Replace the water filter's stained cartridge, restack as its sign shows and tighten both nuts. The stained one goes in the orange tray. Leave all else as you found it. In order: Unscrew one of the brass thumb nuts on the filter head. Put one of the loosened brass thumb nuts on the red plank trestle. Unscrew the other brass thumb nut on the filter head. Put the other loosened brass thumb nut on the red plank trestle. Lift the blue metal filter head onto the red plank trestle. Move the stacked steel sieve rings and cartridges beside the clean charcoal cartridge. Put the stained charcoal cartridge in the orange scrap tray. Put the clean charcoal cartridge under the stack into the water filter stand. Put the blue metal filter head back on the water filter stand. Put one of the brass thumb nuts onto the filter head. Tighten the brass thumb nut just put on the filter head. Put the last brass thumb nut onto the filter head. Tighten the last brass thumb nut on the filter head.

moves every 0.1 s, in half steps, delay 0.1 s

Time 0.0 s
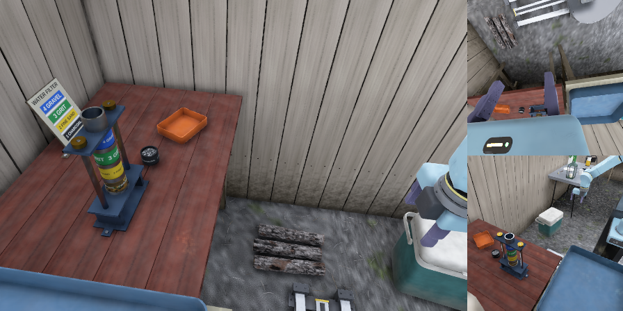C542 R578601314501600500487500401072e570498251

hold
B500498500
B500493500
B500485500
B500477500
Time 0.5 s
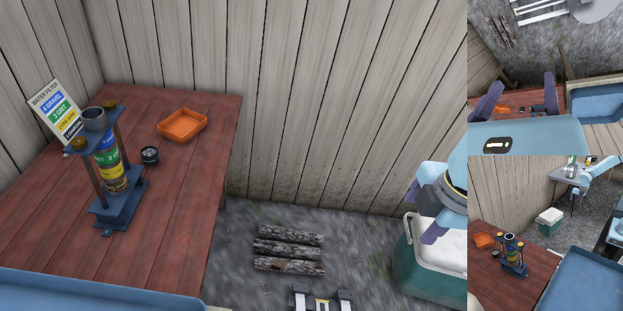C542 R579601316501600500487500401072e570498252

B500470500
B500463500
B500457500
B499451499
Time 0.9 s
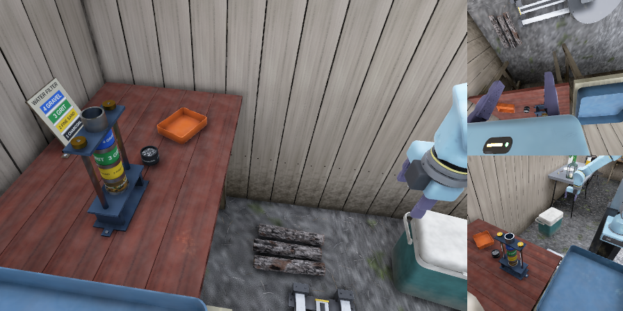C542 R580601330501600500487500401072e572498264

B499446499
B500441500
B500438500
B500435500
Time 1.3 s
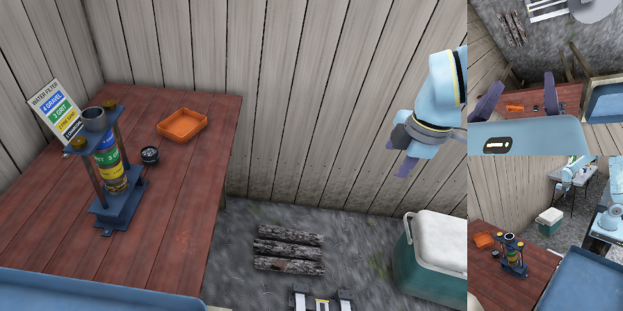C542 R584601354501600500486500401072e575498287

B500433499
B500431499
B500430500
B500431500
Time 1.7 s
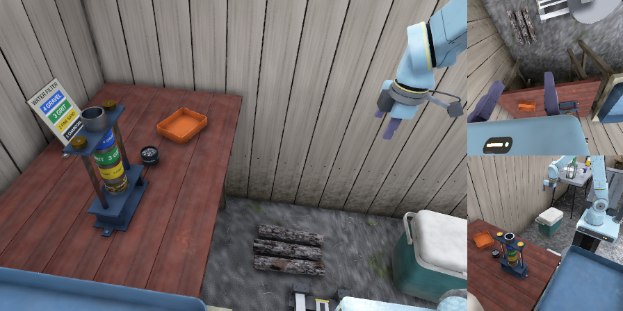C542 R588601383501600500486500401072e579498316

B500432500
B499434500
B499436500
B500439499
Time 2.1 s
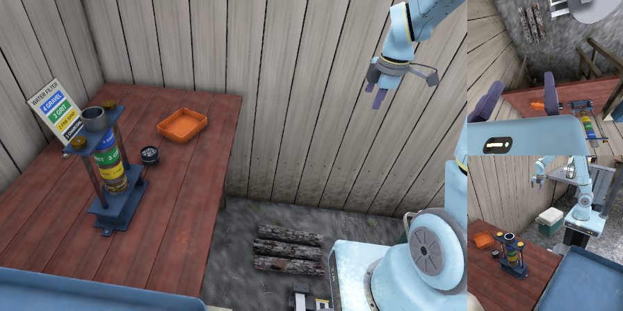C542 R593601412501600500486500401072e584498345

B501443499
B500449500
B499454500
B500460500
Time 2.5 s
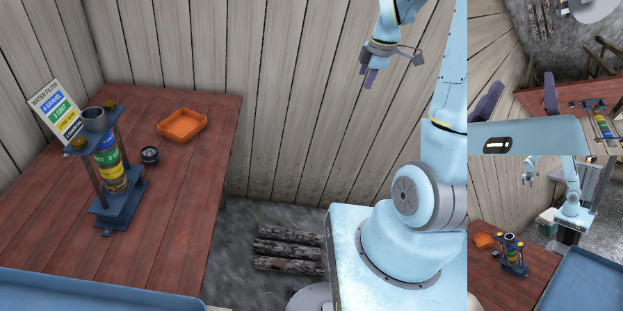C542 R596601436501600500486500401072e587498370

B501466500
B500473500
B499481500
B500490500
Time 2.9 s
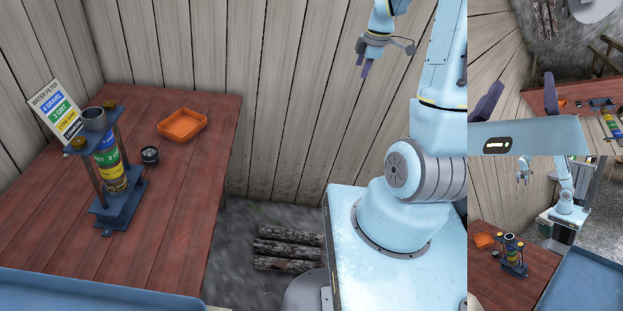C542 R598601450501600500486500401072e589498385

hold
hold
hold
hold
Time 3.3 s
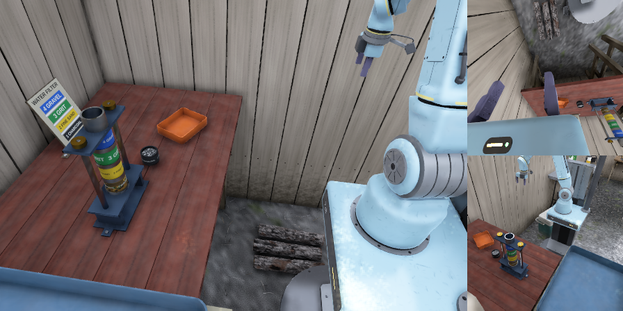C542 R598601451501600500486500401072e590498388

hold
hold
R489498495500506500470
R474498487500512500500
R448494475500522500500
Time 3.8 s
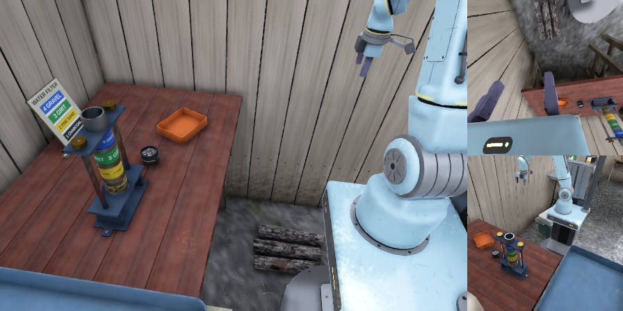C542 R597601451501600500484500401071e589498387

R427492466500532500500
R406490453500542500500
R394490447500550500500
R388488445500552500500
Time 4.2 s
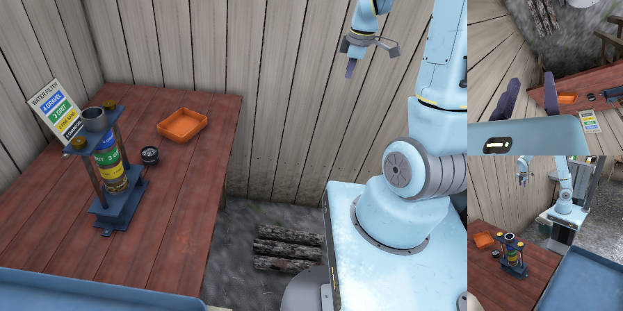C542 R582599444501600500462500407042e584495380

R386488446498552501500
R386488446498554501500
R386488446498554501500
R385488444498554501500
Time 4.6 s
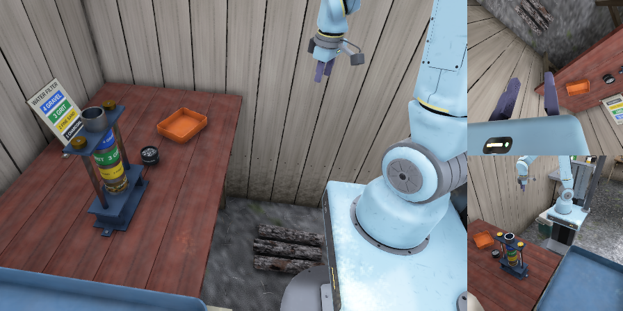C542 R558597432501600500430501429042e579494372

R386488446500552500500
R386488446500552500500
R386488446498554501500
R387490447498554501500
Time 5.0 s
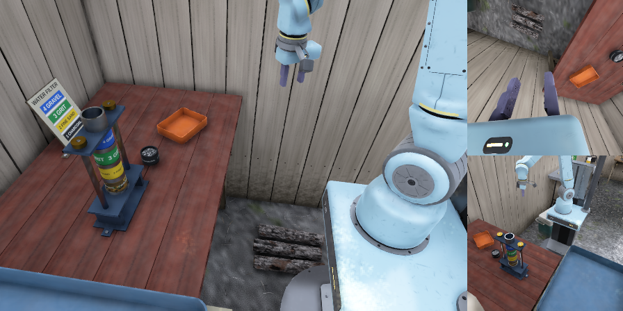C542 R533594420501600501408501461042e573494368

R386490446498554501500
R387490447500552500500
R387490447500552500500
R384490447498552501500
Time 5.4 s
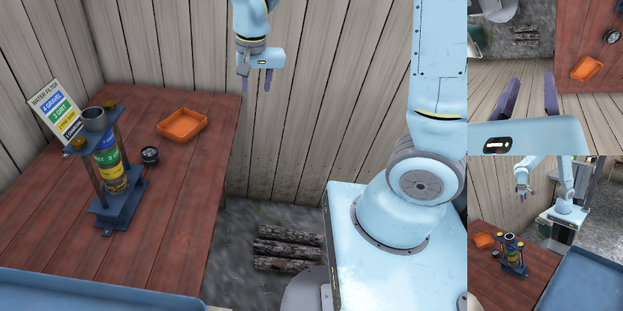C542 R508592409501600501400501500042e562496366

R387490447498554501500
R387490447498554501500
R384490447498552501500
R386492448500552500500
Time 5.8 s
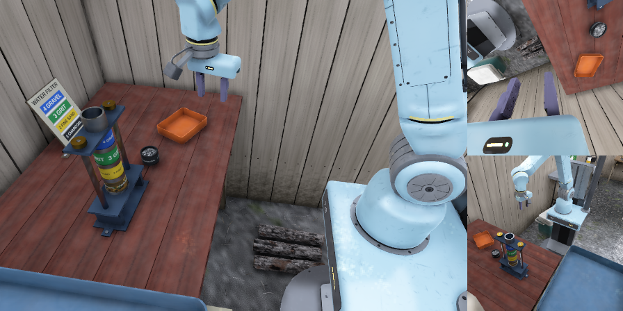C542 R483589397500600500408500539042e548501364

R387494450500552500500
R385494451500552500500
R383494452498552501500
R389498453498550501500
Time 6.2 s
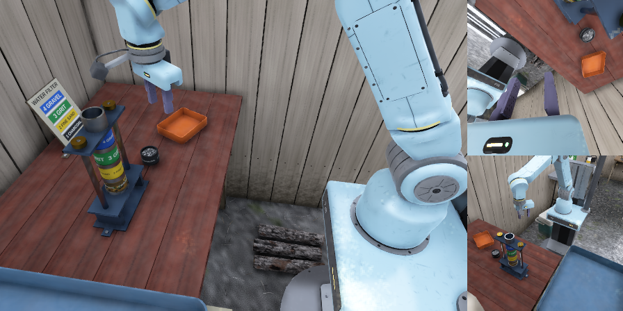C542 R458588386501600500430500572042e530511359

R393500455500548500500
R403502463500544500500
R416504471501538502500
R437502480501528502500
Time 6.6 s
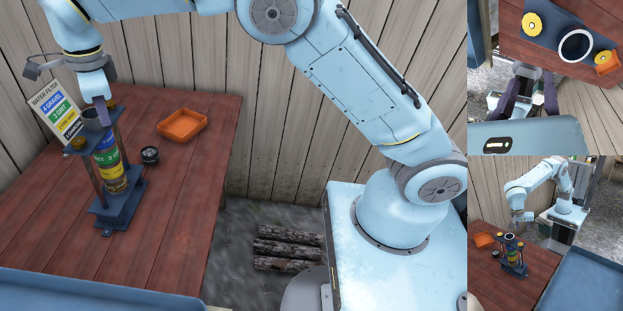C542 R435587376501600500460501592042e513527355

R458504488500520500500
R478502496
R490502500500504503500
R498500501
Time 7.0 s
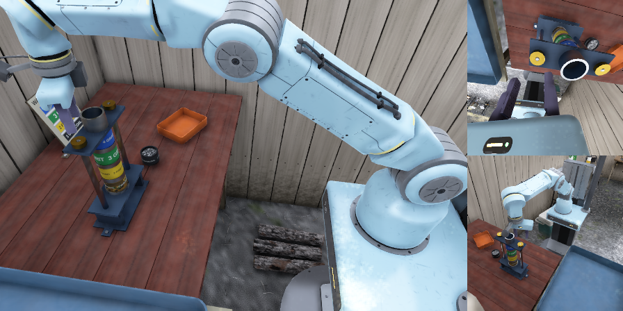C542 R424588372501600500475500597042e504539354

R501498502500500500500
hold
hold
hold
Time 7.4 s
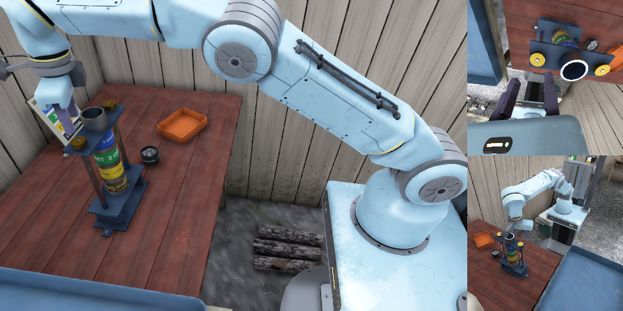C542 R424588373500600500475500597042e504539355

R495514503
R493532505
R493550505
R496558501
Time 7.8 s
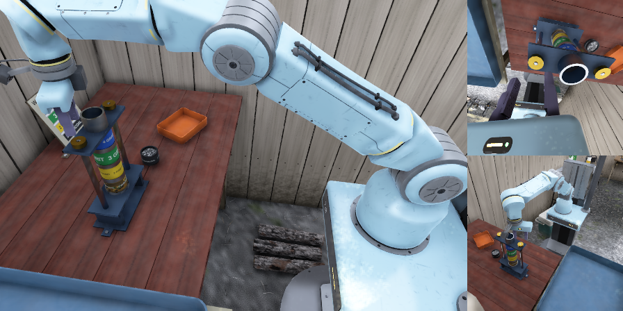C542 R423591373500600500475500597042e503540355

R499550496
R503536493
R502516496
hold
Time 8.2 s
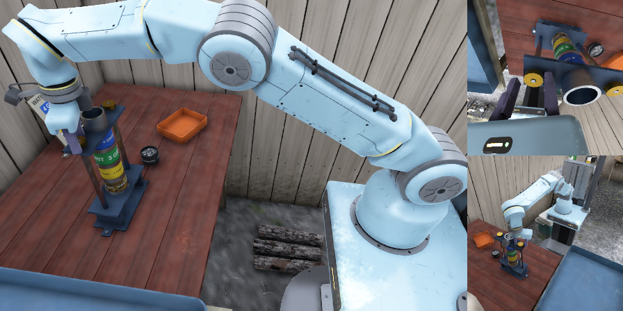C542 R423602373500600500475500597042e502541354

hold
R502500499500500500460
R500500497500500500460
R499500498500500500460
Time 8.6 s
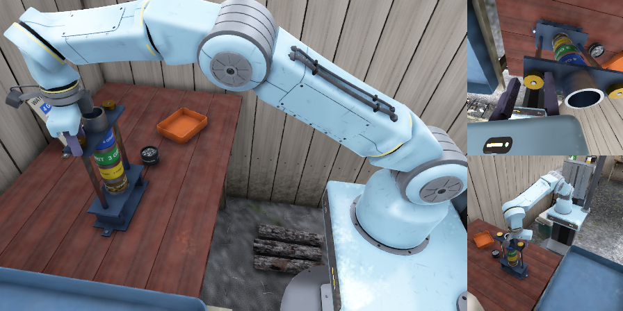C542 R423602373500600500475500597041e502541354

hold
hold
hold
hold
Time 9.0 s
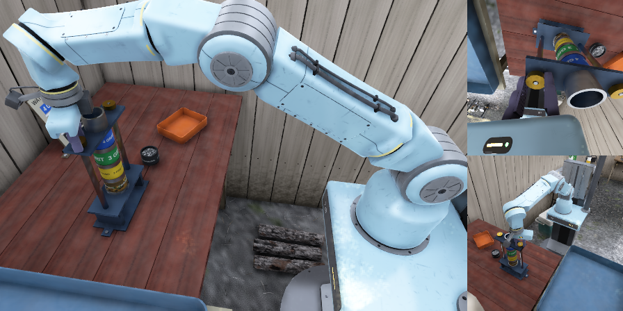C542 R423602372500600500475500597027e502541353

hold
R495500503501476502500
R494500502501446502500
R490500500501420502500
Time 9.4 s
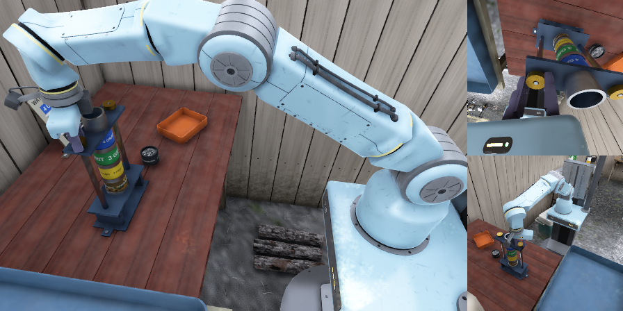C542 R423602372500600500469500595027e502541354

R490500497501402502500
R492500496501392502500e499506523
R493500493501390502500
R495500493500392503500
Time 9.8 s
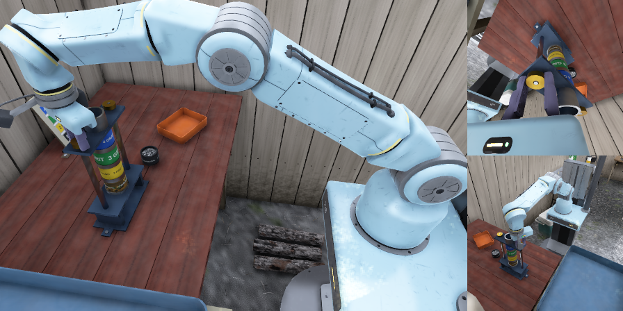C542 R421602370501600500416501554027e501543357

R499500491500392503500
R501500492501392504500
R504500492501392504500
R505500494501390502500
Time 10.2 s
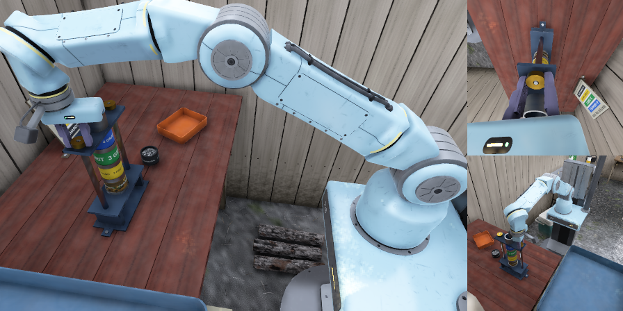C542 R421602368501600500403500477027e502543359

R509500496501390502500
R510500498500388503500
R513500501500388503500
R514500502500390503500
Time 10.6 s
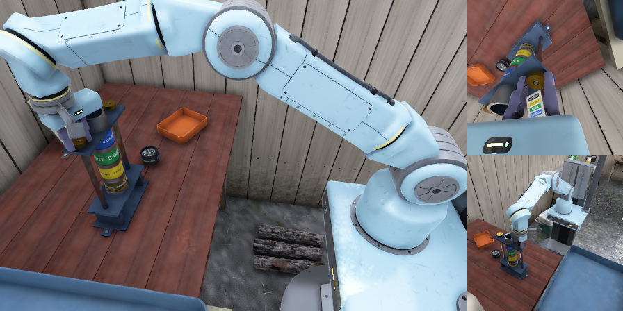C542 R422602365501600500451500413027e503541361

R513500505500392503500
R515500507500392503500
R512500511500392503500
R512500514501394502500e511494534
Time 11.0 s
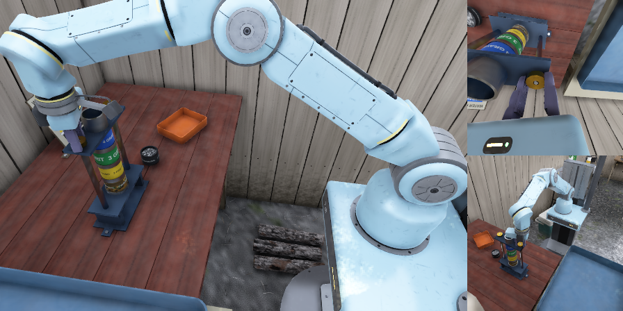C542 R425602365500600500531500405027e506538365

R510500515501396502500
R510500518501396502500
R507500517501398502500
R504500519501398502500
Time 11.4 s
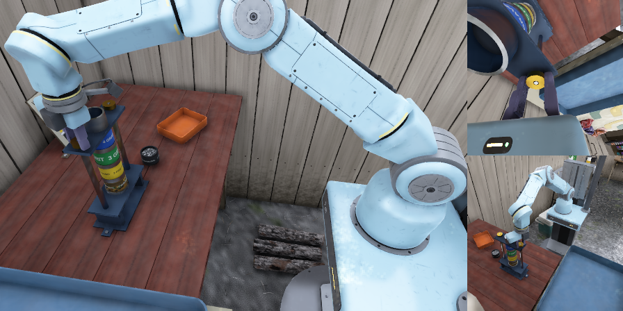C542 R427602367500600500590500456027e508537371

R501500519501402502500
R501500519501402502500e500514532
R498500518500402503500e500526549
R497500517498410501500e498530546
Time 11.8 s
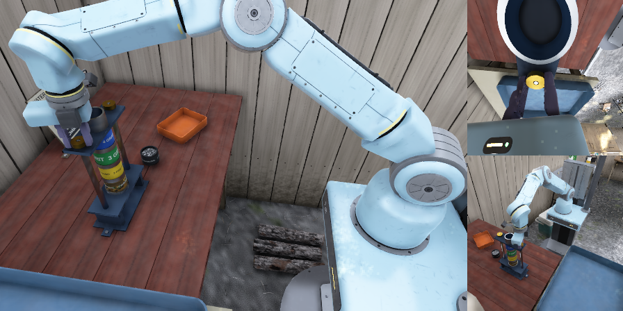C542 R427602369501600500596499530027e508539376

R496500515498424501500e496524529
R498500514500448500517
R500500510500476500500
hold
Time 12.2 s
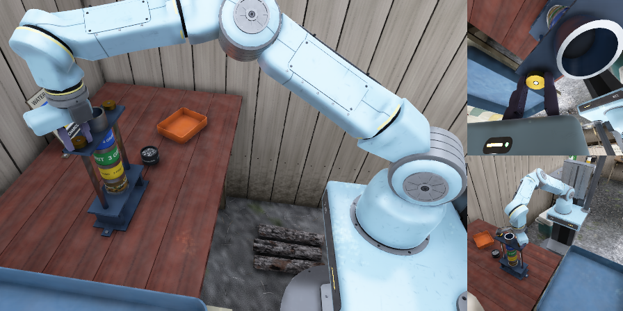C542 R426602371501600500565499576028e507544381

hold
hold
hold
R500500500
hold
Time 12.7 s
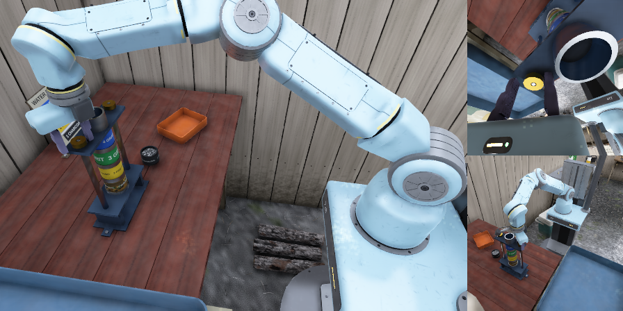C542 R426602372501600500563500577044e507544382

hold
R507500503500524500500
R514500502500550500500
R515500497500572500500e514468485
R509500489500588500500e510460459
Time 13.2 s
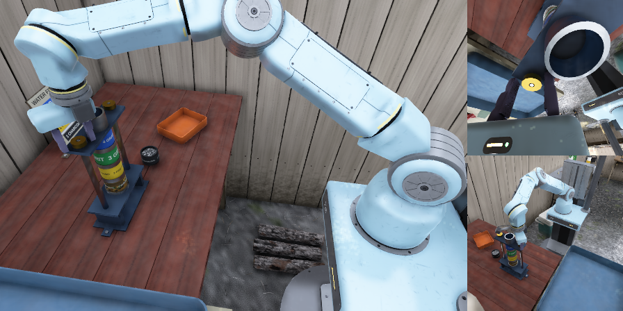C542 R428602372501600500576500565044e508543383

R505498482500596500500e506466457
R503498483500598500500e503480469
R500500483502598499500e500490476
R496500481502600499500
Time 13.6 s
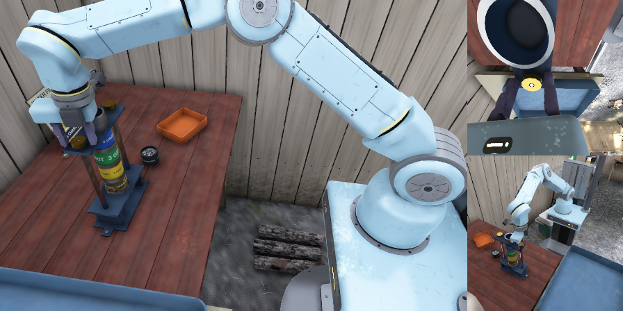C542 R429602369500600500600500501044e510536375

R492498481500602500500
R490500485499604498500
R488500486499606498500
R485502489500608500500
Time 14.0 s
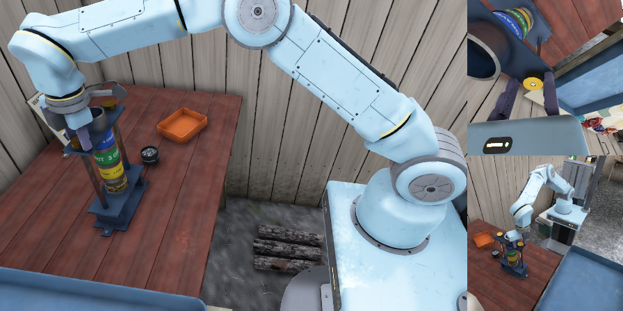C542 R428602366500600500573500432044e508535369

R483500493500606500500
R480500497499610498500
R480500499499612498500
R481500504500612497500
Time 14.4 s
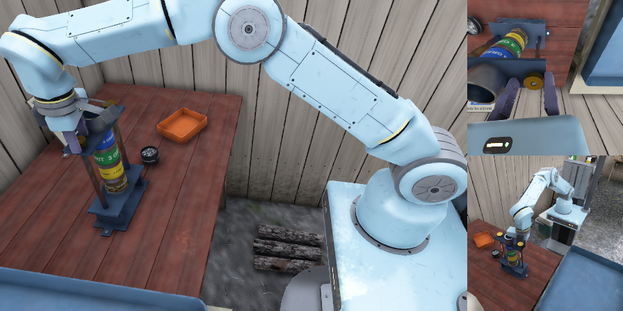C542 R424602364500600500500500400044e505538363

R481500508500612497500
R484500512499612498500
R488500514500612500500
R491500519500612500500
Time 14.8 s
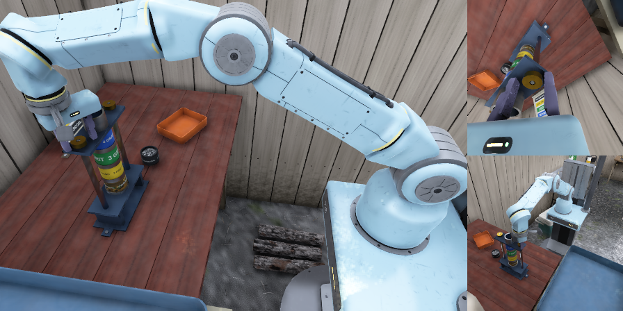C542 R420602365500600500425500433044e502543359

R494502519499612498500e492516503
R499502520499610498500e496510505
R502500520499608498500e500502500
R506498515499608498500e504494495
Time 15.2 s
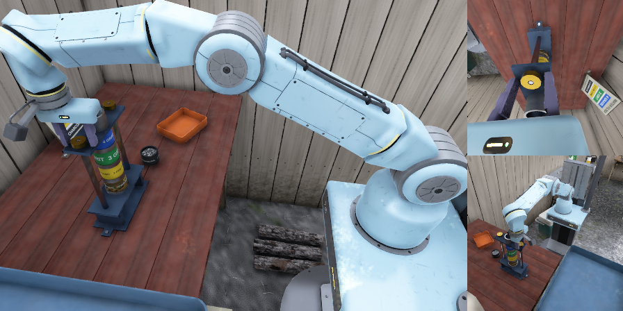C542 R419602370500600500401500511044e500546359

R509500516499608498500
R513500515500606500500
R515500511500604500500
R515500504499590498500
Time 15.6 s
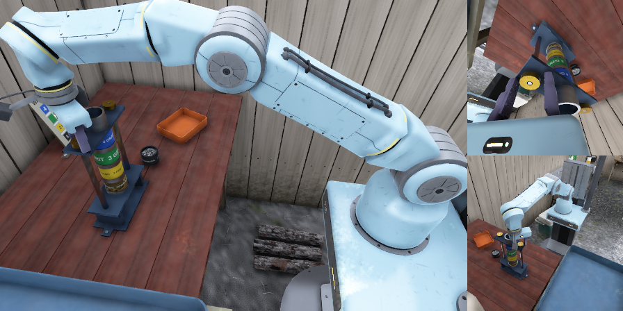C542 R421602373500600500439500579044e501544357

R512500496499570498460
R509500491500544500460
R504500492500520500460
hold
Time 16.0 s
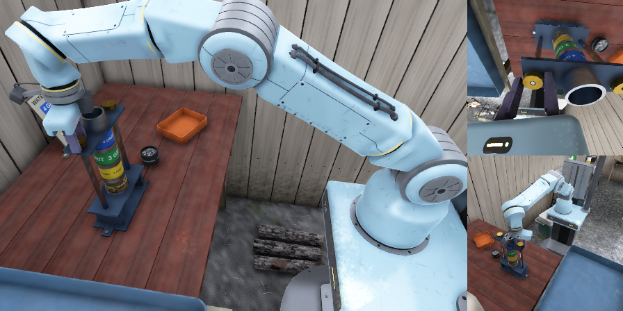C542 R424602373500600500488500599030e503541354

R500500503
hold
hold
R497500502502474499500
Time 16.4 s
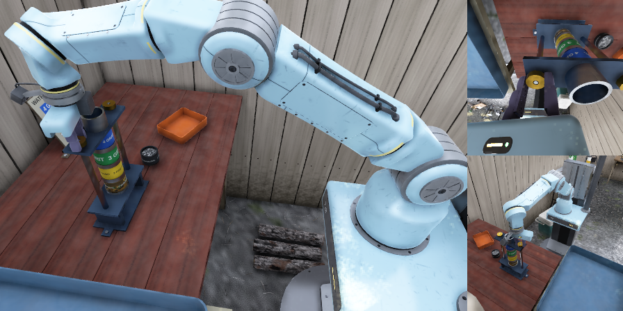C542 R424602372500600500491500600027e503540353

R494500502501448502500
R491500501501422502500
R490500500501402502500
R490500497501392502500
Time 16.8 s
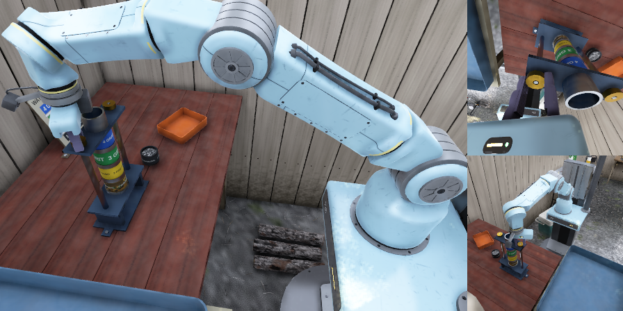C542 R423602372500600500458500591027e502541355

R491500494501390502500
R494500492501390502500
R497500492500390503500
R500500493501392504500
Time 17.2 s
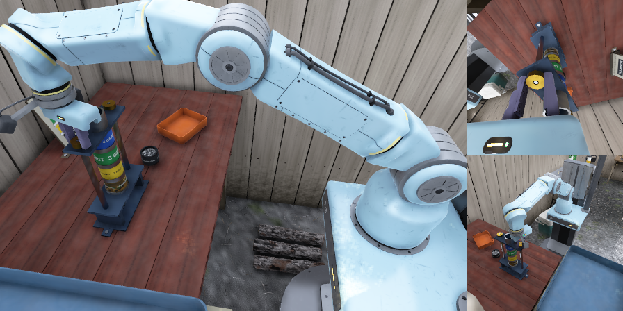C542 R421602370501600500405501532027e501544358

R501500492502390503500
R504500492501390502500
R507500493501388502500e509488520
R509500496500386503500
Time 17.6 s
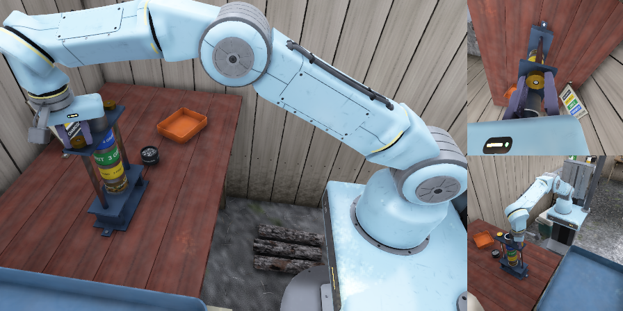C542 R421602367501600500411501454027e502543359

R513500498500386503500
R513500501500386503500
R514500502500390503500
R515500507500390503500
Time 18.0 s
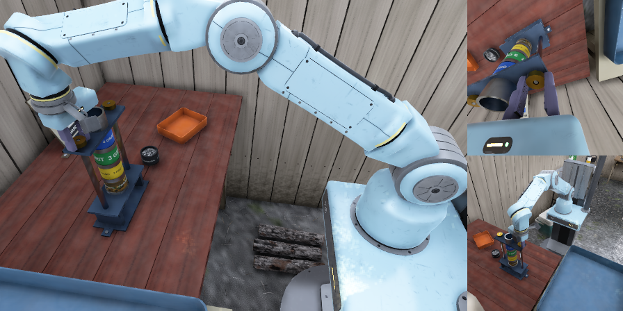C542 R423602365500600500475500403027e504540363

R514500510501392502500
R514500512501392502500
R512500514501392502500
R512500516501392502500
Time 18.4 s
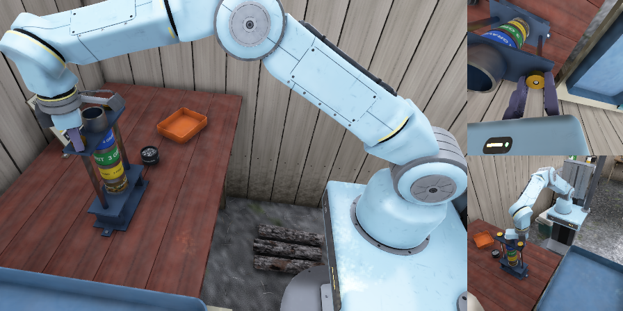C542 R426602365500600500553500415027e506537367

R508500519501394502500
R505500518501398502500
R504500519501400502500
R501500519501400502500e502510528
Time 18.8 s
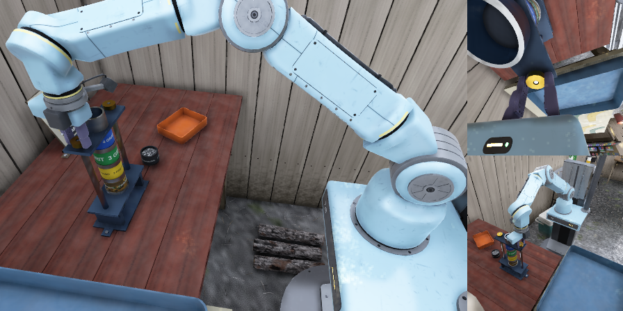C542 R427602367500600500597500478027e508537372

R498500518500400503500
R498500518500402503500
R497500517501412502500e498516526
R496500515501428502500e497518524
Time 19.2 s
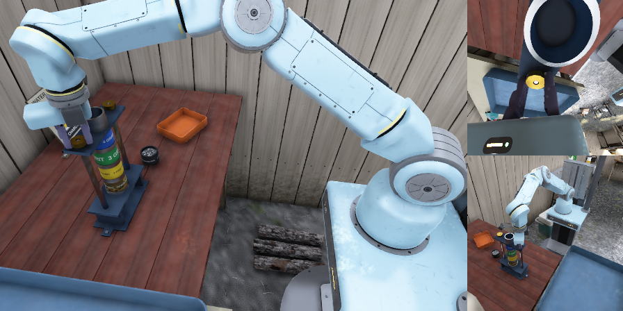C542 R427602370500600500587500550027e508540376

R498500511500452500517
R500500510500478500500
hold
hold
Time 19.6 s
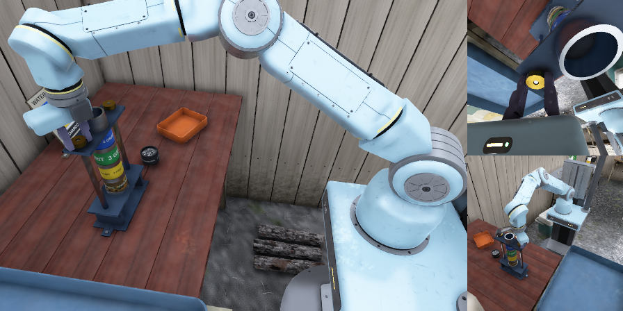C542 R426602371501600500563500578027e507542379

hold
hold
hold
hold
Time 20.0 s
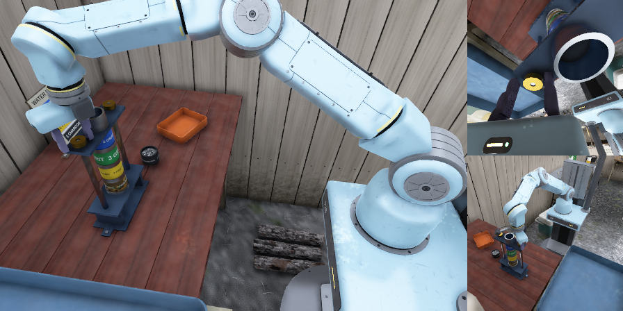C542 R426602372501600500563500578044e507542379

hold
hold
hold
R508500501500524500500
R514500502500550500500
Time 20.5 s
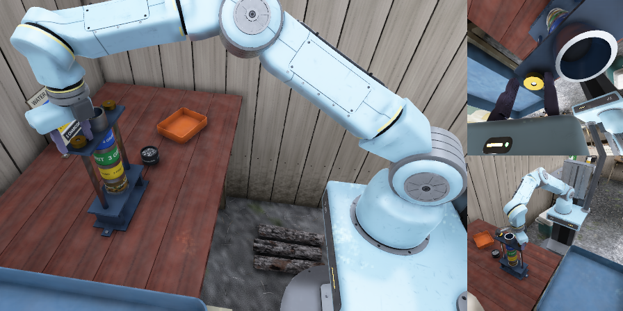C542 R426602372501600500564500577044e507542379

R513498498500572500500e512474489
R509500489500586500500e509474479
R506500484500592500500
R504500485500596500500
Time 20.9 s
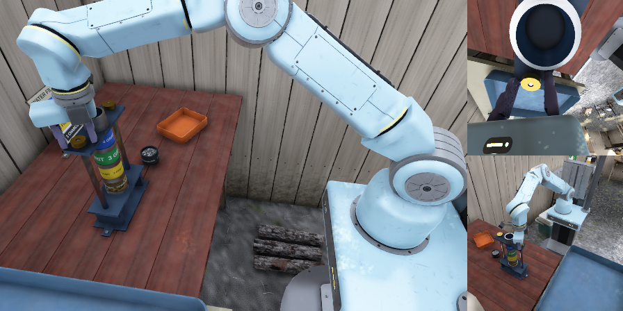C542 R429602370500600500595500530044e509537377

R500500483500598500500
R496498481502600499500
R493500483500602497500
R488502484499606498500
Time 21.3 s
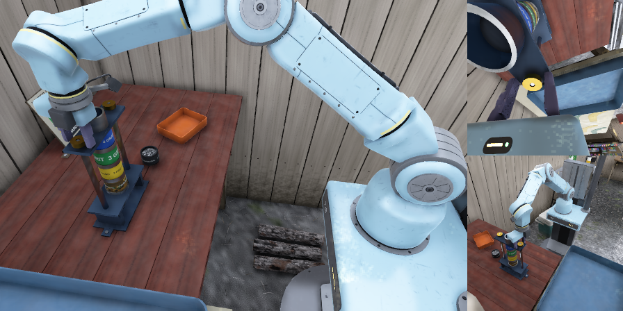C542 R429602367500600500591500458044e509535372

R487500485500606500500
R485498489500606500500
R484500492499606498500e486516480
R480502497499610498500e483520483
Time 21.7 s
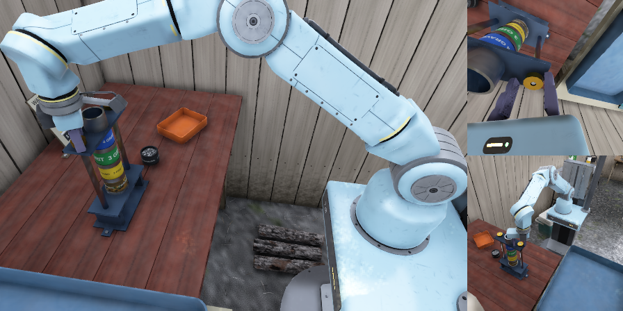C542 R426602364500600500533500405044e507536366

R480500499500610500500e482520481
R481500504500612497500
R481500508499612498500
R484500512500610500500
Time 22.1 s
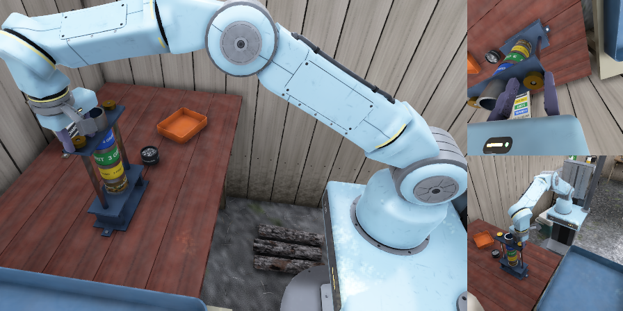C542 R422602365500600500451500413044e503541362

R489500515499612498500
R490500517499612498500
R493502517499612498500
R498500518500610500500
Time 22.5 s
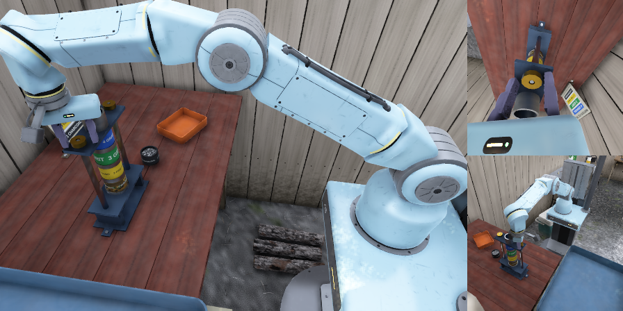C542 R419602368500600500403500478044e501545359

R502500520499610498500
R505500518499608498500
R509500516499606498500
R512500514499606498500
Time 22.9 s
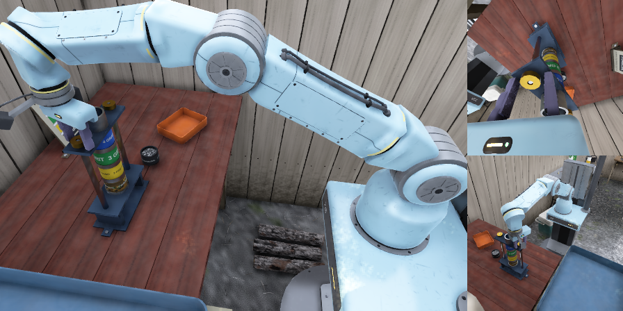C542 R420602372500600500417500556044e500546358

R515500511499602498500
R515500504500590497500e510480490
R513500498502574499500
R508500494500548500460
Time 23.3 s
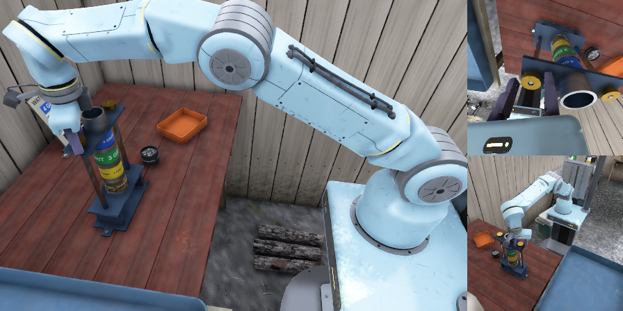C542 R423602373500600500475500597044e502542356

R504500492500520500460
R502500496500504500460
hold
hold
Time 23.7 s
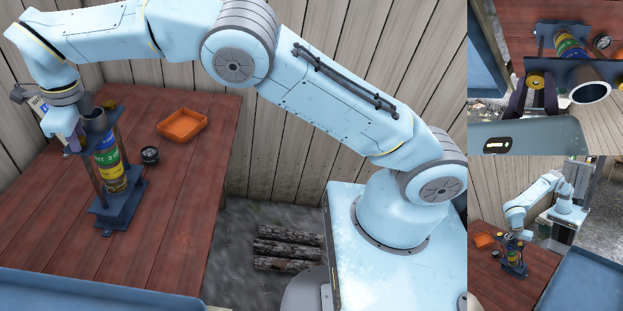C542 R424602372500600500490500599027e503540354

hold
hold
R497500502500476500500
R494500502501450502500
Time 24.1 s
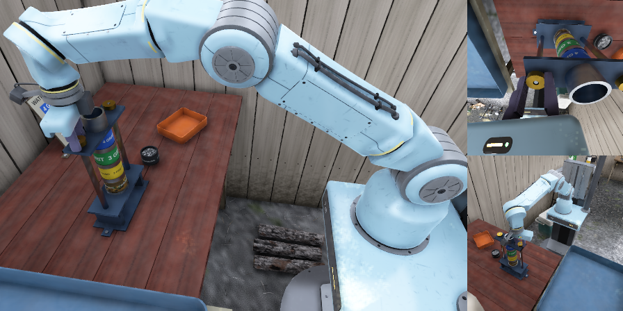C542 R424602372500600500488500599027e503540354

R493500500501424502500
R492500499501402502500
R492500496501392502500
R494500495501392502500
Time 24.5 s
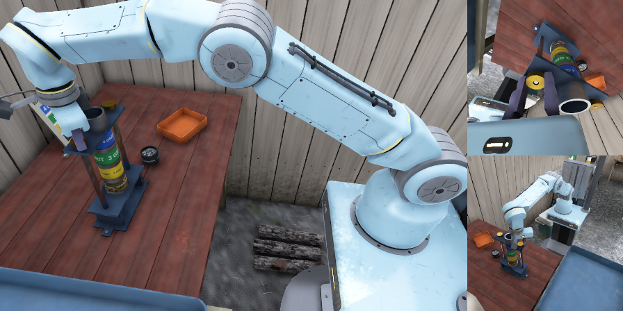C542 R422602371500600500433500574027e502542356

R495500493501390502500
R497498492501390502500
R500498493501392502500
R501498492500392503500
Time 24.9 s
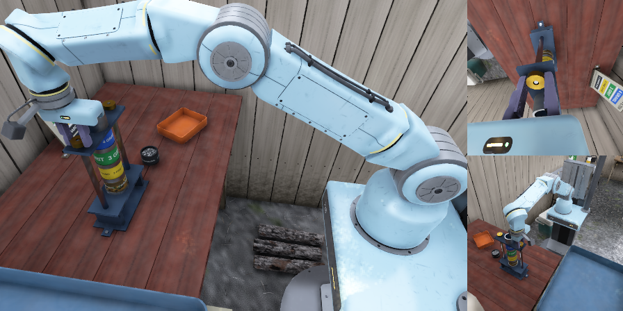C542 R421602369501600500400501503027e501544359

R504498492500388503500
R508500494500388503500
R509500496501386504500
R512500496500386503500
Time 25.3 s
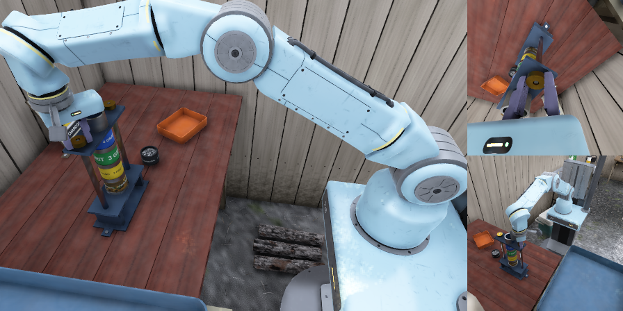C542 R422602366501600500429500429027e502542360

R514500500500386503500e514484527
R514500502500388503500e515484528
R515500507501392502500e514486527
R514500510501392502500
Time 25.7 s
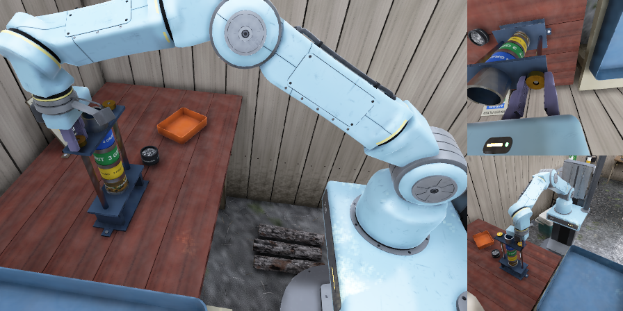C542 R424602365500600500505500400027e505539364

R512500511501390502500
R512500514501390502500
R510500515501392502500
R509500516501396502500
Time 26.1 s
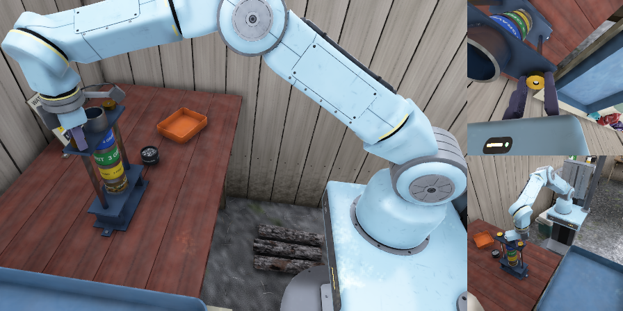C542 R426602366500600500576500435027e507537369

R507500517501398502500
R504500519501398502500
R503500518501398502500
R500498517501402502500
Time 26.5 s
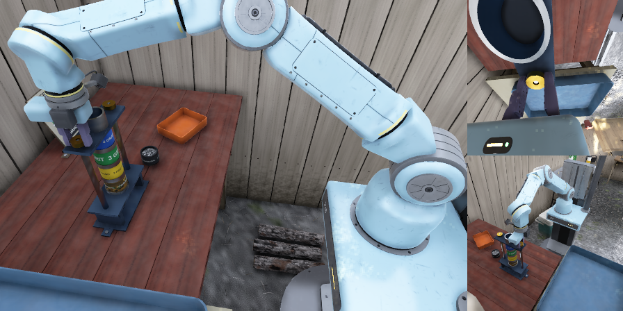C542 R427602368500600500600500506027e508538373

R497500517500402500500e500518527
R497500517498410501500e499522533
R498500514498426501500e499516523
R498498511501452502517e499508513
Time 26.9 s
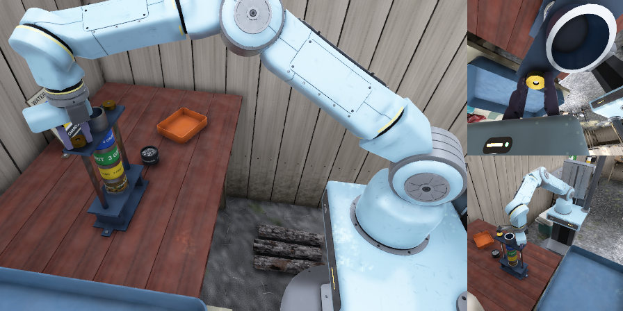C542 R426602370500600500574500567027e507541378

R501498509501478502500e500500507
hold
hold
hold
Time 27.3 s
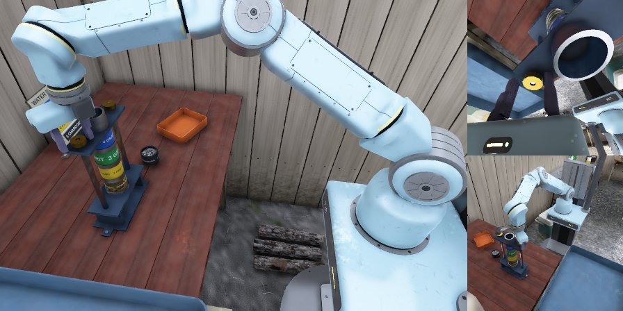C542 R426601372500600500563500578044e507542380

R500500500
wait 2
R507500503499524498500
R514500502499550498500
R513500498500570500500e512474489
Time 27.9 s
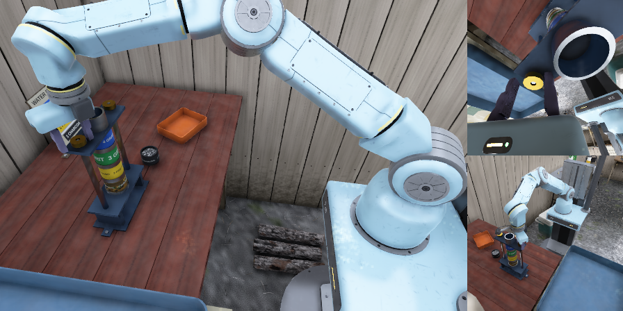C542 R427602372500600500568500573044e508541380

R509500489500586500500
R505500482500594500500
R503500483500596500500
R500500483502598499500
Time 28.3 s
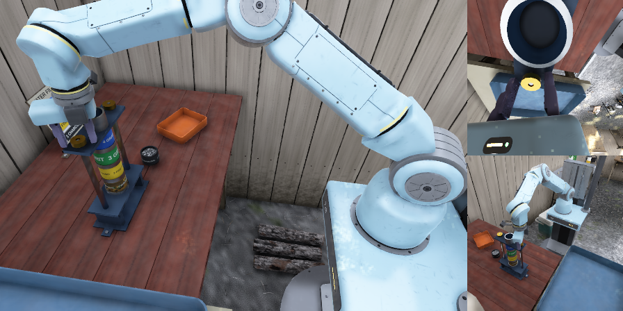C542 R429602370500600500598500521044e510537377

R497500482500600497500
R493500483499602498500
R490500485500604500500
R487500485500606500500
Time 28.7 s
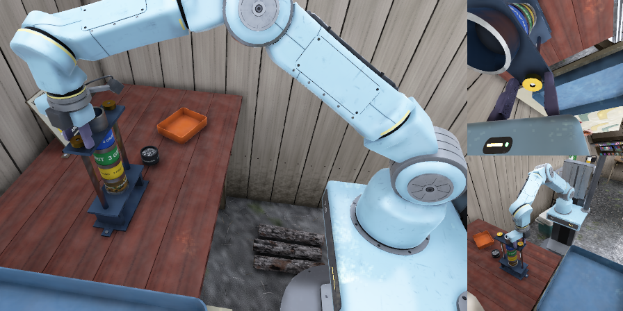C542 R429602366500600500586500449044e509535371

R485500489500606500500
R483500493500606497500
R480500497500608497500e483522480
R480500499500612500500
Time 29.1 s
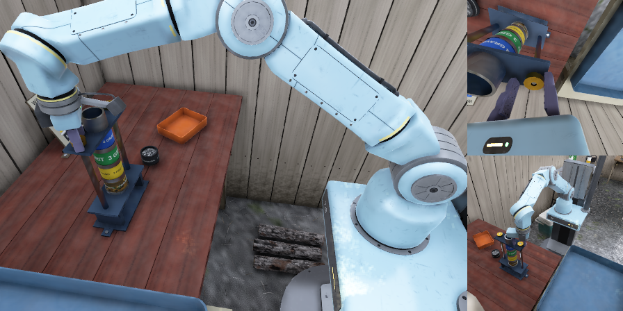C542 R425601364500600500523500403044e506537365

R482500505500614500500
R482500505499612498500
R484500512499610498500
R486500515499612498500
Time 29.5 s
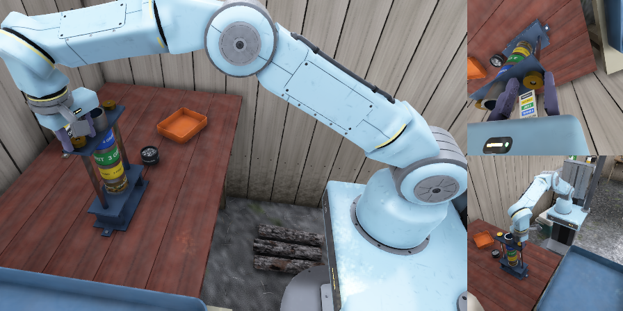C542 R421601365500600500443500418044e503542361

R490500517499612498500
R494502519499612498500
R498500521500612500500
R503500518502608499500
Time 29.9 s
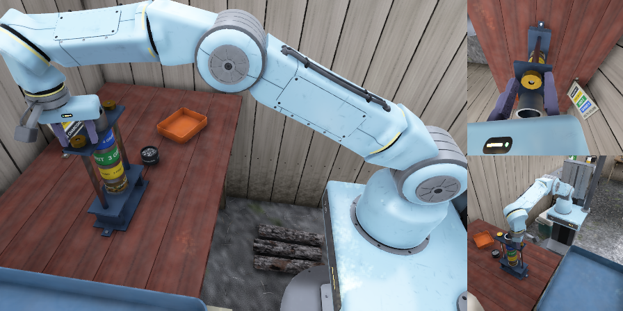C542 R419602368500600500401500488044e500546359

R507500517499606498500
R510500518499606498500
R513498515499604498500e509486499
R514500510500604500500e508480494
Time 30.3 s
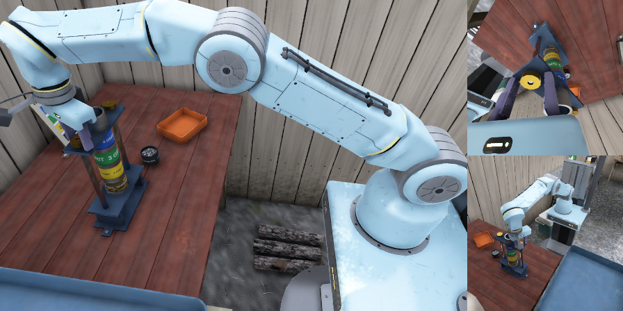C542 R420602372500600500423500564044e501545358

R515502507500594500500
R512500496499574498500
R509500491499548498460
R504500492500520500460
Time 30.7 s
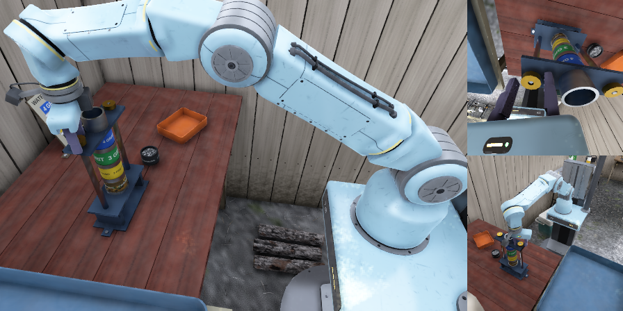C542 R423602373500600500481500598044e503541356

R502500496500504500460
R500500500500500500466
R500500503
hold
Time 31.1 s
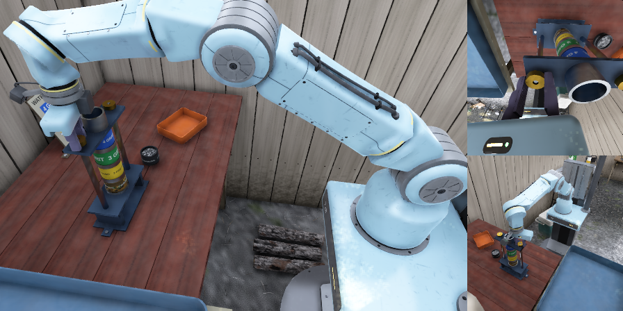C542 R424602372500600500490500599027e503540354

hold
hold
hold
R497500502501476502500
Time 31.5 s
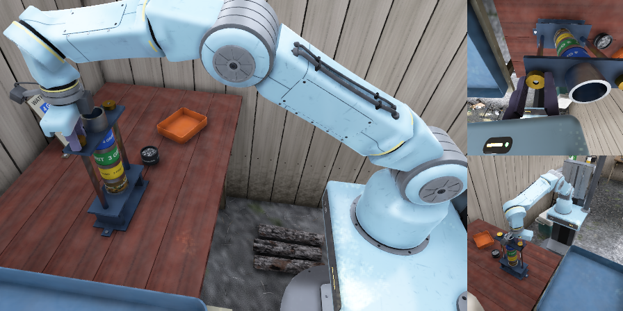C542 R424602372500600500490500599027e503540354

R494500502501448502500
R491500501501422502500
R489500498501404502500
R489500495501394502500
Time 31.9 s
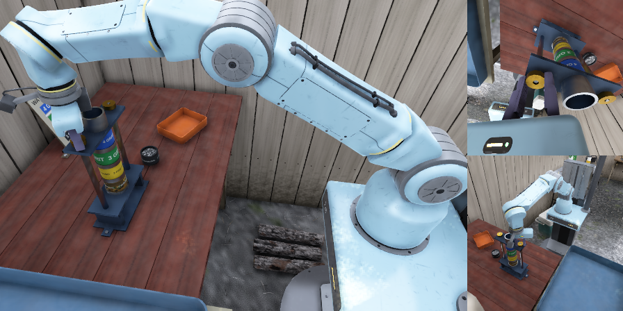C542 R422602371500600500449500586027e503541356

R493500493501392502500
R494500492501390502500
R497500492500390503500
R500500490500392503500
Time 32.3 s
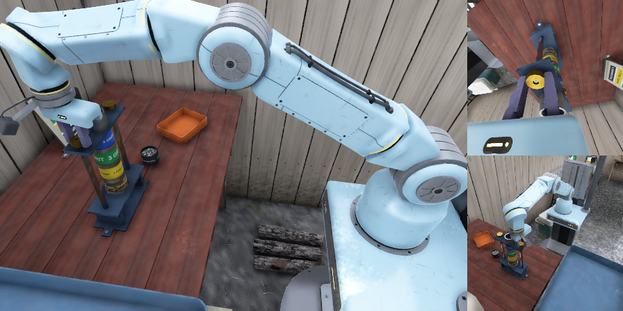C542 R421602369501600500403501522027e501544358

R503500490501392502500
R506500491501390502500
R510500493500390503500
R511500495500388503500e513482522
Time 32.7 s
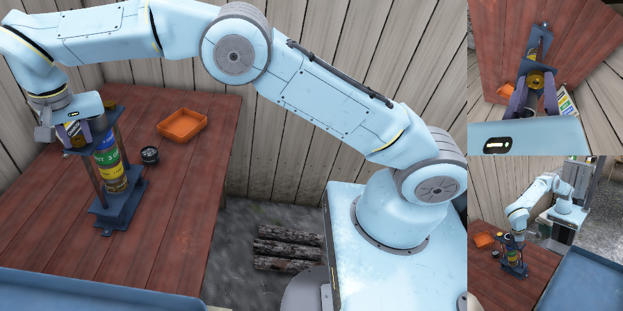C542 R421601367501600500417501445027e502543360

R512500496500386503500e514482524
R514500500500388503500e514482524
R516500501500390503500
R516500506501392502500
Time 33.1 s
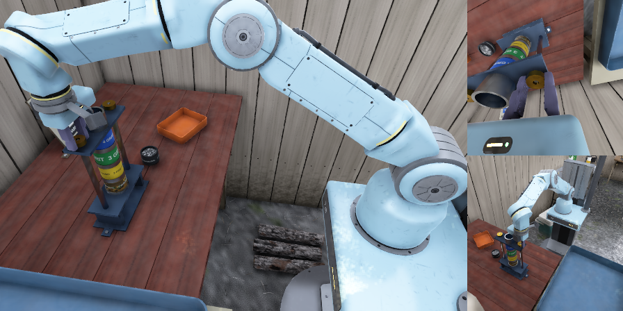C542 R423601365500600500486500401027e504540364

R516500508500394500500
R515500511500392500500
R512500514501394502500
R512500516501394502500
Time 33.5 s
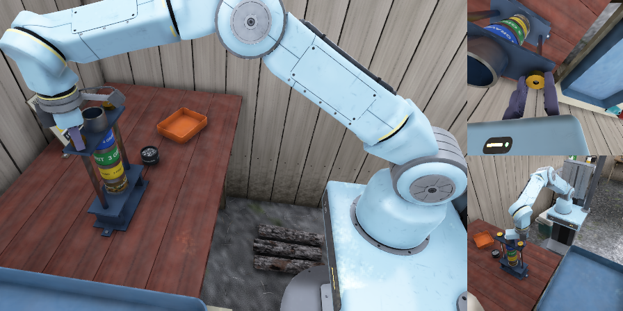C542 R426601365500600500562500422027e507538368

R510500518501396502500
R508500519501398502500
R504500519501402502500
R501500519501404502500
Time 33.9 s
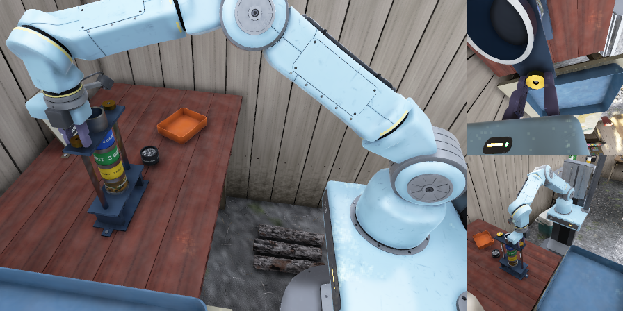C542 R427601368500600500599500488027e508537372

R499500520501402502500e501512526
R498500518500404503500e499516530
R497500517500414503500e498516528
R496500515501430502500e498514521
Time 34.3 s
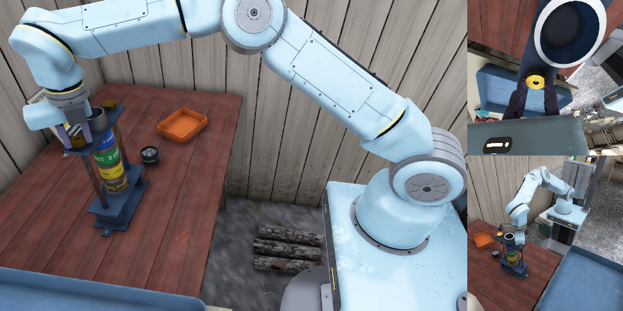C542 R427601370500600500582500557027e508540377

R498500511501452502517
R500500510
R501500504500496500500
hold
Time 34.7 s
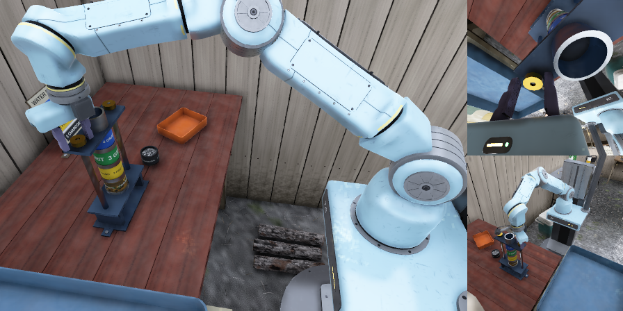C542 R426601372500600500563500578044e507542380

hold
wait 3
R500500497
hold
hold
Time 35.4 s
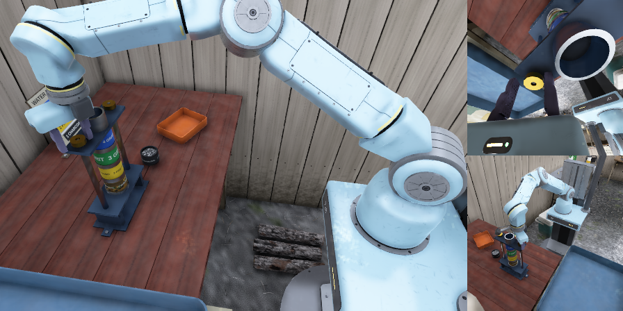C542 R426601372500600500563500578044e507542380

hold
R507500503500524500500
R514500502500550500500
R515500497500572500500e512472482
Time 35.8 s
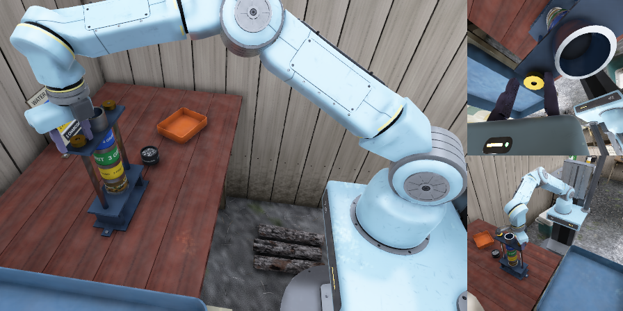C542 R427601372500600500568500574044e508541380

R509500489500586500500e509470464
R505498482500594500500e504478468
R503498483500598500500e502484474
R500500486500600500500
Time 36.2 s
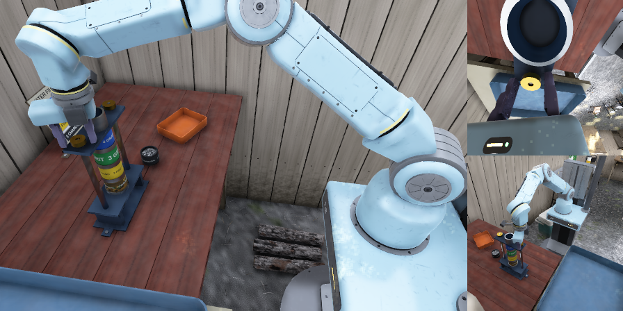C542 R429601370500600500598500521044e510536375

R496500481499600498500
R493500483499604498500
R490500485500606500500
R487500485502608499500
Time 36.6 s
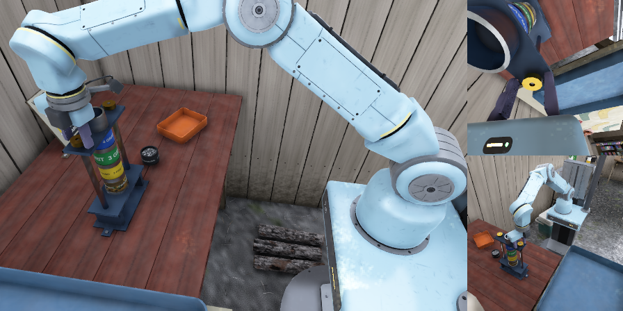C542 R429601366500600500586500448044e509535369

R484500487500608497500
R481502491499610498500
R482500498500610500500
R481500501500612500500
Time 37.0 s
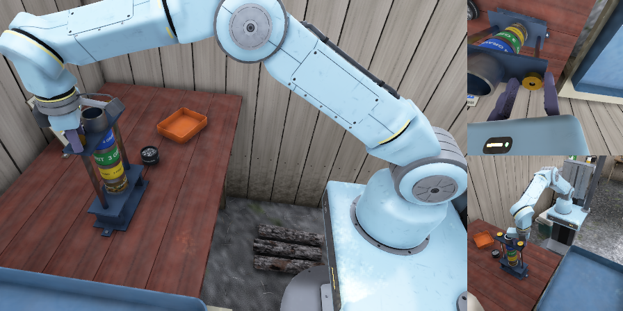C542 R425601364500600500520500402044e506537363

R481500504499614498500
R481500508499614498500
R484500512499612498500
R487500516499612498500
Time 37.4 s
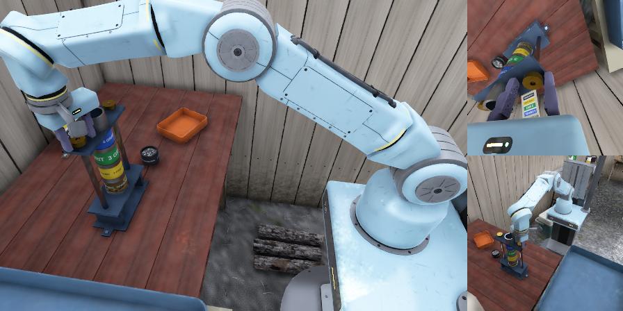C542 R421601365500600500439500420044e503542358

R491502519499612498500
R495502518499608498500e492514503
R498500518499608498500e495508503
R502500520500606497500e500502500
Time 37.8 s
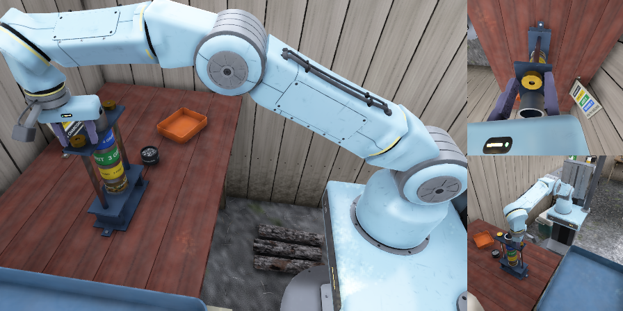C542 R419601368500600500400500492044e500546357

R508498514502594499500e504490495
R512500506500572500460
R512500499500544500460
R508500497500516500460
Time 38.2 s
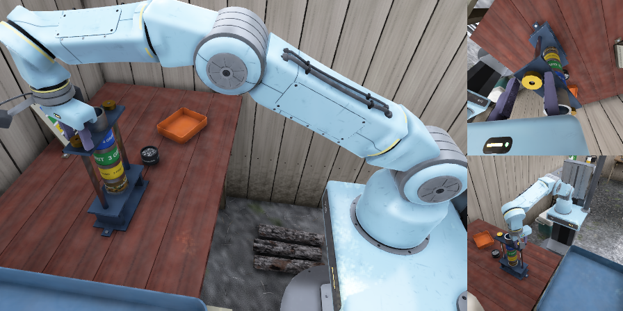C542 R420601371500600500418500557040e501544356

hold
hold
hold
hold
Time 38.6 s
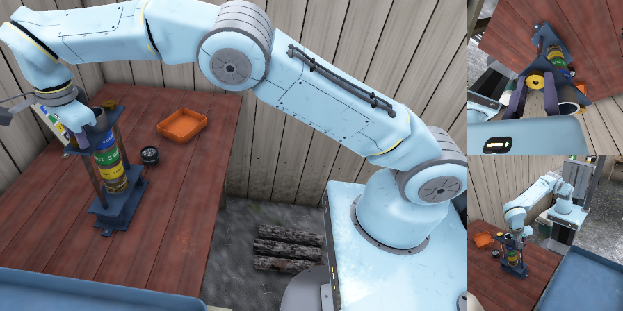C542 R422601371500600500422500563027e502543356

R500500503
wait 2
R498500501500476500500
R496500498500448500500
R497500495500422500500
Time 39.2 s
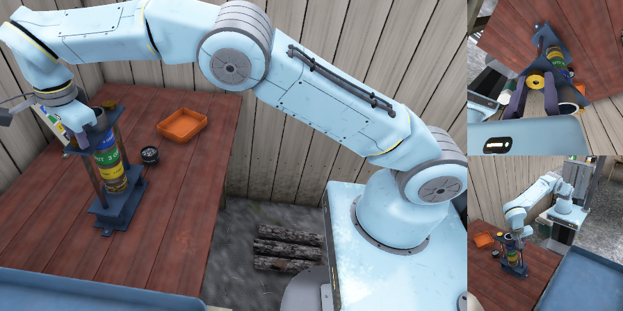C542 R421601371500600500418500557027e502543356

R497500492501402502500
R499500491501392502500
R503500490500388503500
R506500491500388503500
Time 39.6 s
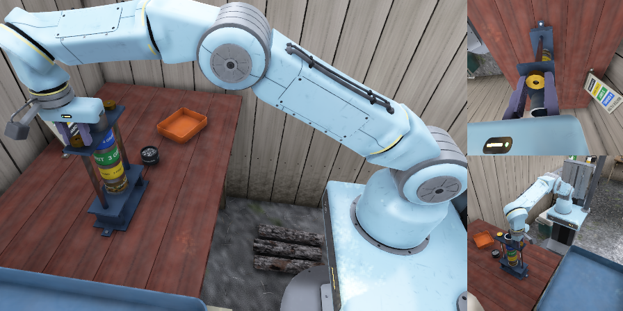C542 R421601368500600500400500494027e502543358

R507500493501390502500
R511500495501388502500
R512500496501388502500
R514500500501388502500
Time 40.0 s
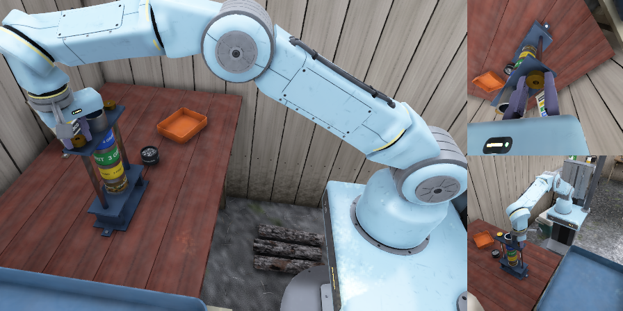C542 R422601366500600500437500422027e503541360

R514500502500388503500
R516500506500390503500
R516500508501390502500
R515500511500392500500
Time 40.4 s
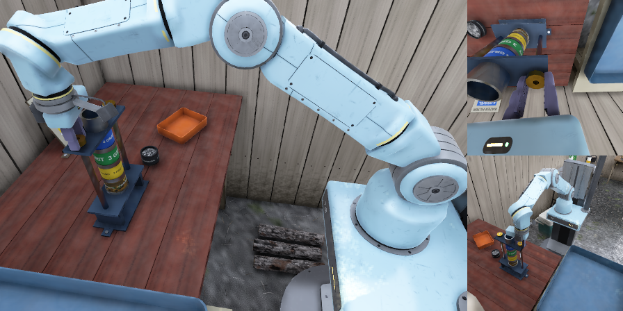C542 R424601365500600500516500401027e506538363

R512500514500392500500
R512500516501394502500e510496532
R508500519501394502500
R507500520501394502500
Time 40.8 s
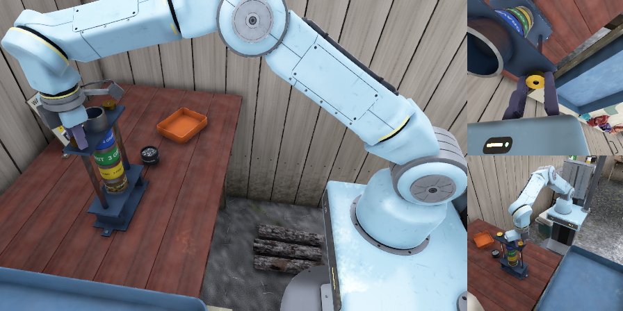C542 R427601366500600500582500442027e507537368

R504500519501396502500
R501500519501398502500
R500496517501412502500
R499492516500430500500
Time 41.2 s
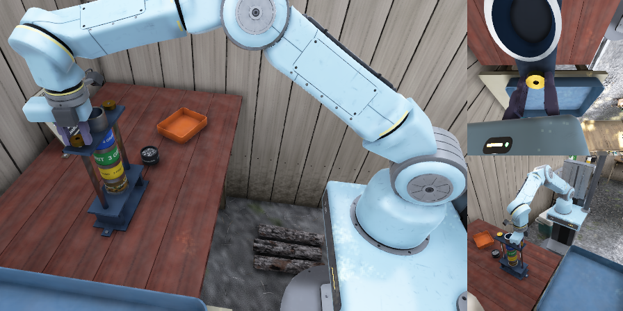C542 R427601369500600500599500517027e508537373

R499494513500456500500
hold
hold
R502486506502500499500
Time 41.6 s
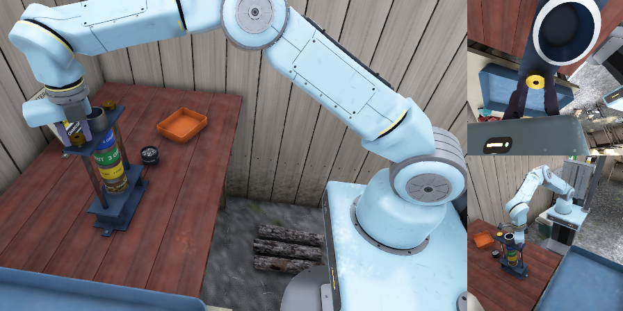C542 R427600370500600499587501549027e508538375

R503474505
R510468503503506500500
R521472495500512500500
R539478482500524500500
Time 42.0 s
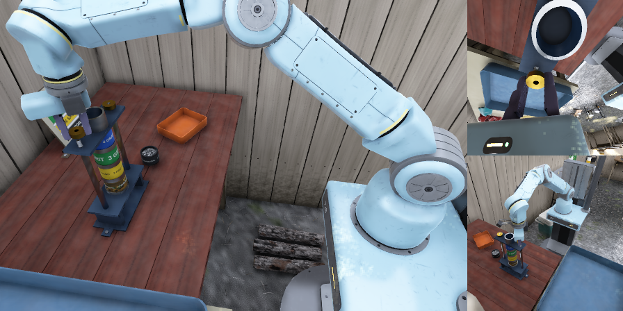C542 R428596371500600500588500547027e509536374

R557488477500538500500
R570514471502552499500e552442505
R574542465502564499500e547450497
R568570462500570500500e531456468
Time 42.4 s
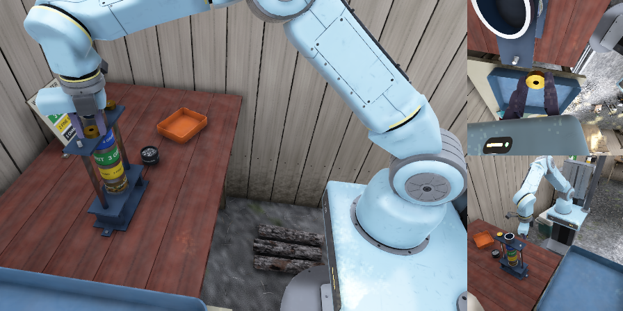C542 R439595366500600500598500522027e518525374

R562588464500574500500e516468450
R550602467500576500500e496492456
R539610468500576500500e479512463
R524614468500576500500
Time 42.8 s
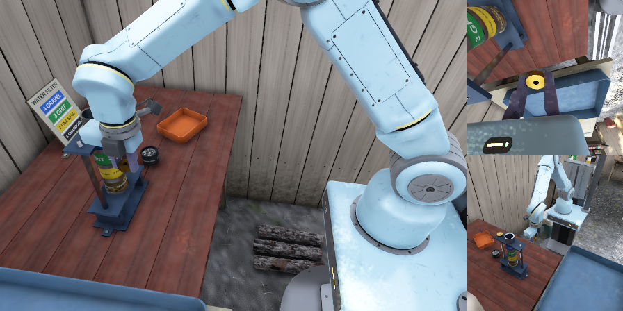C542 R453613358500600500595500468027e522519367

R511618468500576500500
R498620470500576500500
R488618472500574500500
R484614474500570500500
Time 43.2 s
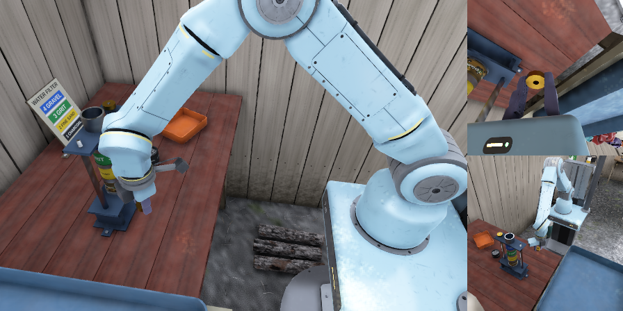C542 R456638351500600500563500422027e512528359

R486606476500564500500
R486588480500550500500
R491570487500536500500
R495550493500518500500
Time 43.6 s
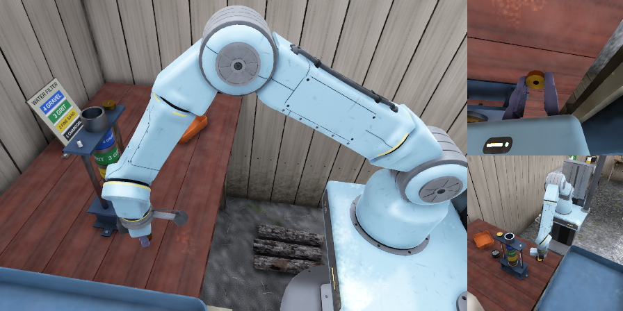C542 R453661346500600500521500402027e501543350

R499536498500506500500
R500526500
R500520500
R500512500
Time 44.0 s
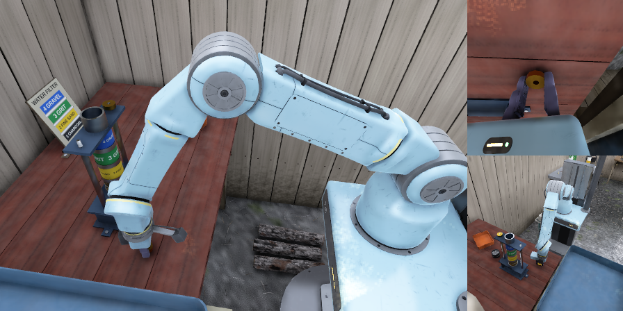C542 R452670345500600500513500401027e498550349

hold
hold
R500504500
R500502500500500500515
hold
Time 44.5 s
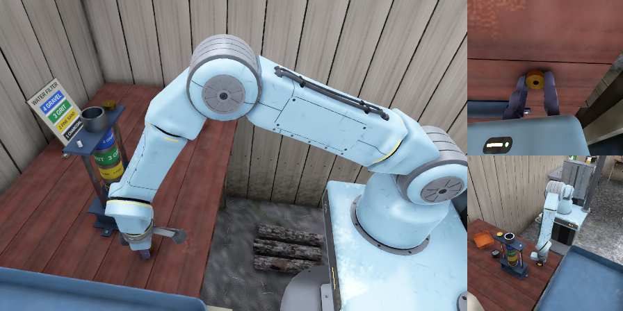C542 R452671345500600500513500401027e497551348

R500500500
hold
hold
hold
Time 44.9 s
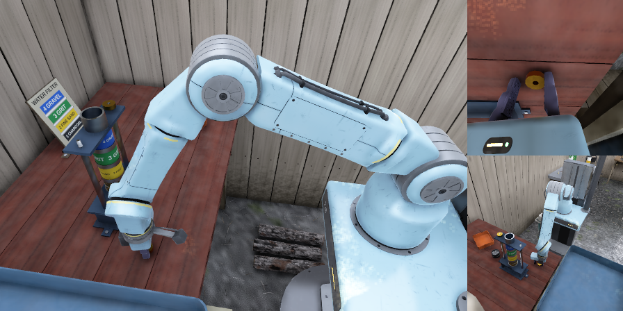C542 R452671345500600500513500401042e497551348

hold
hold
R500488497
R503474493
R502456496500506500500
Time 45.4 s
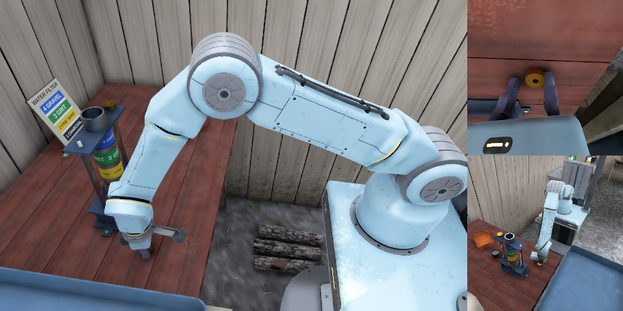C542 R452669345500600500513500401042e498550348

R502444506500516500500
R504434524500544500500
R510428539500572500500
R512422548500590500500
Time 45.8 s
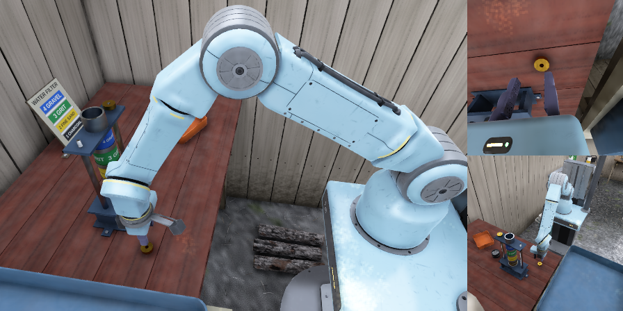C542 R453656348500600500489500401042e502541348

R512420552499598498500
R511420554499600498500
R506422554499598498500
R500424556499598498500
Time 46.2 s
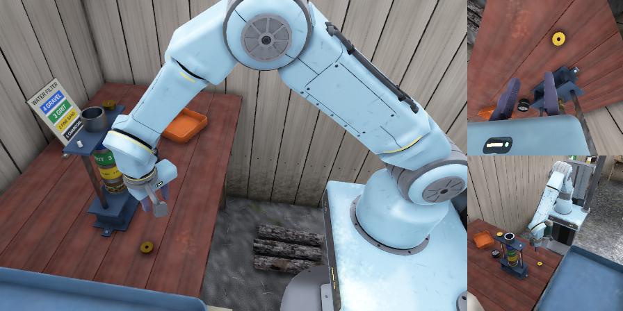C542 R456639359500600500425500434042e510529346

R495426559499598498500
R490428563500600500500
R488430562500598500500
R483432566499598498500
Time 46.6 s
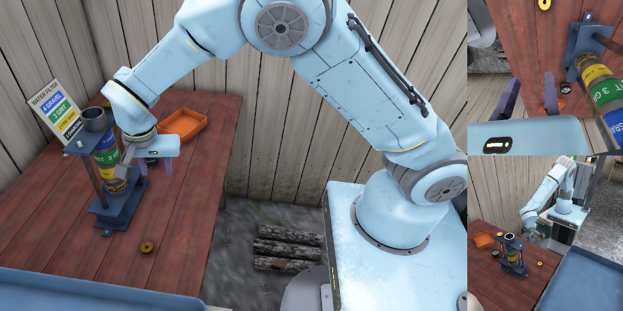C542 R455623373500600500400500502042e515524344

R477436568499600498500
R474440567499598498500
R471438570499598498500
R469440571500598500500
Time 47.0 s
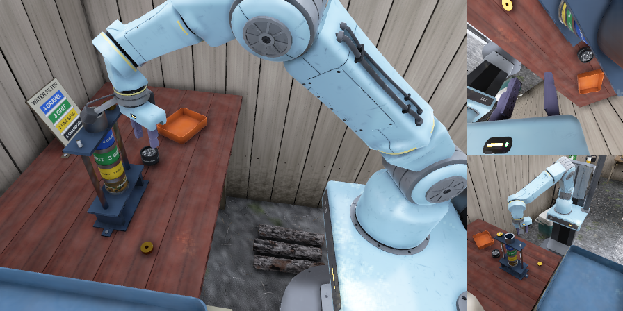C542 R450608387500600500429500570042e514526345

R467446565500598500500
R464450560499598498500
R458456559499598498500
R453468548500594500500
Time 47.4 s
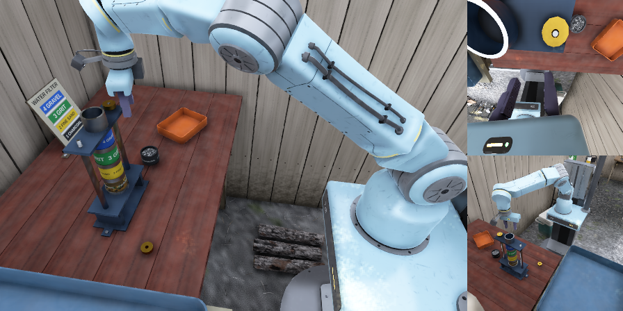C542 R442596401500600500495500600042e507533350

R453478533500584500500
R461492518500562500500
R471502508500538500500
R484502502500518500500
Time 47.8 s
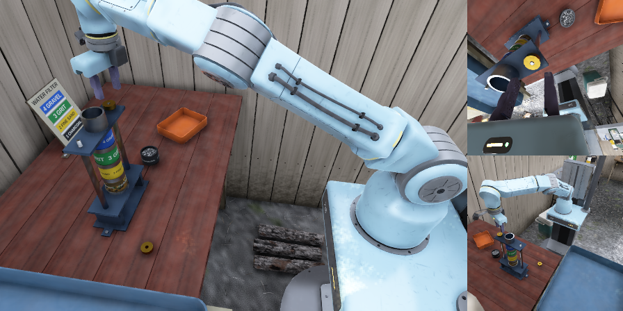C542 R433592407500600500549500587042e501545360

hold
hold
hold
hold
R500510500
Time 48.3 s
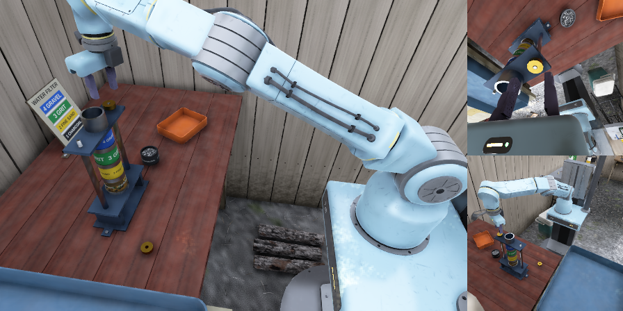C542 R432592407500600500553500585042e500548362

R501522502
R500538503
R498546501
R498540497
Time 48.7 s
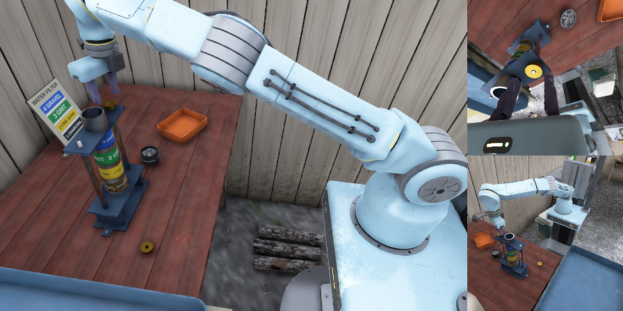C542 R432597408500600500553500585042e499549361

R497526492
R497512495
hold
hold
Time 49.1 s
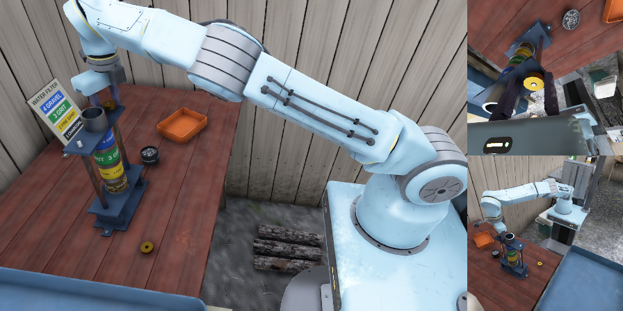C542 R431603407500600500552500585042e498551359

R501500502500498500460
R500500500500498500460
R500498500500500500460
R500500500500500500467
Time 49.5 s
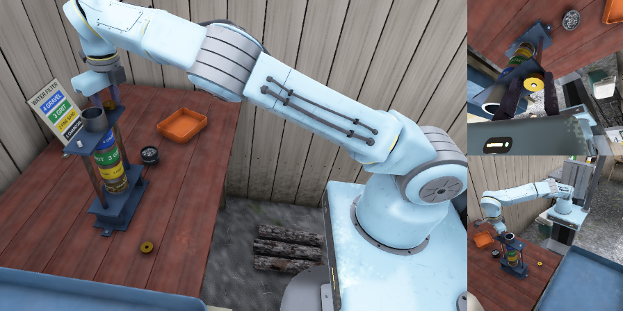C542 R431603407500600500552500586033e498551359

hold
R502500503
hold
hold
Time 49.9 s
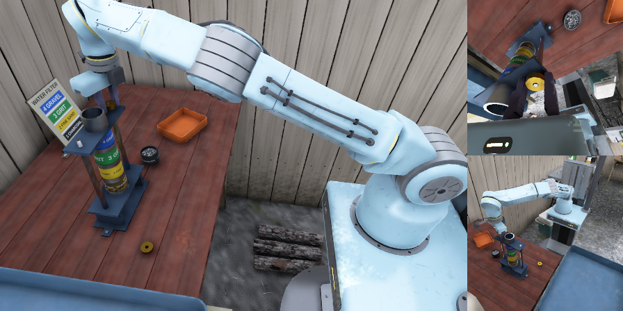C542 R431603406500600500552500586027e498551359

R501500504500476500500
R497498507501448502500
R495498506501418502500
R492498506501396502500
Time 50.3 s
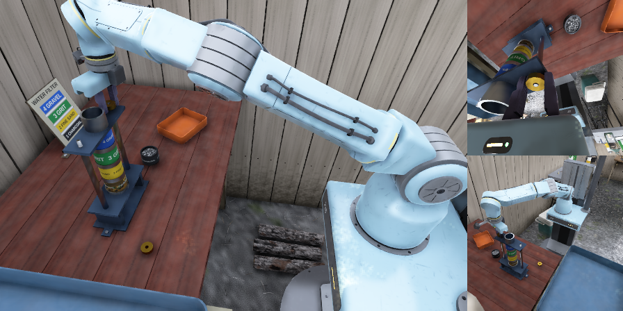C542 R430603406500600500535500594027e498551361

R491498504501388502500
R491498501501386502500
R492498499501386502500
R493498497501390502500
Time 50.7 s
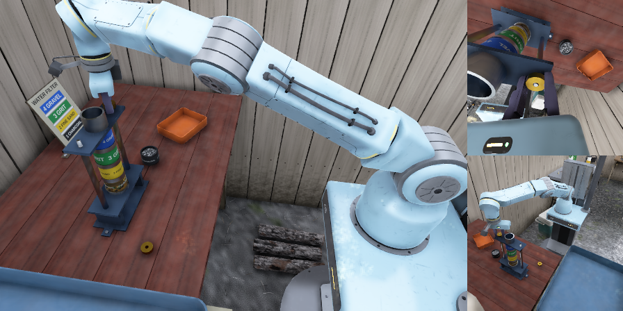C542 R428603406500600500458500591027e499551366

R495498496501390502500
R498498494502390503500
R500498493502390503500
R503498493501390502500
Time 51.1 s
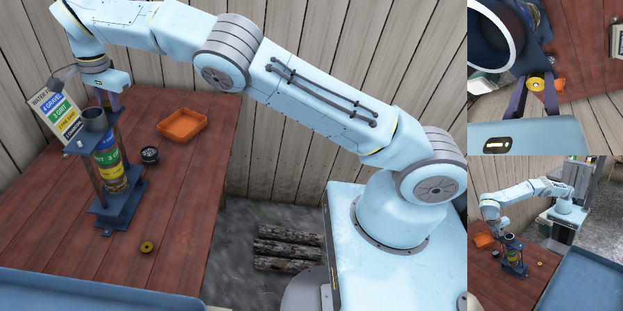C542 R426603404500600499405500531027e500551369

R505498494501390502500
R508498494502388503500
R509498496502386503500
R512498496502386503500e513472498
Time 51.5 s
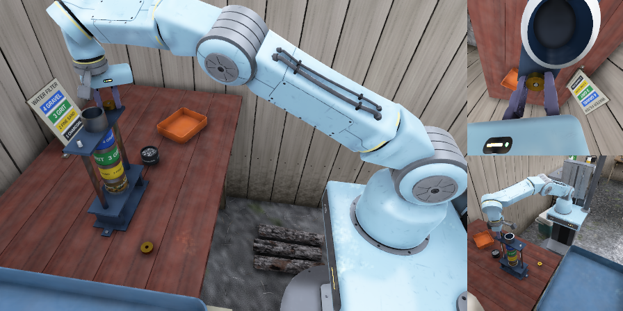C542 R426603401501600500413500452027e501548370

R513498498501386502500
R516498501501386502500
R515498504500386503500
R515498507500388503500
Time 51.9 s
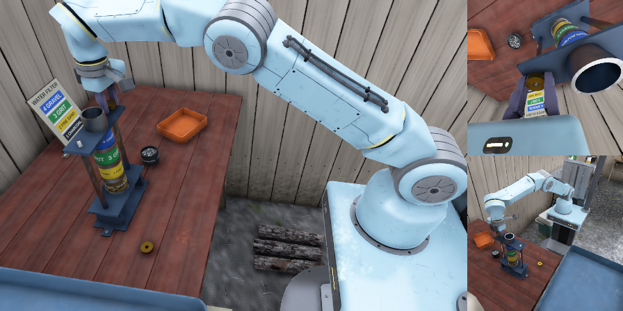C542 R429603400501600500479500402027e504543370

R516498508501390502500
R515498511501392502500
R514498512501390502500
R512498516501392502500
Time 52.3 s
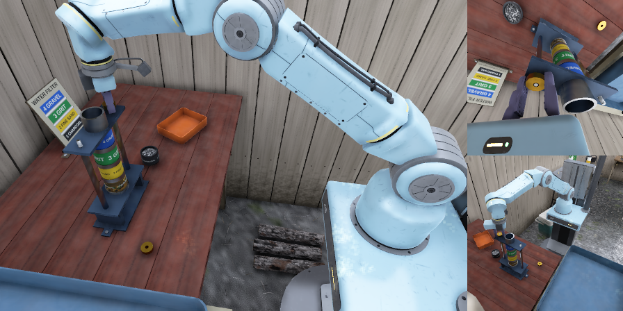C542 R431603400501600500557500418027e508539374

R510498518501396502500
R507498517501396502500
R505496518500396503500
R503496518500398503500
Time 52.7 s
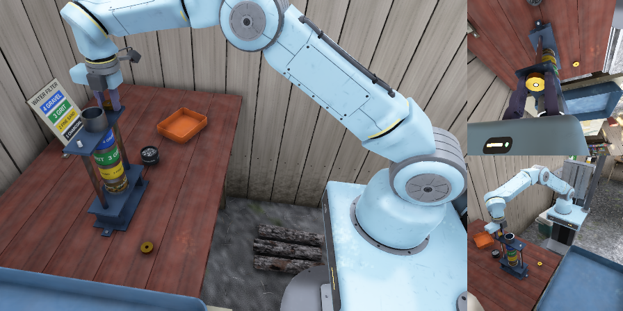C542 R432603403501600500599499483027e510538379

R502496516501414502500
R502496513501434502517
R502496510500460503500
R506496508500484503500
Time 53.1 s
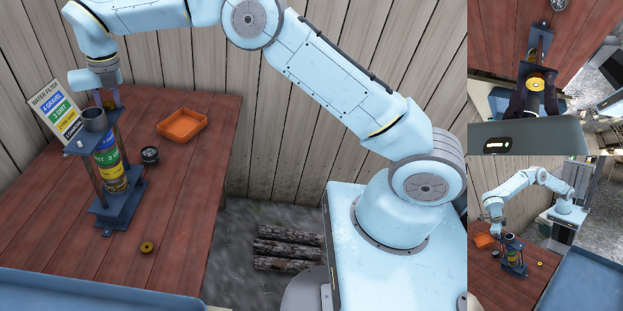C542 R432603405501600500589499546027e510540383

R501500502
hold
hold
hold
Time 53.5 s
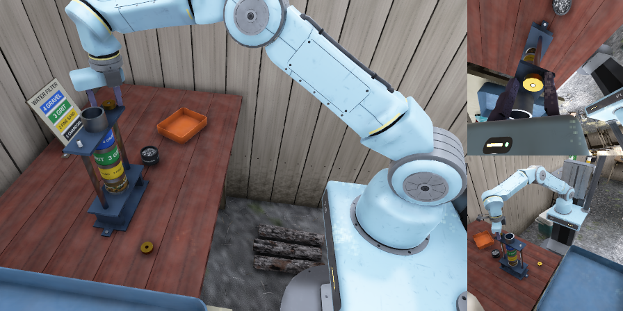C542 R433603406500600500586500552044e511540384

hold
hold
hold
R500500497
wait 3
R507500500500524500500
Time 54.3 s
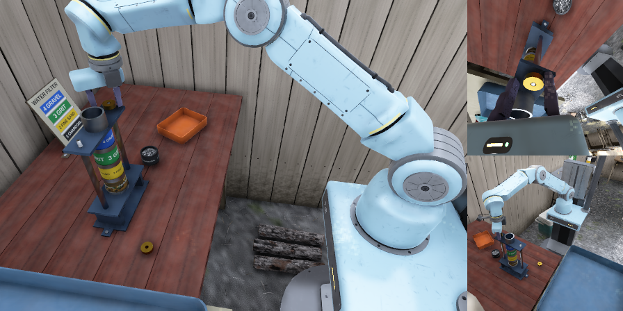C542 R433603405500600500586500552044e511539384

R513500498500550500500
R511498492500576500500
R505500487500592497500
R500500483499602498500
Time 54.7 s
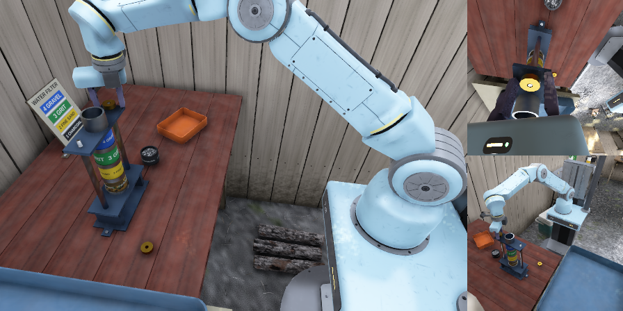C542 R435603405499600500598501520044e512536383

R496500481499602498500
R493500483499602498500
R488502484500604500500
R486500488502608499500
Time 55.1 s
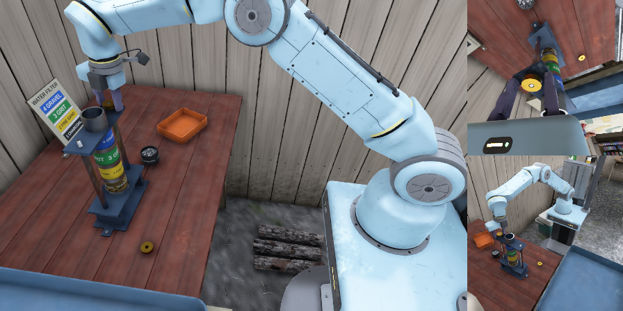C542 R434602401500600500584500446044e511536377

R485500489499610498500
R480502492499610498500
R480500497499612498500
R480500499499614498500
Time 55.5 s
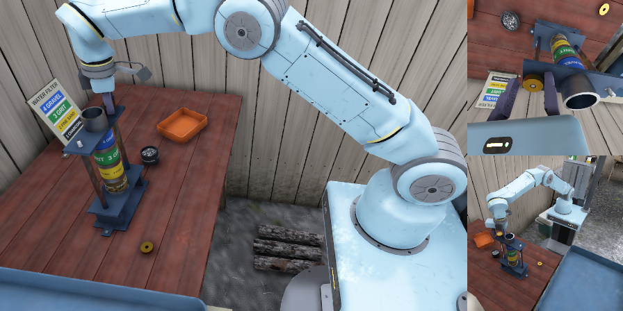C542 R431603399500600500519500402044e507539371

R481500504499612498500
R482500510499612498500
R485500513499612498500
R487502516499612498500
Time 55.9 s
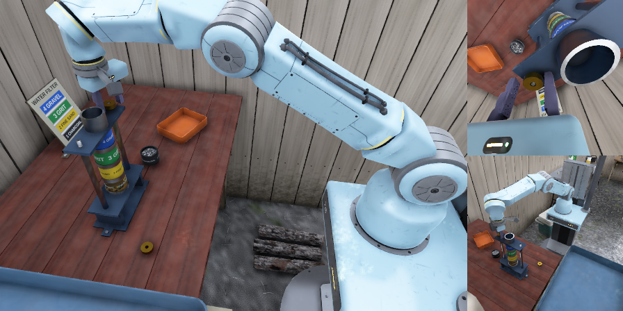C542 R426602400500600500438500421044e502545369

R491502519499612498500
R495500518499610498500
R499500520499612498500
R504502519499610498500
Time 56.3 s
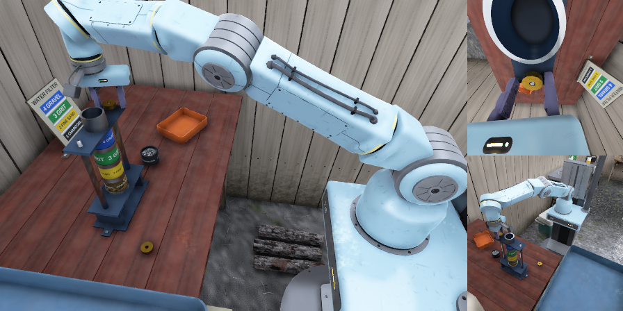C542 R424602403500600500400500494044e499552370

R507500520499610498500
R512498516500608500500
R512500514500608500500
R516500508499606498500
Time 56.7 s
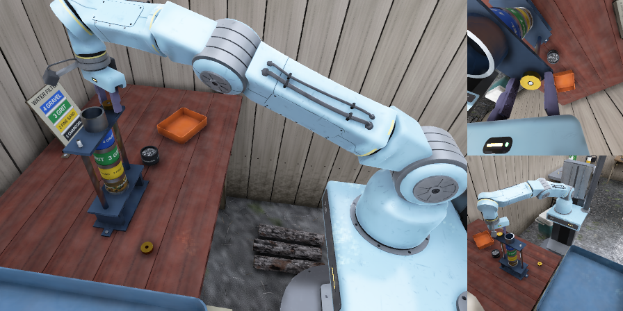C542 R426603407500600500428500569044e499553370

R517502507499608498500e498492472
R517500503499602498500e497494468
R513500494499582498500
R508500490500554500460
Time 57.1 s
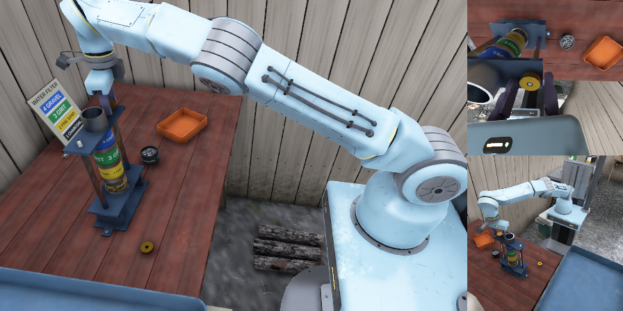C542 R429603409500600500499500600044e499551365

R503500490500526500460
R501500494500508500460
R500500500500500500466
R500500503
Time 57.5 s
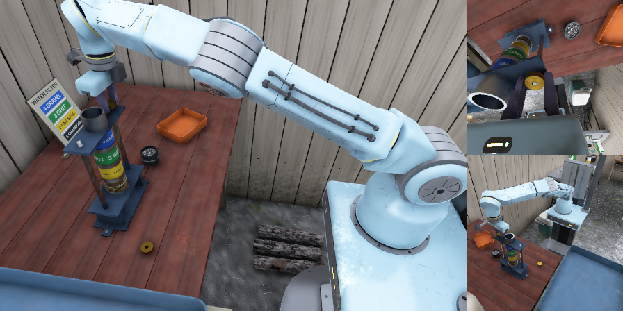C542 R430602407500600500525500597028e498550361

hold
hold
hold
hold
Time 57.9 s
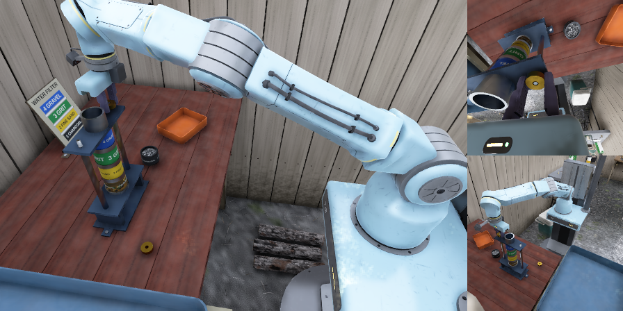C542 R430602406500600500524500597027e498550361

R498500504500476500500
R493500505501450502500
R490500502501420502500
R488500501501398502500
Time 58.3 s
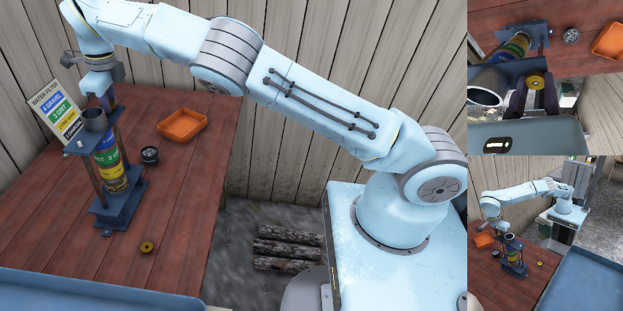C542 R430602407500600500500500600027e499550363

R489500498501386502500
R489500495501386502500
R493500493502388503500
R494500492502390503500
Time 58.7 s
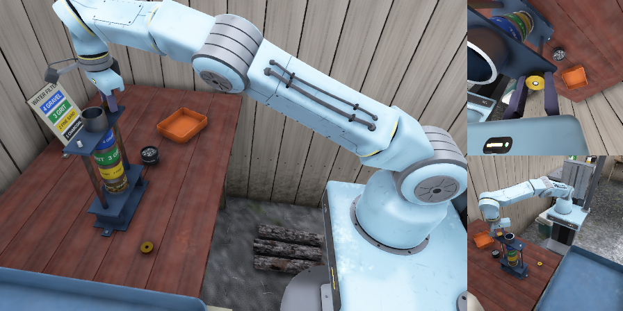C542 R427603406501600500427501568027e499551368

R498500490501388502500
R499500488501388502500
R504500488501388502500
R506500488501386502500
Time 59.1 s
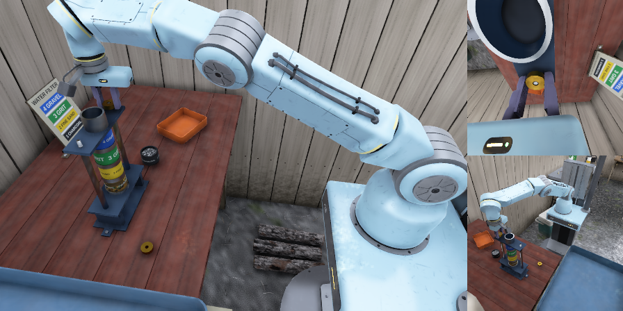C542 R426603403500600500400500492027e500550369

R510500490500384503500
R513500491500386503500
R515500494501388502500
R517500496501388502500
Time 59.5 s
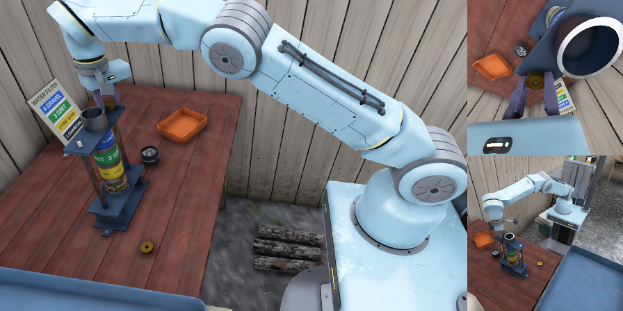C542 R427602401500600500440500420027e502545370

R519500499501386502500
R520500503500386500500
R519498506500390500500
R519498509500392500500
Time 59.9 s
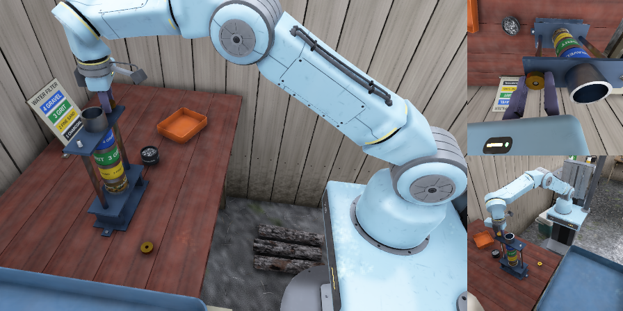C542 R429602400500600500521500402027e506540373

R518498512501392502500
R515498514501394502500
R513498515501394502500
R510498518501396502500
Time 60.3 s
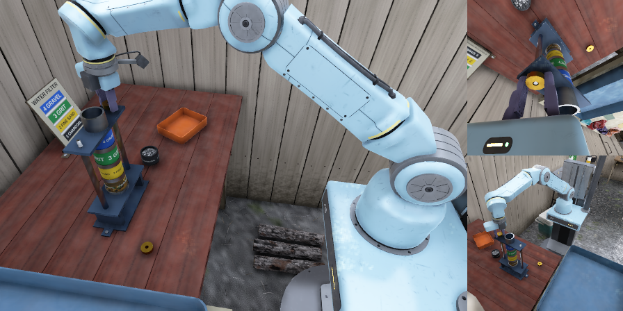C542 R432602401500600499585500447027e509538377

R508498519501398502500
R505498518501398502500
R503498518502404503500
R502498516502422503500
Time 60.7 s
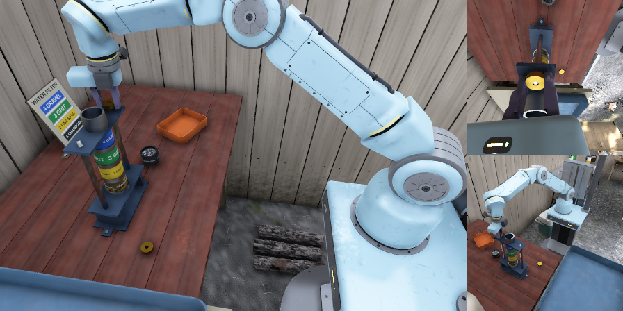C542 R432602403501600499598499521027e510539382

R502498513501446502517
R502498510501472502500
hold
hold
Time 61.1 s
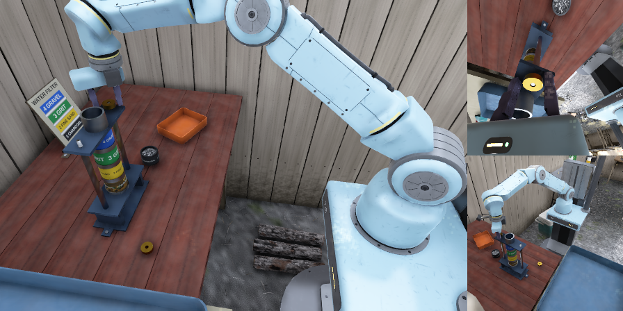C542 R433602406500600500586500552044e511540385

hold
hold
R507500500500524500500
R513500498499550498500
R513500491499576498500
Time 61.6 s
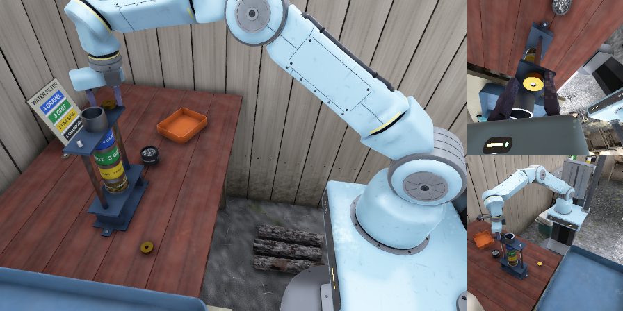C542 R433602405500600500589500546044e512539385

R506502484500594500500
R500500483500600500500
R497500482499602498500
R493500483499604498500
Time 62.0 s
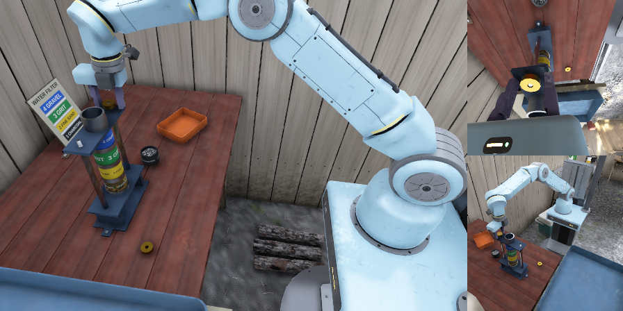C542 R435602403500600500599500483044e512535381

R488498484499606498500
R485500486500608500500
R483502490500610497500
R481500491499612498500
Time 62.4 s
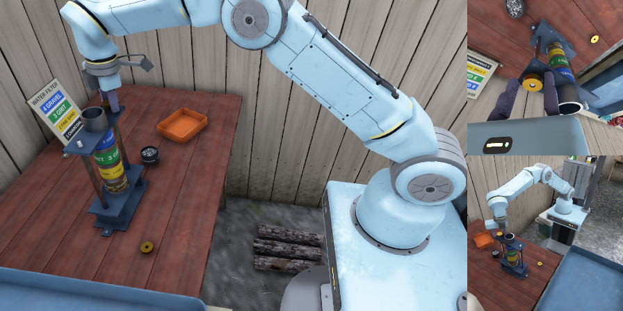C542 R432602399500600500557500418044e509536375

R479500495499612498500
R481500501499612498500
R480502507499612498500
R482502510499612498500
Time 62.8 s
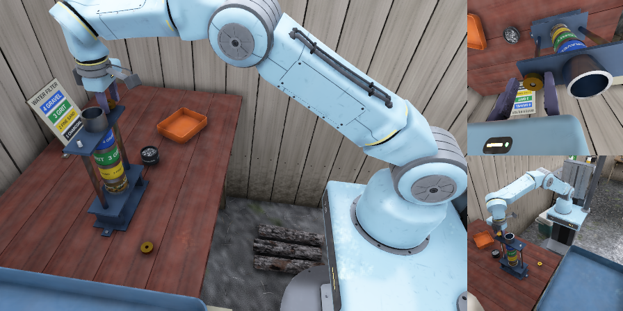C542 R428602399500600500477500403044e505541371

R484500512499612498500
R489500515499612498500
R491500519499612498500
R494500519499612498500
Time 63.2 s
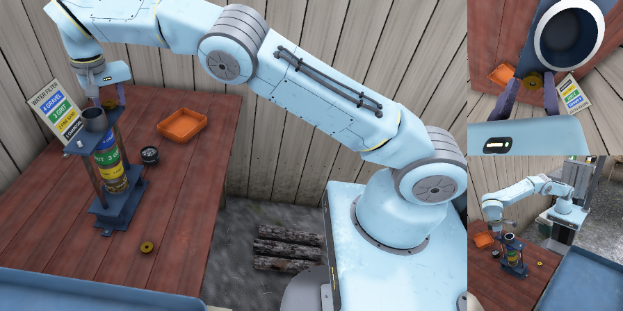C542 R425602401500600500412500453044e501549370

R499502520499612498500
R504502519499610498500
R508500519499610498500
R510500515499608498500e498498487
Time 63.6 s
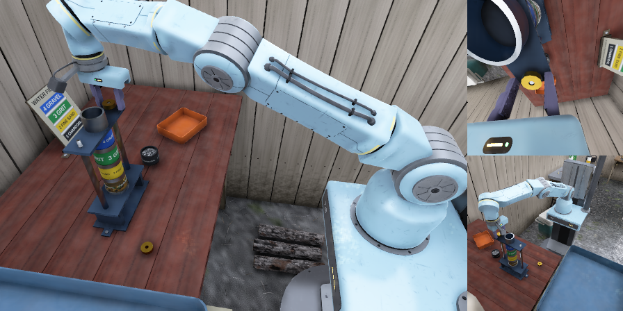C542 R425602405500600500406500534044e499553371

R514500512499606498500
R514500510499608498500
R519500509500610500500
R518500502500602500500
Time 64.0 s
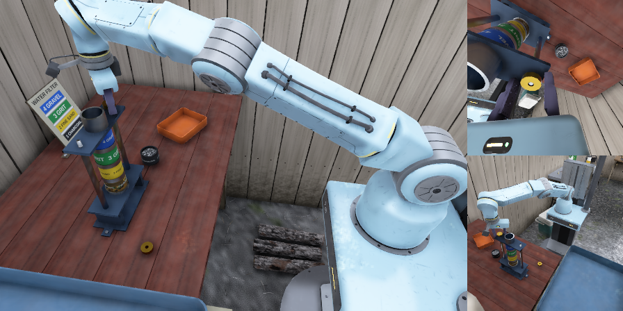C542 R427602408500600500461500592044e499552368

R513500494499582498500
R506500491499554498460
R503500493500526500460
R501500494500506500460
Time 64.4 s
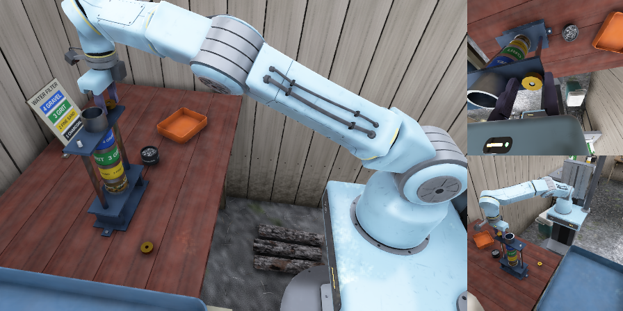C542 R430602408500600500521500598041e499550363

hold
hold
hold
hold
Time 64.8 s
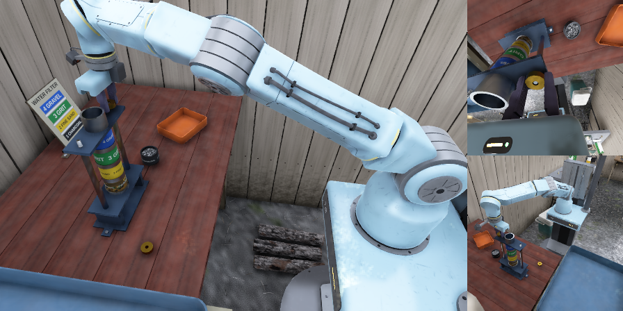C542 R430602407500600500524500597027e499549362

R498500504500476500500
R495500503500448500500
R491500501501420502500
R488500501501398502500
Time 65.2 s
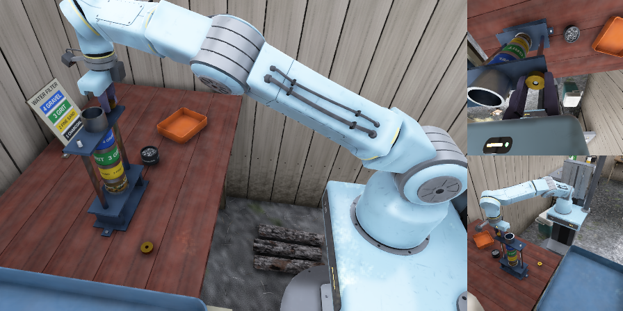C542 R430602407500600500507500600027e499550363

R489500498501388502500
R489500495502386503500
R493500493502390503500
R494500492501390502500
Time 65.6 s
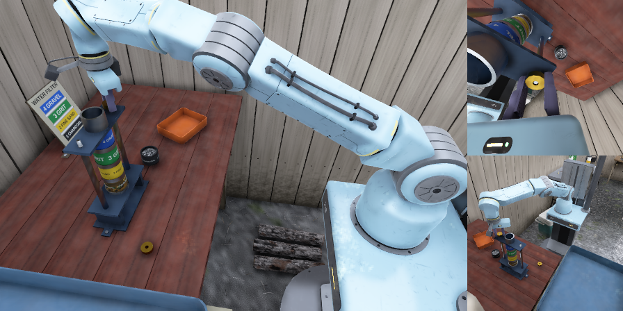C542 R427602406500600500434500575027e500550368

R498500490501390502500
R500500490501388502500
R504500488502386503500
R506500488502388503500
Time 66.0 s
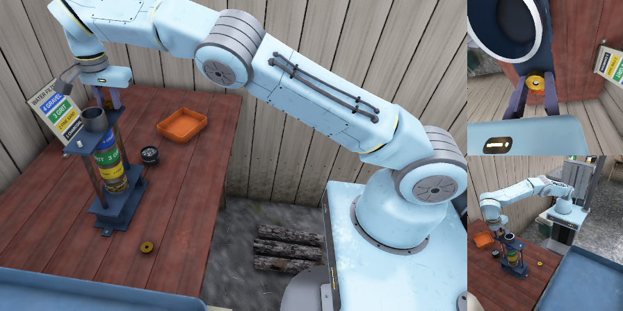C542 R426602403501600500400501501027e500550370

R510500490501388502500
R513500491501386502500
R515500494501388502500
R517500496500388500500
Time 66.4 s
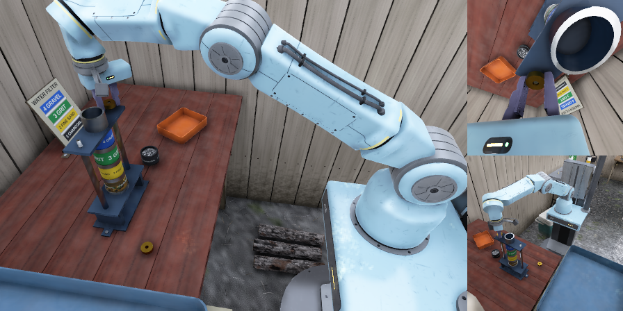C542 R427602401500600500433500426027e503545370

R519500499500388500500
R520500503501388502500
R519500506501390502500
R519500509500392500500
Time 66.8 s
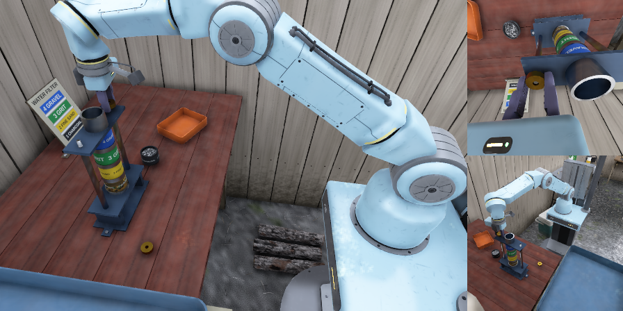C542 R429602400500600500511500401027e506540373

R516500513500394500500
R515500514501394502500
R513500515501394502500
R510500518501396502500
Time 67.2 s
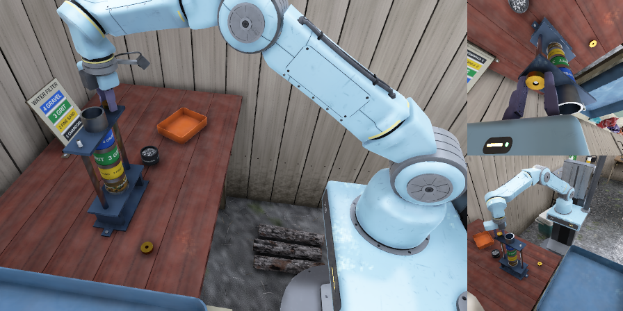C542 R432602401500600499580500439027e509538378

R508500519501398502500
R505498518501398502500
R503498518501408502500
R502498516502424503500
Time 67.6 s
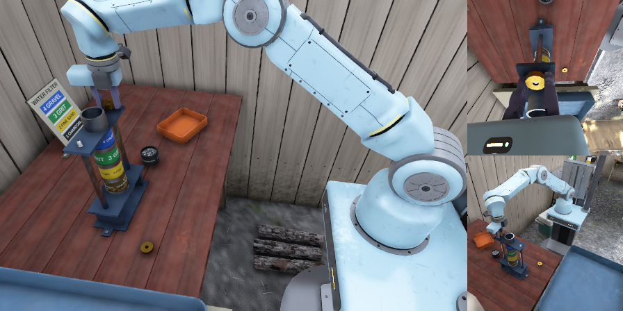C542 R432602403501600499599499513027e511539383

R502498513502448503517
R502498510501474502500
hold
hold
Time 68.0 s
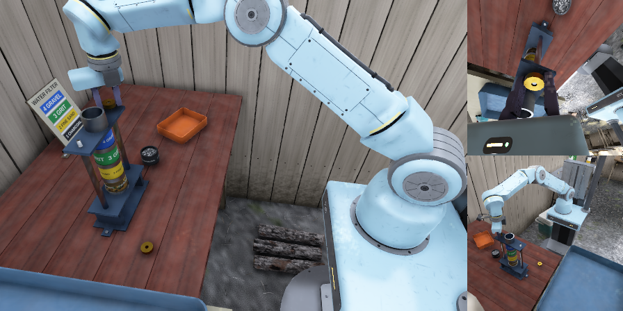C542 R433602406500600500586500552036e511540385

hold
hold
hold
hold
R509500499500522500500
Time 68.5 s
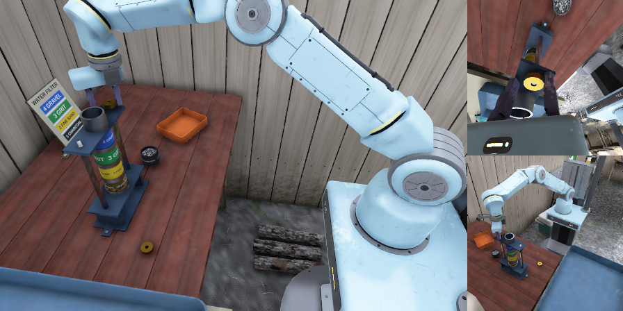C542 R432602405500600500586500552044e511540385

R515500497500550500500
R511500492500574500500
R504502485499592498500
R499500481499600498500
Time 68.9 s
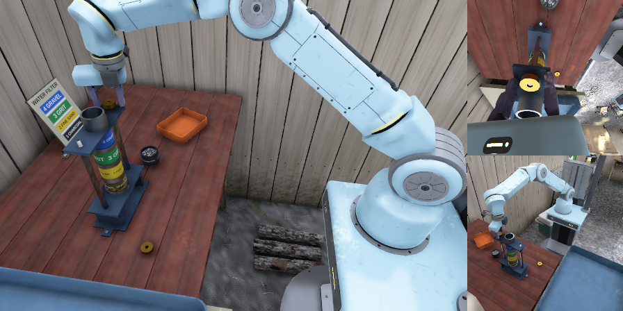C542 R435602404500600500599500512044e513536384

R497500482499604498500
R493500483500604500500
R488500484500606500500
R487500485499606498500
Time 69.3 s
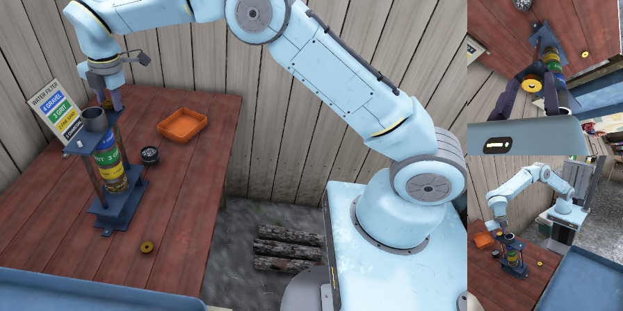C542 R434602401500600500579500439044e511535378

R485502489499606498500
R481502494499608498500
R480500497499612498500
R478500501499612498500
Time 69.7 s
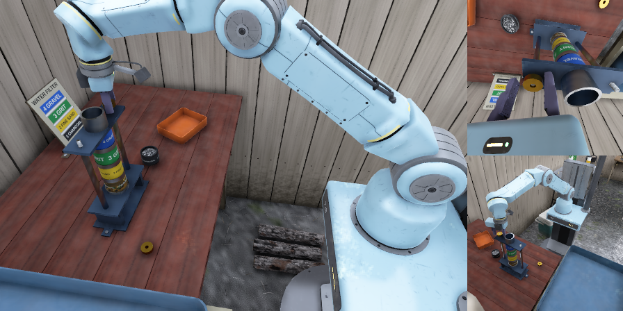C542 R430602399500600500510500401044e508538373

R481500504499612498500
R481500508499612498500
R484500512499612498500
R487502516499614498500
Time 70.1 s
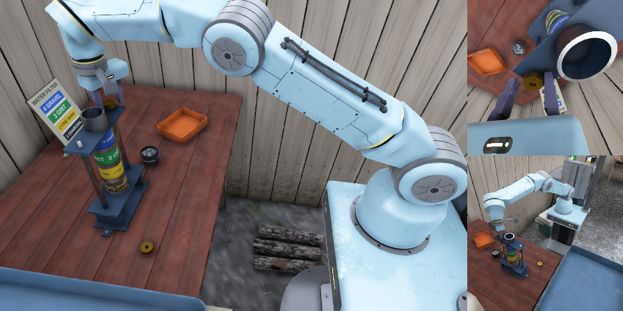C542 R426602400500600500433500426044e503545370

R491500519499612498500
R495500518499612498500
R498502518499612498500
R504500519499610498500
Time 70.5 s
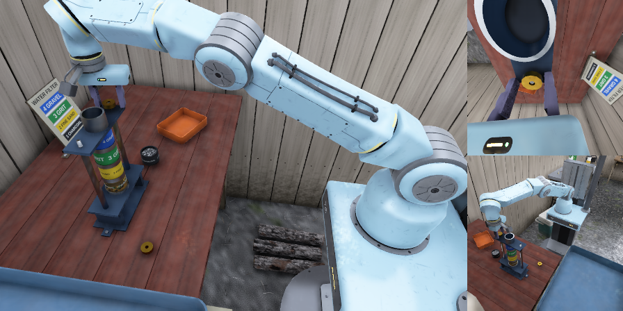C542 R424602404500600500400500502044e500551371

R507500520499610498500
R510500515499608498500
R514502512499606498500e500492483
R515500511500606500500e498488477
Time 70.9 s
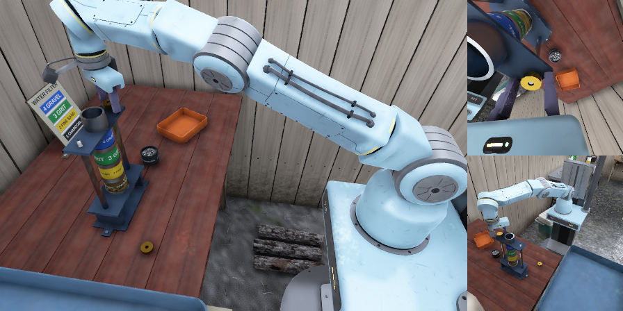C542 R426602407500600500434500575044e499553371

R517500507500608500500
R517500503499604498500
R514500495499584498500
R509500491500558500460
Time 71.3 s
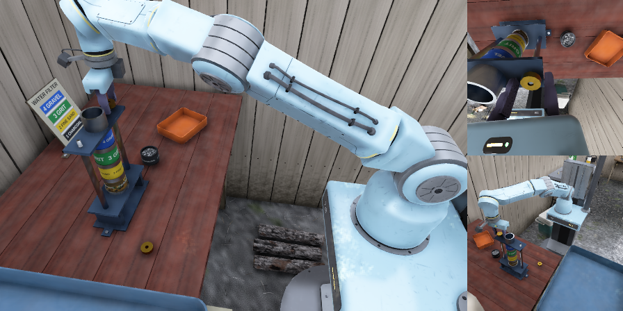C542 R430602408500600500505500600044e499550366

R503500490500530500460
R501500494500508500460
R499500498500500500464
hold
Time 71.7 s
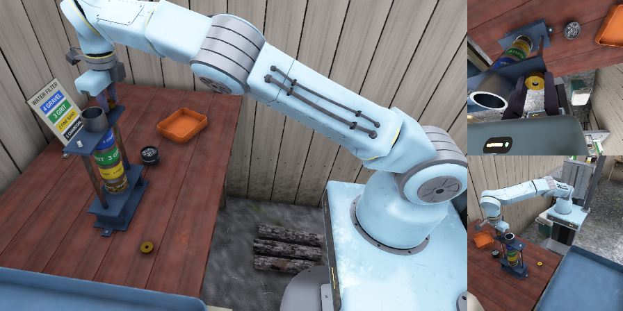C542 R430602407500600500524500597028e499549362

hold
hold
R500500503
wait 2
R498500504500476500500
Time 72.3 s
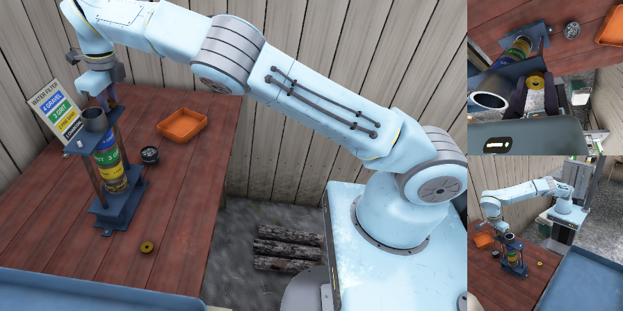C542 R430602406500600500524500597027e499549362

R495500503500448500500
R491500501501420502500
R488498501501398502500
R489498498501390502500
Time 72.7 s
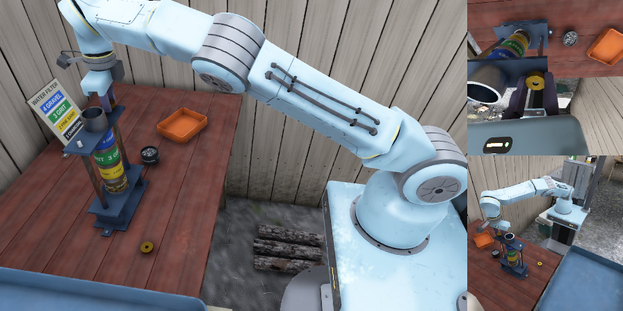C542 R429602407500600500490500599027e499549365

R489498495501392502500
R493498493501392502500
R494498492500392503500
R498498490500390503500
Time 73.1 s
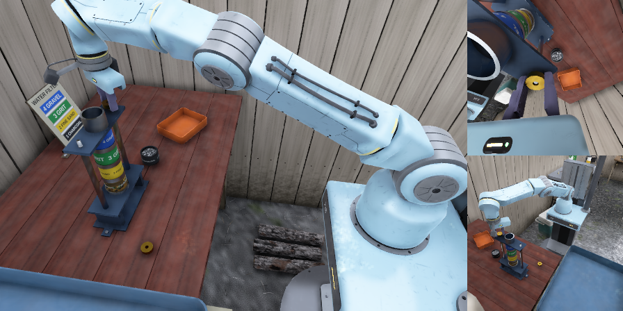C542 R427602405501600500421501561027e500550369

R499498488502388503500
R504498488502388503500
R506498488501388502500
R510498490501388502500
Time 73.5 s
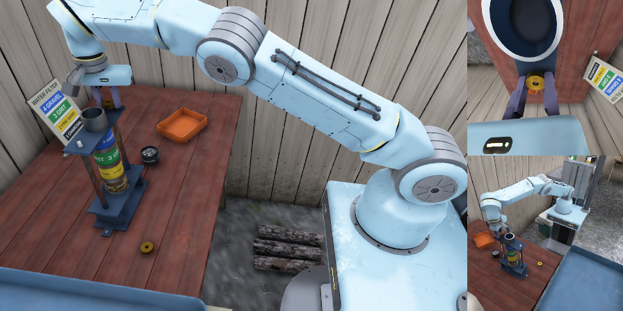C542 R426602403500600500402500482027e501548370

R511498492500388503500
R515498494500388503500
R517498496501388502500
R519498499500388500500
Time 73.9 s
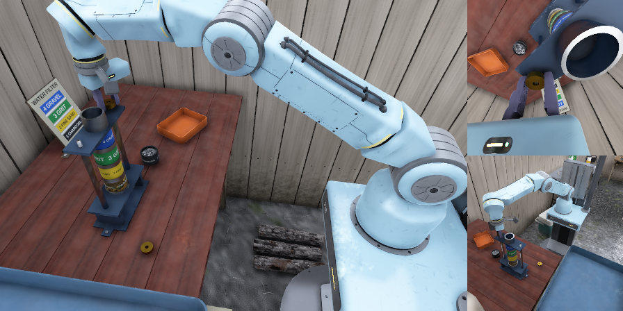C542 R427602400500600500448500415027e504544371

R518498502500388500500
R519498506501390502500
R519498509501392502500
R515498511501394502500
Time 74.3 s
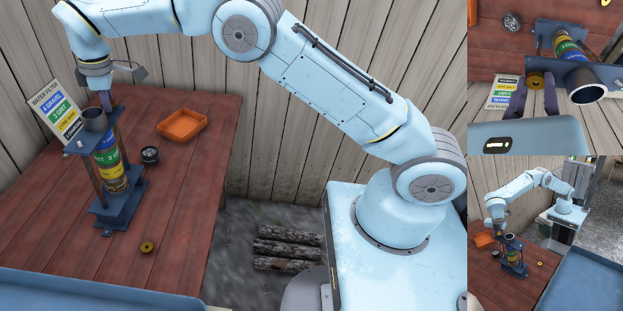C542 R430602400500600500530500405027e507539374

R515498514501394502500
R513498515501396502500
R510498518503398500500
R508498519501398502500
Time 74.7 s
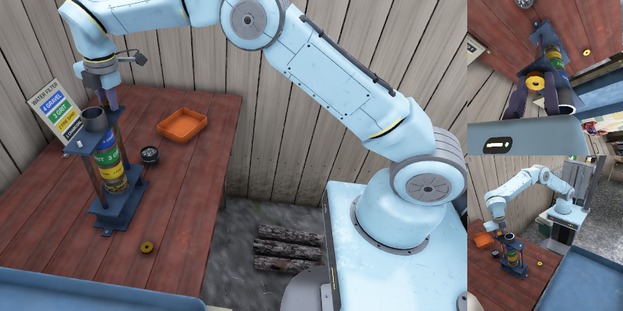C542 R432602401500600499589500455027e510538379

R505498518501398502500
R503498518502406503500
R502498516502422503500
R502498513501444502517
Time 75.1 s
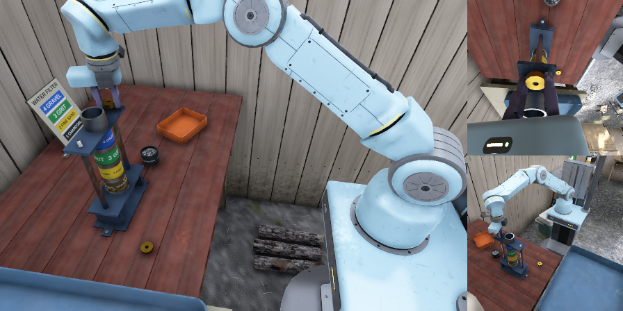C542 R432602404501600500596500528027e511539384

R502498510501472502500
hold
hold
hold
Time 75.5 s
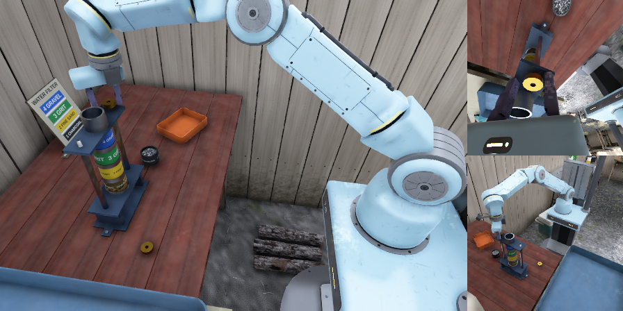C542 R433602406500600500585500552044e511540385

hold
R507500500499524498500
R515500497499550498500
R511500492500574500500
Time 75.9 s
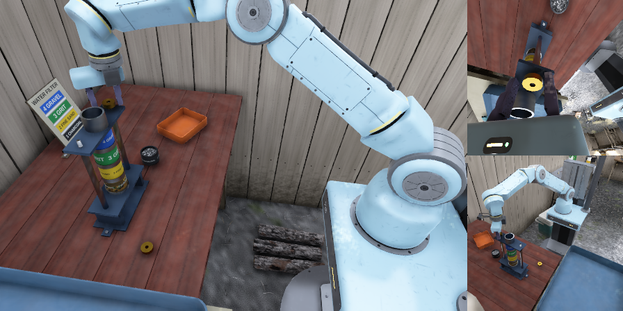C542 R434602405500600500591500541044e512539385

R504500485500590500500
R499500481500598500500
R497500482499602498500
R495500482499604498500
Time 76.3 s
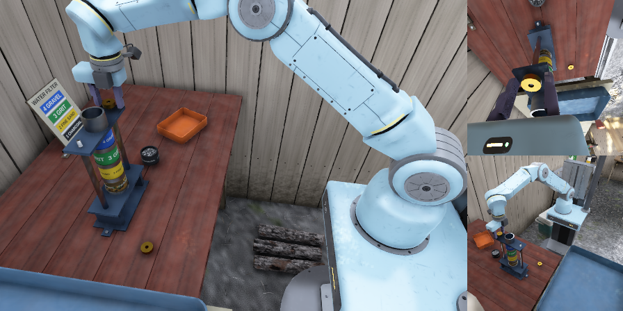C542 R435602402500600500597500475044e512535381

R488500484499608498500
R485500486500608500500
R483502490499610498500
R481500491499610498500
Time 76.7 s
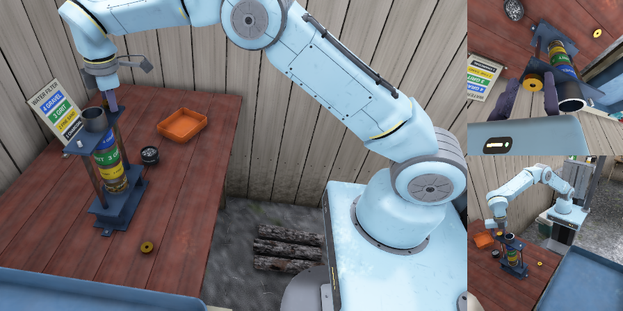C542 R432602399500600500549500413044e510536376

R480500497499612498500
R480500499499612498500
R481502504499612498500
R481500508500612497500
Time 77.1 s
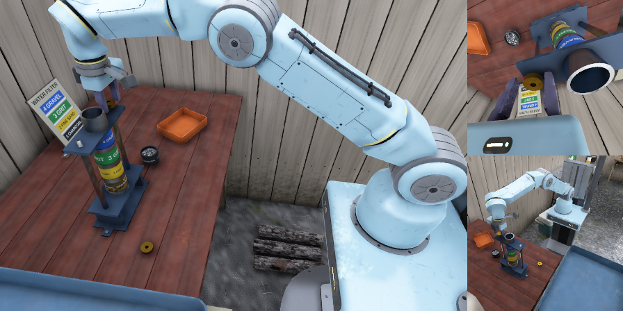C542 R428602399500600500468500405044e505541371

R485500513499614498500
R487502516499614498500
R491500519499614498500
R494500519499612498500
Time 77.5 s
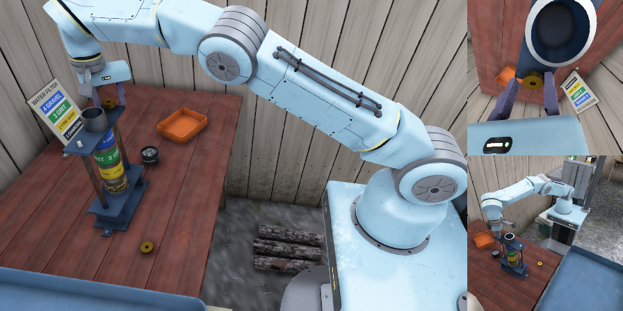C542 R425602402500600500407500463044e501549371

R499500520499610498500
R504500519499608498500
R507502517499610498500
R510500515500604500500
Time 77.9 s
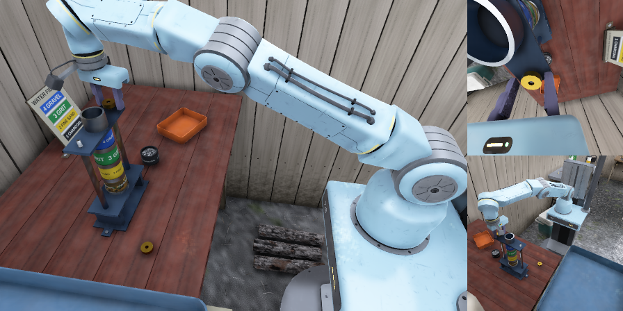C542 R425602406500600500410500543044e499553372

R512500506500584500500
R513500501500562500460
R509500496500532500460
R504498495500510500460
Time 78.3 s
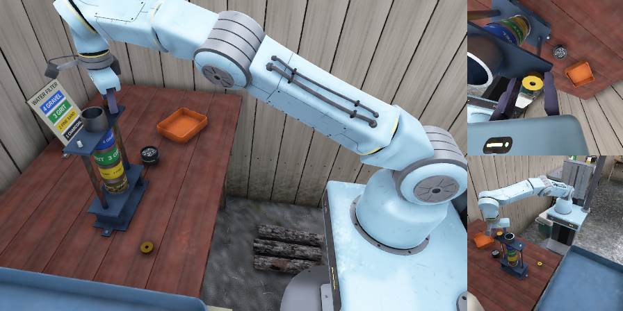C542 R427602407500600500447500585036e500550369

R502500499
hold
hold
hold
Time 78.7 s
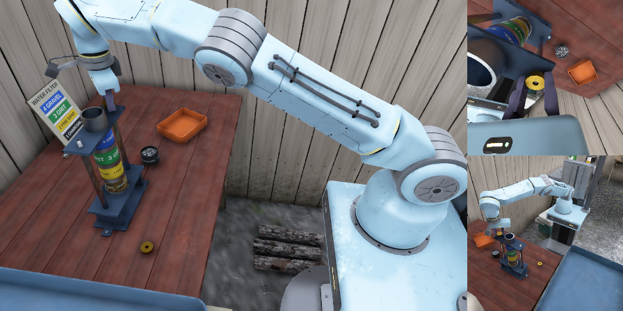C542 R428602406500600500448500586027e500549368

hold
R497500500500476500500
R496500498500448500500
R494500495500420500500
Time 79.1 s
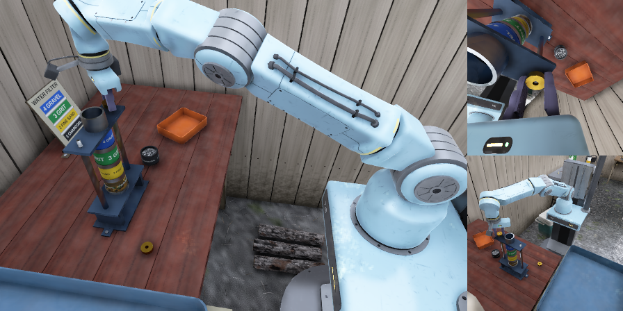C542 R427602406500600500438500578027e500549368

R494500492501402502500
R496500491501392502500
R499500488501390502500
R502500489501390502500
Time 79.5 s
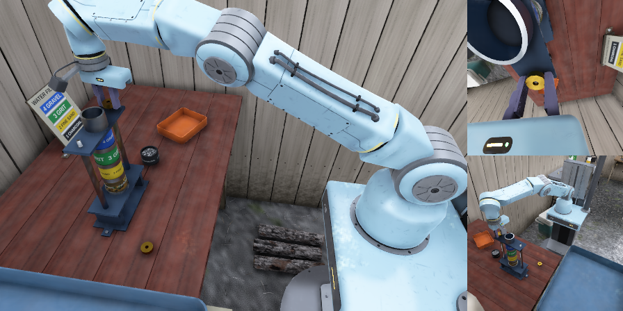C542 R426602404500600500401500517027e501550371

R505500489501392502500
R508500490501390502500
R510500490500392503500e514474495
R513498494500392503500
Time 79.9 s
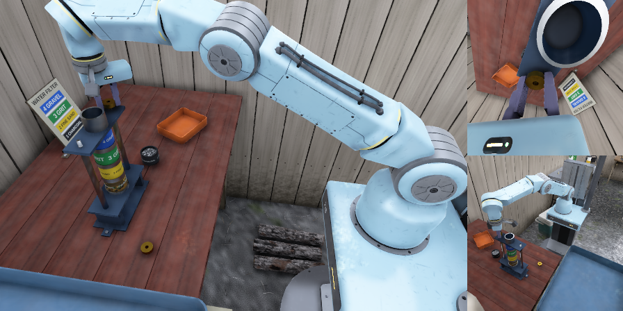C542 R426602401501600500421501439027e502547371

R514500495500392503500
R516500498500392503500
R517500500501390502500
R518500505501390502500
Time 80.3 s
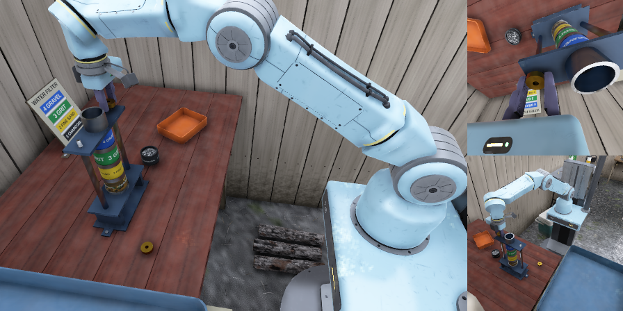C542 R429602400500600500491500400027e505542372

R517498507501394502500
R517498510501394502500
R514498512501396502500
R512498514500400500500
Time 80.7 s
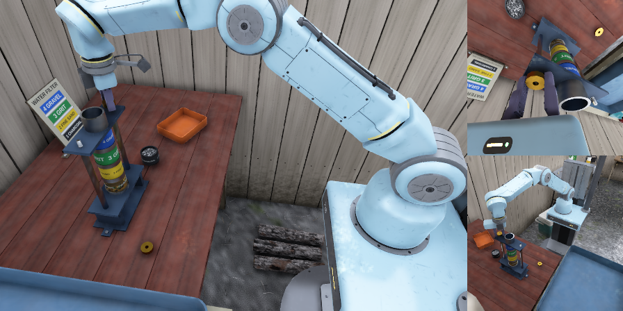C542 R431602400500600500566500425027e508538376

R509494513500418500500
R508492511503440500500
R506494508503468500500
R505496507
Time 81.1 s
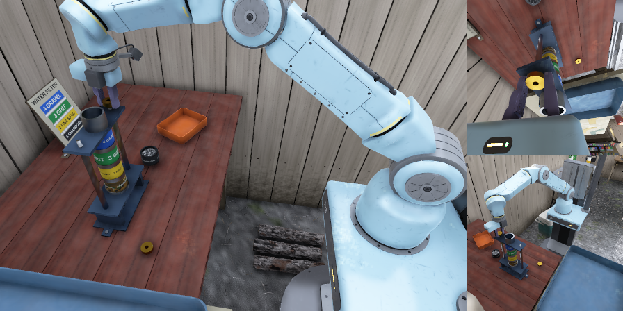C542 R432601402500600500596500471027e510537380

hold
hold
R503484505
R505472504
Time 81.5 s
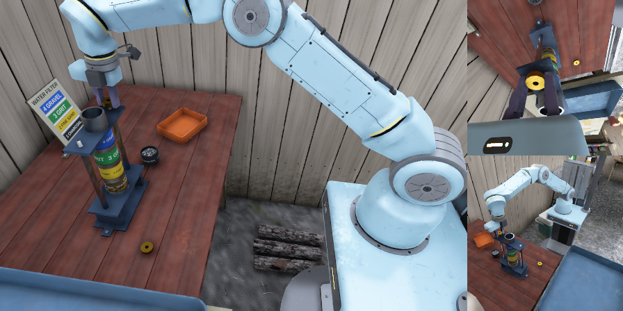C542 R432601402500600500596500473027e510537380

R512468506500508500500
R519472506500514500500
R533482509500526500500
R548492513500540500500
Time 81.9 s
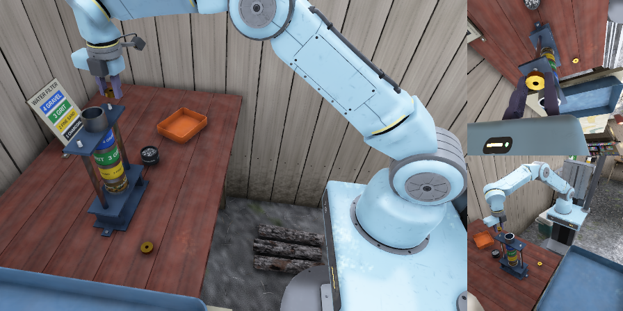C542 R435595403500600500594500466027e513534380

R558518520499558498500
R559546522499570498500
R559574522500580500500
R557592521502588499500
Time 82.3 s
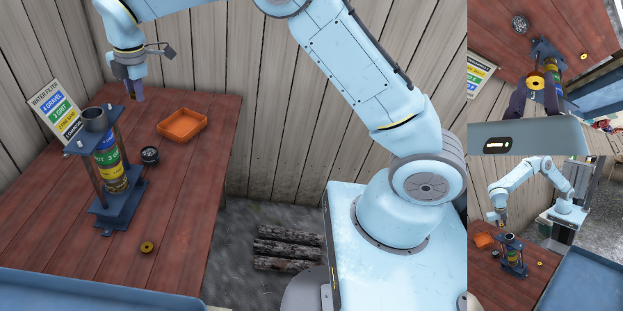C542 R448601408500600500569500428027e520525380

R549606522499590498500
R542612522499590498500
R534612520502590499500
R526616516502590499500
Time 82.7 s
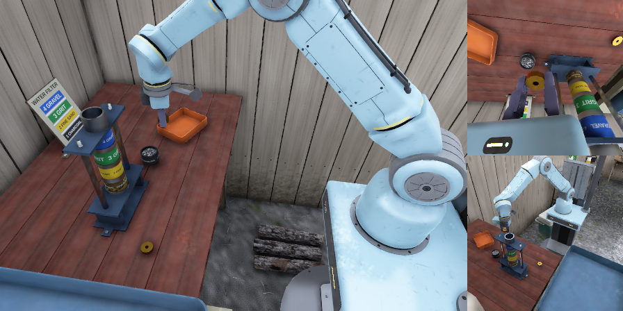C542 R458624412500600500509500400027e519526380

R515618514500588500500
R509616513500586500500
R505612511500582500500
R504602509500576500500
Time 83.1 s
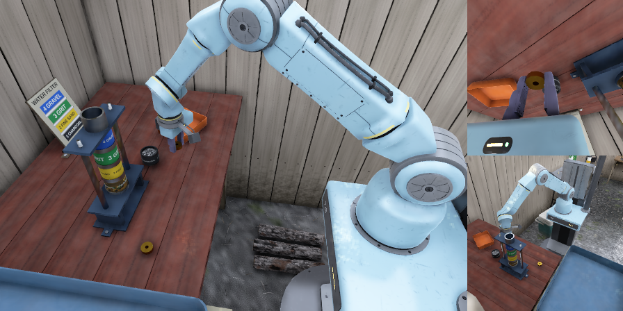C542 R462649415500600500446500416027e510538380

R503584508500558500500
R501566504500538500500
R500548503500520500500
R501534502
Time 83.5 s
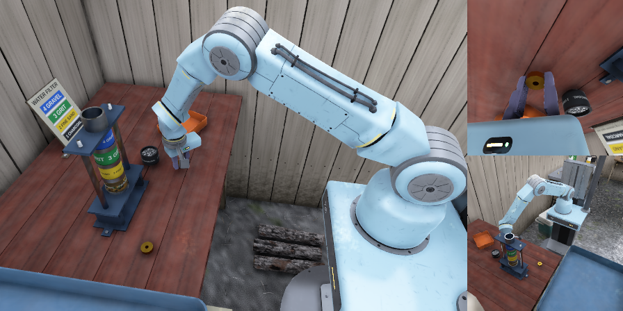C542 R463667416500600500418500442027e503552381

R500526500
R500518500
R500510500
hold
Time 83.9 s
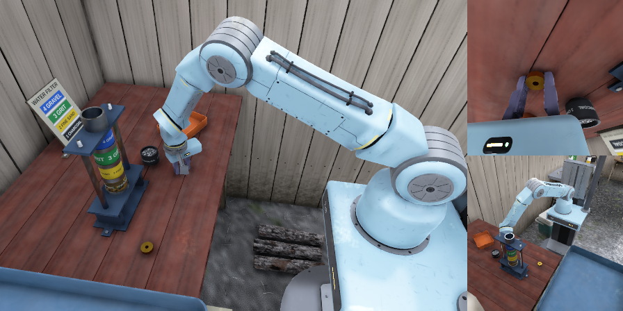C542 R463671417500600500418500443027e501556381

hold
R500504500
R500502500500500500515
R500500500
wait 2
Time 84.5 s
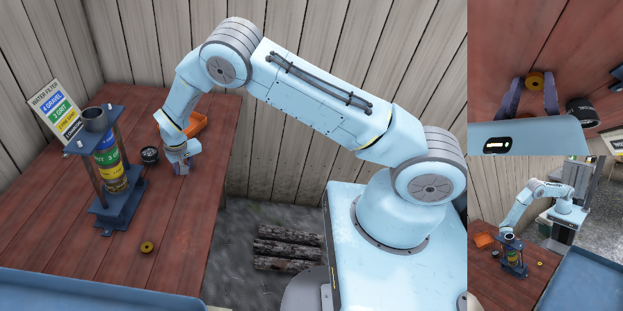C542 R463671417500600500417500444042e501556381

R500498500
hold
hold
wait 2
R498488497
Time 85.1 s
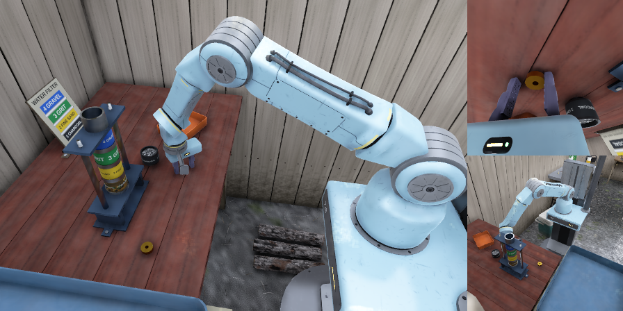C542 R463671417500600500418500443042e501556381

R494474495
R495456493500504500500
R499440496500512500500
R504422488498534501500e513448459
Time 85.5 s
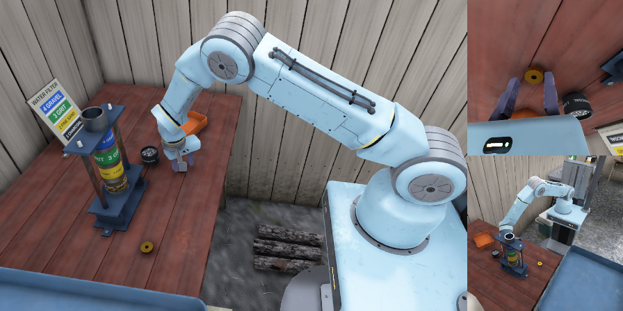C542 R462666416500600500417500444042e502552380

R507408478497556500500e513442442
R505394469499574498500e519436433
R505384469499584498500e526434426
R503378466499590498500
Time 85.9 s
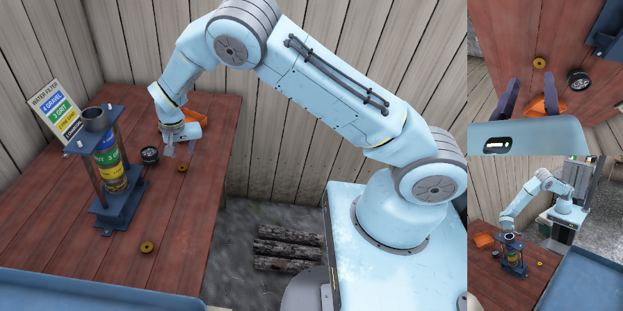C542 R463646412500600500402500479042e505540368

R496378466499592498530
R486378466499592498500
R473382468499592498500
R452392470499592498500
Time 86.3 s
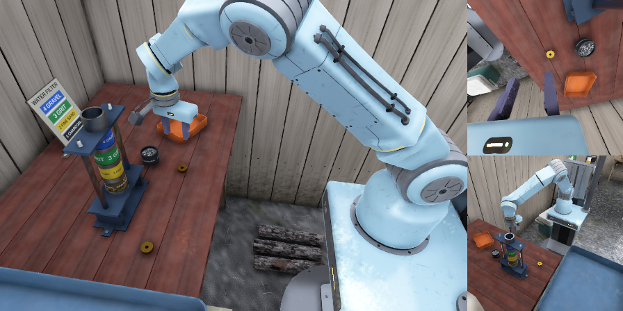C542 R462619405500600500411500546048e511528352

R433400471499594498500
R418422474499590498500
R408442477499584498500
R409460481499574498500
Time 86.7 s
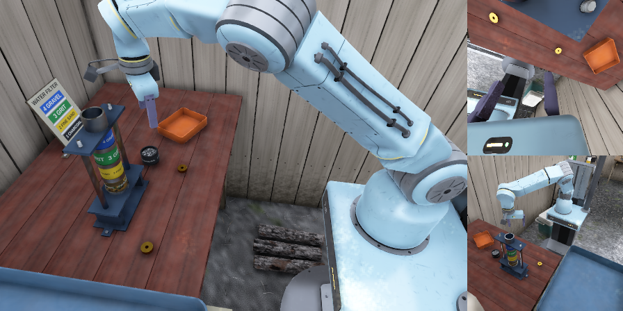C542 R449598399500600500461500592072e509532345

R418474484500566500500
R435486487500550500500
R455496492500532500500
R476500497500516500500
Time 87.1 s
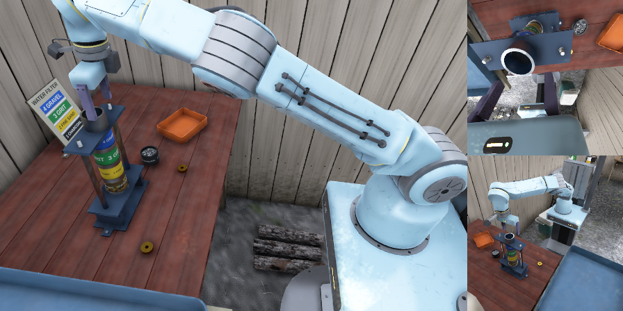C542 R431591395500600500509500600072e500545351

R490502500500506500500
hold
hold
hold
hold
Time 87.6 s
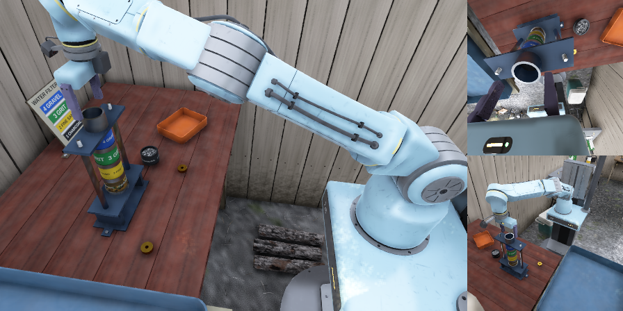C542 R428591394500600500516500599072e499548354

R501510502
R501522502
R498536501
R499544498
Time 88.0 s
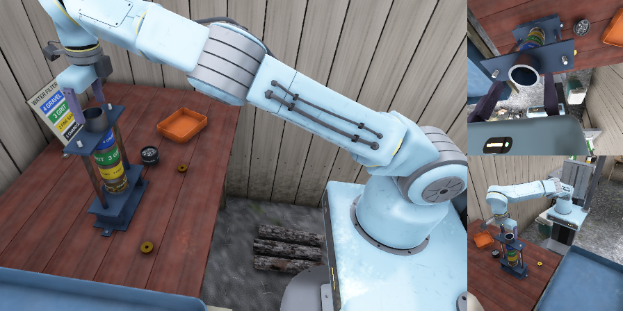C542 R428594395500600500516500599072e499549353

R500536493500498500500
R498518487
R499504491
hold
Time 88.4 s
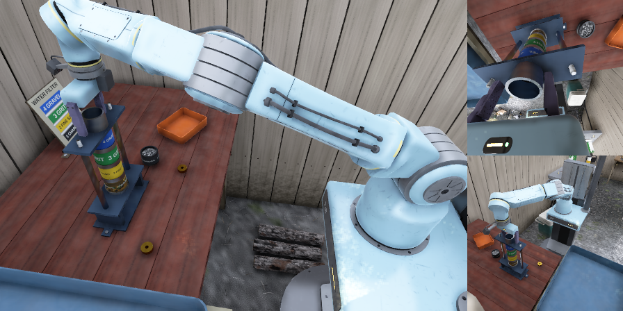C542 R428600393500600500515500599072e498551350

R500500500
R499500498500500500460
R499500498500500500460
R500500500500500500460
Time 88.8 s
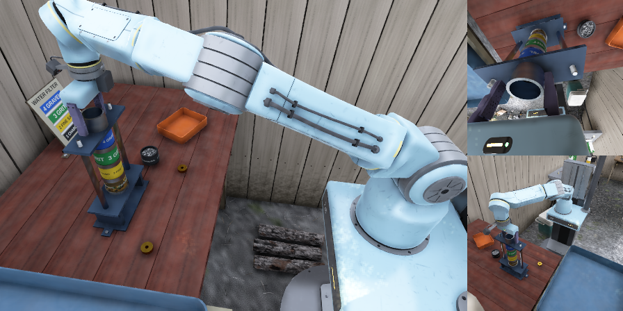C542 R428600393500600500515500599063e498551350

R500500500500500500460
R501500502500500500460
R501500502500500500490
R501500502500502500490
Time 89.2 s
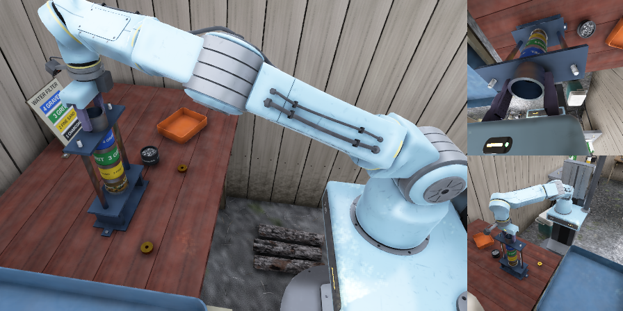C542 R428600392500600500515500599050e498551350

R500500503498502501490
R500500503498500501500
hold
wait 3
R500490503
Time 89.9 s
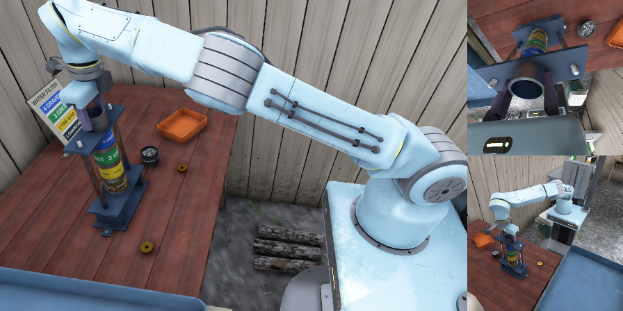C542 R428600392500600500516500599049e498550350

R501478502
R502458503
R504448502
R517458500
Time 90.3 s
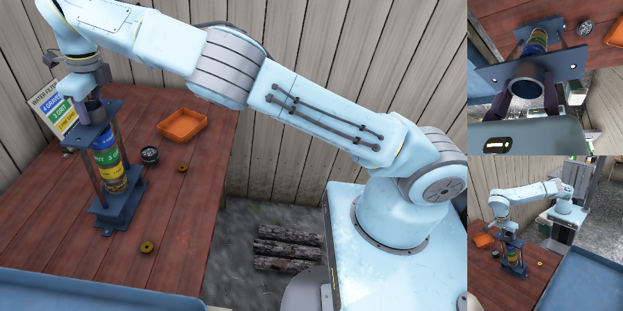C542 R428595392500600500515500599049e498549351

R531472495
R549482490
R561492489e527454442
R568518489
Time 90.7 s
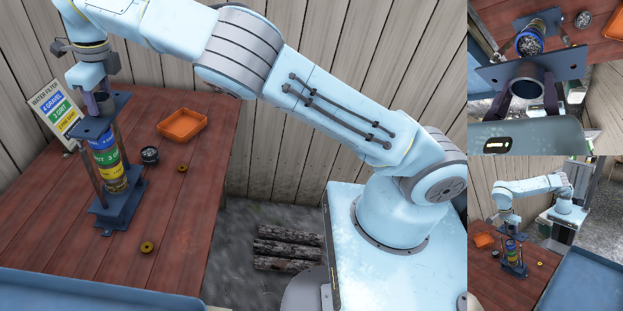C542 R436590392500600500515500599049e502541346

R569546491
R567572494
R563588495
R558598496
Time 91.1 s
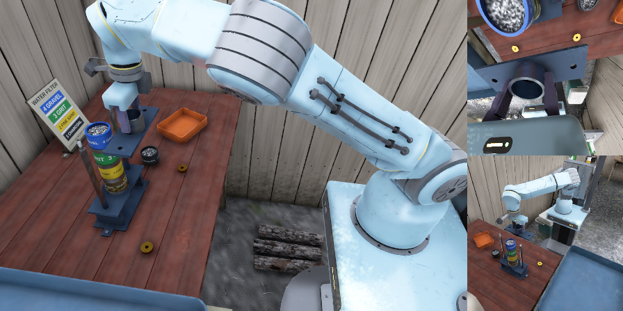C542 R451601390500600500515500599049e507535333

R551598496
R545602498
R538606498
R527608500
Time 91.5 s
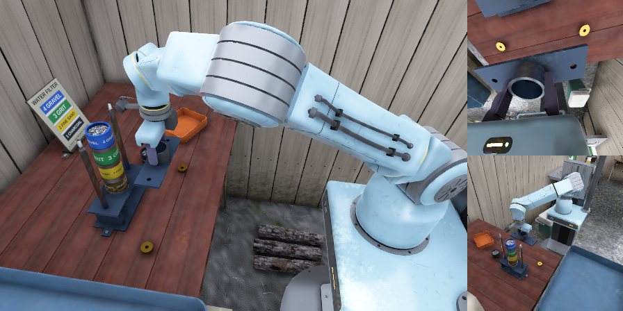C542 R462624389500600500515500599049e506539328

R518608502
R508608501
R504604502
R500588503
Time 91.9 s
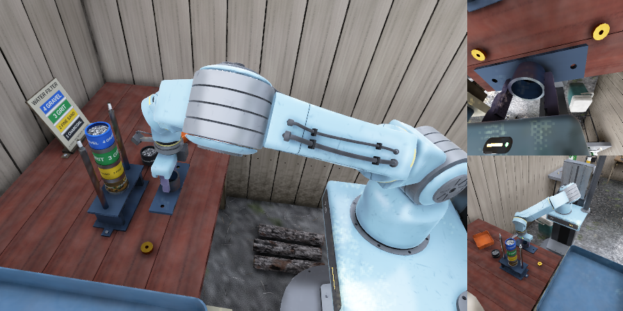C542 R465648389500600500515500599049e499551328

R498566501
R500548500
R500534500
R500522500
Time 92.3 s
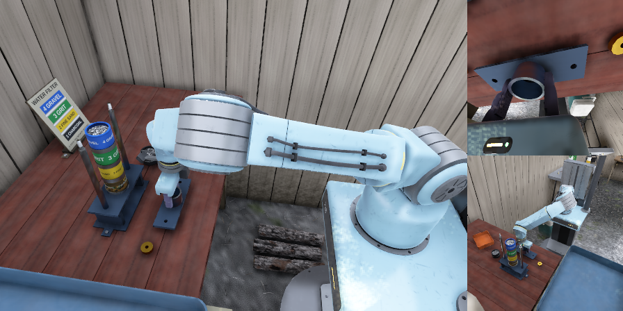C542 R465662390500600500515500599049e495562330

R500516500e495520496
R502508499e496514498
Re499506498
hold
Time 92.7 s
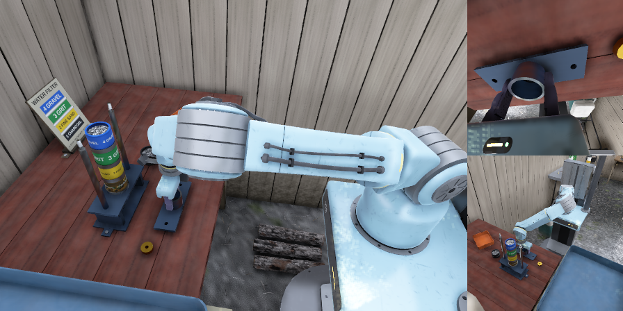C542 R465665390500600500515500599049e494565330

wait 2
R502504499
R502502499500500500522
R502500499
hold
R500498500
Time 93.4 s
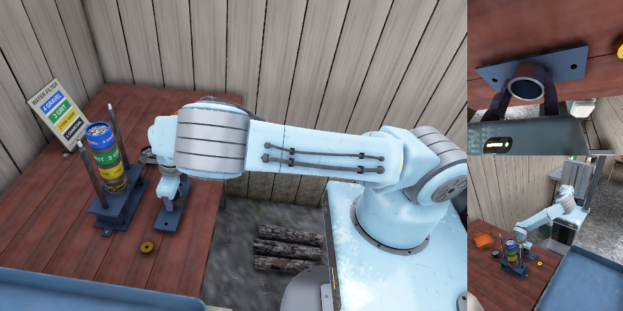C542 R465665390500600500515500599056e494565330

hold
hold
hold
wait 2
R501490504
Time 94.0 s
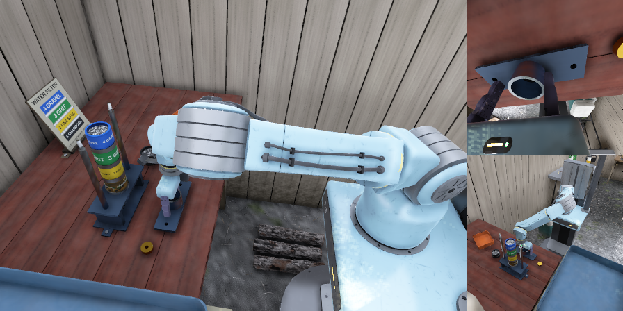C542 R465664390500600500515500599072e494565330

R500476510
R500458510500502503500
R495450503501500509500
R483456500504500524500e521442502
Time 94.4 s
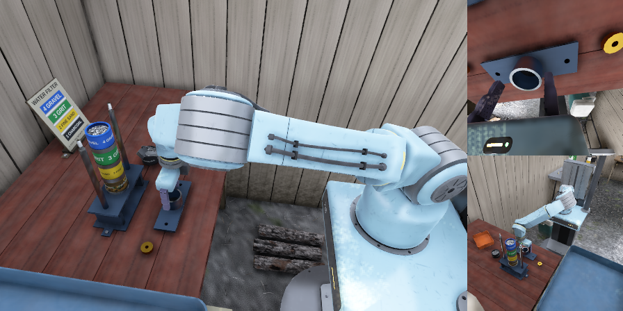C542 R465658391498600500516500599072e495561331

R471466501507500541500e522440511
R469474505507500549500
R471478503508500546500
R472480502507502544500e505494489
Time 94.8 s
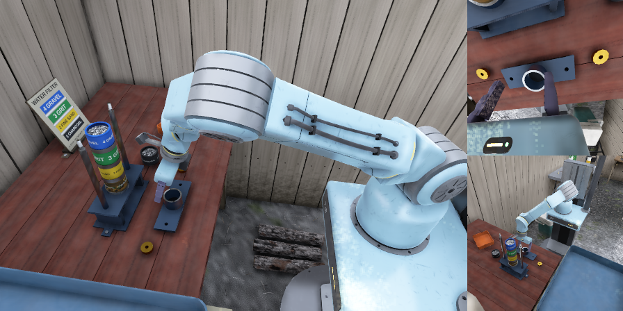C542 R459651392469595505515500599072e500549332

R470478502506502547500e495522469
R465476503510500552500e491534467
R465472505511500558500e489540471
R463468506510500564500e484554474
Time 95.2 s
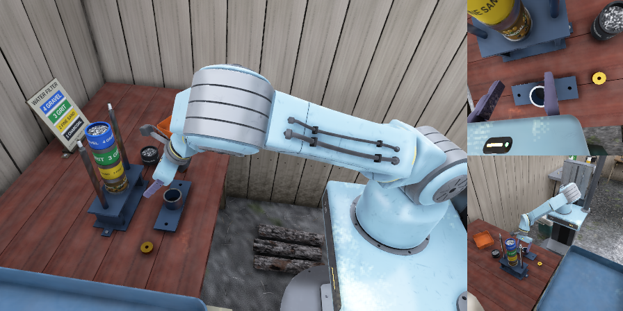C542 R453646392438578510516500599072e499551328

R462466505510500566500e481566477
R468470503510500556500
R478476503508500543500
R488488501503500525500
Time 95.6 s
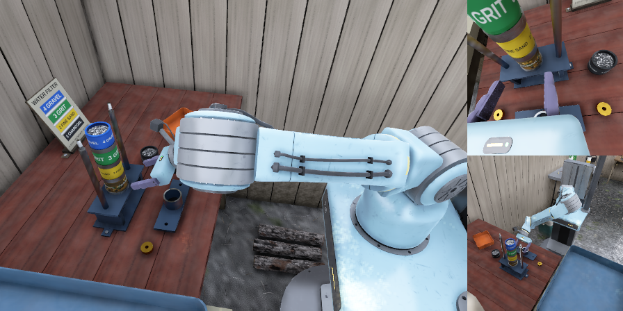C542 R446640393412544514516500599072e496563323

R494498499
hold
hold
R500500500
hold
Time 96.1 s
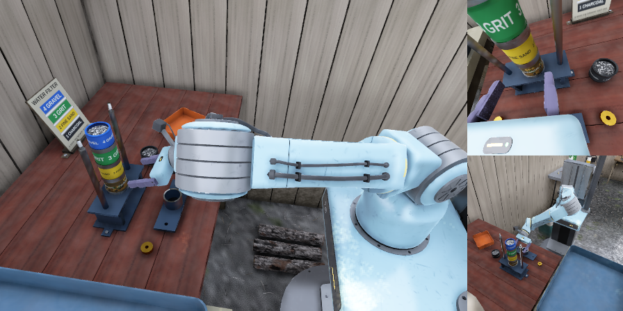C542 R444639393409538514516500599072e495567323

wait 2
R488502501
R471506501
R449510504
R434512507e492518513
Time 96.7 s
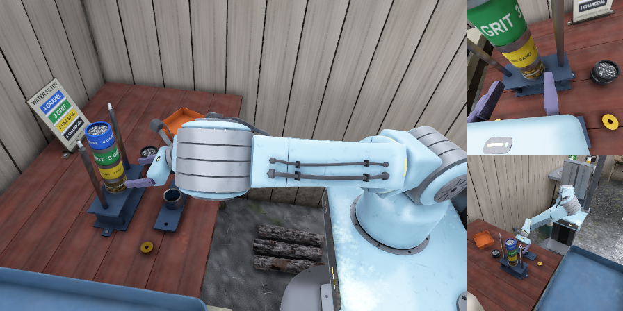C542 R442639393409538514515500599072e495567323

R434510507
R443508503
R460504499
R474504494
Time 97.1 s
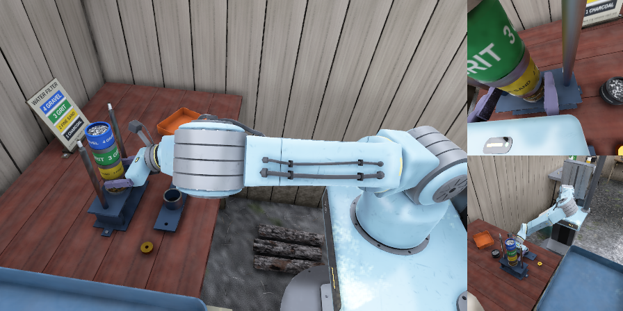C542 R428642394409538514516500599072e494570327

hold
R497500500
hold
R500500500500500500460
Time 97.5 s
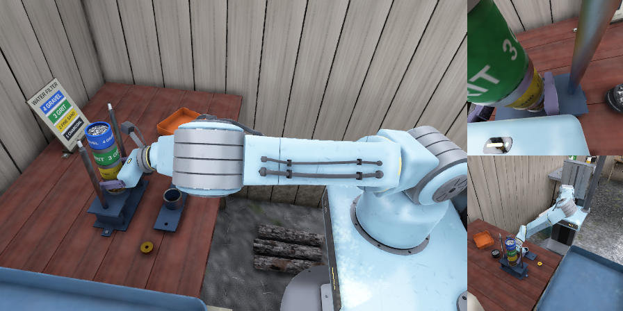C542 R425642394409538514516500599072e493570327

R500500500500500500460
R499500498500500500460
R499500498501500502460
R500500500501500502490
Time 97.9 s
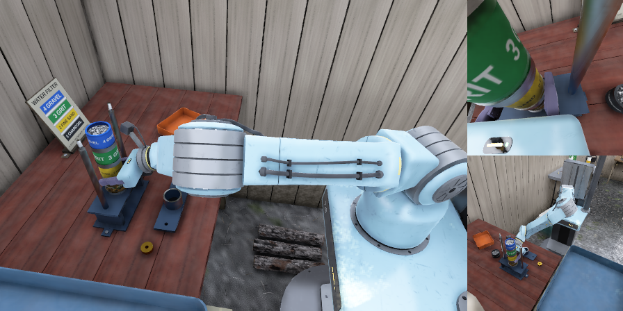C542 R424642394409538514516500599058e493570327

R500500500500500500490
R500500500500500500490
hold
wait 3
R500492500
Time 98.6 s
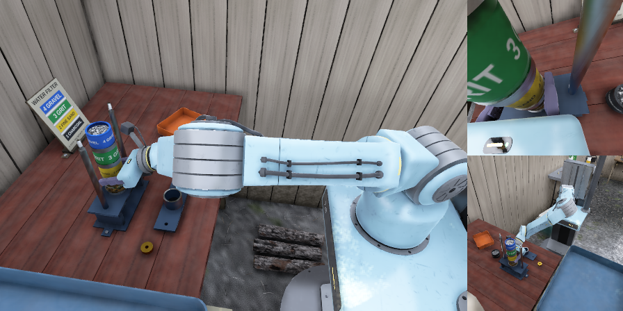C542 R424642393408537514516500599057e493571327

R503484500
R504474499
R510470498
R527478496
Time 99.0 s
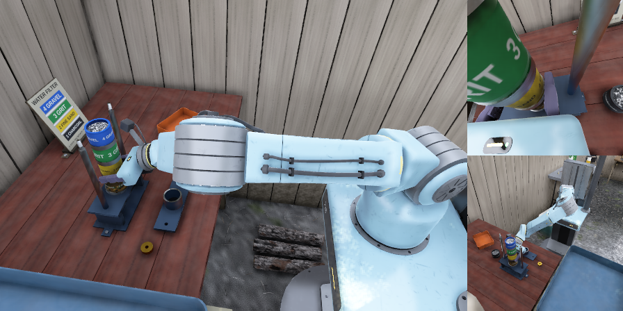C542 R425639393408537515516499599057e494568327

R541488496e506494484
R547494497e505496487
R544498503e502496496
R537498518
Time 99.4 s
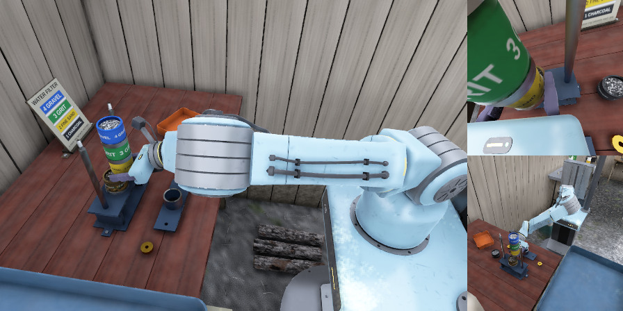C542 R434637392408537514515500599057e495566324

R527500535
R521512551
R519522562
R517534569
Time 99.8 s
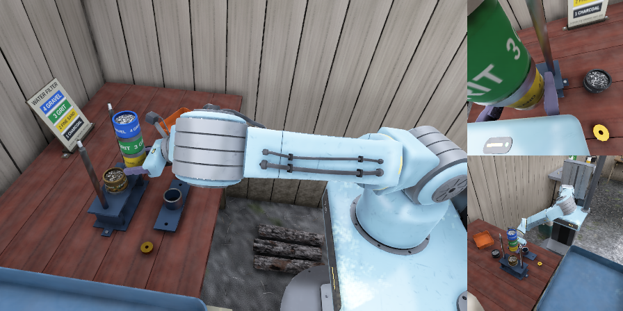C542 R439639401408537515516500599057e494567329

R515538570e482550561
R514534561
R512528548
R509518533
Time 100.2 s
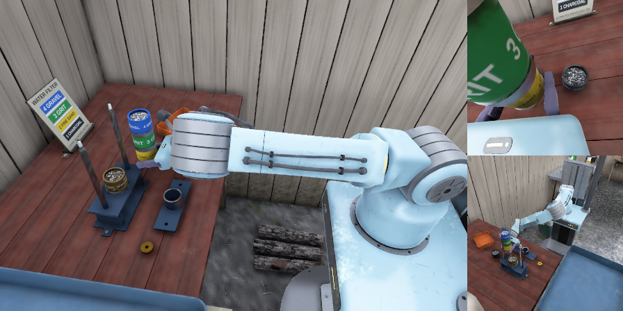C542 R442647415408538514516500599057e490577341

R504510519
hold
hold
hold
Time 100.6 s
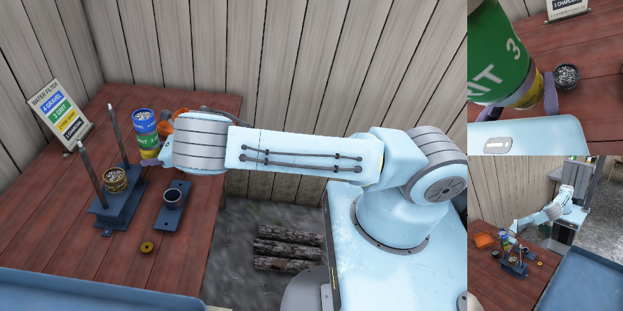C542 R443650418408538514515500599057e489580346

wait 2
R500500507
R496502515
R490506531
R487510544e498522536
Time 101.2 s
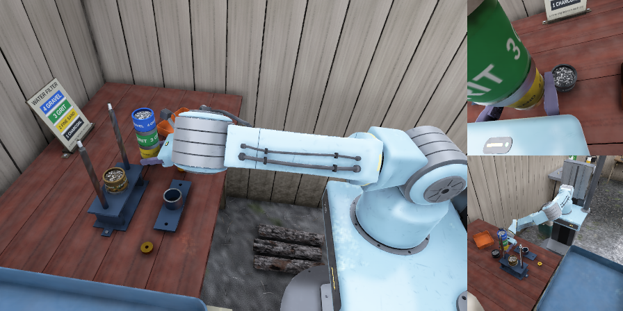C542 R442650421408538515516500599057e489580348

R482516554
R480518555
R483516549
R488514535
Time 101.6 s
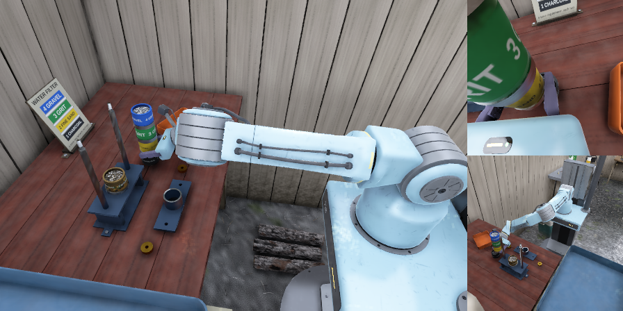C542 R438654432409538515516500599057e489586358

R494518519
R500522507
R501518502
R503516500
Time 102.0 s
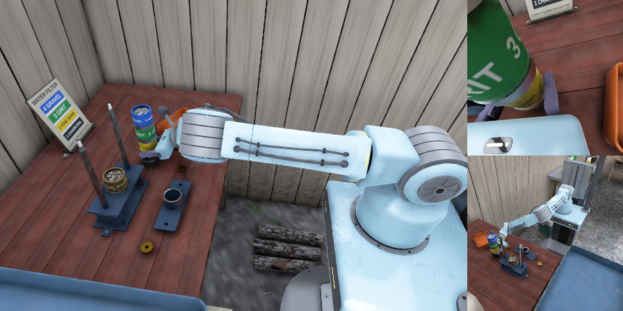C542 R437658436408537514516501599057e490590363

R502516499
R502512499e498514494
hold
hold
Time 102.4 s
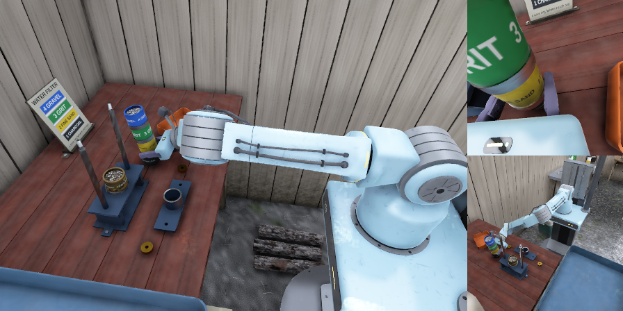C542 R436659436408537514516501599057e490591364

hold
R503508500
R502504499
R502498499502500499500
R500494500502500503500
R500490500501498509500
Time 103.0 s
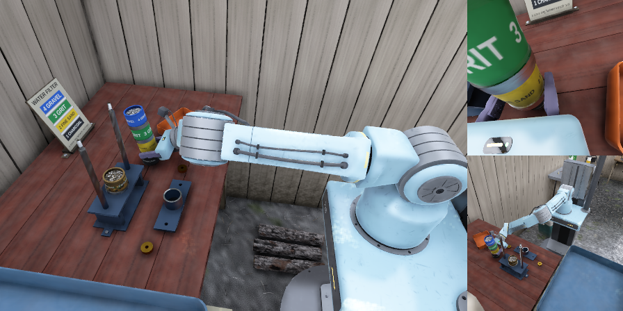C542 R437659436408537515516500599057e490591363

R499490498500500514500
R499490498500500517500
R499492498502500516500
R501492502502500513500
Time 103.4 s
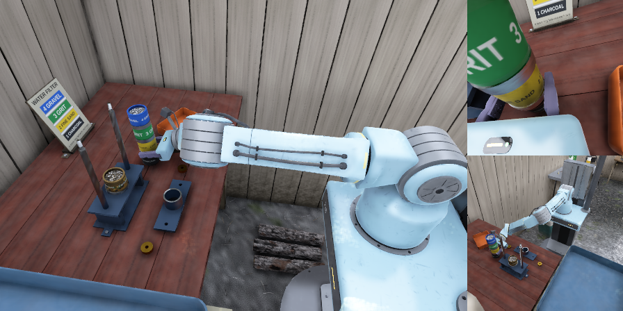C542 R436658436405527515515500599057e490593364

R500494500501500512500
hold
hold
hold
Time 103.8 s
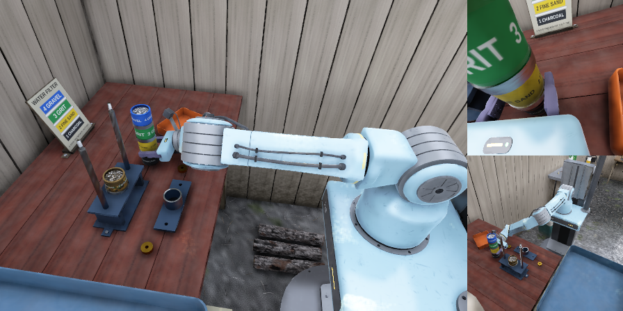C542 R436657436403521515515500599057e490595364

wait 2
R500502500
R500508500
R502512499
R502512499
hold
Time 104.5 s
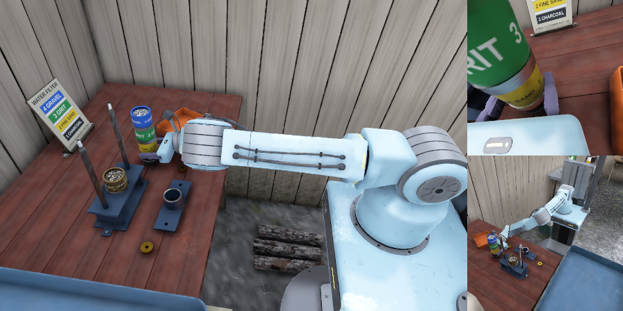C542 R436659436403521515515500599057e490597365

hold
hold
hold
R500502500502500499515
hold
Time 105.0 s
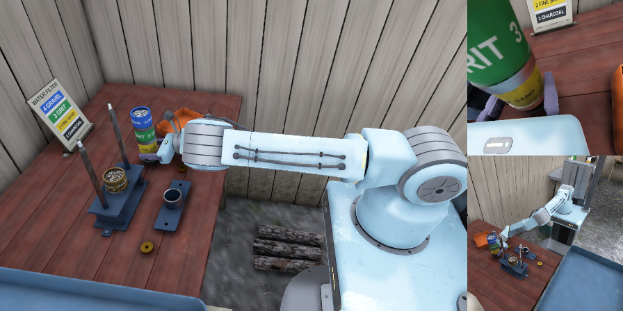C542 R436659436403521515515501599057e490597365

R500500500
Re499508496
hold
hold
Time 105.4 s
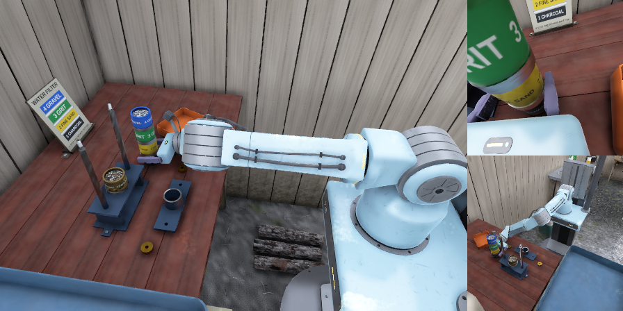C542 R436660436403522515515500599072e490597364

hold
R511498502
R523494506
R541492503
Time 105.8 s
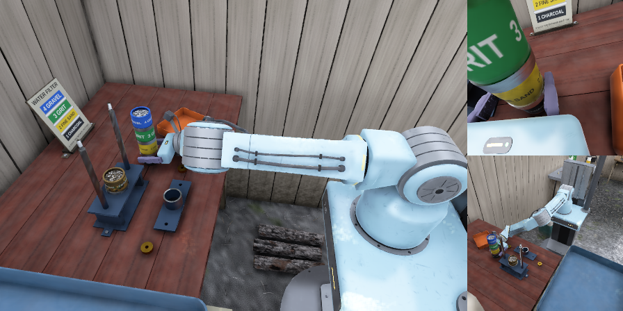C542 R437660436403522515515500599072e490598364

R553490495
R555486484499500498500e497500471
R549482473499500496500
R533480457500500493500
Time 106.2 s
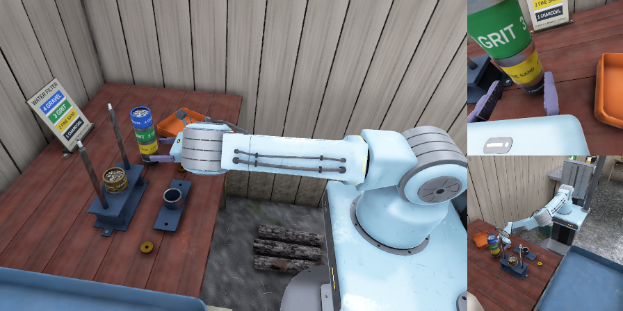C542 R447657435404522515515500599072e490597361

R517474444499500488500
R496462422497500485500e498436421
R484454404497500482500e505418406
R474452394496500481500e515406396
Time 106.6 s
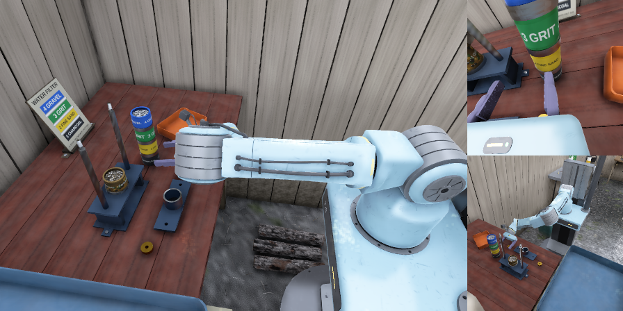C542 R451651423406530515515500599072e489589349

R471452396496500481500e525406400
R470458406496500481500e531416415
R474462421498500484500e532426434
R483474444499500488500e525450456
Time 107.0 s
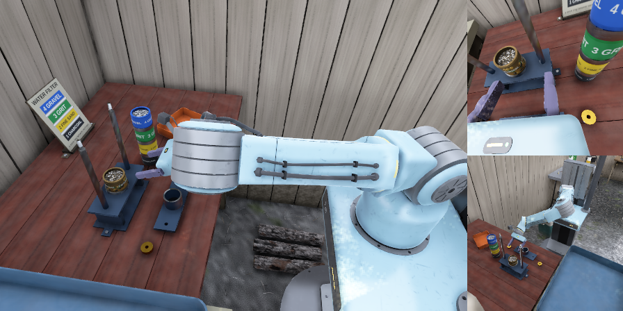C542 R446641401411543514516500599072e493570328

R489484466498500494500e515474472
R492494486
hold
hold
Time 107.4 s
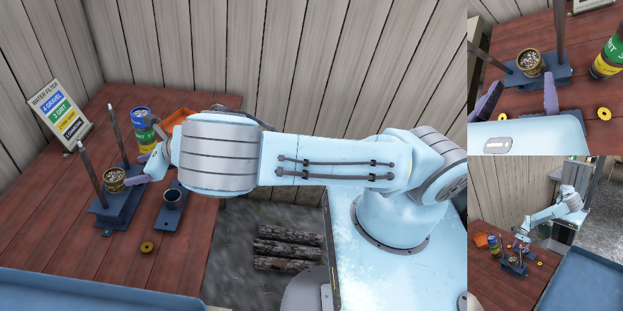C542 R443637392413548514516500599072e497562321

hold
hold
R488506501
R475514503
R456526507
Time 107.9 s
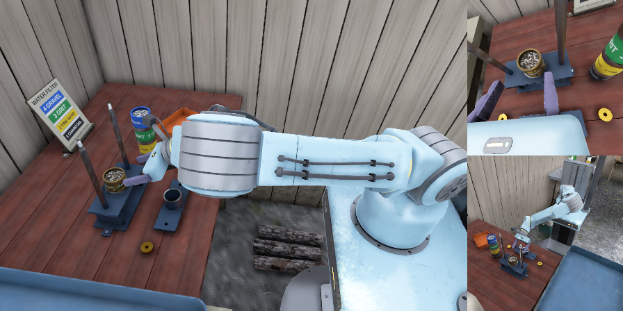C542 R442637392413548514516500599072e497563321

R443534509
R443534506
R453526503e489532512
R466518497e493524505
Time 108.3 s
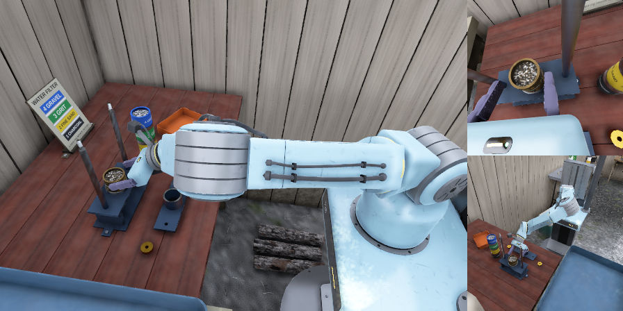C542 R431644394413548514516500599072e494569325

R475512493e497514500
R488504494e500504497
Re500502500
R500500500
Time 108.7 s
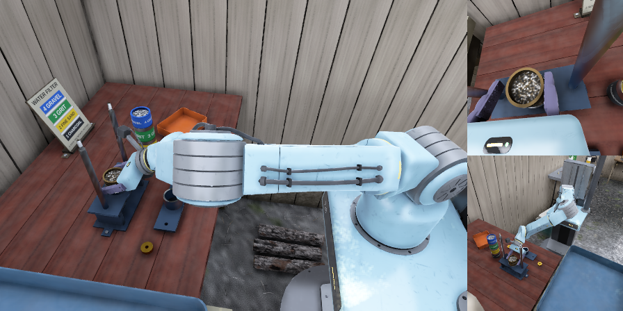C542 R425647393413548514516500599072e493573325

R500500500499498498460
R500500500499500498460
R500500500500500500460
R499500498500500500460
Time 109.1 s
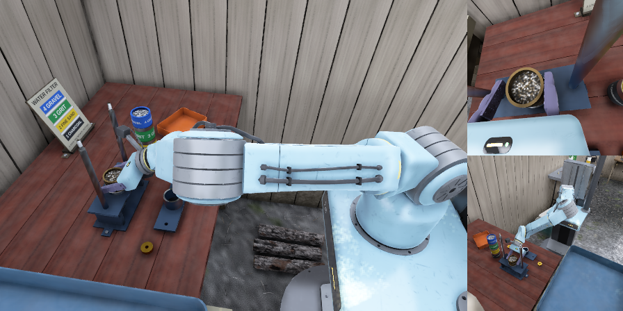C542 R425647393414549513516500599061e493572325

R500500500500500500490
R500500500500500500490
R500500500500500500490
hold
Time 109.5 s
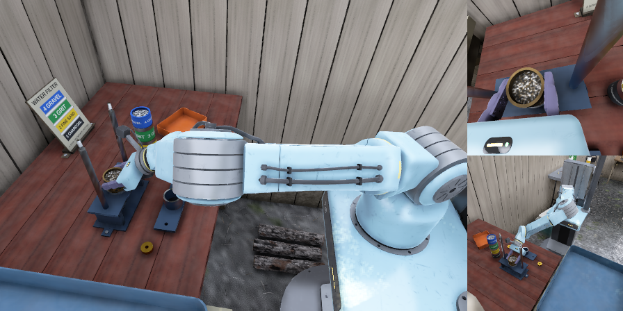C542 R425647393414549513516500599054e493572325

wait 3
R501490502
R503480500
R509476499
R519478496
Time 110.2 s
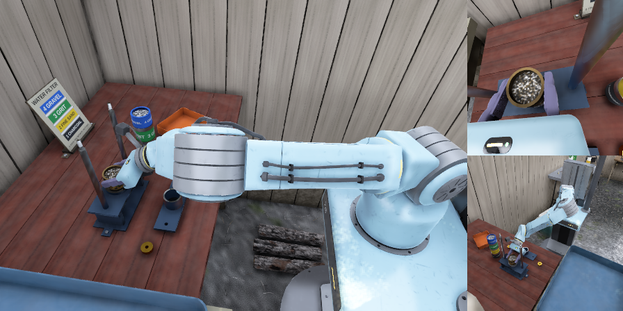C542 R426644393414549513516500599054e494570325

R537486496
R552494498e506494484
R554494514
R549490534500502500500
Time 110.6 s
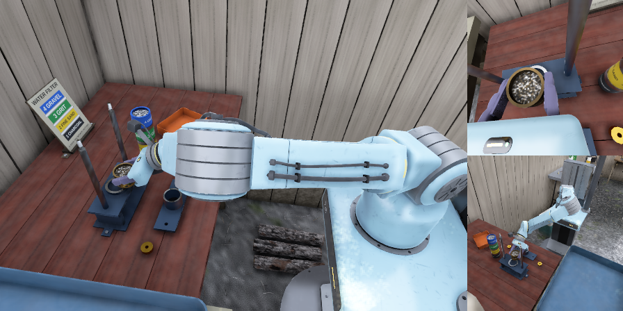C542 R434641392414549513515500599054e495567323

R553484561500504500500
R558480576501506502500
R563480586501508502500e491492560
R562482588500506500500e491496567
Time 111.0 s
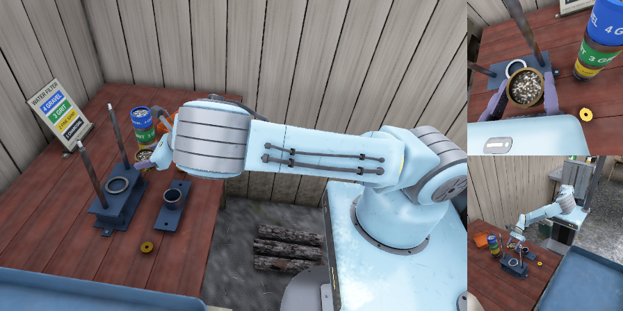C542 R446638406414548517519500598054e494564330

R558486593500506500500e492502579
R551492601500508500500e494504585
R539504604500508500500e494514589
R529512607500506500500e497524593
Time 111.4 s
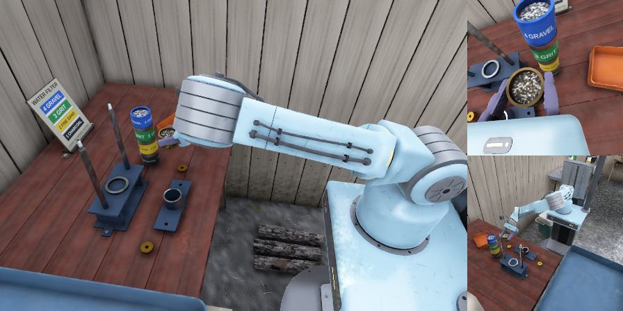C542 R458635426415548521524500597054e493564346

R517520608500506500500e500534593
R510524608500506500500e503542591
R506530606500506500500e507544586
R504534603500506500500e510546581
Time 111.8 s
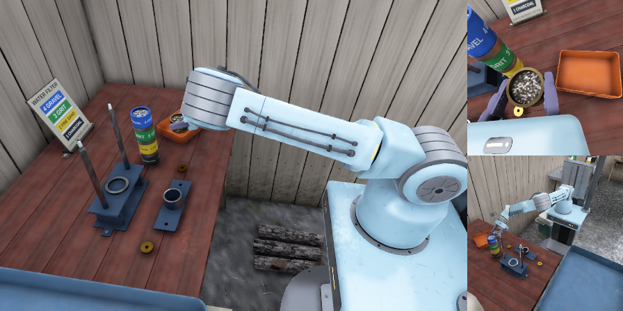C542 R462640450416548524528500596054e492571366

R500532588500506500500e512542570
R497530573500504500500e513538557
R496520549500504500500
R498514528
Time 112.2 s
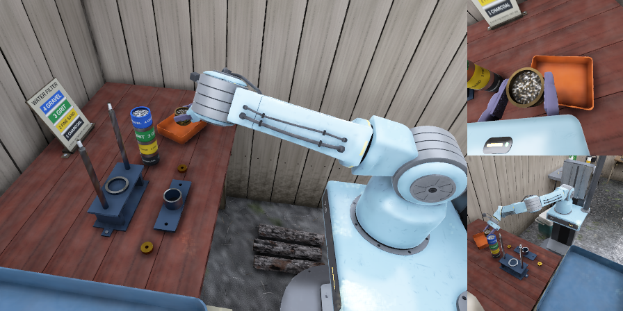C542 R462647468417549528532500595054e495581382

R498506511
hold
hold
hold
hold
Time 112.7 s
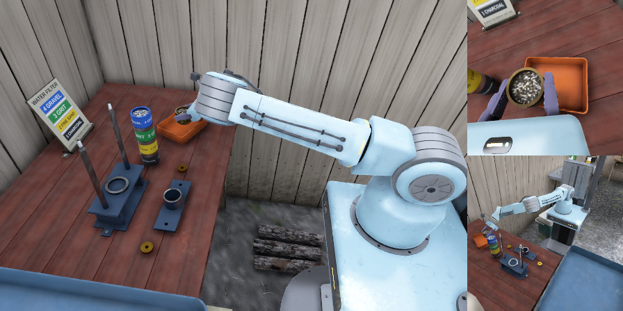C542 R462649471417549528532500595054e496583386

R500502507
R500506514
R503512525
R503516529
R504518527
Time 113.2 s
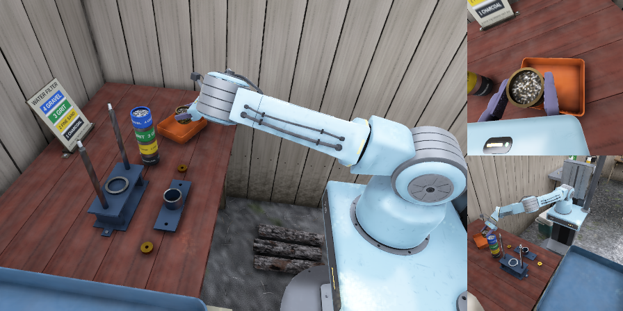C542 R462650474417549528532500595054e497584388

R502520516
R500522507
R500524503e498524504
R500526500
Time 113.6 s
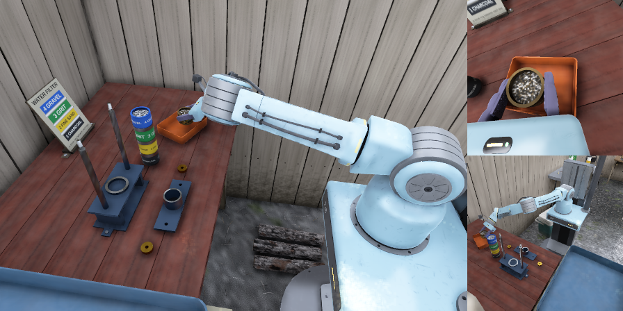C542 R462655478417549528532500595054e499588393

R500528500
R500526500
R502526499
R502522499
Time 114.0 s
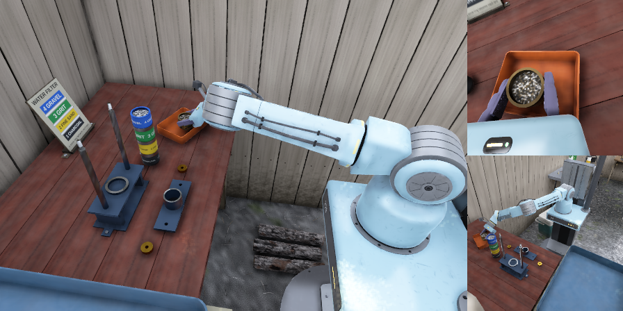C542 R462661478417549528532500595054e499593394

R500516500
R500508500
hold
hold
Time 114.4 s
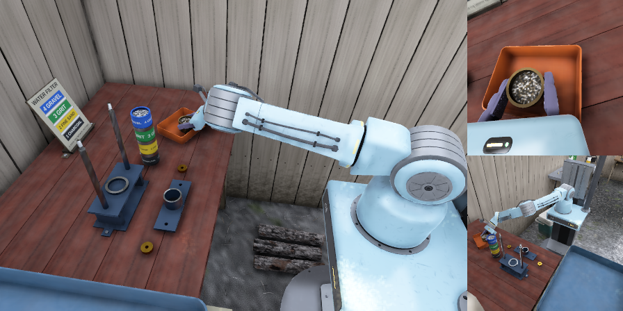C542 R462663478417549528532501595054e499595394

R500506500
R500504500500500500511
R500502500
hold
hold
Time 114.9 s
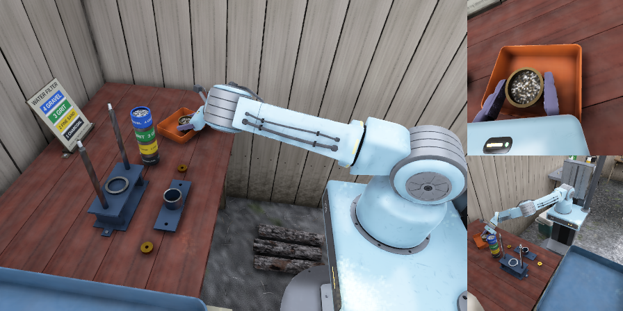C542 R462664478417549528532501595065e500595394

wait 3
R507490503
R514480502
R520464498e494480492
R521456488501498502500
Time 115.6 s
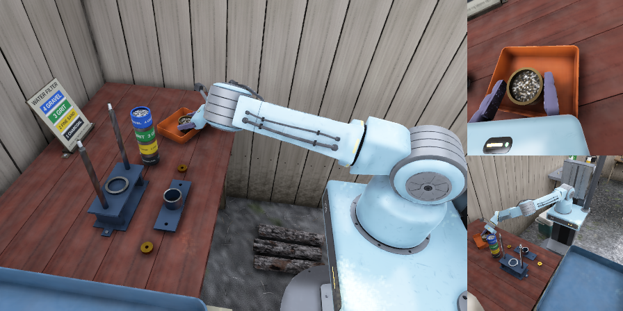C542 R464662478417549528532501595065e500593395

R511460470501494502500
R498470452502490503507
R483484424502482506500
R474498404501476509500e479498446
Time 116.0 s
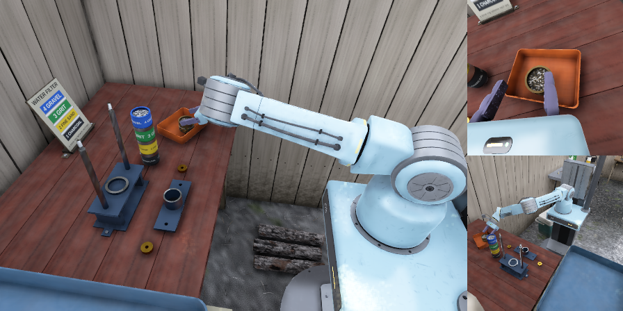C542 R466653472415547525528500596066e497587390

R467514394501474509500e479514446
R466532392501474509500e483520451
R469538407501476509500e487528460
R475540427500480507500e489532471
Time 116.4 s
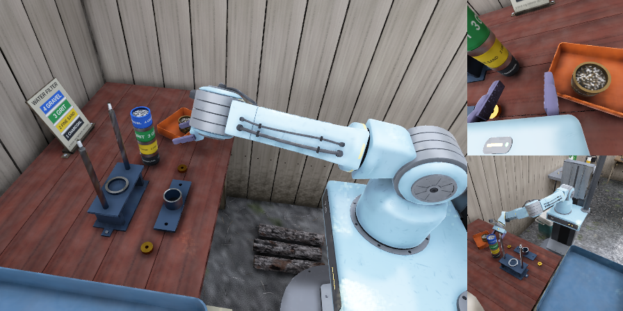C542 R460656450409541509510500599072e493588379

R483532451501486504500e495524482
R490520472500492503500e498518490
R494508487
R498502497500498500500
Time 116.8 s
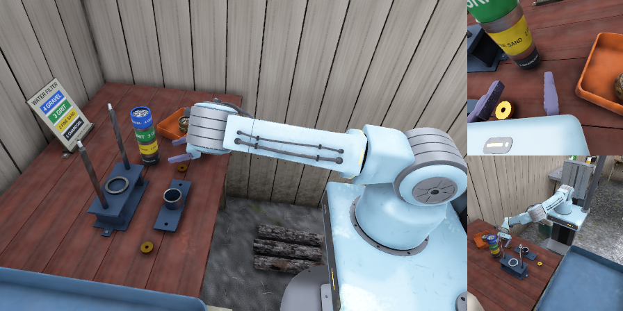C542 R456663438407538499499500600072e492594374

hold
hold
hold
R487502499
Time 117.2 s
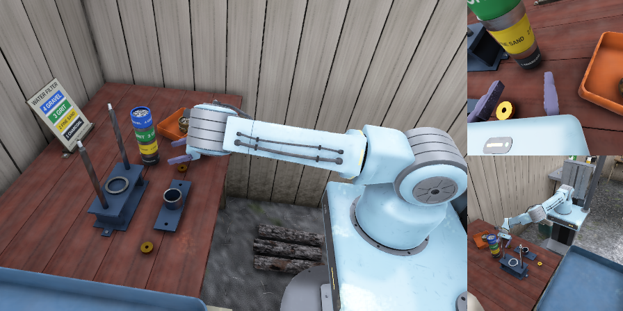C542 R455663437407538498498500600072e492594374

R470504499
R447508498
R432510497
R433510496e499510496
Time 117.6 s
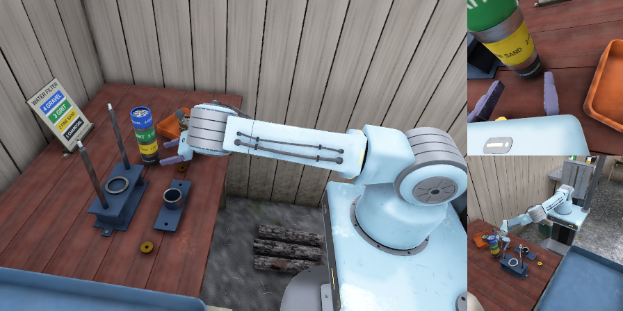C542 R447664437407538498498500600072e492594374

R447508494e499512491
R461506490
R475502488
R490502492
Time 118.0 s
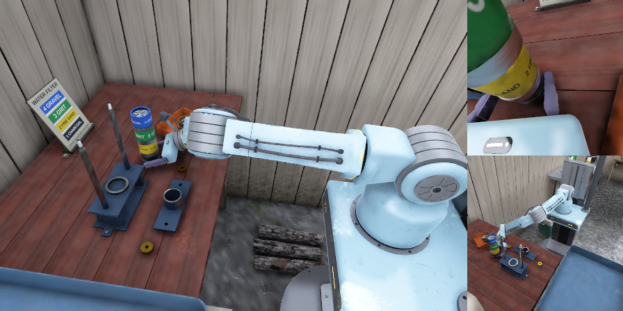C542 R436666436407538498498500600072e492596373

hold
hold
R500500500500500500460
R500500500500500500460
R500500500500500500460
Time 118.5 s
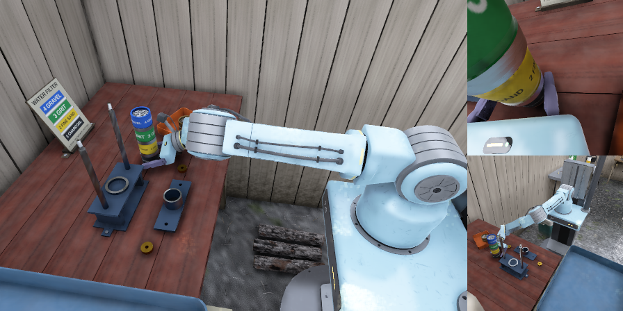C542 R436666435407538499498500600070e491596372

R500500500500500500460
R500500500500500500490
R500500500500500500490
R500500500500500500490
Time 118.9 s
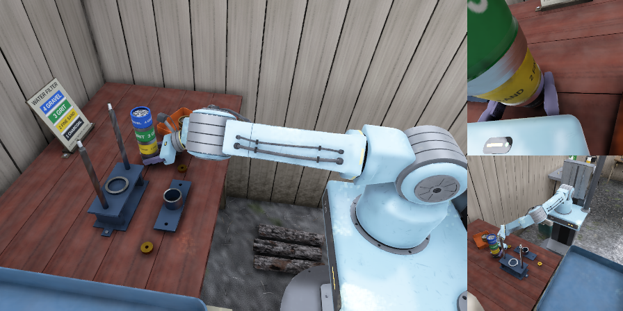C542 R436666435407538499498500600054e491596372

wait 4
R501494502
R503486500
R505474497
R509464489
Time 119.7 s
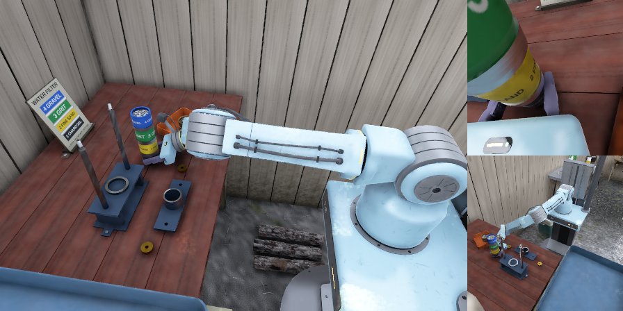C542 R436666435408538499498499600054e491595372

R520462476498502501500
R530464467498506501500e493464459
R538460456498508501500e493460449
R540458450498508501500e495458445
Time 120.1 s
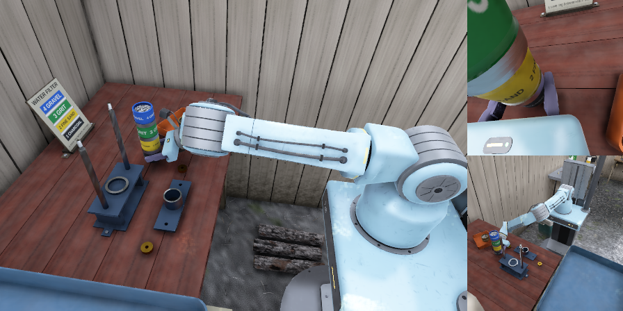C542 R440658431407538500500499600054e490588366

R536458447498506501500e498456445
R532464448497506500500e500462448
R522472448497506500500
R511476443498506501500
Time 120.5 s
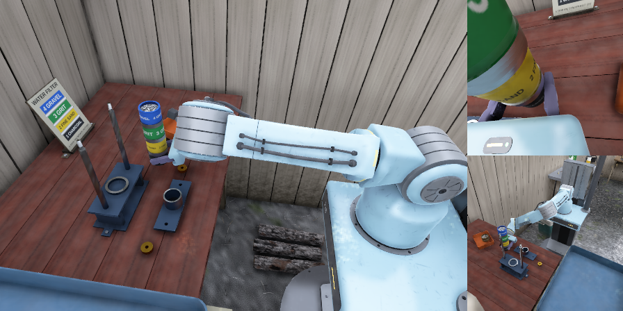C542 R448651420407538505505500600054e490580354

R503478434498506501500
R500480424497508500500e510466424
R496482422500508500500
R493484424500508500500
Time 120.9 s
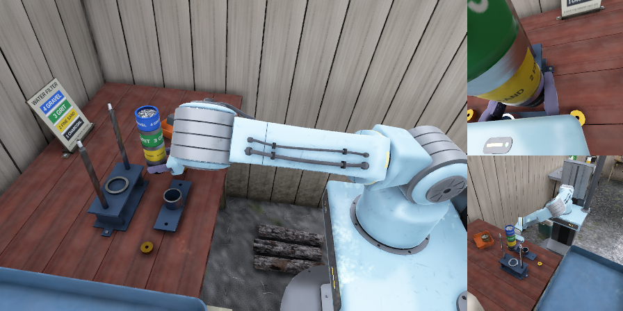C542 R449646406408538509510500599054e491573340

R493486439498506501500
R494488450497504502500
R494492467
R496494481497502500500
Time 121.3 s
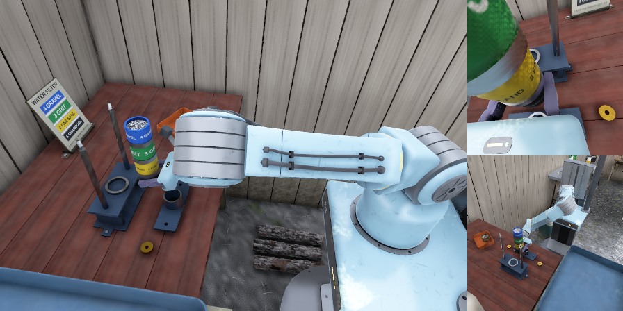C542 R448644392408537514515500599054e494567327

hold
R502496496498500501500
R503496500
Re500508493
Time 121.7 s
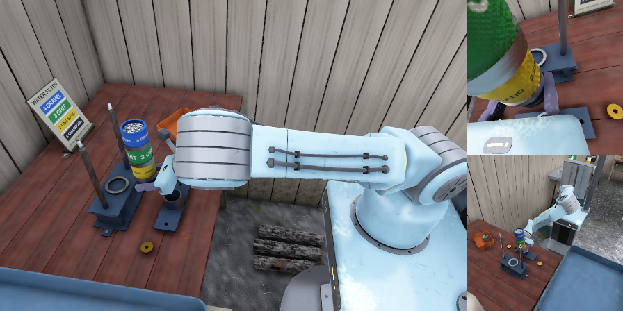C542 R447644390408538514515500599054e495565325

hold
hold
hold
hold
R494496499
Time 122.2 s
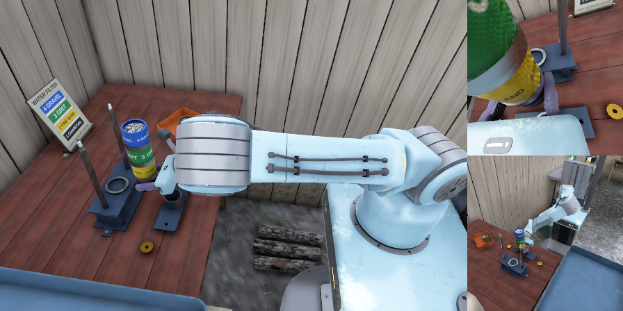C542 R447643390408538514515500599054e495566324

R486496500
R473496504
R460496506
R449496507
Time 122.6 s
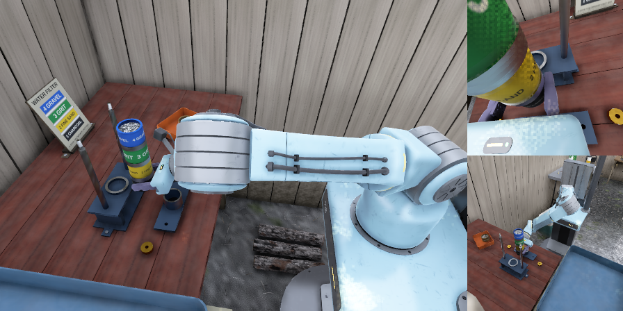C542 R444643390408538514515500599054e495566325

R441496507
R443496509
R449496507
R462500505
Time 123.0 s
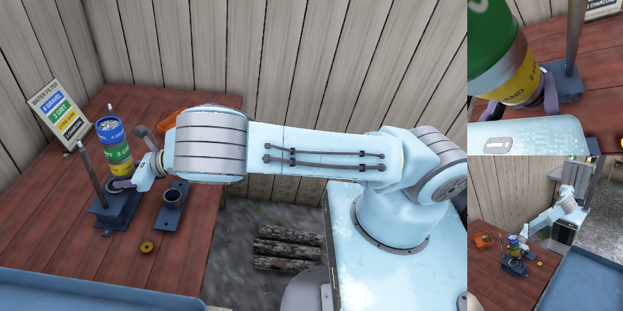C542 R431644392409538514516500599054e494566329

R473506504
R487514502
R497518500e494526499
R502518499
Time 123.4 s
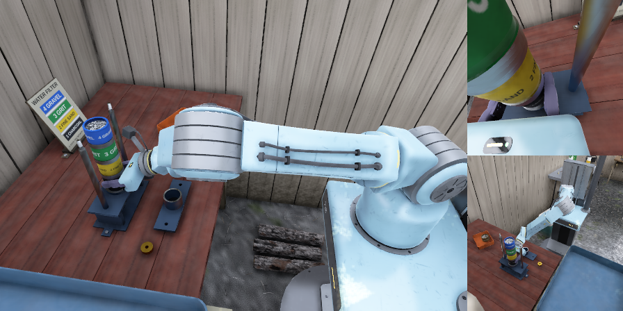C542 R425646393408538514516500599054e493568332

R501514502
R501506502
hold
hold
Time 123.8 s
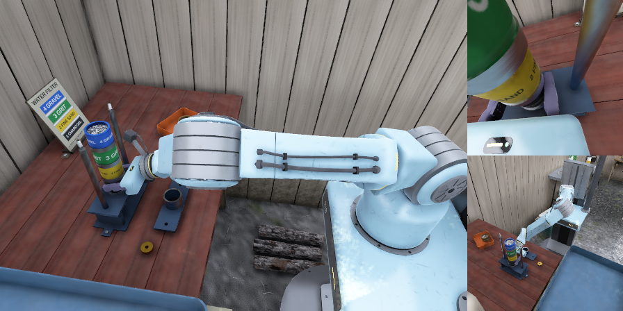C542 R425648393408537514515500599054e492571331

R501504502
R498504501502500499518
hold
R500502500
hold
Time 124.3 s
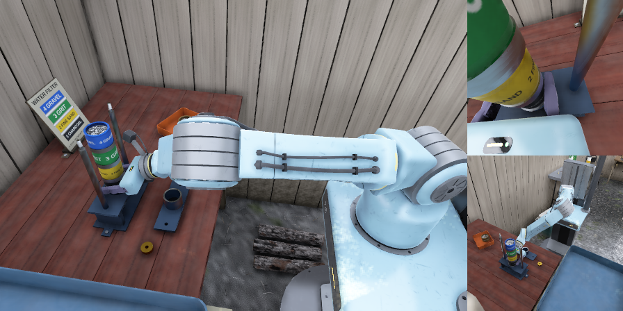C542 R425648393408537514515499599069e492572331

hold
hold
R512498504
R527494508
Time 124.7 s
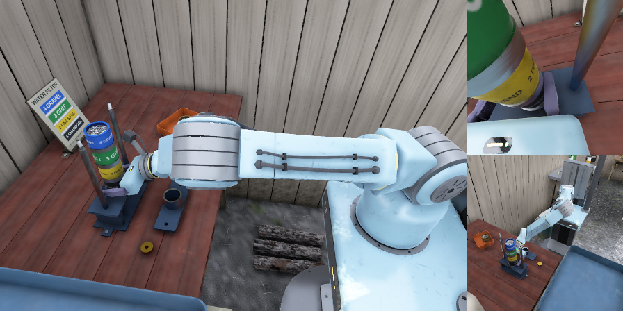C542 R425648393408537514515500599072e492572331

R542490505
R553488495499500498500
R557488491498500494500
R557494491498500484500
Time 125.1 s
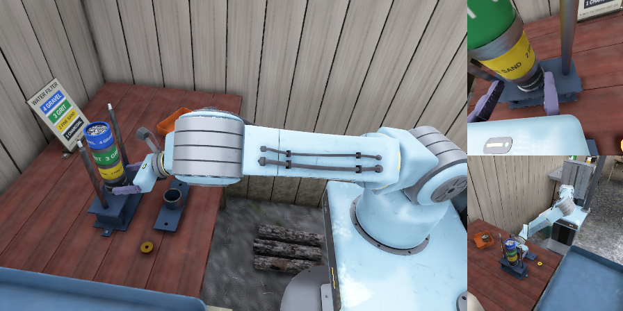C542 R435646393409538514515500599072e493569330

R553508495494500463500e516446501
R548520495490500444500
R549526500488500435500
R546524499490500434500
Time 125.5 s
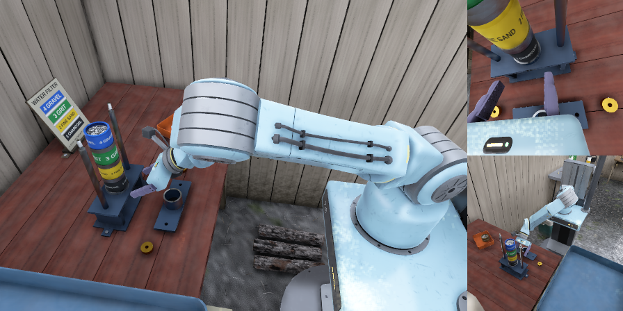C542 R446648392425565511515501599072e496557330

R539518500493500444500
R532510500495500457500
R527510500494500463500e515466546
R526510502493500466500e509480533
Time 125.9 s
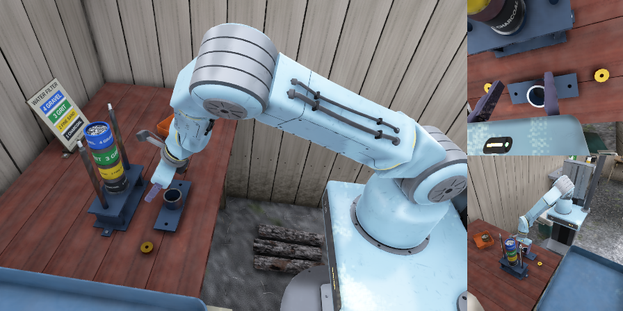C542 R455652392454589507516500599072e501545339

R524510500493500466500e498504501
R527510496495500465500e488526472
R530512498495500465500e482542461
R529510499495500465500e481544467
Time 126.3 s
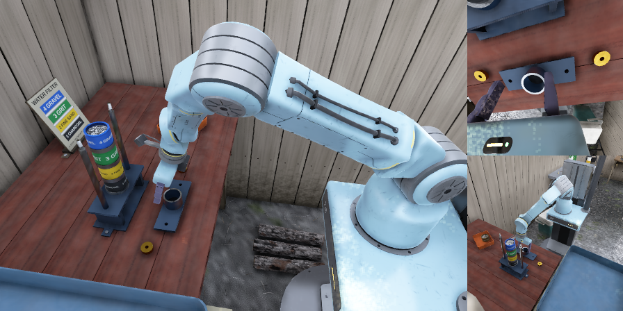C542 R460653392478597503516500599072e501545341

R529510499495500465500e483540480
R522506499496500473500
R512504499498500487500
R503500500499500496500
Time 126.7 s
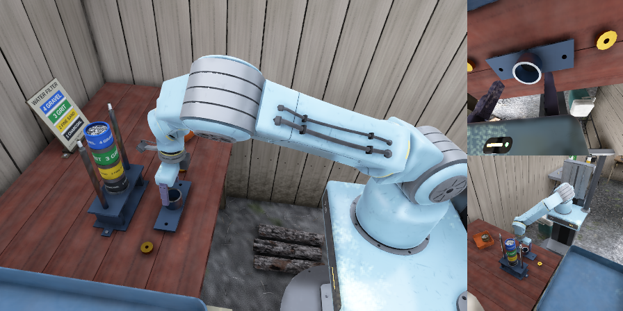C542 R465655392499600500516500599072e498552336

hold
hold
hold
R500512500
R500524500
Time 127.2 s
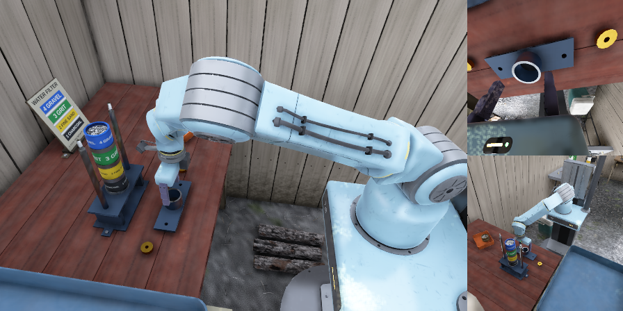C542 R465655392500600500516500599072e497553336

R500536500
R499542498
R498534494
R498518487
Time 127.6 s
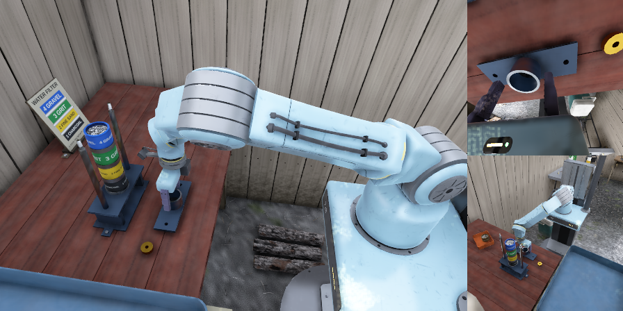C542 R465662392500600500516500599072e495558337

hold
R499502496
hold
R500500500500500500460
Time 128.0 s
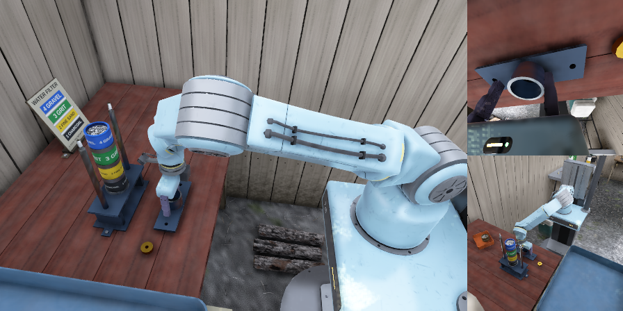C542 R465664390500600500516500599072e495559336

R500500500500500500460
R500500500500500500460
R500500500500500500460
R500500500500500500460
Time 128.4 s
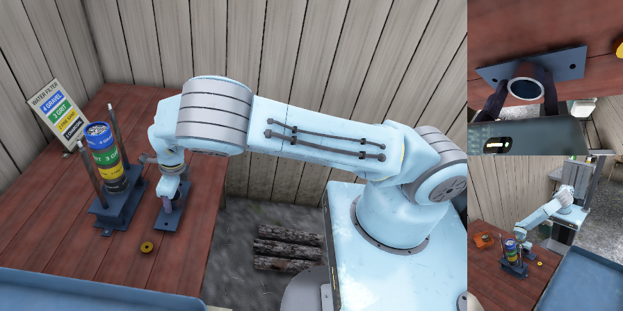C542 R465664390500600500516500599053e495559336

R500500500500500500490
R500500500500500500490
R500500500500500500490
hold
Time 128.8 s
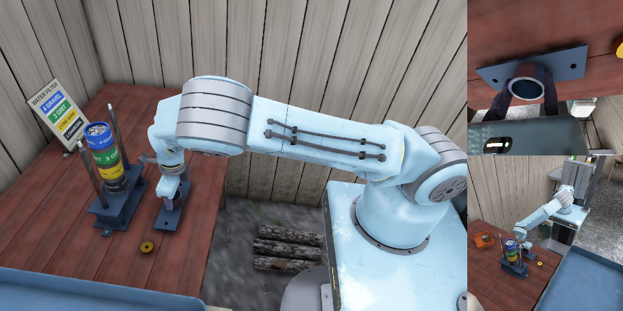C542 R465664390500600500516500599049e495559336

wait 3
R500490500
R500478500
R502462499
R503448498
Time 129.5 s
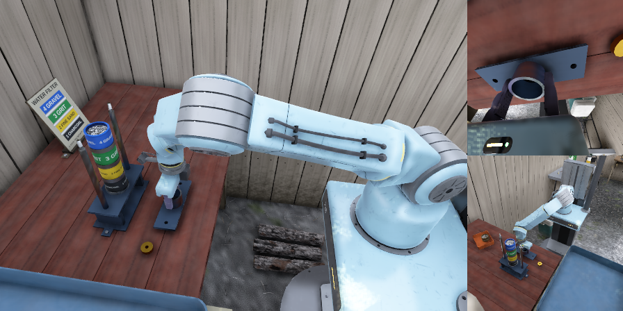C542 R465663390500600500516500599049e495558335

R503426493
R502408489
R495394489
R484388494
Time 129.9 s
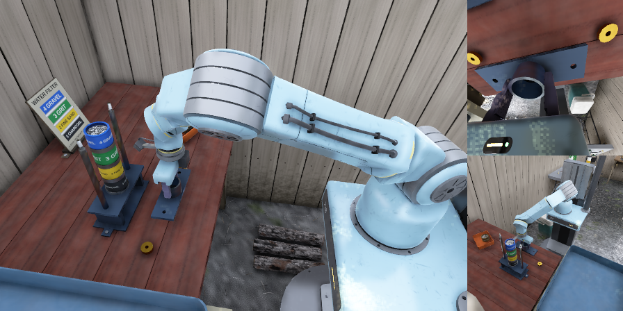C542 R466648388500600500516500599049e500547332

R473386500
R465386503
R459388504500498500500
R456388504
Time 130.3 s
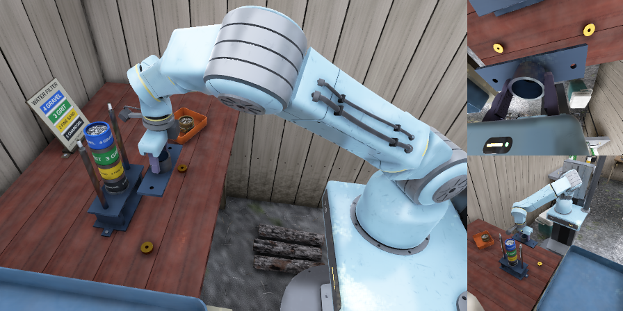C542 R460624388500600500516500599049e507536331

R453394506
R446400506
R441416507
R445438505
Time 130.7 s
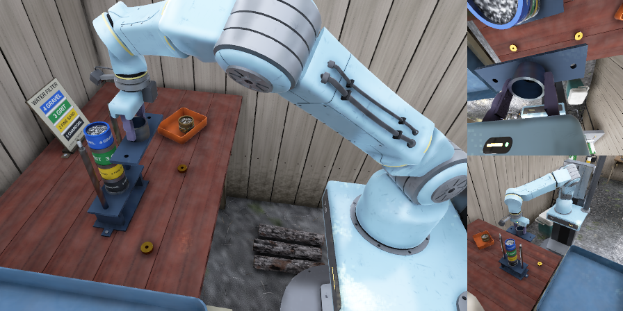C542 R449601389500600500515500599049e510532336

R458466503
R472484502
R486494500
hold
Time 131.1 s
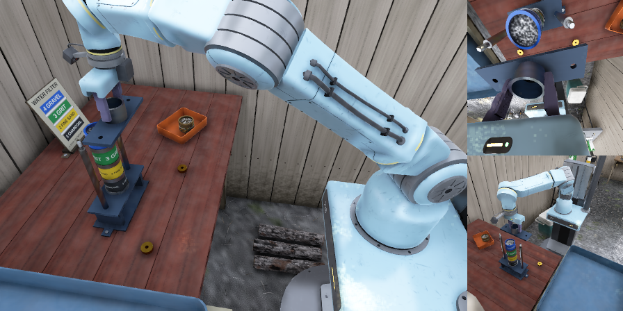C542 R440592390500600500515500599049e506535342

hold
hold
hold
R490498502
R475498506
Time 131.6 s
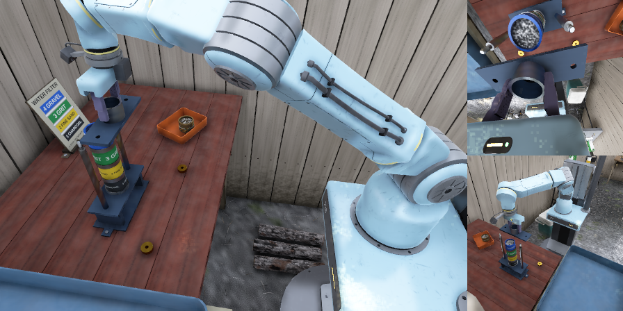C542 R439592390500600500515500599049e506535342

R460498509499500498500
R451498510
R457506508
R472514505
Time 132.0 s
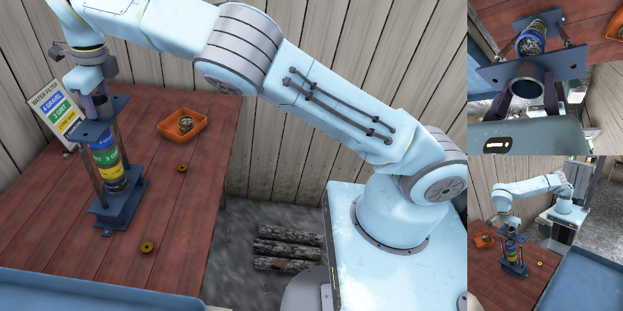C542 R431592392500600500515500599049e501543350

R488518501
R497524500
R500526500
R500520500
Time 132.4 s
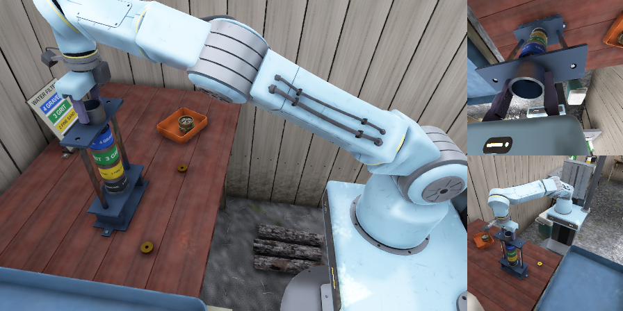C542 R428596392500600500515500599049e499548353

R498510501
R498508504
R500508500
R504508495
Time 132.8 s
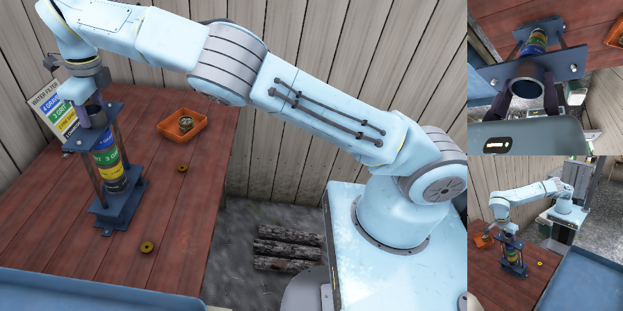C542 R427598392500600501515499599049e499548352

R503510498
R500512500497502500500
R500512503
R498514501
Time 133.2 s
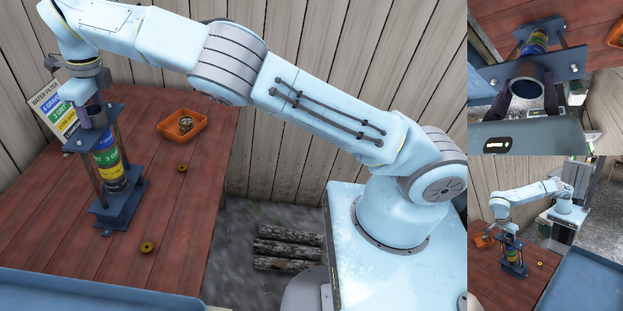C542 R428599392500600500516500599049e499548352

R500514500
hold
hold
R497508500
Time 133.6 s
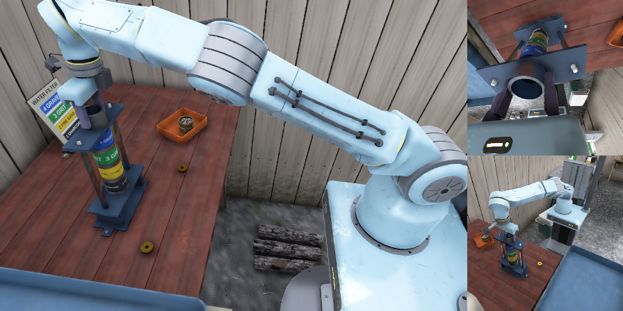C542 R428599392500600499516501599049e499548352

R496504498
R501502502
R506502505
R502502506
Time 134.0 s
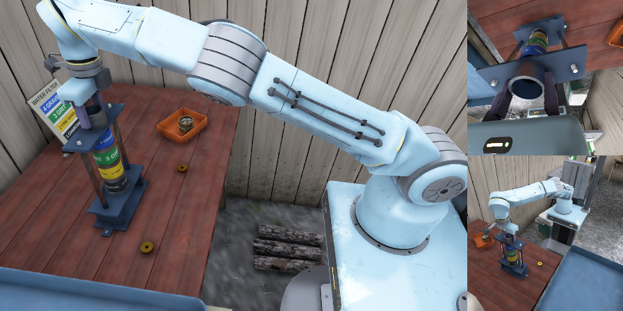C542 R428599392500600499516501599049e499548352

R498502504
R500502500
R505502494
R504504495
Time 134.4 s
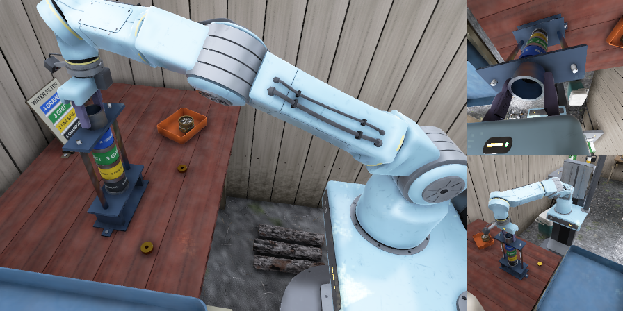C542 R428599392500600499516501599049e499548352

R500506500
R500510503
R501514502
hold
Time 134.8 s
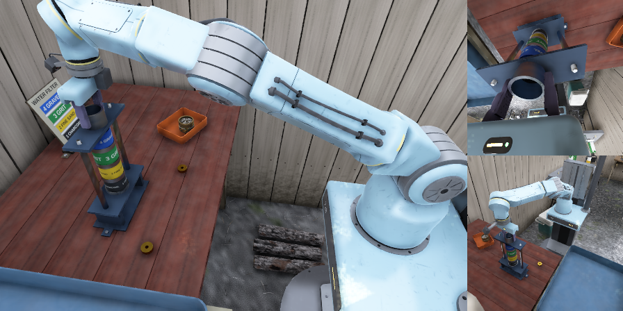C542 R428599392500600499517501599049e499548352

hold
R500514500
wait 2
R500508500502496499500
R500504500502494499500
R500502500502498499500
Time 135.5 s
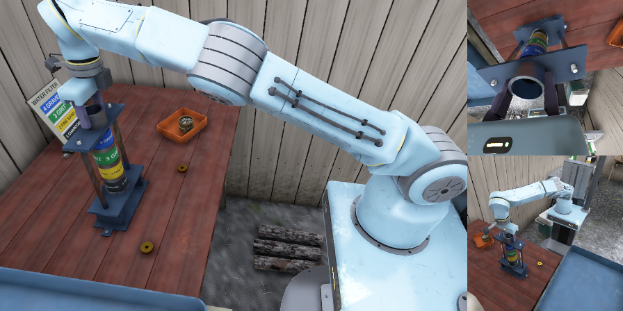C542 R427599392500600499516501599049e499548352

R503502500500504500500
R502502503500502500500
R502502506500498500500
R500502500
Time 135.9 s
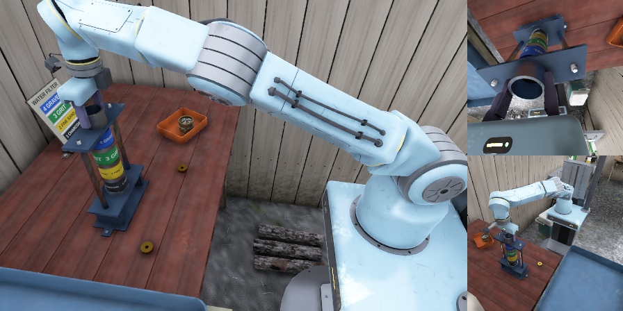C542 R428599392500600499517501599049e499548352

R498502494
R497502495
R496502501
R502502503
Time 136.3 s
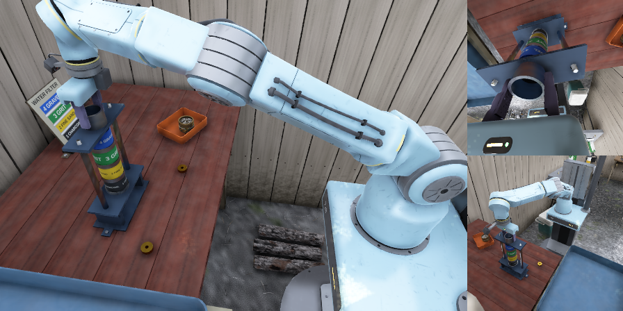C542 R427599392500600500516500599049e499548352

R508502501
R506502501
R501506502
R501508502
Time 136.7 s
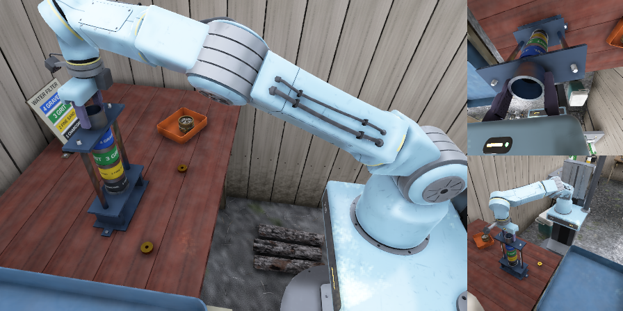C542 R428599392499600499517501599049e499547352

R500512500
hold
hold
R501512502
hold
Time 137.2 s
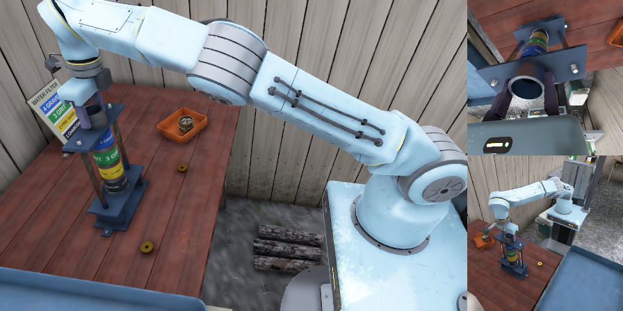C542 R428599392500600499517501599049e499548352

hold
R501506502
R501502502
R501500502
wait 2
R500496500502498503500
R500490500503500505500
R502490499504500509500
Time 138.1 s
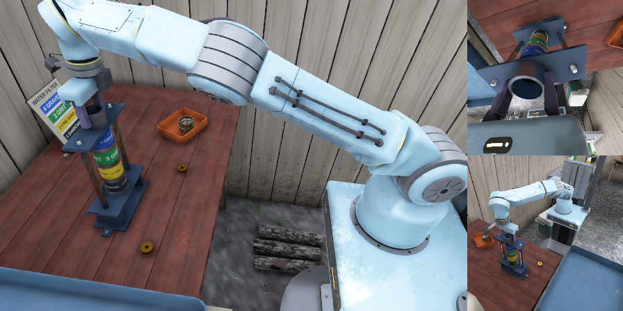C542 R427599392499600500516500599049e499548352

R502492499502500513500
R502496499502500516500
R501496502502500516500e510480473
R501500502
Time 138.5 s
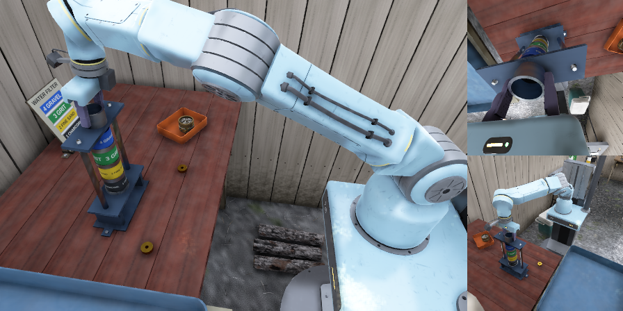C542 R428598392489599502516499599049e501543347

R500502500500500503500
R500504500
R500504500
R500506500498500497500
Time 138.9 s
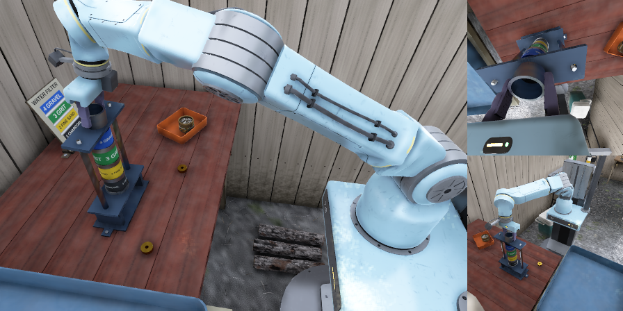C542 R428598392486599503516499599049e502542344

R500508500497500492500
R500512500496500488500
R500512500496500488500
R498516501
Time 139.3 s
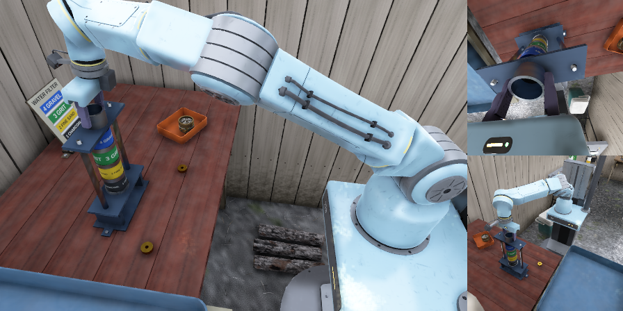C542 R428599392492600502516499599049e501544346

R498506501498500497500
R500502500499500498500
R500502500
hold
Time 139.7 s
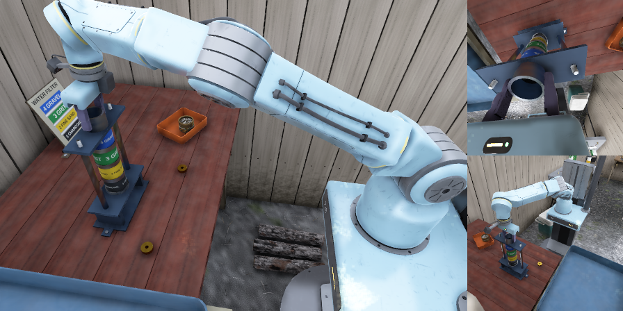C542 R428600392495600502516499599049e500546348

hold
R500502500499500498514
hold
R500500500
hold
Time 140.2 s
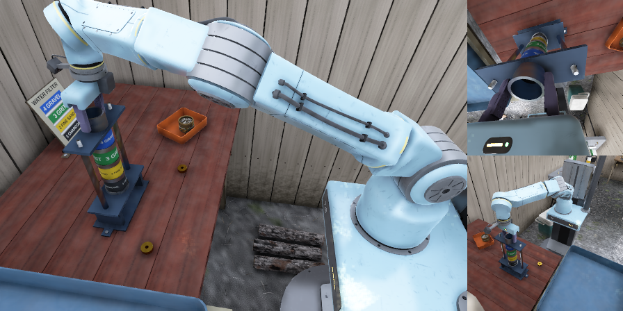C542 R428600392495600501516499599059e499546348

hold
hold
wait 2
R502490506
R502478510
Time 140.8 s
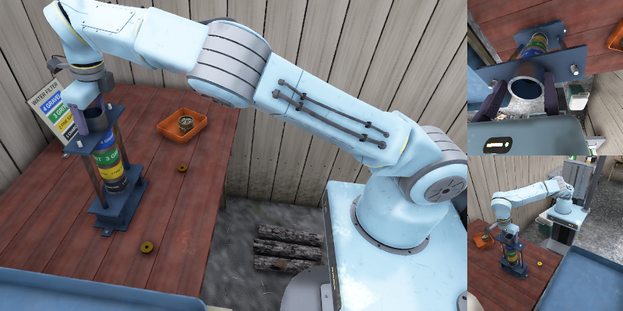C542 R428600392495600501516500599064e499546348

R503462508
R506452501500494500500
R523458494503478500500
R542476490503460500500
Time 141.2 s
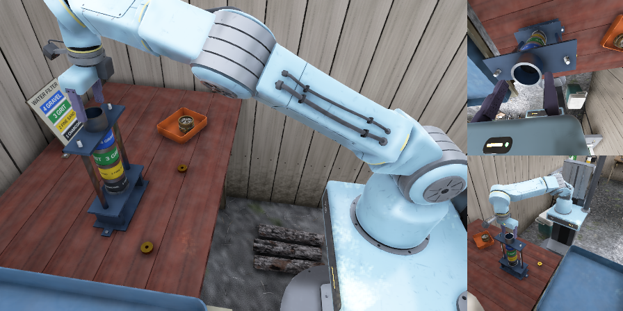C542 R429592394495600501512499599064e501544351

R555492481502440499500
R560506477503424498478
R552528466503412498500
R541550454503406498500
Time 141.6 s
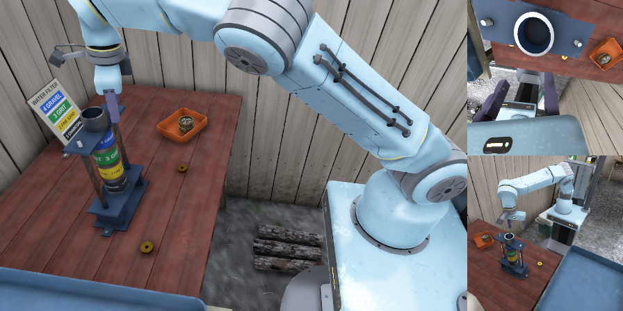C542 R441591389495600501464498593057e509531344

R529568450503404498500
R521576446502404499500
R518580446502404499500
R515580445502404499500
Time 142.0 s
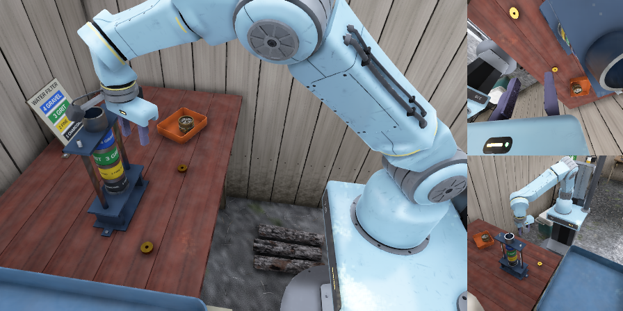C542 R447606378497600499411498546042e514525341

R515582445502402499500
R515584445504402499500
R515582448504404499500
R514582446503404500500
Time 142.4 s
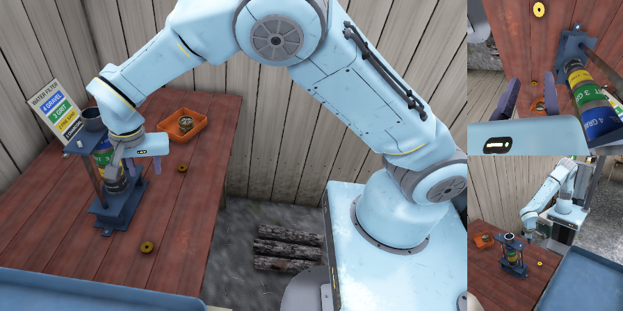C542 R450624366499600500403499474042e514526341

R512582448503404500500
R510582449503404500500
R506584449502404499500
R503584452502406499500
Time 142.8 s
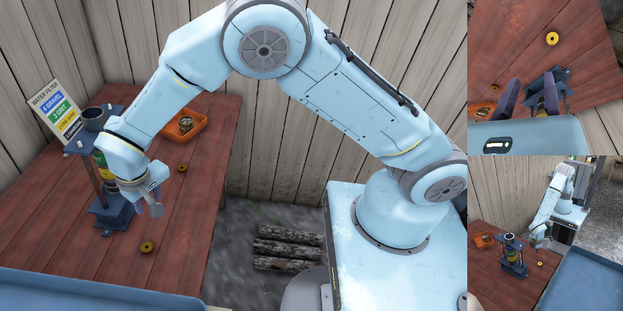C542 R452642355499600500446500416042e509531343

R501578456500412500500
R500564461500426500500
R500544476500448500500
R498528484500468500500
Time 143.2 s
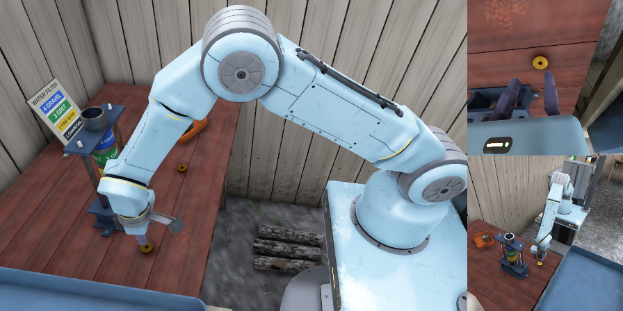C542 R452658345500600500504500400042e503540345

R501514494500486500500
hold
hold
R498498501
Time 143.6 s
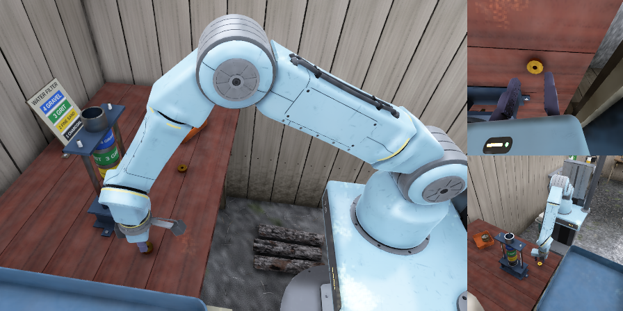C542 R453661344500600500514500401042e501543345

hold
hold
hold
R500510500
R500522500
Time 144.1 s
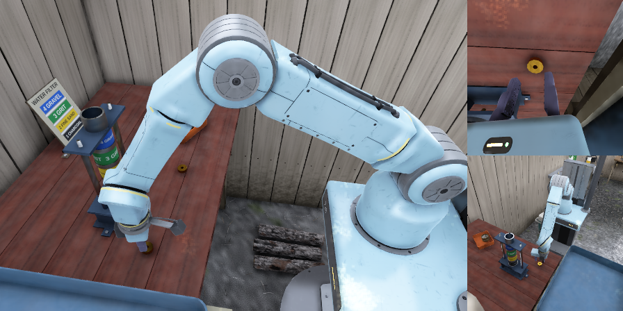C542 R452660344500600500514500401042e501543345

R500536500
R501544502
R499536506
R499524508
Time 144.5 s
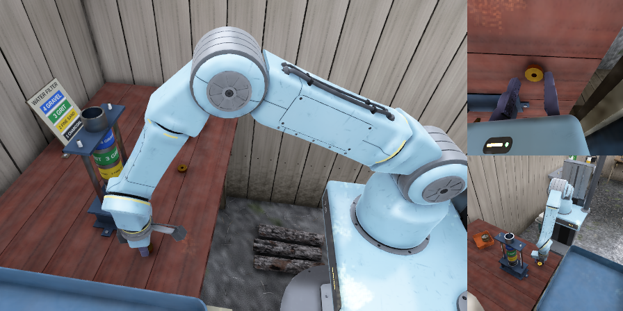C542 R452667344500600500514500401042e499548345

hold
R501504502
hold
R500500500500500500460
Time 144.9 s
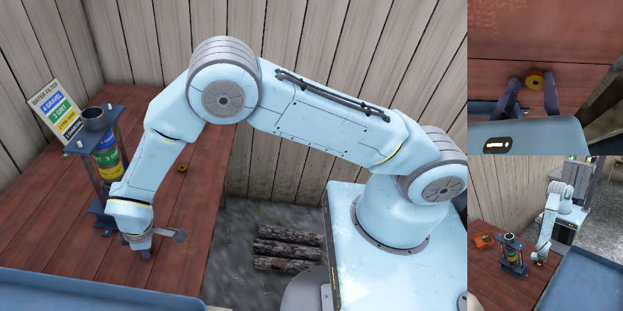C542 R452671345500600500514500401042e497551346

R500500500500500500460
R500500500500500500460
hold
hold
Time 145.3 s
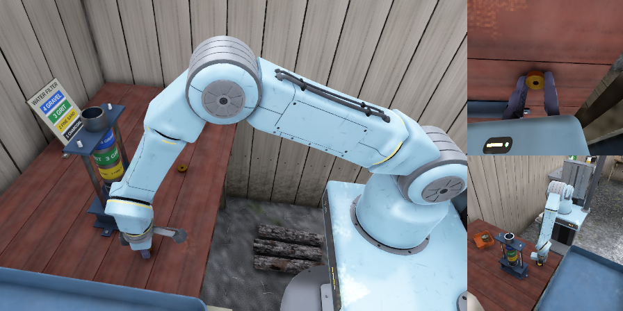C542 R452671345500600500514500401027e497551346

hold
hold
hold
R500488500
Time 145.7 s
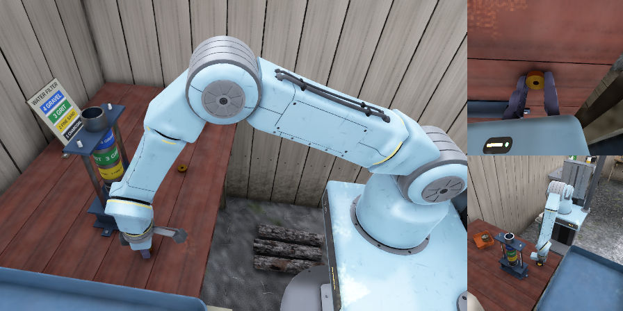C542 R452671345500600500514500401027e497551346

R500474500500498500500
R503456500500490500500
R507440500500480500500
R514418502500460500500
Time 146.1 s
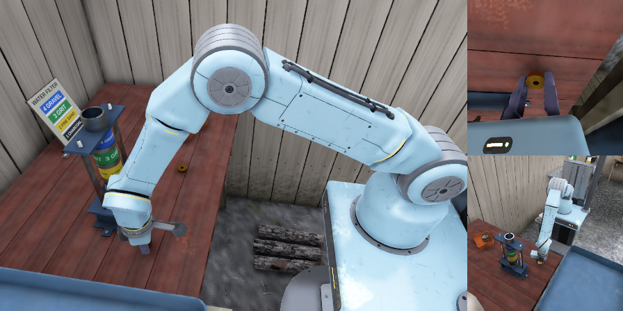C542 R453664345500600500518500402027e499547346

R517402503500442500500
R508390511500432500500
R501384519500426500500
R496382525500424500500
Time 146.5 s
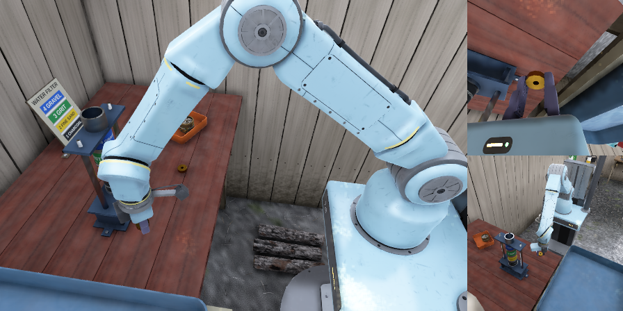C542 R455642347500600500559500419027e508532352

R491384526500426500500
R484384529500424500500
R477390531500422500500
R463398538500416500500e517496556
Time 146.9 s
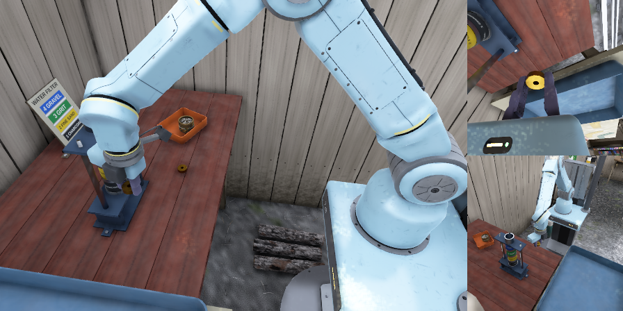C542 R452616353500600500593500464027e519520361

R449406543500414500500e499520574
R438424551499418498500e480544575
R430440549497424500500e463562562
R429460545498432501500e456568535
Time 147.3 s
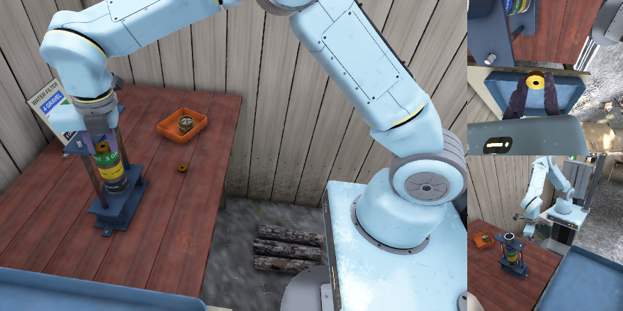C542 R441597363500600500597500525027e520523374

R434474542500442500500e455564505
R447484530500458500500
R464492518500474500500
R484498509501486502500
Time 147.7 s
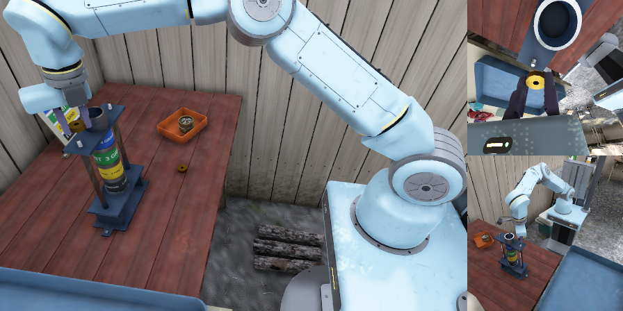C542 R428592371500600499581500558027e510536378

hold
R500500500500498500500
hold
hold
R499510498
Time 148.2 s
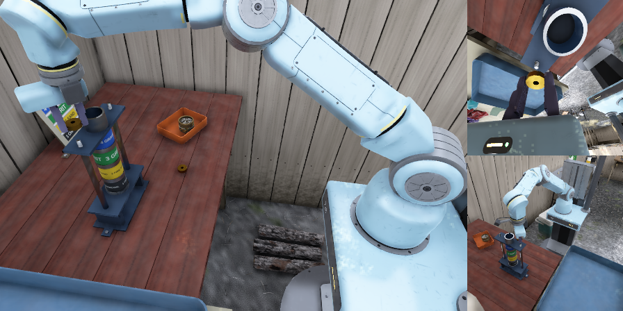C542 R427592371500600500578500562027e508539377

R498522497
R498528497
R499524498
R500520500
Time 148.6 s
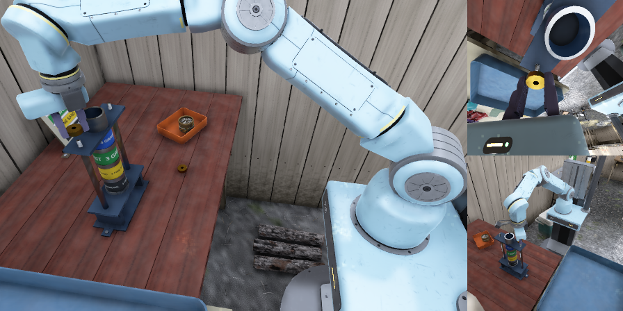C542 R426596371500600500578500562027e508540377

R500518500
hold
hold
hold
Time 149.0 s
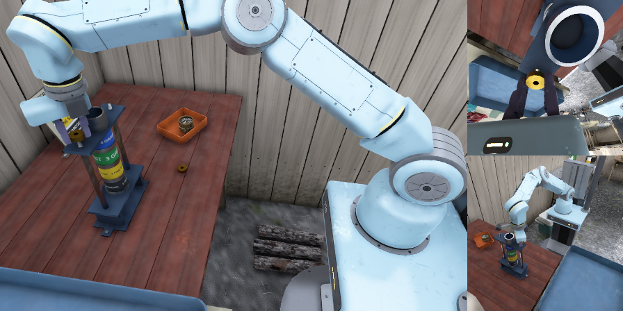C542 R426599371500600500579500562027e508540378

R500508500
R500512500
R500516500
R500518500500504497500
R500520497500524497500
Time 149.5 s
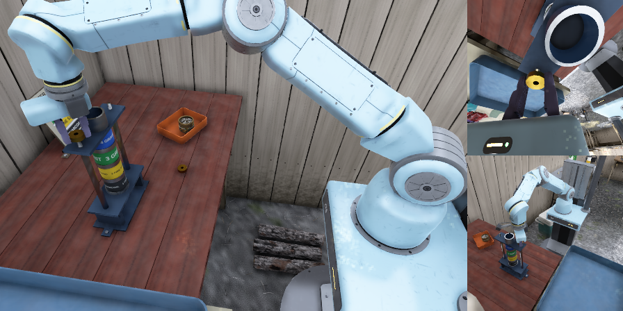C542 R426599371499600499579501562027e508540378

R502520496500550497500
R501520492500574497500e499492481
R500520490502590496500
R500518490502600496500
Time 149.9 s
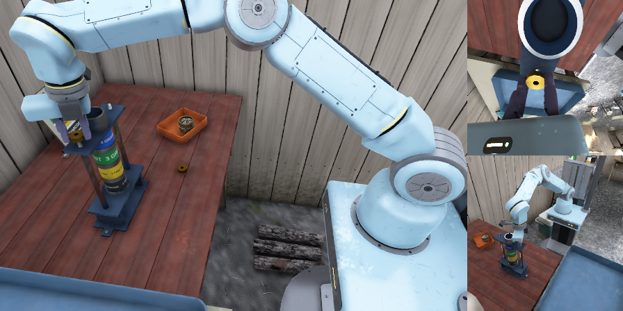C542 R427600369499600499597501525027e508539377

R499500491502602499500
R496498491500602500500
R494498492500604500500
R493498493500604500500
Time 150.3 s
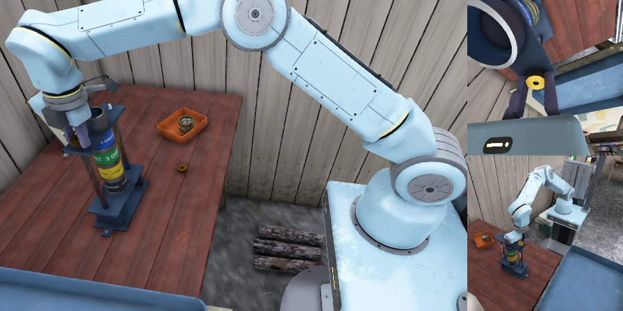C542 R427601367500600500587500451027e508537372

R489498495500606500500
R489498495499606498500
R487498499499608498500
R487498499499608498500e487514485
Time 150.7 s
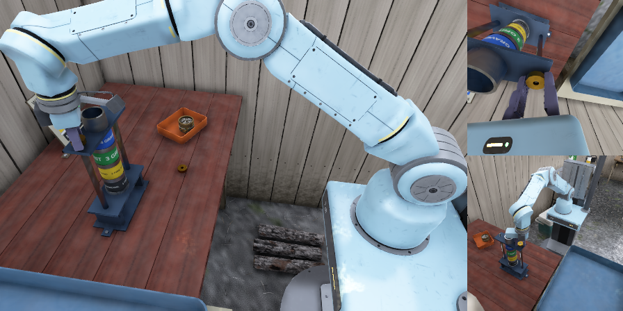C542 R425601365499600500527500404027e506538367

R487498502499608498500
R486498505499612498500
R489498508499612498500
R490498510499612498500
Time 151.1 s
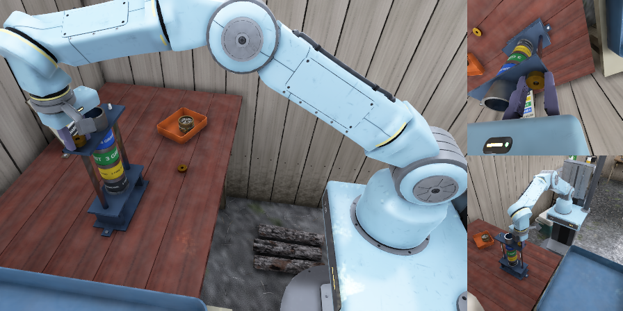C542 R422601365500600501447500415027e504540363

R491498511499610498500
R494498512499610498500
R495498513499610498500
R498498514499608498500
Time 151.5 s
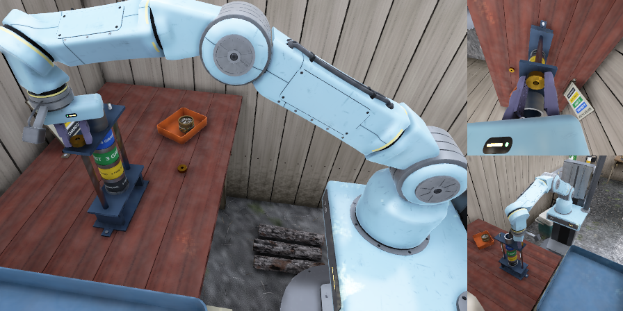C542 R421601368500600501402500481027e502543360

R499498513499606498500
R502498510499606498500
R504498509499608498500e502494496
R506498508499608498500
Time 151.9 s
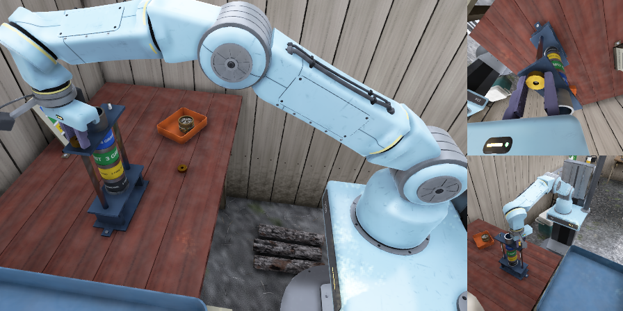C542 R421602370500600500418500557027e502543358

R507498507499608498500
R508498504499608498500
R510498503499608498500
R507498500499600498500
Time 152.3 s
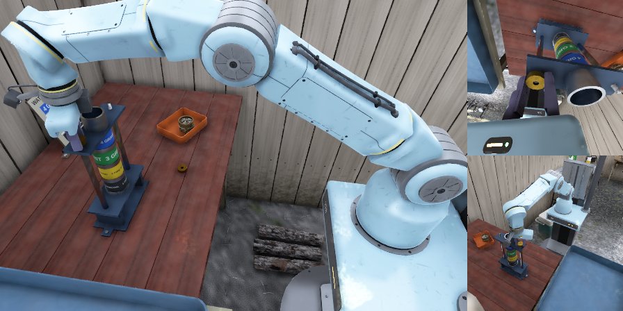C542 R424602372500600500484500599027e503541355

R506498498497580500500
R502498499498554501517
R500498500498528501500
hold
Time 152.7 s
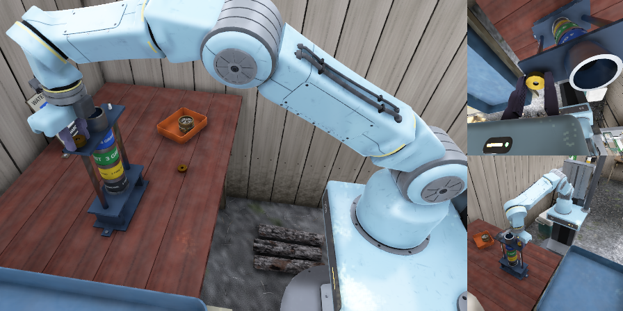C542 R425601372500600500535500594032e504539351

hold
hold
hold
R497500507500476500500
R496500512500450500500
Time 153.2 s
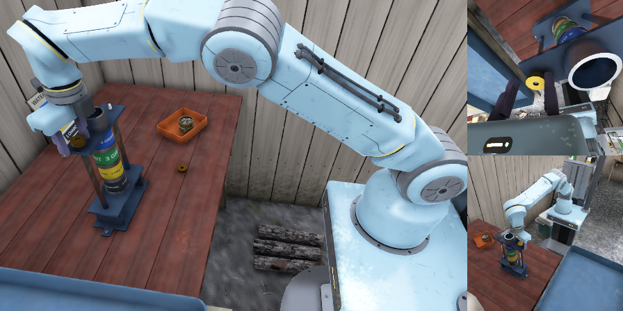C542 R425601372500600500535500594044e504539351

R491500511500426500500
R485498503501408502500
R482500498501400502500
R484502494500396500500
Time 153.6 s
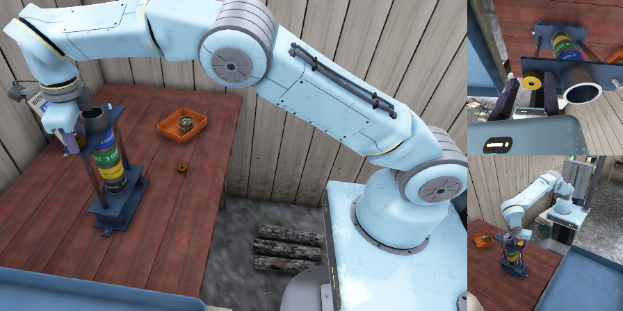C542 R423601374500600500476500597044e502541356

R484502492500396500500
R486500488501398502500
R491500484501396502500
R493500483501396502500
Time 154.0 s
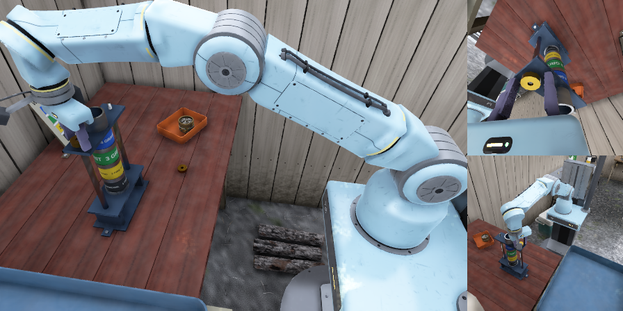C542 R419601371500600500415500553044e500546358

R495500482500394500500
R499500481500390500500
R505500479500386500500e509490509
R509498481501388502500
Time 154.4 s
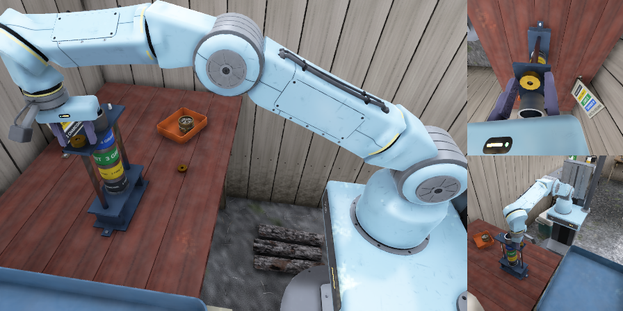C542 R419601367500600500403500474044e500547359

R511500485500390503500
R515500487500388500500
R518500490500386500500
R518500495501388502500
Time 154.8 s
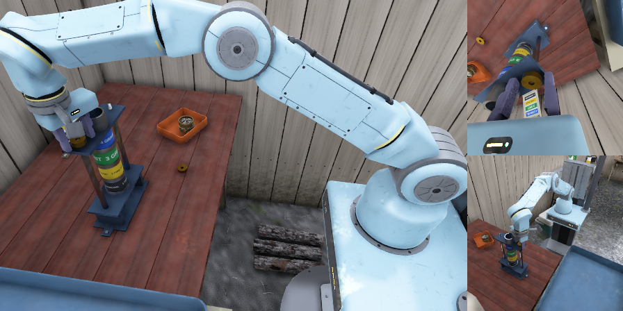C542 R421601364500600500455500411044e502542361

R520500498501388502500
R520498501501388502500
R519500506500388500500
R518500512500390500500e514490534
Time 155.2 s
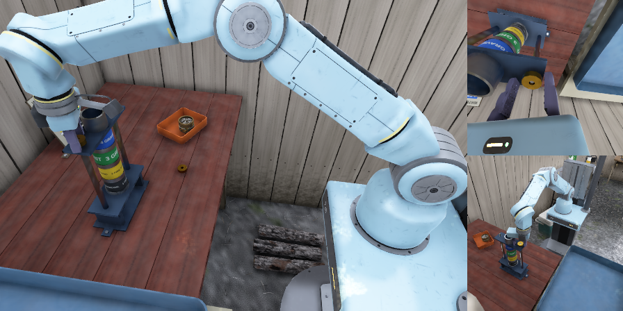C542 R426601364500600500537501407044e506537365

R514500512498394501500
R510500515498396501500
R509500516501396502500
R505500518501400502500
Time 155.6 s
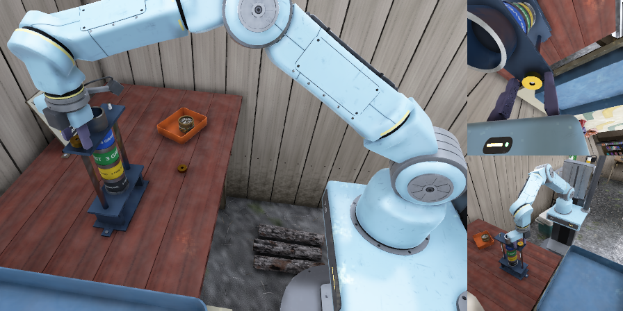C542 R428601366500600500592500462044e509536372

R501500519500402500500
R495502513500414500500
R489500508498432501460
R491498504500458500460
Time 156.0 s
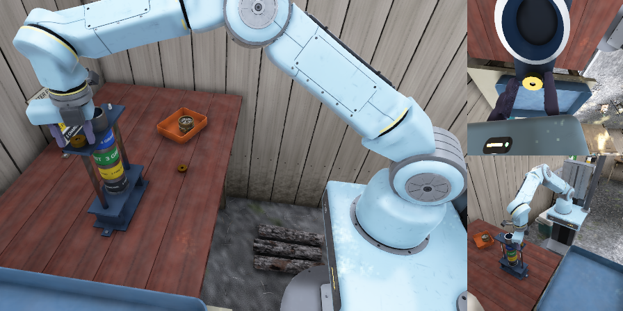C542 R428601370500600500596500528044e509537376

R493502500500484500460
R496500498500498500464
hold
hold
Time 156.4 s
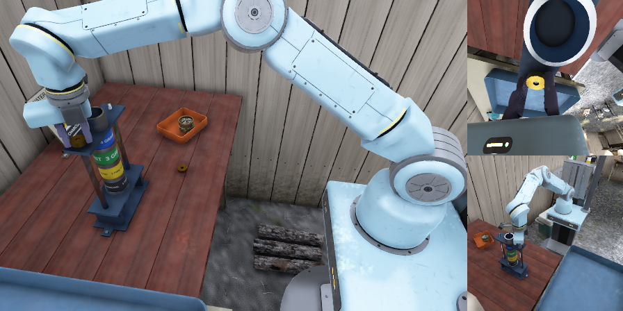C542 R427601370500600500592500540027e508539376

hold
R500500500500500500500
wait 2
R500500497500524500500
R501500494500550500500
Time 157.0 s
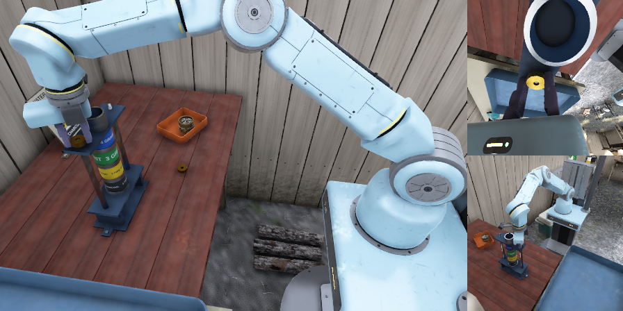C542 R427601370500600500592500540027e508539376

R501500492500574500500
R500500490500590500500e500494490
R498500490499598498500e496498488
R495500489499602498500e495500482
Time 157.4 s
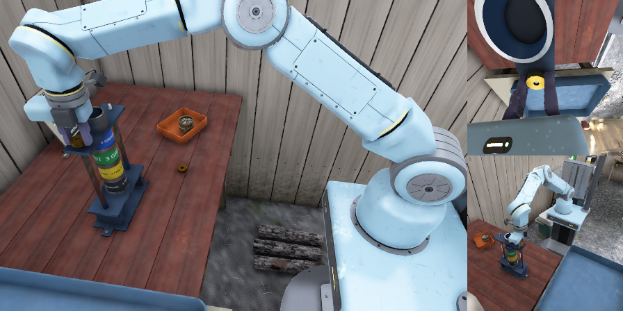C542 R427601368500600500599500490027e508538374

R492500489499604498500e494502477
R489500491499604498500e491506477
R487500492499604498500e488508476
R485500496499604498500e487510478
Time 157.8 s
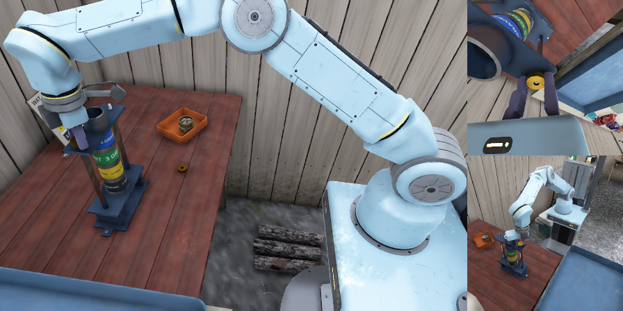C542 R426601366499600500564500423027e507537369

R483500497499608498500e485514479
R483500500499610498500
R482500503499608498500
R485500506500606500500
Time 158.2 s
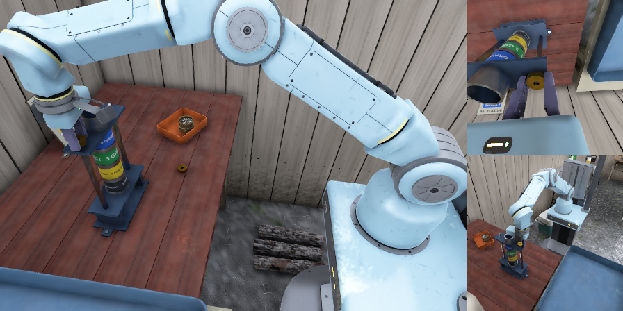C542 R424601365500600500489500401027e505539364

R484500509500608500500
R486500512500608500500
R489500512500608500500
R492500516499608498500
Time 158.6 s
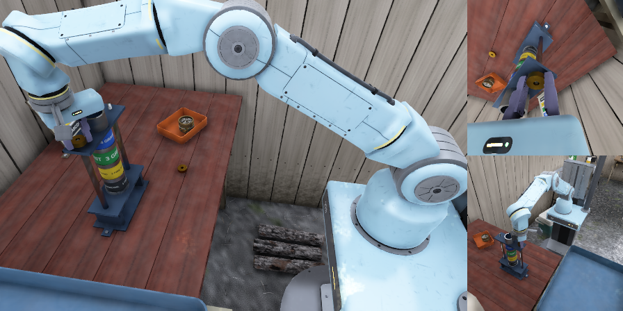C542 R421602366500600500421500439027e503542361

R494500516499606498500
R497500517500608500500
R500500514502608499500
R503500515500608497500e500500497
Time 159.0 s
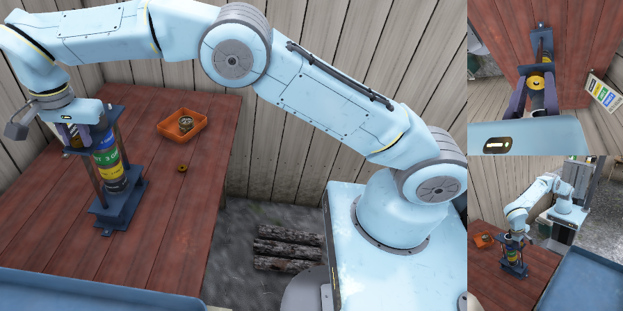C542 R421602369500600500401500515027e502543359

R505500514499604498500
R508500511499604498500
R509500509499604498500
R511500505499604498500
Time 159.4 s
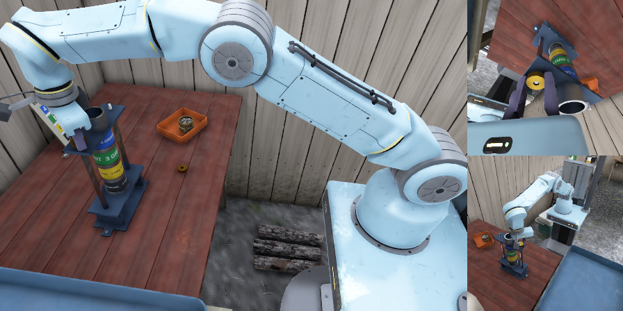C542 R422602371500600500442500581027e502542357

R512500504498606497500
R511500502498602497500
R509500499499582498500
R506500498499558498517
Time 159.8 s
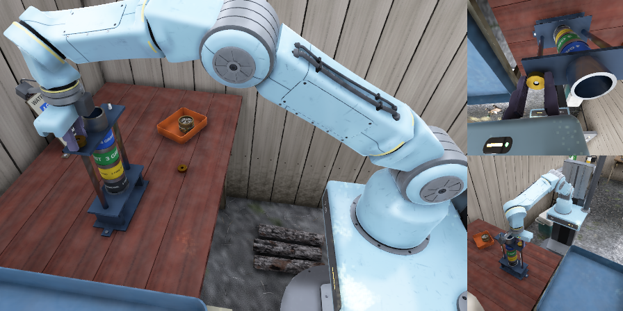C542 R424602372500600500516500599027e503540353

R502500499499530498500
hold
hold
hold
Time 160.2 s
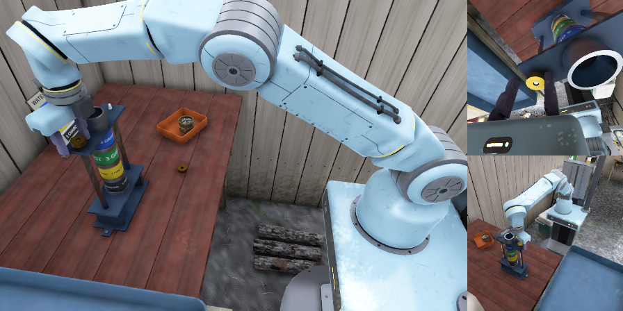C542 R425602372501600500541500591044e503539351

R500500497
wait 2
R499500506498476501500
R496500512500450503500
R491500511501424502500
R485500503501406502500
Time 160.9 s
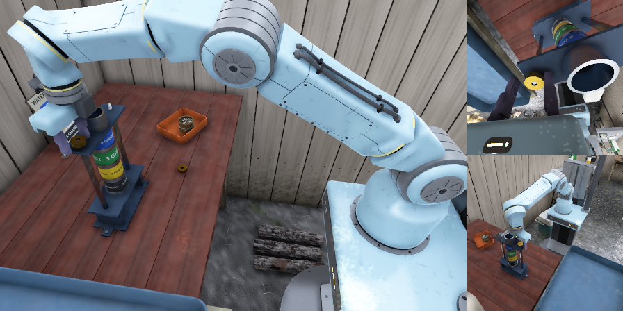C542 R425602373500600500524500597044e503539353

R482500498500400500500
R483500497500398500500
R484502492500398500500
R486500488501398502500
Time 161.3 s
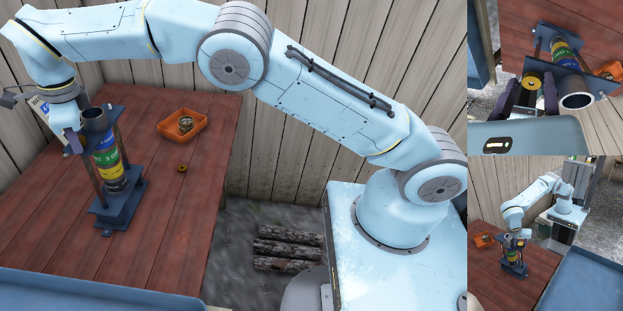C542 R421602373500600500453500588044e501544357

R490500485501398502500
R493500483500396500500
R496500483500394500500
R499502481501390502500
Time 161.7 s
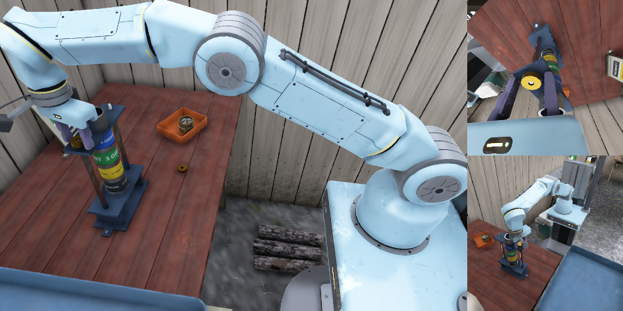C542 R419601370500600500405500531044e500547358

R503500480501388502500e507490510
R506500481500388500500
R510500486500388500500
R514500485501388502500
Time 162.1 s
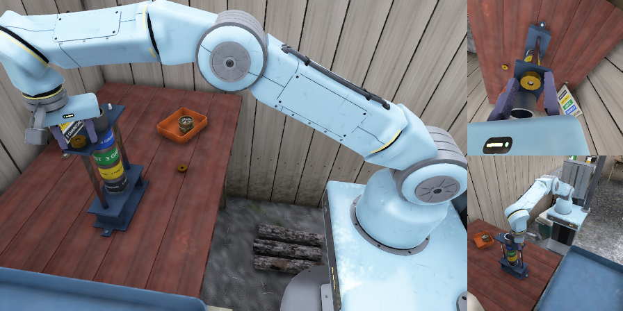C542 R419602366500600500414500450044e501546360

R516498488500388503500
R520500493500388500500
R520500498500388500500
R520500501501388502500
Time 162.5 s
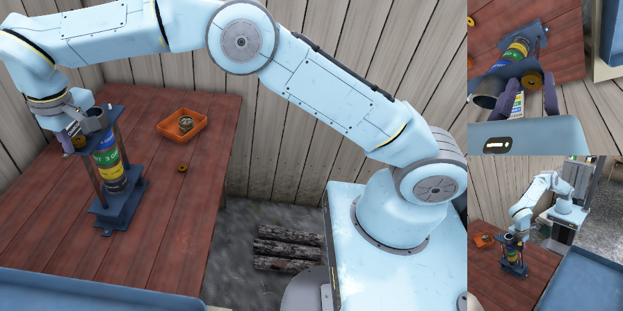C542 R423602364500600500480500402044e504540363

R519498506501388502500
R519500509500390500500
R515500511498392501500
R512500516498394501500e511496534
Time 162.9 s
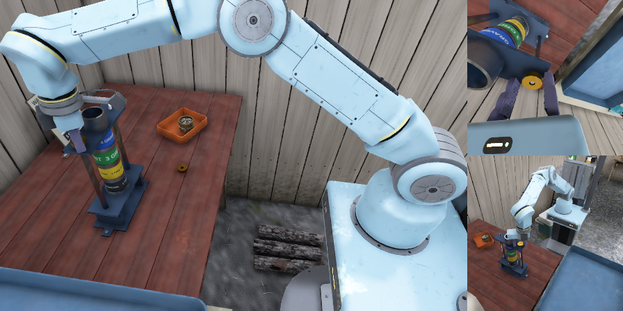C542 R427602364500600500559500420044e507536367

R509500516501398502500e509502533
R504502517501400502500
R503500518500402500500
R496500515500416500500
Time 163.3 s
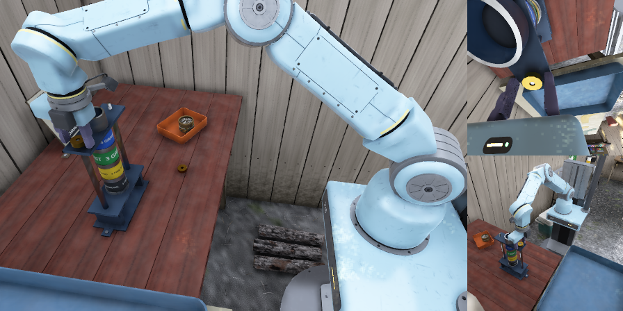C542 R429602368500600500599500485044e509536374

R490500510500432500460
R491500504500458500460
R493500500500484500460
R496498498498496501468
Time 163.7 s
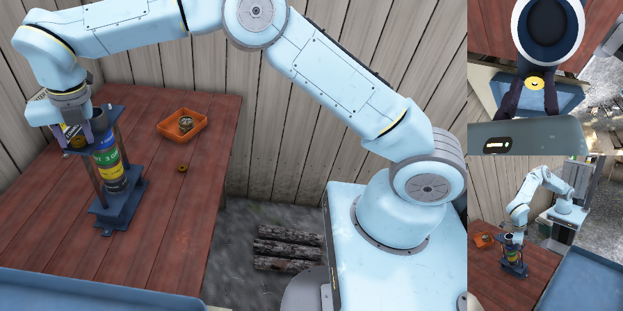C542 R427602370500600500594500534032e508539376

hold
R500500500
hold
R500500500500502500500
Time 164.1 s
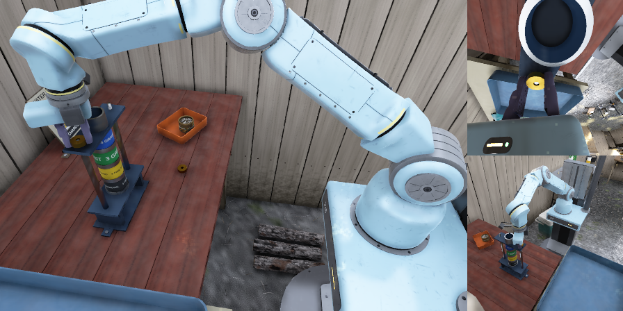C542 R427602370500600500593500536027e508539376

R500500497500518500500
R501500494500540500500
R501500492500566500500
R500500490500586500500
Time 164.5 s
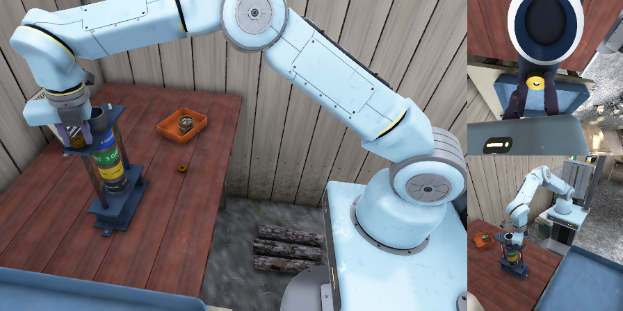C542 R427602369500600500598500522027e508539375

R496500488500596500500
R495500489499598498500
R492500489499602498500e493502483
R489500491499606498500e490506482
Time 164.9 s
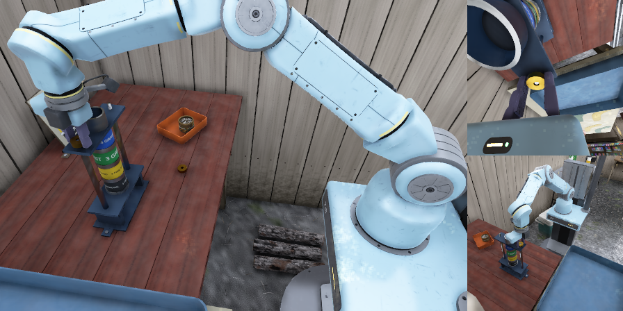C542 R427602367500600500590500455027e508537371

R487500492499606498500e489508478
R484500494499606498500e487512478
R483500497499606498500
R483500500499608498500
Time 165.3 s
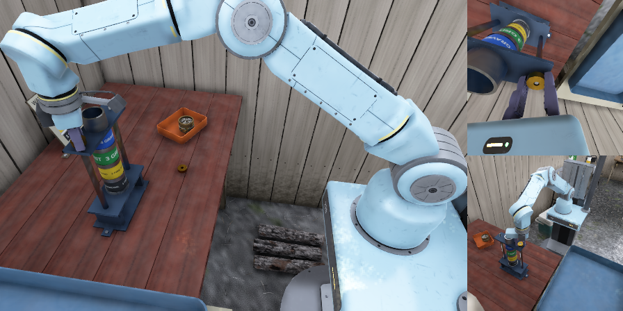C542 R425602365500600500530500405027e506538367

R482500503499612498500
R483500507500614500500
R484500509500612500500
R486500512500612500500
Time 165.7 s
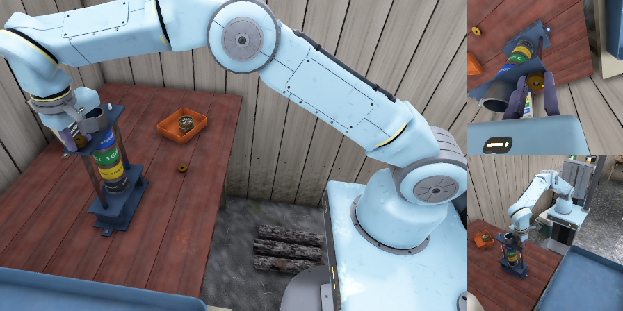C542 R423602365500600500450500414027e504540362

R488500514499612498500
R492500516499610498500
R494500516500606500500
R497500517502606499500
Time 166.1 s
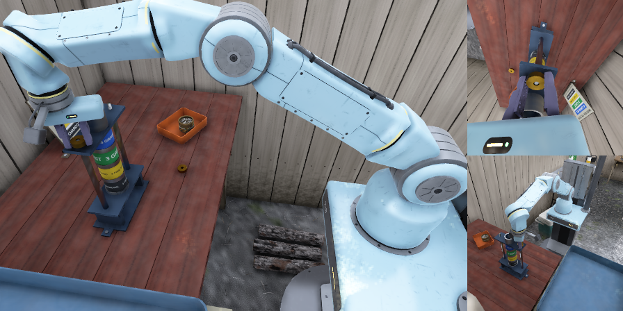C542 R421602367500600500402500480027e502543359

R502500516500608497500e499504498
R503500515499608498500
R506500513499606498500
R508500511500608497500
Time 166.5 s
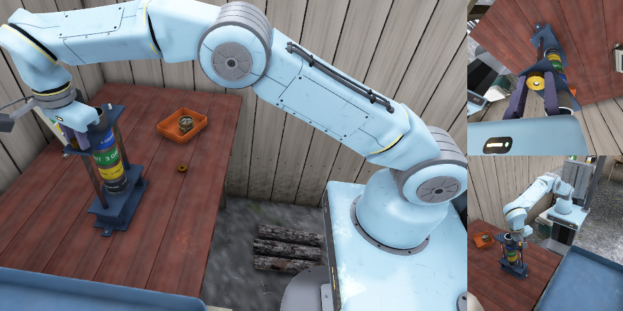C542 R421602370500600500417500556027e502543358

R511500509499608498500
R512500506499608498500
R512500504498606497500
R512500499498596497500
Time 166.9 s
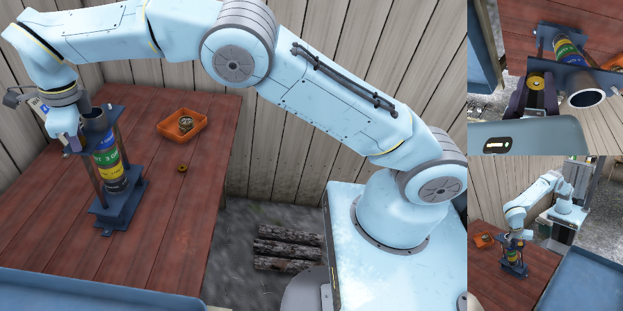C542 R423602372499600501483499599027e503541354

R509500499499576498500
R506500498499548498517
R502500499499522498500
hold
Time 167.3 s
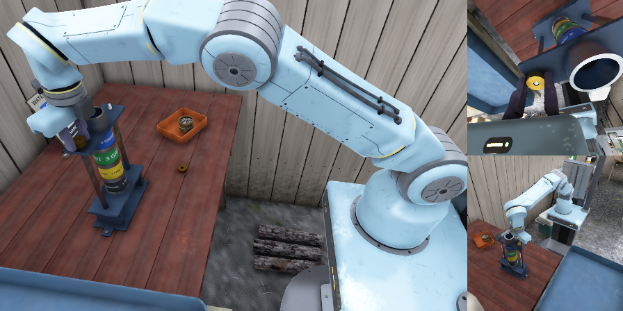C542 R425602372500600500539500592027e503539350

hold
hold
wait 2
R500500497
hold
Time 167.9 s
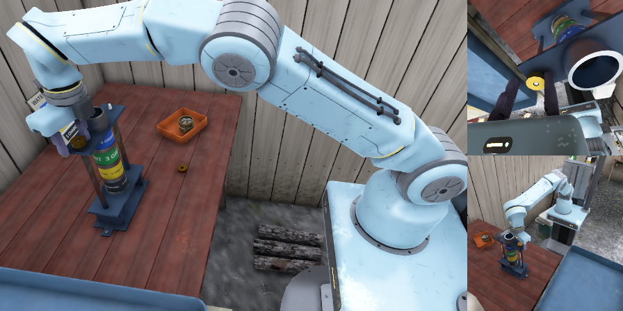C542 R425602372500600500542500591044e503540350

hold
hold
R499500506498476501500
R496500512498448501500
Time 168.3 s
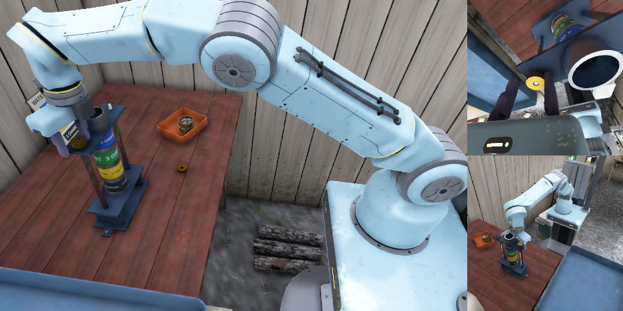C542 R425602372500600500540500592044e503540350

R491500511501422502500
R483500504501404502500
R482500498501398502500
R483500497500396500500
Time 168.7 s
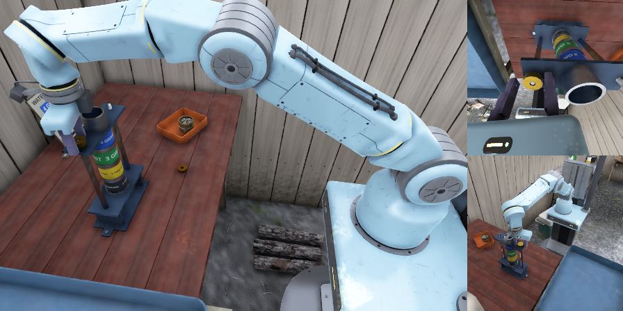C542 R423602373500600500479500598044e502541355

R486500490500396500500
R486500488501396502500
R490502485501396502500
R491500484500396500500
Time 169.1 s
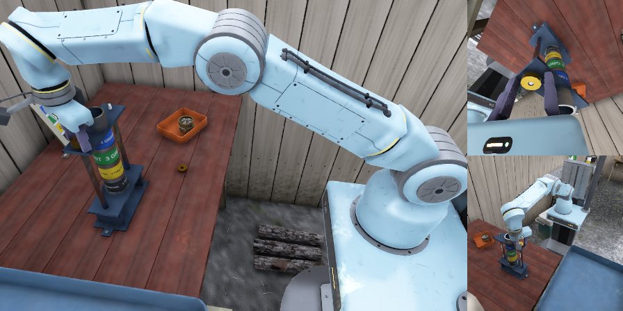C542 R419602371500600500417500555044e500546358

R495500482500394500500
R499500481501392502500e502496510
R505500479501386502500e507486510
R507500483500386500500
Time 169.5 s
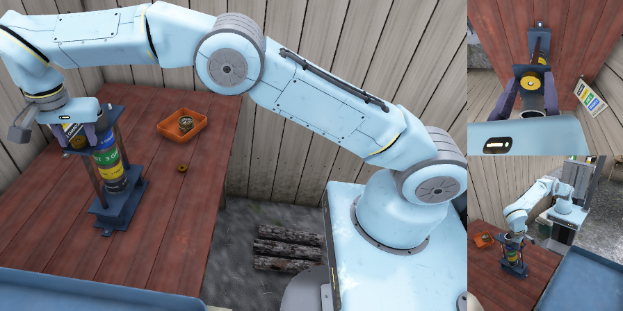C542 R419602367500600500403500478044e500547359

R510500483500388500500
R515500487500390503500
R518498490500390503500
R518498495501388502500
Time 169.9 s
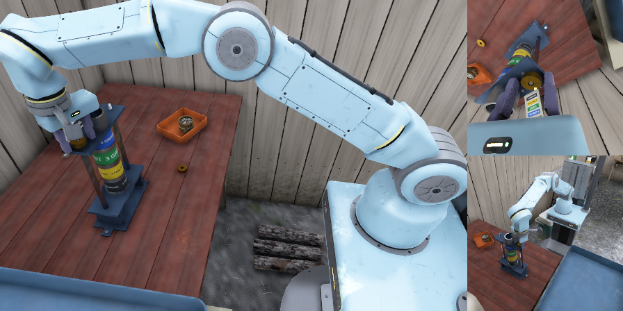C542 R421602364500600500452500412044e502543361

R519500496501386502500
R521500502500388500500
R519500506500390500500
R516502508501392502500
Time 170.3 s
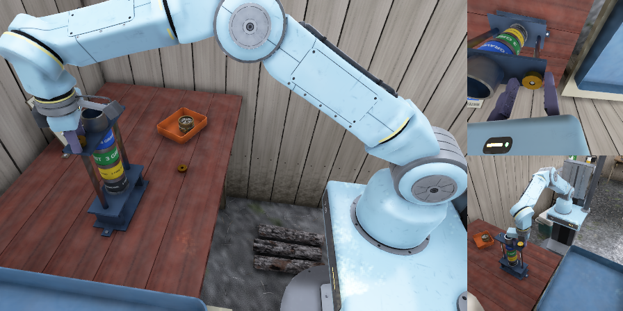C542 R426602364500600500534500406044e506538365

R515498511501394502500e513492532
R513498515500396500500
R508502519500396500500
R504500517500400503500
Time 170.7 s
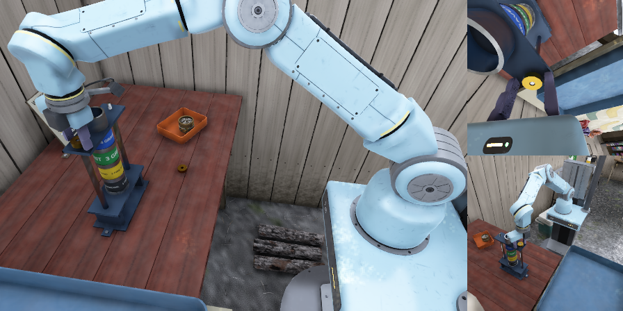C542 R428602366500600500591500459044e509536371

R502500516498404501500
R496500515500416500500
R490502510500434500460
R491500504500462500460
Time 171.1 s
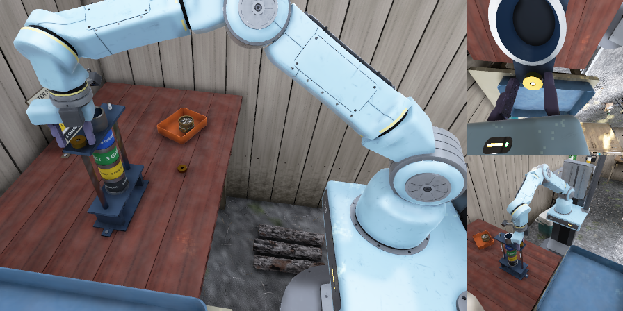C542 R428602370500600500597500525044e509537376

R493500500500486500460
R496498498500498500464
hold
hold
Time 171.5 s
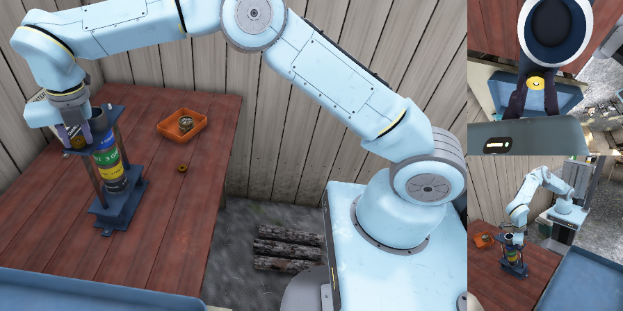C542 R427602370500600500594500535027e508539376

hold
hold
R500500497500524500500
R503500493500550500500
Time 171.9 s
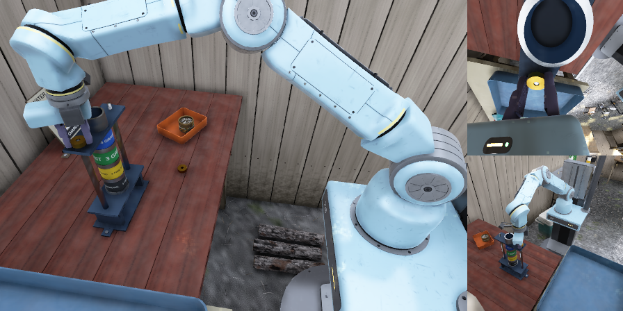C542 R427602370500600500594500533027e508539376

R500500490500572500500
R499500488500588500500
R496500488500596500500
R494500487500602500500e496498483
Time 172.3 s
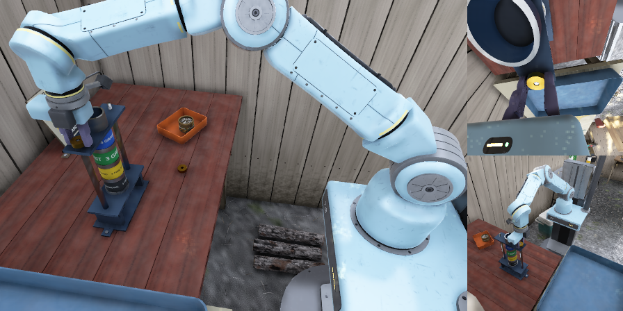C542 R427602368500600500597500476027e508538373

R492500489499604498500e493504483
R489500491499606498500e489508478
R485500493499606498500e488510476
R484500494499606498500e487512478
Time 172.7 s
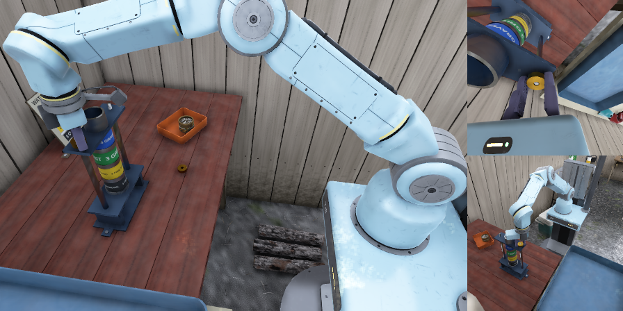C542 R426602366500600500552500415027e507537369

R483500497499608498500
R481500501500610500500
R481500504500612500500
R483500507500612500500
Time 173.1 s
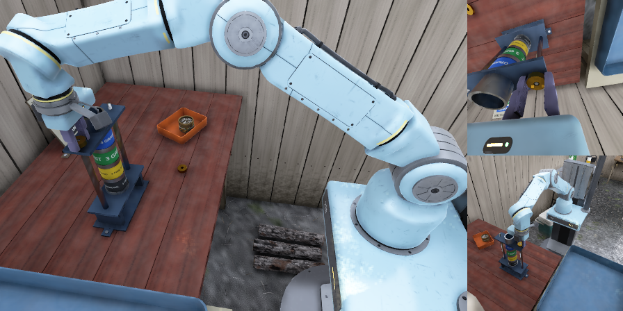C542 R424602365500600500473500404027e505539364

R485500510500612500500
R486500512500612500500
R489500515499612498500
R492500516499610498500
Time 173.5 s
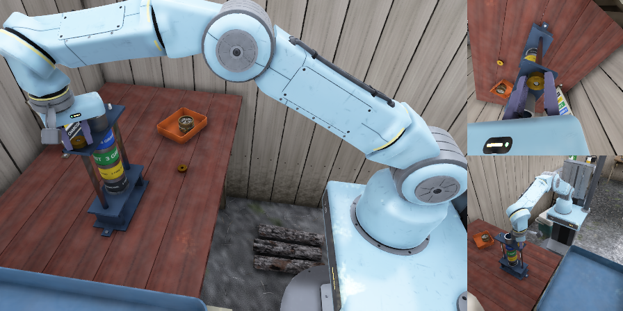C542 R421602366500600500410500456027e503542360

R494500516500606500500
R499500516502606499500
R502500516500608497500e499502498
R506500515499608498500
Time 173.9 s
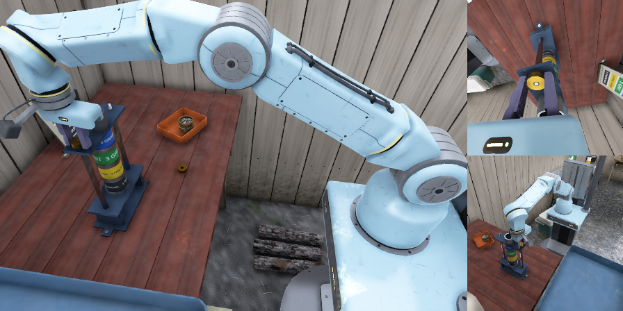C542 R421602369500600500406500535027e502543358

R508500514499608498500
R510500510499608498500
R513500508498608497500
R513500505498608497500
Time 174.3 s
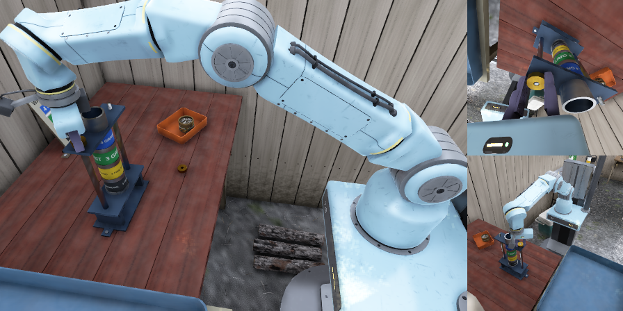C542 R422602371499600500460499592027e502541356

R513500501498606497500
R512500499499590498500
R509500499499568498517
R506500498499540498500
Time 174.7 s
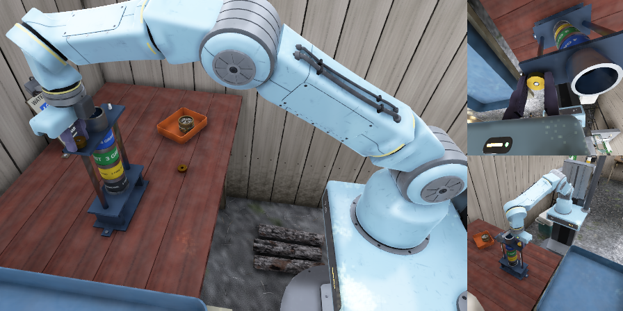C542 R425602372500600501531500595027e503539351

hold
hold
hold
hold
R499500506498476501500
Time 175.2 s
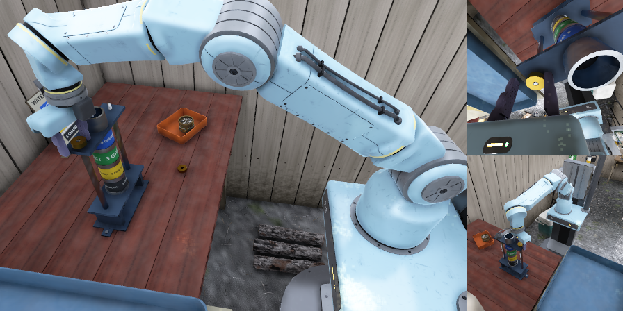C542 R425602372500600500542500591044e503539350

R496500512498448501500
R489500512501422502500
R483500504501404502500
R482500495500396500500
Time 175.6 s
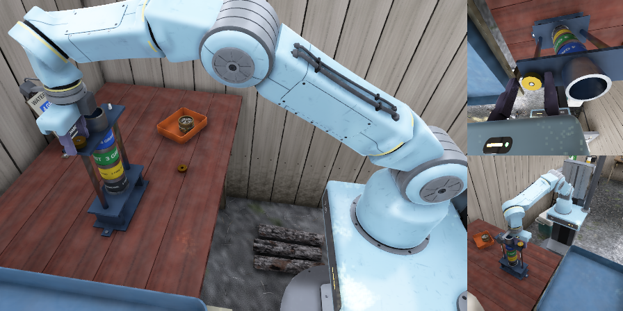C542 R424602374500600500499500600044e503540353

R482500495500394500500
R484502492501394502500
R488500489501396502500
R488500484500394500500
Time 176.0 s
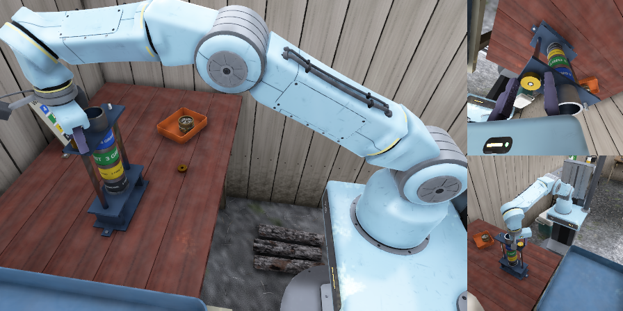C542 R420602372500600500428500569044e501545358

R492500481500396500500
R497500482501394502500
R500500483501392502500
R502500482500390500500e507496510
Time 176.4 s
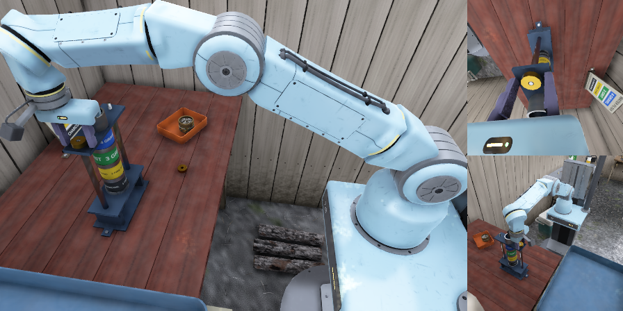C542 R419602368500600500400500497044e500547358

R506500481500386500500
R513498484501384502500
R517500486501384502500
R519500489500386500500
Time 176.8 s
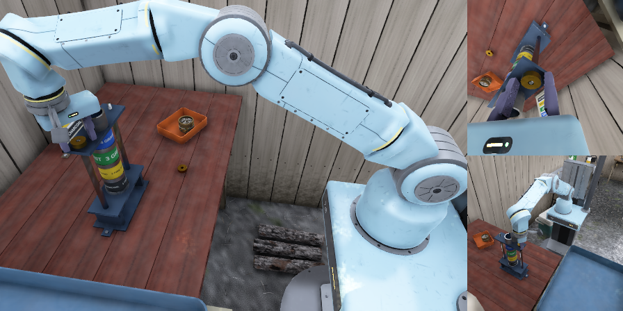C542 R421602365500600501437500422044e501544360

R518500495500388500500
R519500499500392503500
R513500505500410503500
R508498511500436500460
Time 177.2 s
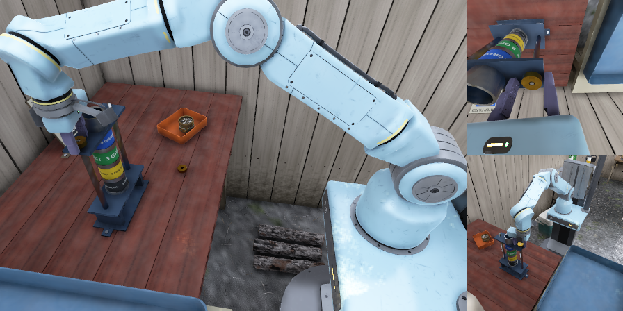C542 R424602364499600500513500401044e505539364

R502502510500466500460
R500500507500488500460
R501500504500498500466
hold
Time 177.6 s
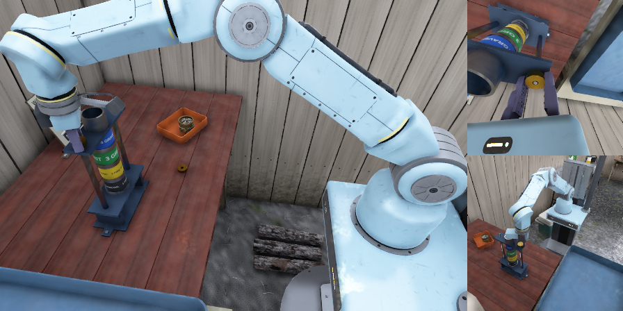C542 R425602365500600500536500407028e506538366

R500500503
hold
hold
hold
R497500502500524500500
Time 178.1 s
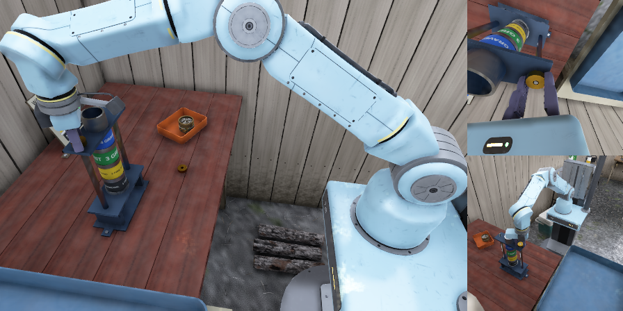C542 R425602365500600500536500407027e506538366

R494500502502550499500
R491500501502578499500
R490500502499598498500e489514488
R488500504499608498500e488516489
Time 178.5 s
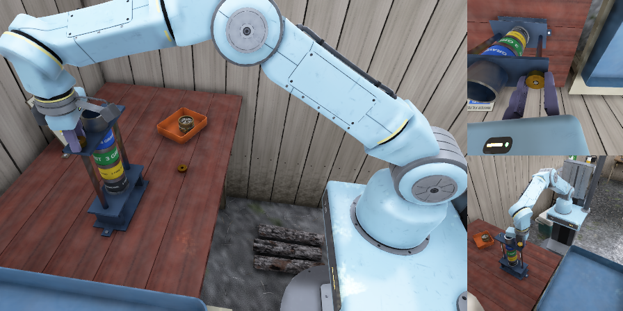C542 R424602365500600500504500400027e505539364

R487500506499610498500e488516486
R489500508499610498500e488516486
R490500510499610498500
R494500512499608498500
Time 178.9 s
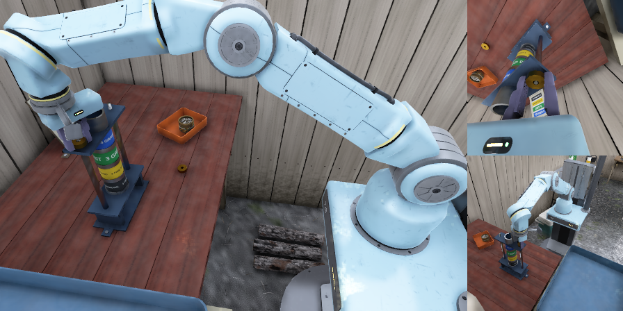C542 R422602366500600500430500428027e503542361

R494500512499610498500
R496500512499610498500
R499500513499610498500
R501500512499608498500
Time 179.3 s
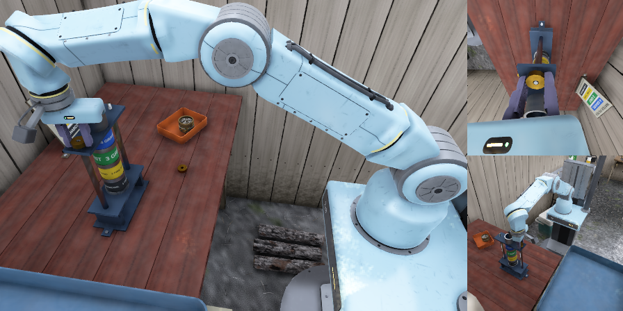C542 R421602369500600500400500501027e502544359

R502500510499610498500
R506500508500608497500
R507500507499604498500
R506500505499588498500
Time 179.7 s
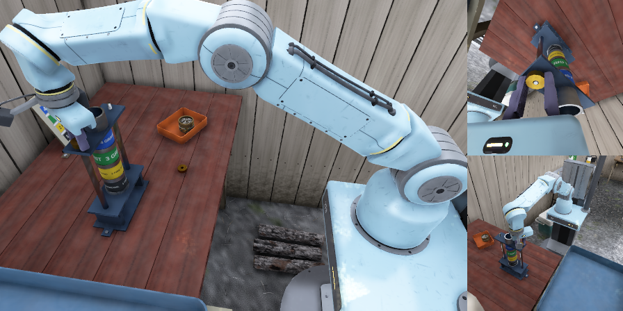C542 R422602371500600500431500572027e502542356

R504500502499564498500
R500500500499534498500
hold
R497500500498504501500
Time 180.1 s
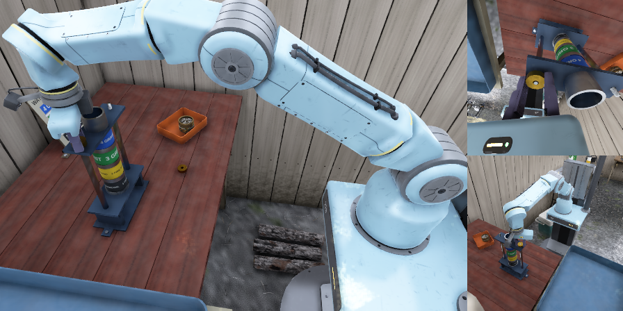C542 R423602372500600500472500596027e502541354

hold
hold
R497500500500514500500
R500500500500528500500e502498503
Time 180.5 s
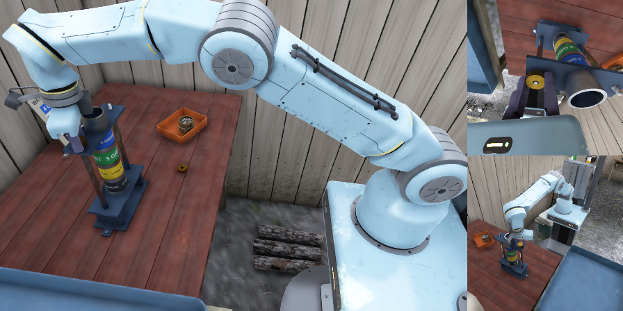C542 R423602372500600500474500597027e502541354

R500500500498534501500
R500500500498534501500
R500500500500522500500
R497500500
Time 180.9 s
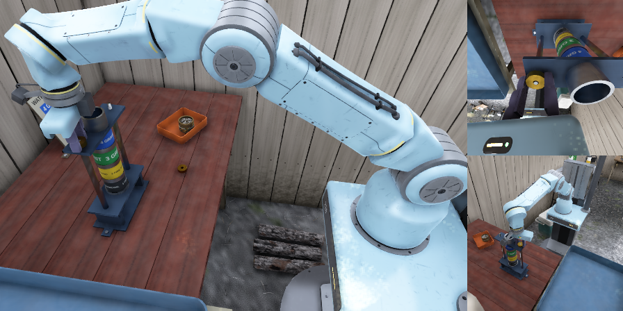C542 R424602372500600500495500600027e503540354

hold
hold
R497500500500508500500
R497500500500514500500
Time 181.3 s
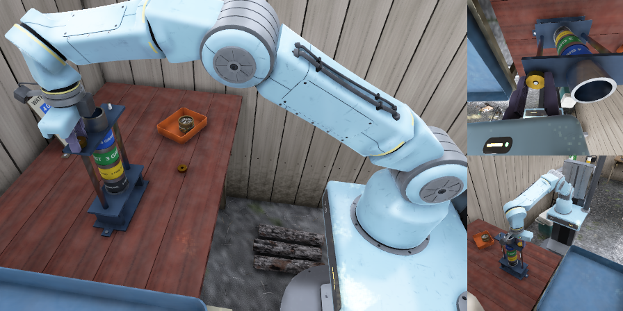C542 R424602372500600500499500600027e503540353

R497500500498518501500
R497500500498516501500
R497500500500510500500
R497500500500506500500
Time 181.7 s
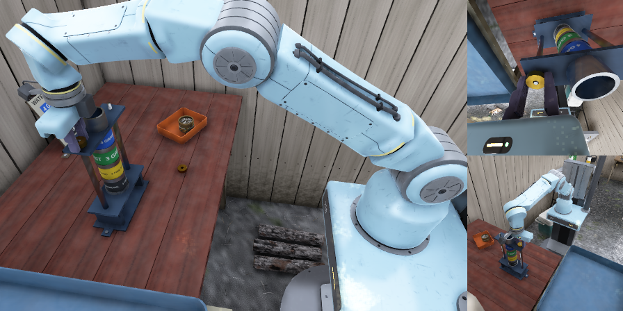C542 R425602372500600500508500600027e503540353

hold
hold
R497500500498502501515
hold
hold
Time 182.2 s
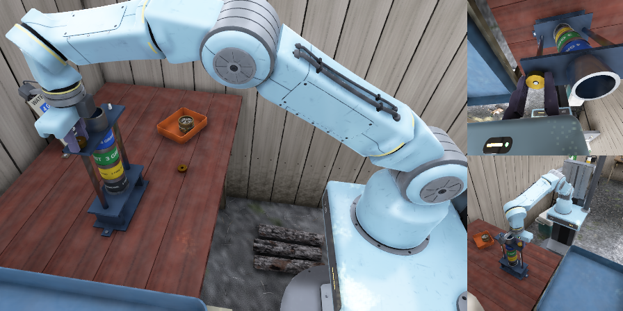C542 R425602372500600500509500600027e503540353

R499498498500502500500
hold
hold
hold
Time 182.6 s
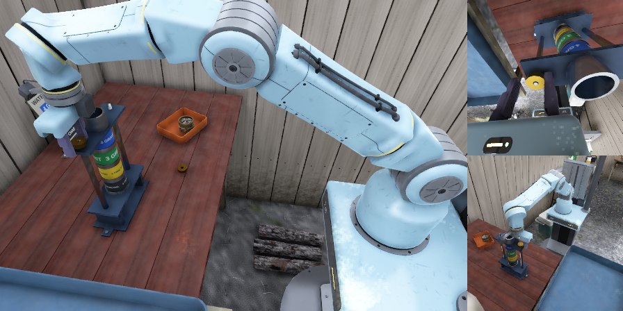C542 R424602372500600500510500599042e503540353

hold
R500488503
R500474507
R505460507500498500500
R508456501500494500500
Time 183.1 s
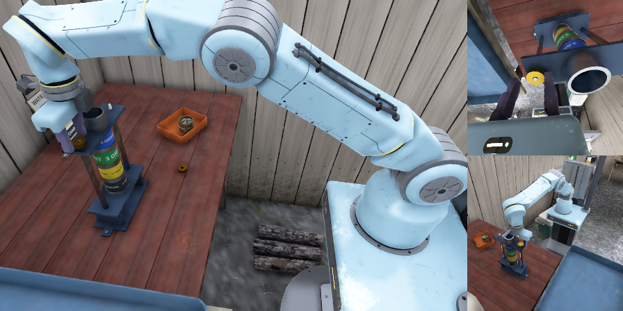C542 R424599373500600500510500599042e503540353

R523470494500480500500
R539492490500462500500
R556514493500442500500
R566532503500424500500
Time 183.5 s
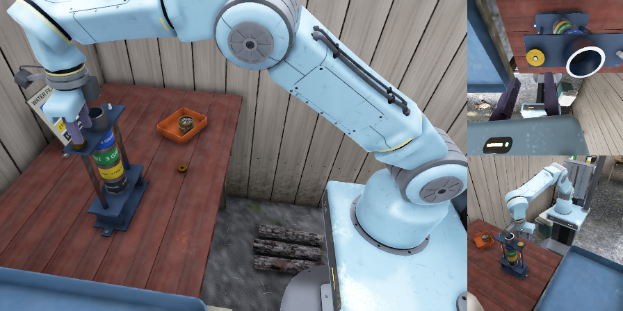C542 R431594371500600500489500599042e508532353

R567552519501412502500
R564566536501406502500
R555576547500404500500
R545582554500402500500e509502565
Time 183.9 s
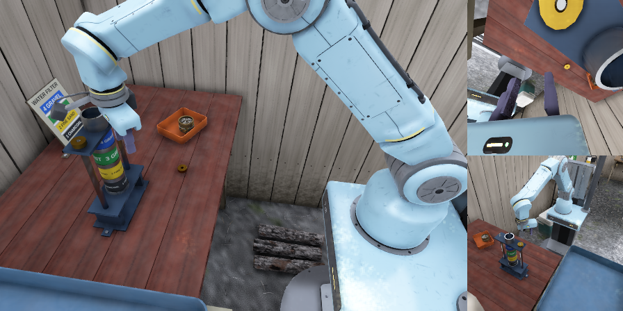C542 R445606376500600500430500571042e517522357

R539586558502400499500e502514572
R534586559502400499500
R531586559500402500500
R530586560500404500500
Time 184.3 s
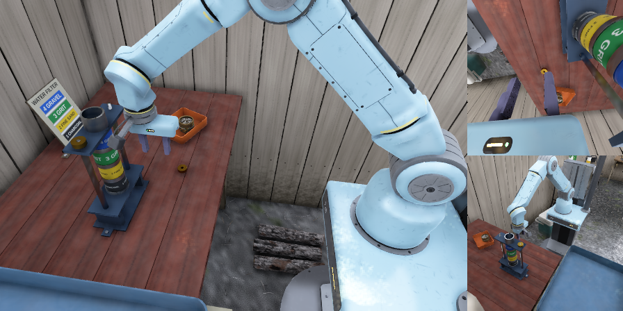C542 R453625389500600500400500504042e518524371

R529586563500402500500
R526586562500402500500
R525584560501404502500
R525586560501404502500e505558580
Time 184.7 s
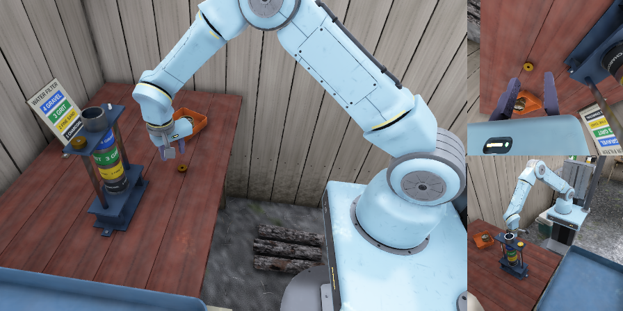C542 R459643402500600500423500436042e517533388

R522576556500414500500e507558573
R519564548500428500500e506550557
R512544531501448502500e504534537
R508528519503468500500e503522522
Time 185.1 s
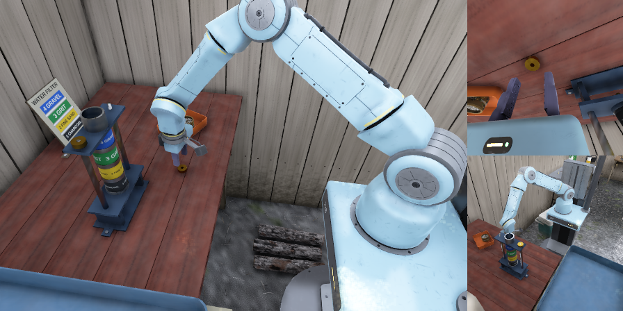C542 R464659412500600500473500404042e518546403

R504512509502486499500e501510509
hold
hold
hold
hold
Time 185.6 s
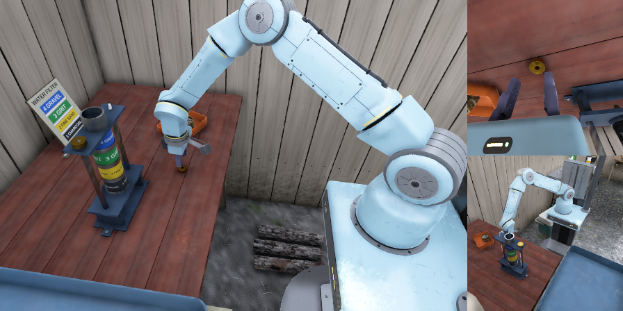C542 R465661414500600500483500402042e518549406

R499510498
R498522497
R498536497
R500542500
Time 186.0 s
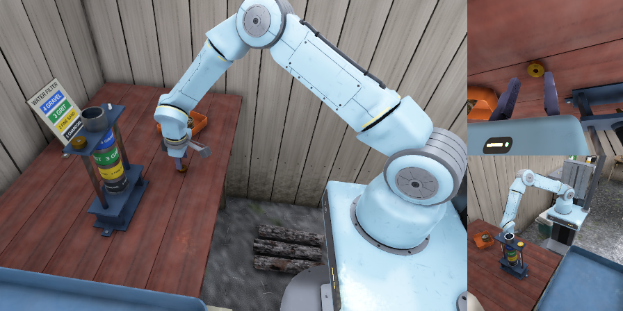C542 R464664414500600500482500402042e517550406

R501536504
R502522506
R501510504
hold
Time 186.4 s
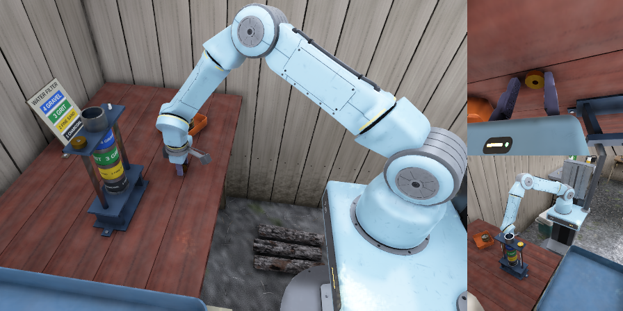C542 R464671414500600500482500402042e515555406

hold
R500500500500500500460
R500500500500500500460
R501500502500500500460
hold
R500500500
hold
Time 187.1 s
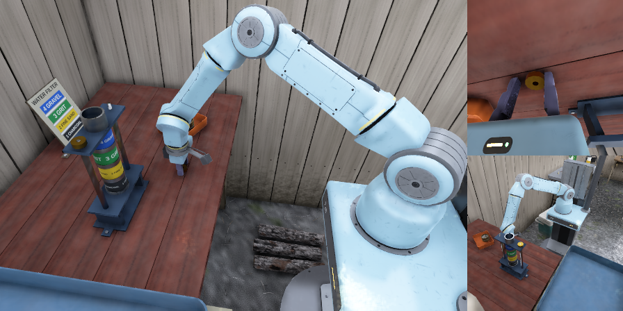C542 R464671415500600500482500402038e515556407

R500500500500500500467
hold
hold
hold
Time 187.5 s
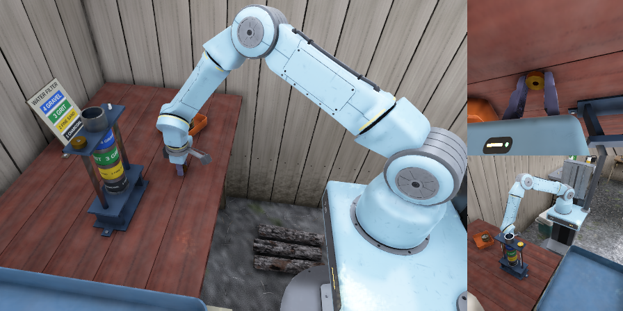C542 R464671415500600500482500402027e515556407

hold
hold
R500486500
R500470500500498500500
R497448502500486500500
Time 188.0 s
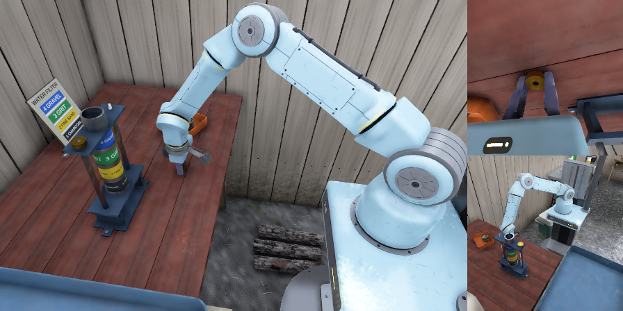C542 R464669415500600500482500402027e515555407

R492432506500468500500
R485410510500444500500
R479392512498424501500e541458517
R476388512498418501500e541466520
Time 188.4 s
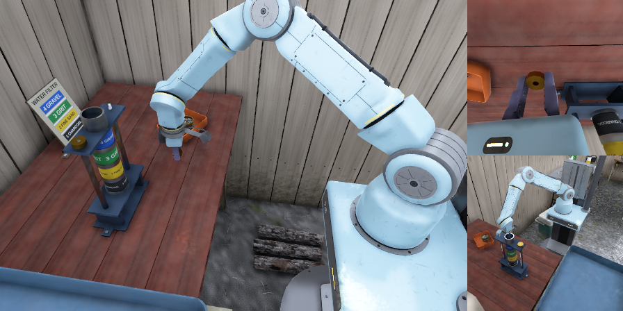C542 R462653416500600501514500401027e520547407

R472388510500416500500e531470510
R471394503500418500500
R469396497500420500500
R467400494500420500500
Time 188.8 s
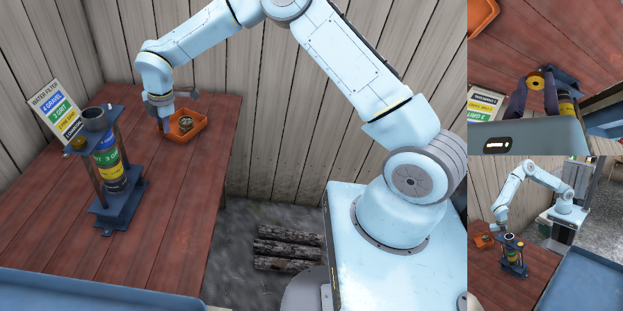C542 R456629418500600500569500427027e527540409

R462400488498422501500
R461402486498420501500
R456410479500420500500e479502478
R450418471500418500500e470520485
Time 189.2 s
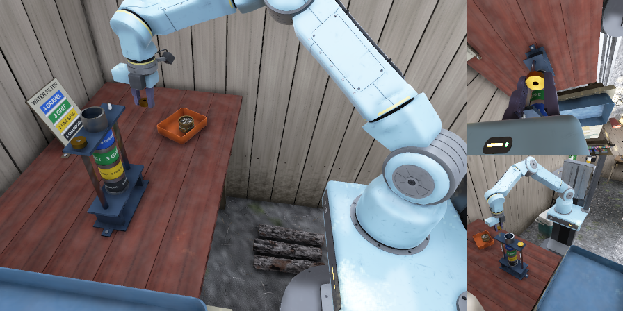C542 R448607416500600500598500478027e527536405

R447430466500420500500e461532483
R445446463500426500500
R448464461500438500500
R464482469500458500500
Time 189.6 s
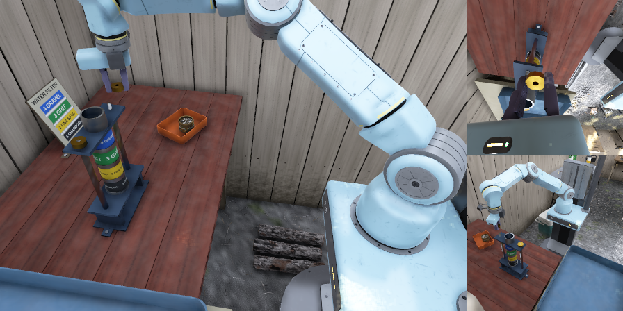C542 R436593408500600500594500534027e518541400

R480494482498476501500
hold
R498500497500498500500
R500500500
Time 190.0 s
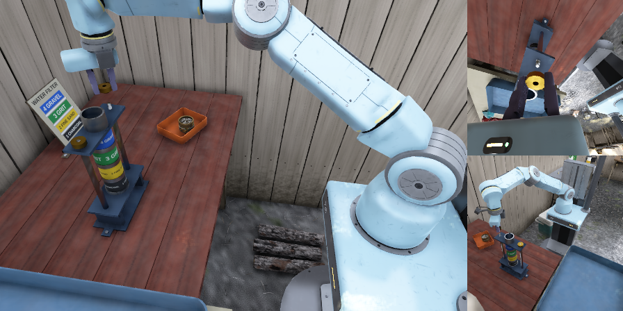C542 R432592405500600499588500548027e513544394

hold
hold
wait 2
R498512501
R498524501
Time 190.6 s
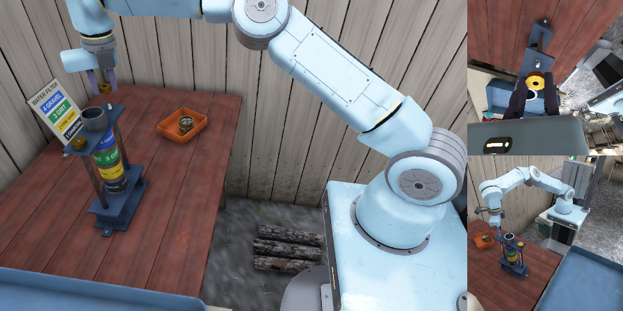C542 R432592405500600500588500548027e513544394

R498532501
R500530500
R500524500
R501518502
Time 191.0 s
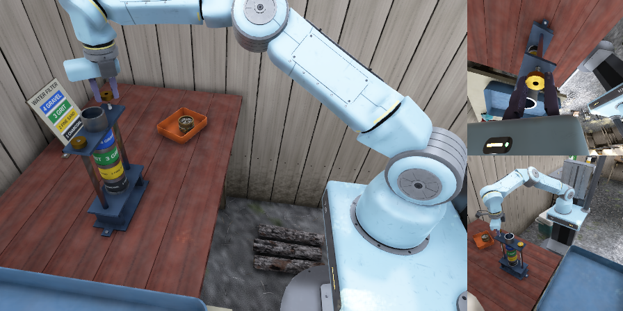C542 R432598405500600500588500548027e513546396

R501510502
hold
hold
R498508501
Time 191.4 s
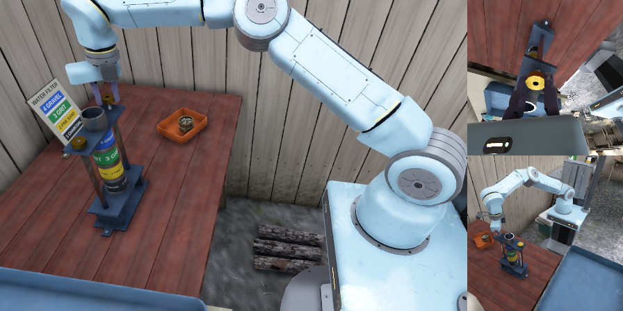C542 R432599405499600499588501548027e513546397

hold
R497508500502500499500
R499508498
R500508497
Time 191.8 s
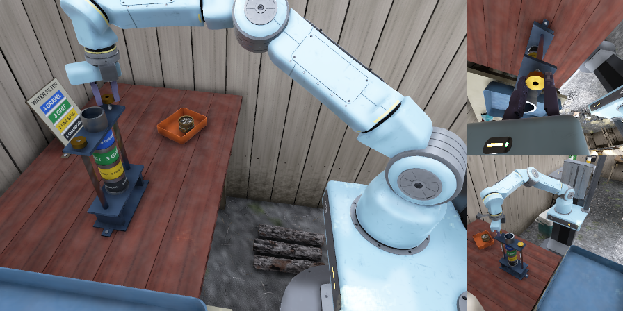C542 R432599405500600500588501548027e513546396

R503508498
R504508499
R504508502
R502508503
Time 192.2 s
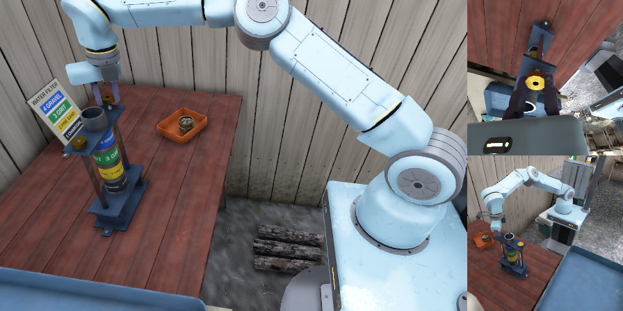C542 R432599405499600500588501548027e514545397

R501508504
hold
R498508504
R495508503
hold
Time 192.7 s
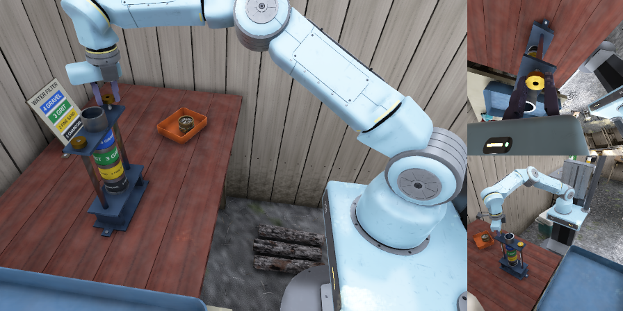C542 R432599405499600499588501548027e513546397

R500508500
R502510499
hold
hold
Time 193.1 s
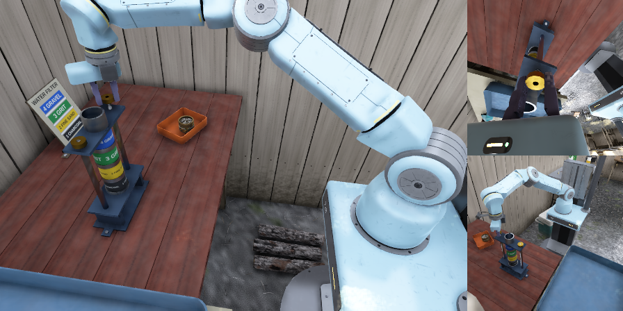C542 R432599405499600500588501548027e513546397

hold
R498508501
R496508501
R496508498
R499508496
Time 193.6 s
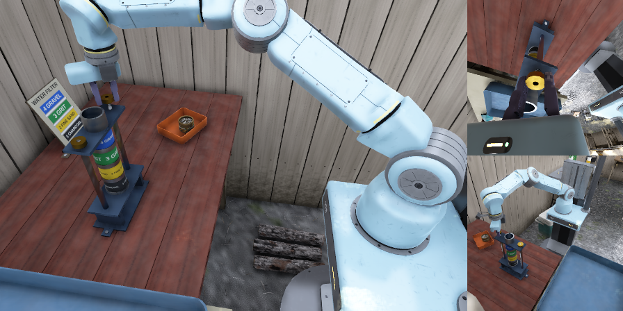C542 R431599405500600500588501548027e513547396

R504508495
R507508495
R507508500
R505500504
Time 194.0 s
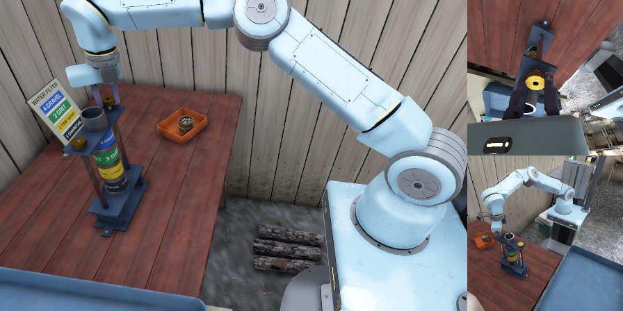C542 R432600404500600500588500548027e513546396

R505498507
R501496509
R500496510
R496498508
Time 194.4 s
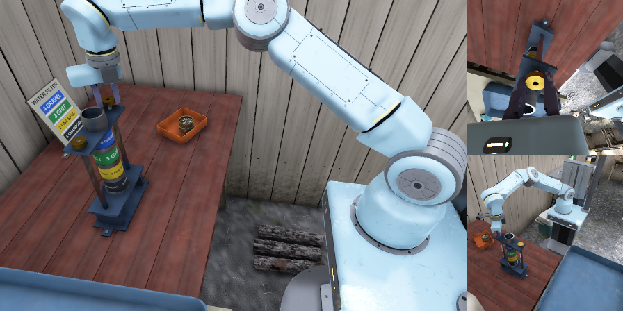C542 R432600404500600499587501549027e513546397

R495498506
R493498505
R498500504
R501502504
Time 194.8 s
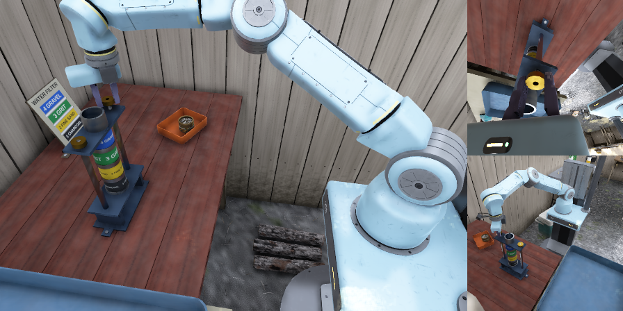C542 R432600404501600499587500549027e512547396

hold
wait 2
R500502503
R500506500
R500510500
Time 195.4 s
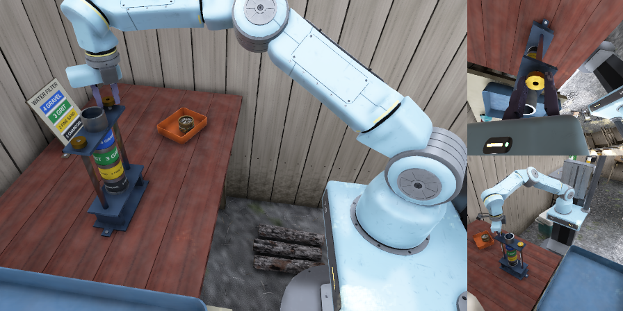C542 R432600404500600499588500548027e513546397

R500508500500504500500e500508507
R502502499500524500500
R502502496500550500500
R501504492500576500500e498478480
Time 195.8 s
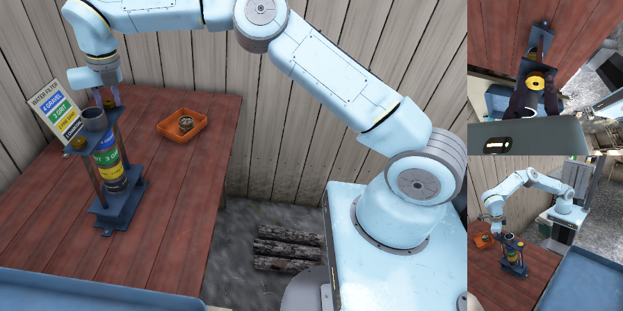C542 R432602404500600500591500542027e513547397

R499504488499594498500e493466456
R499504488499604498500e491470453
R496502488500604497500
R495502489500604497500
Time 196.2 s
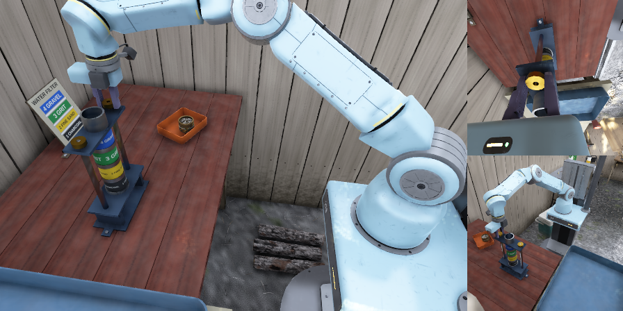C542 R432602402499600500598501478027e513541390

R493502490499604498500
R491502491499604498500
R490502492499604498500
R488502494499606498500
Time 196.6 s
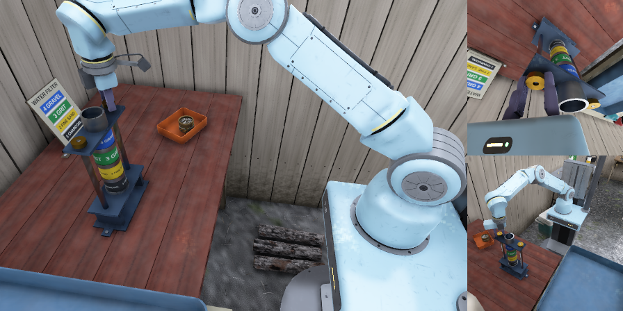C542 R431602400499600500554501416027e511540385

R488502496498608497500
R487502499496608498500
R488502501497608500500
R488502504497610500500
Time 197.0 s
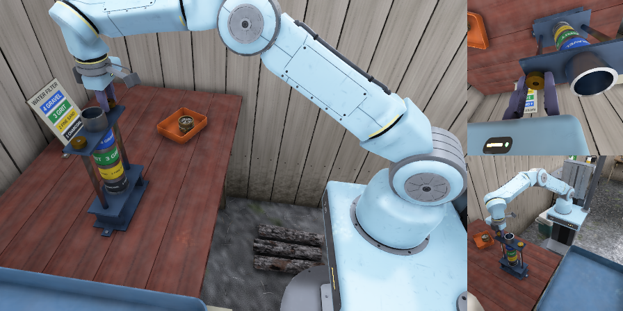C542 R428602400500600501476501403027e508543381

R489502505497612500500e486522498
R490502507497610500500
R493502507497610500500
R496502508497608500500
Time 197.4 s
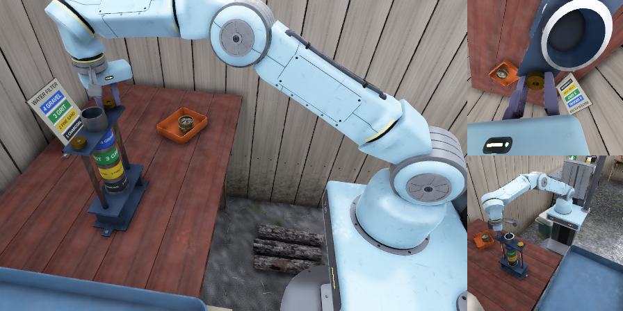C542 R426602401500600501412501452027e505546379

R499502508497608500500
R499502508497606500500
R502502506497604500500
R505502507497604500500
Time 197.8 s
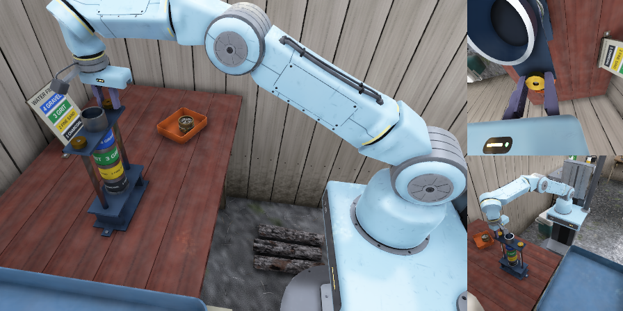C542 R426602404500600501405500531027e503549378

R506502505497606500500
R507502503497606500500
R508504501497606500500
R509504499497606500500
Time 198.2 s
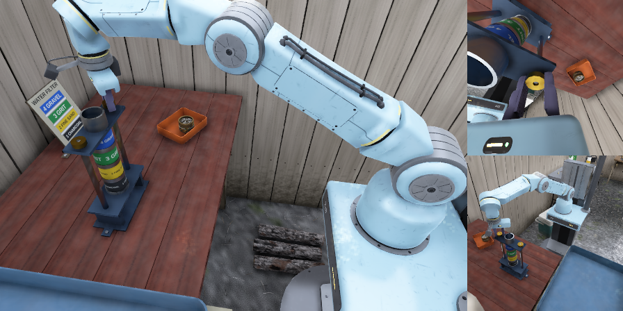C542 R428602406500600501454499589027e504547376

R508504497497604500500
R507502495497586500500e501488492
R504504495497566500517e504492495
R499504496497538500500
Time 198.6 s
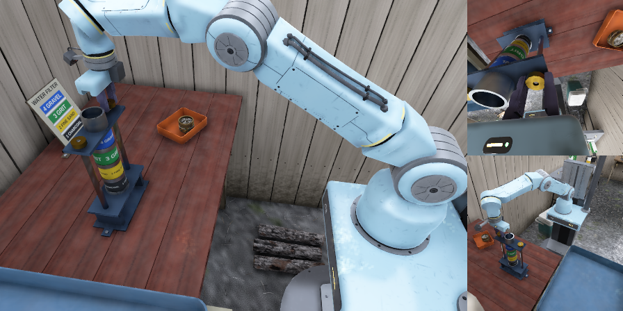C542 R430602406500600501526499597027e504543373

R499502496497514500500
hold
hold
hold
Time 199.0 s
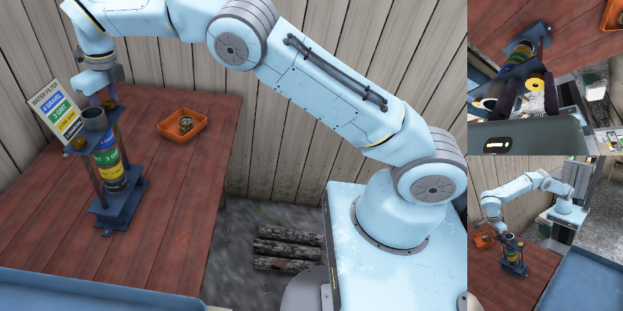C542 R430602406500600500543500590044e505543373

R497500502500474500500
R494498509501448502500
R490498510500424503500
R486500505500406500500
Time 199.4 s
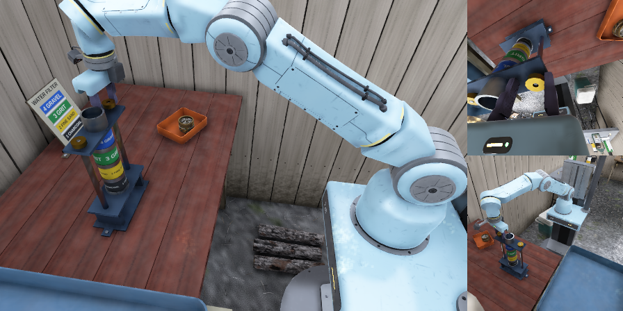C542 R430602407500600500525500597044e504544374

R483502500500400500500
R482500495500402500500
R485500493501402502500
R486500488501398502500
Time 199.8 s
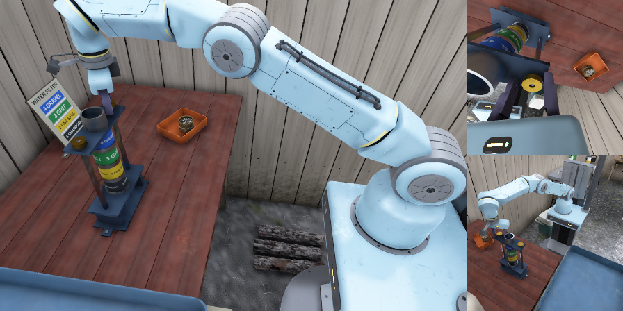C542 R426602407500600500456500590044e502550378

R490500485501396502500
R491500484500396500500
R495500482500392500500
R499502481501390502500
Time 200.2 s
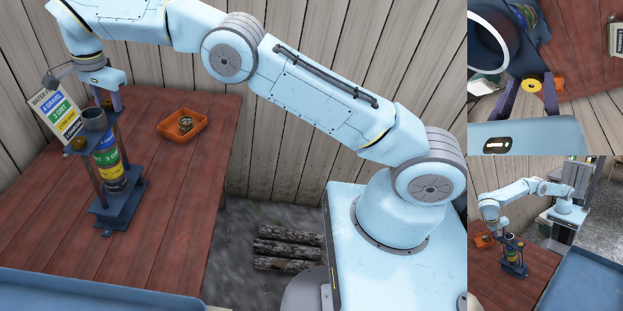C542 R424602404500600500406500534044e501553378

R503500480501388502500
R506498481501388502500
R508500484500388500500
R514498485501388502500e519468513
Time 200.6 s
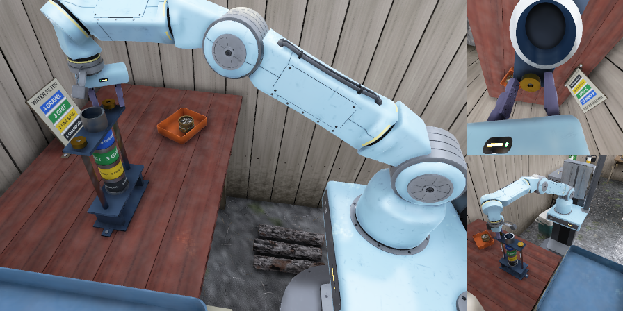C542 R424602400500600500412500452044e503549378

R516500488501388502500
R520500493501388502500
R519500496500388500500
R520498501500390500500
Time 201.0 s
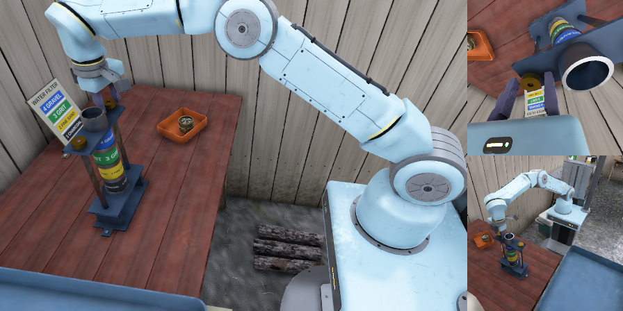C542 R428602398500600500477500403044e507543380

R518500505501392502500
R517502507501394502500
R515500511501394502500
R513498515500394500500
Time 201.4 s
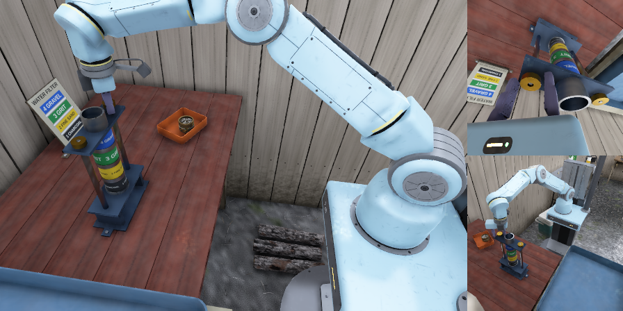C542 R432602398500600500555500417044e511539384

R510500515500398500500
R507502517500400500500e510508528
R503500518500400503500
R497500517498412501500
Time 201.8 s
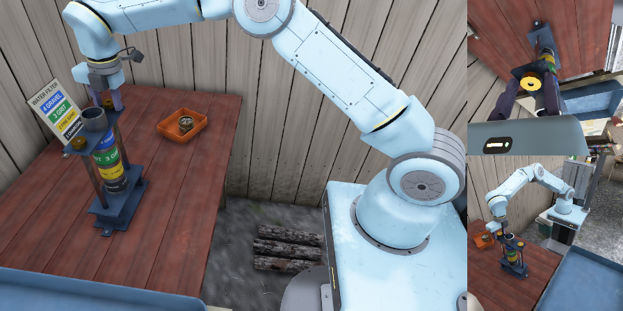C542 R434602401500600500598500480044e514539390

R492498510500430500500
R489502505500452500460
R491500501500480500460
R494500499500496500460
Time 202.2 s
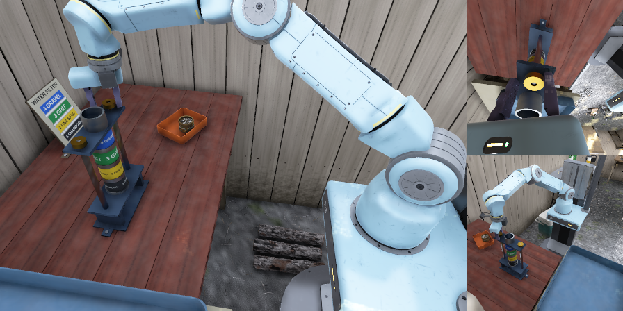C542 R433602404500600500595500532043e513542392

R497500500501500502466
hold
R499500498
hold
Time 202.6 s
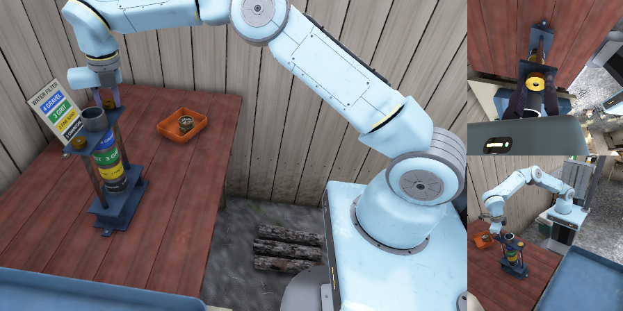C542 R432602404500600500594500535027e512543392

hold
hold
R499500496500524500500
R500500493500552500500
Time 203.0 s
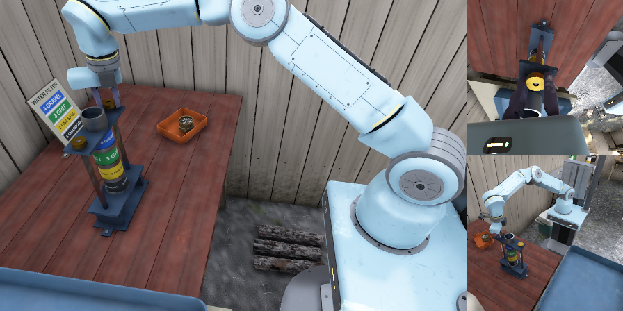C542 R432602404500600500595500533027e512543391

R500500490500574500500
R499500488500590500500
R496500488499598498500
R494500487499602498500
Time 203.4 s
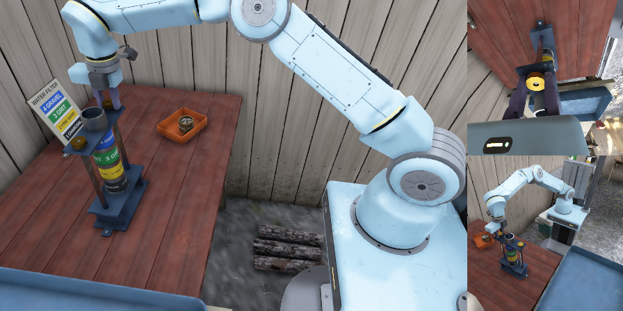C542 R432602402500600500597500475027e512541389

R492500489499602498500e492502486
R490500490499606498500e491504487
R489500491499606498500e487508482
R485500493499606498500e483512480
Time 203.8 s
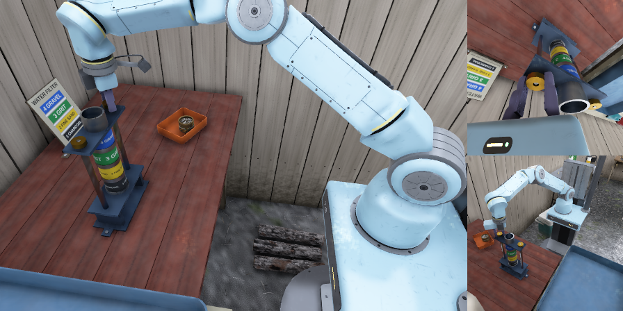C542 R431602400500600500552501414027e511540386

R485500496499606498500
R484500499499610498500
R484500502497612500500
R485500503497612500500
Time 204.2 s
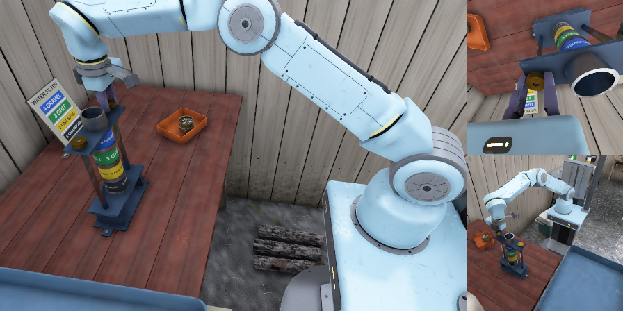C542 R428602400500600501474501403027e508542382

R486500505497612500500
R489500508497612500500
R490500510500612500500
R492500510500612500500
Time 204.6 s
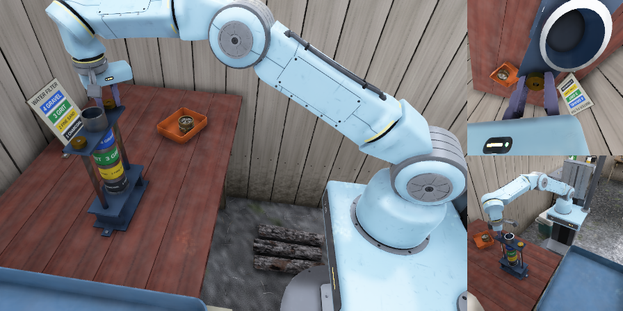C542 R426602401500600500411500454027e505546379

R495500511497608500500
R498500511499606498500
R501500509499606498500
R503500508499606498500e501500502
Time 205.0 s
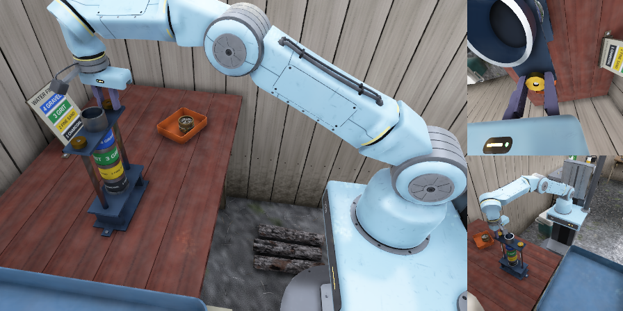C542 R426602404500600500405500532027e503549377

R505500507499606498500
R506500505499606498500
R507500503497604500500
R508500501497602500500
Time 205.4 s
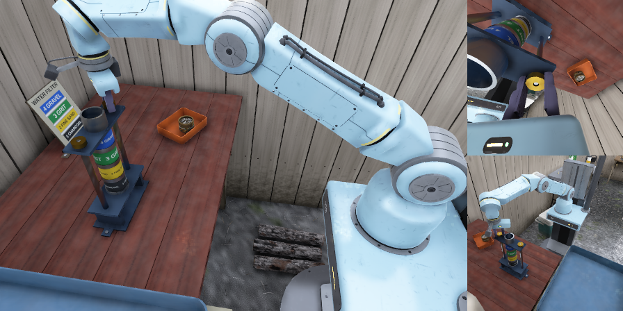C542 R428602406500600501455500589027e503547377

R509500499497604500500
R509500496497606500500
R508500494497598500500
R505500494497580500500
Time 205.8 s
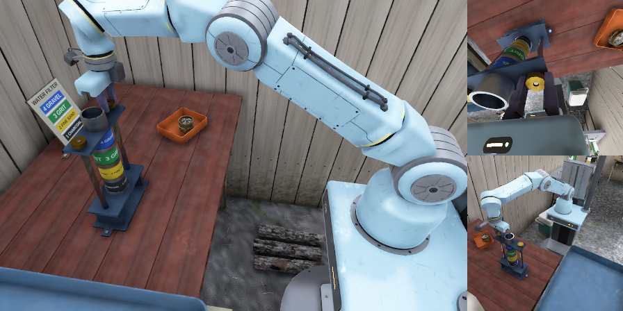C542 R430602406500600501530499595027e504544373

R503500493497556500517
R499500496497528500500
hold
hold
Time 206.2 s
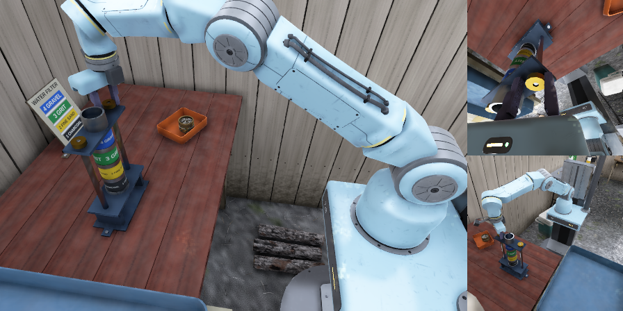C542 R431602406500600500560500580042e504542371

hold
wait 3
R498500504500476500500
R497500510501450502500
R491500511500424503500
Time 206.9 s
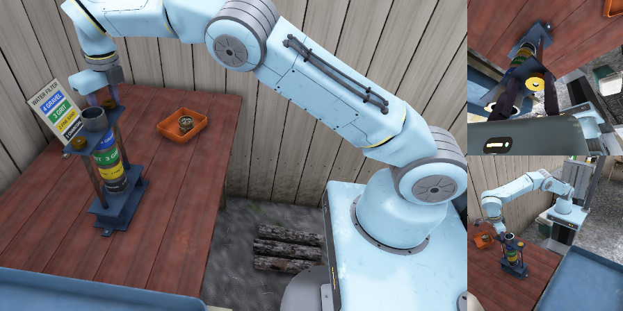C542 R431602406501600500554500584044e504543371

R487500509498408501500
R482500503500400500500
R482500498501398502500
R484500494501398502500
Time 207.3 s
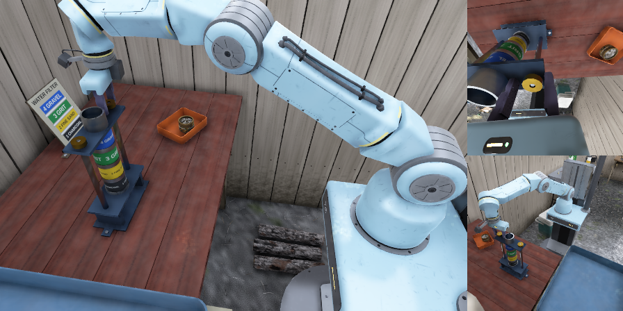C542 R428602408500600500492500600044e503547376

R485502493501398502500
R488500489501398502500
R490500485500398500500
R491500484500396500500
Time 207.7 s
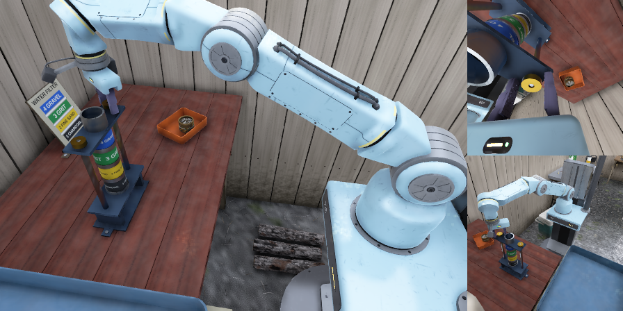C542 R425602406500600500425500566044e502551378

R493502483501396502500
R499500481501394502500
R503500480501390502500
R506498481501388502500e512476506
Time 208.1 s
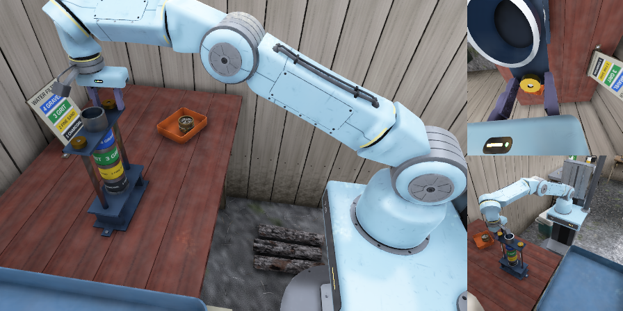C542 R424603402500600500400500494044e501552377

R510498483501388502500
R512500486501388502500
R516500488501388502500
R519500492500386500500
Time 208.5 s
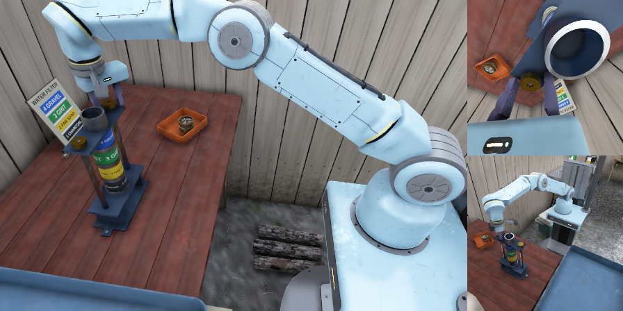C542 R425602399500600500438500422044e505546379

R519500496500388500500
R520500501501390502500
R520498503501390502500
R517498507501392502500
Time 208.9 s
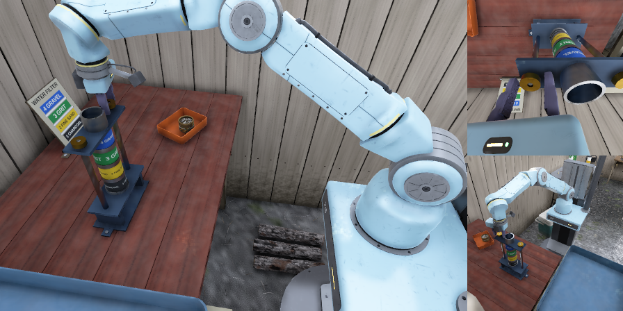C542 R430603398500600500518500402044e509541382

R515500511501396502500
R512500514501396502500e516498530
R509500516500398500500
R507502517500402500500
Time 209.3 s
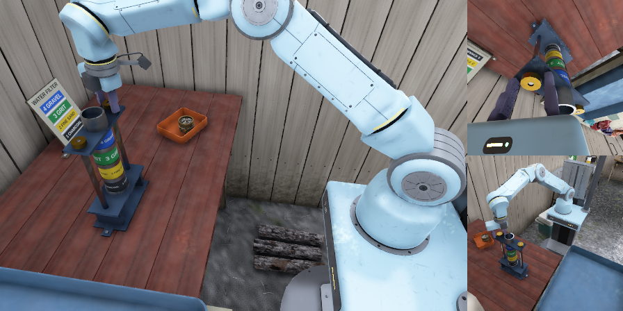C542 R433602400499600500583501444044e513538387

R502500513500412500500
R494500512500428500500
R489500508500452500460
R492500503498478501460
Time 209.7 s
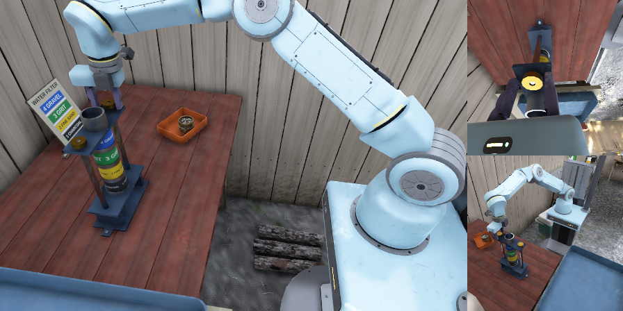C542 R433602403500600500600500506044e513541391

R497500500498496501460
R497500500
hold
hold
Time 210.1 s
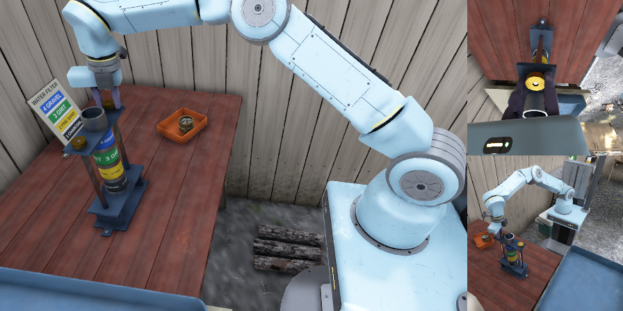C542 R432602403500600499599500515027e513542391

hold
hold
R498500497500524500500
R498500494502550499500
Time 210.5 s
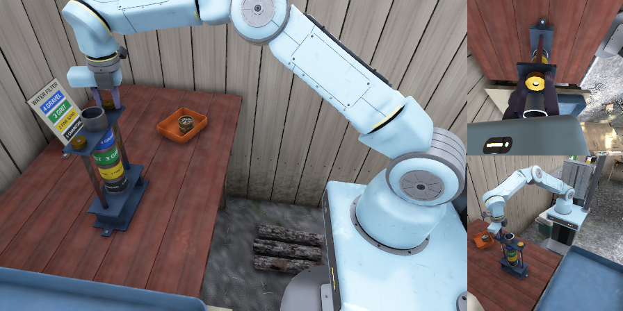C542 R432602403500600499599500515027e513542391

R496500491502574499500
R495500489500592500500
R495500489500600500500
R492500489499602498500
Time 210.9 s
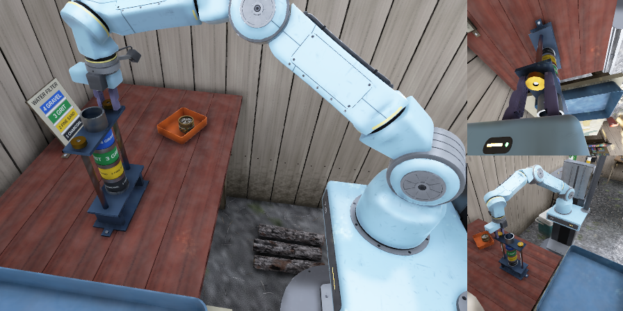C542 R432602402500600500594500466027e512541388

R489500491499604498500e488506486
R487500492499608498500e487508485
R487500495499610498500e485510482
R485500496499610498500e483514480
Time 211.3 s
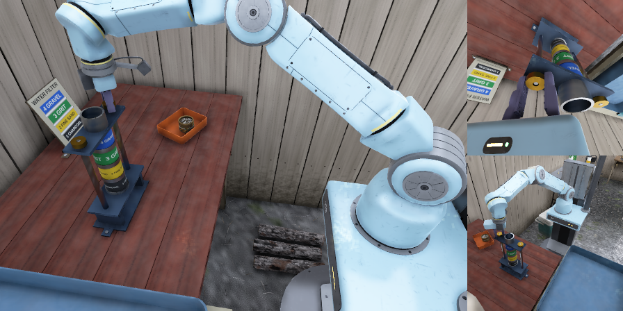C542 R430602400499600500543501410027e510540385

R486500498499610498500e483518483
R486500500497612500500
R485500503497614500500
R487500506497614500500
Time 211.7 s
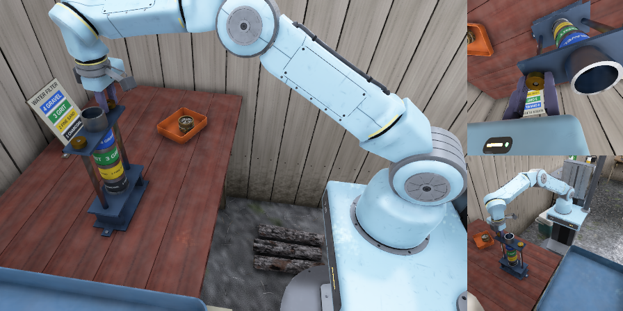C542 R428603400500600501464501407027e507543381

R490500507497614500500
R491500509499612498500
R494500509499610498500
R497500510497610500500
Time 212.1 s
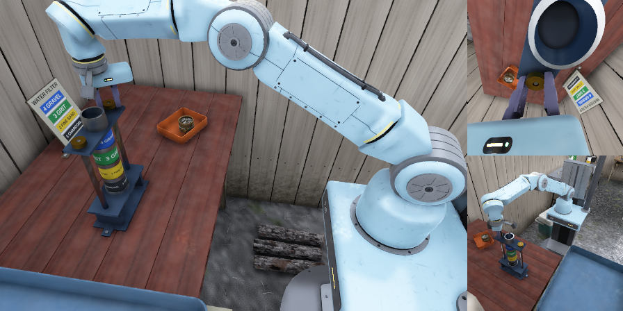C542 R426603402500600501407501464027e504547378

R499500508499608498500
R501500509499608498500
R503500508497610500500
R505500507497608500500
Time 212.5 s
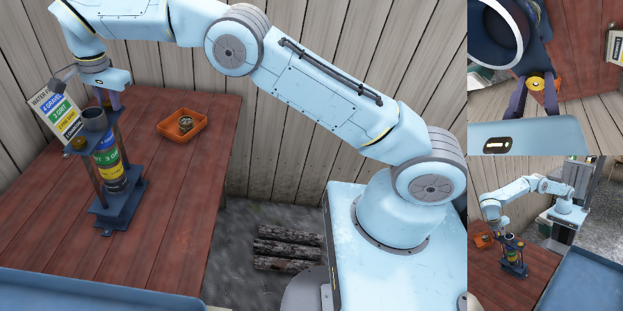C542 R426603405500600501409500542027e503549377

R505500504499606498500
R507500503499606498500
R507500500497606500500
R508500497497604500500e506484491
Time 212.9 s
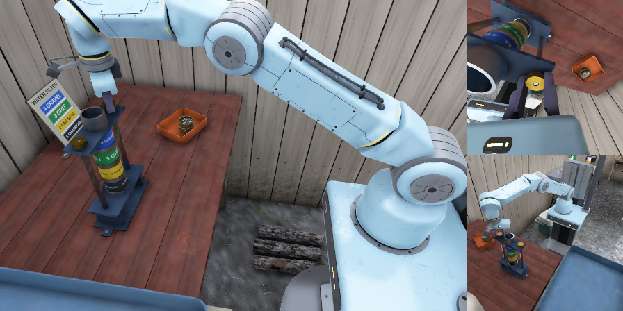C542 R428603406500600501466500594027e503547375

R508500494497604500500
R505500494497596500500
R504500492497576500500
R501500494497554500517
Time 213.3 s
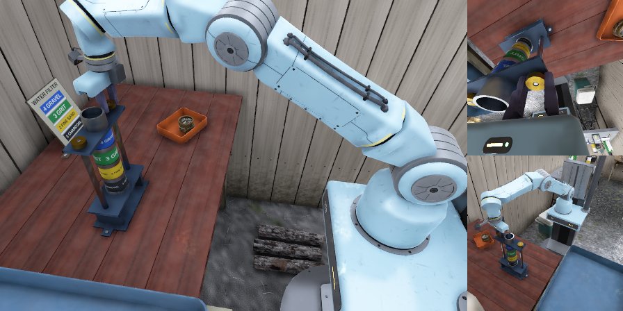C542 R431603406500600500538499593027e504543372

R499500496498528501500
hold
hold
hold
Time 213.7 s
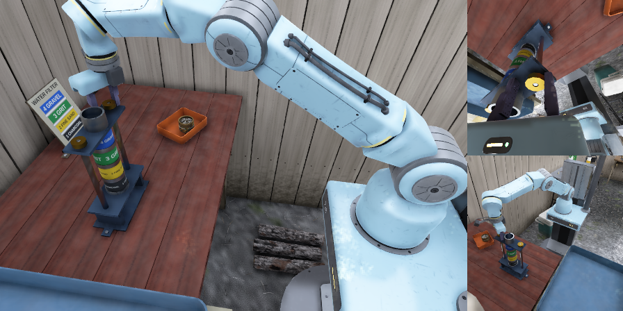C542 R431603406500600500559500580044e504542370

R497500495
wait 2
R498500504500476500500
R497500510500450500500
R491500511500426500500
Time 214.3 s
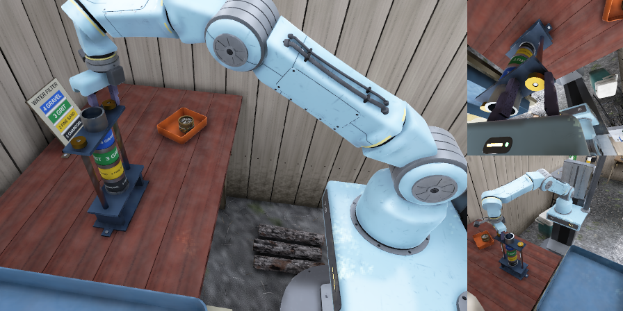C542 R431603406500600500549500587044e504542371

R487500509500408500500
R482500503500400500500
R482500498500400503500
R484500494500398503500
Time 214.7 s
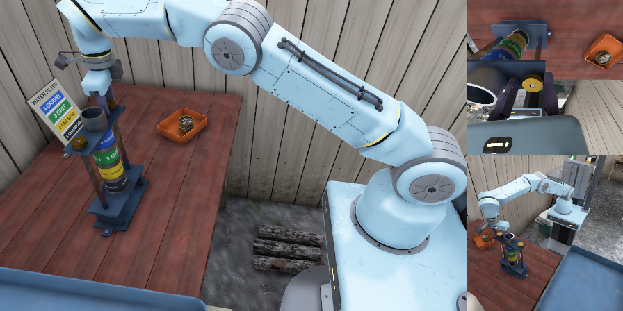C542 R428603408500600500483500599044e503547376

R485500493501398502500
R486500488501396502500
R488502484500398500500
R491500484500398500500
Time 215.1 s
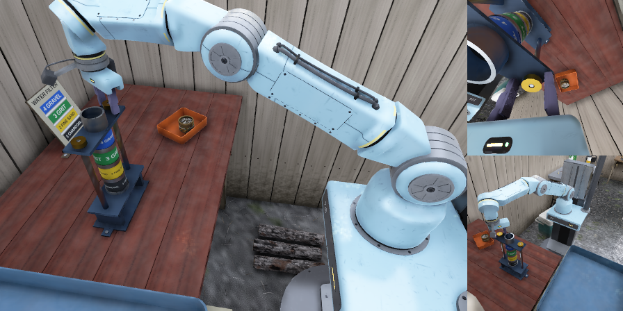C542 R425603406500600500419500559044e502551378

R494500485501396502500
R499500481501394502500
R503500480501390502500
R506500481501386502500
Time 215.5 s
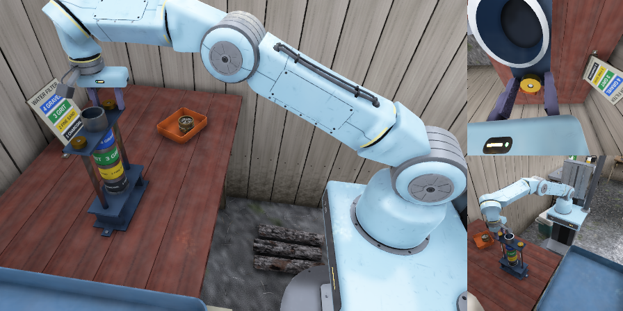C542 R424603402500600500401500484044e501552377

R510498483501388502500
R514500485503388500500e518472512
R516500488501388502500e521470517
R517500493500388500500e521474517
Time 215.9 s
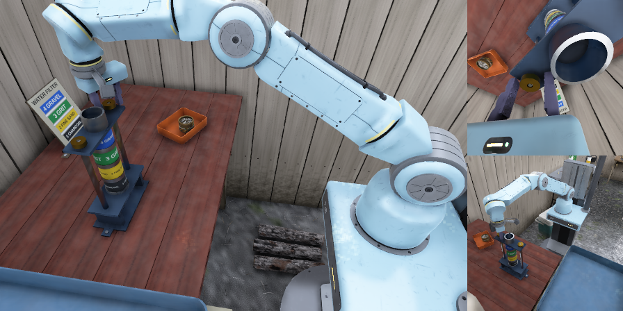C542 R426603398500600500447500415044e505546378

R519498496500388500500
R520500501501388502500
R520498503501388502500
R517500507501392502500
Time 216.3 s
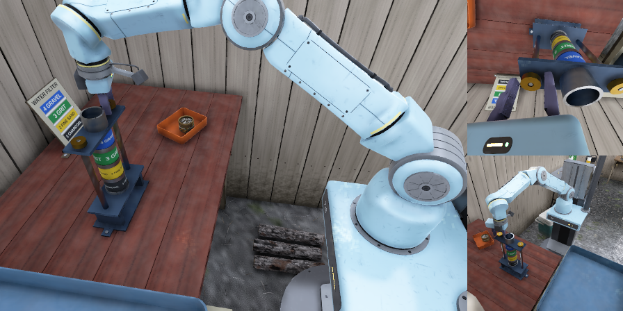C542 R430603398500600500528500404044e509540382

R515502511500396500500
R515500514500398500500
R509500516500400500500
R507500517501402502500
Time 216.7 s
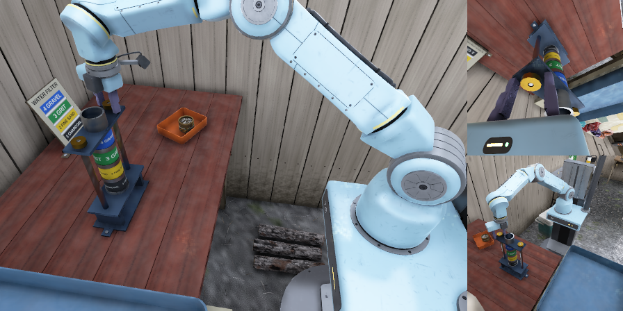C542 R433603400500600500587500452044e513538387

R500500514498410501500
R494498512498428501500
R489502508500452500460
R494502502500480500460
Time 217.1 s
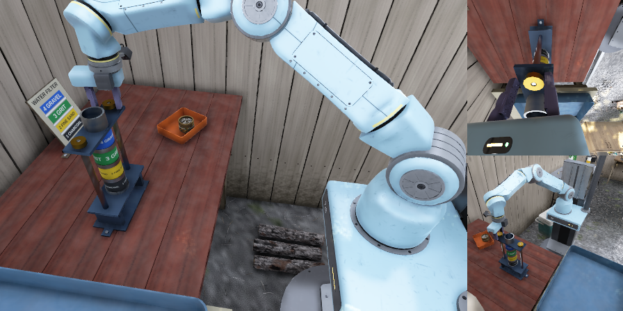C542 R433603403500600500600500510044e513540390

R494500499500496500460
R497500500500500500467
hold
hold
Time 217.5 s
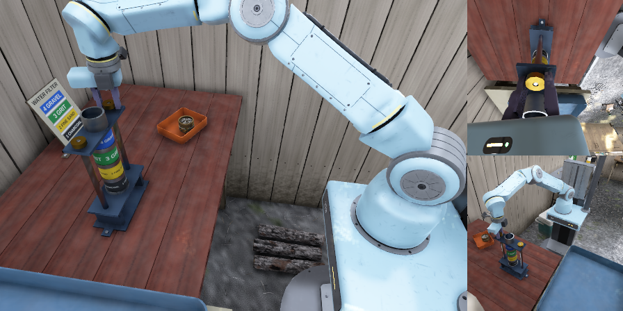C542 R432603403500600500599500515027e512542390

hold
hold
R498500497500524500500
R498500494500550500500e500498497
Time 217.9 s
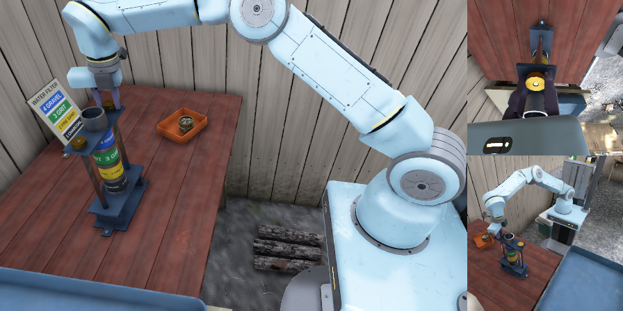C542 R432603403500600500599500513027e512542390

R496500491500574500500
R495500489500592500500
R494500487500600500500
R492500489500602500500
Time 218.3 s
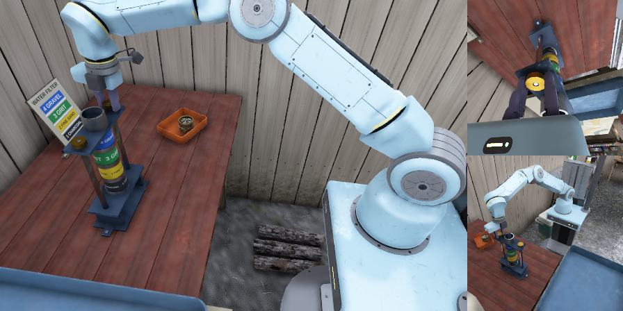C542 R432603401500600500590500457027e512541388

R490500490499606498500
R487500492499608498500
R487500495499608498500
R485500496499610498500e484516484
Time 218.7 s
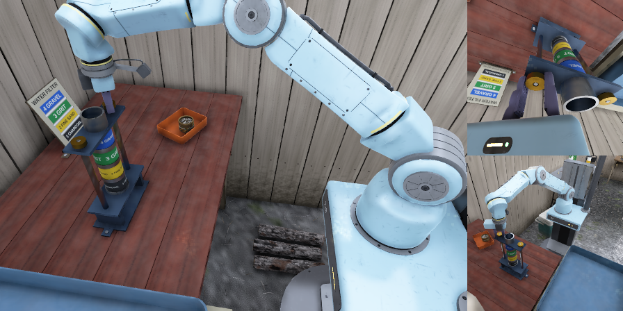C542 R430603400499600500534501406027e510540384

R486500498499610498500e484518487
R486500500499612498500
R487500502497612500500
R487500506497616500500
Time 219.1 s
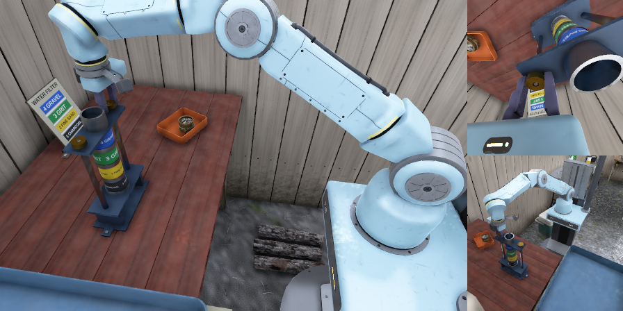C542 R427603400500600501454501411027e507543381

R490500507497614500500
R491500509497610500500
R494500509497610500500
R497500510497610500500
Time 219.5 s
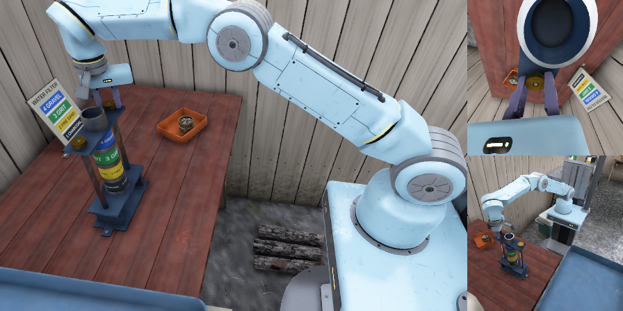C542 R426603402500600501404500474027e504547378

R499500508497610500500
R501500509497610500500
R503500508499610498500
R505500507499608498500
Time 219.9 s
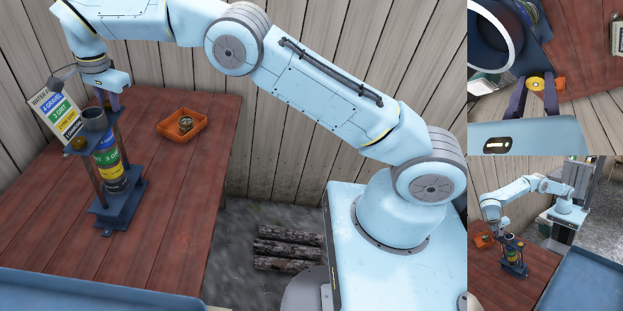C542 R426603405500600501414500552027e503548377

R505500504497604500500e503492498
R507500503497604500500
R507500500497606500500
R508500497497604500500
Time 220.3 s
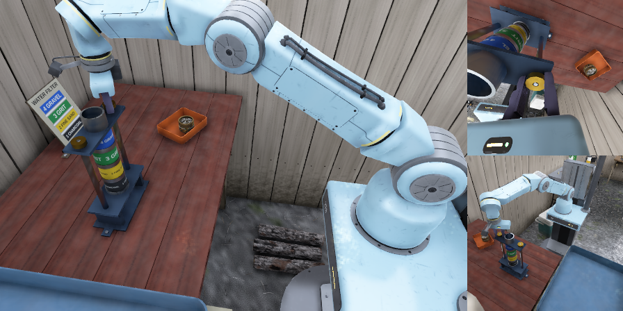C542 R428603406500600501475499597027e504546375

R508500494497606500500
R507500493497596500500
R504500492497578500500
R501500494497552500517
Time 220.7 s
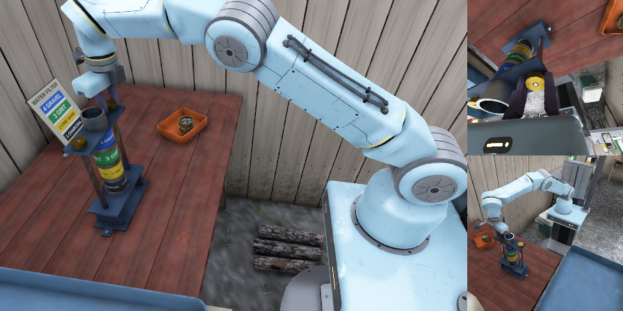C542 R431603406500600501545499589027e504543371

R499500496497526500500
hold
hold
hold
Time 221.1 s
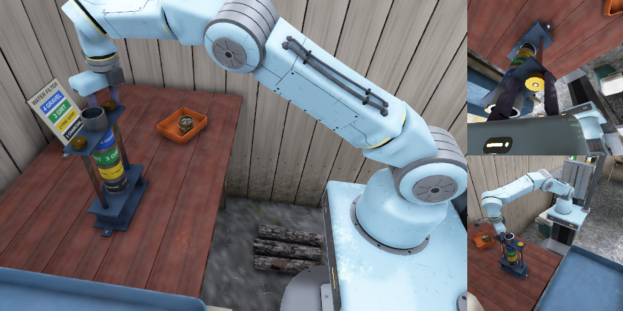C542 R431603406501600500559500580044e504543370

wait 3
R498500504500476500500
R495500511501450502500
R491500511500426503500
R486500508498408501500
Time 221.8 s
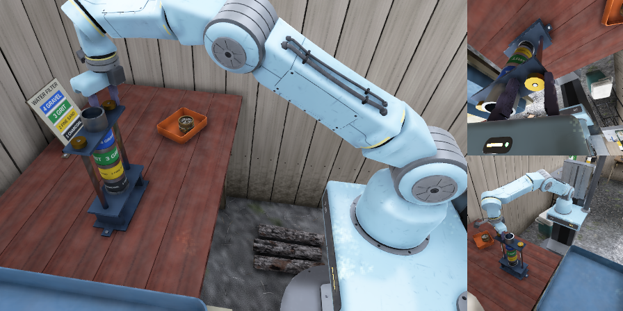C542 R431603407500600500544500590044e504543371

R483500504500402500500
R483500500501400502500
R484500494501400502500
R484500492501398502500
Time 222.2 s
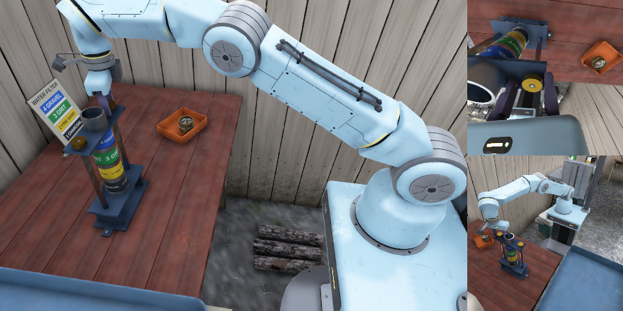C542 R427603408500600500474500597044e503548376

R486500490501398502500
R490500485500398500500
R490500482500396500500
R495500482501392502500
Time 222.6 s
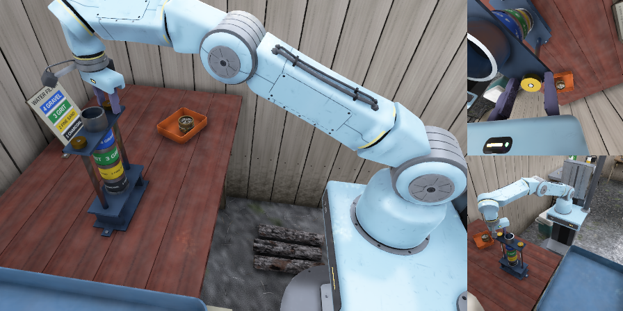C542 R424603405500600500414500552044e501553378

R499500481501390502500
R503500480501388502500
R506502481501386502500e515474507
R511498485501386502500e517472510
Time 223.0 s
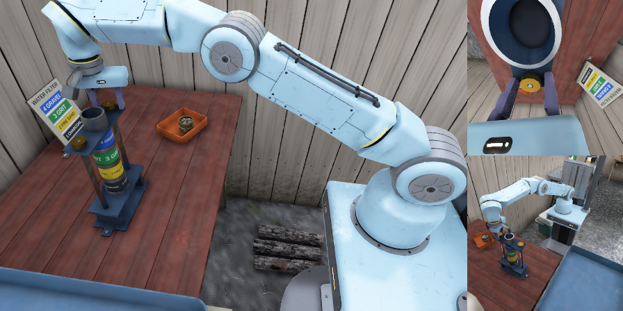C542 R424603401500600500404500472044e502551377

R514500485501384502500e517468510
R516500488501384502500
R520500493501384502500
R516500501500404500500
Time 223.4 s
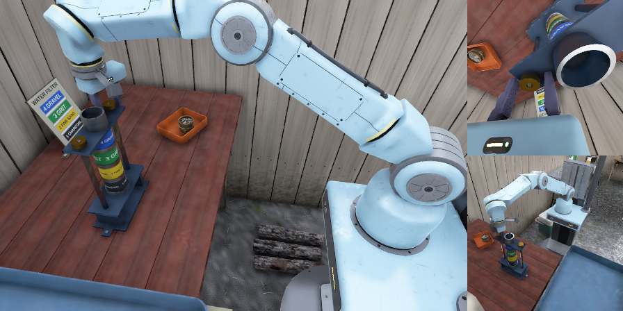C542 R427603398500600500460500409044e506544379

R512498506500428500460
R506500508500460500460
R503500508500486500460
hold
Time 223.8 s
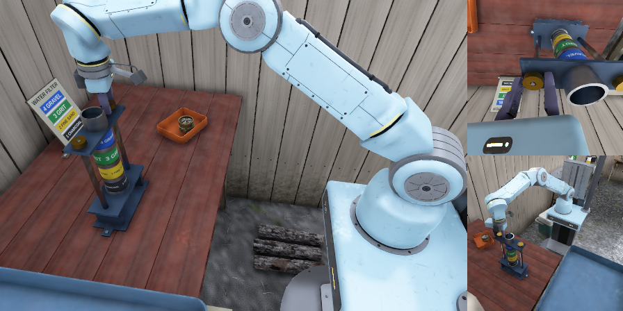C542 R429603399500600500513500401030e509541382

hold
R496500498500524500500
R493500497500550500500
R490500500500578500500
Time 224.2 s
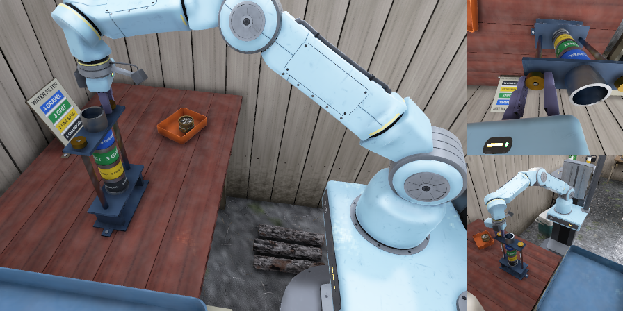C542 R429603400500600500508500400027e508542382

R488500501500600500500
R488502504499610498500
R489500505499610498500
R490500507499612498500
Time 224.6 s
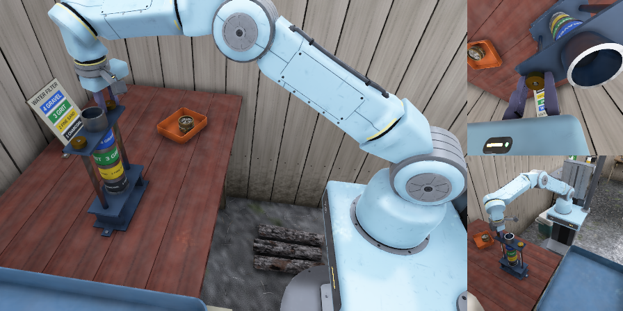C542 R427603400500600500443500418027e506544379

R491500509499610498500
R494500509499612498500
R497500510499612498500e494514502
R499500508499608498500
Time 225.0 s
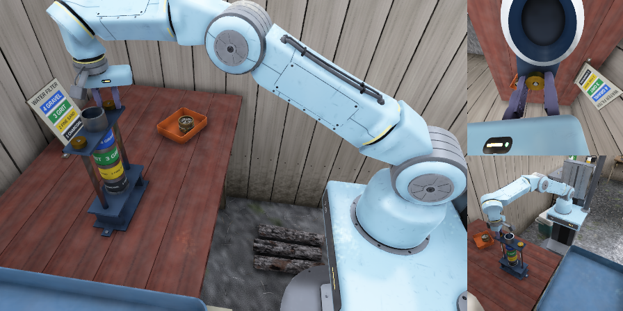C542 R426603403500600501401500486027e503548377

R500500507497608500500
R502500506497606500500
R503500505497606500500
R505502504499606498500
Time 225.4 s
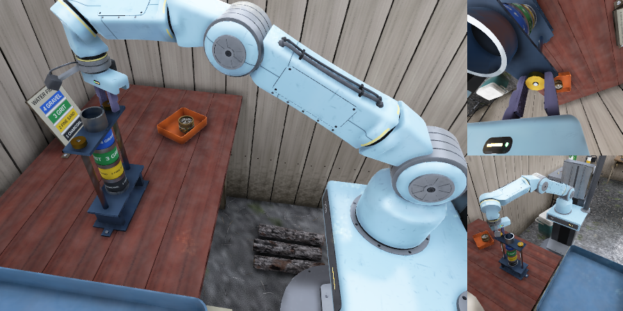C542 R427603405500600501421500562027e503548377

R506502501497608500500
R504500499497594500500
R503500498497572500500
R500500497500544500500
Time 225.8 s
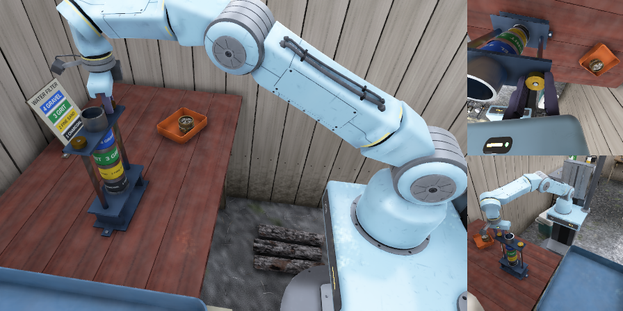C542 R429603406500600500484500599027e503546374

R498500497500522500500
hold
hold
R498500497498504501515
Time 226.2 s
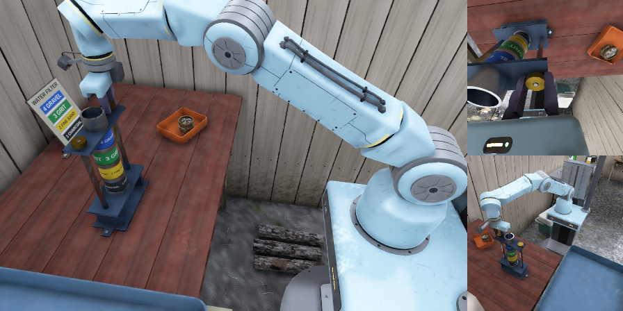C542 R429603407500600501502499600027e503545373

hold
hold
hold
hold
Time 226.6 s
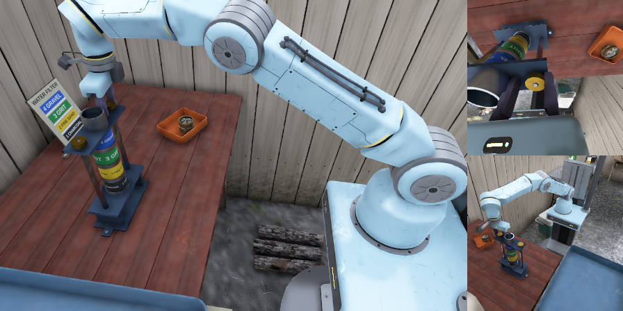C542 R429603407500600500503500600042e504545373

hold
R497490500
R500478503
R501462502
R502448499500498500500
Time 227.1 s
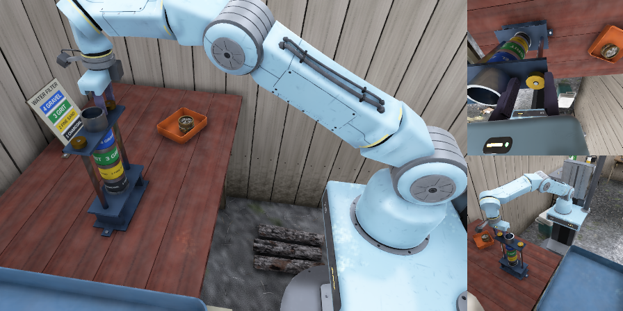C542 R429601407500600500503500600042e504545374

R500450483500488500500
R500458461500476500500
R496464432500462500500
R491472411500450500500
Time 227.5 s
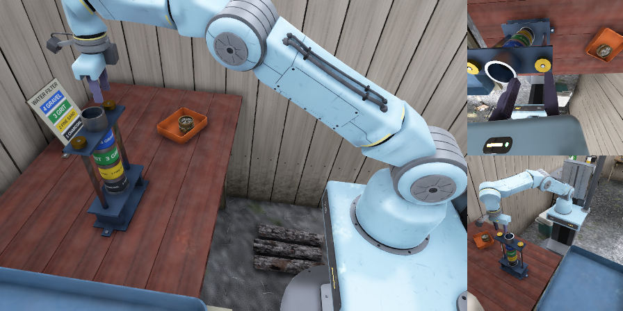C542 R429591403500600500495500600042e505543372

R482488398500444500500
R473502399500444500500
R471518413500450500500
R474526435500458500500
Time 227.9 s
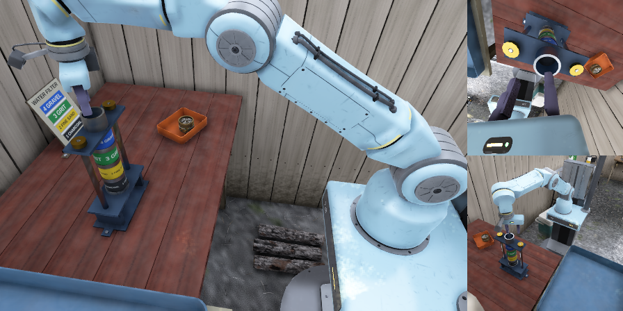C542 R425588382500600500456500590042e504540362

R481526462500470500500
R486522480500482500500
R494510492
hold
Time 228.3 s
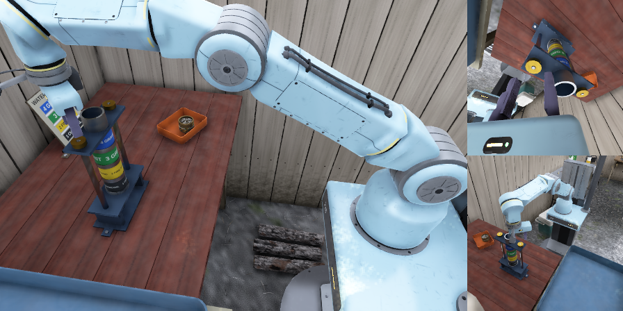C542 R420593373500600500436500577042e501545358

R500500500
hold
hold
R503508500
R503520500
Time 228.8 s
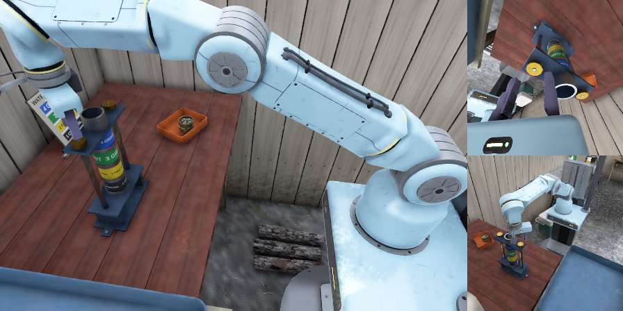C542 R420593372500600500436500577042e501545358

R502534499
R502542499
R505534497
R505522494
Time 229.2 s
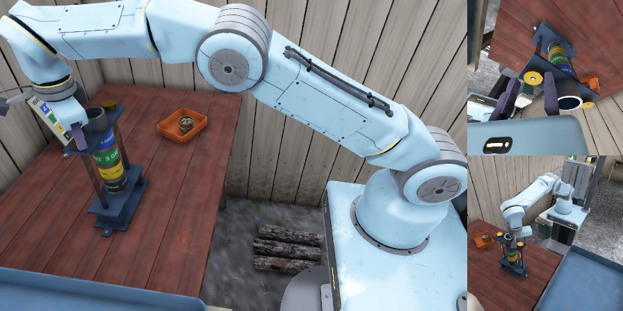C542 R421601372500600500436500577042e501544357

hold
hold
R500500500
R500500500500500500460
R500500500500500500460
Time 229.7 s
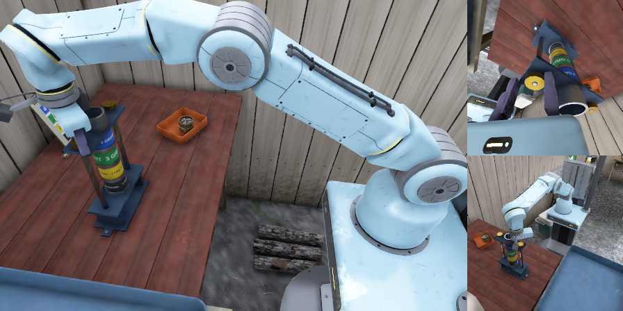C542 R422603371500600500436500577042e502543357

R501500502500500500460
hold
hold
hold
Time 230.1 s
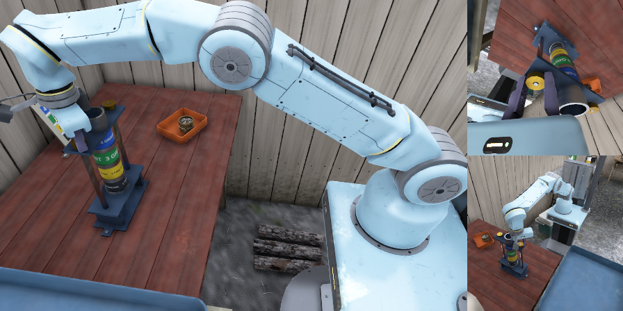C542 R422603371500600500436500577027e502543357

hold
hold
R500500503500512500500
R501500504500522500500
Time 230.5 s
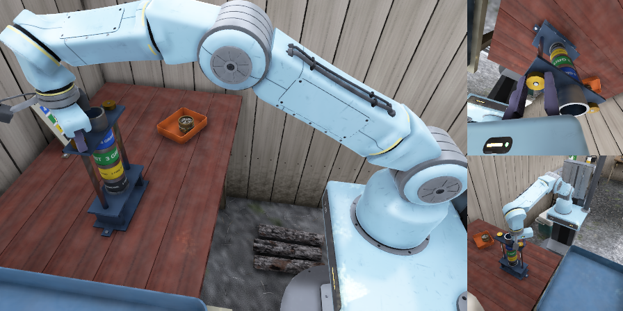C542 R422603371500600500436500577027e502543357

R501500504500528500500e501498504
R501500504500528500500
R501500504500520500500
hold
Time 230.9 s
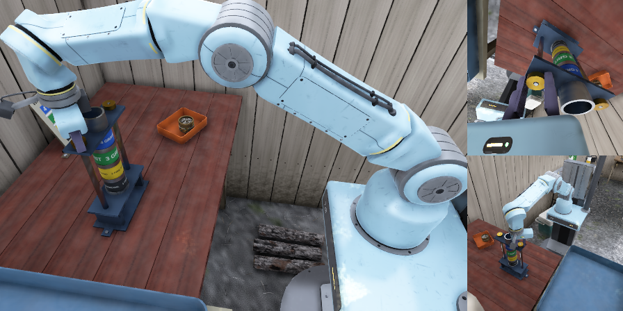C542 R422603371500600500448500585027e502542357

hold
R500500503500506500515
hold
hold
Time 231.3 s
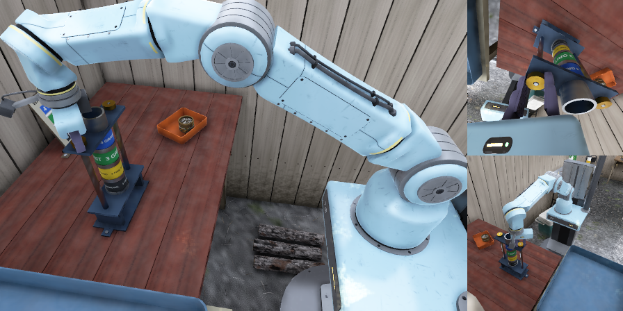C542 R422603371500600500450500587027e502542357

hold
hold
hold
R498488504
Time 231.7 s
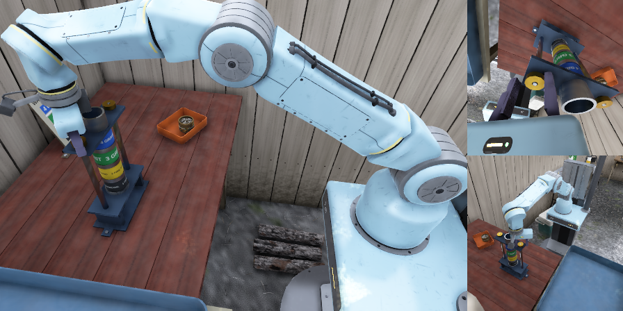C542 R422603372500600500452500588042e502542357

R496474508
R497458507
R500448500
R506444498
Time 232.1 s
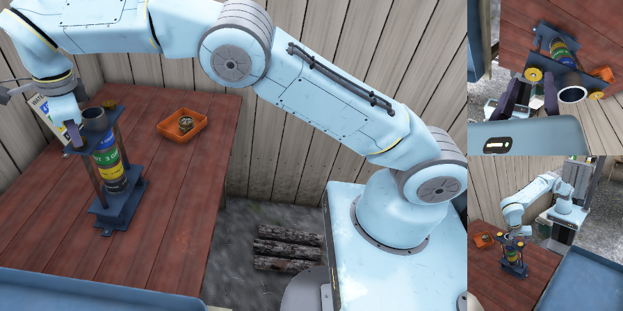C542 R422596373500600500453500588042e502542358

R515450497
R534464496
R553476492500500500530
R572482488
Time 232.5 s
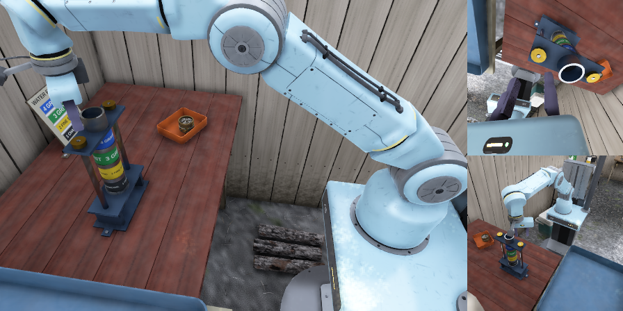C542 R427587372500600500453500588042e506536357

R581482487
R587482488
R587482488
R582482489500500497500
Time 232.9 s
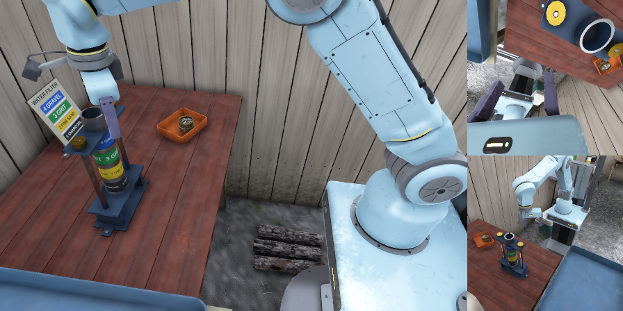C542 R444583369499600500452500588072e521517353

R560486492
R535492495
R515498497
hold
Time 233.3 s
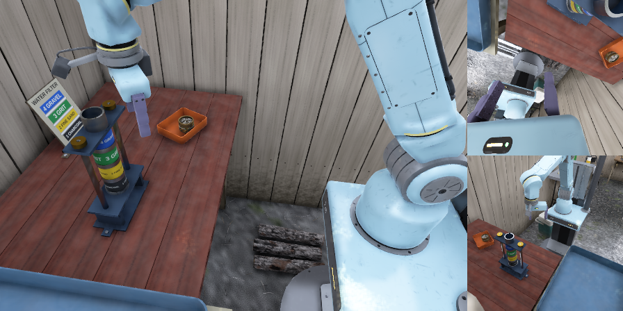C542 R456580368500600500452500588072e533508351

R500500500
hold
hold
hold
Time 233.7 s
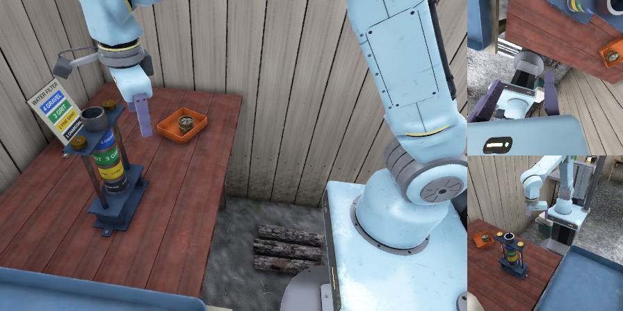C542 R456580367500600500452500588072e534508351

hold
hold
hold
hold
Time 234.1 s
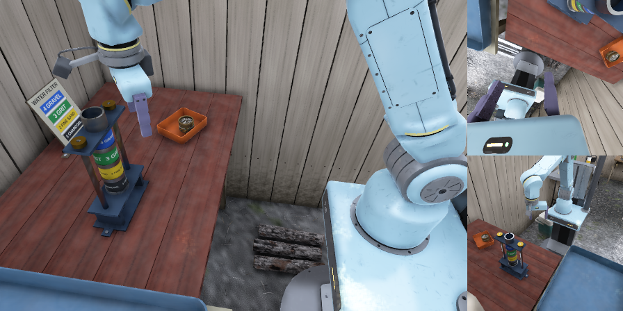C542 R456580367500600500452500588072e534508351

done
